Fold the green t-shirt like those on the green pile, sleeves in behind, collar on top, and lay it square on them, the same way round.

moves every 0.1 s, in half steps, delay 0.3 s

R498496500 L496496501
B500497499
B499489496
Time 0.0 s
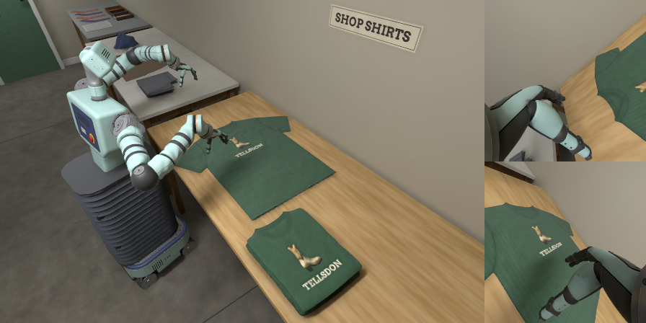C541 R463700509500600500570500571081t513490603i518589604m503590605e409669431 L423667607500600500430500428081t513510603i518411604m503410605e351641638

L499498496 B499479492
B498468489
R504502491 B497459486
B497451483
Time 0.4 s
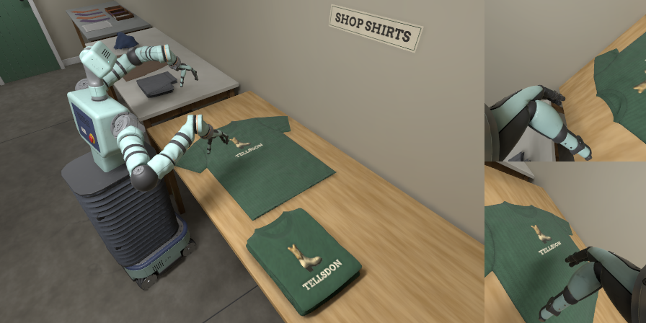C541 R465699507500600499571500571081t513490603i518589604m503590605e410669429 L425667605500600499430500429081t513510603i518411604m503410605e353641636

B497445480
B496440479
B495437478
B495435477
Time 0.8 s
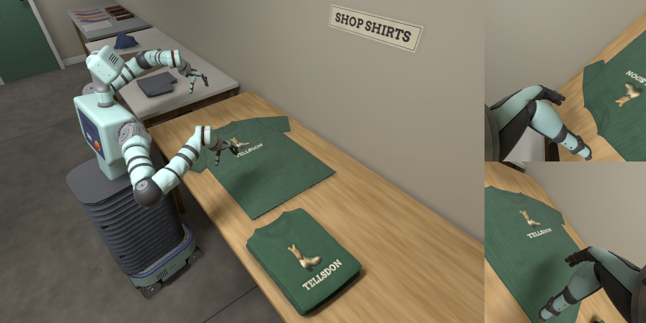C541 R477700485500600500574500567081t513490603i518589604m503590605e417669412 L442667585500600500426500433081t513510603i518411604m503410605e369641621

B496436477
B496439478
B496443480
B497449482
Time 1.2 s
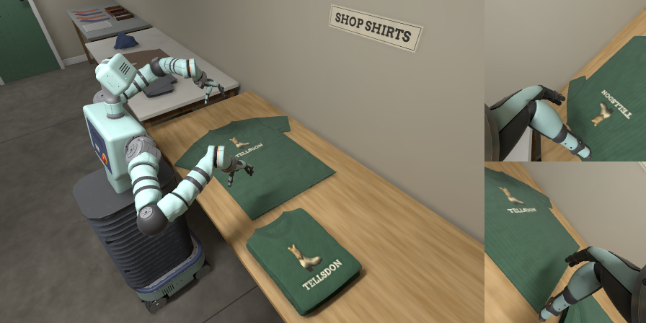C541 R492700452500600500578500562081t513490603i518589604m503590605e427669385 L464667555500600500422500438081t513510603i518411604m503410605e393641597

B497456485
B498465488
B499475491
B499485494
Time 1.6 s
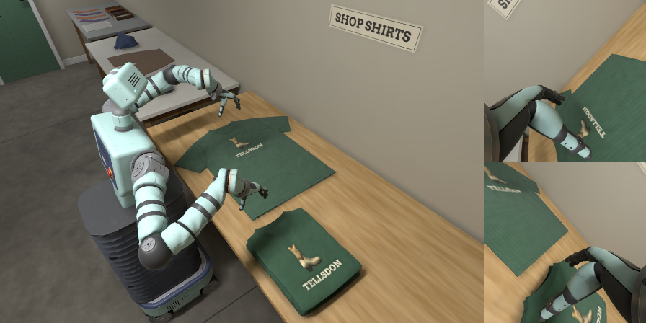C541 R503700424500600500582500557081t513490603i518589604m503590605e434669360 L482667528500600500418500443081t513510603i518411604m503410605e413641574

hold
hold
hold
hold
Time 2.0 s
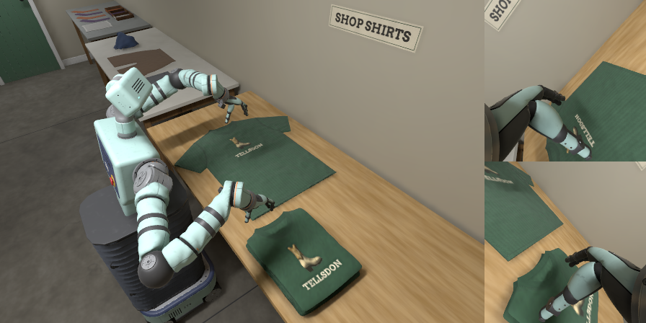C541 R507700412500600500583500555081t513490603i518589604m503590605e437669347 L488667516500600500417500445081t513510603i518411604m503410605e422641563

hold
hold
hold
hold
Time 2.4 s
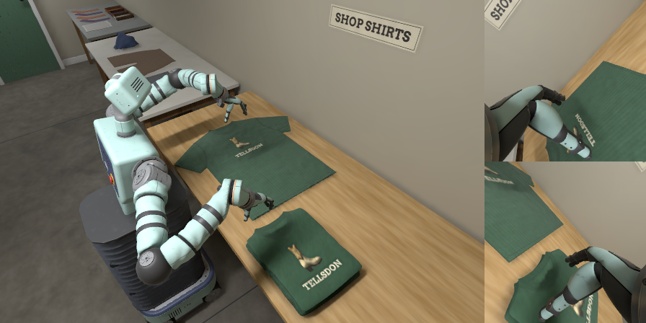C541 R506700413500600500583500555081t513490603i518589604m503590605e437669347 L487667518500600500417500445081t513510603i518411604m503410605e423641562

hold
R498498502
R502504502502502502500e506512501
R505514505502504502500e516526507
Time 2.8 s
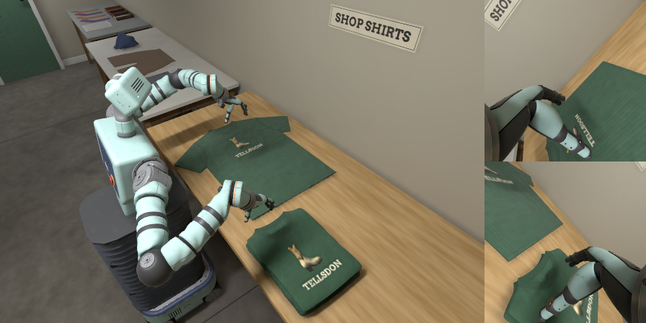C541 R507700413500600500583500555081t513490603i518589604m503590605e437669347 L488667517500600500417500445081t513510603i518411604m503410605e423641562

R511524514505506503500e524538507
R515534525507506505500e532548516
R520538537505506505500e543554522
R520544549505504505500e553564532
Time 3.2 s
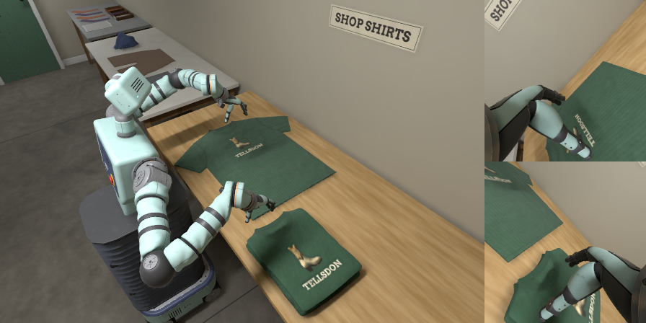C541 R508703414498600501585501553081t513490603i518589604m503590605e438672348 L488668517500600500417500445081t513510603i518411604m503410605e423641562

R523544563505502505500e559564539
R524542577e569562551
R522534587500500500500e573554557
R519526592498498498500e574544563
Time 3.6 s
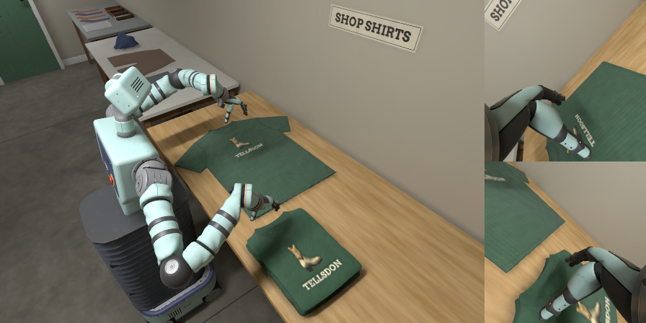C541 R513713423494600506586502550081t513490603i518589604m503590605e447684353 L488667517500600500417500445081t513510603i518411604m503410605e423641562

R515516593497494496500e570532565
R512508589497494495500e564522565
R508500580496494493500
R505496564496496491500
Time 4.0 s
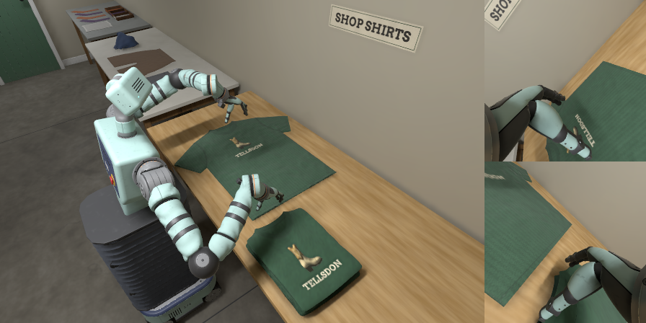C541 R518721443493600505586504551081t513490603i518589604m503590605e463695365 L488667517500600500417500445081t513510603i518411604m503410605e423641562

R504494548496496493500
R500494531499498494500e521500524
R498494513
hold
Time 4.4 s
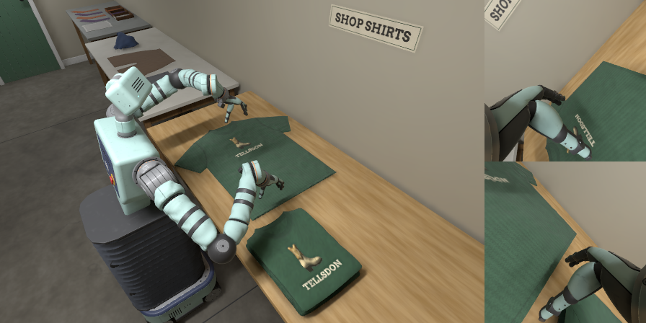C541 R520722459498600500584501554081t513490603i518589604m503590605e476698377 L488667517500600500417500445081t513510603i518411604m503410605e423641562

R496496501500498500500
hold
Lm500501500
Rt500501500i500499500m500499500 L491502508i500501500
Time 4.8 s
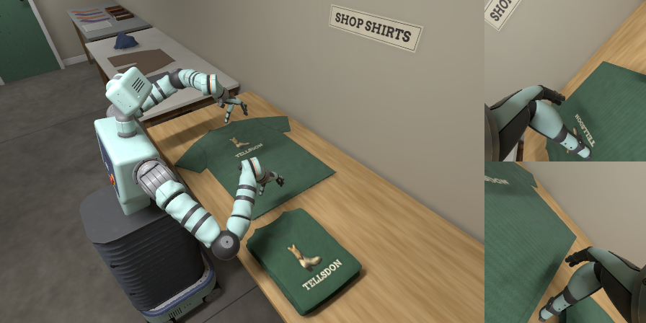C541 R521721462500600500584500555081t513490603i518589604m503590605e479697380 L488667517500600500417500445081t513510603i518411604m503410605e423641562

R498498500 L482508520
R498500500t500504501i500498501m500498500 L474514532t500496501i500502501m500502500
R496500501t500503501i500498501m500496500 L471518537t500499500m500501500
R496500501t500502501m500497500 L469520539t500497501i500503501m500502500
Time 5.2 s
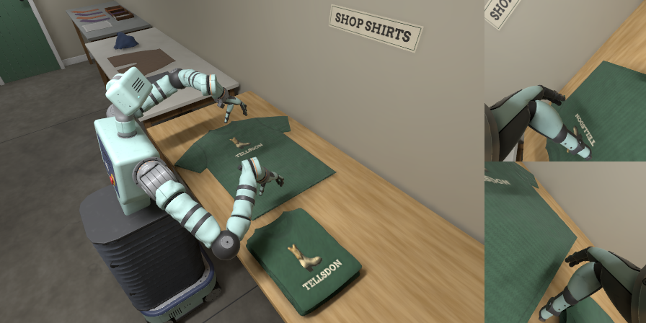C541 R521721462500600500583500555081t513490603i518588605m503589605e479697381 L487668518500600500417500445081t513510603i518412604m503411605e422641562

R496502499m500499500 L469522541i500502500m500502500
R498504498t500502500 L466524544i500501500e473532540
R498502500t500509502i500496501m500497500 L462528546i500501500e468536543
R496504501t500502500i500499500m500497500 L463532548t500497501i500502501m500501500
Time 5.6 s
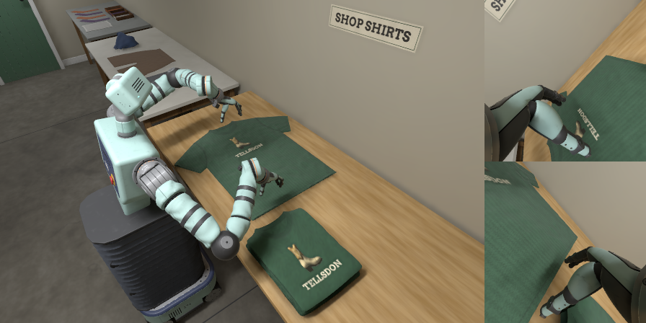C541 R521722462500600500583500555081t513493604i518586605m503586605e479698381 L481673527500600500417500445081t513508604i518414605m503413605e417644571

R496506501t500501500i500497500m500496500 L461534551t500493501i500505501m500502500
R498506500t500500499i500498499m500496500 L460536553t500498500i500502500m500501500
R498506500t500503500i500498500m500498500 L458538555t500490502i500507501m500504501
R496508501t500515501i500491501m500494500 L458542555t500501499i500499499m500503500
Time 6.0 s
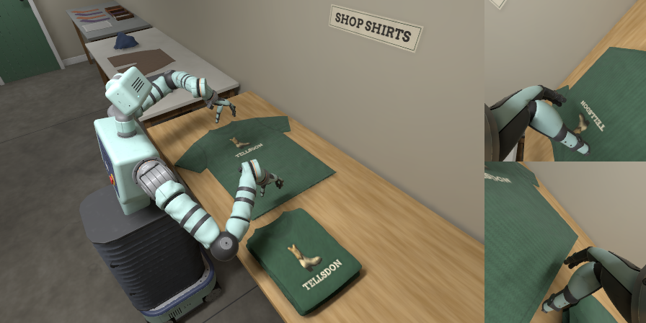C541 R521724462500600500583500555073t513498605i518583606m503584605e478699380 L473680537500600500417500445078t513506605i518416606m503414605e409650581

R496510501t500501500i500499500m500499500 L458544555t500493501i500503501m500503500e442552536
R498510498t500510500i500492500m500496500 L457546558t500485500i500509501m500505500
R498510498t500496499i500502499m500499500 L457548558t500503500i500499500m500501500
R498510500t500500499i500500499m500498500 L458548555t500496500i500504500m500504500
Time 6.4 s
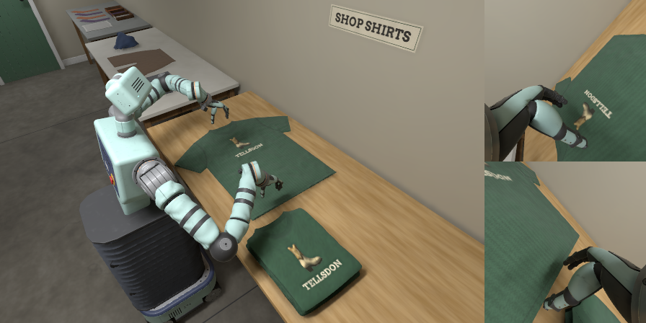C541 R520727462500600500583500556062t513504606i518578606m504579605e477700380 L465690549500600500417500445068t513500606i518420606m504418605e397658590

R498512500t500509499i500494500m500494500 L460548555t500509498i500494498m500501500
R496512501t500498500i500499500m500499500 L460548553t500504499i500497499
R496512501t500496500i500501500 L459550551t500490499i500507500m500506499
R498512498 L460550553t500501499i500501500m500501500
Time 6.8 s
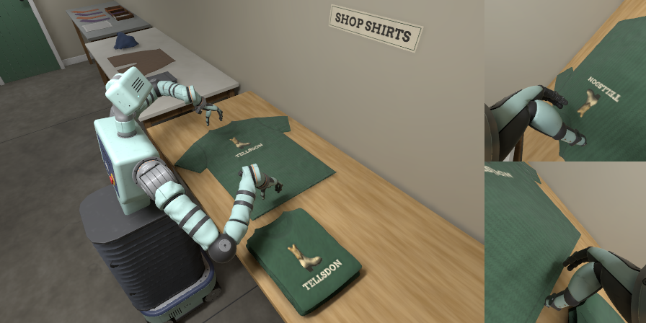C541 R521730462500600500583500555060t513504605i518577605m504577605e476702380 L456701562500600500417500445060t513495606i518424607m504421605e382669597

R498512498 L460548553t500494500i500505500m500503500
R498514500 L462548553t500506499i500497499m500498500
R498514500 L462548553m500499500
R500514498 L463548548
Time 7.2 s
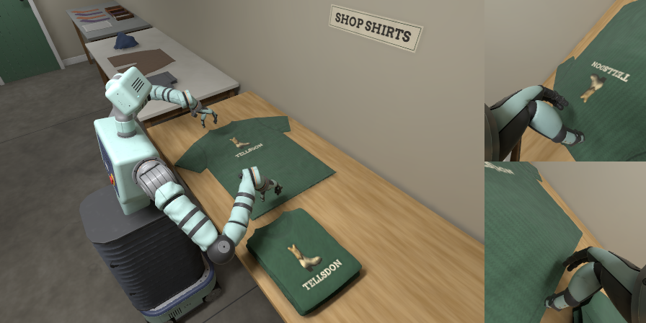C541 R520733462500600500583500555061t513503605i518576605m504576605e475704380 L447713574500600500417500445056t513493605i518425606m504424605e365675599

R500514498 L469548541
R498514498 L476546531
R498514500 L482546522
R500512500 L488544513
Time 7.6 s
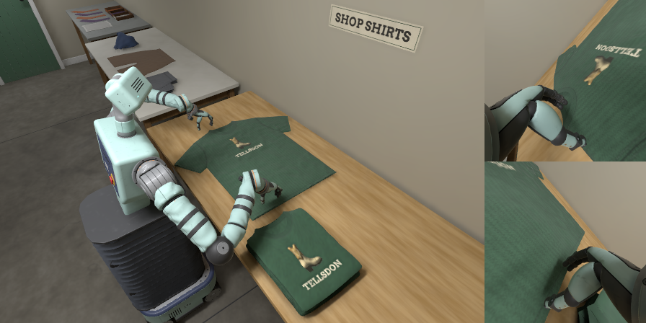C541 R520737462500600500583500555061t513502605i518576605m504576605e473706381 L439724585500600500417500445062t513498605i518423605m504423605e350677599

R500510498 L493544507
R498510498 L495542505
R498510498 L496538501
R498506498 L498526498
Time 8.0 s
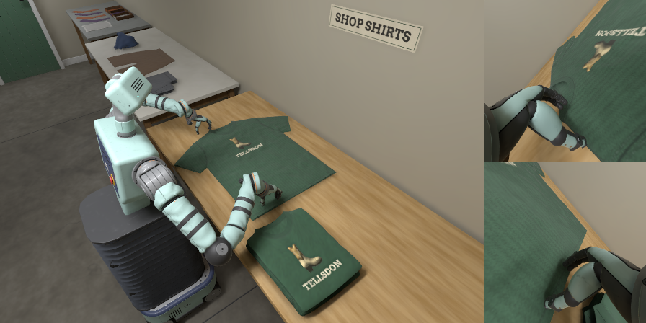C541 R520740462500600500583500555061t513502605i518576605m504576605e472708381 L436735590500600500417500445062t513498605i518423605m504423605e345680597

hold
hold
hold
hold
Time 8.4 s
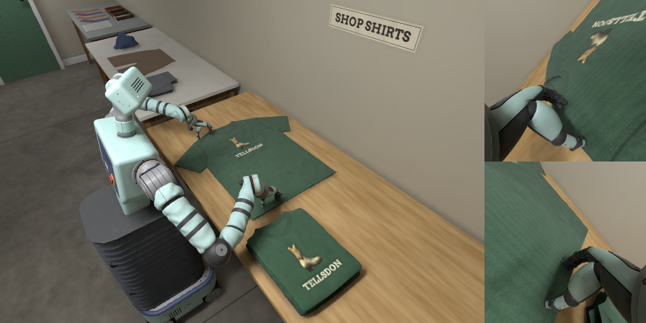C541 R520743462500600500583500555061t513502605i518576605m504576605e471709381 L435743590500600500417500445062t513498605i518423605m504423605e344685596

hold
R498494498 L498494498
hold
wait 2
L500498498
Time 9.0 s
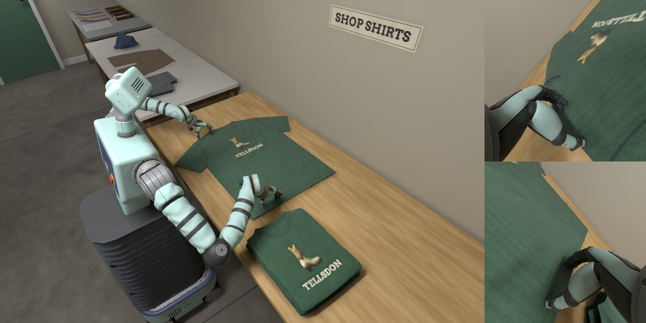C541 R520742462500600500583500555061t513502605i518576605m504576605e471709381 L435742590500600500417500445062t513498605i518423605m504423605e344685596

R500500498 L500502498
L498504500
R498500500 L498504500
L498502498
R498500498 L498502498
R498500498 L500504500
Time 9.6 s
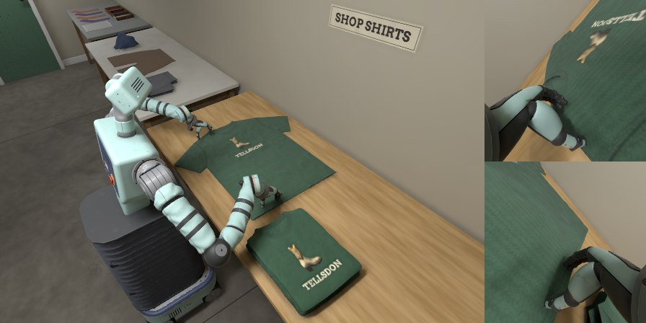C541 R520743461500600500583500555061t513502605i518576605m504576605e471709381 L435743590500600500417500445062t513498605i518423605m504423605e344685596

R500502498 L500504500
R500504500 L498504498
R498504500 L498504498
R498502498 L498504498
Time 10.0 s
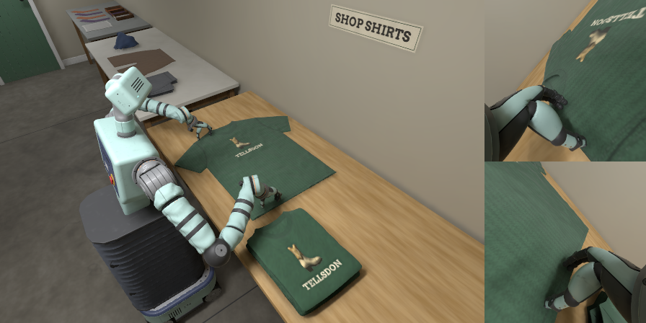C541 R520743462500600500583500555061t513502605i518576605m504576605e471710381 L435744590500600500417500445062t513498605i518423605m504423605e345686596

R498502498 L498504498
R498504498 L498504498
R500504500
R500504500
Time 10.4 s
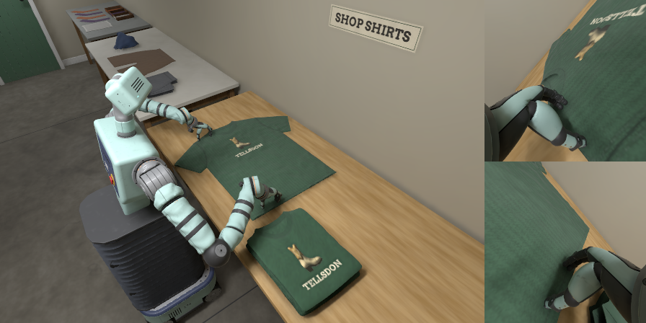C541 R520745462500600500583500555061t513502605i518576605m504576605e470710381 L435746590500600500417500445062t513498605i518423605m504423605e344687596

L498504500i500501500
hold
Ri500499500m500499501 Lm500501501
R500504500t500501500m500499500 Lt500495500i500504500m500502500
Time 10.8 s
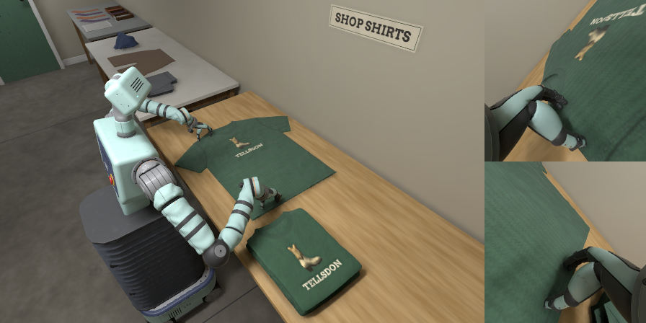C541 R520746462500600500583500555062t513502605i518576605m504576605e470711381 L435746590500600500417500445062t513498605i518423605m504423605e344688596

Rt500513500i500491500m500495500 Lt500483500i500511500m500506500
Rt501525498i500484499m500492499 Lt501473497i500518499m500509499
R498502498t502531496i499480499m500489499 Lt501475497i500517499m500510500
Rt503532492i499479496m500487498 Lt501482496i500514498m500510499
Rt501519495m500488499 Lt500493499m500509500
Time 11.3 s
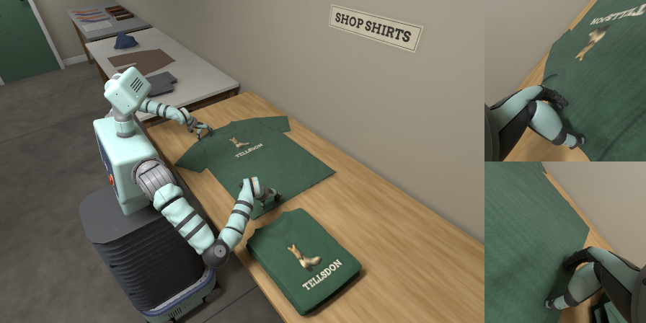C541 R520746462500600500583500555056t513505605i518573605m504574605e470711381 L435746590500600500417500445052t513492605i518429605m504426605e345688596

Rt500506498i500492498m500493500 Lt500501500i500504499m500505500
Rt499489503i501505501m500503501 Lt499510502i500496501m500498501
Rt498477504i501514502m500510502 Lt499518503i500489502m500492502
Rt498475504i501516502m500512502 Lt499518502i500488501m500491501
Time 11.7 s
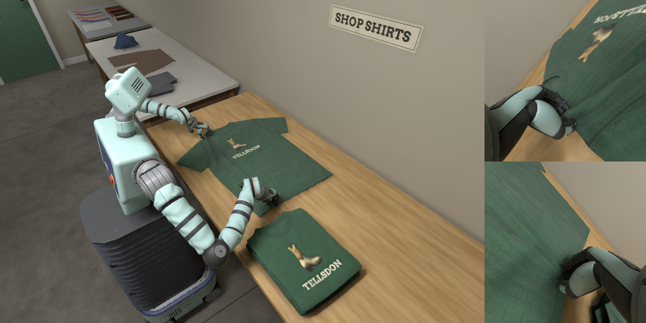C541 R520746462500600500583500555008t515536600i517553603m504559603e470711381 L436746590500600500417500445018t514471602i518443604m504438604e345688596

R500500500t499478502i500515502m500511502 Lt499516501i500488501m499491501
Rt499483501i500511501m500508501 L500504500t499512500i500491500m499493501
Rt500488500i500508501m500506501 Lt500509500i500493501
Rt500495500i500505500m500503501 Lt500503500i500497500m500497501
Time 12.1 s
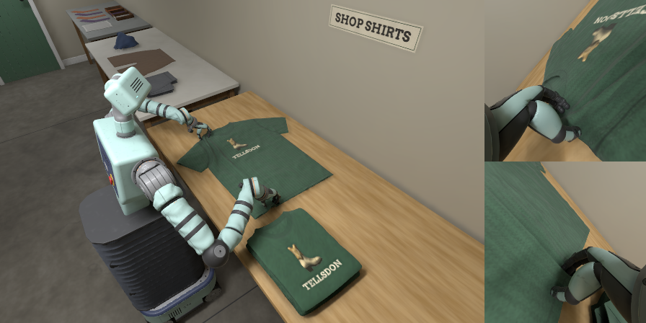C541 R520746461500600500583500555038t513516604i518566605m504567605e470711381 L435746590500600500417500445040t513486604i518434605m504433605e344687596

Rt501510500i500497500m500499500 Lt501493500i500503500m500501500
Rt502528496i500485498m500492499 Lt501478498i500513499m500506500
R500502500t503541490i499476496m500487498 Lt503465492i500522496m500511498
Rt503539486i499475494m500485497 Lt503462487i499525494m500513497
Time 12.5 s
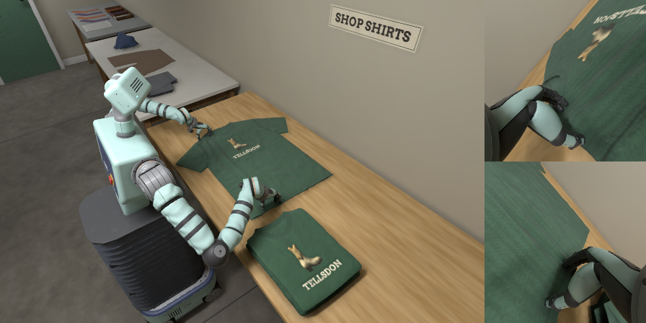C541 R520746461500600500583500555056t512504605i518573606m504572605e470711381 L435746590501600500417501445054t512495604i518428605m503429605e345688596

Rt502523490i500482495m500487497 L498502498t502474490i499519495m500512498
R498500498t500506499i500491498m500492499 Lt500494499i500508499
Rt500498503i500496500m500497501 Lt499503503i500503501m500503501
Rt499496503i500497500 L498502498t499505504i501502501m500501502
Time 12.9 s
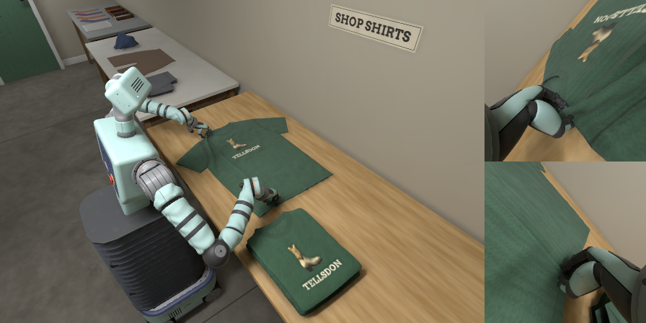C541 R520746462500600500583500555005t514539598i517554603m504558603e470711381 L436746590500600500417500445004t515462598i517448602m503441602e345688596

Rt499495503i500498500m500499501 Lt499506503i500501500
Rt499495502i500499500 Lt499505502i500500501
R498502500t499495502i500500501m500500501 Lt500504502i500499501
Rt500496502i500501501 Lt500504501i500498501
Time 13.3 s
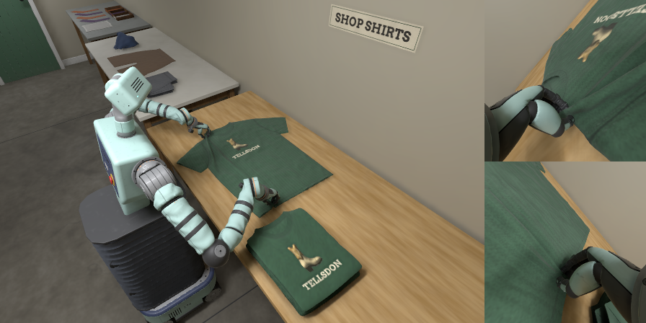C541 R520746462500600500583500555006t514535601i517553604m504554604e470711381 L435746590500600500417500445005t514465601i517449603m503446604e345688596

R498504498t500495501i500502501m500501501 Lt500504501i500497501m500499501
R498504498t500491501i500506501m500505501 Lt500508501i500493501m500495501
R498502498t500486501i500509501m500508501 Lt500513501i500489501m500492501
Rt499486501i500509501m500508501 Lt500513501i500488501m500492501
Rt500488501i501509501m500508501 Lt500512501i501488501m500492501
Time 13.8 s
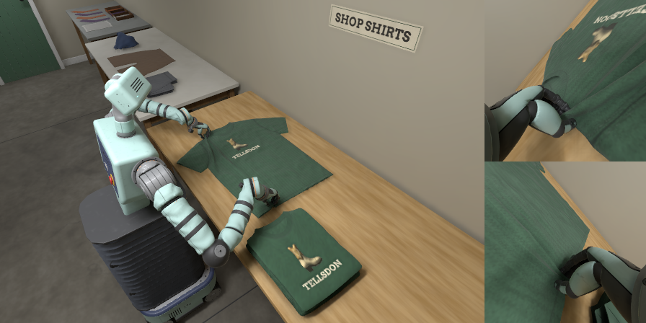C541 R520746462500600500583500555010t513531603i517553604m504554604e470711381 L435746590500600500417500445010t513470603i517449604m503446604e345688596

Rt500491501i501507501m500506501 L500504500t500510501i501490501m500493501
R500502500t500493500i501507500m500505500 Li501492501m500494501
Rt500497500i500503500m500503500 Lt500503500m500496501
R500502500t500505500i500497500m500499500 L498502500t500495500i500500501m500500501
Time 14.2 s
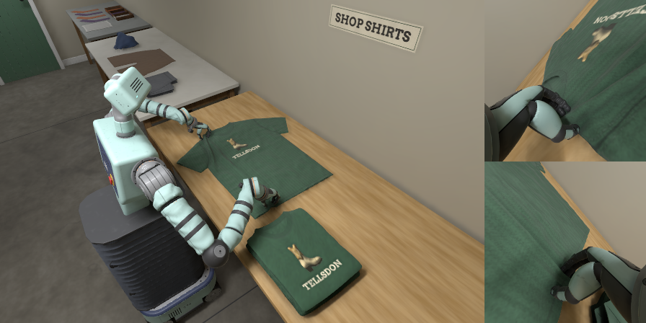C541 R520746461500600500583500555030t513518604i517560605m504561605e470711381 L435746590500600500417500445029t513482604i517440604m503439604e345688596

Rt501517498i499490499m500495500 Lt501483497i500508499m500505499
R500500500t502529492i499482496m500490498 Lt502471492i499517496m500509498
Rt504534487i499478493m500488497 Lt503467487i499522493m500512497
Rt503524489i500483494m500490497 L498502498t503475489i499518494m500511498
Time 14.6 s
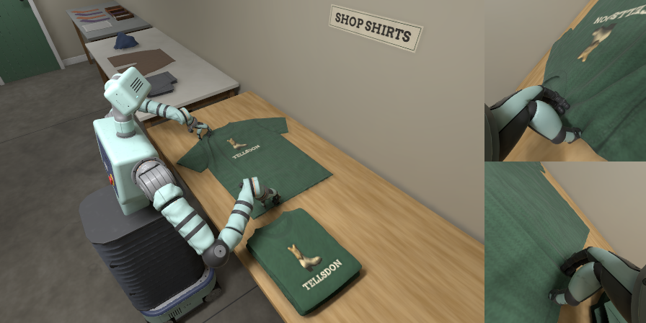C541 R520746461500600500583500555038t513514604i518564605m504564605e470711381 L435746590500600500417500445037t513486604i518436605m504435605e345688596

R498498498t501509497i500491497m500495499 Lt501490496i500509497m500506499
R498500498t500503500i500494499m500498501 L498500498t500496500i500506500m500502501
Rt500500501i500496500m500500501 L498502498t500500501i500504500m500500501
Rt499498502i500498500m500500501 Lt499502502i500502500
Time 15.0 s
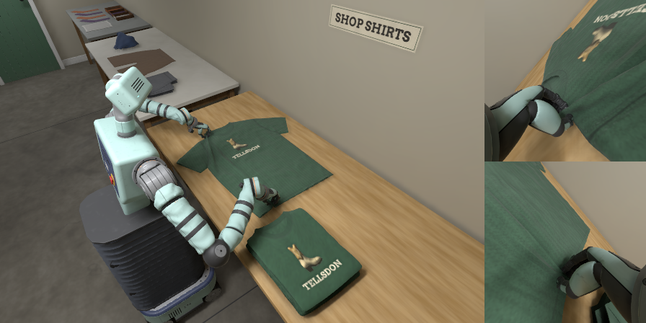C541 R520746462500600500583500555003t514536600i517551603m504553603e470711381 L436746590500600500417500445002t514462599i517449602m504446603e344688596

Rt499497501i500498500 Lt499503502i500502500
Rt499497501i500499500 Lt499503502i501501501m500500501
Rt499494502i500502501m500502501 Lt499507502i501498501m500498501
Rt499491502i500505501m500503501 L498504498t499511502i501494501m500497501
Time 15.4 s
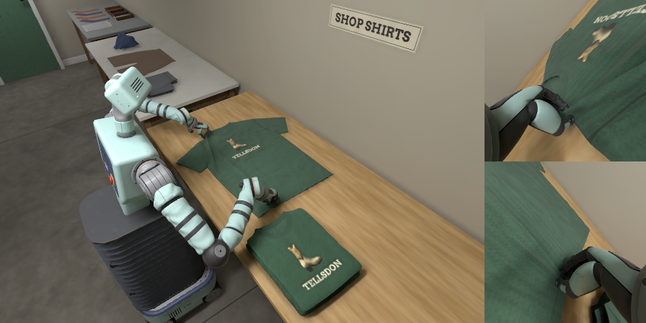C541 R520746462500600500583500555007t513533602i518551604m504553604e470711381 L435746590500600500417500445004t514465602i517449604m504447604e344688596

Rt500491502i500506501m500504501 Lt499511501m500496501
Rt500491501i500506501 Lt500510501i500493501
R500504500t500495501i500503501m500501501 L500504500t500506502i500494502m500497502
Rt500496501 Lt501499500i500498501m500499501
R498502500t500505499i500499500 Lt501489498i500504500m500502500
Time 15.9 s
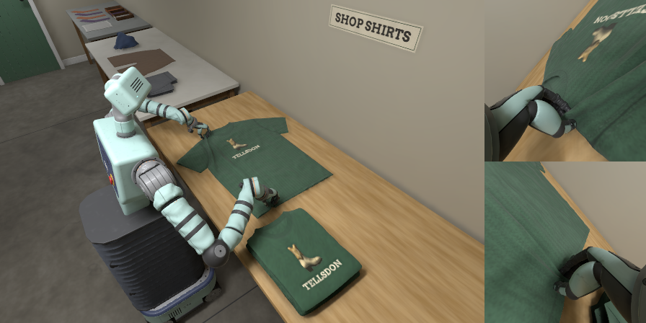C541 R520746461500600500583500555015t513527604i518553605m504555604e470711381 L435746590500600500417500445013t513472603i518448604m504446604e345688596

Rt501513497i500494498m500497499 L500504500t502481494i500510497m500505498
Rt502517495i500490497m500495498
Rt503524490i499485494m500492497 L498502498t502481491i499512495m500507498
R498500498t503524488i499484493m500492497 Lt502485493i499510496
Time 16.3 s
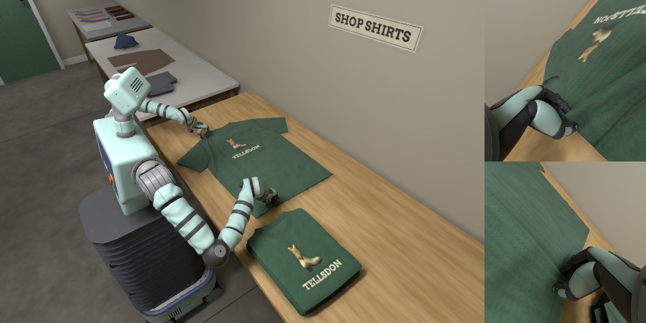C541 R520746462500600500583500555018t513524604i518555605m504555605e470711381 L435746590500600500417500445015t513474604i518446605m504445605e345688596

Rt504526486i499482492m500491497 Lt503477487i499516493m500508497
Rt504527484i500481491 L498502498t504475485i500518492m500509496
Ri500480491m501491496 Lt504475486m500508497
R500502498t504525486i500481492m501491497 L498504500t504477487i502517493
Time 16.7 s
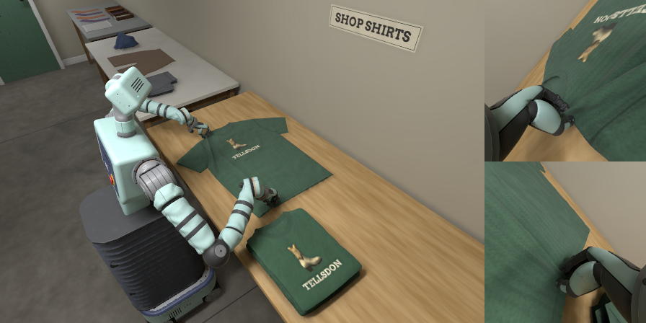C541 R520746462500600500583500555004t513534602i517550603m504551603e470711381 L436746590500600500417500445002t514464602i517451603m504449603e345688596

Rt504523488i501482493m500492497 Lt504479489i503516494m501506498
Rt503521490i500484494 Lt503481491i503514495
Rt504528484i498480491m500490496 Lt504475485i500519491m501508496
Ri497480491 L498504498t504473484i500520491m500509496
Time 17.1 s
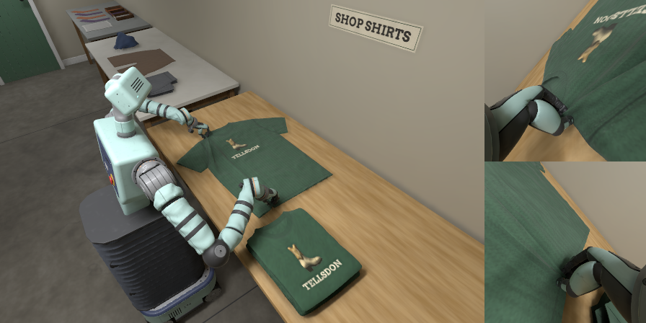C541 R520746462500600500583500555003t513535602i516550604m504550604e470711381 L436746590500600500417500445000t512464602i514450603m503451603e345688596

Rt504530483i499478490m501489496 Lt503472483i498521490
Rt504530482m501489495 Lm500510496
R498500498t505531481i499478489
Rm500489495 L498502500t503471483
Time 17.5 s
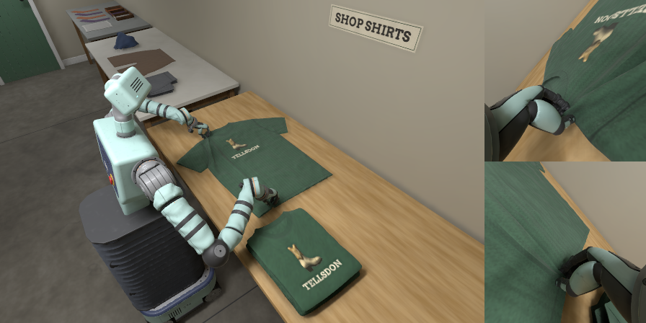C541 R520746462500600500583500555003t514534603i519549604m503550604e470711381 L435746590500600500417500445000t515464602i519451604m504451604e345688596

R500502500i500477489
L498504500t503471482i498522489m500510495
Rt505532481m501489495
hold
Lt503471482
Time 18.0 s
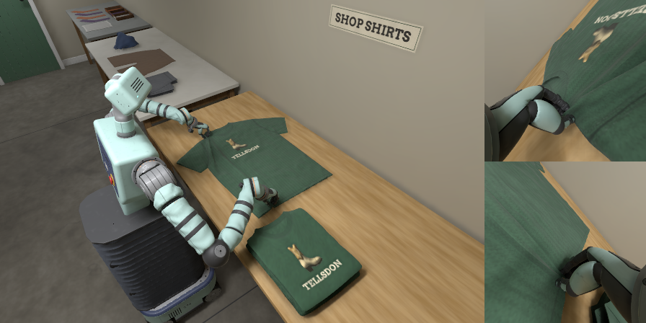C541 R520746462500600500583500555003t513534603i517549604m503549604e470711381 L435746590500600500417500445000t515464602i518451604m504452604e345688596

hold
Rm499488494
R500496500i500477488 L500498500
R502484500 L500486500
R504472501t505533480 L503474504
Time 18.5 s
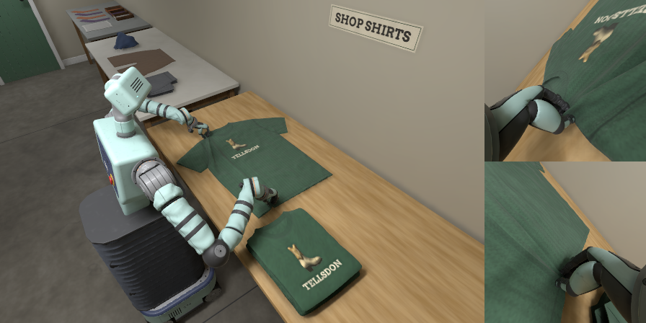C541 R520746462500600500583500555003t513534603i517548605m505549604e470711381 L435746590500600500417500445000t515464602i518451604m502452604e345688596

R505466503m502489495 L505466503i498523489m502510495
R507462503i500477488 L505462505
R509460504500502500500 L505460507
R512460508 L510458508m500510495
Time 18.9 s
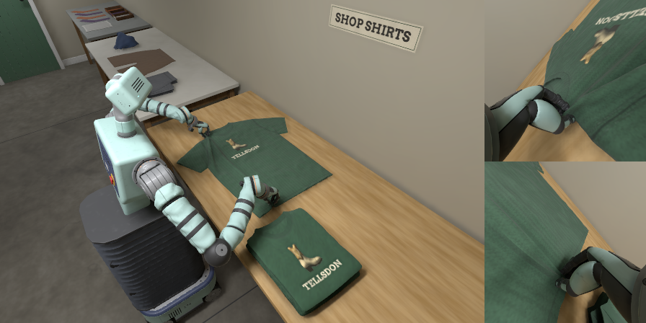C541 R521743462500600500583500555002t512534603i517549605m502548604e471709381 L436744591500600500417500445000t515464602i518450604m502452604e345686596

R514460509 L512460510
R518458511 L517458513
R521458512 L519456514t503470481
R525456513 L524456516
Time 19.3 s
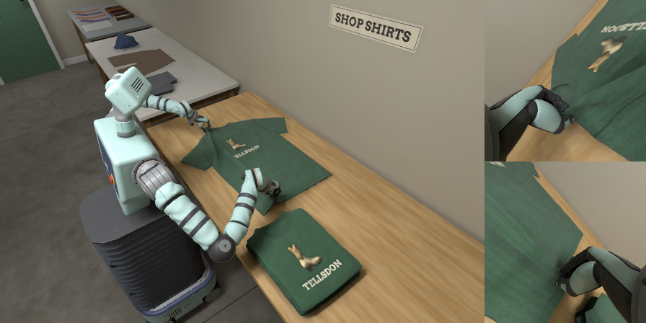C541 R523735463500600500584500555003t513534603i517549605m503549605e476705383 L438735592500600500417500445000t515464602i517451605m504453604e346682597

R527454515 L526456519
R530454518 L529456521
R533454520 L531454522i499524488
R533454520 L533454524
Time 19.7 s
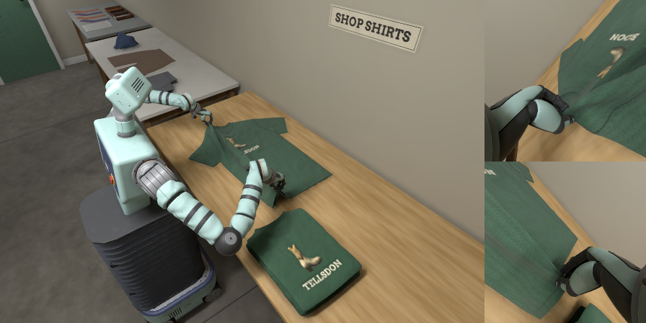C541 R528726466500600500584500555003t513534603i517549605m504549605e481701387 L443726596500600500417500445000t515463602i517451605m504453604e350678598

R535454520500500498500 L533454522
R535454522e523486542 L531454522502500500500
R531454520e523486544 L531454522
R529454521 L531454520
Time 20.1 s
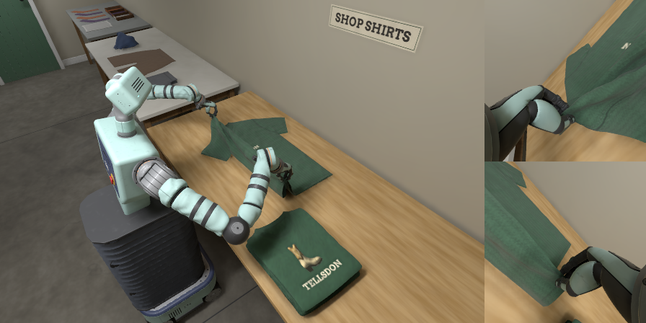C541 R536716471499600500584501555003t513534603i517549605m504549605e488696393 L450717601500600500417499445000t515464602i517451605m504453604e356676599

R531454520 L531454520
R531454520 L531454520
R529458521 L530456518
R528458519 L528458519
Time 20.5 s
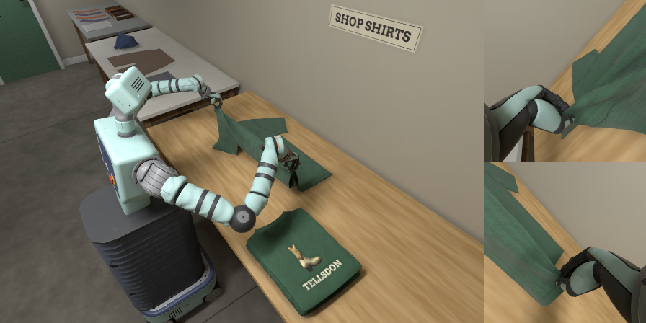C541 R543707476500600499584501555003t513534603i517549605m504549605e493691402 L458707606499600500417500445000t515464602i518451605m504453604e364674600

R528458517 L528460519
R528462517 L528462519
R526464517 L526464517
R524466516 L524466516
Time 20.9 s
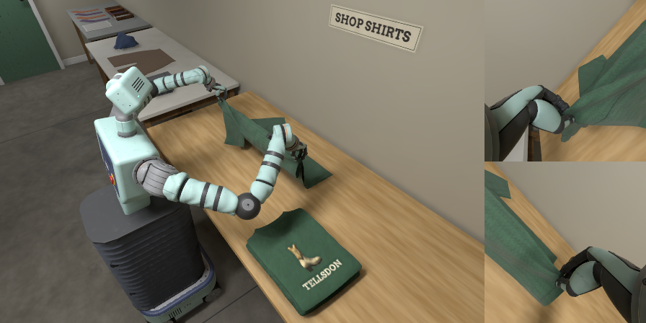C541 R551698481500600499584501555003t513534603i517549605m504549605e497686411 L465698611499600500417500445000t515464602i518451605m504453604e372671599

R523468514 L521466514
R521470514 L521468514
R519472513 L519472513
R516474511 L516476511
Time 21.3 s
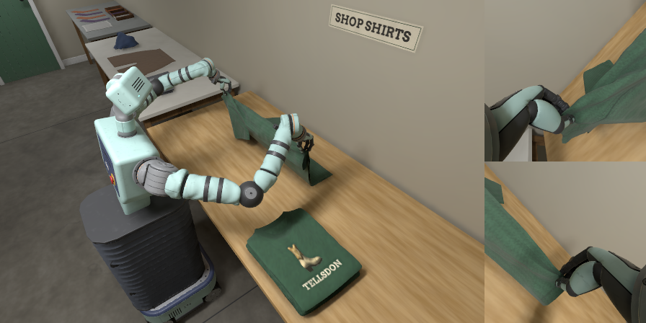C541 R557690485500600499584500555003t513534603i517549605m504549605e500680419 L471691615499600500417499445000t515464602i518451605m504453604e380668597

R514478509 L516478511
R509484506 L510484508
R502490502
hold
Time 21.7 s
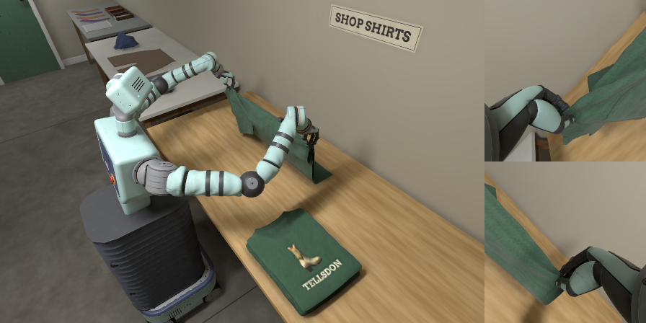C541 R562685488500600500584500555003t513534603i517549605m504549605e501675425 L476685618500600500417500445000t515464602i518451605m504453604e387665595

hold
hold
L498496498
hold
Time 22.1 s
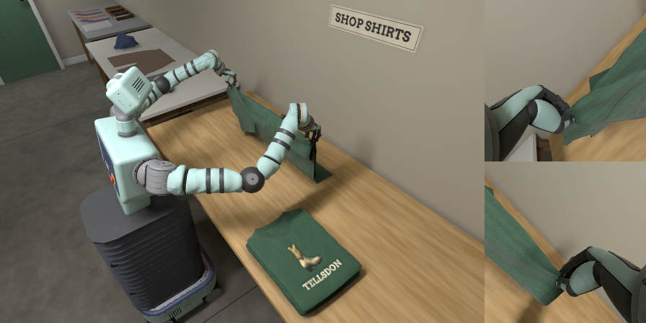C541 R564683489500600500584500555003t513534603i517549605m504549605e501673428 L478683619500600500417500445000t515464602i518451605m504453604e389664594

hold
hold
hold
hold
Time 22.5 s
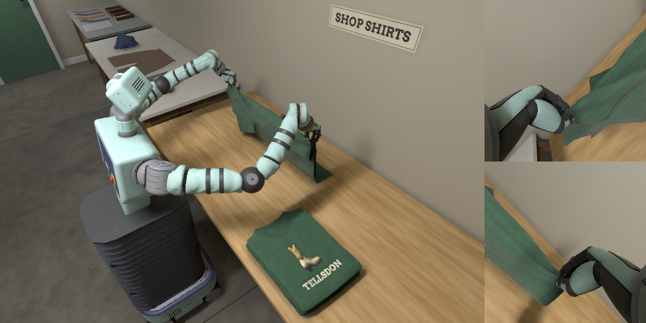C541 R564683489500600500584500555003t513534603i517549605m504549605e501674428 L478683619500600500417500445000t515464602i518451605m504453604e389664594

hold
hold
hold
hold
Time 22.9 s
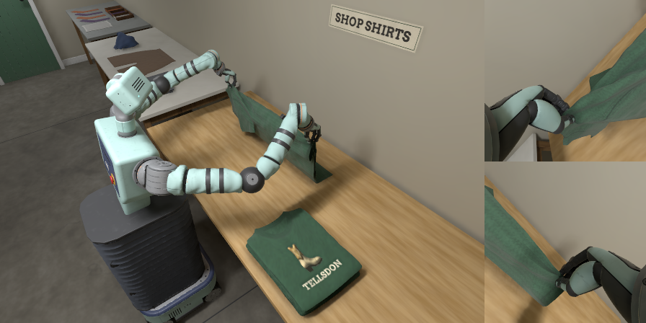C541 R564683489500600500584500555003t513534603i517549605m504549605e501674427 L478683619500600500417500445000t515464602i518451605m504453604e389664594

hold
hold
hold
hold
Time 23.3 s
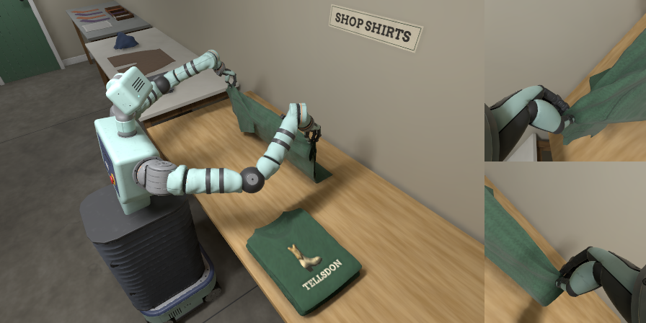C541 R564683489500600500584500555003t513534603i517549605m504549605e501674427 L478683619500600500417500445000t515464602i518451605m504453604e389664594

hold
R495504497502500498500 L495504497502500498500
R493510495503500495500 L493510495503500495500
R493514495505500495500 L491514496503500493500
R493516493505500495500 L491516496505500493500
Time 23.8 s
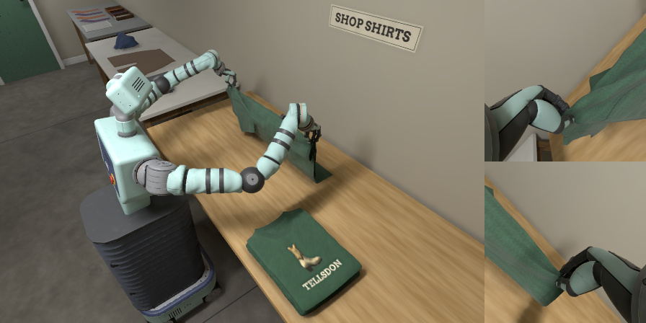C541 R564683489500600500584500555003t513534603i517549605m504549605e501674427 L478683619500600500417500445000t515464602i518451605m504453604e389664594

R491518494505500493500 L489518496505500493500
R489520494505500493500 L489520494505500493500
R488522492507500493500 L488520492504500491500
R488522490507498493500 L486520491504502491500
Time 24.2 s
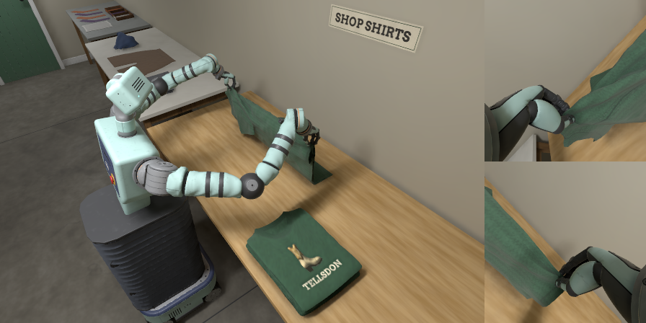C541 R563687489504600503584495555003t513534603i517549605m504549605e500678423 L477687619504600503417505445000t515464602i518451605m504453604e385667596

R484520489505498493500m501488494 L484522489505502493500m500510495
R482520489504500491500 L482522489505500493500
R481522487506500491500 L479522488506500491500
R478522484507500493500 L477522486506500491500
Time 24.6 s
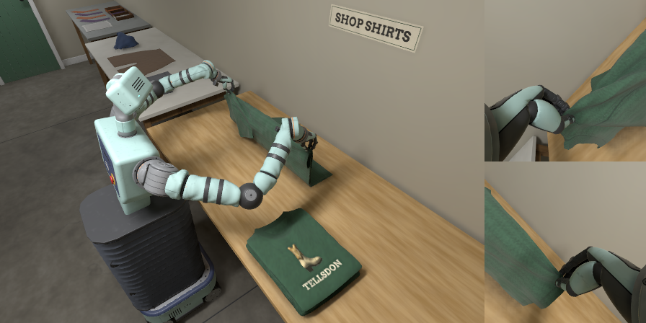C541 R561692487510599507583488555002t513534603i517549605m504549605e499684417 L475692617511599507417513446000t515464602i518451605m504453604e379671598

R474522483507500493500 L474520483504500491500
R472522483506500491500 L472522481505500493500
R472522481506500491500 L472524481507500493500
R469524480505500493500 L470522484506500491500
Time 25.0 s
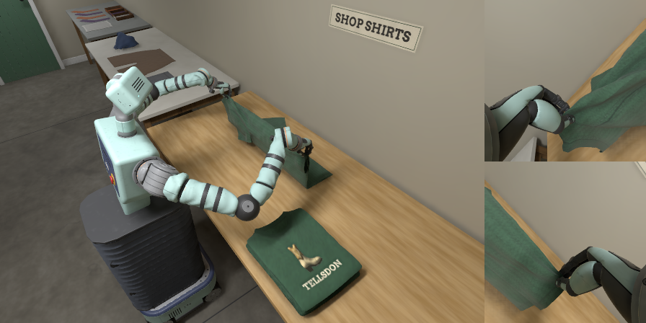C541 R557698485517598511582480554002t513534603i517549605m505549605e495690410 L471698615517598511418521446000t515463602i518451605m502453604e371675599

R469524480505500493500 L470524482504500491500
R469524480506500491500 L470524482504500491500
R472526481506500491500 L472526481506500491500
R474528483506500491500i499476487 L472528483506500491500
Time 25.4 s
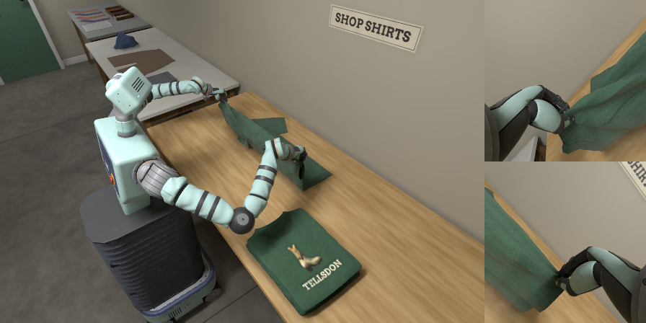C541 R551704481523596516580472553002t513534603i517549605m505549605e491696401 L465703611524596516420528448000t515463602i518451605m502453604e362678599

R476530484506500491500e465538478 L474532483506500491500
R476532484506500491500 L476532484506500491500
R476534484506500491500 L476532484506500491500
R476534484506500491500 L476532484506500491500
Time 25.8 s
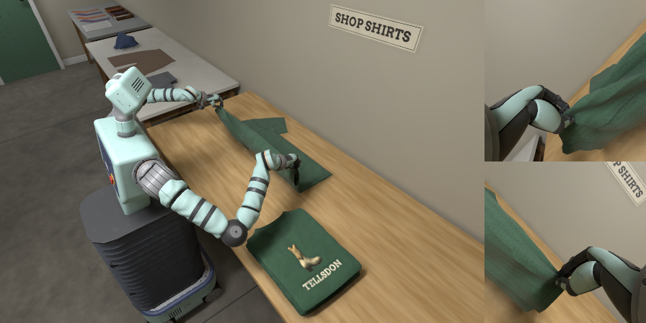C541 R546710477530593520578464551002t513535603i517549605m505550605e484702393 L459710608531593520422537449000t515463602i518451605m502453604e354682598

R476530484506500491500 L479530486506500491500e478524490
R477530486506500491500 L477530486505500493500
R478526484 L476528484503500495500
R476522484504500497500 L476524484503500495500
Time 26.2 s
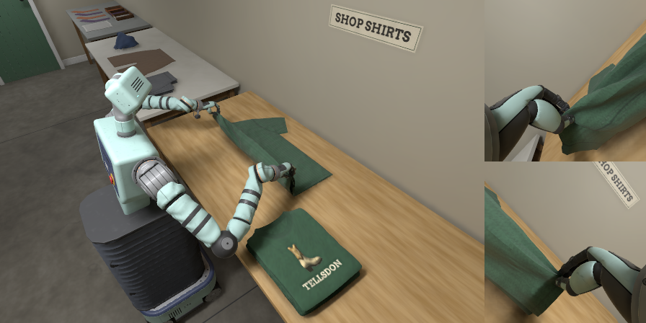C541 R541718474537590525575456549002t514535603i518549605m506550605e475710388 L455718604538589524425545451000t515463602i518450605m502453604e347688596

R474520483502500498500 L474518483
R472518483 L472516483
R472514481 L472514483
R472512481 L472512481
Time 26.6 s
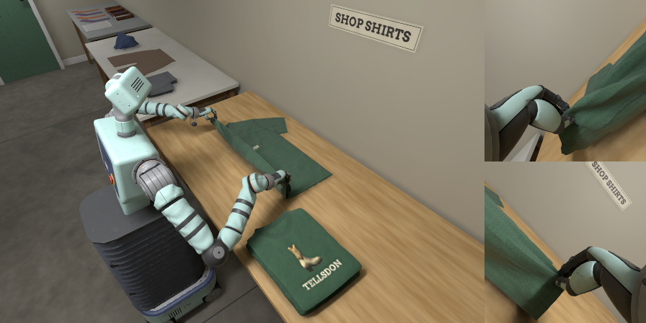C541 R536724471541587528573450548002t514535603i518549605m506550606e467716384 L450724601542587527427550453000t515463602i518450605m502453604e341693593

R472510481 L472510481
R472510481 L472508481
R474508483 L472508483e481496496
R474506483 L472508483e483494495
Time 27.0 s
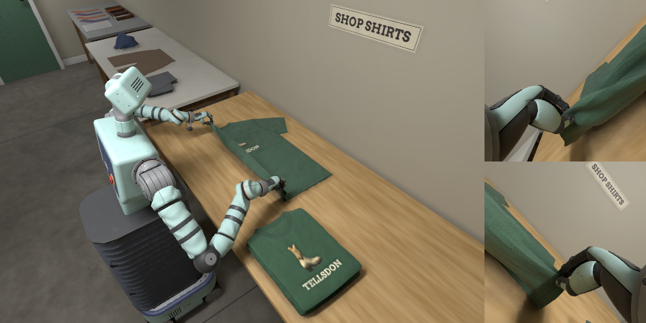C541 R530728467541587528572450548002t514535603i518549605m506550606e461718380 L444728597542587527428550453000t515463602i518450605m502453604e336694591

R476504482 L476506484
R478502484 L479502486
R486502491 L486500491
hold
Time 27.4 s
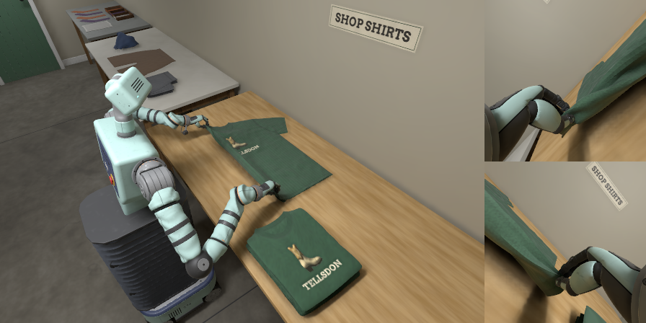C541 R524731463541587528572450548002t514535603i518549605m506550606e455719376 L438731593542587527428550453000t515463602i518450605m502453604e331694590

hold
R500496500
hold
hold
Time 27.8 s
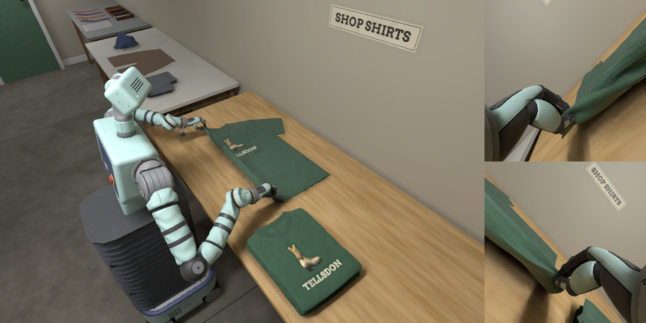C541 R521731461541587528572450548002t514535603i518549605m506550606e451719374 L435731591542587527427550453000t515463602i518450605m502453604e329694589

hold
R493500495 L493500495
R488504492 L486504493
R484506489 L484506491
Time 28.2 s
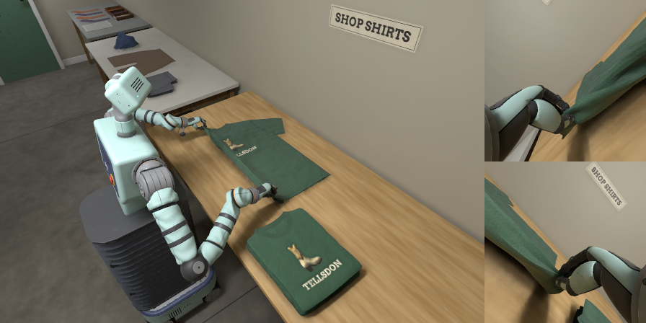C541 R521731461541587528572450548002t514535603i518549605m506550606e452719374 L435731592542587527427550453000t515463602i518450605m502453604e329694589

R481508487 L481508487500498500500
R481510486 L479510486
R478512484500500498500 L479512486
R476512484 L476512484
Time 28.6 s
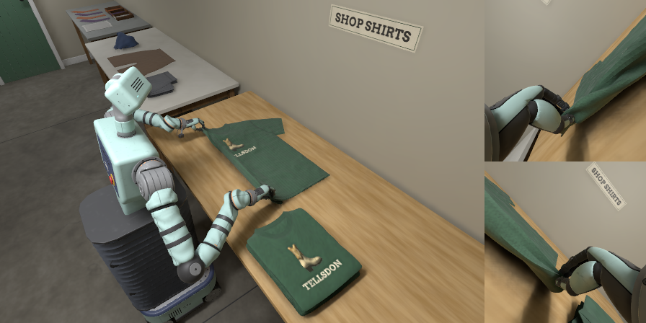C541 R519733460541587528572450548002t514535603i518549605m506550606e449719373 L433733590542587527428550452000t515463602i518450605m502453604e327694588

R476512484 L474512483
R476512482 L476514482e484500491
R476514482 L476514484
R476514484 L477514486
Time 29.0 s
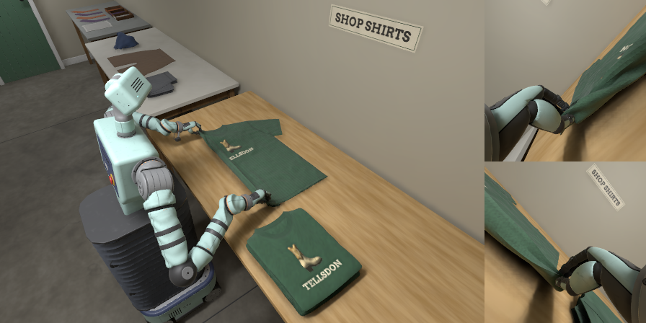C541 R514736457542586528572450548002t514535603i518549605m506550606e442720370 L428736587542587528428550452000t515463602i518450605m502453604e323695585

R479514486 L477514486
R481512486 L479512486
R481510487 L481510487
R484510489 L484508489
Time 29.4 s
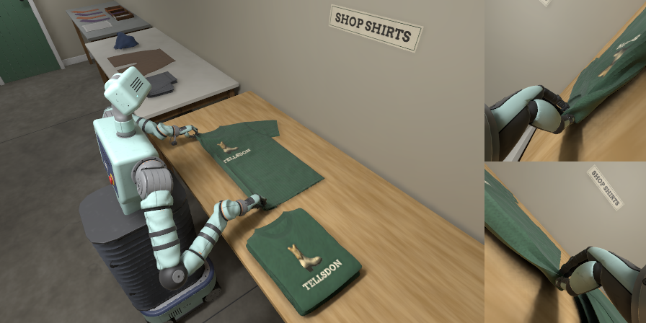C541 R509740453542586528572450548002t514535603i518549605m506550606e435720368 L423740583542587527428550452000t515463602i518450605m502453604e319696583

R488506492 L488506490
R493502493 L493502495
hold
hold
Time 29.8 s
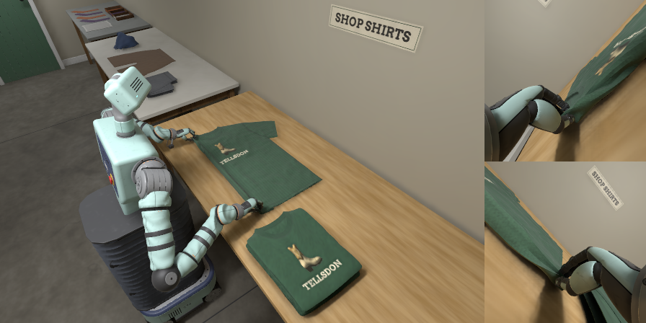C541 R506743451542586528572450548002t514535603i518549605m506550606e429719367 L419743581542587527428550452000t515463602i518450605m502453604e316697580

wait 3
R498498498500500502500t504530483i498477489 Lt503472484i499523489m502509496
R498498498498500502500t502518492i499486494m498492496 L498496498498500502500t501484493i499514494m501504498
R498496498498500502500t499500500i499497499m498499499 L498496498499500504500t499502500i500503498m501498500
R498494498499500504500t499493502i499501500m498501500 L498496498499500504500t498509502i501499500m500497501
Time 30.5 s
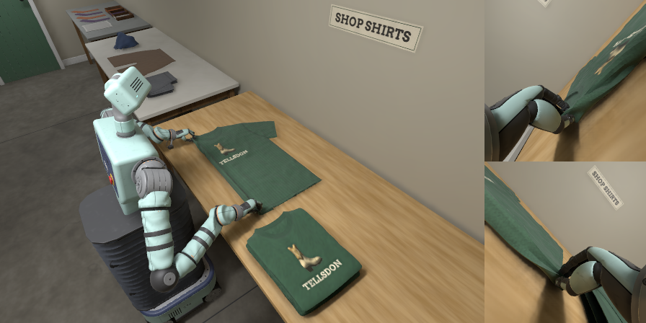C541 R505743450542586528572450548002t514535603i518549605m506550606e428719366 L419743581542587527428550452000t515463602i518450605m502453604e315697580

R498494498497500505500t499488501i499505499m500505499e519488492 L498494498497500505500t498514502i501494500m500492501
R498494498497500505500t499493501i500502500m500502500 L498494498497500505500i501496501m500495501
R498494498497500507500t500491500i500507500m500506500 L497494496497500505500t499510500i500493500m500492500
R498494498495500507500t500498500i500502500m500502500 L497492496497500507500t500502500i500498500m500499500
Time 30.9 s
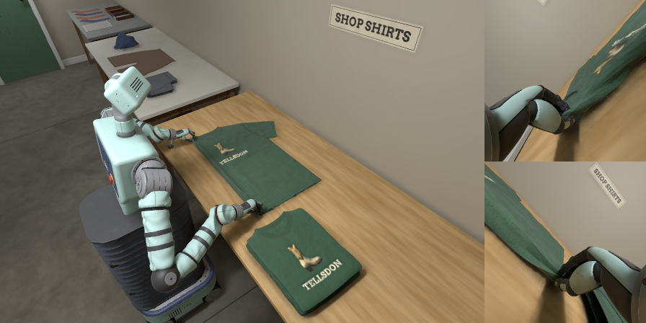C541 R505743450540588527573452548006t513532604i518550606m503550605e430718366 L419743581539588526427547451003t514466603i517451605m503451605e316696581

R497494496495500507500t500494500i500507500m500507500 L498492498495500507500t500505500i500494500m500494500
R497494496495500507500t500499500i500501500m500502500 L496494499493500507500t500501500i500498500m500498500
R497492496493500507500t500494500i500506500m500506500 L494494501494500509500t500507500i500493500m500493500
R497492496492500510500t500499500i500501500m500501500 L494492501494500509500t500502500i500498500m500499500
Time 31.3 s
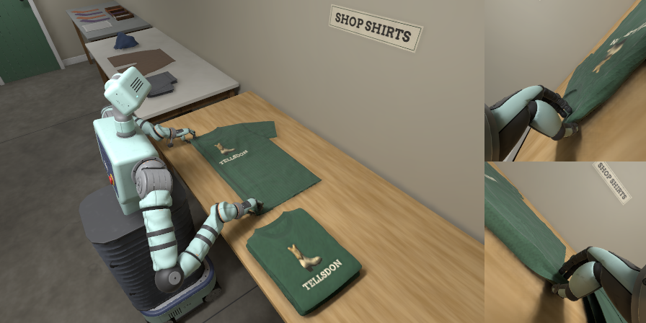C541 R505742450535590524576457550021t513522605i518556605m503556605e434716364 L418742580535590524425543450022t512478604i518444605m503443605e317694582

R499492496492500512500t500494500i500507500m500506500 L496492501494500509500t500507500i500494500m500494500
R501492494494500511500t500499500i500501500m500501500 L496492501492500512500t500502500i500498500m500498500
R501492496494500511500t500493500i500506500m500506500 L496492503492500512500t500507500i500493500m500493500
R501490496492500512500t500498500i500501500m500501500 L496490503492500512500t500502500i500498500m500499500
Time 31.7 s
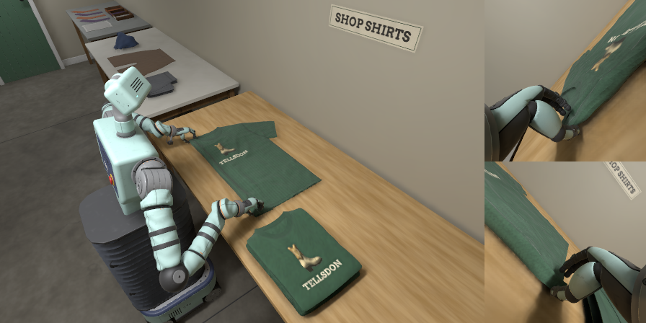C541 R504742449529594519578465552029t512518605i518560605m503560605e439713363 L417742580529594520422535448031t512482605i518439605m503439605e318690585

R503488495492500512500t500493500i500506500m500506500 L497488505492500512500t500506500i500494500m500494500
R505486495492500512500t500499500i500501500m500501500 L499486504492500512500t500502500i500499500m500499500
R505482497492500512500t500494500i500506500m500506500 L499482506493500514500t500507500i500493500m500493500
R505478497491500514500t501499500i500502500m500502500 L499478506491500514500t501502500i500498500m500498500
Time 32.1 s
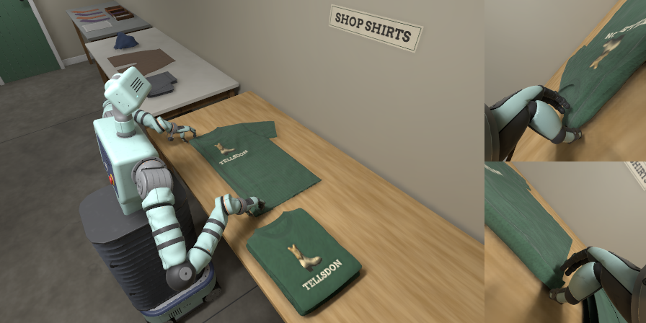C541 R504740448521597514581475553038t512514605i518565605m503565605e445709362 L417740581521597514419525446041t512487605i518434605m503434605e321684588

R505476497491498514500t501493500i500507500m500507500 L500476508490500512500t501507500i500493500m500493500
R505476497492500512500t500498500i500502500m500502500 L500476508492500512500t500502500i500498500m500498500
R506476499494500509500t500493500i500506500m500506500 L501476506494500509500t500505500i500495500m500495500
R506478501495500507500m500505500 L501478504495500507500
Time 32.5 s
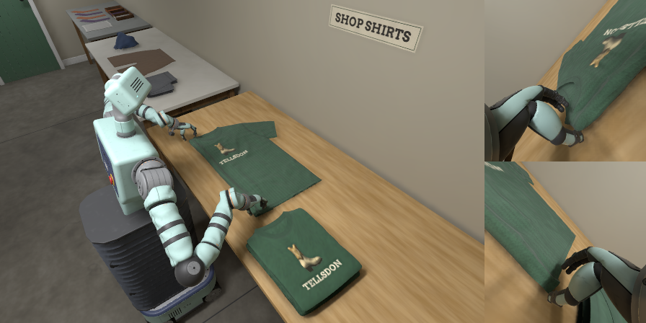C541 R505737447511599507583487555047t512510605i518569605m503569605e454702362 L416737582511599508417513445050t512492605i518429605m503429605e324677591

R504486499i500504500m500504500 L500486502
hold
hold
hold
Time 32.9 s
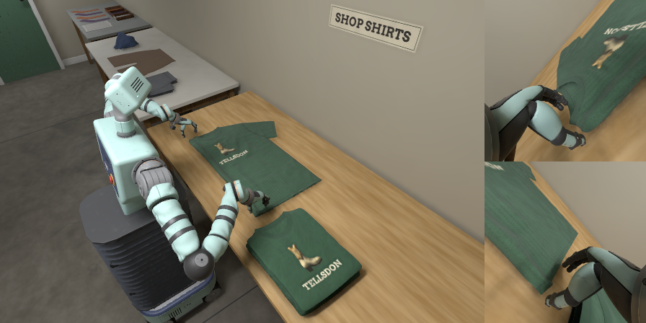C541 R507733447503600502583496555058t513504605i518574606m503575605e461695363 L417733583503600502417504445059t513496605i518424605m503425605e327671593

R503488504500500502500 L505488505
R510478508498500502500 L512478510498500502500
R519474513498500502500 L519476513496500503500
R526476517498500502500 L524476516498500502500
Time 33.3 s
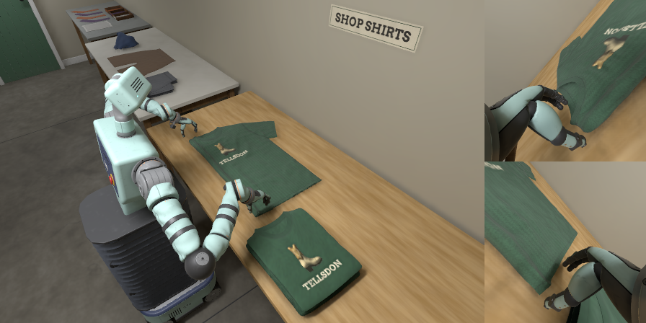C541 R507732447503600502583497555061t513502605i518576606m503576605e461694363 L417732584503600502417504445061t513497605i518424605m503424605e327671593

R531478520498500502500 L528478519498500502500
R533478522 L533480522
R533482524500500500500 L535484524
R535488524 L537488523500500500500
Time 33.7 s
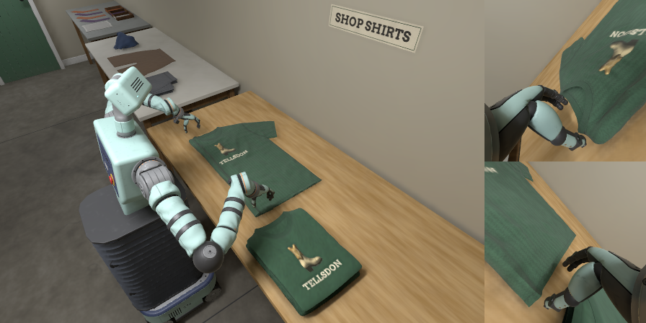C541 R512727451501600501583499555061t513502605i518576606m503576605e468691366 L422727587501600501417501445061t513497605i518424605m503424605e330670594

R538494527 L539494523
R539496533 L544498524
R544498536 L552498524
R547500542 L560500525
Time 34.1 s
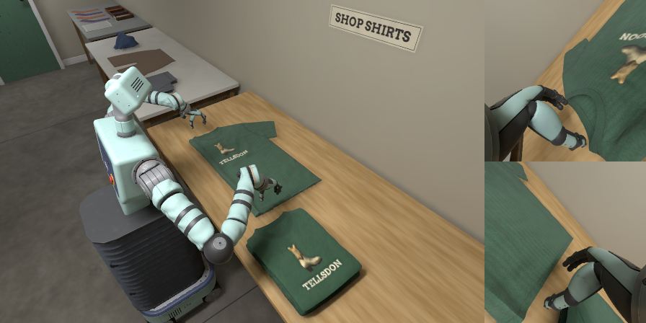C541 R520725456500600500583500555061t513502605i518576606m503576605e475690373 L430725592500600500417500445061t513497605i518424605m503424605e337675596

R550500545e531528563 L564500526
R550502547 L564502526
R548502547 L562502524
R548502543 L560502523
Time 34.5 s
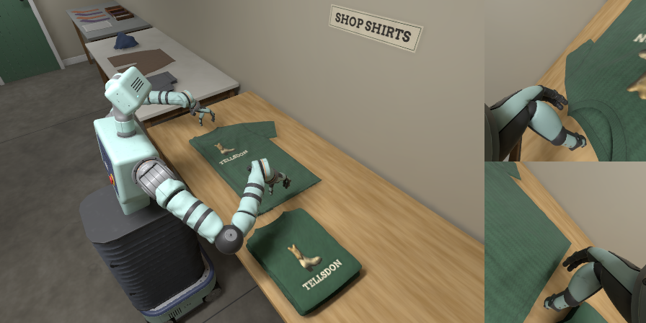C541 R531725465500600500583500555061t513502605i518576606m503576605e482694383 L443725598499600500417499445061t513497605i518424605m503424605e348682598

R544502538 L554502524
R539504533 L547504523
R536506525 L539506523
R533510522 L533508522
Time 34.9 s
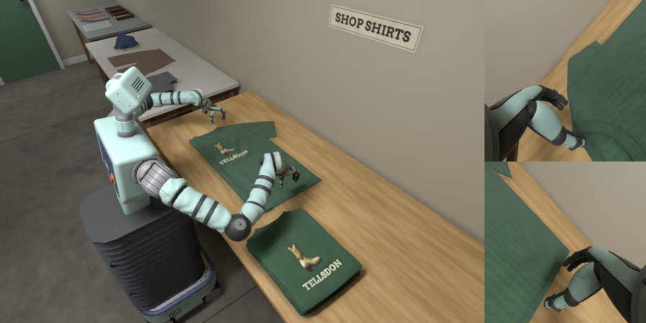C541 R542727476499600500583501555061t513502605i518576606m503576605e488698397 L457726604499600499417499445061t513497605i518424605m503424605e362687597

R531512520 L531512520
R528516519 L529516521
R526520517 L526520519
R524522516 L524522516
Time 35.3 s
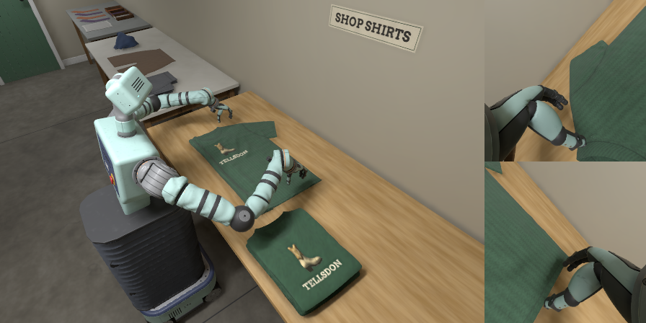C541 R551729482500600500583500555061t513502605i518576606m503576605e491699406 L466729609500600500416499445061t513497605i518424605m503424605e371690595

R521522514 L521524514
R518522511 L517522513
R509514506 L509512504
L500502500
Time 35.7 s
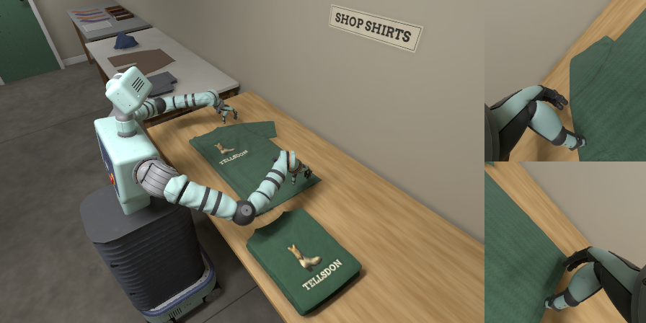C541 R557734486500600500583500555061t513502605i518576606m503576605e492700414 L473734614500600500417500445061t513497605i518424605m503424605e378692593

hold
hold
hold
hold
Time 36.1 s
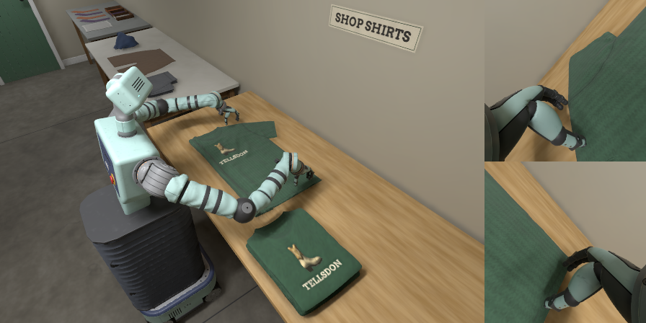C541 R559737487500600500583500555061t513502605i518576606m503576605e492701417 L475737615500600500417500445061t513497605i518424605m503424605e381694592

R498502500 L500502498
R498506500 L500506498
R498510500 L500510498
R500512500 L502512500
R500514500 L502514500
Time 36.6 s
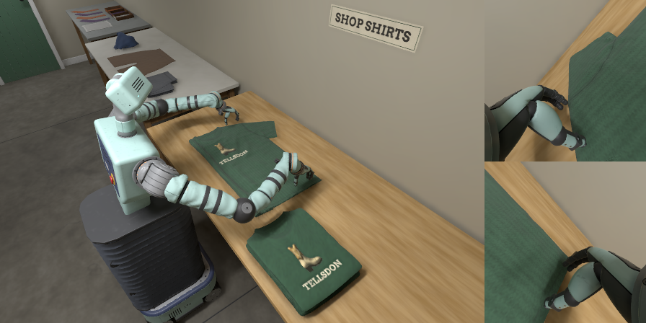C541 R559738487500600500583500555061t513502605i518576606m503576605e492701417 L475738615500600500417500445061t513497605i518424605m503424605e381694592

R500512500498500500500 L500514498
R500510500 L500512498
R500508500 L500508498
L500502498
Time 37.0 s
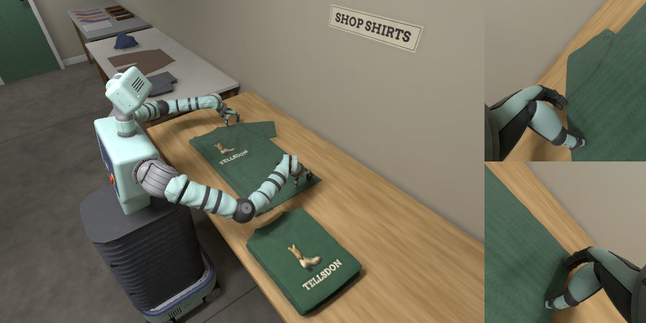C541 R559741488500600500583500555061t513502605i518576606m503576605e492702418 L475741615500600500417500445061t513497605i518424605m503424605e382695591

hold
hold
hold
R498498498 L498500500
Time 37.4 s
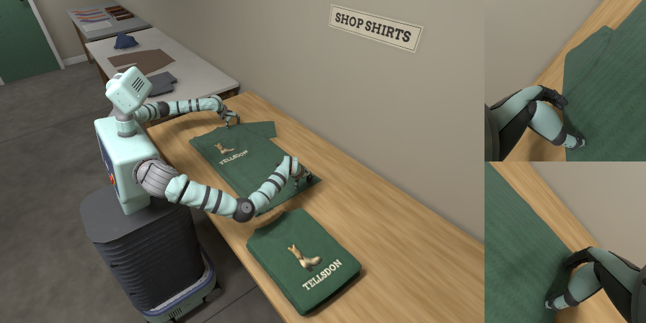C541 R560744488500600499583501555061t513502605i518576606m503576605e492703419 L476744615500600500417500445061t513497605i518424605m503424605e382697590

R498502498 L498502500
L498504498
R498500498 L498504498
R498500498 L498502498
R498500498 L498502498
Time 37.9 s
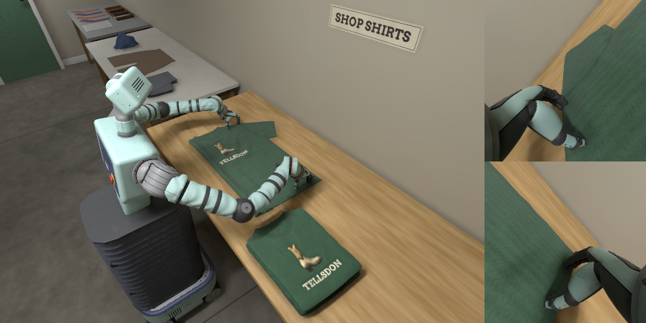C541 R560744488500600499583501555061t513502605i518576606m503576605e491703419 L476744615500600500417500445061t513497605i518424605m503424605e383697590

R498500498 L498504498
L498504498
R498500500
R498500500 Li499500500
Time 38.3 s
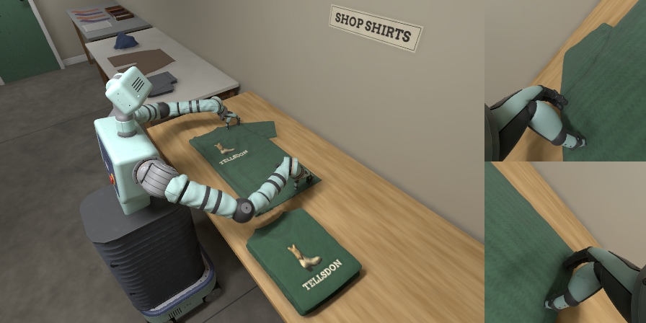C541 R560745488500600500583500555061t513502605i518576606m503576605e491703419 L476746615500600500417500445061t513497605i518423605m503424605e383697590

R498500500 Lt500501500
Rt500504500i500497500m500498500
R498500498t500509500i500494500m500496500
R498502498t501516499i500490500m500494499 Lt500498500i500503500m500502500
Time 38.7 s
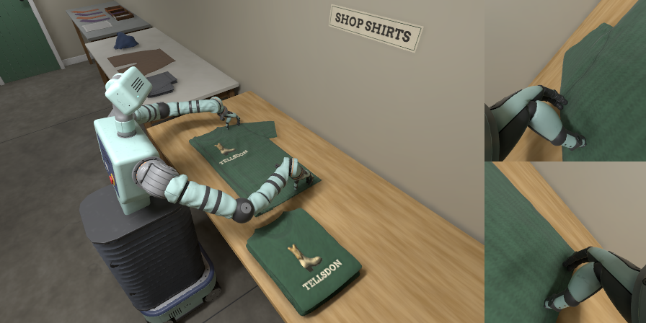C541 R560746488500600500583500555061t513502605i518576606m503576605e491703419 L476746615500600500417500445061t513497605i518423605m503424605e383698589

Rt501525497i500483499m500490499 L497504496t501490500i500507500m500504500
R495502497m500490499 L495504497t501477498i500515500m500508499
R495502497t500512497i500489498m500490499 L493502497t503463493i500523497m501513498
R495502497t500504499i500493499m500493500 L495504497t503462489i500525495m501516497
R495502497t500496501i500499500m500498501 L495504497t502476491i500520495m500515498
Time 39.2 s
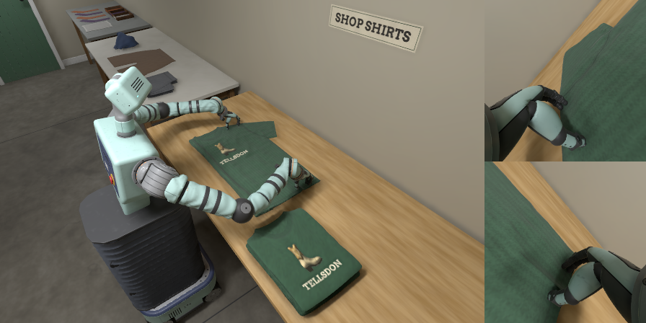C541 R559746488500600500583500555041t513516604i518567606m503570605e491704419 L476746615500600500417500445059t512496605i517425605m503424605e383698589

R493500495t499491502i500503501m500501501 L493500495t501491497i500510498
Rt499485502i500509501m500507501 Lt499503502i500502500m500502501
R493502495t499490502i500504501m500502501 L493500497t498513505i500496502m500497502
R493502495t500490501i500506501m500504501 L493500497t498524505i500488502m500491502
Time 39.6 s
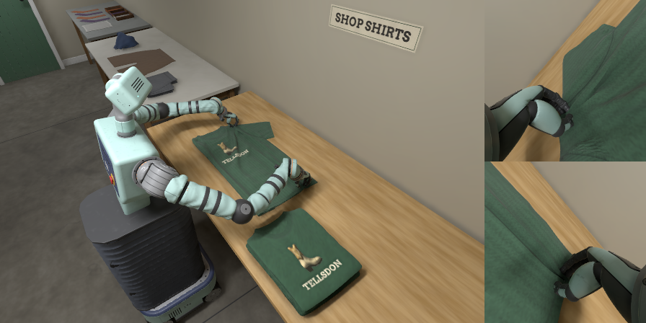C541 R559746487500600500583500555020t514527602i518558604m503560604e491704418 L475746614500600500417500445005t515461598i518447603m504441602e382698590

Rt500495501i500502501m500500501 L493502497t498518505i500493502m500497502
R495504497t500496500i500501500 L493502497t499517502i500490501m500494501
R495504497t500502500i500497500m500497500 L495504497t499510501i500494501m500499501
R495504495t500507499i500494499m500498499 L495504497t500508501
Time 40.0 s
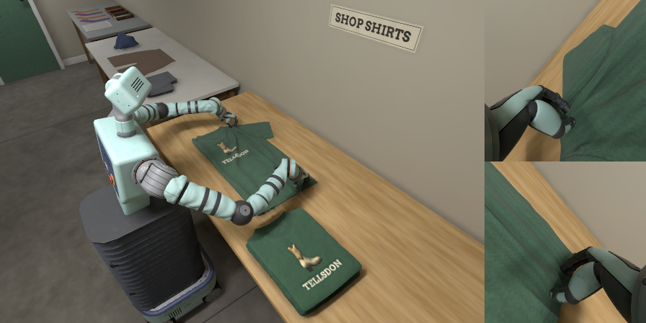C541 R558746486500600500583500555036t513516605i518564606m503565605e490704417 L474746614500600500417500445016t513472602i518445604m504441604e381698590

R493504495t501519496i500487497m500494498 L493506497t500500501i500501501m500502501
R493504495t503531490i499479494m500491497 L493506497t501492499i500503499m500502499
R495502497t504535485i499477492m500488497 L493506495t502477495i499513497m500507498
R495500497t503526487i499481493m500489497 L493506495t504465487i499522493m500512496
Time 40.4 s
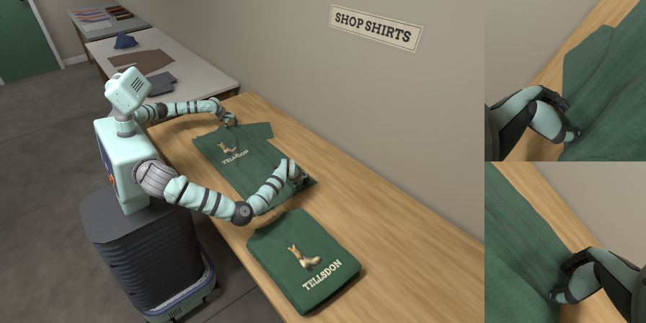C541 R557746486500600500583500555036t513515605i518563606m503563605e490705416 L473746613500600500417500445036t512486604i518438605m504437605e380698590

R495498497t502519490i500484494m500492499 L493506497t504465484i499522492m500512496
R495500497t502519490i500483494m500494499 L493502497t503476488i500517494m500510497
R495500495t503520489i501482493m501493498 L493502497i500517493m500508498
R493502495t503521489i501481493m501493498 L493504497t503479489i500518493
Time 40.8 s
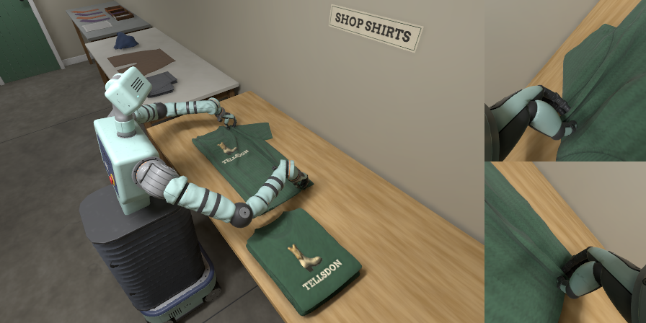C541 R556746485500600500583500555003t514537600i516551602m503553602e490705415 L472746612500600500417500445009t514467601i517448603m504443604e379698590

Ri501480492m501492498 L493504495t503478487i498519492m501509497
R495504497t503523487i500479491m500491497 L493504495t502477487i496520492m501510497
R495504495t504525486i501478490 L495506497t502476486m500511496
R493504497t503526485i499478489m500490496 L495506497t502475486i496520491
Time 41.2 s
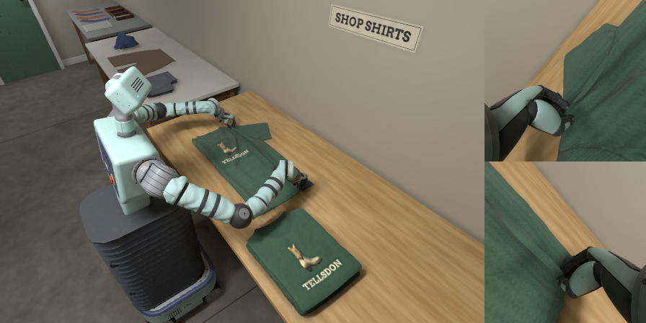C541 R555746485500600500583500555002t514537600i517550604m504551603e490705414 L472746612501600500417501445002t515463600i521449603m503448603e378699591

R495506497i499477489 L494506499t503474485i497522490m500511496
R496506499
Rt503526484 Lm501511495
R498504498t503527484m500490495 L496506499t503473484i498523489m501511495
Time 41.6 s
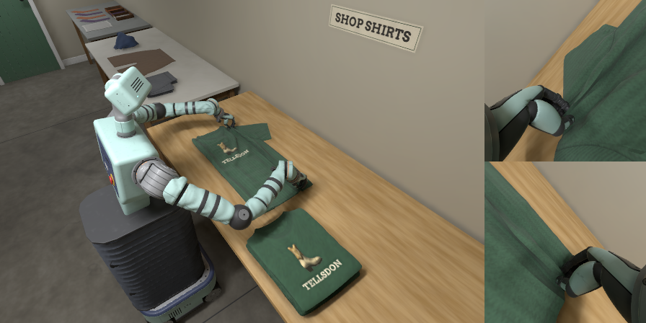C541 R555746484500600500583500555001t515536601i518550604m504550604e489705413 L471746611501600500417501445001t514464601i519450604m503450604e377699591

hold
R498506498 Li498523489
Ri499476488 L496504501m500511495
hold
Lt504472483
hold
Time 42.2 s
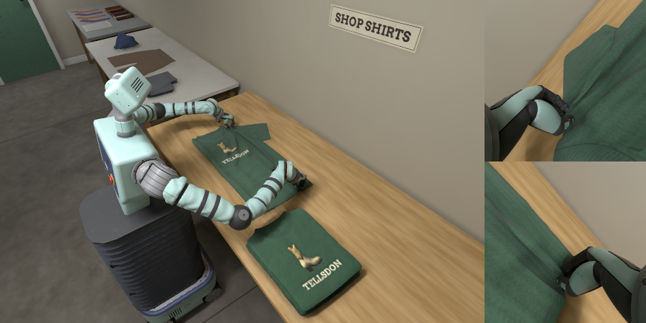C541 R554746484500600500583500555001t514536601i517550605m503549604e489705413 L471746611501600500417501445001t514464602i517450605m504450604e377699591

Li498524488
R496504501 Lm501512494
R496496499 L498496498
R496486499 L496486499
R495474497m501489495 L496474499t504471483
R495466495t503528483i498476488 L495466497
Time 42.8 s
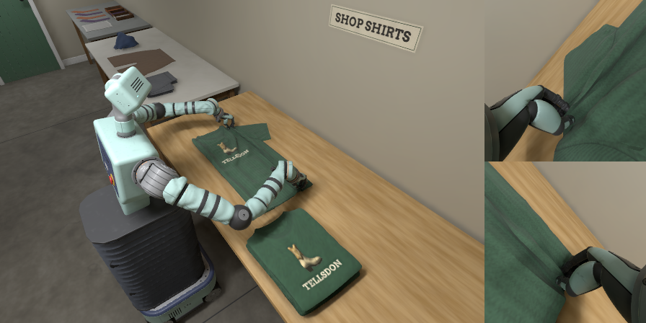C541 R555746484500600500583500555001t515536602i518550605m503549604e489705413 L471746611501600500417501445001t514464602i518450605m502451604e377699591

R493464495 L493464495500500502500
R493464495i498475488 L491464496t504471482
R493464495 L491464496
R493462493m501489495 L491462496
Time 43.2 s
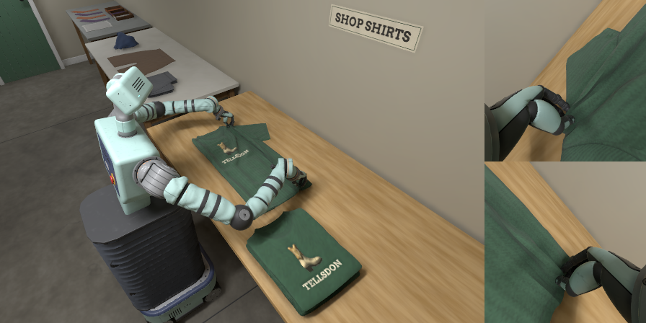C541 R554742484500600500583500555001t515536602i518550605m503549604e490704412 L470742611500600500417500445001t514464602i519450605m502451604e376697592

R490458490t503529482i498475487 L489460494
R487458488 L484458493
R483456487i498475487 L480456490
R481454486t503530482m500489494 L477456488
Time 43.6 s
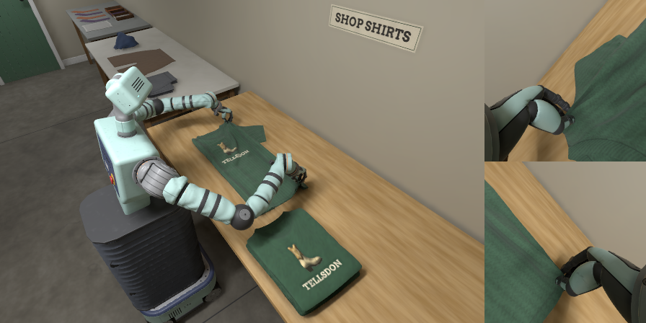C541 R553734483500600500583500555000t515536602i518549605m503549604e491701410 L469734610499600500417499445001t514464602i519450605m502451604e375693594

R480454484 L477454488
R478456484 L477454488
R476456484500500502500i498474486 L477454486
R476454484m501488494 L476454484
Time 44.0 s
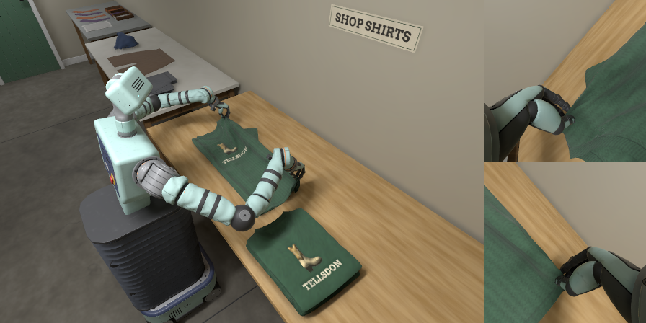C541 R550725480500600500583500555000t515536602i518549605m504549604e492697406 L465725608499600500417500445001t514464602i519450605m502451604e371689596

R476452484 L474454485
R474452483 L474454485
R472454483 L472454483
R472456481 L472456481
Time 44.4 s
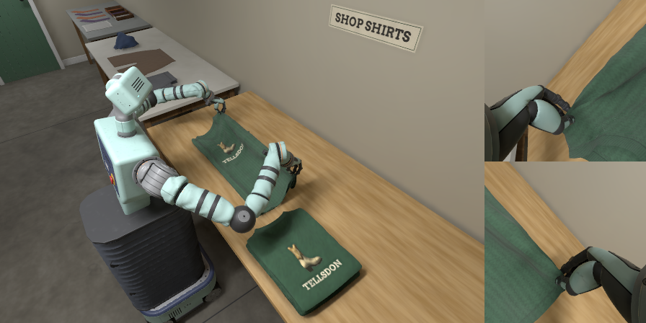C541 R545715477500600500583500555000t515536602i517550606m502548604e492692401 L460715605499600500417500445001t514464602i519450605m502451604e367683598

R471456479 L470458482
R469460480 L470458482
R469462480 L469462480
R469464480 L467466480
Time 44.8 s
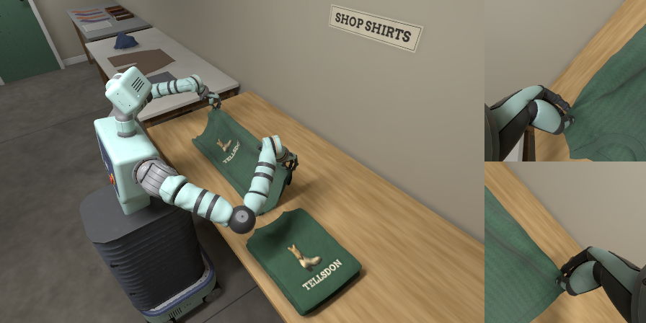C541 R539705473500600500583500555000t514536602i517550606m502548604e492686396 L454706602499600500417500445001t514464602i519450605m502451604e362677599

R467468478 L467466478
R465470478e491480477 L467468478
R467472478e489482478 L465472478
R467476478e490480480 L465476478
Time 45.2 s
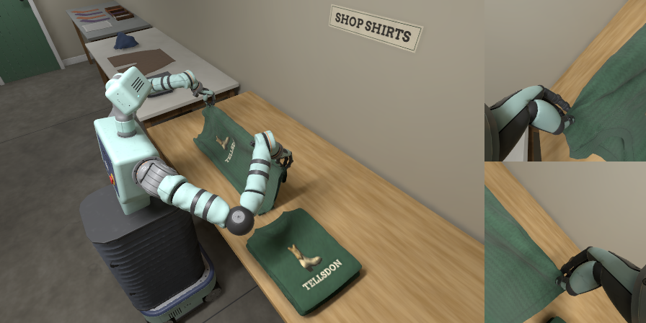C541 R533697469500600500583500555000t514536602i517550606m502548604e491680390 L448698597499600500417500445001t514464602i519450605m502451604e357671600

R467480478 L467480480
R469482480 L469484480
R471484479 L470486482
R471488479 L472488481
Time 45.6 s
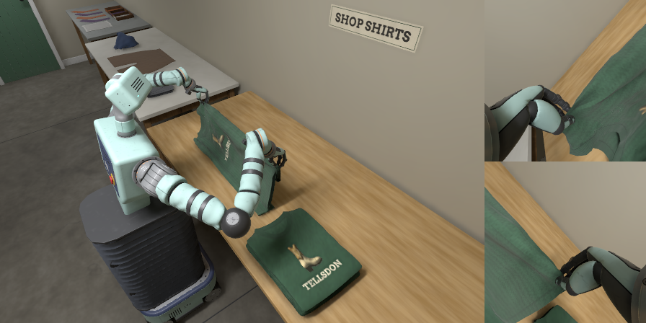C541 R525692464500600500583500555000t514536602i517550606m502548604e488674384 L440692592499600500417500445001t514464602i519450605m502451604e351665599

R474490481 L472490481
R474492483 L474492485
R476492484 L477492486
R481494486 L479494486
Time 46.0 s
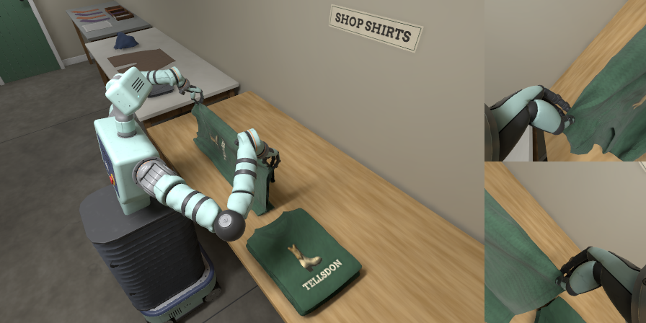C541 R519689460500600500583500555000t514536602i517550606m502548604e484669378 L434689588499600500417500445001t514464602i519450605m502451604e345660598

R488496492 L486496493
R495496497
hold
hold
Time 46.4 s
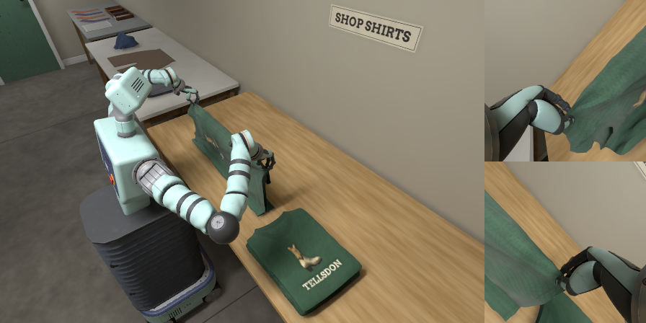C541 R514688457499600500583501555000t514536602i517550606m502548604e480666374 L429688585499600500417500445001t514464602i519450605m502451604e340656596

hold
hold
hold
hold
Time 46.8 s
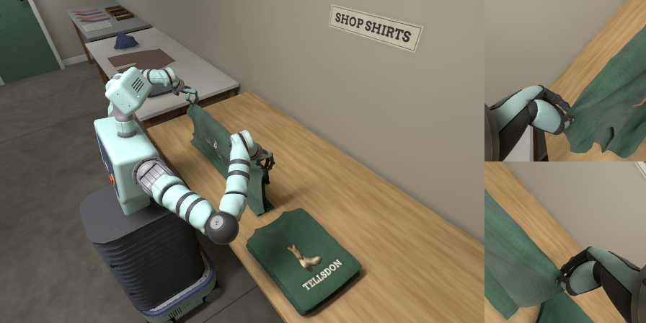C541 R514688456499600500583501555000t514536602i517550606m502548604e480666373 L429688585499600500417499445001t514464602i519450605m502451604e339655596

hold
hold
hold
hold
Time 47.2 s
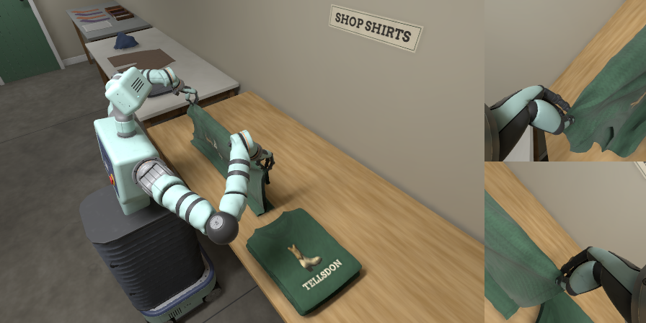C541 R514688456499600500583501555000t514536602i517550606m502548604e480665373 L429688585499600500417499445001t514464602i519450605m502451604e339655596

hold
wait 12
R502504500 L502502502
R505510503498500500500 L505508505498500500500
R507512505496500503500e513518514 L507512507498500502500
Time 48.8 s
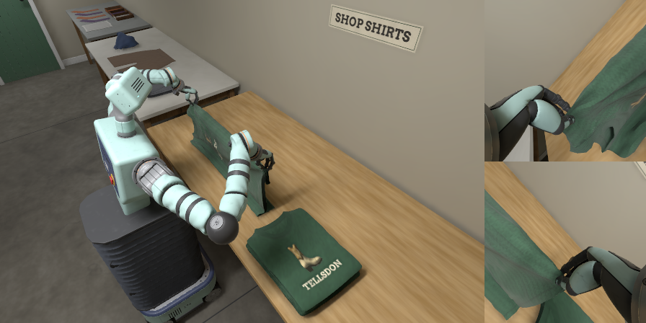C541 R514688456499600500583501555000t514536602i517550606m502548604e480666373 L429688585499600500417499445001t514464602i519450605m502451604e339655596

R509514504e511520512 L507516507498500502500
R511516506498500502500e511516514 L509516506496500503500
R511518506496500503500e514516518 L510516508497500505500
R511518506497502505500 L512516508499500504500
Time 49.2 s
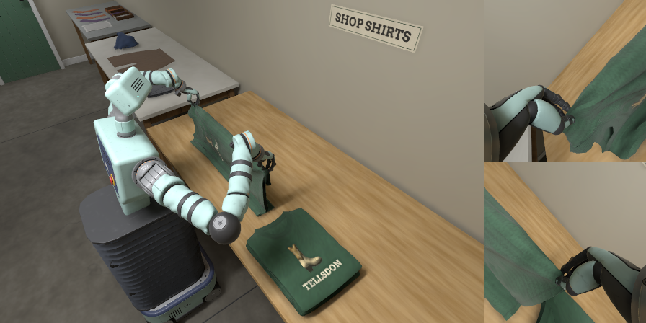C541 R515691457498600498583503555000t514536602i517550606m502548604e482668375 L431691586498600499417498445001t514464602i519450605m502451604e341657597

R514516507499502504500 L512516510496500503500
R514518509497500505500 L514518509497500505500
R514518509497500505500 L515518511497500505500
R516518509497500505500 L516518511497500505500
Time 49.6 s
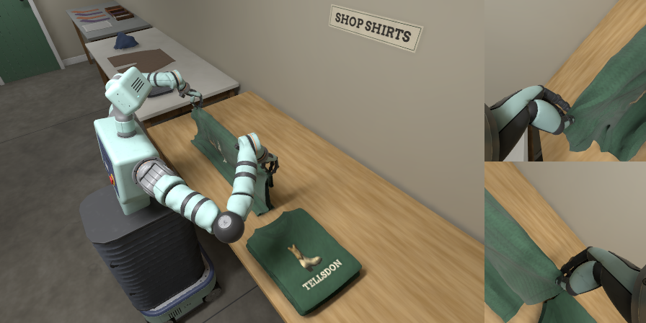C541 R519695459495600496583507555000t514536602i517550606m502548604e484671378 L433695588495600496417494445001t514464602i519450605m502451604e345661598

R516518511495500505500 L516520511495500507500
R519520513495500507500 L517520513495500507500
R519520513495500507500 L519520513495500507500
R519520513495500507500 L519520513495500507500
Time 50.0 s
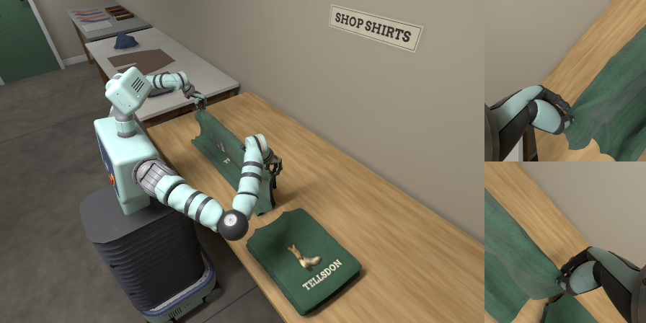C541 R522700461490599493583512555000t514536603i517550606m502548604e487674382 L437700590490599493417488446001t514464602i519450605m502451604e350666599

R518520511493500507500 L519520513496500509500
R519522513494500509500 L519522513496500509500
R519522513496500509500 L519522513495500507500
R519524513495500507500 L519524513495500507500
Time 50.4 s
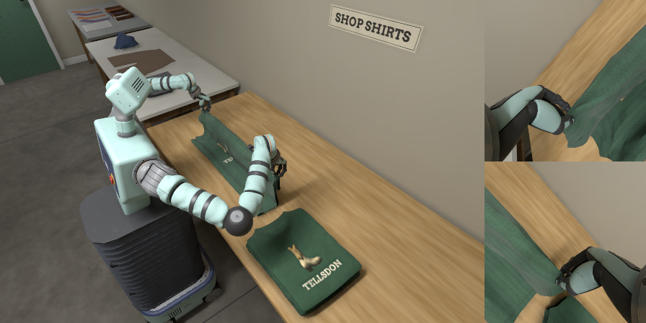C541 R527705464484598489582519554000t514536603i517549606m502548604e490678388 L442705593484598489418481446001t514464602i519450605m502451604e356670600

R518526511495500507500 L517526513495500507500t504470482
R518526511493500507500 L516526511493500507500
R516526511493502507500 L516526511494500509500
R515526511495500507500 L515528511496498509500i498525488
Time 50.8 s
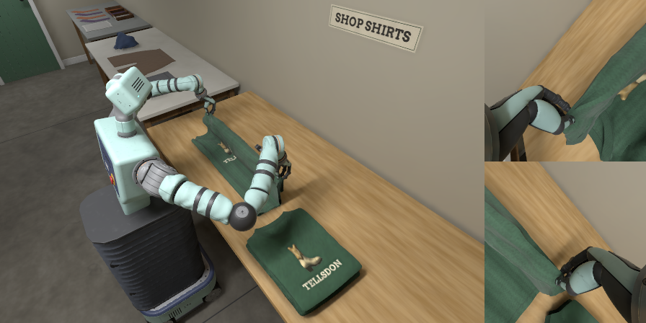C541 R531711467477596485580527553000t514536603i517549606m502548604e493681395 L446711596477596485420473447001t514464602i519450605m502451604e363673600

R514528509495500507500t504531481e505522536 L514528509495500507500t504470481m502512494
R516528509495500507500 L514526509495500507500
R516526509495500507500 L515526511497500507500i499525487
R516524511495500505500 L517526513497500507500t505469481e535524489
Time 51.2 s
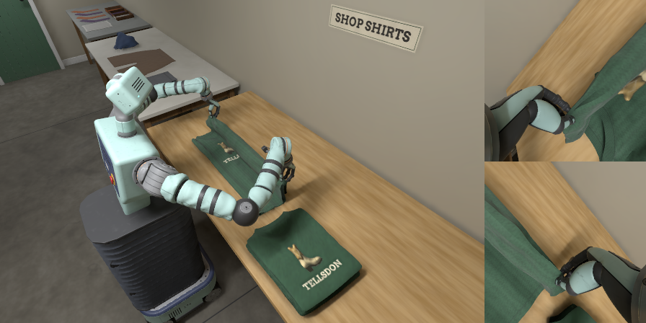C541 R535718470471594481578535552000t514535603i517549605m502548604e495684401 L450718599471594480422465448001t514465603i518450605m502451604e369677599

R516522511497500505500 L519522513497500505500
R517522513497500505500 L519522513497500505500
R519520513i499474486 L519520513
R521518512498500500500 L519518513498500502500m503512495
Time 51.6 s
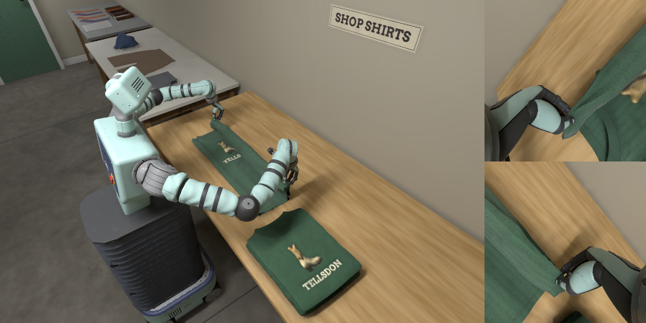C541 R539725472466591477576541550000t515535603i517549605m502548604e496688409 L454725602465591477424458450001t513465603i517451605m501452604e376681597

R521516514498500502500 L519516513498500502500
R521516514 L519516514m502512494
R519514514 L521514514
R519510513 L519512513
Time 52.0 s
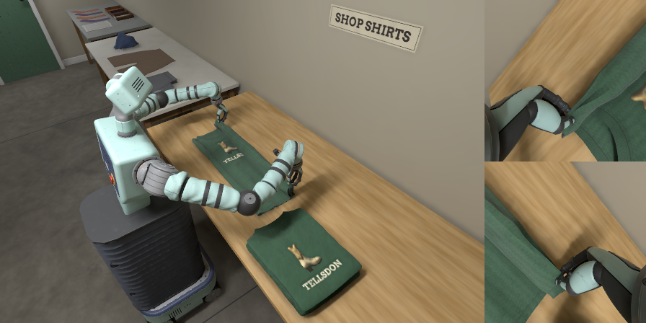C541 R544730476463590475575544549000t515535603i517549605m502548604e497689416 L459730605463589475425455451001t514465603i518451605m503452605e383684594

R518508511 L518510511t504468480i498525487m501512494
R516508511 L519506513
R516508511 L516506511
R516506511 L514506509500500500500
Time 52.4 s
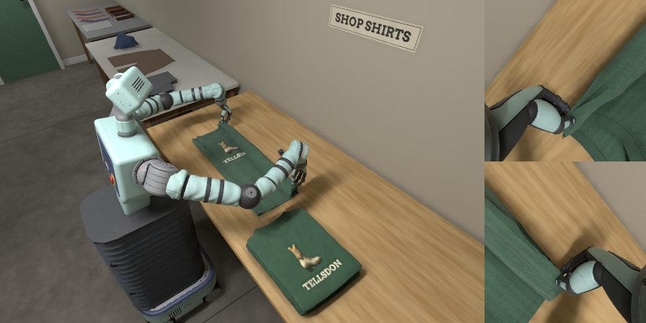C541 R549733479462589475574545549000t515535603i517549605m502548604e497690424 L464734608462589475426455451001t514465603i518451605m503452605e389685592

R514504507 L512504510
R505500505 L507502505
hold
hold
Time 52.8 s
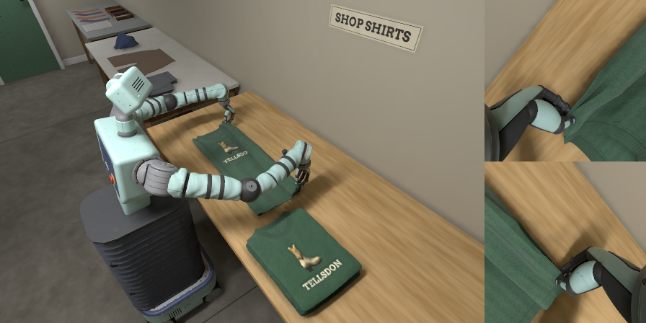C541 R553736482462589475574545549000t515535603i517549605m502548604e498689430 L468736611462589474426454451001t515465603i519451605m504452605e395685589

hold
hold
R498496498498500500500 L498496498
R500498500 L500496500
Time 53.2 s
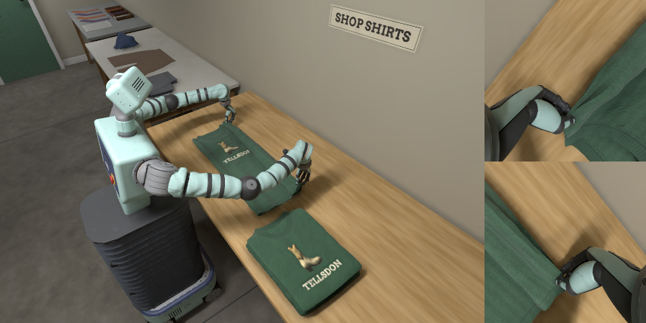C541 R554736482463589475575545549000t515535603i517549605m502548604e498688432 L469736611462589475426455451001t515465603i519451605m504452605e397685588

R503498504 L502498502502500500500
R505500505502500498500 L507500505
R509502504 L509502506502500498500
R511504506502500498500 L509504506504500497500
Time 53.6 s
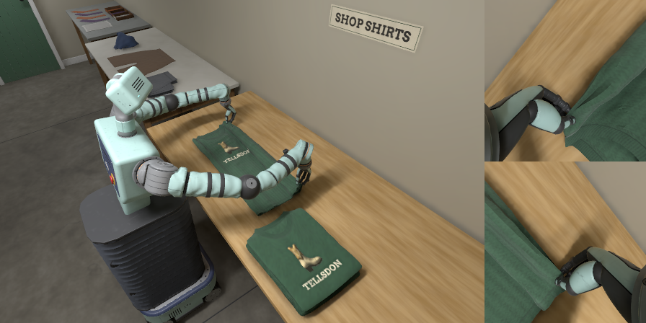C541 R554736482462589474574545549000t515535603i517549605m502548604e498688433 L469736612462589475426455451001t515465603i519451605m504452605e397685588

R510504510502500498500 L510504508504500497500
R510506508502500498500 L510506508504500497500
R510506508503500495500 L511508506503500495500
R507508505 L509508506
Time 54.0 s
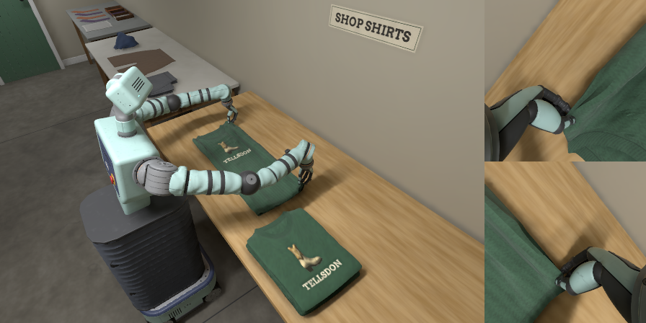C541 R557738484464590476575544549000t515535603i517549605m502548604e497687437 L472738613463590477425457450001t515465603i519451605m504452605e400685586

R505508503501500496500 L507506505502500498500
R505506503501500496500 L505506503503500495500
R502506502 L503506504
R498502500502500498500 L500504502
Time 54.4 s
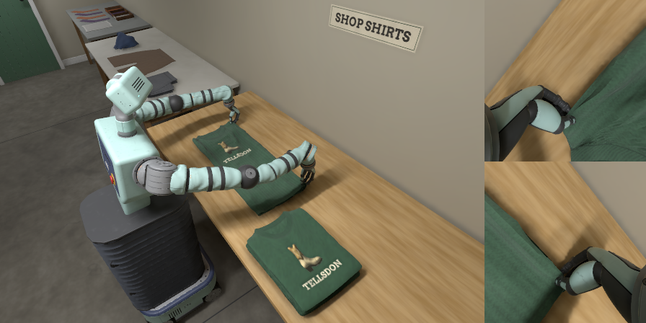C541 R560740486465591477576542550000t515535603i517549605m502548604e497685443 L475740615465591478424459450001t515465603i519451605m504452605e404684583

R496498499
hold
hold
hold
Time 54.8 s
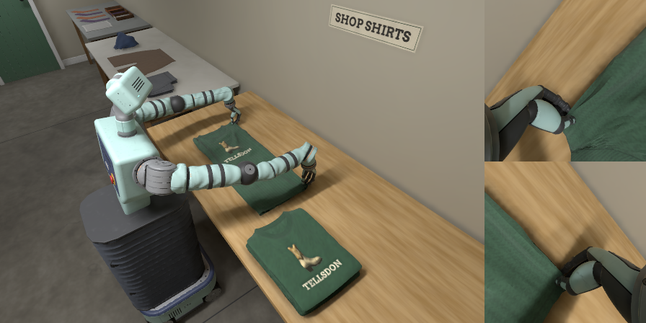C541 R562742487467592478577540550000t515535603i517549605m502548604e496684447 L476742617467592479423461449001t515465603i519451605m504452605e407685581

L495496497
hold
L493496495
hold
hold
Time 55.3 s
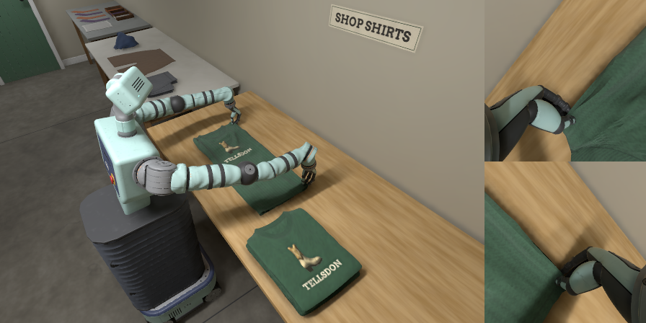C541 R562742487467592478577540551000t515535603i517549606m502548604e496684447 L476742617467592479423461449001t515465603i519451605m504452605e407685581

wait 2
Rt503529483i499476488m502490495 Lt503470483i498523488m500512494
R493494497502500498500t500516493i499486494m502495498 L497494496502500498500t501483493i498514494m500506497
Rt499498500i500498499m501502500 L497494496501500496500t499501500i499502499m500499500
R493494495504500497500t498493502i501501500m501503501 L495494497501500496500t499506501i500499500m500498500
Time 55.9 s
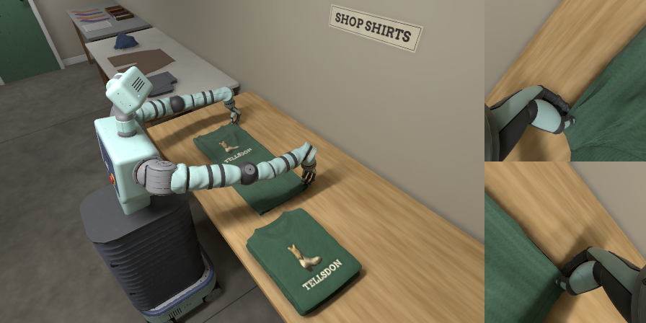C541 R562742487467592478577540551000t515535603i517549606m502548604e496684447 L476742616467592479423461449001t515465603i519451605m504452605e406685582

R493492497503500495500t498487502i501506500m500508501 L496494499503500495500t499512501i501494500m500493500
R495492497503500495500t498491501i501504500m500504500 L498494498503500495500t499508501i501497500m500497500
R495492497505500495500t499490500i500507500m500506500 L498494498503500495500t499510500i501493500m500493500
R493494497505500495500t500499500i500501500m500501500 L498492498503500495500t500502500i500498500m500498500
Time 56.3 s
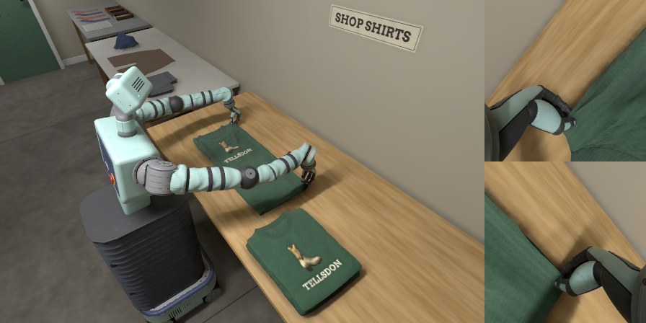C541 R562742487469593480577537551007t514531604i517550605m503550605e496686444 L476742616469593480422464449007t514469604i517450605m504450605e404686583

R495494497505500493500t500495500i500506500m500505500 L496492499503500493500t500506500i500493500m500493500
R498492498505500493500t500499500i500502500m500502500 L496492499504500491500t500501500i499498500m500498500
R500492498505500493500t500493500i500507500m500507500 L498492498506500491500t500506500i500493500m500493500
R499492496506500491500t500499500i500501500m500501500 L496492501506500491500t500501500i500499500m500499500
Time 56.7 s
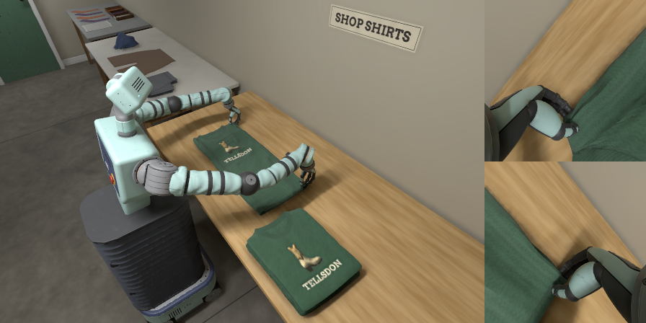C541 R562741487473595482579532552021t513522605i518555605m503556605e497688438 L477741617473595482421468448021t513478604i518444605m504444605e402686584

R497490496508500488500t500494500i500506500m500506500 L496492501506500491500t500507500i500494500m500494500
R497490496508500490500t500499500i500501500m500501500 L496490501506500491500t500502500i500499500m500499500
R499488496506500491500t500493500i500507500m500507500 L496490501506500489500t500507500i500493500m500493500
R499486496506500491500t500499500i500501500m500501500 L494488501506500489500t500501500i500499500m500499500
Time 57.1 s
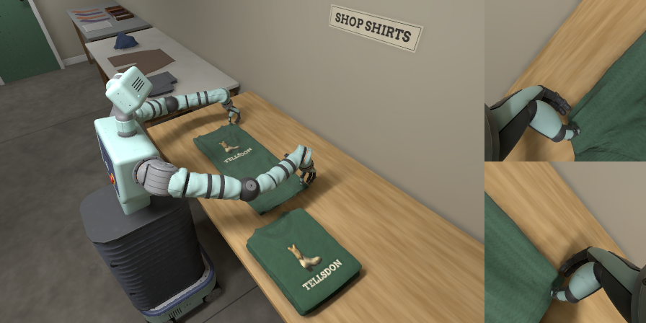C541 R563740487480597486581525554030t512518605i518560606m503560605e497690433 L477740617480597487419476447030t513482605i518439605m504439605e396688587

R497484496508500490500t500494500i500506500m500506500 L494484499506500491500t500506500i500494500m500494500
R495480495508500490500t500499500i500501500m500501500 L494480499506500491500t500502500i500499500m500499500
R495474495506500491500t500493500i500506500m500506500 L493472497506500491500t500507500i500493500m500493500
R493468495506500491500t500498500i500501500m500501500 L493468497506500491500t500502500i500499500m500499500
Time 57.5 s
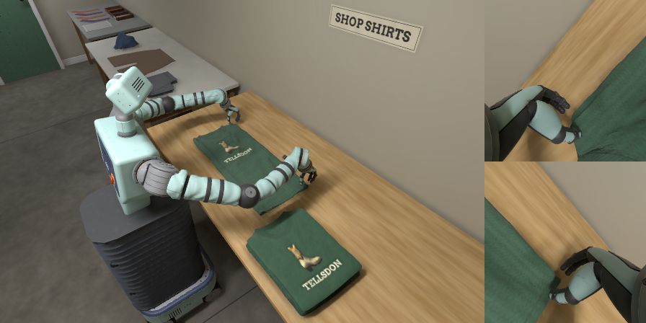C541 R563738487487599491582515555039t512514605i518565606m503565605e496692427 L476738618487599492417485446039t512487605i518435606m504434605e391689590

R493466495506500491500t501493500i500506500m500506500 L493466495504500491500t500506500i500494500m500494500
R493466495505500493500t501498500i500502500m500502500 L493464495505500493500t500502500i500498500m500498500
R493464495503500495500t500493500i500507500m500507500 L491466496503500495500t500507500i500493500m500493500
R491466494t500497500i500503500m500503500 L491466494501500496500t500503500i500498500m500498500
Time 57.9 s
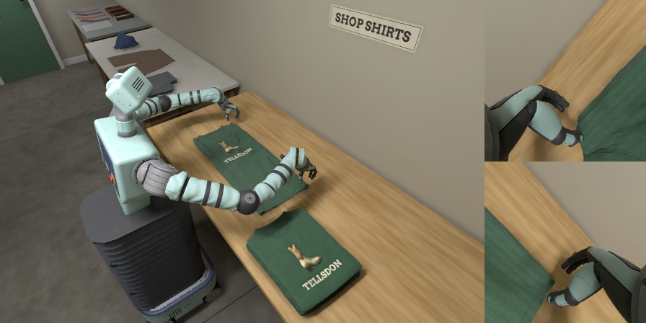C541 R562733486495600497583506555047t512509605i518569606m503569605e496693420 L476733618495600497417494445049t512491605i518430606m504430606e386688592

R486466493502500498500t500492500i500508500m500508500 L489466488501500496500t500507500i500493500m500493500
R481464496504500497500t500496500i500504500m500504500 L487464486502500498500t501503500i500497500m500497500
R478462494502500498500t500492500i500507500m500508500 L487462484502500498500t501507500i500493500m500493500
R480464494 L487464484
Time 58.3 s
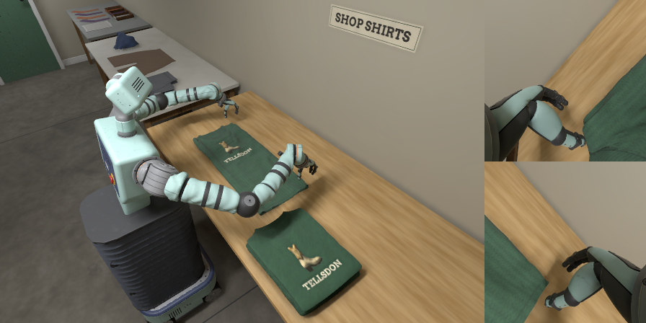C541 R561726485498600499583502555058t513504605i518575606m503575605e496691416 L474726617499600499417498445059t512496605i518425606m504425606e382686594

R487476495 L490478490t500504500
L495490497
hold
L500498498
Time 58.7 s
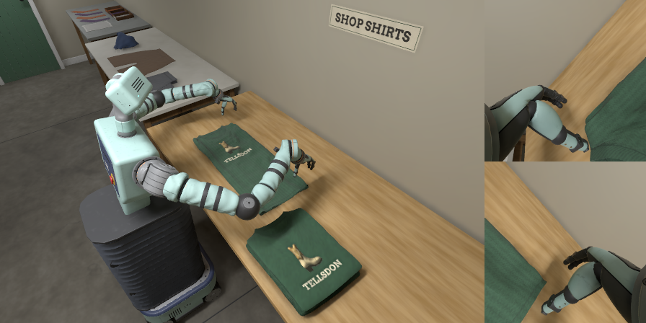C541 R557719484500600500583500555074t512496605i518582606m503583606e496689412 L472718614500600500417500445073t513503605i518418606m503418606e378684596

hold
hold
hold
L500496500
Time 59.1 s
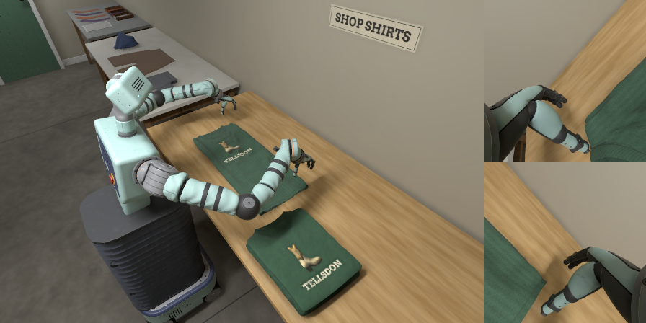C541 R557718484500600500583501555075t513495605i518583606m503583606e496689411 L472718614500600500417500445074t513504605i518417606m503418606e378683596

hold
hold
hold
B500496500
B500485500
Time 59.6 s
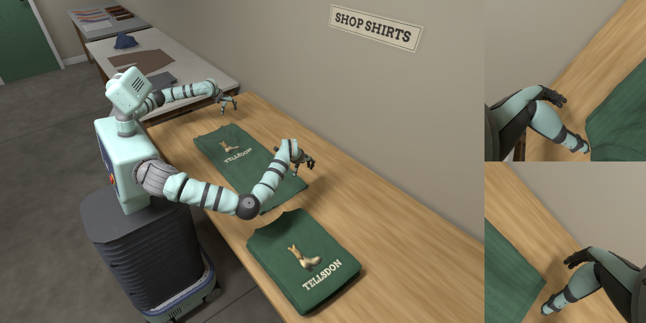C541 R557718484500600500583501555075t513495605i518583606m503583606e496689411 L472718614500600500417500445074t513504605i518417606m503418606e378683596

L499496496 B501470500
B502457500
B502449500
B501446500
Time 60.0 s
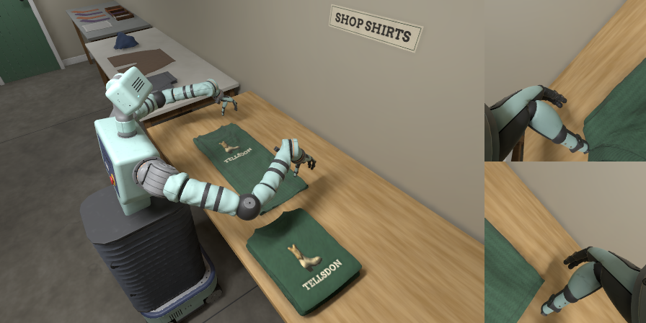C541 R559718482500600499583500555075t513495605i518583606m503583606e498689409 L474719611500600499417500445074t513504605i518417606m503418606e380683593

B501449500
B501458500
R491492508500500498500 B501471500
R492492510 B500487500
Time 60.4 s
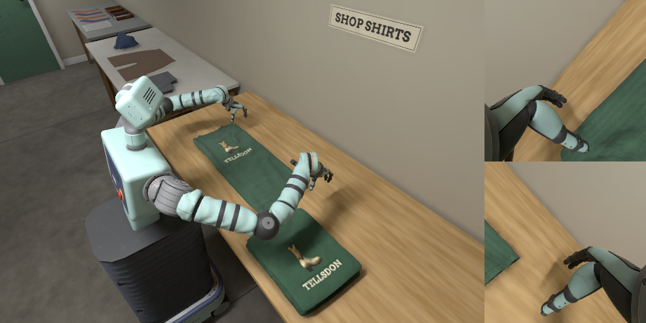C541 R573719461499600500583501555075t513495605i518583606m503583606e510689391 L488718591500600500417500445074t513504605i518417606m503418606e392683576

hold
hold
hold
hold
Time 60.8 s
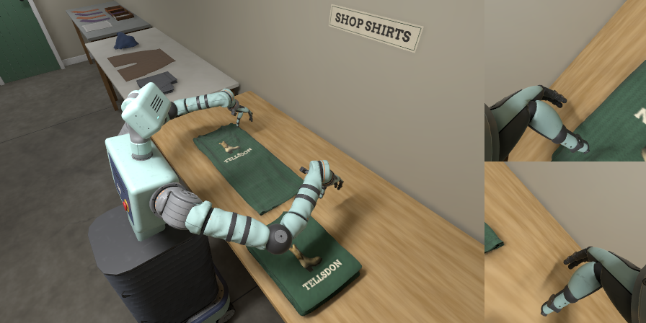C541 R579719453500600500583500555075t513495605i518583606m503583606e518689381 L494718582500600500417500445074t513504605i518417606m503418606e400683565

hold
hold
hold
hold
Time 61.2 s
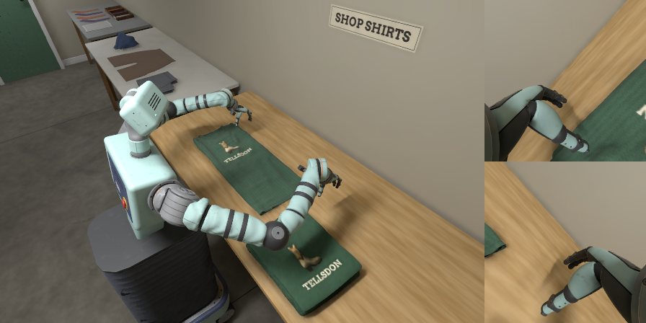C541 R578718454500600500583500555075t513495605i518583606m503583606e518689381 L493718583500600500417500445074t513504605i518417606m503418606e400683565

hold
R487496505500496500500 L501496496500506500500
R476496511500490500500 L504496491500510500500
R470496514500488500500 L504496489502512500500
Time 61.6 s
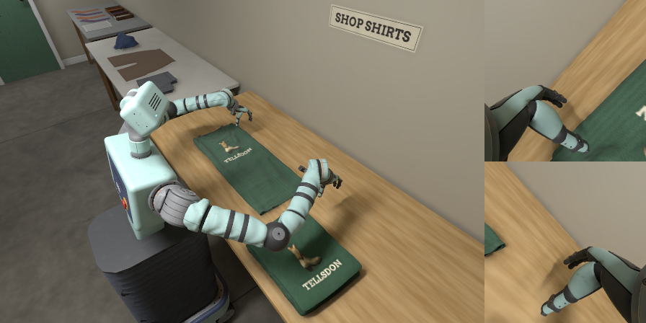C541 R579718454500600500583500555075t513495605i518583606m503583606e518689381 L493718583500600500417500445074t513504605i518417606m503418606e400683565

R468494515500486500500 L504498487502514500500
R465494517500486500500 L504498487500516500500
R463496518500486500500 L506496489500516500500
R461496520500484500500 L505496487502516500500
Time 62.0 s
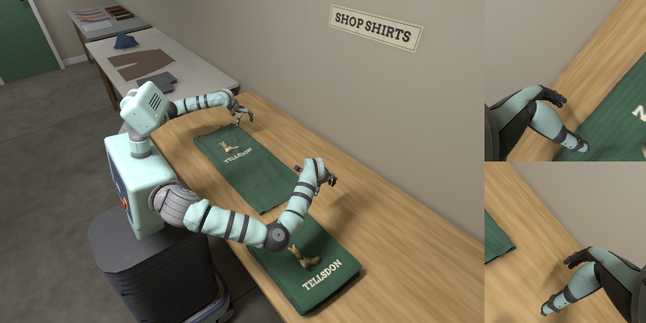C541 R574718456500600500579500561075t513495605i518583606m503583606e517689380 L495718582500600500413500451074t513504605i518417606m503418606e400683565

R459496520500482502500 L507498486502518502500
R455494521500482502500 L507498486500518502500
R456494523502482500500 L507496484500520500500
R452496526502480500500 L507496482502520500500
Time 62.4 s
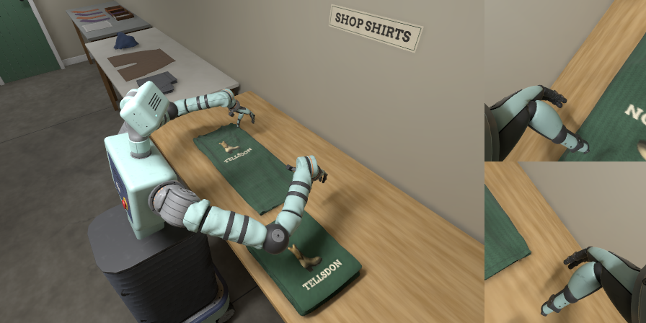C541 R566718461500600499571500570075t513495605i518583606m503583606e517690380 L496718579500600501407500463074t513504605i518417606m503418606e401684565

R450496526500480500500 L507498482502520500500
R448496527500480500500 L509498484502522500500
R447496529500478502500 L511498484500522500500
R445496529500478502500 L511498482500522500500
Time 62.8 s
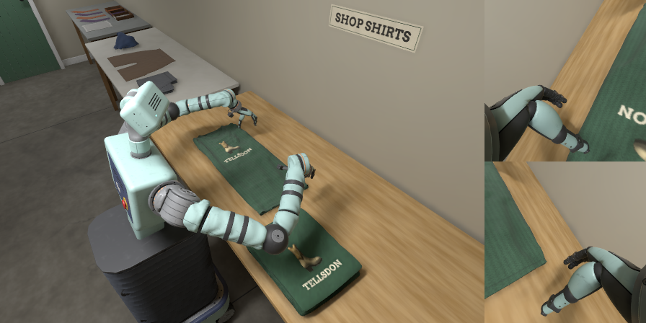C541 R556717466501600500560500580075t513495605i518583606m503583606e517691380 L498718576499600502403500478074t513504605i518417606m503418606e403684564

R445496531500478500500 L508498480502524500500
R443496532500476500500 L508500480502524500500
R441496532500476502500 L510500480502524500500
R439496533500476502500 L511498482502526500500
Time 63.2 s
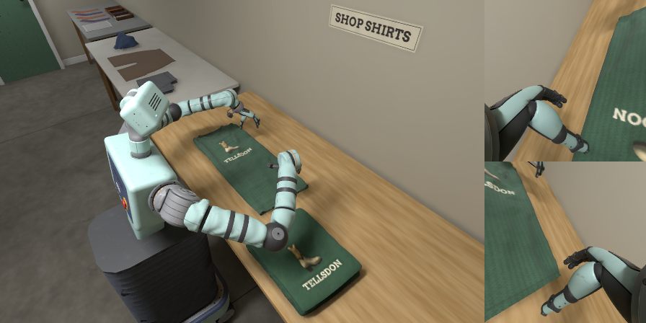C541 R544717473500600500546500589075t513495605i518583606m503583606e517692382 L501719572500600503400500495074t513504605i518417606m503418606e405685563

R437498533500474500500 L511498482500526500500
R438498535500474500500 L510498480500524500500
R436498537500474500500e496516540 L512500477502524500500
R430500539500474500500 L512502477502526498500
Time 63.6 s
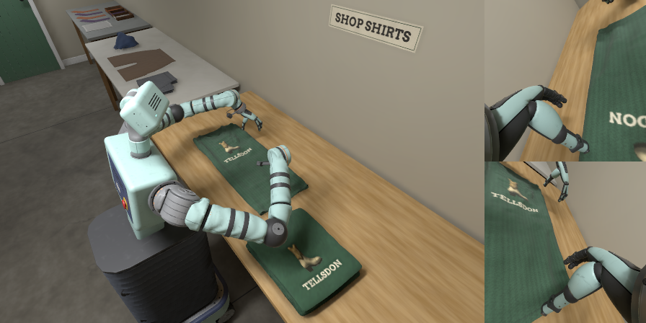C541 R531717481500600500529500596075t513495605i518583606m503583606e517694387 L504719568500600505401500515074t513504605i518417606m503418606e408686562

R427502541500472502500 L512502477502528498500
R423504544500470502500 L512502477502528500500
R422506546502470500500 L513504475502528500500
R420510547502470500500 L515508474502530500500
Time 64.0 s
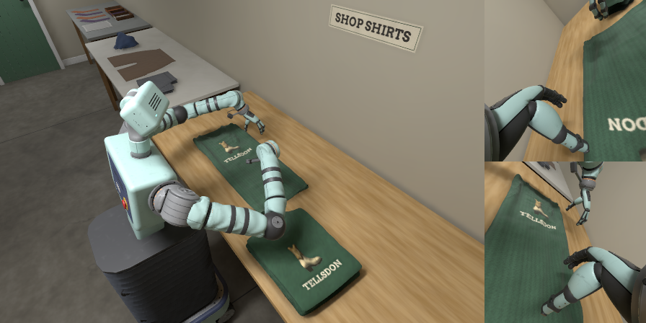C541 R516718490500600500508500600075t513495605i518583606m503583606e517696395 L507720563502600505406500534074t513504605i518417606m503418606e413687559

R421512544500470500500 L515510474502530500500
R425512542500472502500e477518558 L513510475502528498500
R429512541500474502500 L511510475502526498500
R434514538500474500500 L512512477502524500500
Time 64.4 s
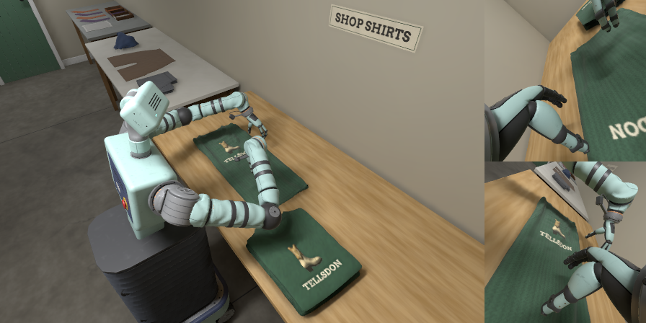C541 R499720500501600500485500599075t513495605i518583606m503583606e514698407 L510722558504600506416500555074t513504605i518417606m503418606e419688556

R440514535502476500500 L512512479502522500500
R449514531502480502500 L509512482502520500500
R458514525500484500500 L507512484500518500500
R465514519500486500500 L506510489500514500500
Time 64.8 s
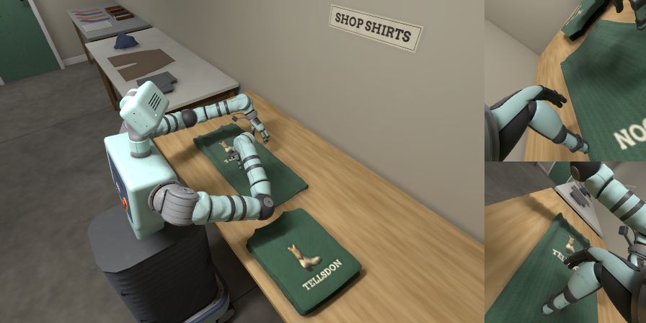C541 R484724509500600499465501594075t513495605i518583606m503583606e510701419 L514726554506600506429500570074t513504605i518417606m503418606e426688551

R475512515502488500500 L502510489502510500500
R482512510502492500500 L500512492502508500500
R485514507500494500500 L499512494500506500500
R489514506500494500500 L499510494500504500500
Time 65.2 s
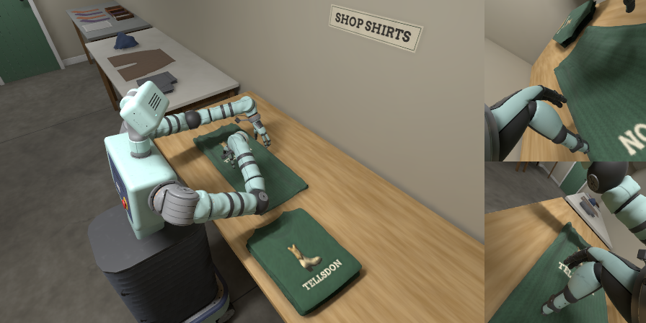C541 R475728515500600500453500588075t513495605i518583606m503583606e505703427 L516729551507600505438500579074t513504605i518417606m503418606e431687547

R491514506500494500500 L499512494500504500500
R491514504500494500500 L499512496500504500500
R491514504 L499510496500504500500
R495512503502496500500 L499508494
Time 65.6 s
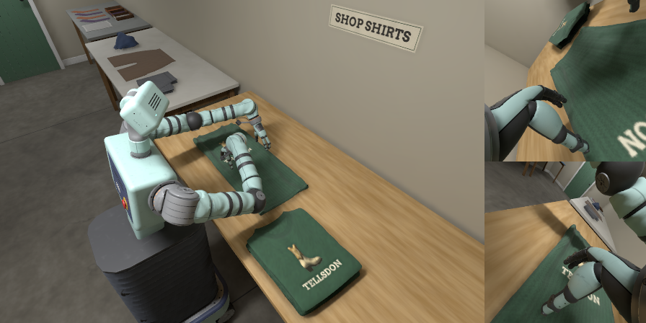C541 R472732517500600500449500586075t513495605i518583606m503583606e502704430 L516733550507600505442500581074t513504605i518417606m503418606e433688545

R496512501 L497508495
R496512501500498500500 L495510497502502500500
R496512501 L498508498
R496510499 L497506496
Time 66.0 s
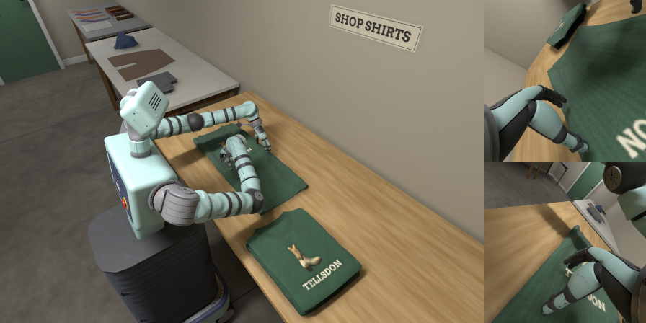C541 R471735519500600500446500584075t513495605i518583606m503583606e501706431 L517736550507600504444500583074t513504605i518417606m503418606e435688543

R498508498 L497506495
L497502496
hold
hold
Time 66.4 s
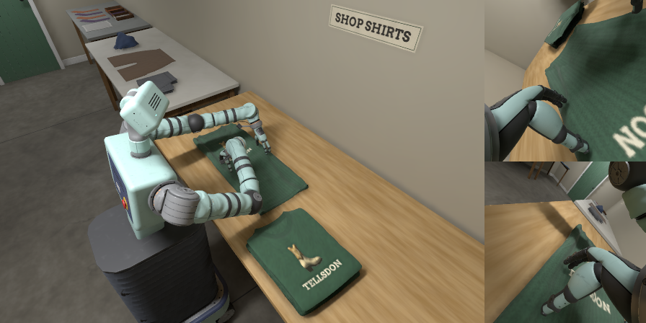C541 R470738519500600500445500584075t513495605i518583606m503583606e499707431 L517739550507600505445500583074t513504605i518417606m503418606e435689542

R499498496
hold
hold
L495496495
hold
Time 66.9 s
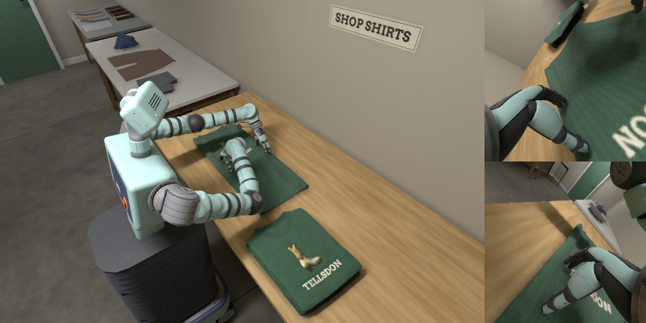C541 R470739519500600500445500584075t513495605i518583606m503583606e499708431 L517739550507600505445500583074t513504605i518417606m503418606e436689541

R498496498
hold
hold
R500502498 L497500496
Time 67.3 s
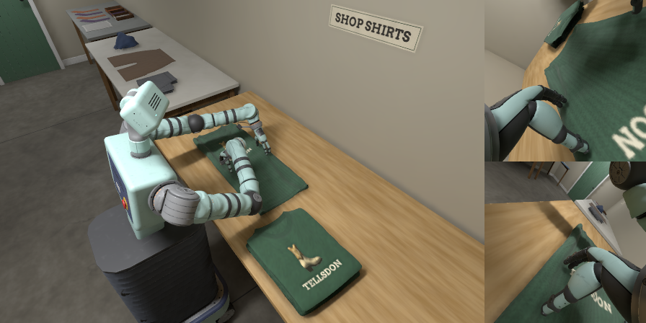C541 R470739519500600500445500584075t513495605i518583606m503583606e499708431 L516739550507600505445500583074t513504605i518417606m503418606e435689542

R500506498 L497504495
R500510498 L497508495
R500510498 L495510497
R499510496e491512498 L495508497
R499508496500498500500 L495506497498500500500
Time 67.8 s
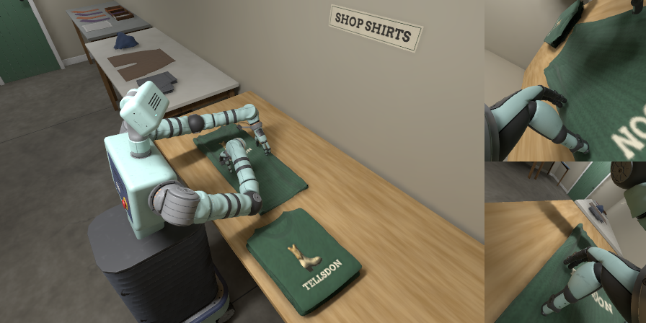C541 R470740519500600500445500584075t513495605i518583606m503583606e499708431 L516740549507600505445500583074t513504605i518417606m503418606e436690541

hold
R500498498
L497496495
hold
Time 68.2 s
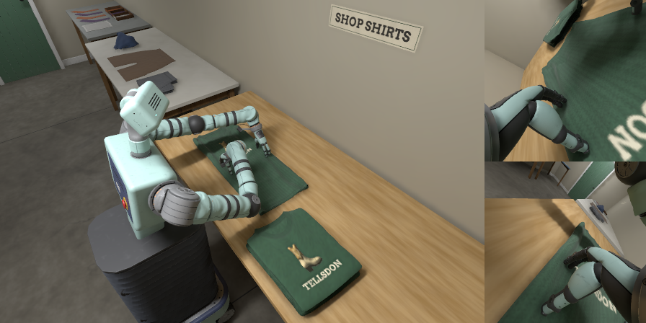C541 R470743519500600500445500583075t513495605i518583606m503583606e497710430 L516743549507600504445500583074t513504605i518417606m503418606e436690540

hold
hold
R500500498 L497498496
R500502498 L497502496
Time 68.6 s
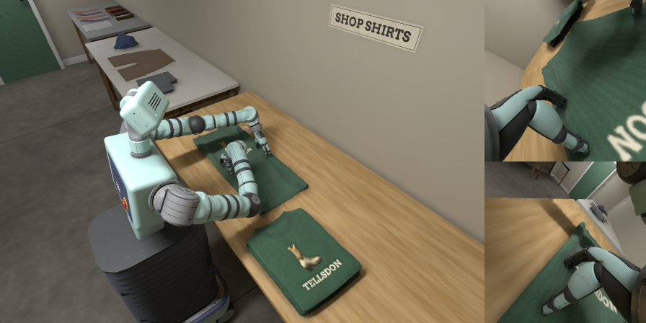C541 R470743519500600500444500583075t513495605i518583606m503583606e497710430 L516743549507600504445500583074t513504605i518417606m503418606e437690540

R498502498t500499500i500501500 L497504496
R498502498t500506501i499496501m500498500 L495504497
Rt500514502i499491501m500495500 L495502497
Rt501521502i499487501m500493500 L495504497
R500500498t501515501 L495504497
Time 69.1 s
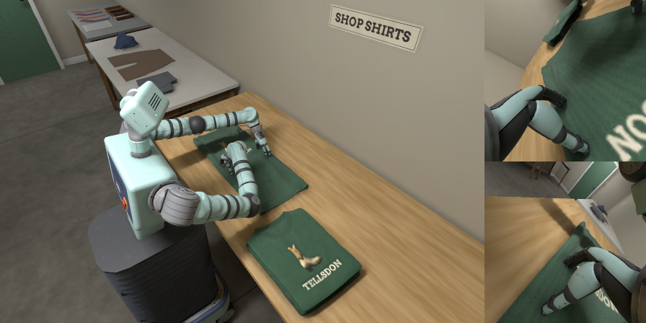C541 R470744519500600500444500583076t513495605i518583606m503583606e497711430 L517744549507600504445501583074t513504605i518417606m503418606e438690539

R500502498t500506500i500496500 L495504497
R500502498t500497499i500502500m501500500 L495506497m500499500
Rt500493499i500504499m500501500 L495504497502500500500i499500500
R500502498t500492499i501505499 Li499500499
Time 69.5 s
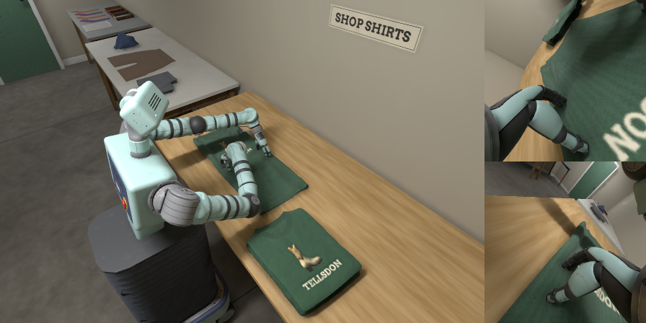C541 R470744519500600500444500583050t513512607i517572607m503577606e497711430 L517745549507600504445501583074t513504605i518417606m504417606e438689538

Rt500492499
R500502500
Rt500495499 Li500502500m500501500
Rt500496499i500503500m500501500 Lt500493501i500507501m500502500
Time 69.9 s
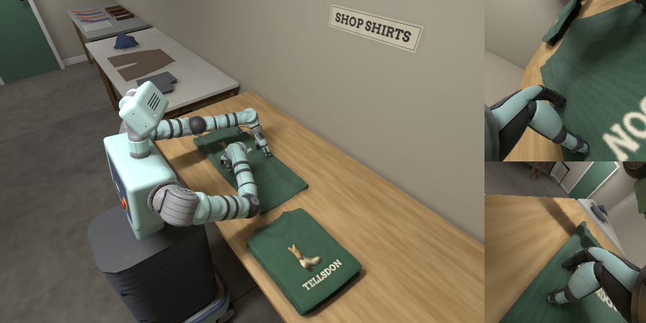C541 R470745519500600500444500583054t513509606i517573606m503577605e497711430 L517746549508600504445501584075t513504605i518417606m503417605e438690538

R500502498t500494499i500505499m500503500 Lt501483502i500513502m500506500
Rt500494499i500506499m500504500 L496504499t501475501i500518502m500509500
R500502500t500494499 Lt501480500i500514501m500507500
R500504500t500495500i500505500m500504500 Lt501489499i500508500m500503500
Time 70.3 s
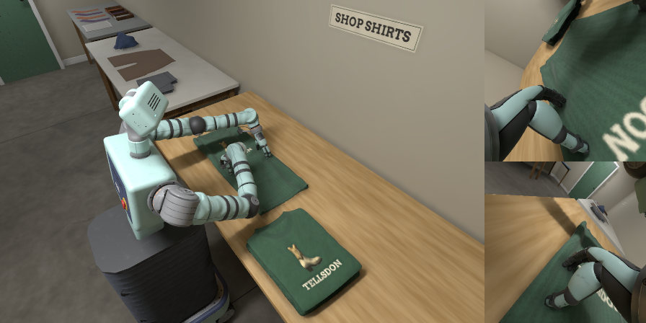C541 R470745519500600500444500583059t513504605i518575606m503577605e497711430 L517746549508600505445501584074t512504605i518418605m503418605e438690538

Rt500495500 L495506497t501498499i500503499
Ri500503500m500505500 Li500503499m500502500
Rt500499499i500501499m500502500 L496504499t501499499i500505499m500504500
R500502500500500500500t500501500i500499500m500499500 Lt501501500i500503500m500502500
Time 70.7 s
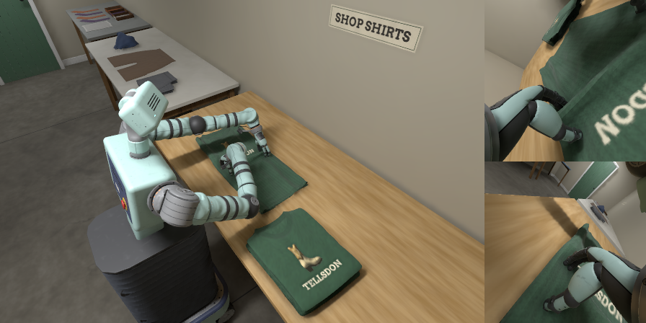C541 R470745519500600500444500583067t513499604i518580605m503578605e497712430 L517745549508600505445500583047t512487606i517429606m503426605e439689538

Rt500512501i500492501m500495500 Lt500507500i500497500m500497500
Rt501524500i500484501m500490500 Lt500511500i500492500m500493500
R500504498t501521500i500487501m500492500 Lt500512499i500491500m500493500
R500504498t501513499i500492500 Lt501511499i501491500m500494500
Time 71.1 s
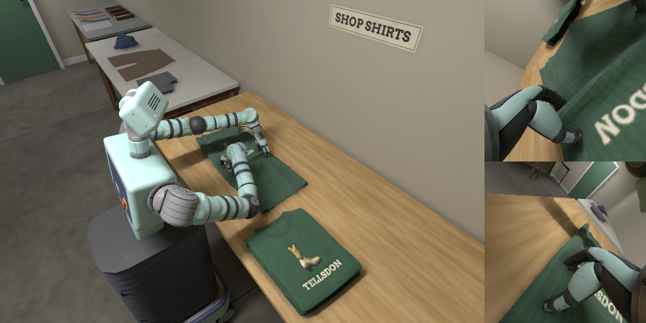C541 R470745519500600500444500583069t513499605i518581605m503579605e497712430 L517745549508600505445500583046t512488605i517431605m503429605e439689538

Rt501505499i500495499m500495500 Lt501508499i501493499m500496500
Rt500503499i500494499m500493500 Lt501506499i501494499
R500502498t500501499 L495504497t501500500i501499500m500501500
Rt500499500i500498500m500499501 Lt501492501i500505501m500503500
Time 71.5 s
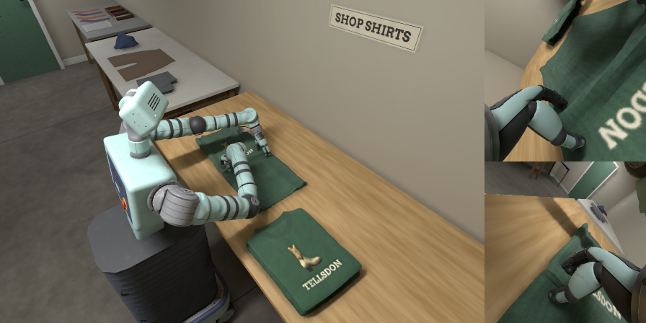C541 R470745519500600500444500583043t513515605i518571606m503570605e497712430 L517745549508600505445500583064t512499604i517423605m503421605e438689538

Rt500493500i500505500m500506500 L495504497t501481501i500512501m500506500
Rt500488500i500509500m500511500 Lt501472499i500518500m500509500
Rt500487500i500509500m500512500 Lm500509500
R500502500t500488500i500508500m500510501 Lt501485498i500512499m500508500
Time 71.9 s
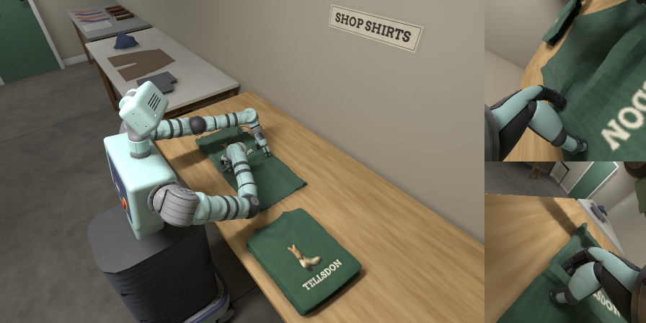C541 R470745519500600500444500583038t513515604i518567605m503565605e497712430 L517746549508600504445501584069t512502604i518420605m503420605e438690538

Rt500491499m500508500 Li500510499m500509500
Rt500493499i500504499 Lt500499499
Rt500499500i500501500m500501500 Li500506500m500505500
R500502500t500504501i500499500 Lt500504501i500501500m500501500
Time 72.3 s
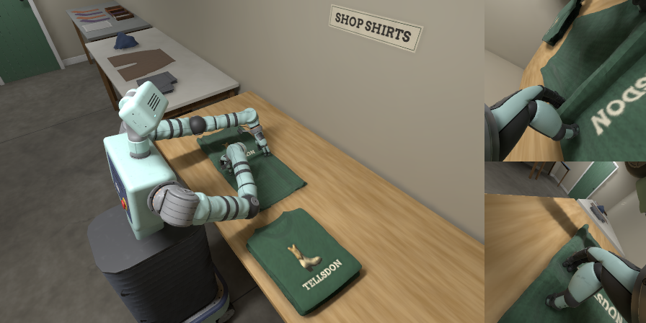C541 R470745519500600500444500583059t512504605i518576606m503575605e497712430 L517745549508600504445501584033t513478604i518433605m503430605e439689538

Rt501519500i500489501m500494500 Lt500511502i500494501m500494501
R500504500t502532497i500480500m500489500 Lt500517501i500488500m500490500
Rt503538492i499475498m500486498 Lt500517500i500487500m500489500
R500504498t502528493i499479497m500487499 Lt500516500i501487500m500491500
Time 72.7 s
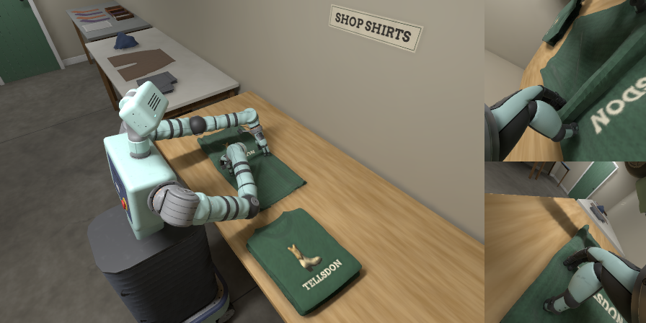C541 R470745519500600501444499583066t512500604i518579605m503578605e497712430 L517745549508600504445501584028t513478603i517438605m503437605e439689538

Rt501513496i500485497m500488499 Lt501512500i501490500m500494500
Rt499499501i501493498m500492500 Lt501509500i501492500m500496500
Rt499495503i501497500 Lt501502500i500498500m501500500
Rt499492503i500501500m500500501 Lt500491500i500505500m500503500
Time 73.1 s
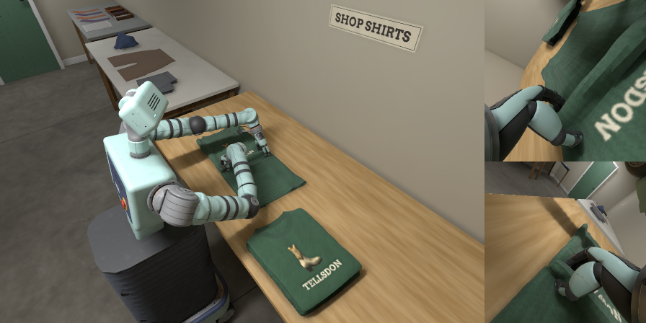C541 R470745519500600501444499583014t514534600i517559605m503564603e497712430 L517745549508600504445501584053t512493604i517428605m503426605e439689538

Rt499483504i500509502m500508502 Lt501476499i500515500m500508500
Rt499476503i500516502m500514502 Lt502462494i499524498m500513499
Rt499477502i500517501m500515501 Lt503463491i500525496m500514498
Rt500479500i500515500m500513500 Lt502477493i500519496m500513498
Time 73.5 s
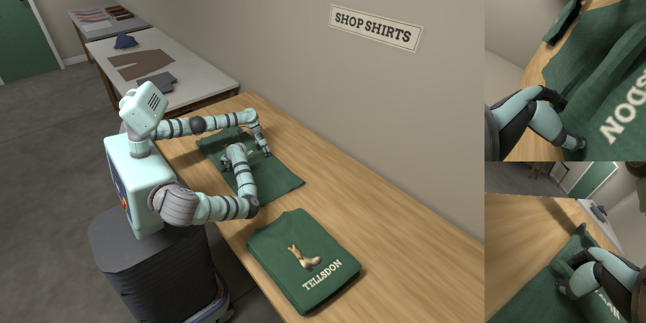C541 R470746519500600501444499583012t514532602i518555604m503557604e496712430 L517745549508600504445501584062t513498604i518424605m504423605e439689538

R500504500t500484499i500511499m500509500 Lt501495499i500510498m500509500
Rt500488499m500507500 L496504499t499505503i500505500
Rt500497499i501502499m500502500 Lt499506503i500503500m500502501
Rt501505500i500497500m500499500 Lt499509503i500499501m500499501
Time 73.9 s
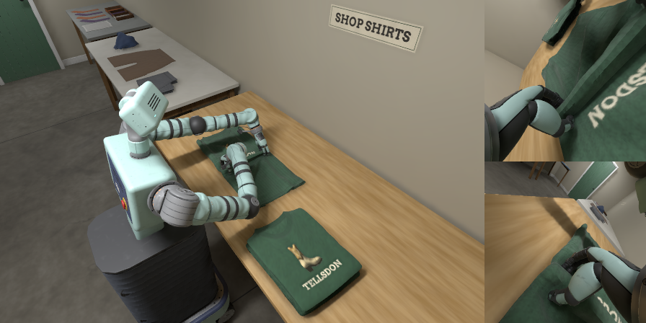C541 R470745519500600501444499583049t512510605i517571606m503571605e497712430 L517746549508600504445501584009t514463599i517445603m504439603e439689538

Rt501522499i500487500m500493500 Lt499515503i500491501m500492501
Rt502535495i499478499m500488499 L494506501t499522503i500484502m500488501
Rt503539490i500474496m500485498 Lt500521501i500483501m500488500
R500504500t503527492i500480496m500486498 Lt500520500i500484500m500490500
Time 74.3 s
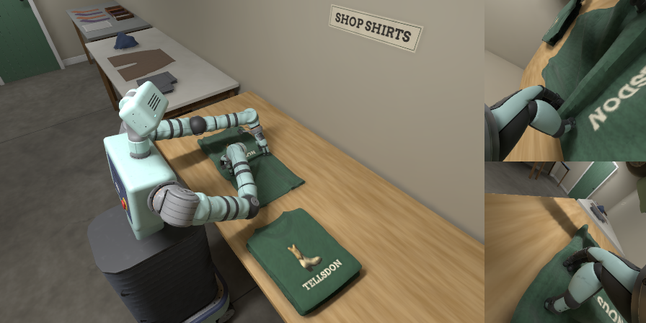C541 R470745519500600501444500583061t512502604i518576605m503575605e497712430 L517746549508600504445501584012t513469602i517446604m504442604e439689537

Rt501509497m500490499 L495506497t501516499i501487500m500493500
R500502498t499496503i500496500m500495501 Lt501512499i501489500
R500502498t499493504i500498501 Lt501508500
R500504498t499493503i500499501m500498501 L493504497i501496500m500498500
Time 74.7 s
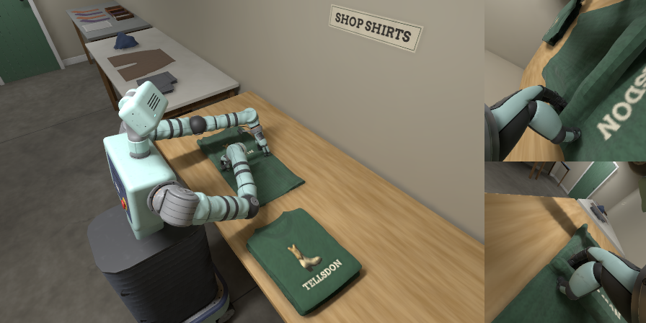C541 R470746519500600500444500583007t514537598i517555603m503559603e496712430 L517745549508600504445501584043t512488604i517434605m503430605e439689537

Ri500500501 Lt500486501i500509500m500504500
R502504498t500496502m500499501 Lt501470497i500520498m500510499
Rt500496502i500501501 Lt503457490i499528495m500515498
R502504498t500494502i500504501m500502501 Lt503464488i500525494m500514497
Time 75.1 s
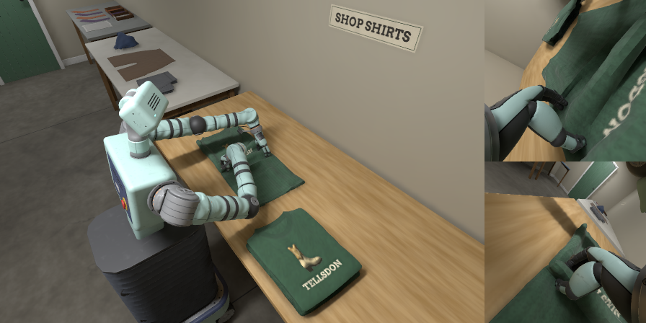C541 R470746519500600501444499583010t513531602i517553604m503556604e496712430 L517745549508600504445501583060t513498604i518426605m503425605e438689538

Rt499488502i500509501m500507501 Lt502481493i500516496m500512498
Rt499483501i500514500m500512500 Lt500497500i500509499m500507500
R500504498t499483501i500514501m500512501 Lt499503502i500505500m500503501
R500504498t500484500i500513500m500511500 L496504499t499505502i500504500m500501501
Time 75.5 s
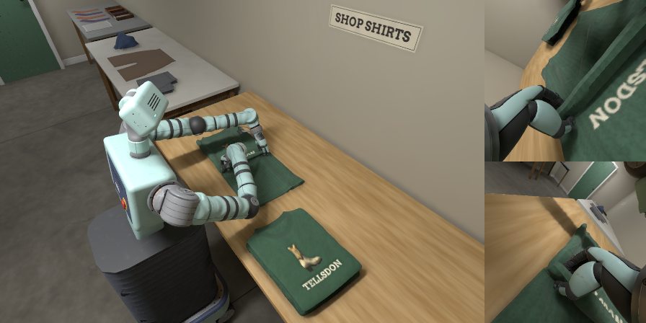C541 R470745519500600501444499583014t513528603i517553605m503556605e496712430 L517746549508600505445500583009t514464599i517447603m504440603e438690538

Rt500487500i501509500m500508500 Lt499505502i500502500m500501501
Rt500489500i501507500m500506500 Lt499505502i500501501m500500501
R500502500t500495500i501502500m500502501 L496504499t499504502i500500501
Rt501506500i500498500 Lt500506502i500497501m500498501
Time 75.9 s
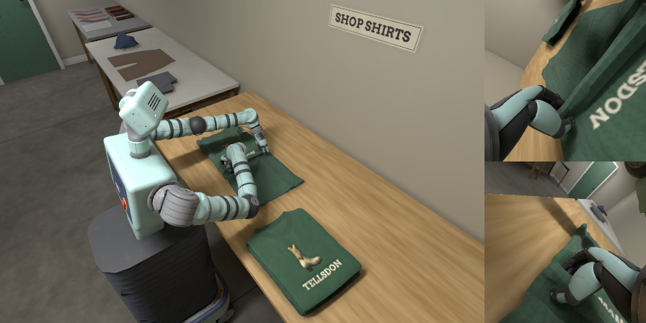C541 R470745519500600500444500583040t512514604i517566605m503567605e497712430 L517746549508600504445501584009t514468601i517448604m504444604e439689538

R500504500t502522497i499488499m500494499 Lt500511502i500491501m500493501
Rt503535492i499479497m500489498 Lt500515501i500486501m500490501
Rt504537488i499476495m500487498 Lt500515501i500485501m500490501
R500504498t502523492i500483496m500490498 Lt500514501i500486501m500491501
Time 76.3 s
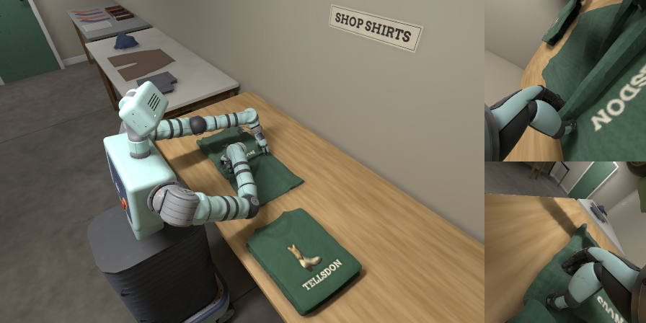C541 R470745519500600500444500583051t512507604i518571605m503571605e497712430 L517746549508600504445501584012t513472603i517449604m504445604e439689537

Rt500506499i500492498m500494500 L493504497t500511500i501488500m500494500
R500502498t499498503i500497500m500498501 Lt500509500i501490500m500495500
R500504498t499495503i500498500 Li501492500
Rt499495503i500499501m500499501 Lm500499500
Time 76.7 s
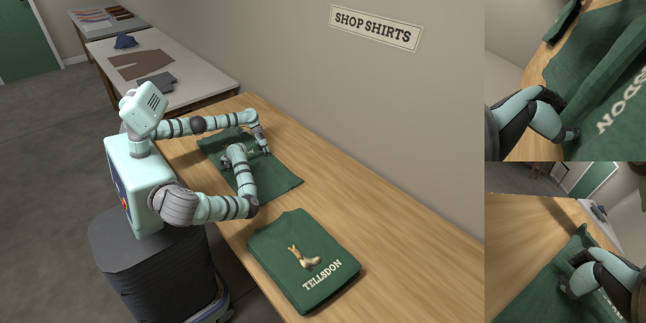C541 R470746519500600500444500583006t515538598i517554603m503558603e496712430 L517745549508600505445500584036t513485604i517438605m503435605e439689537

Rt499495502i500500501 Lt500496500i500500501
Rt499495502i501501501m500500501 Lt501486499i500508500m500504499
Lt502476497i500515499m500508499
Rt500496502i501502501 Lt503471493i499520497m500510498
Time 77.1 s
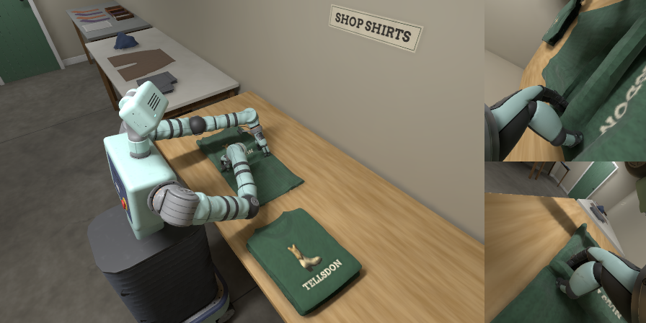C541 R470746519500600501444499583009t514534602i517554604m503557604e496712430 L517745549508600505445500583048t512491604i518431605m503430605e438690538

R500504498i500502501 L496506499t502481495i500515497m500508499
Rt500494502i500503501m500501501 Lt500493499i500508499m500506500
Rt499489501i500507501m500504501 Lt499502502i500502500
Rt499485501i500510501m500507501 Lt499505502i500500501m500501501
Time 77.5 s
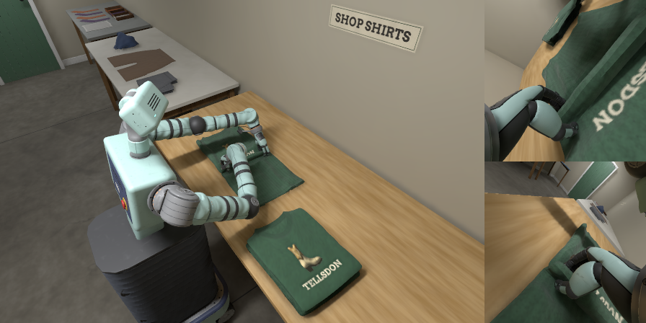C541 R470746519500600501445499583012t513531603i518554604m503557604e496712430 L517746549508600504445501584019t514472602i517442604m503437604e438690538

Rt500485501 L496504499t499505502m500501501
R500504500t500486500i500509500m500506500 Lt499505502
Rt500488500i501507500m500505500 L496506499t499505502i500499501
Rt500490500i501506500m500504500
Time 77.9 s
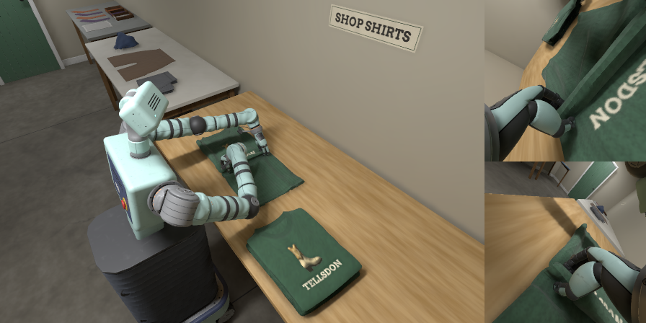C541 R470745519500600501444499583021t513525604i517557605m503560605e497712430 L517746549508600504445501584011t514468602i517446604m503442604e439689538

Rt500497501i500502501m500501501 Li500498501
Rt501507500i500497500m500499500 Lt500505501i500497501m500499500
Rt502521497i500488498m500494499 L494504499t500509501i500494501m500497500
Rt503533491i499480495m500490498 Lt500512501i500491501m500495500
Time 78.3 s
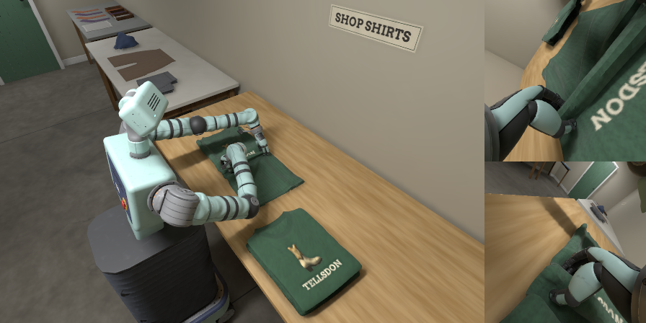C541 R470745519500600500444500583040t512513604i518565605m503565605e497712430 L517746549508600504445501584013t513471603i517447604m503443605e439689537

Rt503531489i499481494m500489497 Lt500511501i501491501
R500504498t501516495i500489497m500493499 Lt500510501i501491501m500496501
Rt500502500i500495499m500498500 Lt500509501i501491501
Rt500498501i500498500m500499501
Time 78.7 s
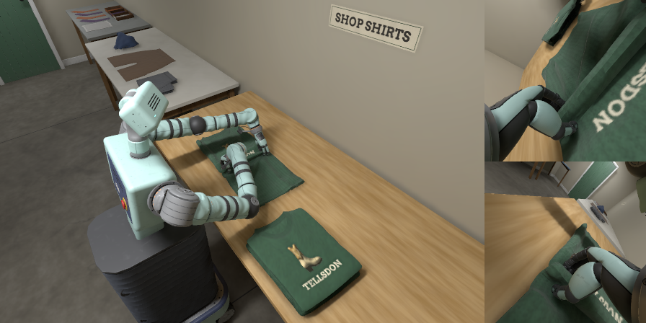C541 R470746519500600500444500583017t514528602i518555604m503560604e496712430 L517746549508600505445500584021t513476603i517445604m503441605e439689538

Rt500497501i500498500m500499501 Lt500503501i500496501m500501500
Rt500496502i500500501m500500501 Lt500494500i500501501
Rt499491502i500504501m500503501 Lt501484497i500508499m500505499
Rt499487503i500507502m500505502 Lt502474493i500514497m500508498
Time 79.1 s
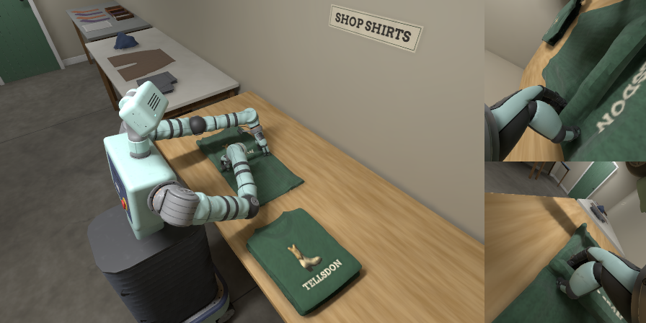C541 R470746519500600501444499583007t514534601i517552603m503555603e496712430 L517745549508600505445500583033t513484604i518439605m503437605e438689538

Rt499487502i501508501 L496504499t502477493i500514496m500509498
Rt500488502i501508501m500505501 Lt501490497i500508498m500505499
Rt500489501i501507501m500504501 L496502499t500500501i500503500m500502500
Rt500491501i500506501m500504501 L495504497t500503502i500501501
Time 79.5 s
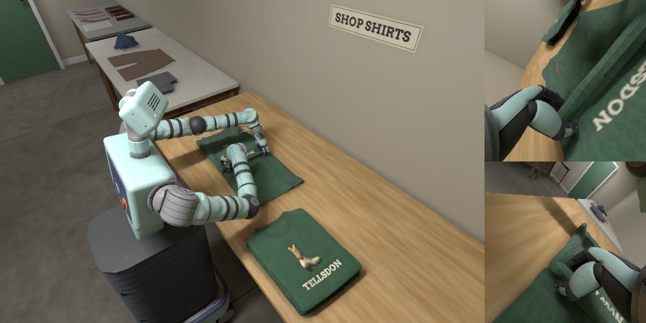C541 R470746519500600501444499583015t513528603i517554604m503557604e496712430 L517746549508600505445500584016t513471602i518445604m503441604e439690538

R500504498t500492501i500505501 Lt500504502i500500501m500501501
Lt500504501
R500504500t500498501i500502501m500500501
Rt501504500i500498500m500499500 Lt499504501i500498501m500499500
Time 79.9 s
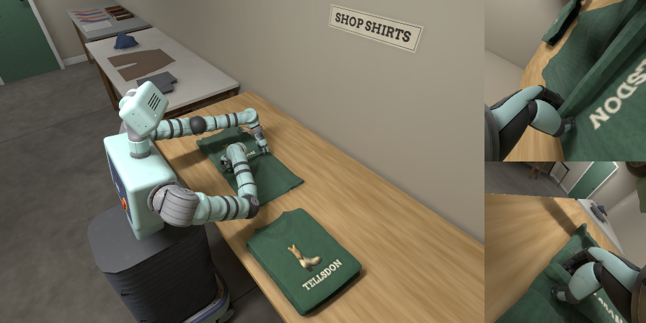C541 R470745519500600501444500583029t513519604i518560605m503560605e497712430 L517746549508600505445501584008t514467602i518448604m503445604e439689538

Rt502520495i500488497m500494498 Lt499506501i500496501m500498500
Rt503533488i499480493m500489496 Lt499509502i500494502m500497501
R500502498t503532487i499480493m500489496 Lt500509502m500497501
R500500498t502517493i500488496m500493498 L496506499t500509502i500493502m500497501
Rt501507498i500493499m500497500 Lt500508501i500492501
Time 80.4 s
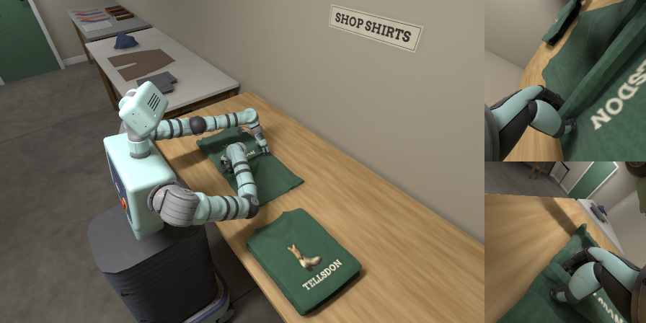C541 R470745519500600500444500583026t513520604i518558605m503559605e497712430 L517746549508600505445500584012t513471603i518448604m503445604e439689538

R500502500t501502500i500496500m500498501 L495506497t500508501i500492501m500497501
R500504500t500500501i500498500 Li500492501
Rt500499501i500499500m500499501 Li500493501m500498500
Rt500499501 L494506499t500501501i500497501m500502500
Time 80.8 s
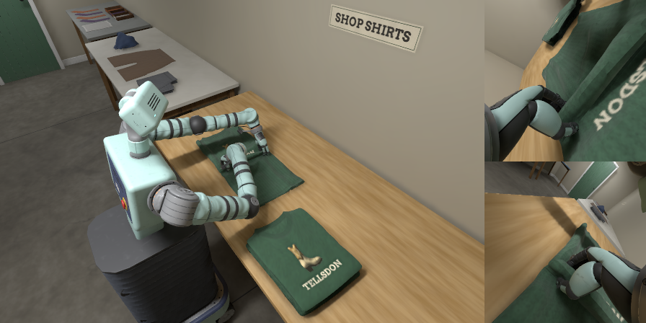C541 R470746519500600500444500583005t514534601i518551603m503553603e497712430 L517745549508600505445500584020t513477604i518446605m503443605e439689537

Rt500498501i500501501m500500501 Lt501493499i500502500m500503499
Rt499494502i500503501m500502501 Lt502484496i500509498m500506498
R502502498t499492502i500505501m500503501 Lt503476492i500515496m500509497
Rt499491502i500506501m500504501 Lt502482494i500512497m500506498
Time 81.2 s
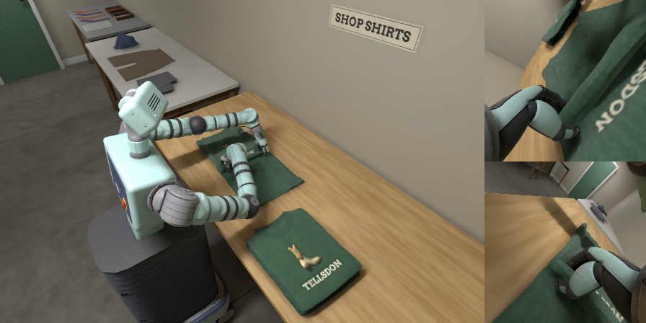C541 R470746519500600501444499583007t513532602i517550604m503552604e496712430 L517745549508600505445500584026t512480605i517442605m503441606e439689538

R500504500t500492501 Lt500492497i500506498
Rt500495501i501502501m500500501 Lt500495499i500505499m500502500
Rt500498501i501503501m500501501
R500504498t500505499i500498500m500499500 Lt500496499i500504499
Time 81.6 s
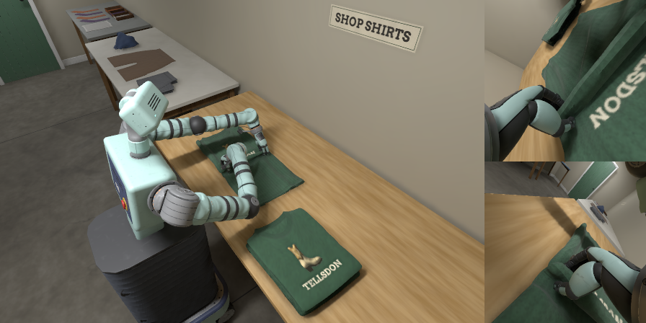C541 R470745519500600500444499583014t513528604i517553604m503554605e497712430 L517746549508600505445500584006t514467602i518449604m503448603e439689538

Rt501512496i500494498m500497498 L496506499t500498499i500503499
Rt502518494i499490497m500494498
R500502500t503524489i499485494m500492497 Lt500492497i500507498m500503499
R500502500t504526486i499482492m501490496 L494504499t501483493i499512496m500506498
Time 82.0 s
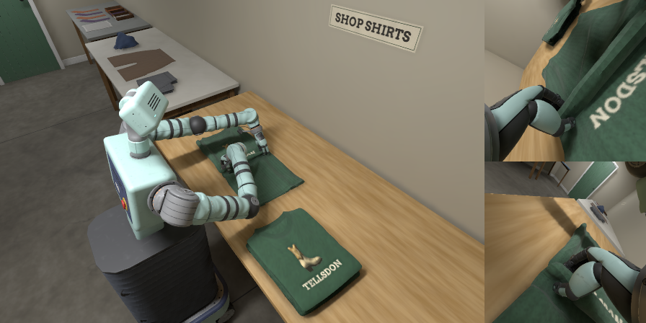C541 R470745519500600500444500583015t513527604i518554605m503555605e497712430 L517746549508600505445501584007t514467602i518449604m503448604e439689538

Rt504527485i500481491m501490496 Lt503474486i499519492m501510496
Lt504472484i499520491m501510496
R500504498t506527484i503481491m500490496 Li500520491
Rt506528484m500489496 Lt504472484i500521491m500509496
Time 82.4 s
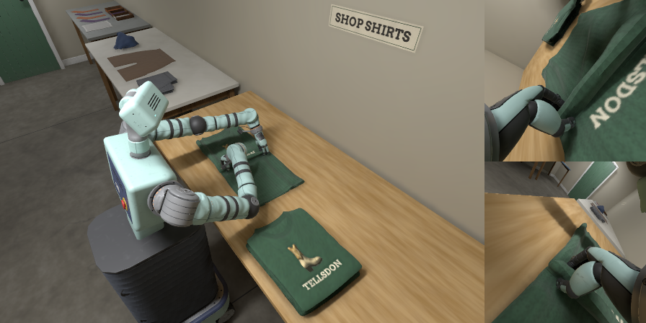C541 R470746519500600500444500583004t512534602i515550603m504551604e496712430 L517746549508600504445501584005t514467602i517450604m503449604e439689537

Ri503480492 Li500521490m500510496
Lt504471483i501522490
Rt506528483i502479490 Lm500510496
Rt505529483m501488495
R500502498i499479490
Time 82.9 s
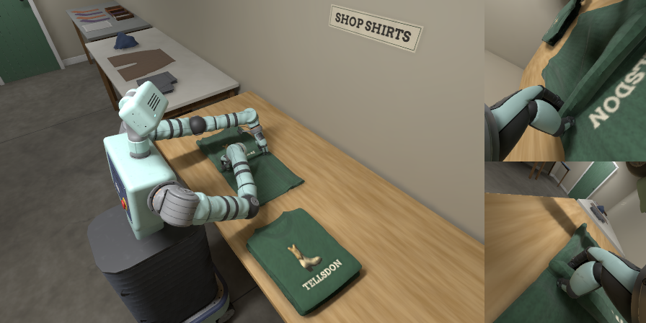C541 R470746519500600501444499583004t512535602i516550604m503551604e496712430 L517746549508600505445501584003t514466602i516450604m504451604e439689538

Rm500488495 Lt504470482i500522489m501510495
R500504498
hold
L495504497
hold
Rt505530482
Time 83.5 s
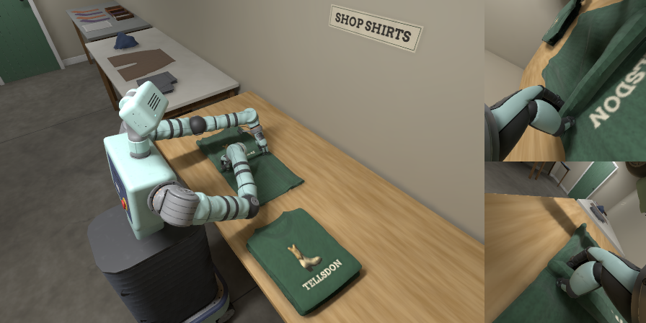C541 R470746519500600501444499583003t512534602i517549604m504551604e497712430 L517746549508600505445501584003t514467602i517450604m504451604e439689538

R502504498
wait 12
R502496498 L495496497
R502488498 L495488497
R502480498m501487494 L497478496i499522489
R499474496i499478489 L497470495
R498470492 L496468493
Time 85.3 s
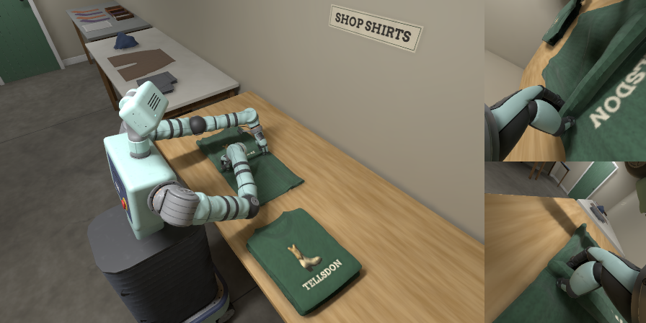C541 R470745519500600500444499583003t512534602i517550604m503551605e497712430 L517745549508600505445500583003t514467602i518451604m504451604e438690538

R502468491498502500500 L498468490502500498500
R504468491t505531482 L500468490
R504470489 L502468489502500498500
R507468484 L505468483
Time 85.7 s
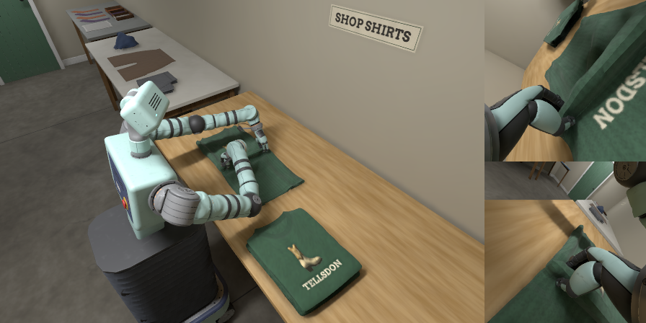C541 R471741518500600500445500583003t513534602i518549604m505551605e499709430 L517740549507600505445500583003t514467602i517451604m504452604e436690540

R510468480 L508468478502500498500
R512470477 L511470475
R511472475m499486494 L511472473502500498500
R513480475 L511480473501500496500
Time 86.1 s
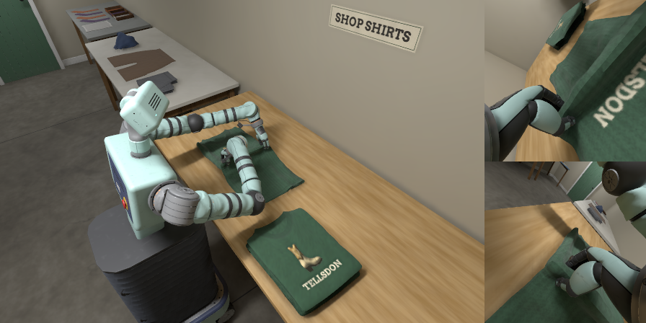C541 R472734516500600499445500584003t513534603i519549604m505551605e502706429 L518734547509599506445500584003t514467602i517451604m504452604e435689542

R513486475t505531481 L513486475501500496500
R515488474 L513488475502500498500
R515490474t505532481 L511490473502500498500
R511492475 L511492475502498498500
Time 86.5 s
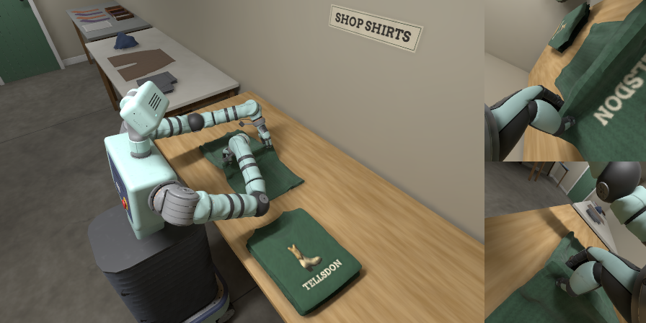C541 R475729511500600500445500584003t513534603i519549604m504551605e506703425 L521729542511599507445500584003t514467602i517451604m504452604e435688542

R512494477 L510494478502498498500
R510496480 L508496480502500498500
R509498484 L507496482
R504496491i498478489
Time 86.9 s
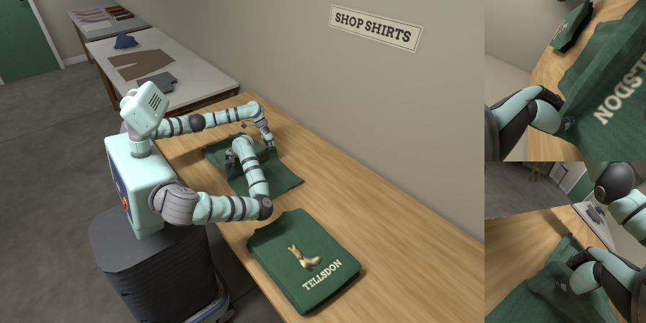C541 R478727506500600500445500584003t513534603i519549604m504551605e509703420 L525727537513599508445500583003t514467602i517451604m504452604e437688540

R501496496 L499496496
hold
hold
hold
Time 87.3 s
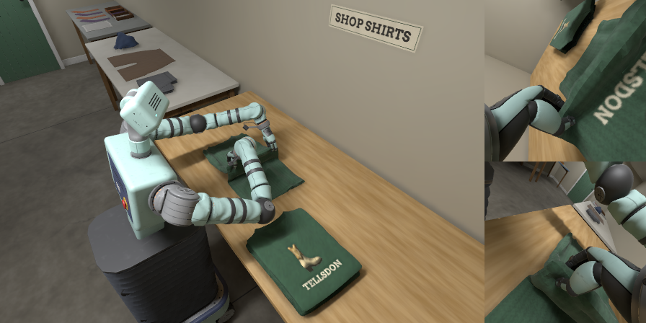C541 R481727503500600500445500584003t513534603i518549604m503551605e510702416 L527727534514599509445500583003t514467602i517451604m504452604e439688539

hold
L496498501
hold
hold
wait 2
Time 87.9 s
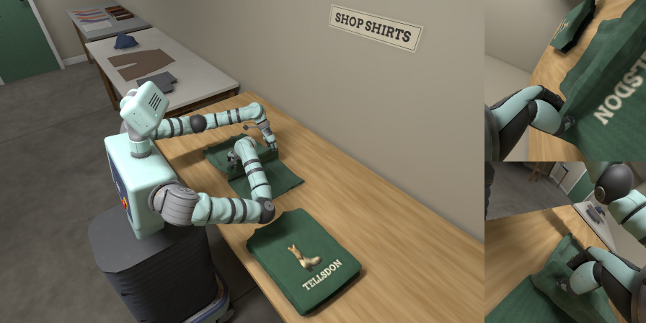C541 R481727503500600499445500584003t512534603i517549605m503551605e510702416 L527727534514599509445500583003t514467602i517451604m504452604e439688538

hold
B500497500
B500489500
B500477500
L502496491502500500500 B500465500
R504496489502500500500 B499454499
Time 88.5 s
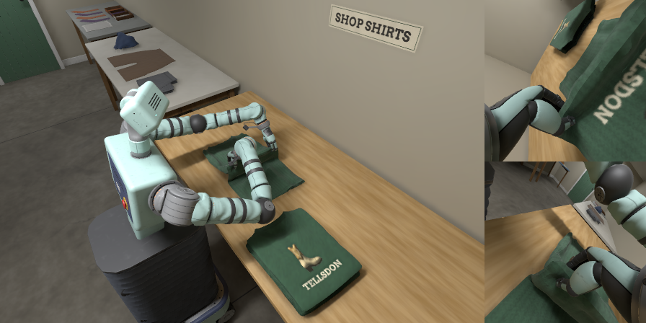C541 R481727502500600499445501584003t512534603i517549605m503551605e510702416 L527727534514599509445500583003t514467602i517451604m504452604e439688538

B499446499
L499496494 B499440500
B500438500
B500439499
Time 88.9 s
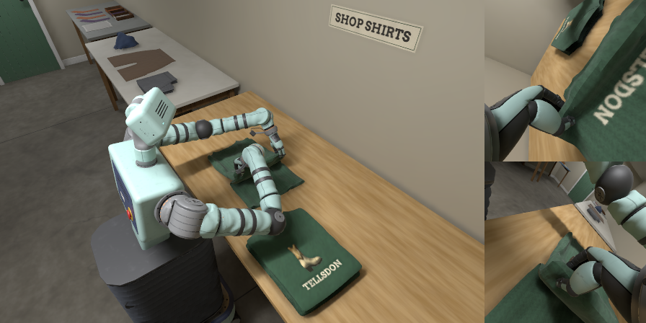C541 R491727488500600499445501584003t512534603i517549605m503551605e518702403 L537727519514599509445500583003t514467602i517451604m504452604e447688526

R500498500 B499443499
B499449500
B500458500
B500468499
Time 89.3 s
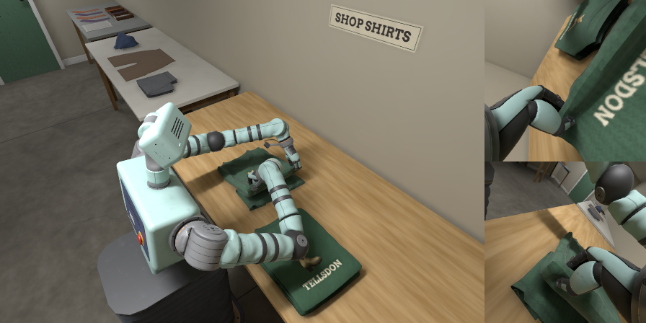C541 R506727464500600500445500584003t512534603i517549605m503551605e533702381 L552727495514599509445500583003t514467602i517451604m504452604e462688503

B500480499
hold
L493496504
hold
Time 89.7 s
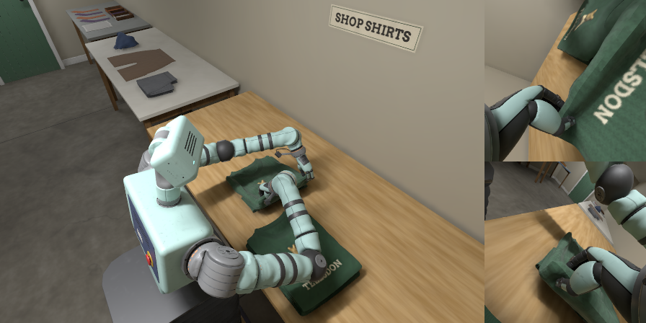C541 R516727449500600500445500584003t512534603i517549605m503550605e543702365 L562727480514599510445500584003t514467602i517451604m504452604e472688487

hold
hold
hold
hold
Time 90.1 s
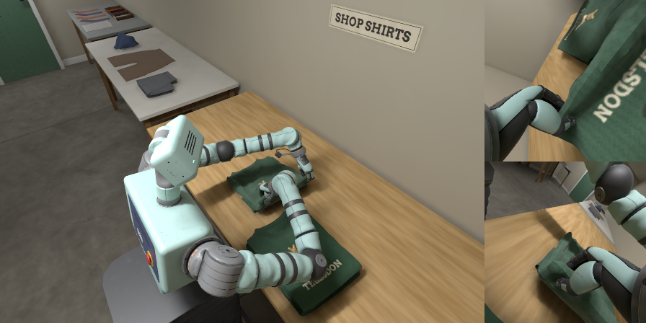C541 R515727450500600499445501584003t512534603i517549605m503550605e544702363 L561727481514599509445500584003t514467602i517451604m504452604e473688485

hold
hold
hold
hold
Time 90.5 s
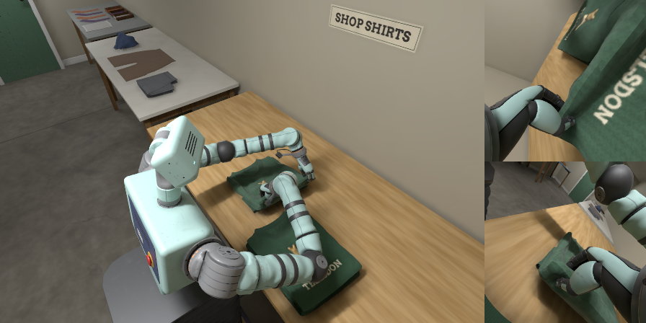C541 R516727449500600500445500584003t512534603i517549605m503550605e544702363 L562727480514599509445500584003t514467602i517451604m504452604e474688485

R499488496 L499488496
R501480494 L499480494
R501476494 L498476492
R501476494 L498474492
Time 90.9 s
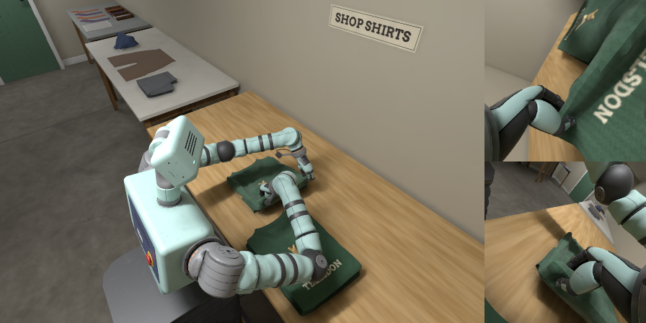C541 R515727449500600500445500584003t512534603i517549605m503550605e544702363 L562727480514599509445500584003t514467602i517451604m504452604e473688485

R501474494 L501472494
R501470494 L501470494
R501470494 L500468492
R501470494500498500500 L498468492
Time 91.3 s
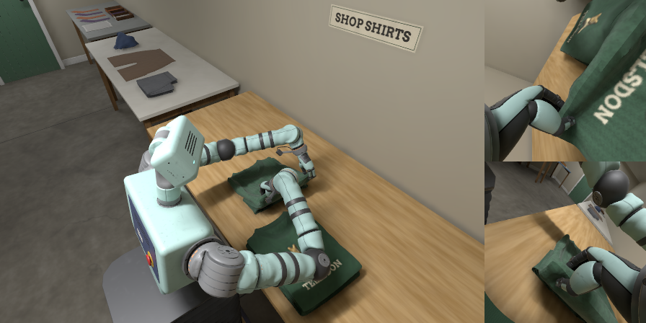C541 R516722448500600500445500584003t512534603i517549605m503550605e546700362 L562722479514599509445500584003t514467602i517451604m504452604e474686486

R501466494 L498466492
R499464494 L499464494
R499462494 L499462494
R497462495 L497462495
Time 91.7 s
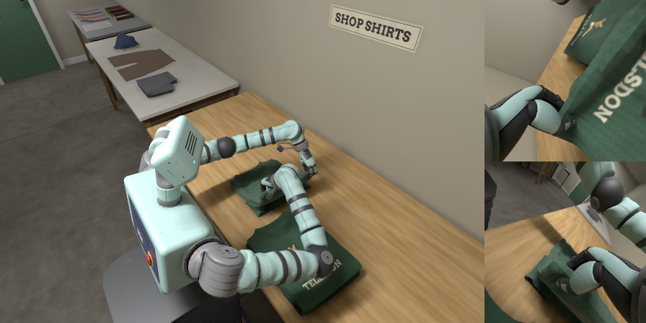C541 R517716447500600500445500583003t512534603i517549605m503551605e548695362 L563716478514599509445500584003t514467602i517451604m504452604e475683486

R495460497 L495460495
R495460497m501486493 L493458497
R495458497 L493456497
R493456495e504480507 L493456495
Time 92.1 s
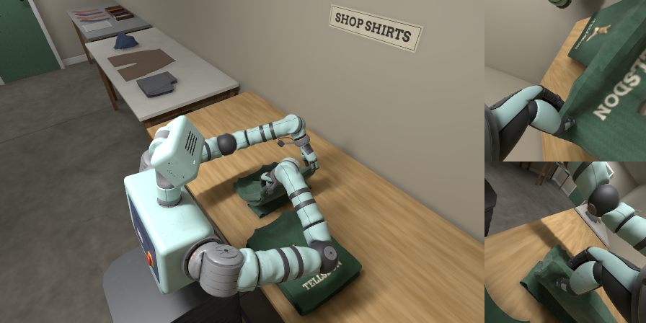C541 R517708446500600500445500583003t512534603i517549605m503551605e550690363 L563708477514599509445500584003t514467602i517451604m504452604e476679486

R493456495 L493456495
R491456496 L491454494
R491454494 L489452494
R490452492 L489454494
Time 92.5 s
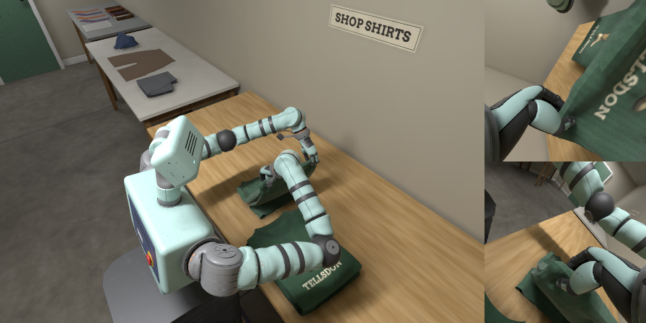C541 R516699446500600500445500583003t512534603i517549605m504551605e551684364 L562699477514599509445500584003t514467602i517451604m504452604e476675487

R490454492 L488454492
R489454494 L488454492
R489454494 L488454492
R486454493 L486454493
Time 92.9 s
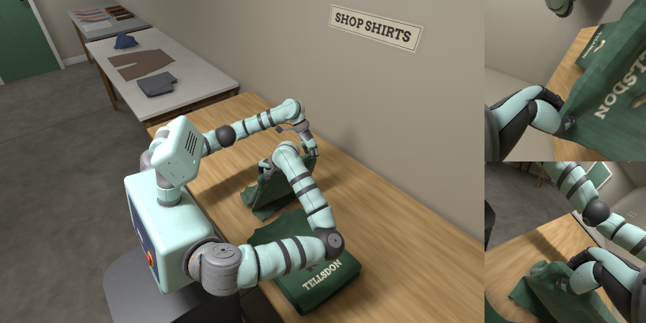C541 R514689445500600500445500583003t512534603i517549605m504551605e553677365 L561689476514599509445500584003t514467602i517451604m504452604e476671488

R484454491 L484454491
R484456491 L482454491
R482456491 L480454492
R480456492 L480454490
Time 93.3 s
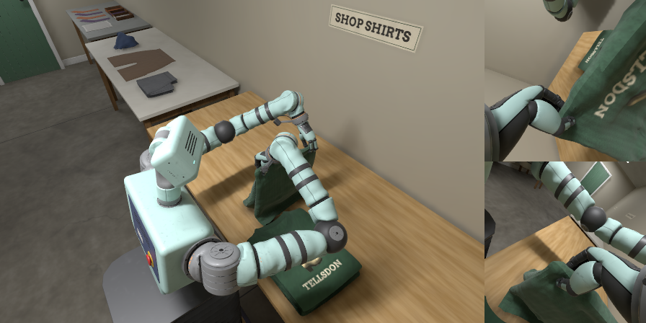C541 R512680443500600500445500583003t512534603i517549605m504551605e553669366 L558680474514599509445500584003t514467602i517451604m504452604e475666489

R480456490e497476507 L479458488
R479458488 L480460490
R479462488 L478460490t504469482
R479464488 L477462488m500510495
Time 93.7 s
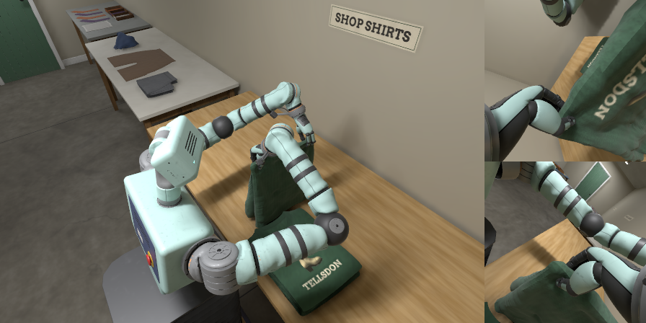C541 R508670442500600500445500583003t512534603i517549605m504551605e553661367 L555670472514599509445500584003t514467602i517451604m504452604e474661490

R477466488 L477466486
R479468488 L479468486i499523489
R479470486 L479470486
R478472484 L476472484m499511495
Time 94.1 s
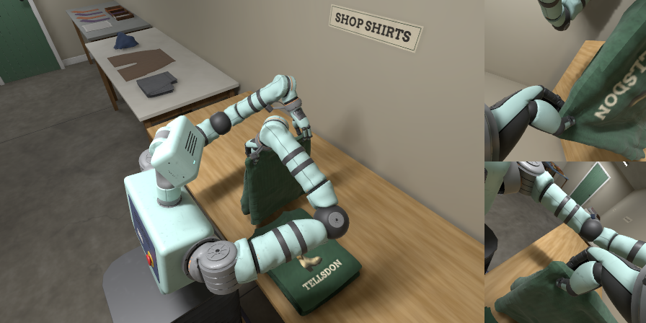C541 R504662439500600500445500583003t512534603i517549605m504551605e552654368 L550662470514599509445500583003t514466603i517451604m505452604e472657492

R476474484 L476474484
R476476484 L476476484t503468481
R476478484 L476478484i498523488m501511495
R476480484 L476478484
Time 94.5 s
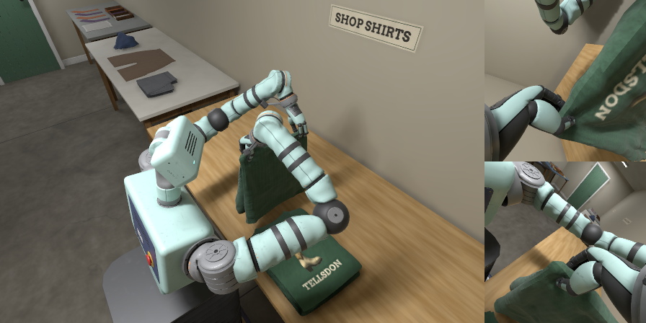C541 R499657436500600500445500583003t512534603i517549605m504551605e551649367 L546657467514599509445500583003t515467603i518451605m504452604e470654494

R479480486 L476480484
R479482486 L479482486
R479484486 L479484486
R479486486 L479486486
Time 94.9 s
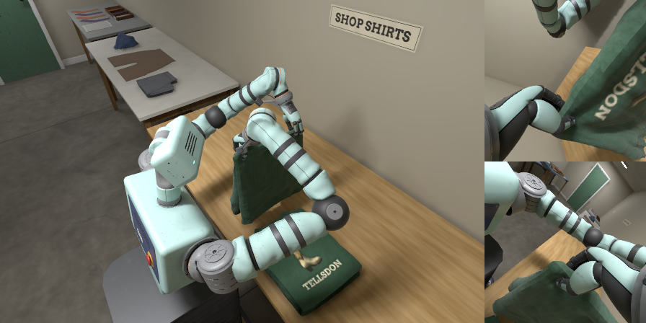C541 R495652433500600500445500583003t512534603i517549605m504551605e550644367 L541652464514599509445500584002t514467603i518451605m504452604e468652495

R481486487 L481486487
R484488489 L484488489
R490492492 L490492492
hold
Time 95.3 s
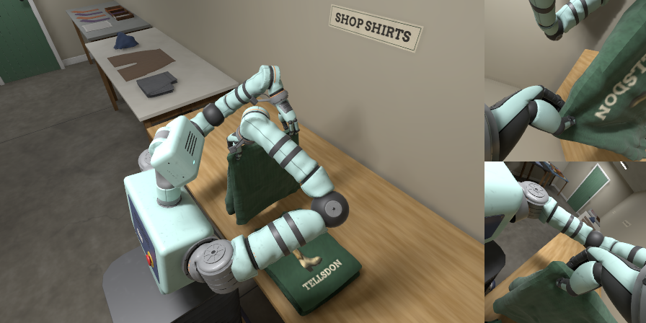C541 R490650431500600500445500583003t512534603i517549605m504551605e549640367 L537650461514599509445500583002t514467603i518451605m504452604e466650497

hold
hold
hold
hold
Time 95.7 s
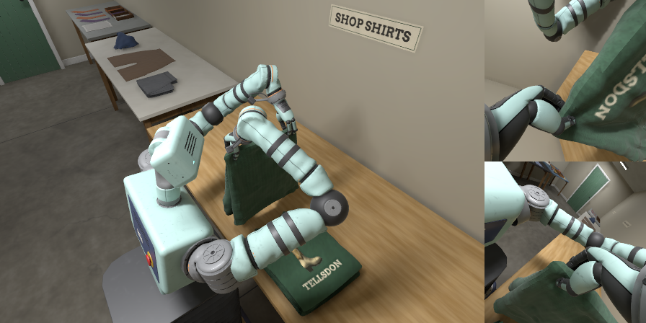C541 R489649429500600500445500583003t512534603i517549605m504551605e549638366 L535649460514599509445500584002t514467603i518451605m504452604e465649497

hold
hold
hold
hold
hold
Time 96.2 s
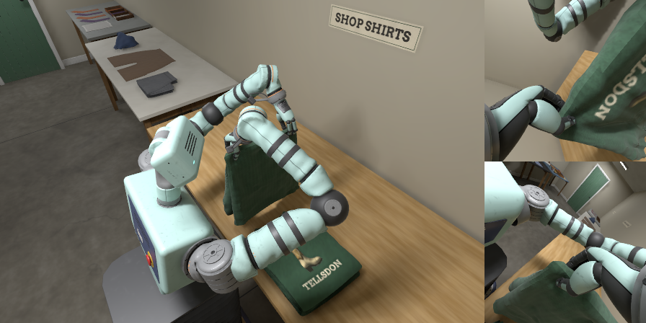C541 R489649429500600500445500583003t512534603i517549605m504551605e549639366 L535649460514599509445500584002t514467603i518451605m504452604e465649497

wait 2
R496496501 L496496501
R496496503e500510510 B500498500
R495498505 L495496505 B499497500
R497498505 L497496505 B499496500
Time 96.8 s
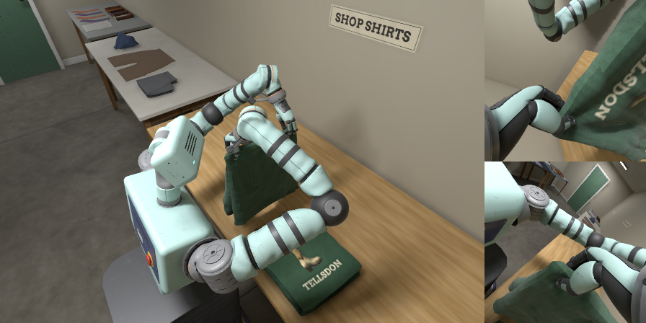C541 R489649430500600500445500583003t512534603i517549605m504551605e549639366 L535649460514599509445500584002t514467603i518451605m504452604e465649497

R495496505 L495496507 B499494500
R494496509 L494496509 B498493500
R492496512 L494496511 B498492500
R491496514 L491496514 B498491500
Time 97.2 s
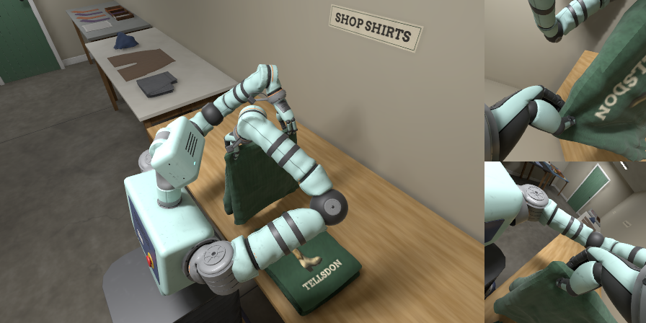C541 R489649430500600500445500583003t512534603i517549605m504551605e549639367 L535649461514599509445500584002t514467603i518451605m504452604e465649497

R493498516 L491498516 B497490500
R491498518 L491498518 B497489500
R489496518502500500500 L490496520 B497488500
R490496522 L490496520 B497488500
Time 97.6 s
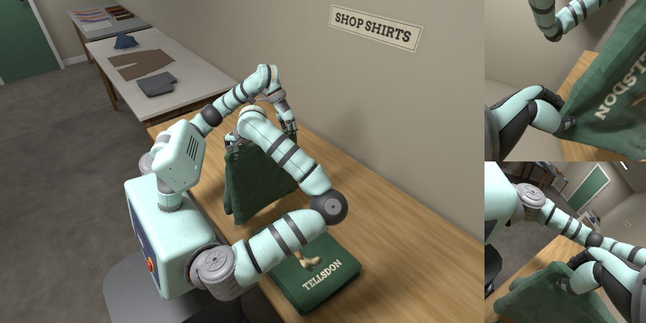C541 R489648430500600499445501583003t512534603i517549605m504551605e549639367 L535649460514599509445500584002t514467603i518451605m504452604e465650495

R490498522 L490496522 B497487500
R489496525 L489496525 B497486500
R489496525 L489496525 B496485500
R489498525 L489496525 B496485500
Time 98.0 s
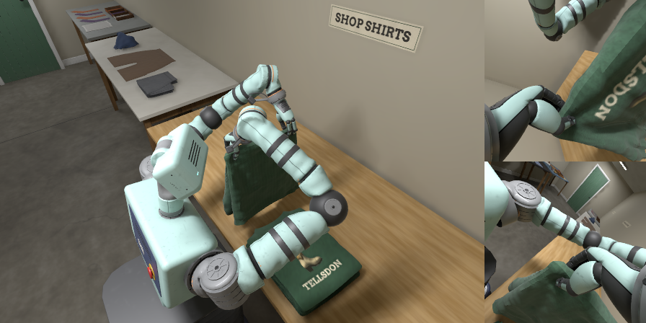C541 R489649430500600500445500583003t512534603i517549605m504551605e548638366 L535649460514599509445500584002t514467603i518451605m504452604e464650491

R489498525 L489496525 B496485500
R489496527 L489498527 B496484500
R487496529 L487498529 B496484501
R487496527 L487496527 B497484501
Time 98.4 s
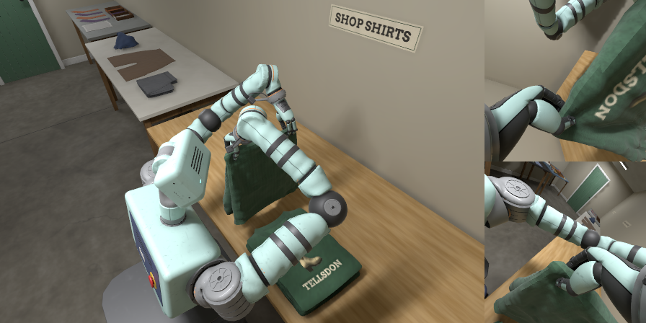C541 R489649430500600500445500583003t512534603i517549605m504551605e547638365 L535648460514599509445500584002t514467603i518451605m504452604e463650487

R489496527 L489496527 B496484500
R489498527 L489496527 B496484500
R489498525 L486496523 B496485500
R488496523 L488496523 B496485500
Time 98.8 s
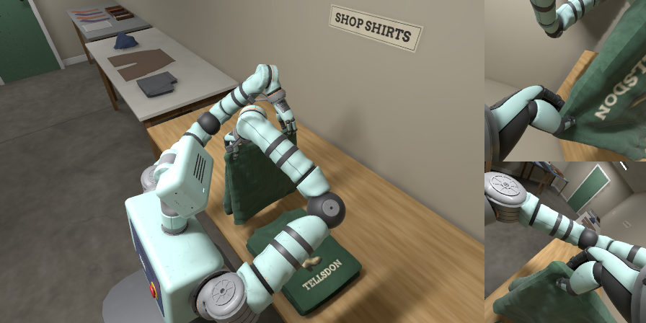C541 R489648430500600500445500583003t512534603i517549605m504551605e546637363 L535649461514599509445500583002t514467603i518451605m504452604e463650482

R489496525 L489496525 B497485500
R489496525 L489496525 B497486500
R492498522 L492498522 B497487500
R490498520 L492496520 B497487500
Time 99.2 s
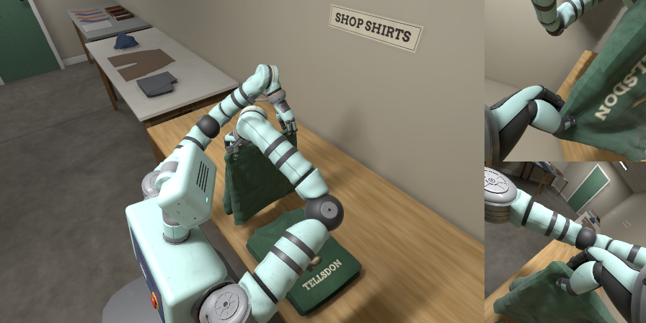C541 R489648430500600500445500583003t512534603i517549605m504551605e544637361 L535649460514599509445500583002t514467603i518451605m504452604e462650477

R489496518 L489496518 B497488500
R491496516 L491496518 B497489500
R493496516 L491496516 B497490500
R495498513 L493496514502500500500 B498491500
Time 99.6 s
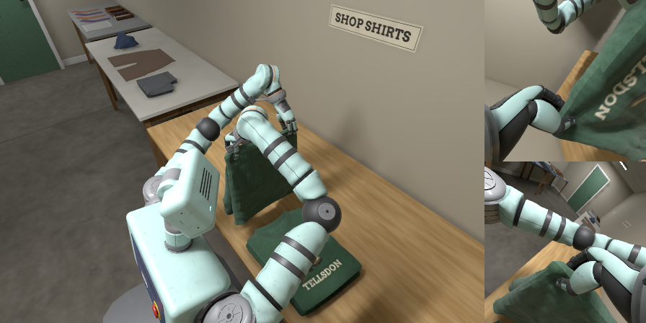C541 R489649430500600500445500583003t512534603i517549605m504551605e543637359 L535649460514599509445500584002t514467603i518451605m504452604e463650472

R494498511 L494496511 B498492500
R496496511 L496496509 B498493500
R495496507 L495496507 B499494500
R495496503 L495496505 B499495500
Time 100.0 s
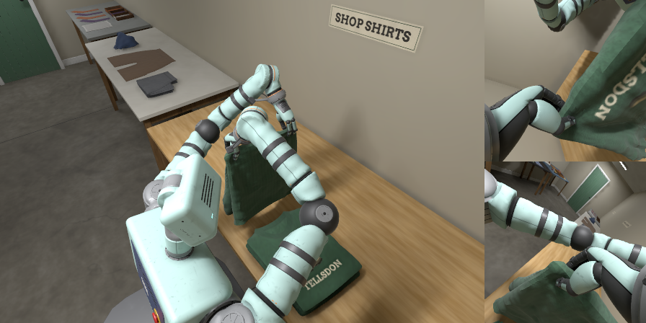C541 R489649429500600500445500583003t512534603i517549605m504551605e541637358 L535648460514598510445500583002t514467603i518451605m504452604e463650468

R496496503 L496498503 B499497500
B499498500
L498496498
hold
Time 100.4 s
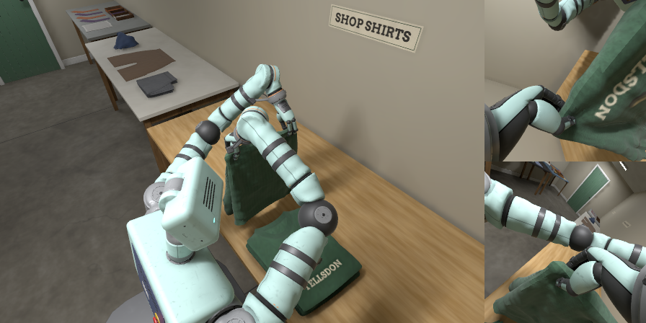C541 R489649429500600500445500583003t512534603i517549605m504551605e540636357 L536649460514599510445500583002t514467603i518451605m504452604e463649465

L499496496
hold
hold
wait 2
R502506491 L502506491
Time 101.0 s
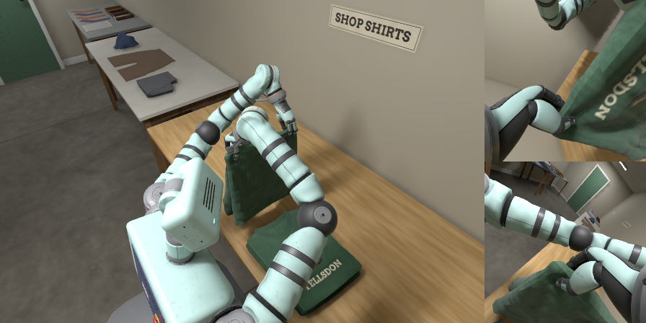C541 R489649429500600500445500583003t512534603i517549605m504551605e540636356 L535649460514599510445500583002t514467603i518451605m504452604e463649465

R507516486 L505514487
R511520484 L509518484
R511522482 L511522482
R510526480 L512526479
R512528479 L512526479
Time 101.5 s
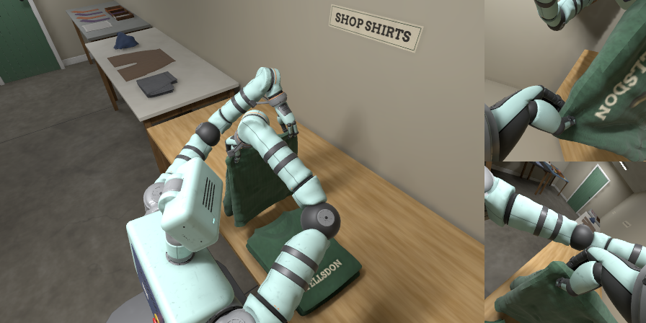C541 R490651428500600500445500583003t512534603i517549605m504551605e542638355 L536651459514598510445500583002t514467603i518451605m504452604e463651465

R512530477 L512528479
R512532477 L512530477
R514536477500500500500 L511534475
R513538475502500502500 L511536475502500500500
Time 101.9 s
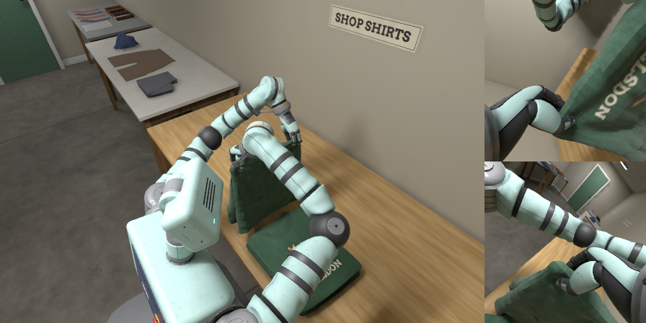C541 R493658424500600500445500583003t512534603i517549605m504551605e547643353 L539658455514598510445500583002t514467603i518451605m504452604e464656465

R513536475505500503500 L514536477
R513532475505500503500 L513534475504500501500
R517526472505500503500 L514528471
R518522468505500503500 L516522470504500501500
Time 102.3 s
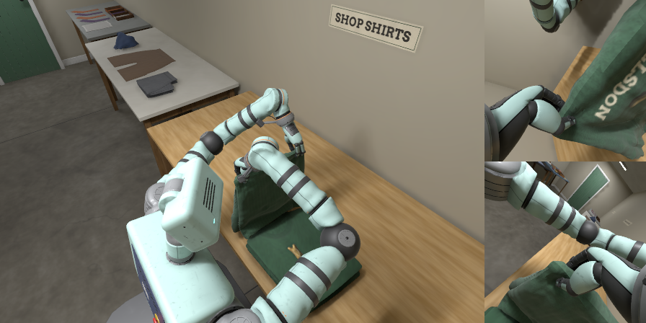C541 R496667419499600502445498583003t512534603i517549605m504551605e553649349 L542666450514598511445499583002t514467603i518451605m504452604e465661466

R518518466505500503500 L518518468
R518516466505500503500 L518516466504500501500
R520514467505500503500 L518514466504500501500
R520512467505500503500 L520512465504500499500
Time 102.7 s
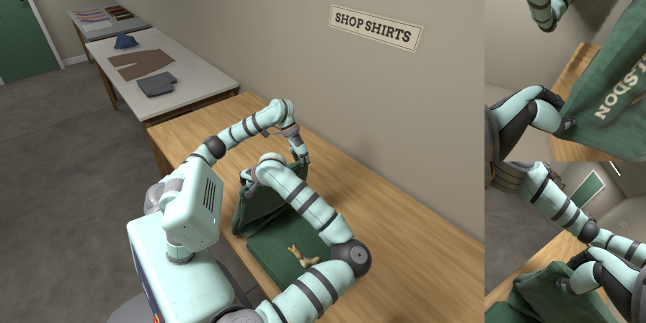C541 R500673414497600506445493583003t512534603i517549605m504551605e559657342 L546673445513598514445496583002t514467603i518451605m504452604e468666464

R518510468505500503500e518536466 L520508465504500499500
R518506468503500504500 L518506468504500501500
R518504470503498504500 L516504470504500501500
R517502472505498503500 L514502471
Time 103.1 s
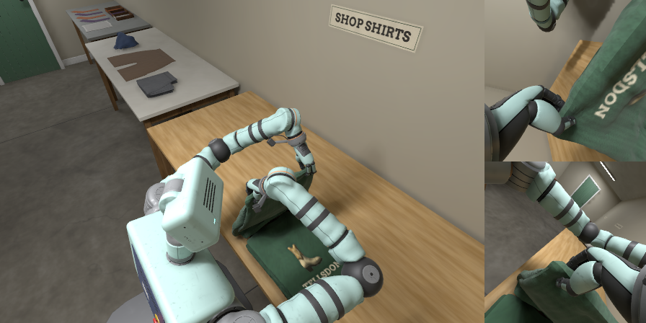C541 R504677407494599510445488583003t512534603i517549605m504551605e564663334 L551677438513598516445493583002t514467603i518451605m504452604e472668462

R513500473505500503500 L513500473502500500500
R510498478i500477488 L512498477504500499500
R505498487 L505496487
R501498494500500500500
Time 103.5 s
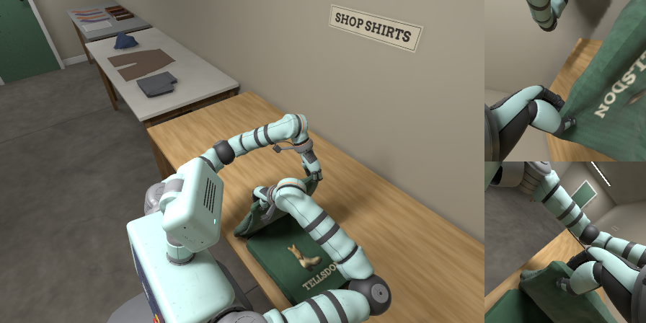C541 R508678401491599514445484582003t512534603i517549605m504551605e567669326 L555679432512597519445491583002t514467603i518451605m504452604e476667459

hold
hold
hold
hold
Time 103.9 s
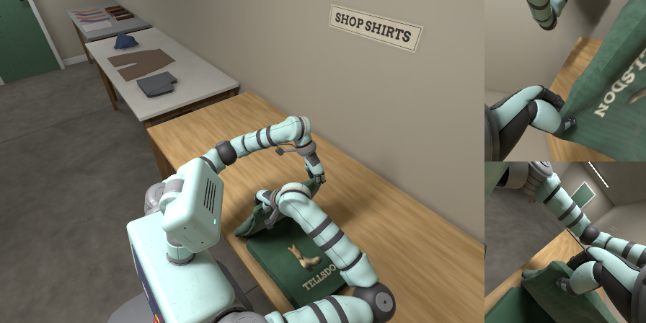C541 R510679398491599514446483582003t512534603i517549605m504551605e569670323 L556678430512597520445490583002t514467603i518451605m504452604e478667457

L499496496
hold
hold
hold
hold
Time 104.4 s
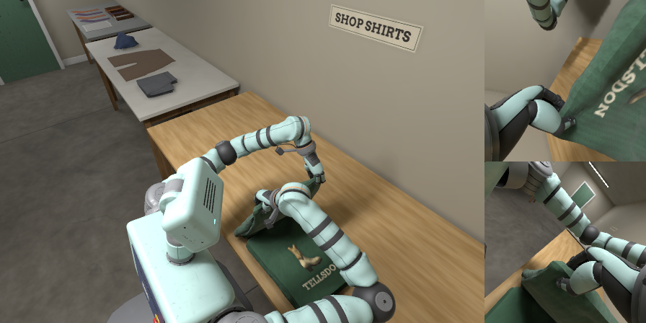C541 R510679399491599514446483582003t512534603i517549605m504551605e569670323 L556678430512597520445490583002t514467603i518451605m504452604e478667457

R502504491502500502500 L502504491500500502500
R507510484504500501500 L507512484
R512514479505500503500 L512516477502500500500
R514518477505500503500 L513518475504500499500
R513522475505500503500 L513520475504500501500
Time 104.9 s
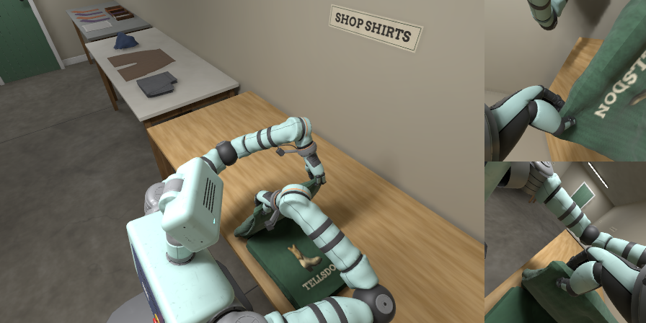C541 R510680398490598515446482582003t512534603i517549605m504551605e569671322 L557680429511597520445489583002t514467603i518451605m504452604e479667457

R513524473505500503500 L515522473e522520479
R516524470505500503500 L516526468502502500500
R518526470505500503500 L518528468504502499500
R518528468505500503500 L518528468504500501500
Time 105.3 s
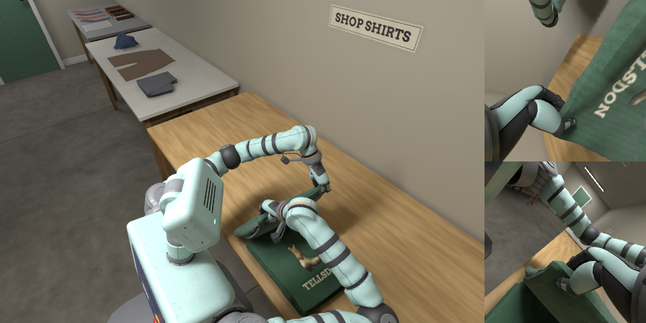C541 R513685393487597519446477581003t512534603i517549605m504551606e570678314 L560685424511597522445487583002t514467603i518451605m504452604e482669454

R520530465505500503500e489550443 L518530466504500501500
R520532465505500505500 L519530464504500499500
R520532465505500505500 L521532463504500501500
R522534465505500503500 L521532463504500501500
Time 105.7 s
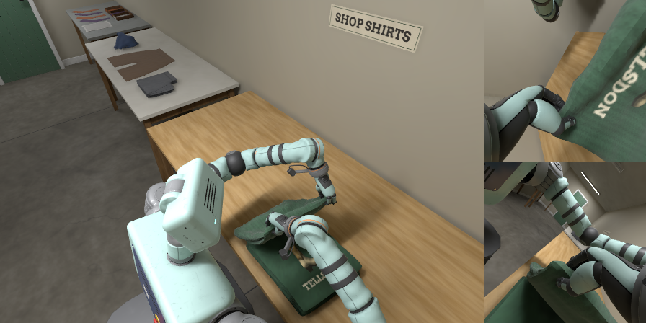C541 R518691386485596523447472580003t512534603i517549605m504551606e569687303 L565692417510596525446485583002t514467603i518451605m504452604e486673450

R522534465505500503500 L521532463504500499500
R522532465505500503500 L520532465504500499500
R521534463504500501500 L520532465504500501500
R520534465504500501500 L520532465504500501500
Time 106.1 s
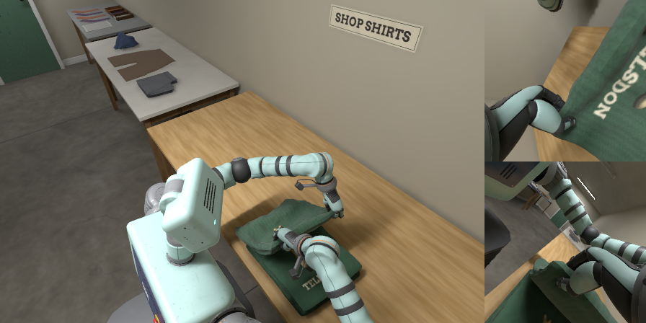C541 R523699379481594527448467579003t512535603i517549605m504551606e565696289 L570700409509596528446481582002t514467603i518451605m504452604e491676443

R520532467505500503500 L518530466
R520530467 L518528468504500499500
R518528470502500502500e468522462 L516526470
R517526472502500502500e469522466 L515524473502500500500
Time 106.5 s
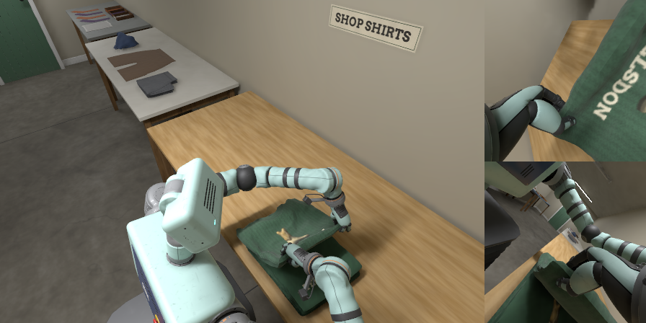C541 R528707371480593531449463578003t512535603i517549605m504551606e559703276 L575708401508595531446478581002t514467603i518451605m504452604e496679436

R515524473502500502500 L513524475502502502500
R513524475502500502500 L513522475502502502500
R512520479 L512518477504500499500
R511516482502500500500 L509516482
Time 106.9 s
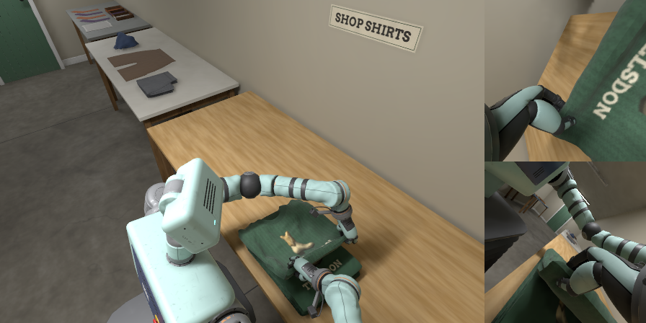C541 R533714364478592534450460577003t512535603i517549605m504551606e552707266 L579714394508594533447476581002t514467603i518451605m504452604e499680429

R509514484 L507512486502500500500
R504508491 L502506491
R499500496
R496496501500500500500
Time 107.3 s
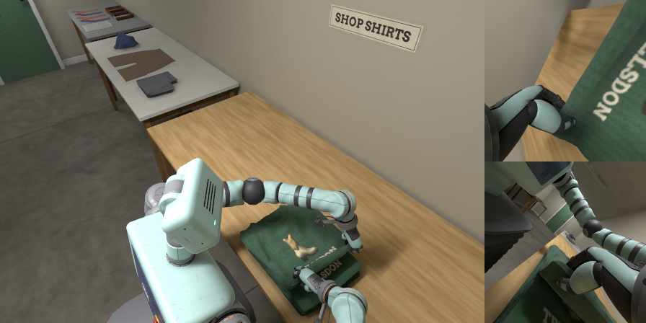C541 R536719359477591535450458576003t512535603i517549605m504551606e547709260 L582719390507593535447474581002t514467603i518451605m504452604e502681422

R496496501
hold
hold
hold
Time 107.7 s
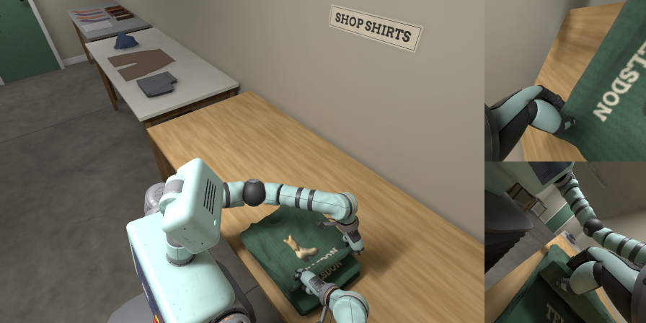C541 R536720358477591535450458576003t512535603i517549605m504551606e545710259 L583720389507593535447474581002t514467603i518451605m504452604e502681420

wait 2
R499500496 L500498498
R504502491 L502500491
R506504489 L504502487
R505506487 L505504487
R507508484 L505508487500498498500
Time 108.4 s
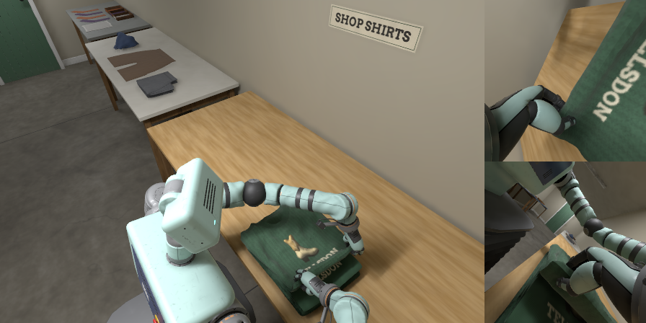C541 R537720358477591535450458576003t512535603i517549605m504551606e545710258 L583720389507593535447474581002t514467603i518451605m504452604e502681420

R507510484 L505510485
R505512487 L505510487
R506512489 L505512487
R506514489 L504514487
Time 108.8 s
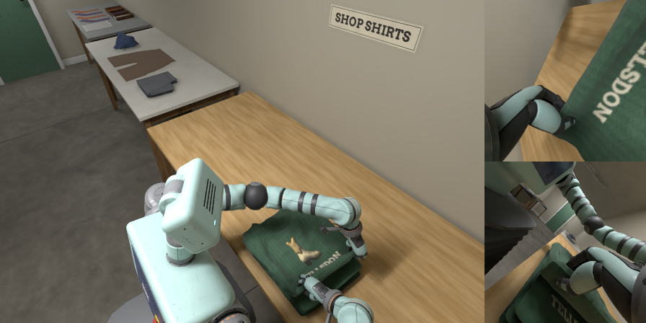C541 R539722354477591536450458576003t512535603i517549605m504551606e543709256 L585722385508593535447474580002t514467603i518451605m504452604e504681416

R504514489 L504514489
R502514491 L502514491e505494483
R502514491 L500512492e505492485
R503512493 L501510494e503494485
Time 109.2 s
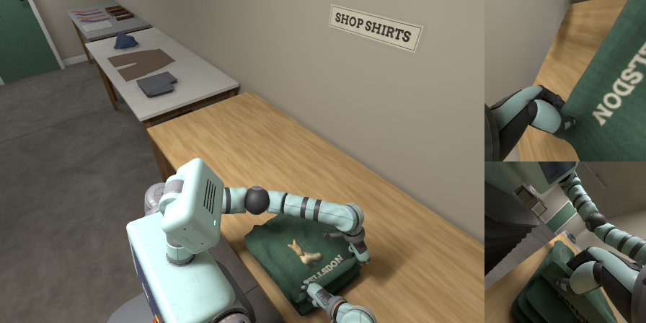C541 R541726352477591536450458576003t512535603i517549605m504551606e541710254 L587726382508593535447474580002t514467603i518451605m504452604e505681412

R501510496 L499508496e504496487
L498504498
Lm500511494
hold
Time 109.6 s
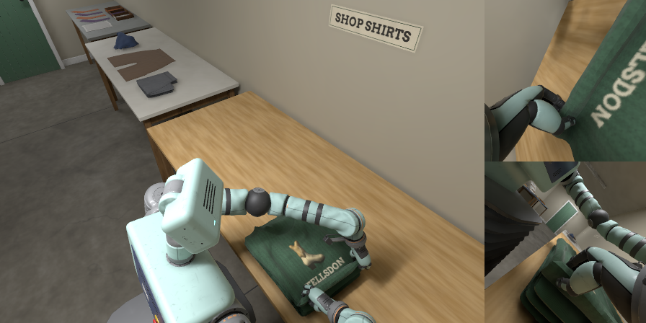C541 R542730350477590536450457576003t512535603i517549605m504551606e539711252 L588730381508593535446474580002t514467603i518451605m504452604e505680409

hold
R498498500
hold
hold
R496498501
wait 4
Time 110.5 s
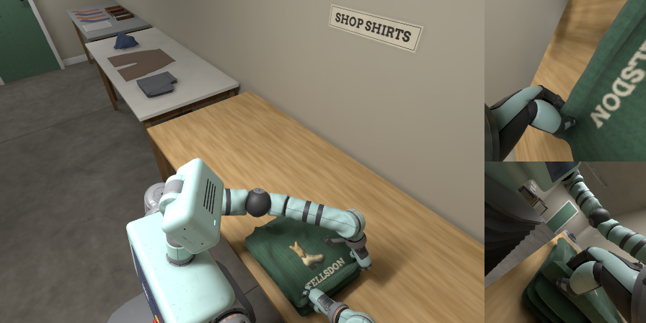C541 R542730350477591535450458576003t512535603i517549605m504551606e538711252 L588730380508593535447474580002t514467603i518451605m504452604e505680408

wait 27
R498498500498498498500t505529484i500479490m500487494 Lt503470483i499521490m500510495
R498496500t503516493i500488495m500492496 L496496501498500498500t501483493i499512496m500504498
R500494500495500497500t501499500i501498500m499499499 L498496498t499500500i500501500m500498500e498494502
Rt501493501i501502500m499501499 L498496498498500498500t499506501i501498500m501496501e501490504
R498494498495500497500t500489501i501506500m499505499 L496494501498500498500t499510501i501494500m500493500e501496504
R498494498495500497500t500493501i501504500m500502500 L496494499495500497500t499506501i501497500m500497500e499502504
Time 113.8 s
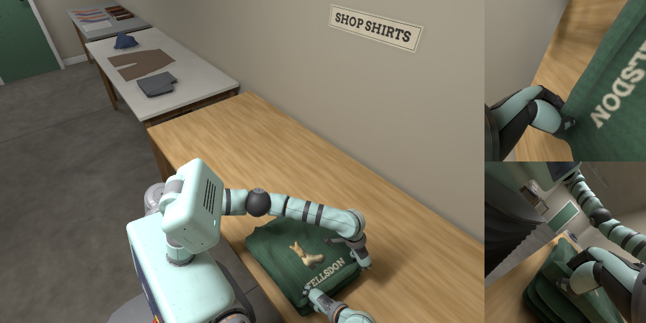C541 R542730350477591534449459576004t512534603i516550605m504551606e539711253 L588730380508594534446475581003t514467603i517451605m503452604e505680409

R498494498495500495500t500489500i500508500m500507500 Lt499510500i500492500m500493500
R498494498493500495500t500496500i500503500m500503500 L496494501497500496500t500503500i500497500m500498500
R498494498493500497500t500494500i500506500m500506500 L498494498495500497500t500506500i500493500m500494500
R500494498495500495500t500499500i500502500m500502500 L498494498495500497500t500501500i500498500m500498500
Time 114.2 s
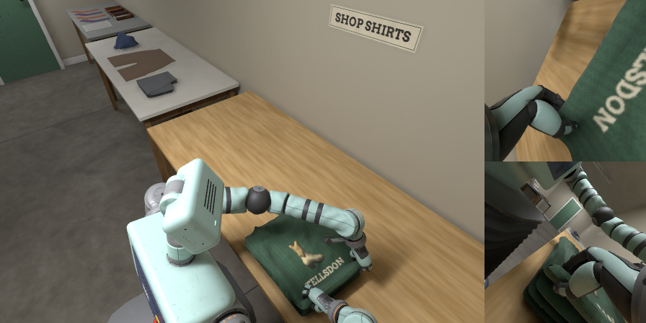C541 R542730349479593531449463577017t512525604i518554605m503554605e541709253 L589730380509594532446478581016t513475605i518446605m503446605e505679410

R500492498493500495500t500495500i500506500m500506500 L498492498495500497500t500506500i500494500m500493500
R500492498493500495500t500498500i500502500m500502500 L498492500493500497500t500502500i500499500m500498500
R498492498493500493500t500493500i500507500m500507500 L498492500493500495500t500507500i500494500m500493500
R498490498491500494500t500498500i500502500m500502500 L498490500495500495500t500502500i500499500m500499500
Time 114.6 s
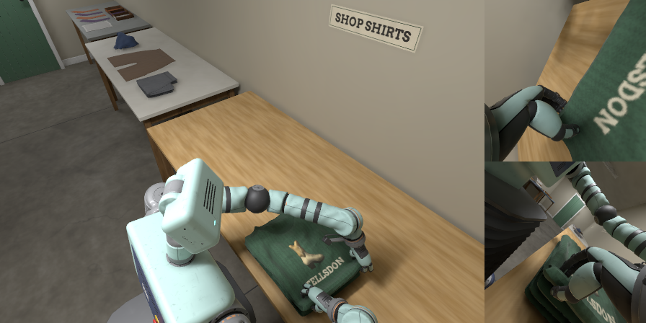C541 R543729349482595527447468579028t512519605i518559605m503559605e543707252 L589729380511595530446481582027t513481605i518440605m503441605e505680412

R498490498491500496500t500493500i500507500m500507500 L498488500495500495500t500507500i500493500m500494500
R498488500493500495500t500498500i500502500m500502500 L498488498493502495500t500502500i500498500m500499500
R498486500493500493500t500493500i500507500m500507500 L496486501493500495500t500507500i500493500m500493500
R498484500493500493500t501498500i500502500m500502500 L496484503493500495500t500502500i500499500m500498500
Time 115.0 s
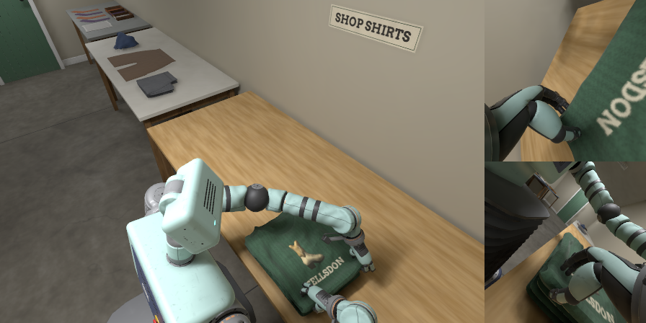C541 R543728348486597520446476581038t512514605i518565605m503565605e546703253 L590728379514596525445486582037t512485605i518436605m503436605e504681414

R496480501491500496500t501493500i500506500m500506500 L495480503493500495500t500506500i500494500m500493500
R496476501491500496500t500498500i500502500m500502500 L494476501493500495500t500502500i500498500m500498500
R496474501493500493500t500494500i500506500m500506500 L496474501493500497500t500507500i500493500m500493500
R496472501493500495500t500498500i500502500m500502500 L496472501493500497500t500503500i500498500m500498500
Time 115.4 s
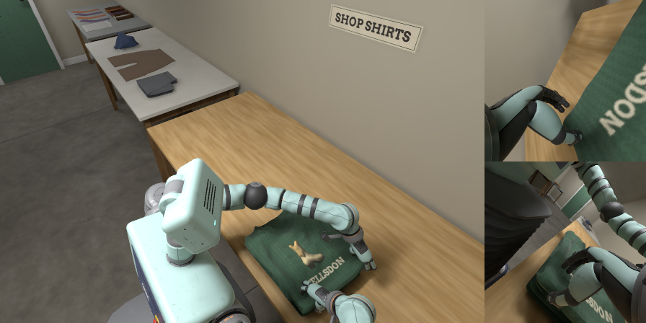C541 R543726348491598515445483582049t512509605i518570605m503570605e549699254 L590726379518596520445492583047t512490605i518431605m503431605e503682417

R498470500493500495500t500494500i500506500m500506500 L496470501493500497500t501507500i500494500m500494500
R498470502495500497500t500497500i500502500m500502500 L496470503t501503500i500497500m500497500
R500470502495502497500t500494500i500505500m500505500 L495468505498500500500t500506500i499494500m500494500
R502470502495504497500t500497500i500502500m500503500 L493466507498500502500t500503500i499497500m500497500
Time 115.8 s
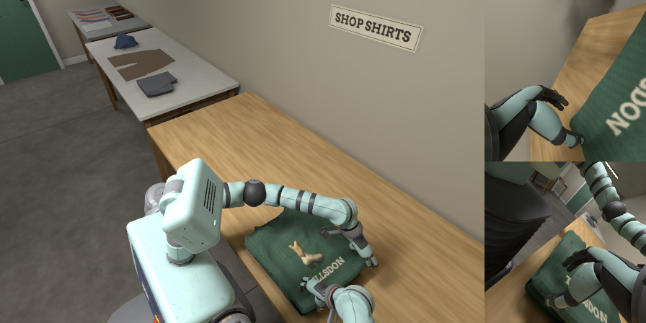C541 R543721348494599508445490583058t513504605i518575605m503575605e553693256 L590721379520597515445498583057t512495605i518426606m503426605e502681420

R509466502496508499500t500495500i500505500m500505500 L490462512498498502500t500505500i500495500m500495500
R513464504498512498500t500497500 L486460519498498502500
R517464505497516496500t500496500i500504500m500504500e509480504 L483458526498496502500t500504500i500496500m500496500
R520464506498518498500 L482458530498496502500t500503500i500497500m500497500
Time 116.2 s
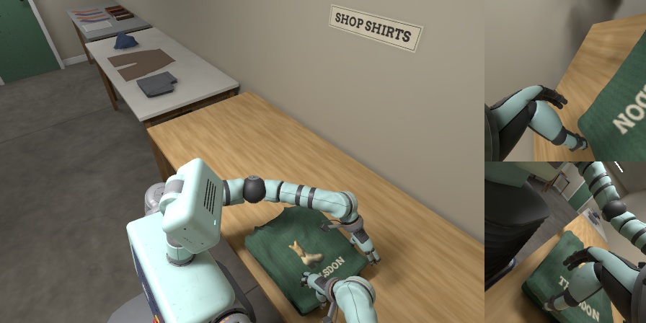C541 R544715348497600504446495584068t513499605i518579605m503579605e556687257 L589714380520597513445500583068t513501605i518421606m503421605e502678422

R524462505498520498500t500497500i499503500m500503500 L480458531496496503500t500503500m500497500
R525462503498520498500t500498499m500503500 L478456533496496503500t500502500i500498500m500497500
R523464504498520498500i500502500 L475458536498496502500
R521466504498522498500t500499500i500501500m500502500 L475462538498494502500t500502500i500499500m500498500
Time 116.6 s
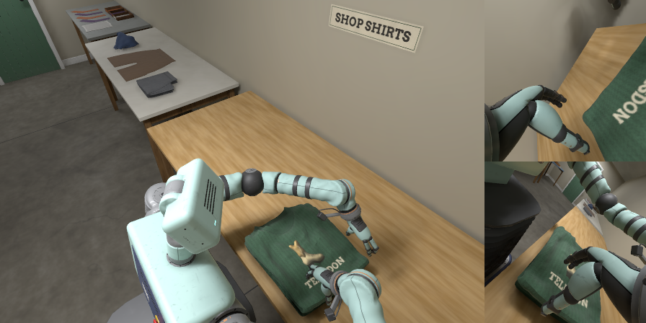C541 R548707349499600502456497590077t513494605i518584605m503583605e559682258 L587706385518598513443500582077t513506605i518415606m503416605e501675428

R519468504498522498500t500499500i500501500 L477466537498494502500
R517470503500520500500m501502500 L476468535499496504500i500498500
R515472501500518500500 L476470533497496505500
R515472501500516498500t500499500i500501500 L476474531496494503500t500501500i500499500m500499500
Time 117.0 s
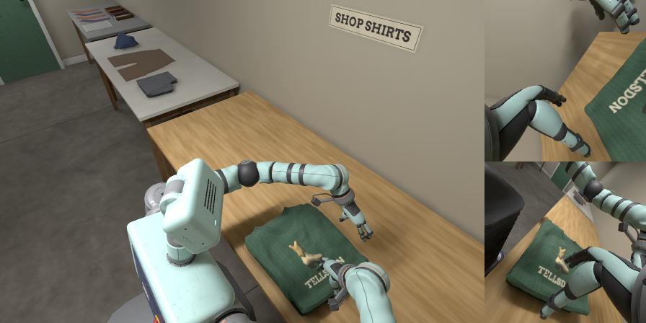C541 R554700349500600500471500596081t513492604i518587605m503586605e560675258 L582697393516598511439500580081t513508604i518415605m503413605e498671435

R513474502500516500500 L474476534498494502500
R512474500500516500500t500499500 L472474534498494502500t500501500i500498499
R512474500500518500500 L470474535496494503500
R512474500500518500500 L471476537497494505500m500499500e478486525
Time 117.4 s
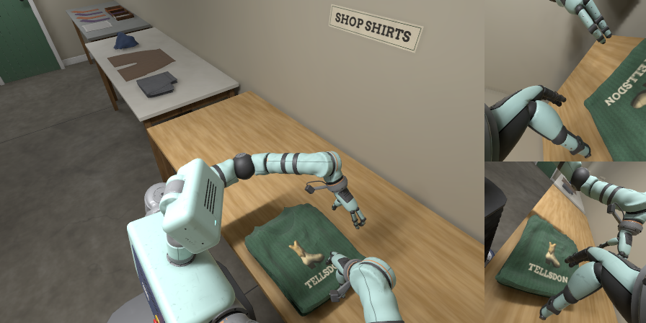C541 R559694350500600500485500599081t512491604i518587605m504588605e560670257 L577691400513599510436500577081t513509604i518414605m503413606e494669442

R512476500500516498500 L471476537499494504500i500499500e476482525
R510476500500516498500m500501500 L469476537498494502500
R510476500500518500500 L469478537496492503500
R512476500500518500500t500499500i500501500 L467478537496492503500t500501500
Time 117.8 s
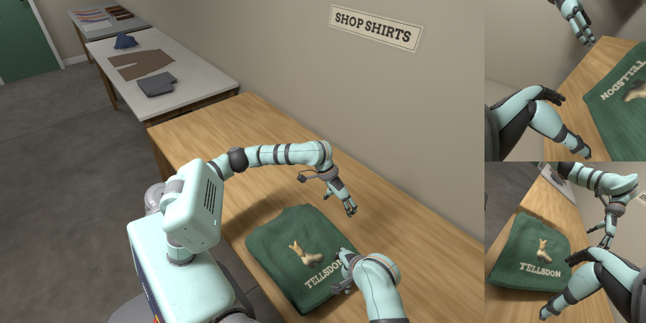C541 R562689350499600500499500600081t512491604i518588605m504588605e559665257 L571686408510599509433500574081t513510604i518412604m503412606e489666448

R512478500500518500500 L465478540496492503500
R510478500500518500500 L465480540497492505500
R508478500500516498500 L463480540497492505500
R510480498500516498500 L463480540496492503500i500499500m500499500
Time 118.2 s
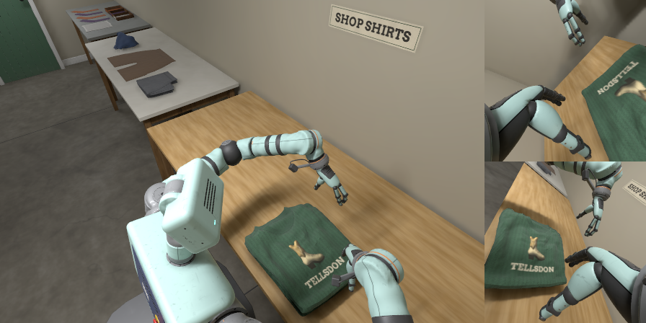C541 R565684350500600500512500599081t512490603i518588605m504589605e559661257 L565682416508599507429500570081t513510604i518412604m503411606e482663454

R510480498500518500500 L461482540496492503500
R508480498500518500500 L460484543496490503500
R508482498500518500500 L460486543496490503500
R508484498500518500500 L460486543496490503500
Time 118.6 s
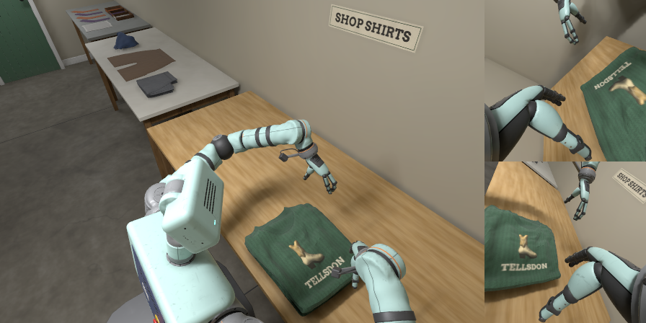C541 R568680350500600500525500597081t512490603i518588605m504589605e559658257 L557678425505600505424500566081t512510603i518412604m503411606e475661460

R507484496500518498500 L458488543497490505500
R507484496500518498500 L456490544497490505500
R507486496500518500500 L456490546496490503500
R505486497500516500500 L458490543496490503500
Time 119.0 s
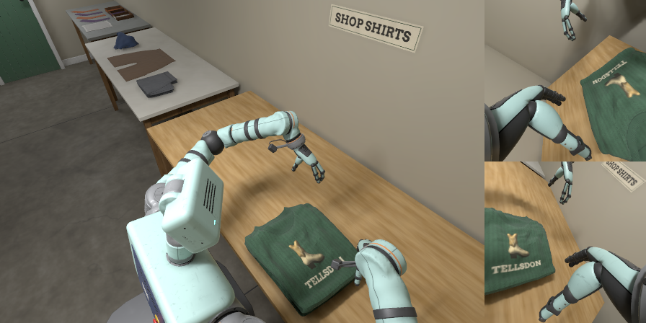C541 R571676349499600500539501592081t512490603i518588605m504589605e559655258 L549675435503600503420501559081t513510603i518412605m503411606e465660466

R502490498500510500500 L473494526
hold
hold
hold
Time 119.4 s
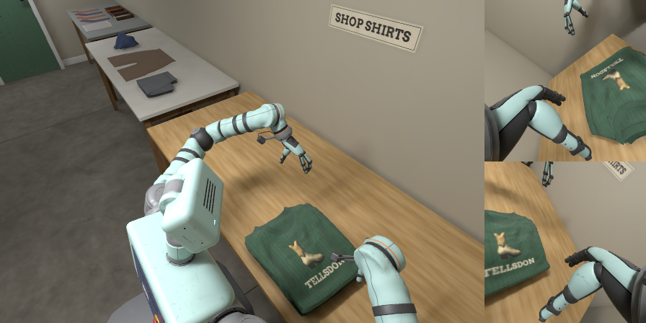C541 R573674349500600500551501586081t512490603i518588605m504589605e559653258 L539674445500600500415500553081t513510603i518412605m503411606e455659470

hold
hold
R496496499
hold
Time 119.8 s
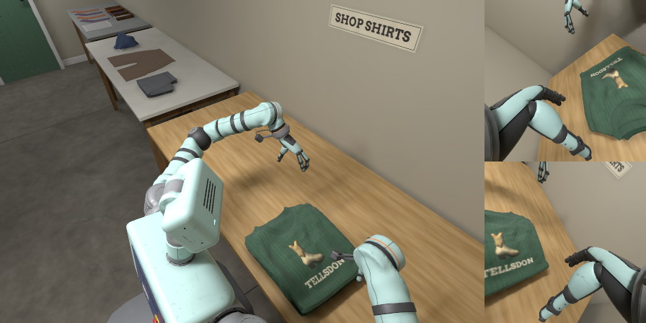C541 R573674349499600500552501585081t512490603i518588605m504589605e559653258 L539674446500600500415500552081t513510603i518412605m503411606e454659470

hold
L498504511500502498500
L498512521501504494500
L497518527500504492500
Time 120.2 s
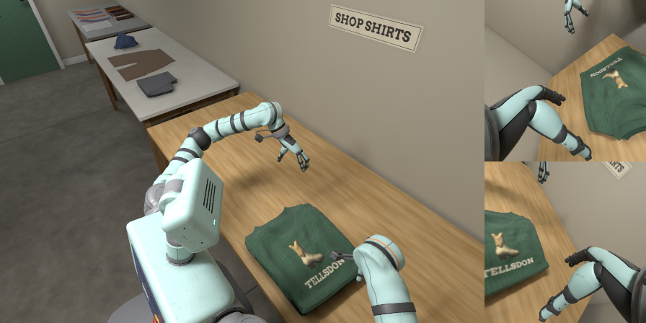C541 R573673349500600500552500585081t512490603i518588605m504589605e559653258 L538674446500600500415500553081t513510603i518412605m503411606e454659470

L498520529500504492500
L497524533500506492500
L497528535502506489500
L499532537502506489500
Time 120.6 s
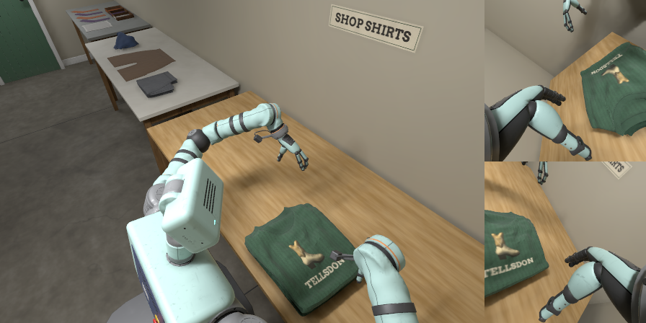C541 R573673349500600500552500585081t512490603i518588605m504589605e559653258 L539677451504600500416504555081t513510603i518412605m503411606e452662470

L500532539500506490500
L502536538500506488500
L501540536502506487500
L501540536502508487500
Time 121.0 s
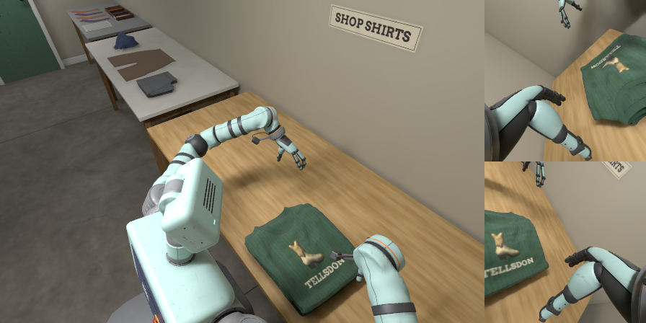C541 R573673349500600500552500585081t512490603i518588605m504589605e559653258 L539684459512599500420510559081t513510603i518412605m503411606e449668471

L504542538500508488500
L505546536499506486500
L506546531499506486500
L506546529499506486500
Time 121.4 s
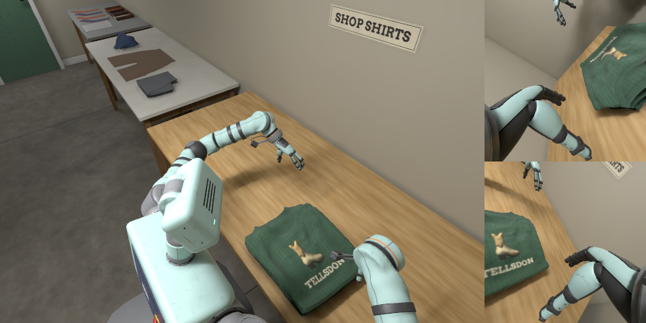C541 R573673349500600500552500585081t512490603i518588605m504589605e559653258 L540694468521598499424517563081t513510603i518412605m503411606e447676471

L506548529500506488500
L506548527500504488500
L507546525497504486500
L507546523498504488500
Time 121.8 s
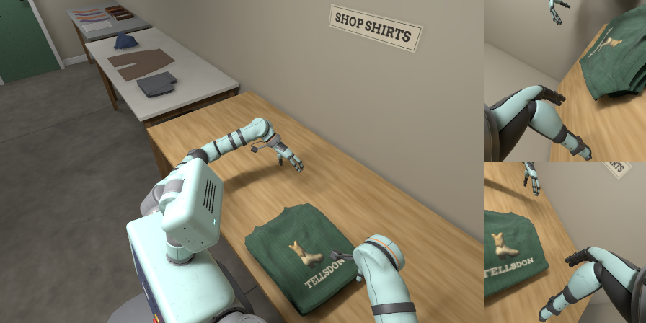C541 R573673349500600500552500585081t512490603i518588605m504589605e559653258 L542705475531595496430526567081t513510603i518412605m503411606e448685469

L507544523500504488500
L506542519498504488500
L505540515498504490500
L507538513498502492500
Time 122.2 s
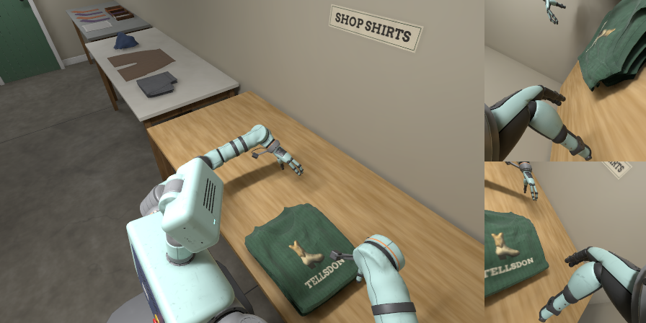C541 R573673349500600500552500585081t512490603i518588605m504589605e559653258 L544716481540591493435533568081t513510603i518412605m503411606e451692466

L506532511498502492500
L504528509498502492500
L504524507499502494500
L503512504
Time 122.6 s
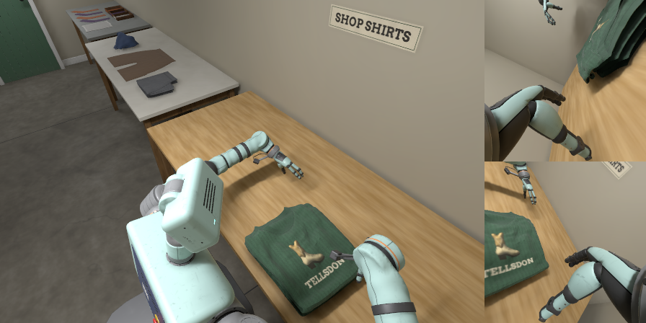C541 R573673349500600500552500585081t512490603i518588605m504589605e559653258 L547725485547588490440540569081t513510603i518412605m503411606e456696463

hold
hold
hold
hold
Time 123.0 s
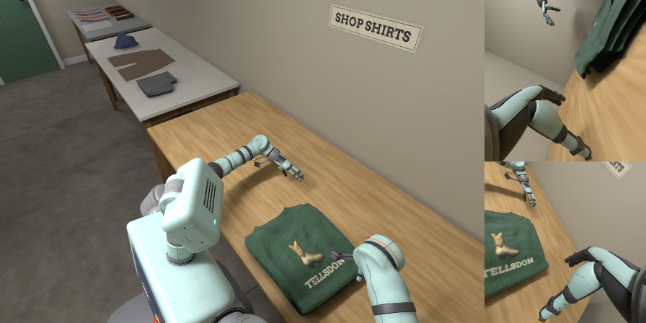C541 R573673349500600500552501585081t512490603i518588605m504589605e559653258 L548730486549586488442543570081t513510603i518412605m503411606e461696461

hold
L497496496
hold
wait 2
Lt515491502i500495498m500497499
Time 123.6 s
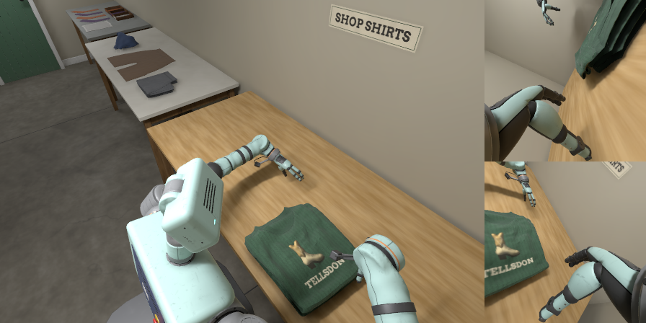C541 R573673349500600500552501585081t512490603i518588605m504589605e559653258 L548730486549586489442542570081t513510603i518412605m503411606e461696461

Lt539469498i502486493m500487497
Lt550443484i503474483m501478493
Lt534426467i504473480m501470486
Lt500429461i503479482m501474485
Li502489489m500483487
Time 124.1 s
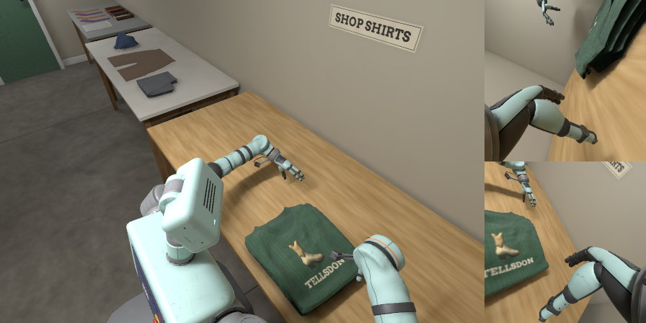C541 R573673349500600500552501585081t512490603i518588605m504589605e559653258 L548730486549586489442542570078t538495605i519405602m503403604e461696461

Lt483477486m500492492
Lt491491494i501496495
L497498496t495496498i501497496
L489500494500502502500
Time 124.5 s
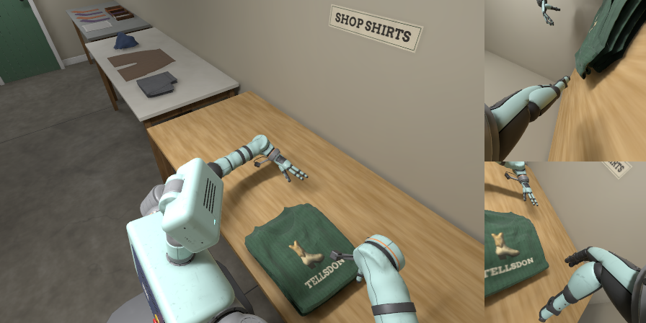C541 R573673349500600500552500585081t512490603i518588605m504589605e559653258 L548730486549586489442542570028t554419566i522383586m504373588e461696461

L478504494499504504500
L474506493499504506500
L472506491499506506500
L469508488497506507500
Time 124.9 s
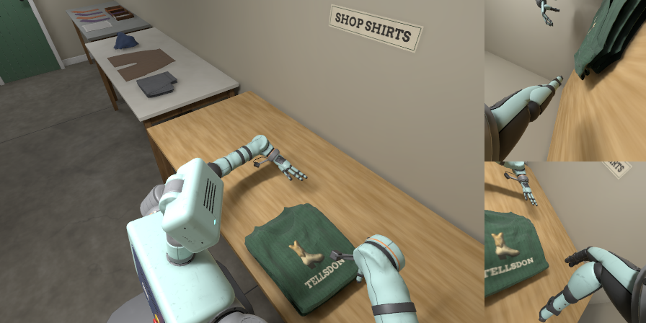C541 R573673349500600500552501585081t512490603i518588605m504589605e559653258 L546730486548587488442542570023t548413563i522382585m504373589e460696461

L468512484498506509500
L466514484498508511500
L466514484496508511500
L467514480496508511500
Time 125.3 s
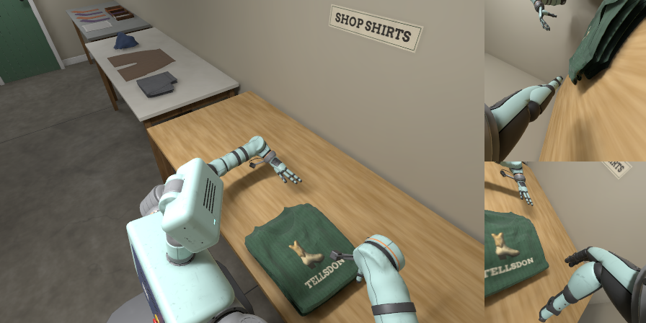C541 R573673349500600500552500585081t512490603i518588605m504589605e559653258 L540733483543589485443540572023t547413563i522382585m504373589e456698462

L469516480498508511500
L469516480498508511500
L471516479496508511500
L475516478496508511500
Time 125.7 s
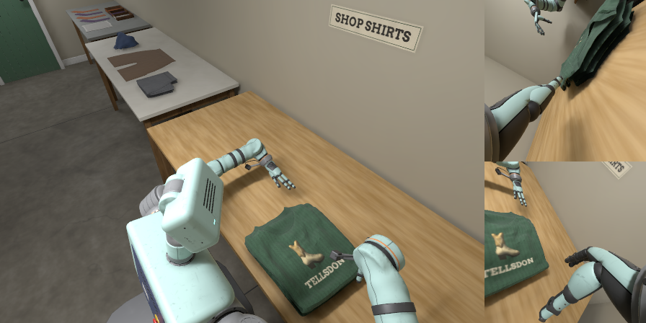C541 R573673349500600500552501585081t512490603i518588605m504589605e559653258 L533737480534592481444536575023t547413563i522382585m504373589e451700462

L479516478498508511500
L483514477498506509500
L485512476498506509500e498500500
L488512480497506507500e502498500
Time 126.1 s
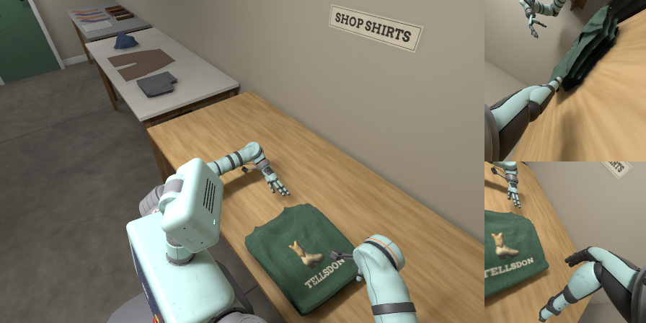C541 R573673349500600500552501585081t512490603i518588605m504589605e559653258 L527742475525594477446533577023t547413563i522382585m504373589e448702462

L491508484497504507500
L494504489
hold
hold
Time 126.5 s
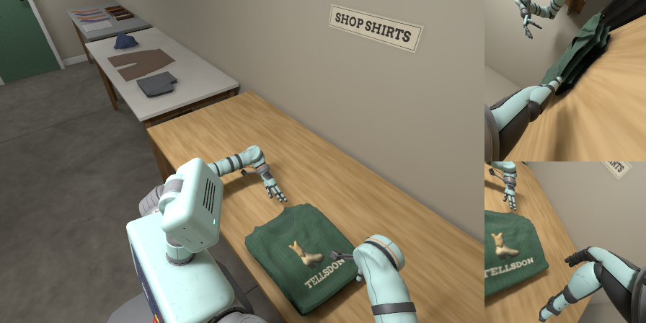C541 R573673349500600500552500585081t512490603i518588605m504589605e559652258 L524745471519595475448531579023t547413563i522382585m504373589e446703462

hold
B504500500
B515500501
B525500501
B527500501
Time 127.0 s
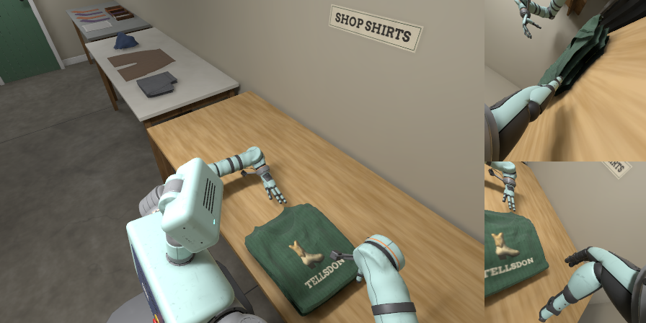C541 R573673349500600500552501585081t512490603i518588605m504589605e559653258 L524746470517595474447531579023t547413563i522382585m504373589e446703462

R507502505500500500500 B519500501
hold
hold
hold
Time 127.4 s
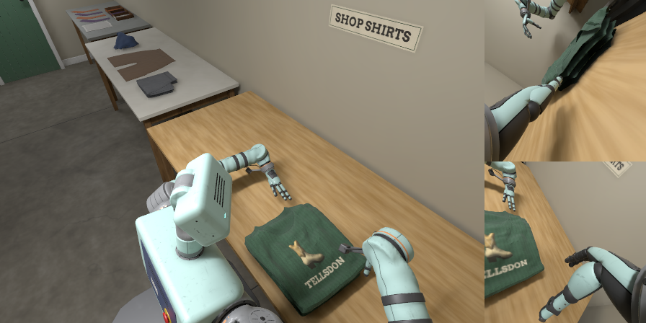C541 R581674354499600500552501585081t512490603i518588605m504589605e567653264 L531746475517595474447531579023t547413563i522382585m504373589e454703467

hold
hold
hold
hold
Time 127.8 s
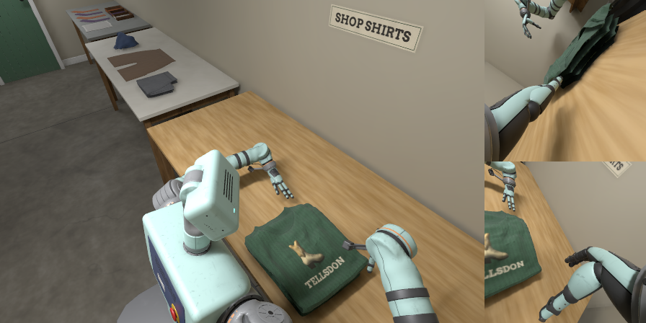C541 R580673354501600500552499586081t512490603i518588605m504589605e567652264 L531745476518595475447531579023t547413563i522382585m504373589e453703468

hold
hold
hold
L504498497498500502500
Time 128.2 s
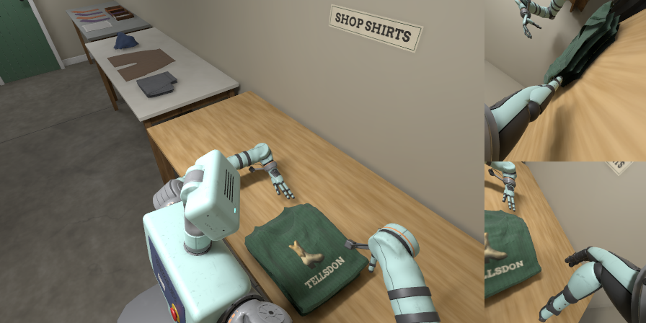C541 R582674355500600500552500586081t512490603i518588605m504589605e568653264 L533746476517595474447531579023t547413563i522382585m504373589e455703468

L511498494497502505500
L513496491497502505500
L513496491497502505500
L512496489497504507500
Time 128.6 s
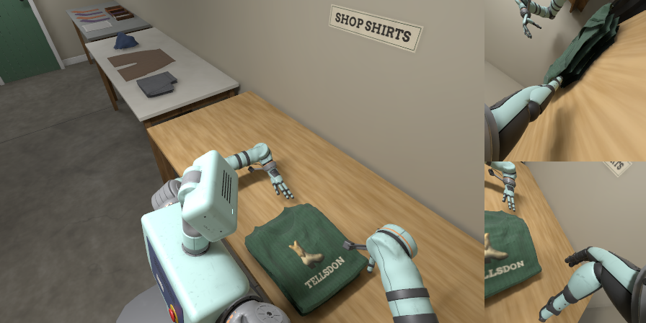C541 R581673355500600500552500586081t512490603i518588605m504589605e568653264 L532746476517595474447531579023t547413563i522382585m504373589e455703468

L516496489495504507500
L518496490495502507500
L516496491495502507500
L514496489495502507500
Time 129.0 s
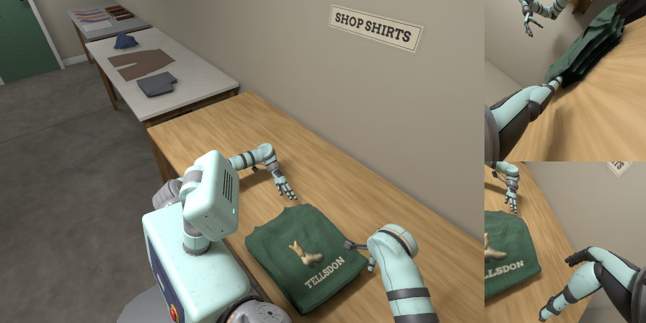C541 R582673355500600500552500586081t512490603i518588605m504589605e568652264 L536745474512595471447531579023t547413563i522382585m504373589e461702467

L512496489497502507500
L511496492497502505500
L509494494498502502500
L503496495500502502500
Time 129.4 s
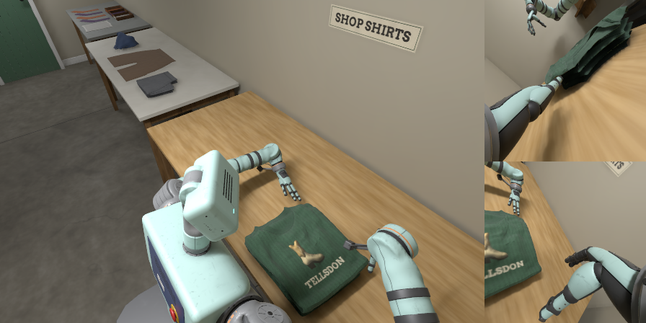C541 R582673355500600500552500586081t512490603i518588605m504589605e568653264 L540745472506594467447531579023t547413563i522382585m504373589e469699465

hold
hold
hold
L499496496
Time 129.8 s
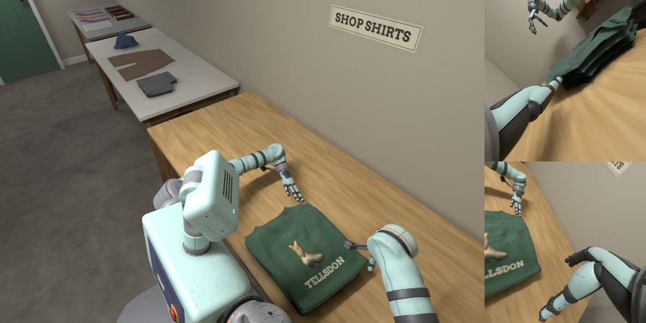C541 R582673355500600500552500586081t512490603i518588605m504589605e568652264 L542745471503594465448531579023t547413563i522382585m504373589e474698463

L500498492
L502498489
L504498489
L504498489
L502498489
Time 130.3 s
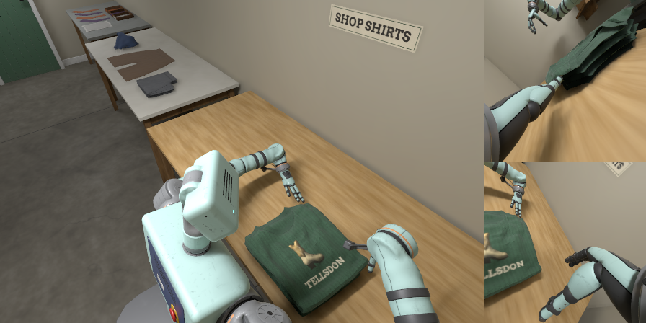C541 R582673355500600500552500586081t512490603i518588605m504589605e568652264 L542745470502594465448531579023t547413563i522382585m504373589e474698463

L502498489
L504498489
L504498489498500500500
L502496489
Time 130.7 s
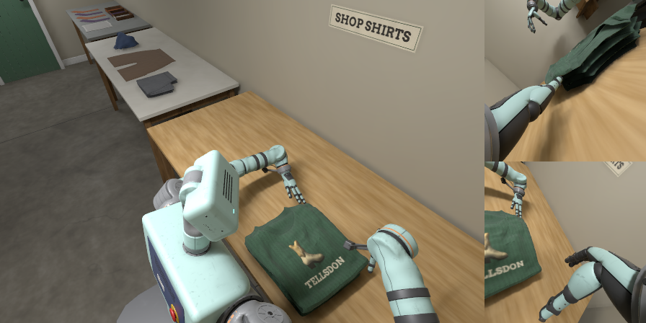C541 R582673355500600500552500586081t512490603i518588605m504589605e568652264 L544746468502594465448531579023t547413563i522382585m504373589e474698463

L502496489
L502498489
L504498489
L504496489
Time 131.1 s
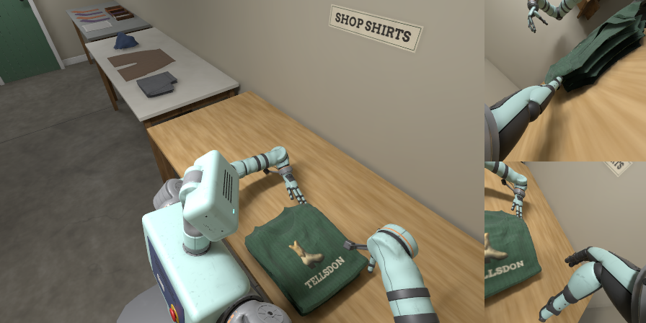C541 R582673355500600500552500586081t512490603i518588605m504589605e568652264 L545746466502593465447531579023t547413563i522382585m504373589e475699462

L502494489
L502492489498502502500
L500490492497502505500
L500490492497502505500
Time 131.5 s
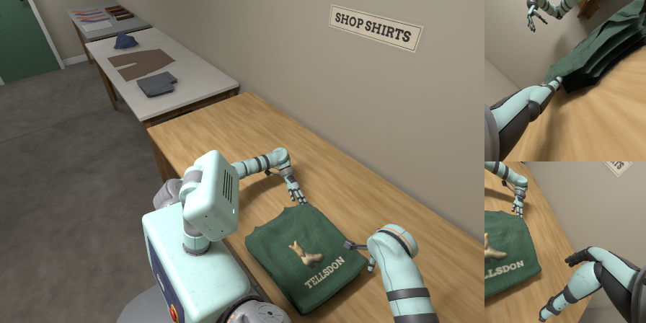C541 R582673355500600500552500586081t512490603i518588605m504589605e568652264 L546746464502594465447531579023t547413563i522382585m504373589e475700462

L498488492497502505500
L498486492497502505500
L499488494497502505500
L497490495
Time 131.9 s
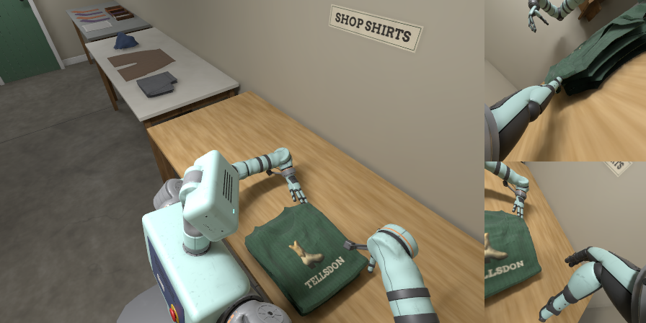C541 R582673355500600500552500586081t512490603i518588605m504589605e568652264 L547745462499593463448531579023t547413563i522382585m504373589e477699461

L497492496498500502500
L496494499
hold
hold
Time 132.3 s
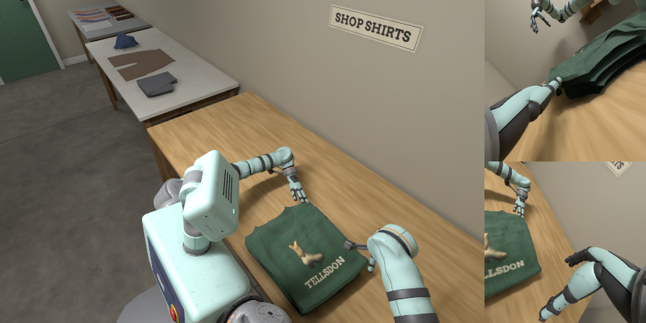C541 R582673355500600500552500586081t512490603i518588605m504589605e568652264 L547743461495592461448531579023t547413563i522382585m504373589e479698460

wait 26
L497496496
L497494495500502502500
L497492495498502502500
L496490493499500504500
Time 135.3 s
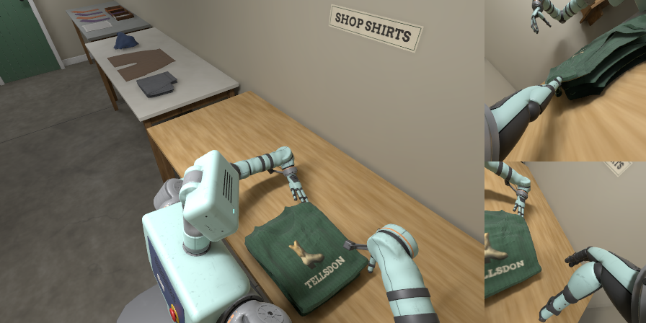C541 R582673355500600500552500586081t512490603i518588605m504589605e568652264 L547743461495592461447531579023t547413563i522382585m504373589e479697460

L496490491499502504500
L496490491499502504500
L496490491499502504500
L496492489499502504500
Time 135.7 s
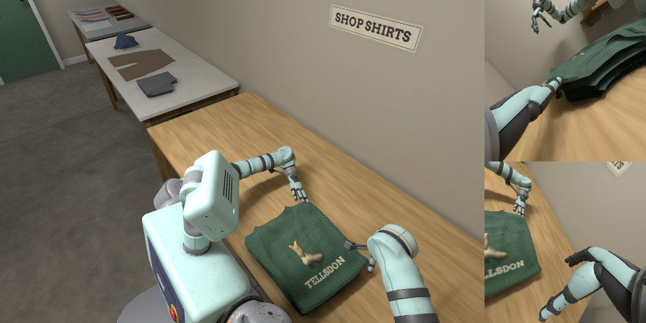C541 R582673355500600500552500586081t512490603i518588605m504589605e568652264 L547742460492591460447530579023t547413563i522382585m504373589e479697460

L496492489501500504500
L496490489501500504500
L496490489
L496492489498502502500
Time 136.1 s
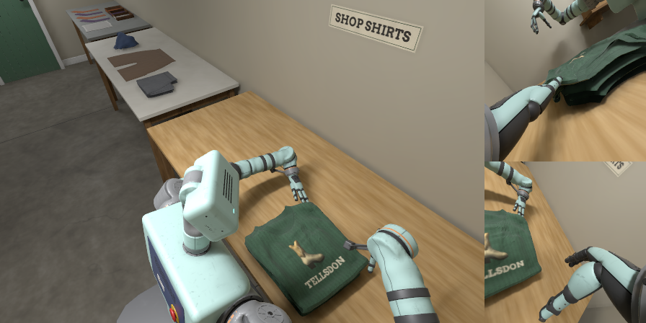C541 R582673355500600500552500586081t512490603i518588605m504589605e568652264 L547740458488591460448529580023t547413563i522382585m504373589e480696460

L496494489499502504500
L496492489
L496492489500500502500
L496494489500500502500
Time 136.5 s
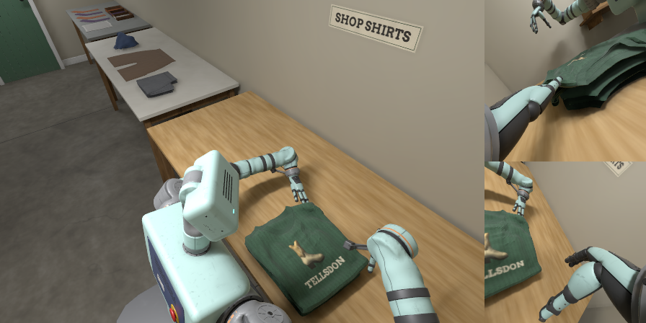C541 R582673355500600500552500586081t512490603i518588605m504589605e568652264 L546739456486590460448528581023t547413563i522382585m504373589e479697461

L494494489500500502500e501510496
L493494487500500502500
L495494487
L496494489500500502500
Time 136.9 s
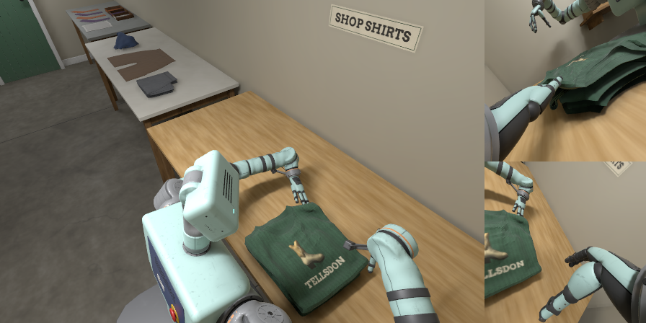C541 R582673355500600500552500586081t512490603i518588605m504589605e568652264 L546738453484590460447526581023t547413563i522382585m504373589e478698461

L496496489
L496496489
L496494489500500502500
L496494489
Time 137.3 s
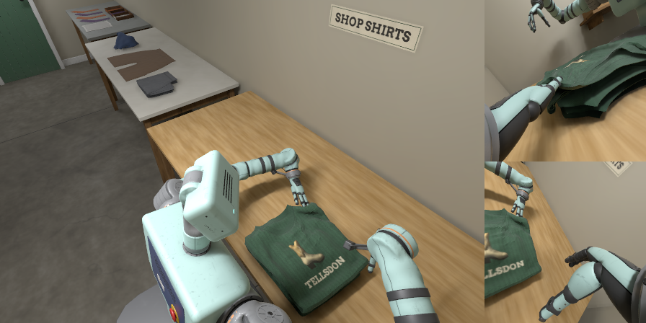C541 R582673355500600500552500586081t512490603i518588605m504589605e568653264 L545738451482590460447525581023t547413563i522382585m504373589e476699461

L496496489
L496496491
hold
hold
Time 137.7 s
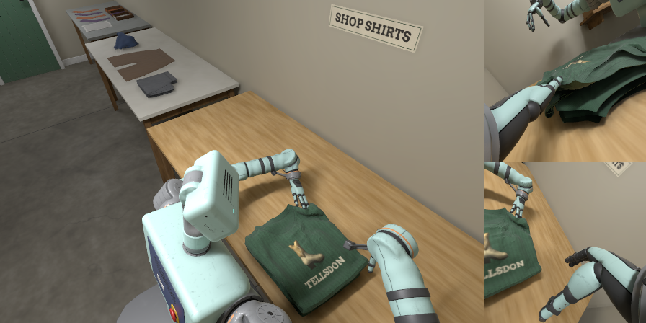C541 R582673355500600500552500586081t512490603i518588605m504589605e568653264 L545737449481590461446524581023t547413563i522382585m504373589e475700461

hold
hold
L498498500
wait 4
L498500498
L498502498
hold
L496500501
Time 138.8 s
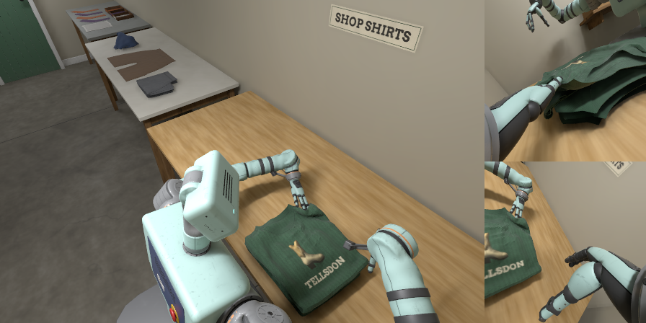C541 R582673355500600500552500586081t512490603i518588605m504589605e568653264 L545737448481590461446524581023t547413563i522382585m504373589e474701461

L496500501
L498500498
L498500498
hold
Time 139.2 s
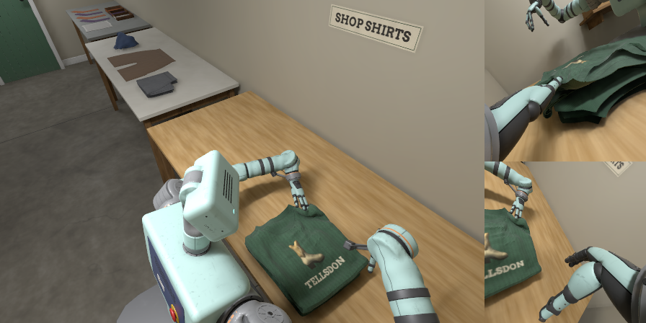C541 R582673355500600500552500586081t512490603i518588605m504589605e568653264 L545738448481590460446524581023t547413563i522382585m504373589e475701461

L498498498
L498500498
hold
L495498497
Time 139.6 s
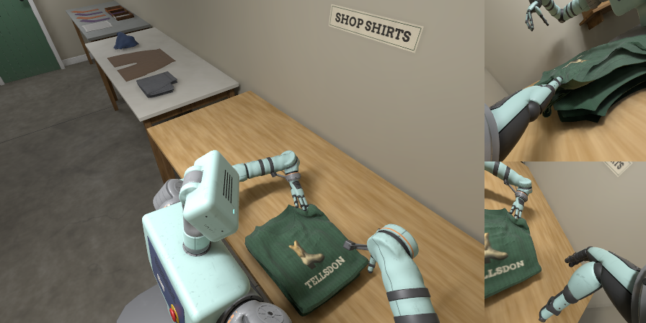C541 R582673355500600500552500586081t512490603i518588605m504589605e568653264 L545739448481590460446524581023t547413563i522382585m504373589e475701461

L491498496
L491498494
L491498494m500497496
L491498494
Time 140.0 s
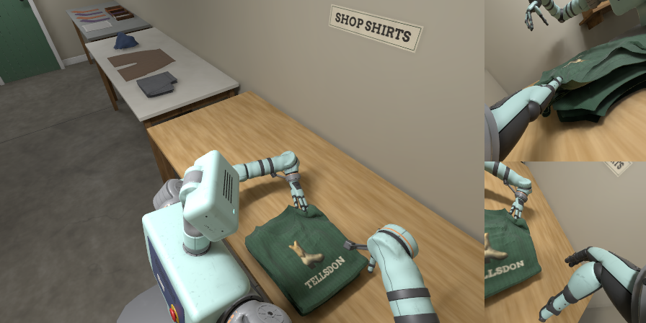C541 R582673355500600500552500586081t512490603i518588605m504589605e568653264 L544739448481590460446524581023t547413563i523382585m504373589e474702461

L491500494m500496495
L491500494m500496494
L491500496m500496494
L491498496m500497494
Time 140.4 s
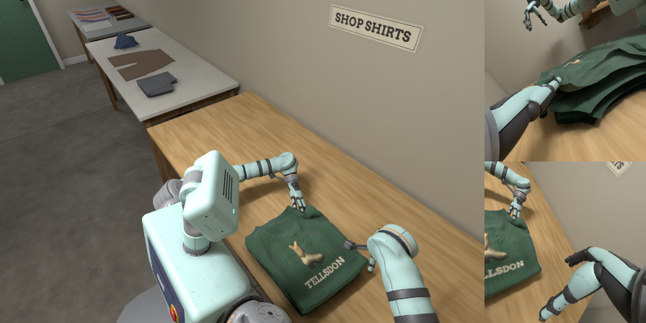C541 R582673355500600500552500586081t512490603i518588605m504589605e568653264 L543739446481590461446524581023t547413563i523382585m504373588e472703462

L491498494i500497497m500498497
L490500492i500497496m500499498
L491500494
L493500493
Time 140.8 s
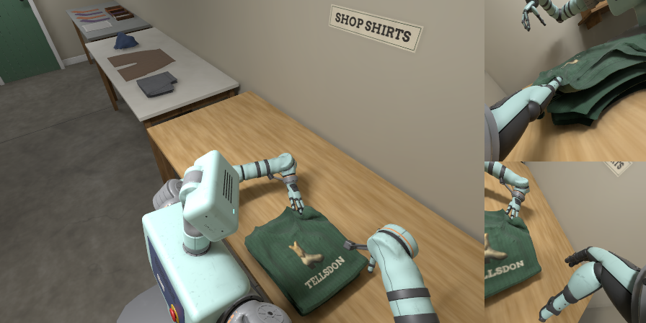C541 R582673355500600500552500586081t512490603i518588605m504589605e568653264 L541740446481590461446524581024t547413563i522382585m503370585e470704462

L493500493i500498497m500499498
L491500494
L491500496m501498497
L493498497m501498497
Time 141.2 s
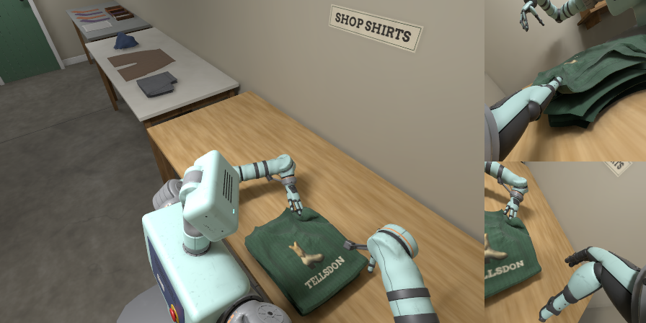C541 R582673355500600500552500586081t512490603i518588605m504589605e568653264 L540741444481590460446524581024t547413563i522381584m503372587e468705462

Lm501498496
Lm501498496
Lm500498496
Lm500498495
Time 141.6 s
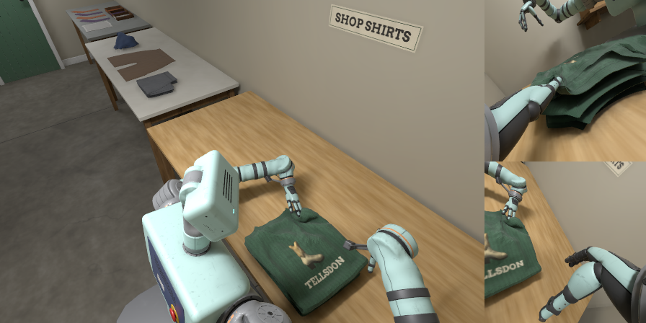C541 R582673355500600500552500586081t512490603i518588605m504589605e568653264 L539741443481590460446524581024t547413563i522381583m504372587e467706463

L498498498m500497494
Lm500497492
L498500498m500499497
Li501497496m500501503
L498500498m500502506
L493500497i501497495
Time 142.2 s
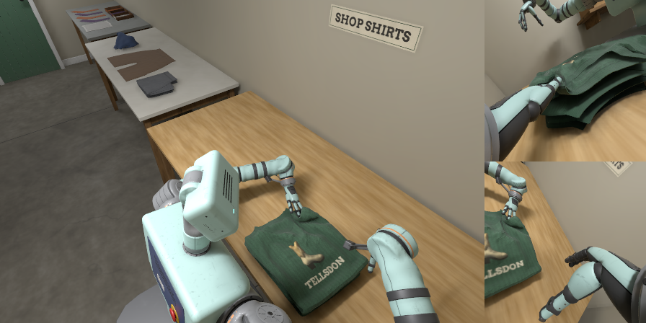C541 R582673355500600500552500586081t512490603i518588605m504589605e568653264 L539741443481590460446524581025t547413563i522381583m504369581e467706462

L491500496i501498496
L491500494i501498495
L489500494i501498497m500501500
L489498494
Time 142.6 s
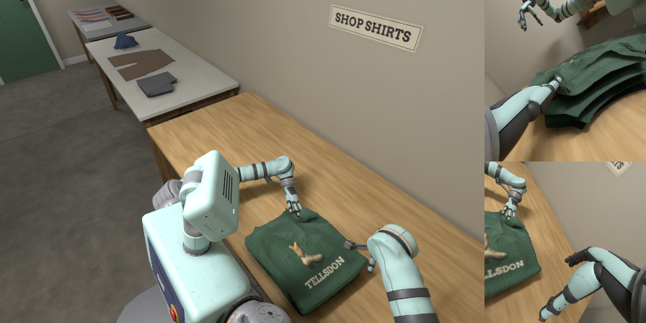C541 R582673355500600500552500586081t512490603i518588605m504589605e568653264 L539742443481590460446524581026t547413563i522380582m504369584e466706462

L491498494i501498496
L491498494i501498496
L489498494i501498495m501500498
L489500494i500498495m501500498
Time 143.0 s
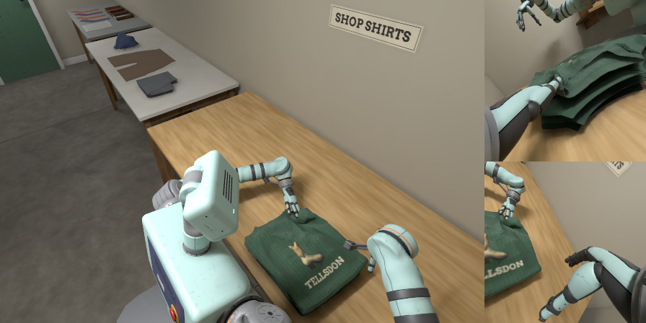C541 R582673355500600500552500586081t512490603i518588605m504589605e568653264 L537742442481590460446524581025t547413563i523379581m503371586e464707463

L489498494i500498494m501500498
L491498494i501497494m500499496
L491498494i500499498m500498495
L489498494i500501503m500500497
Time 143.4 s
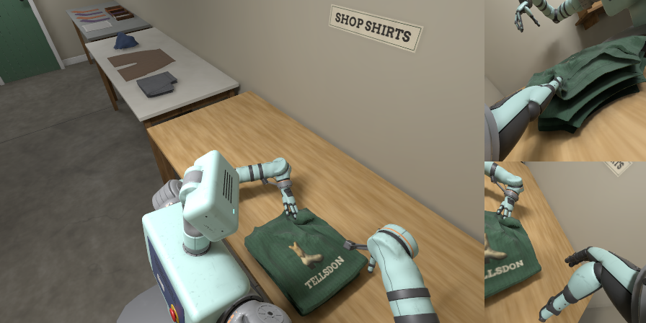C541 R582673355500600500552500586081t512490603i518588605m504589605e568653264 L535742441481590460446525581025t547413563i523378580m504372587e462708463

L489498494i500502503m500502501
Li500504505m500502501
Li500502503
Lm500500502
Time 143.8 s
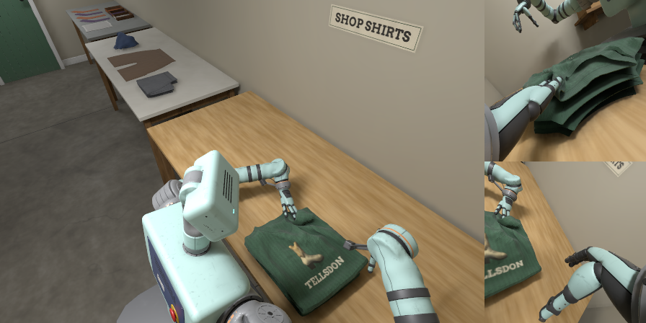C541 R582673355500600500552500586081t512490603i518588605m504589605e568653264 L533742440481590460446524581027t547413563i523376576m504370582e460709463

Li500500499m500499501
Li501500499m500500503
Li501501500m500502503
Li501502501m500501502
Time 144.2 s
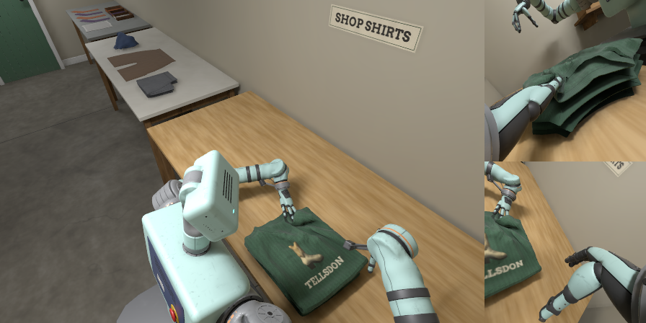C541 R582673355500600500552500586081t512490603i518588605m504589605e568653264 L533742439481590460446524581025t547413563i522379581m504372584e459709463

Lm500500501
Lm500499500
Li500501501
Lm500500499
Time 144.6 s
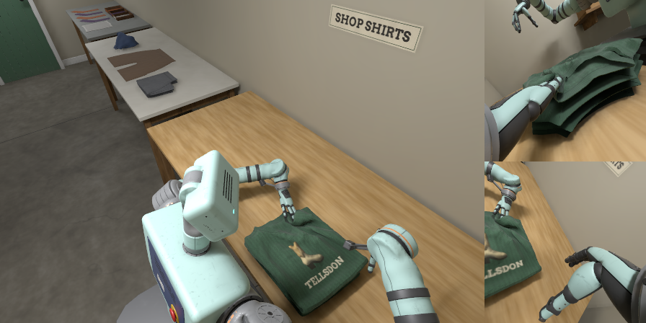C541 R582673355500600500552500586081t512490603i518588605m504589605e568653264 L533742439481590460446524581025t547413563i523379580m504372586e459709463

Li500501502m500498498
hold
Lm500498498
Lm500498497
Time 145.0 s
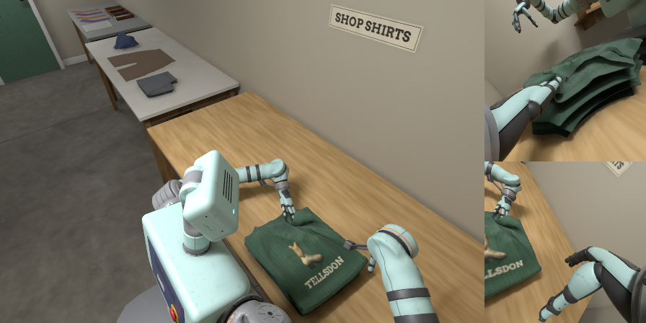C541 R582673355500600500552500586081t512490603i518588605m504589605e568653264 L533742439481590460446524581025t547413563i523380581m504371586e459709463

Li500500501m500499498
L498492498m500500499
L498488500m500501501
L498486500
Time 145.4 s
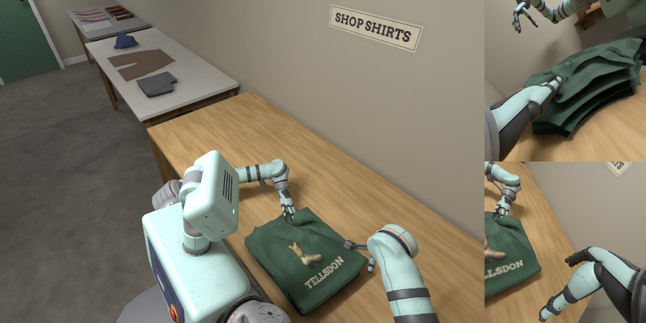C541 R582673355500600500552500586081t512490603i518588605m504589605e568653264 L533742439481590460446524581025t547413563i522380582m504370585e459709463

L498484500500502500500
L498484502i500500499
L498486502
L498486502
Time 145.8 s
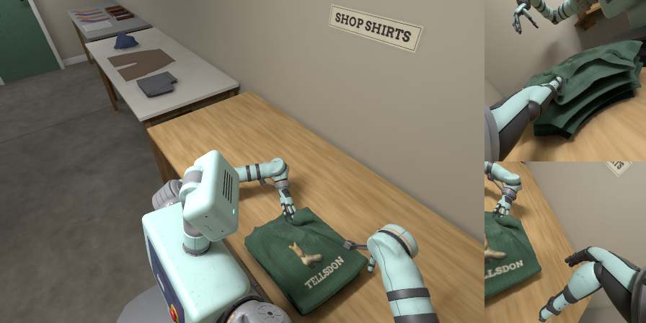C541 R582673355500600500552500586081t512490603i518588605m504589605e568653264 L533741439481590461446524581025t547413563i522380582m504371585e459708464

L499488504i500499499
L501490506
L502492508
L502494510
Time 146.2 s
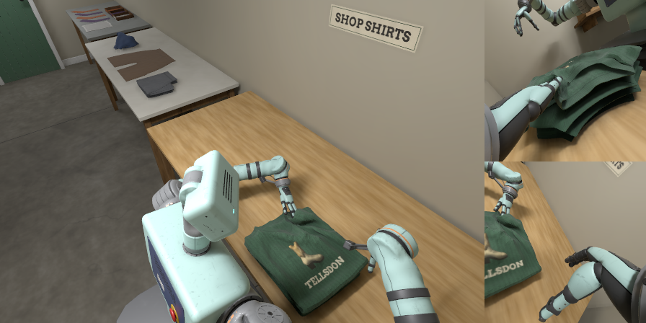C541 R582673355500600500552500586081t512490603i518588605m504589605e568653264 L533738440481590461447524581025t547413563i522380582m504371585e460706465

L502494512
L505494515
L506494517
L506494519
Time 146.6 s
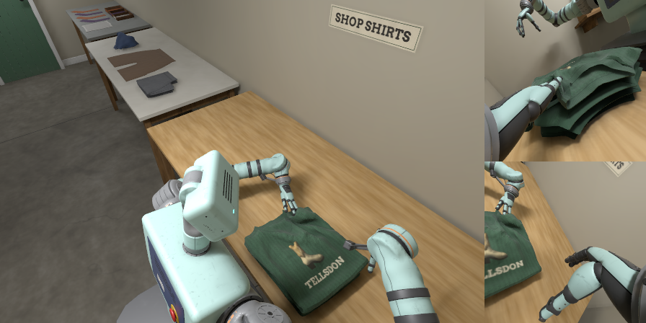C541 R582673355500600500552500586081t512490603i518588605m504589605e568653264 L533737442481590461447524581025t547413563i522379581m504371585e461705465

L504496522
L504496522
L504496522
L504498520
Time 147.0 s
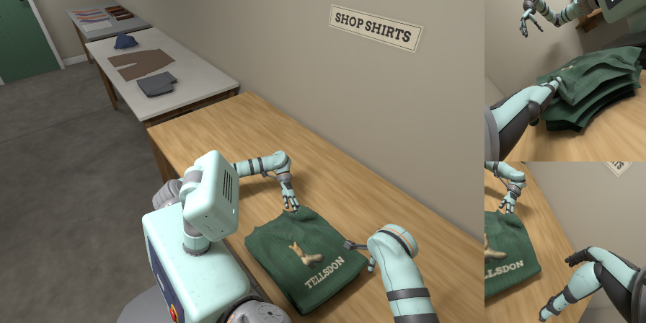C541 R582673355500600500552500586081t512490603i518588605m504589605e568653264 L535736446481590460447525581025t547413563i522379581m504371585e463703465

L504498520
L502500522502500498500
L502500522501500496500
L500500522501498496500
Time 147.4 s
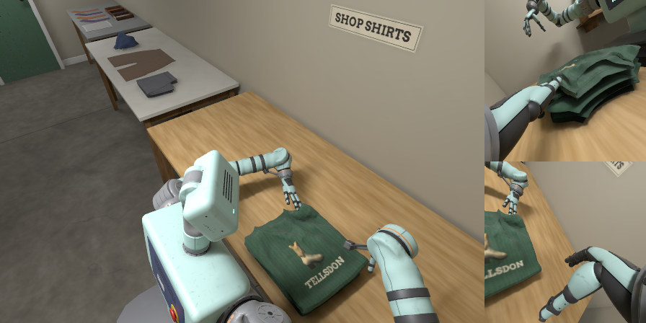C541 R582673355500600500552500586081t512490603i518588605m504589605e568653264 L537736451481590460447525581025t547413563i522379581m504371585e466701465

L498502521
L496502519502500498500
L494502520501500496500
L490500520
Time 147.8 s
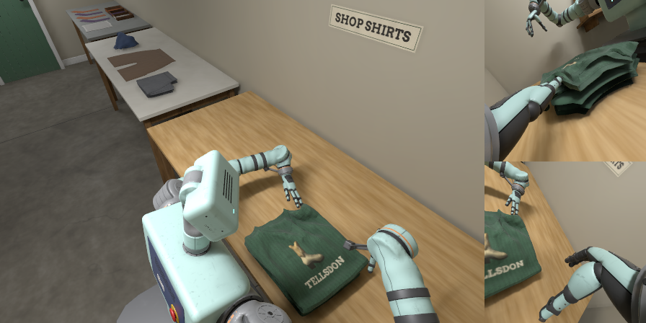C541 R582673355500600500552500586081t512490603i518588605m504589605e568653264 L538737456483590461447525581025t547413563i522379581m504371585e468700465

L487502519502500498500
L487502519
L486502519500498498500
L486500519499498496500
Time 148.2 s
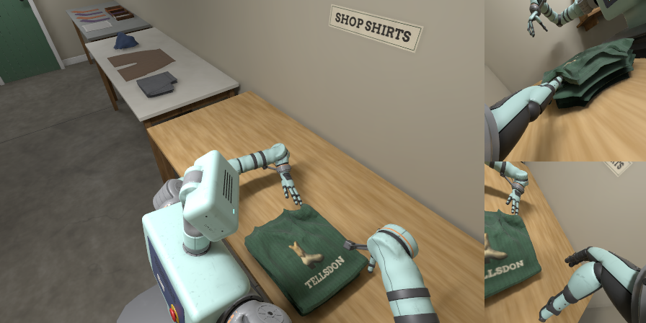C541 R582673355500600500552500586081t512490603i518588605m504589605e568653264 L537738461485591461447526581025t547413563i522379581m504371585e469699465

L486500519
L484498520502500498500
L484496522501500496500
L484496522501498496500
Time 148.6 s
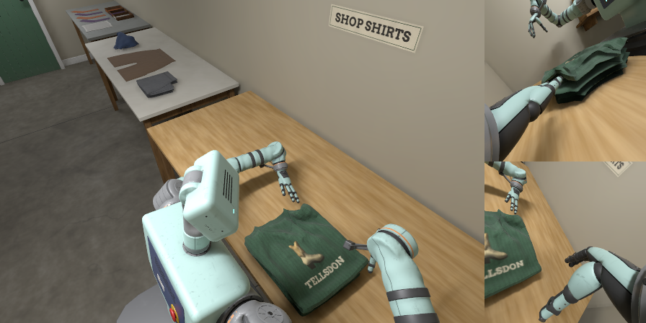C541 R582673355500600500552500586081t512490603i518588605m504589605e568653264 L534739465487591461447527580025t547413563i522379581m504371585e468699466

L484494520501498496500
L482492520501500496500
L482490522503500495500
L484490522503498493500
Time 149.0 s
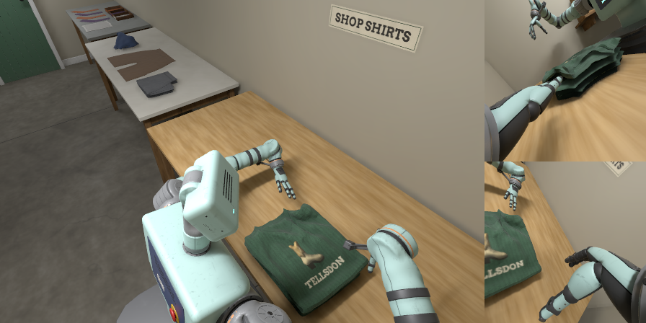C541 R582673355500600500552500586081t512490603i518588605m504589605e568653264 L531739471490592461447528580025t547413563i522379581m504371585e466698467

L484490520501498494500
L483490518501498496500
L485490517501498496500
L487490515501498496500
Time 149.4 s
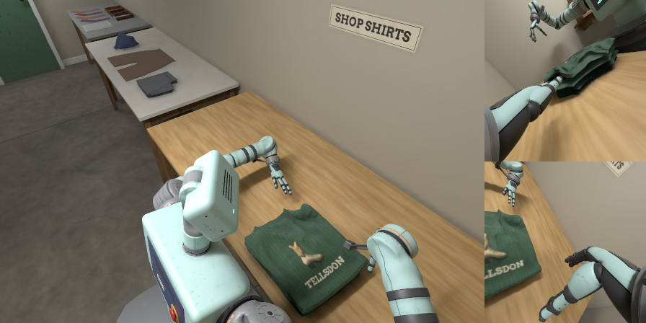C541 R582673355500600500552500586081t512490603i518588605m504589605e568653264 L528738476494593463448529580025t547413563i522379581m504371585e464697469

L488490513501500496500
L491492508502500498500
hold
hold
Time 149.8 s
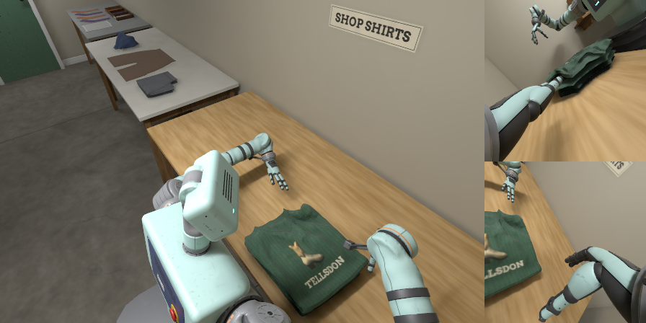C541 R582673355500600500552500586081t512490603i518588605m504589605e568653264 L525736480498593463448531580025t547413563i522379581m504371585e461696470

hold
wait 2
L499498496
hold
hold
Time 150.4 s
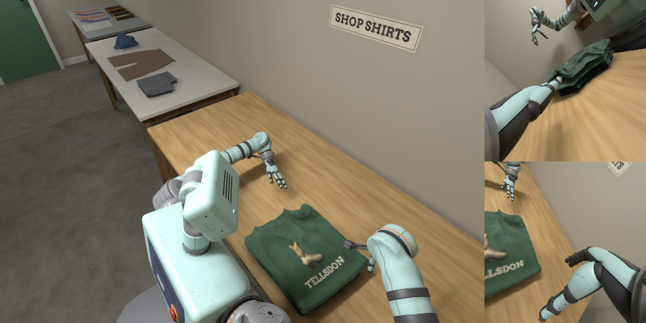C541 R582673355500600500552500586081t512490603i518588605m504589605e568653264 L524736481499593464448531580025t547413563i522379581m504371585e461696470

L497494496
L500484488502498498500
L504472479503498495500
L505468473503498493500
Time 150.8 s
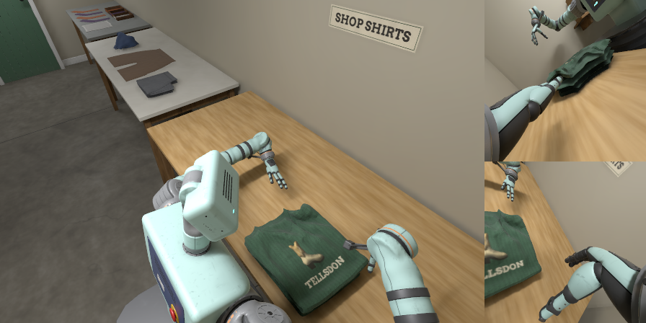C541 R582673355500600500552500586081t512490603i518588605m504589605e568653264 L525736481499593464448531580025t547413563i522379581m504371585e461696470

L506470470503496493500
L508474470503496493500
L508476470
L510480469501498496500
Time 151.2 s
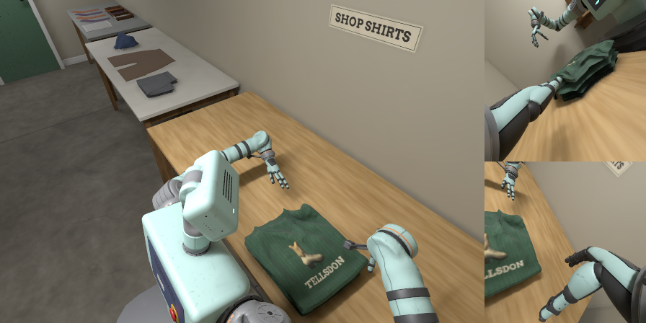C541 R582673355500600500552500586081t512490603i518588605m504589605e568653264 L526731476503594466448531580025t547413563i522379581m504371585e456697471

L512486469503498495500e500516492
L514490467501498496500e504518491
L515494464501500496500
L518496460501500496500
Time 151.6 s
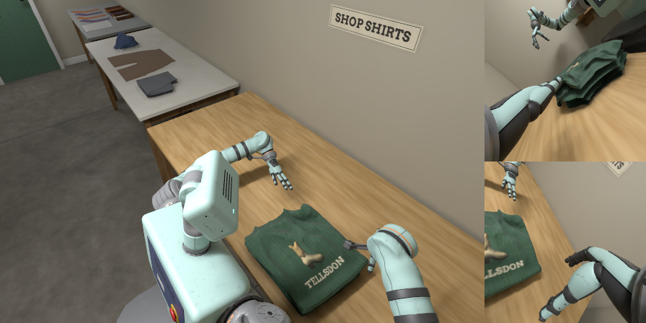C541 R582673355500600500552500586081t512490603i518588605m504589605e568653264 L529726470507595468447530579025t547413563i522379581m504371585e452698471

L522498455501498496500
L523498453
L525498450502500498500
L525498450502500498500
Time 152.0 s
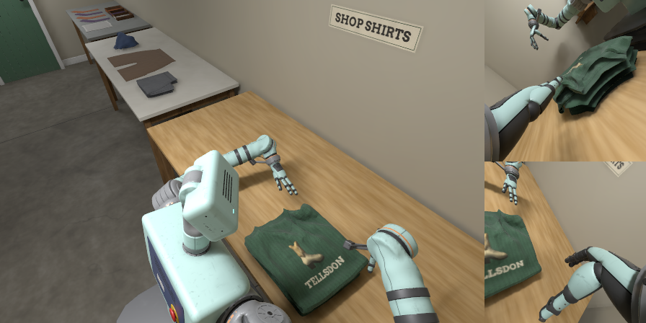C541 R582673355500600500552500586081t512490603i518588605m504589605e568653264 L533726462510595469447531579025t547413563i522379581m504371585e452702469

L523498453502498498500
L520498459
L518498466500500498500
L513500475
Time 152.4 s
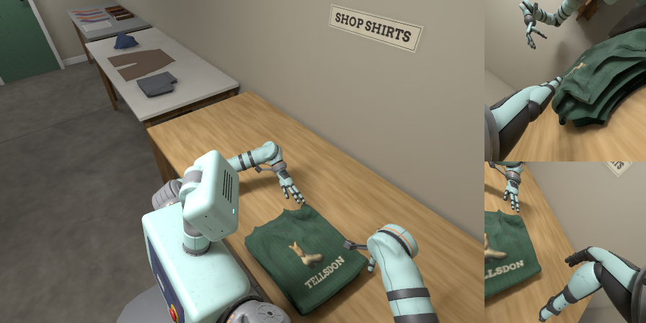C541 R582673355500600500552500586081t512490603i518588605m504589605e568653264 L539726451511595471447531579025t547413563i522379581m504371585e455705467

L508502480500500498500
L505504487
L504510491
L504516491
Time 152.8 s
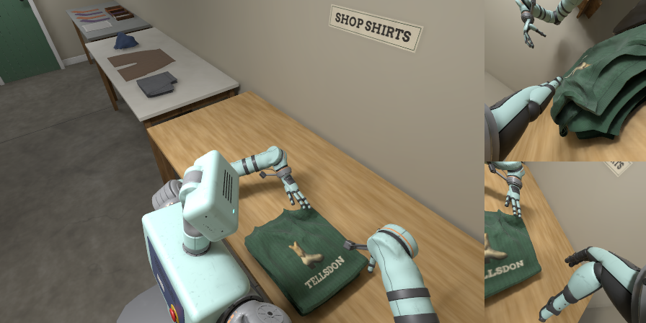C541 R582673355500600500552500586081t512490603i518588605m504589605e568653264 L543727444512595471447531579025t547413563i522379581m504371585e458707465

L504520491
L502522491
L500522492
L501522494
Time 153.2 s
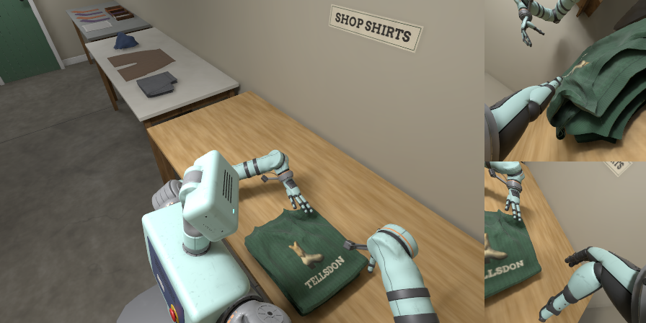C541 R582673355500600500552500586081t512490603i518588605m504589605e568653264 L545730442513595471447531579025t547413563i522379581m504371585e459709463

L501520496
L500516498
L500512498
L498508500
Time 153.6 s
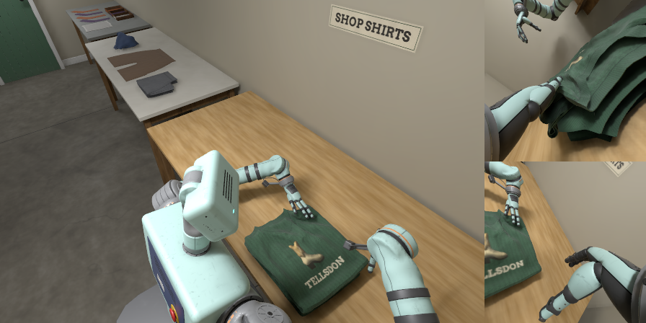C541 R582673355500600500552500586081t512490603i518588605m504589605e568653264 L545736440513595471447531579025t547413563i522379581m504371585e459712461

L495504505
L491502508
L488500513
L487500517
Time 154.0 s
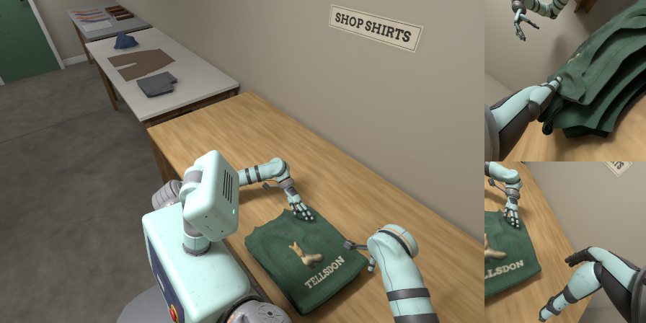C541 R582673355500600500552500586081t512490603i518588605m504589605e568653264 L546739440513595471447531579025t547413563i522379581m504371585e459713460

L487500517
L487500517
L486500519
L486500519
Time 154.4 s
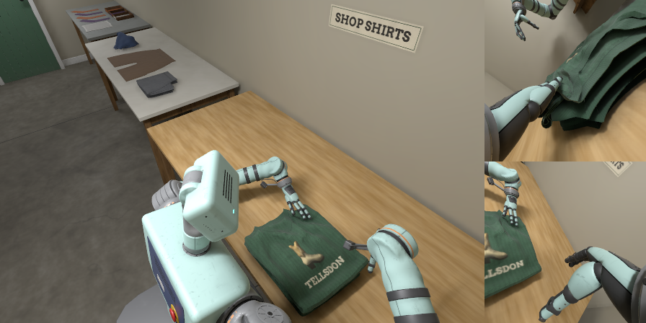C541 R582673355500600500552500586081t512490603i518588605m504589605e568653264 L543739443513595471447531579025t547413563i522379581m504371585e458713461

L487500517
L489500515
L491500514
L491500514
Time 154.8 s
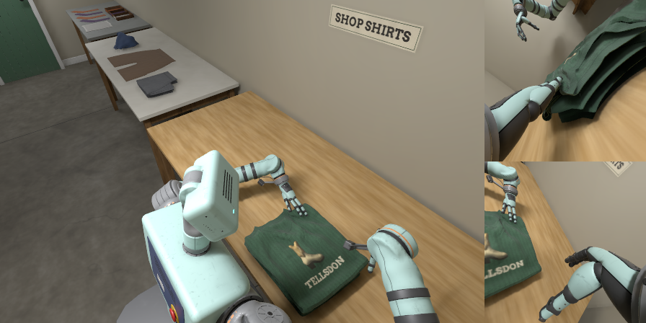C541 R582673355500600500552500586081t512490603i518588605m504589605e568653264 L541740448513595471447531579025t547413563i522379581m504371585e456712462

L489498515
L489498515
L491500514
L491498514
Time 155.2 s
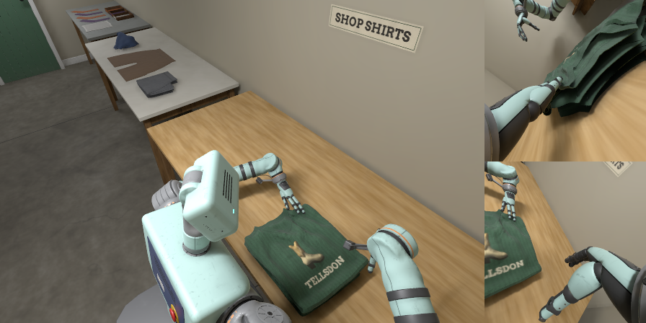C541 R582673355500600500552500586081t512490603i518588605m504589605e568653264 L539741451513595471447531579025t547413563i522379581m504371585e455712463

L489498515
L488498513
L490496512
L490492512
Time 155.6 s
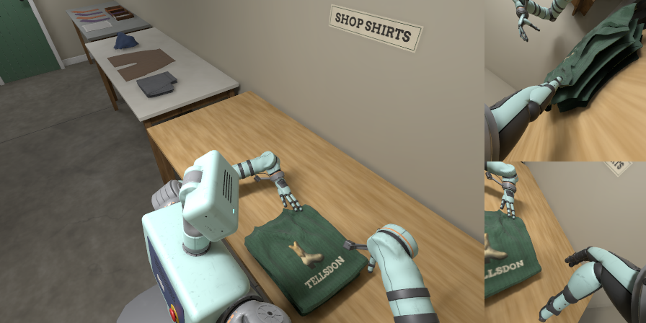C541 R582673355500600500552500586081t512490603i518588605m504589605e568653264 L537741454513595471447531579025t547413563i522379581m504371585e453711463

L490486510
L490482510
L490480512
L489478515
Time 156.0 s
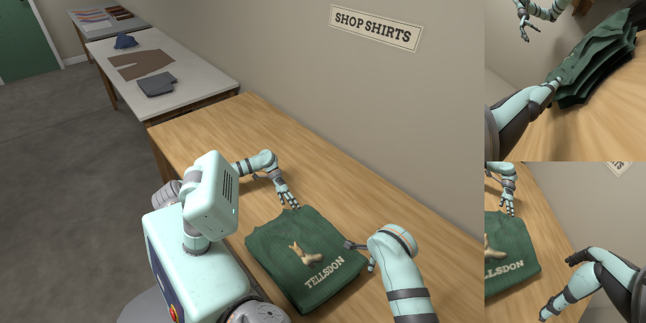C541 R582673355500600500552500586081t512490603i518588605m504589605e568653264 L535740457513595471447531579025t547413563i522379581m504371585e452710464

L487480517
L486480519
L482480524
L480482531498500502500
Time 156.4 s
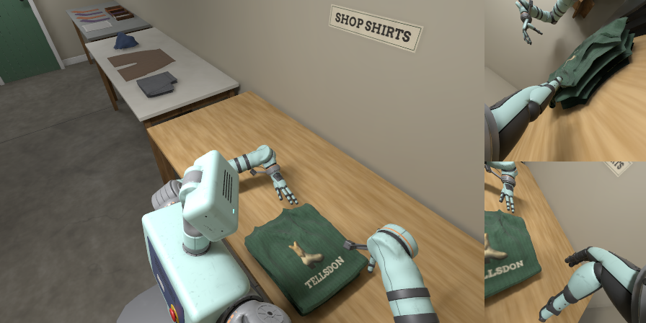C541 R582673355500600500552500586081t512490603i518588605m504589605e568653264 L533736461513595471447531579025t547413563i522379581m504371585e451708466

L476482535
L475482540498502502500
L474480544499502504500
L471480547499502504500
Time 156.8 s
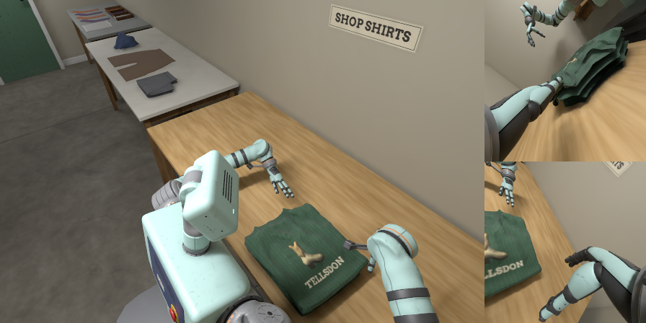C541 R582673355500600500552500586081t512490603i518588605m504589605e568653264 L529733467512595470447531579025t547413563i522379581m504371585e449705468

L470482545498502502500
L483488526498500502500
L493494507
hold
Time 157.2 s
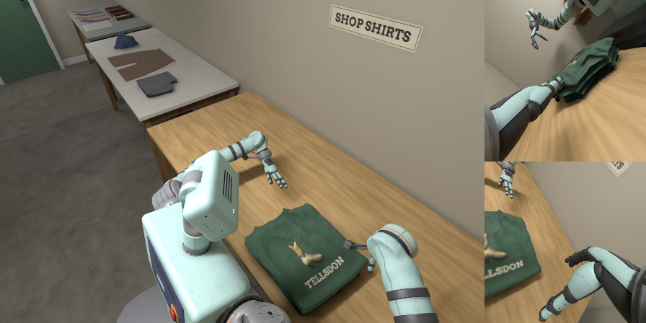C541 R582673355500600500552500586081t512490603i518588605m504589605e568653264 L523729477509595469448531579025t547413563i522379581m504371585e449699471

hold
L501484496502498500500
L503468495504496501500
L505460495507496503500
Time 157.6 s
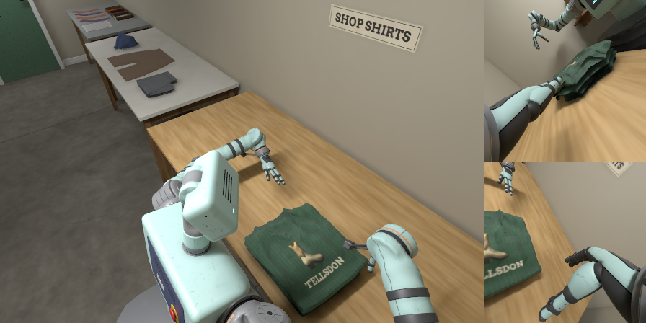C541 R582673355500600500552500586081t512490603i518588605m504589605e568653264 L522728479508594468447531579025t547413563i522379581m504371585e449697472

L507456495506496501500
L509454492506494501500
L511450492507492503500
L512446489507492503500
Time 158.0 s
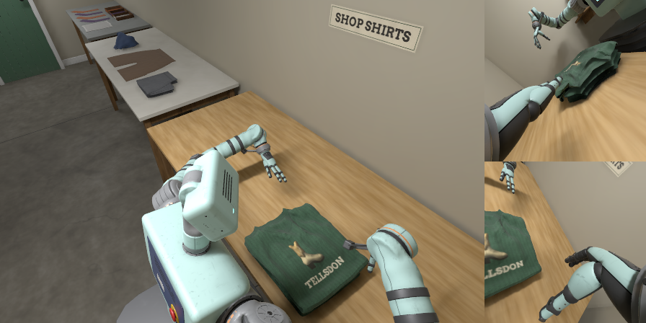C541 R582673355500600500552500586081t512490603i518588605m504589605e568653264 L523722479508596472445528579025t547413563i522379581m504371585e448695473

L514444487509492502500
L516442487509490502500
L518442486509490502500
L521442484509492502500
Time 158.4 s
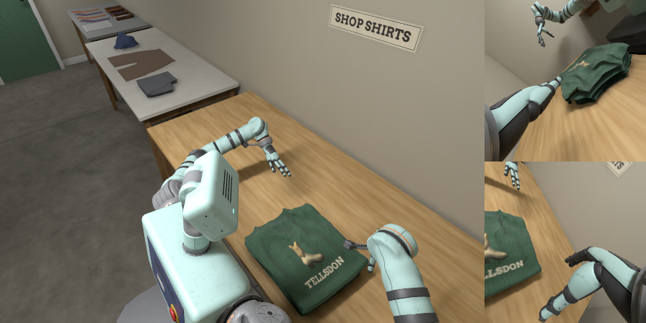C541 R582673355500600500552500586081t512490603i518588605m504589605e568653264 L526711477508597478440522577025t547413563i522379581m504371585e447690475

L523442481507492503500
L524442479507490503500
L526444478509490502500
L528446476509490502500
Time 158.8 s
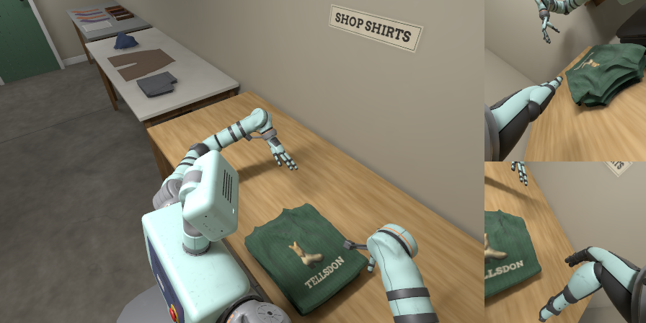C541 R582673355500600500552500586081t512490603i518588605m504589605e568653264 L531699474507599485434515574025t547413563i522379581m504371585e449683477

L529448474507490503500
L529452474507490503500
L529456474507492503500
L529458472505492503500
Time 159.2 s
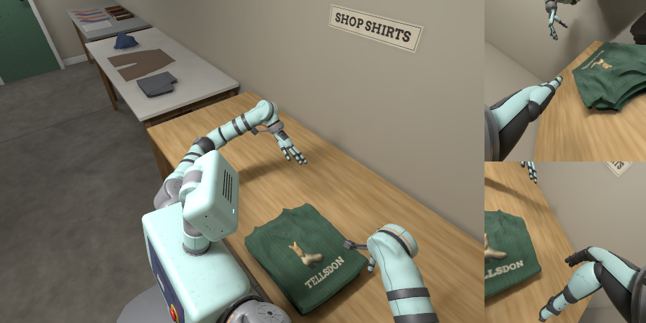C541 R582673355500600500552500586081t512490603i518588605m504589605e568653264 L537687470505600492428509569025t547413563i522379581m504371585e455676477

L527460474505492503500
L525464474505492503500
L524470477504494501500
L520474480504494501500
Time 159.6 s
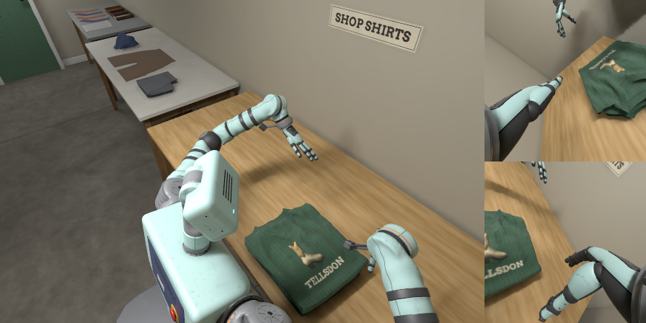C541 R582673355500600500552500586081t512490603i518588605m504589605e568653264 L544678464502600497423504564025t547413563i522379581m504371585e462669476

L517478482
L510486490502498500500
hold
hold
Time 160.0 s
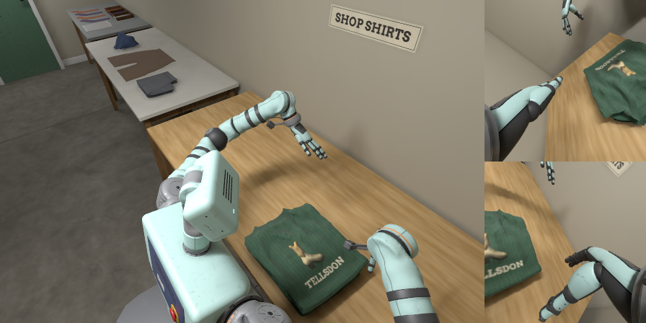C541 R582673355500600500552500586081t512490603i518588605m504589605e568653264 L550672459500600500420500560025t547413563i522379581m504371585e468663474

hold
hold
hold
L496496501
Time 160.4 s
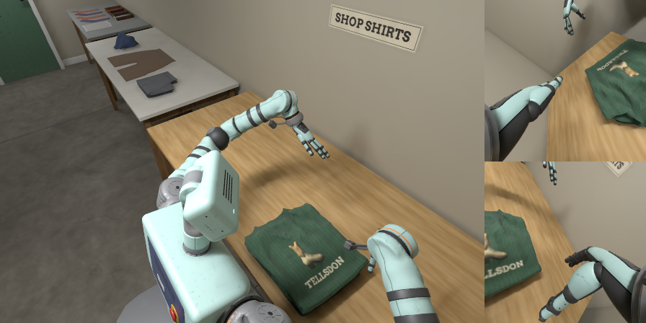C541 R582673355500600500552500586081t512490603i518588605m504589605e568653264 L551671459500600501420500560025t547413563i522379581m504371585e470662473

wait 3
Lt502501501i500501502m500501501
L498498498t515516510i499508509m500506506
Lt518540525i497518516m500518514
Lt500564537i496525519m500526517
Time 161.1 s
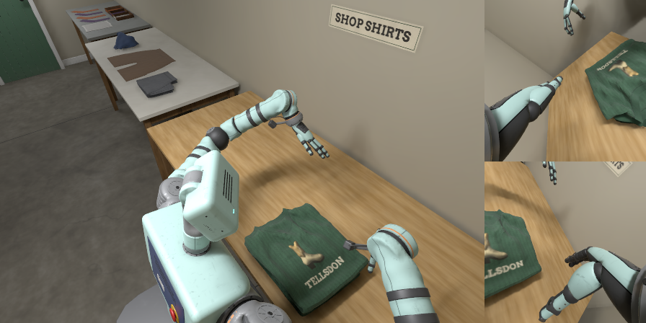C541 R582673355500600500552500586081t512490603i518588605m504589605e568653264 L551671459500600501420500560025t547413563i522379581m504371585e470662473

Lt465578534i496524515m500532514
Lt454563519m500523507
Lt463540505
Lt482519497i500503501
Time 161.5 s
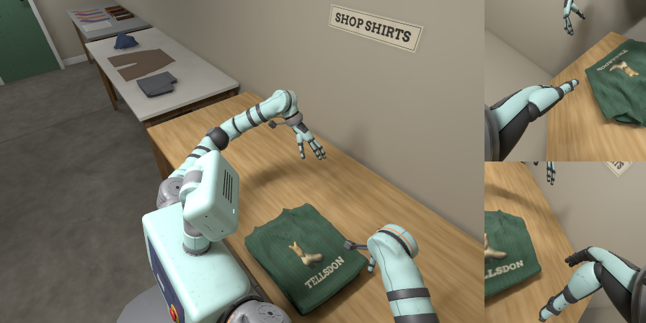C541 R582673355500600500552500586081t512490603i518588605m504589605e568653264 L551671459500600501420500560042t564445584i520395596m504387598e470662473

Lm500502500
Lt493503499
hold
Lt496500500
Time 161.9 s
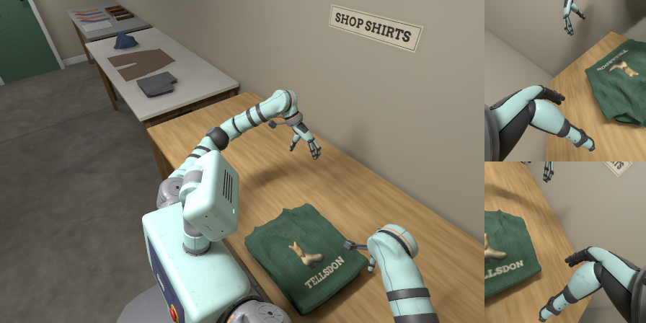C541 R582673355500600500552500586081t512490603i518588605m504589605e568653264 L551671459500600501420500560081t519508604i517411604m504409605e470662473

hold
hold
hold
hold
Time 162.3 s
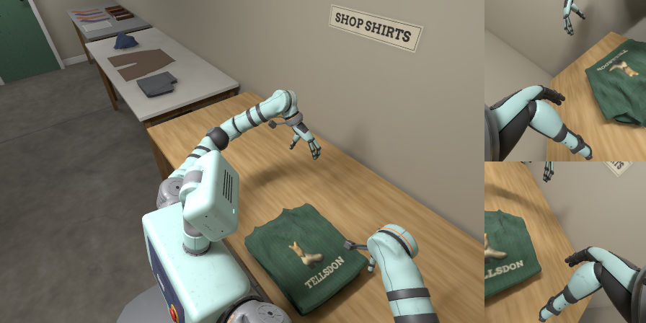C541 R582673355500600500552500586081t512490603i518588605m504589605e568653264 L551671459500600501420500560081t513510603i518411604m504410605e470662473

hold
hold
hold
hold
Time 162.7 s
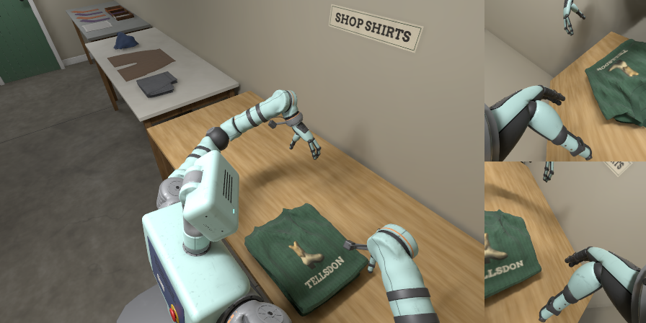C541 R582673355500600500552500586081t512490603i518588605m504589605e568653264 L551671459500600501420500560081t513510603i518411604m504410605e470662473

hold
hold
hold
hold
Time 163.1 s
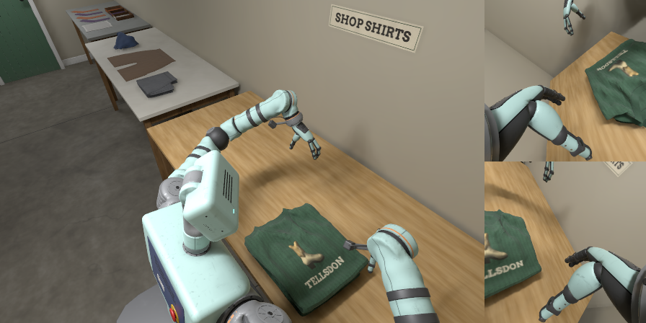C541 R582673355500600500552500586081t512490603i518588605m504589605e568653264 L551671459500600501420500560081t513510603i518411604m504410605e470662473

done
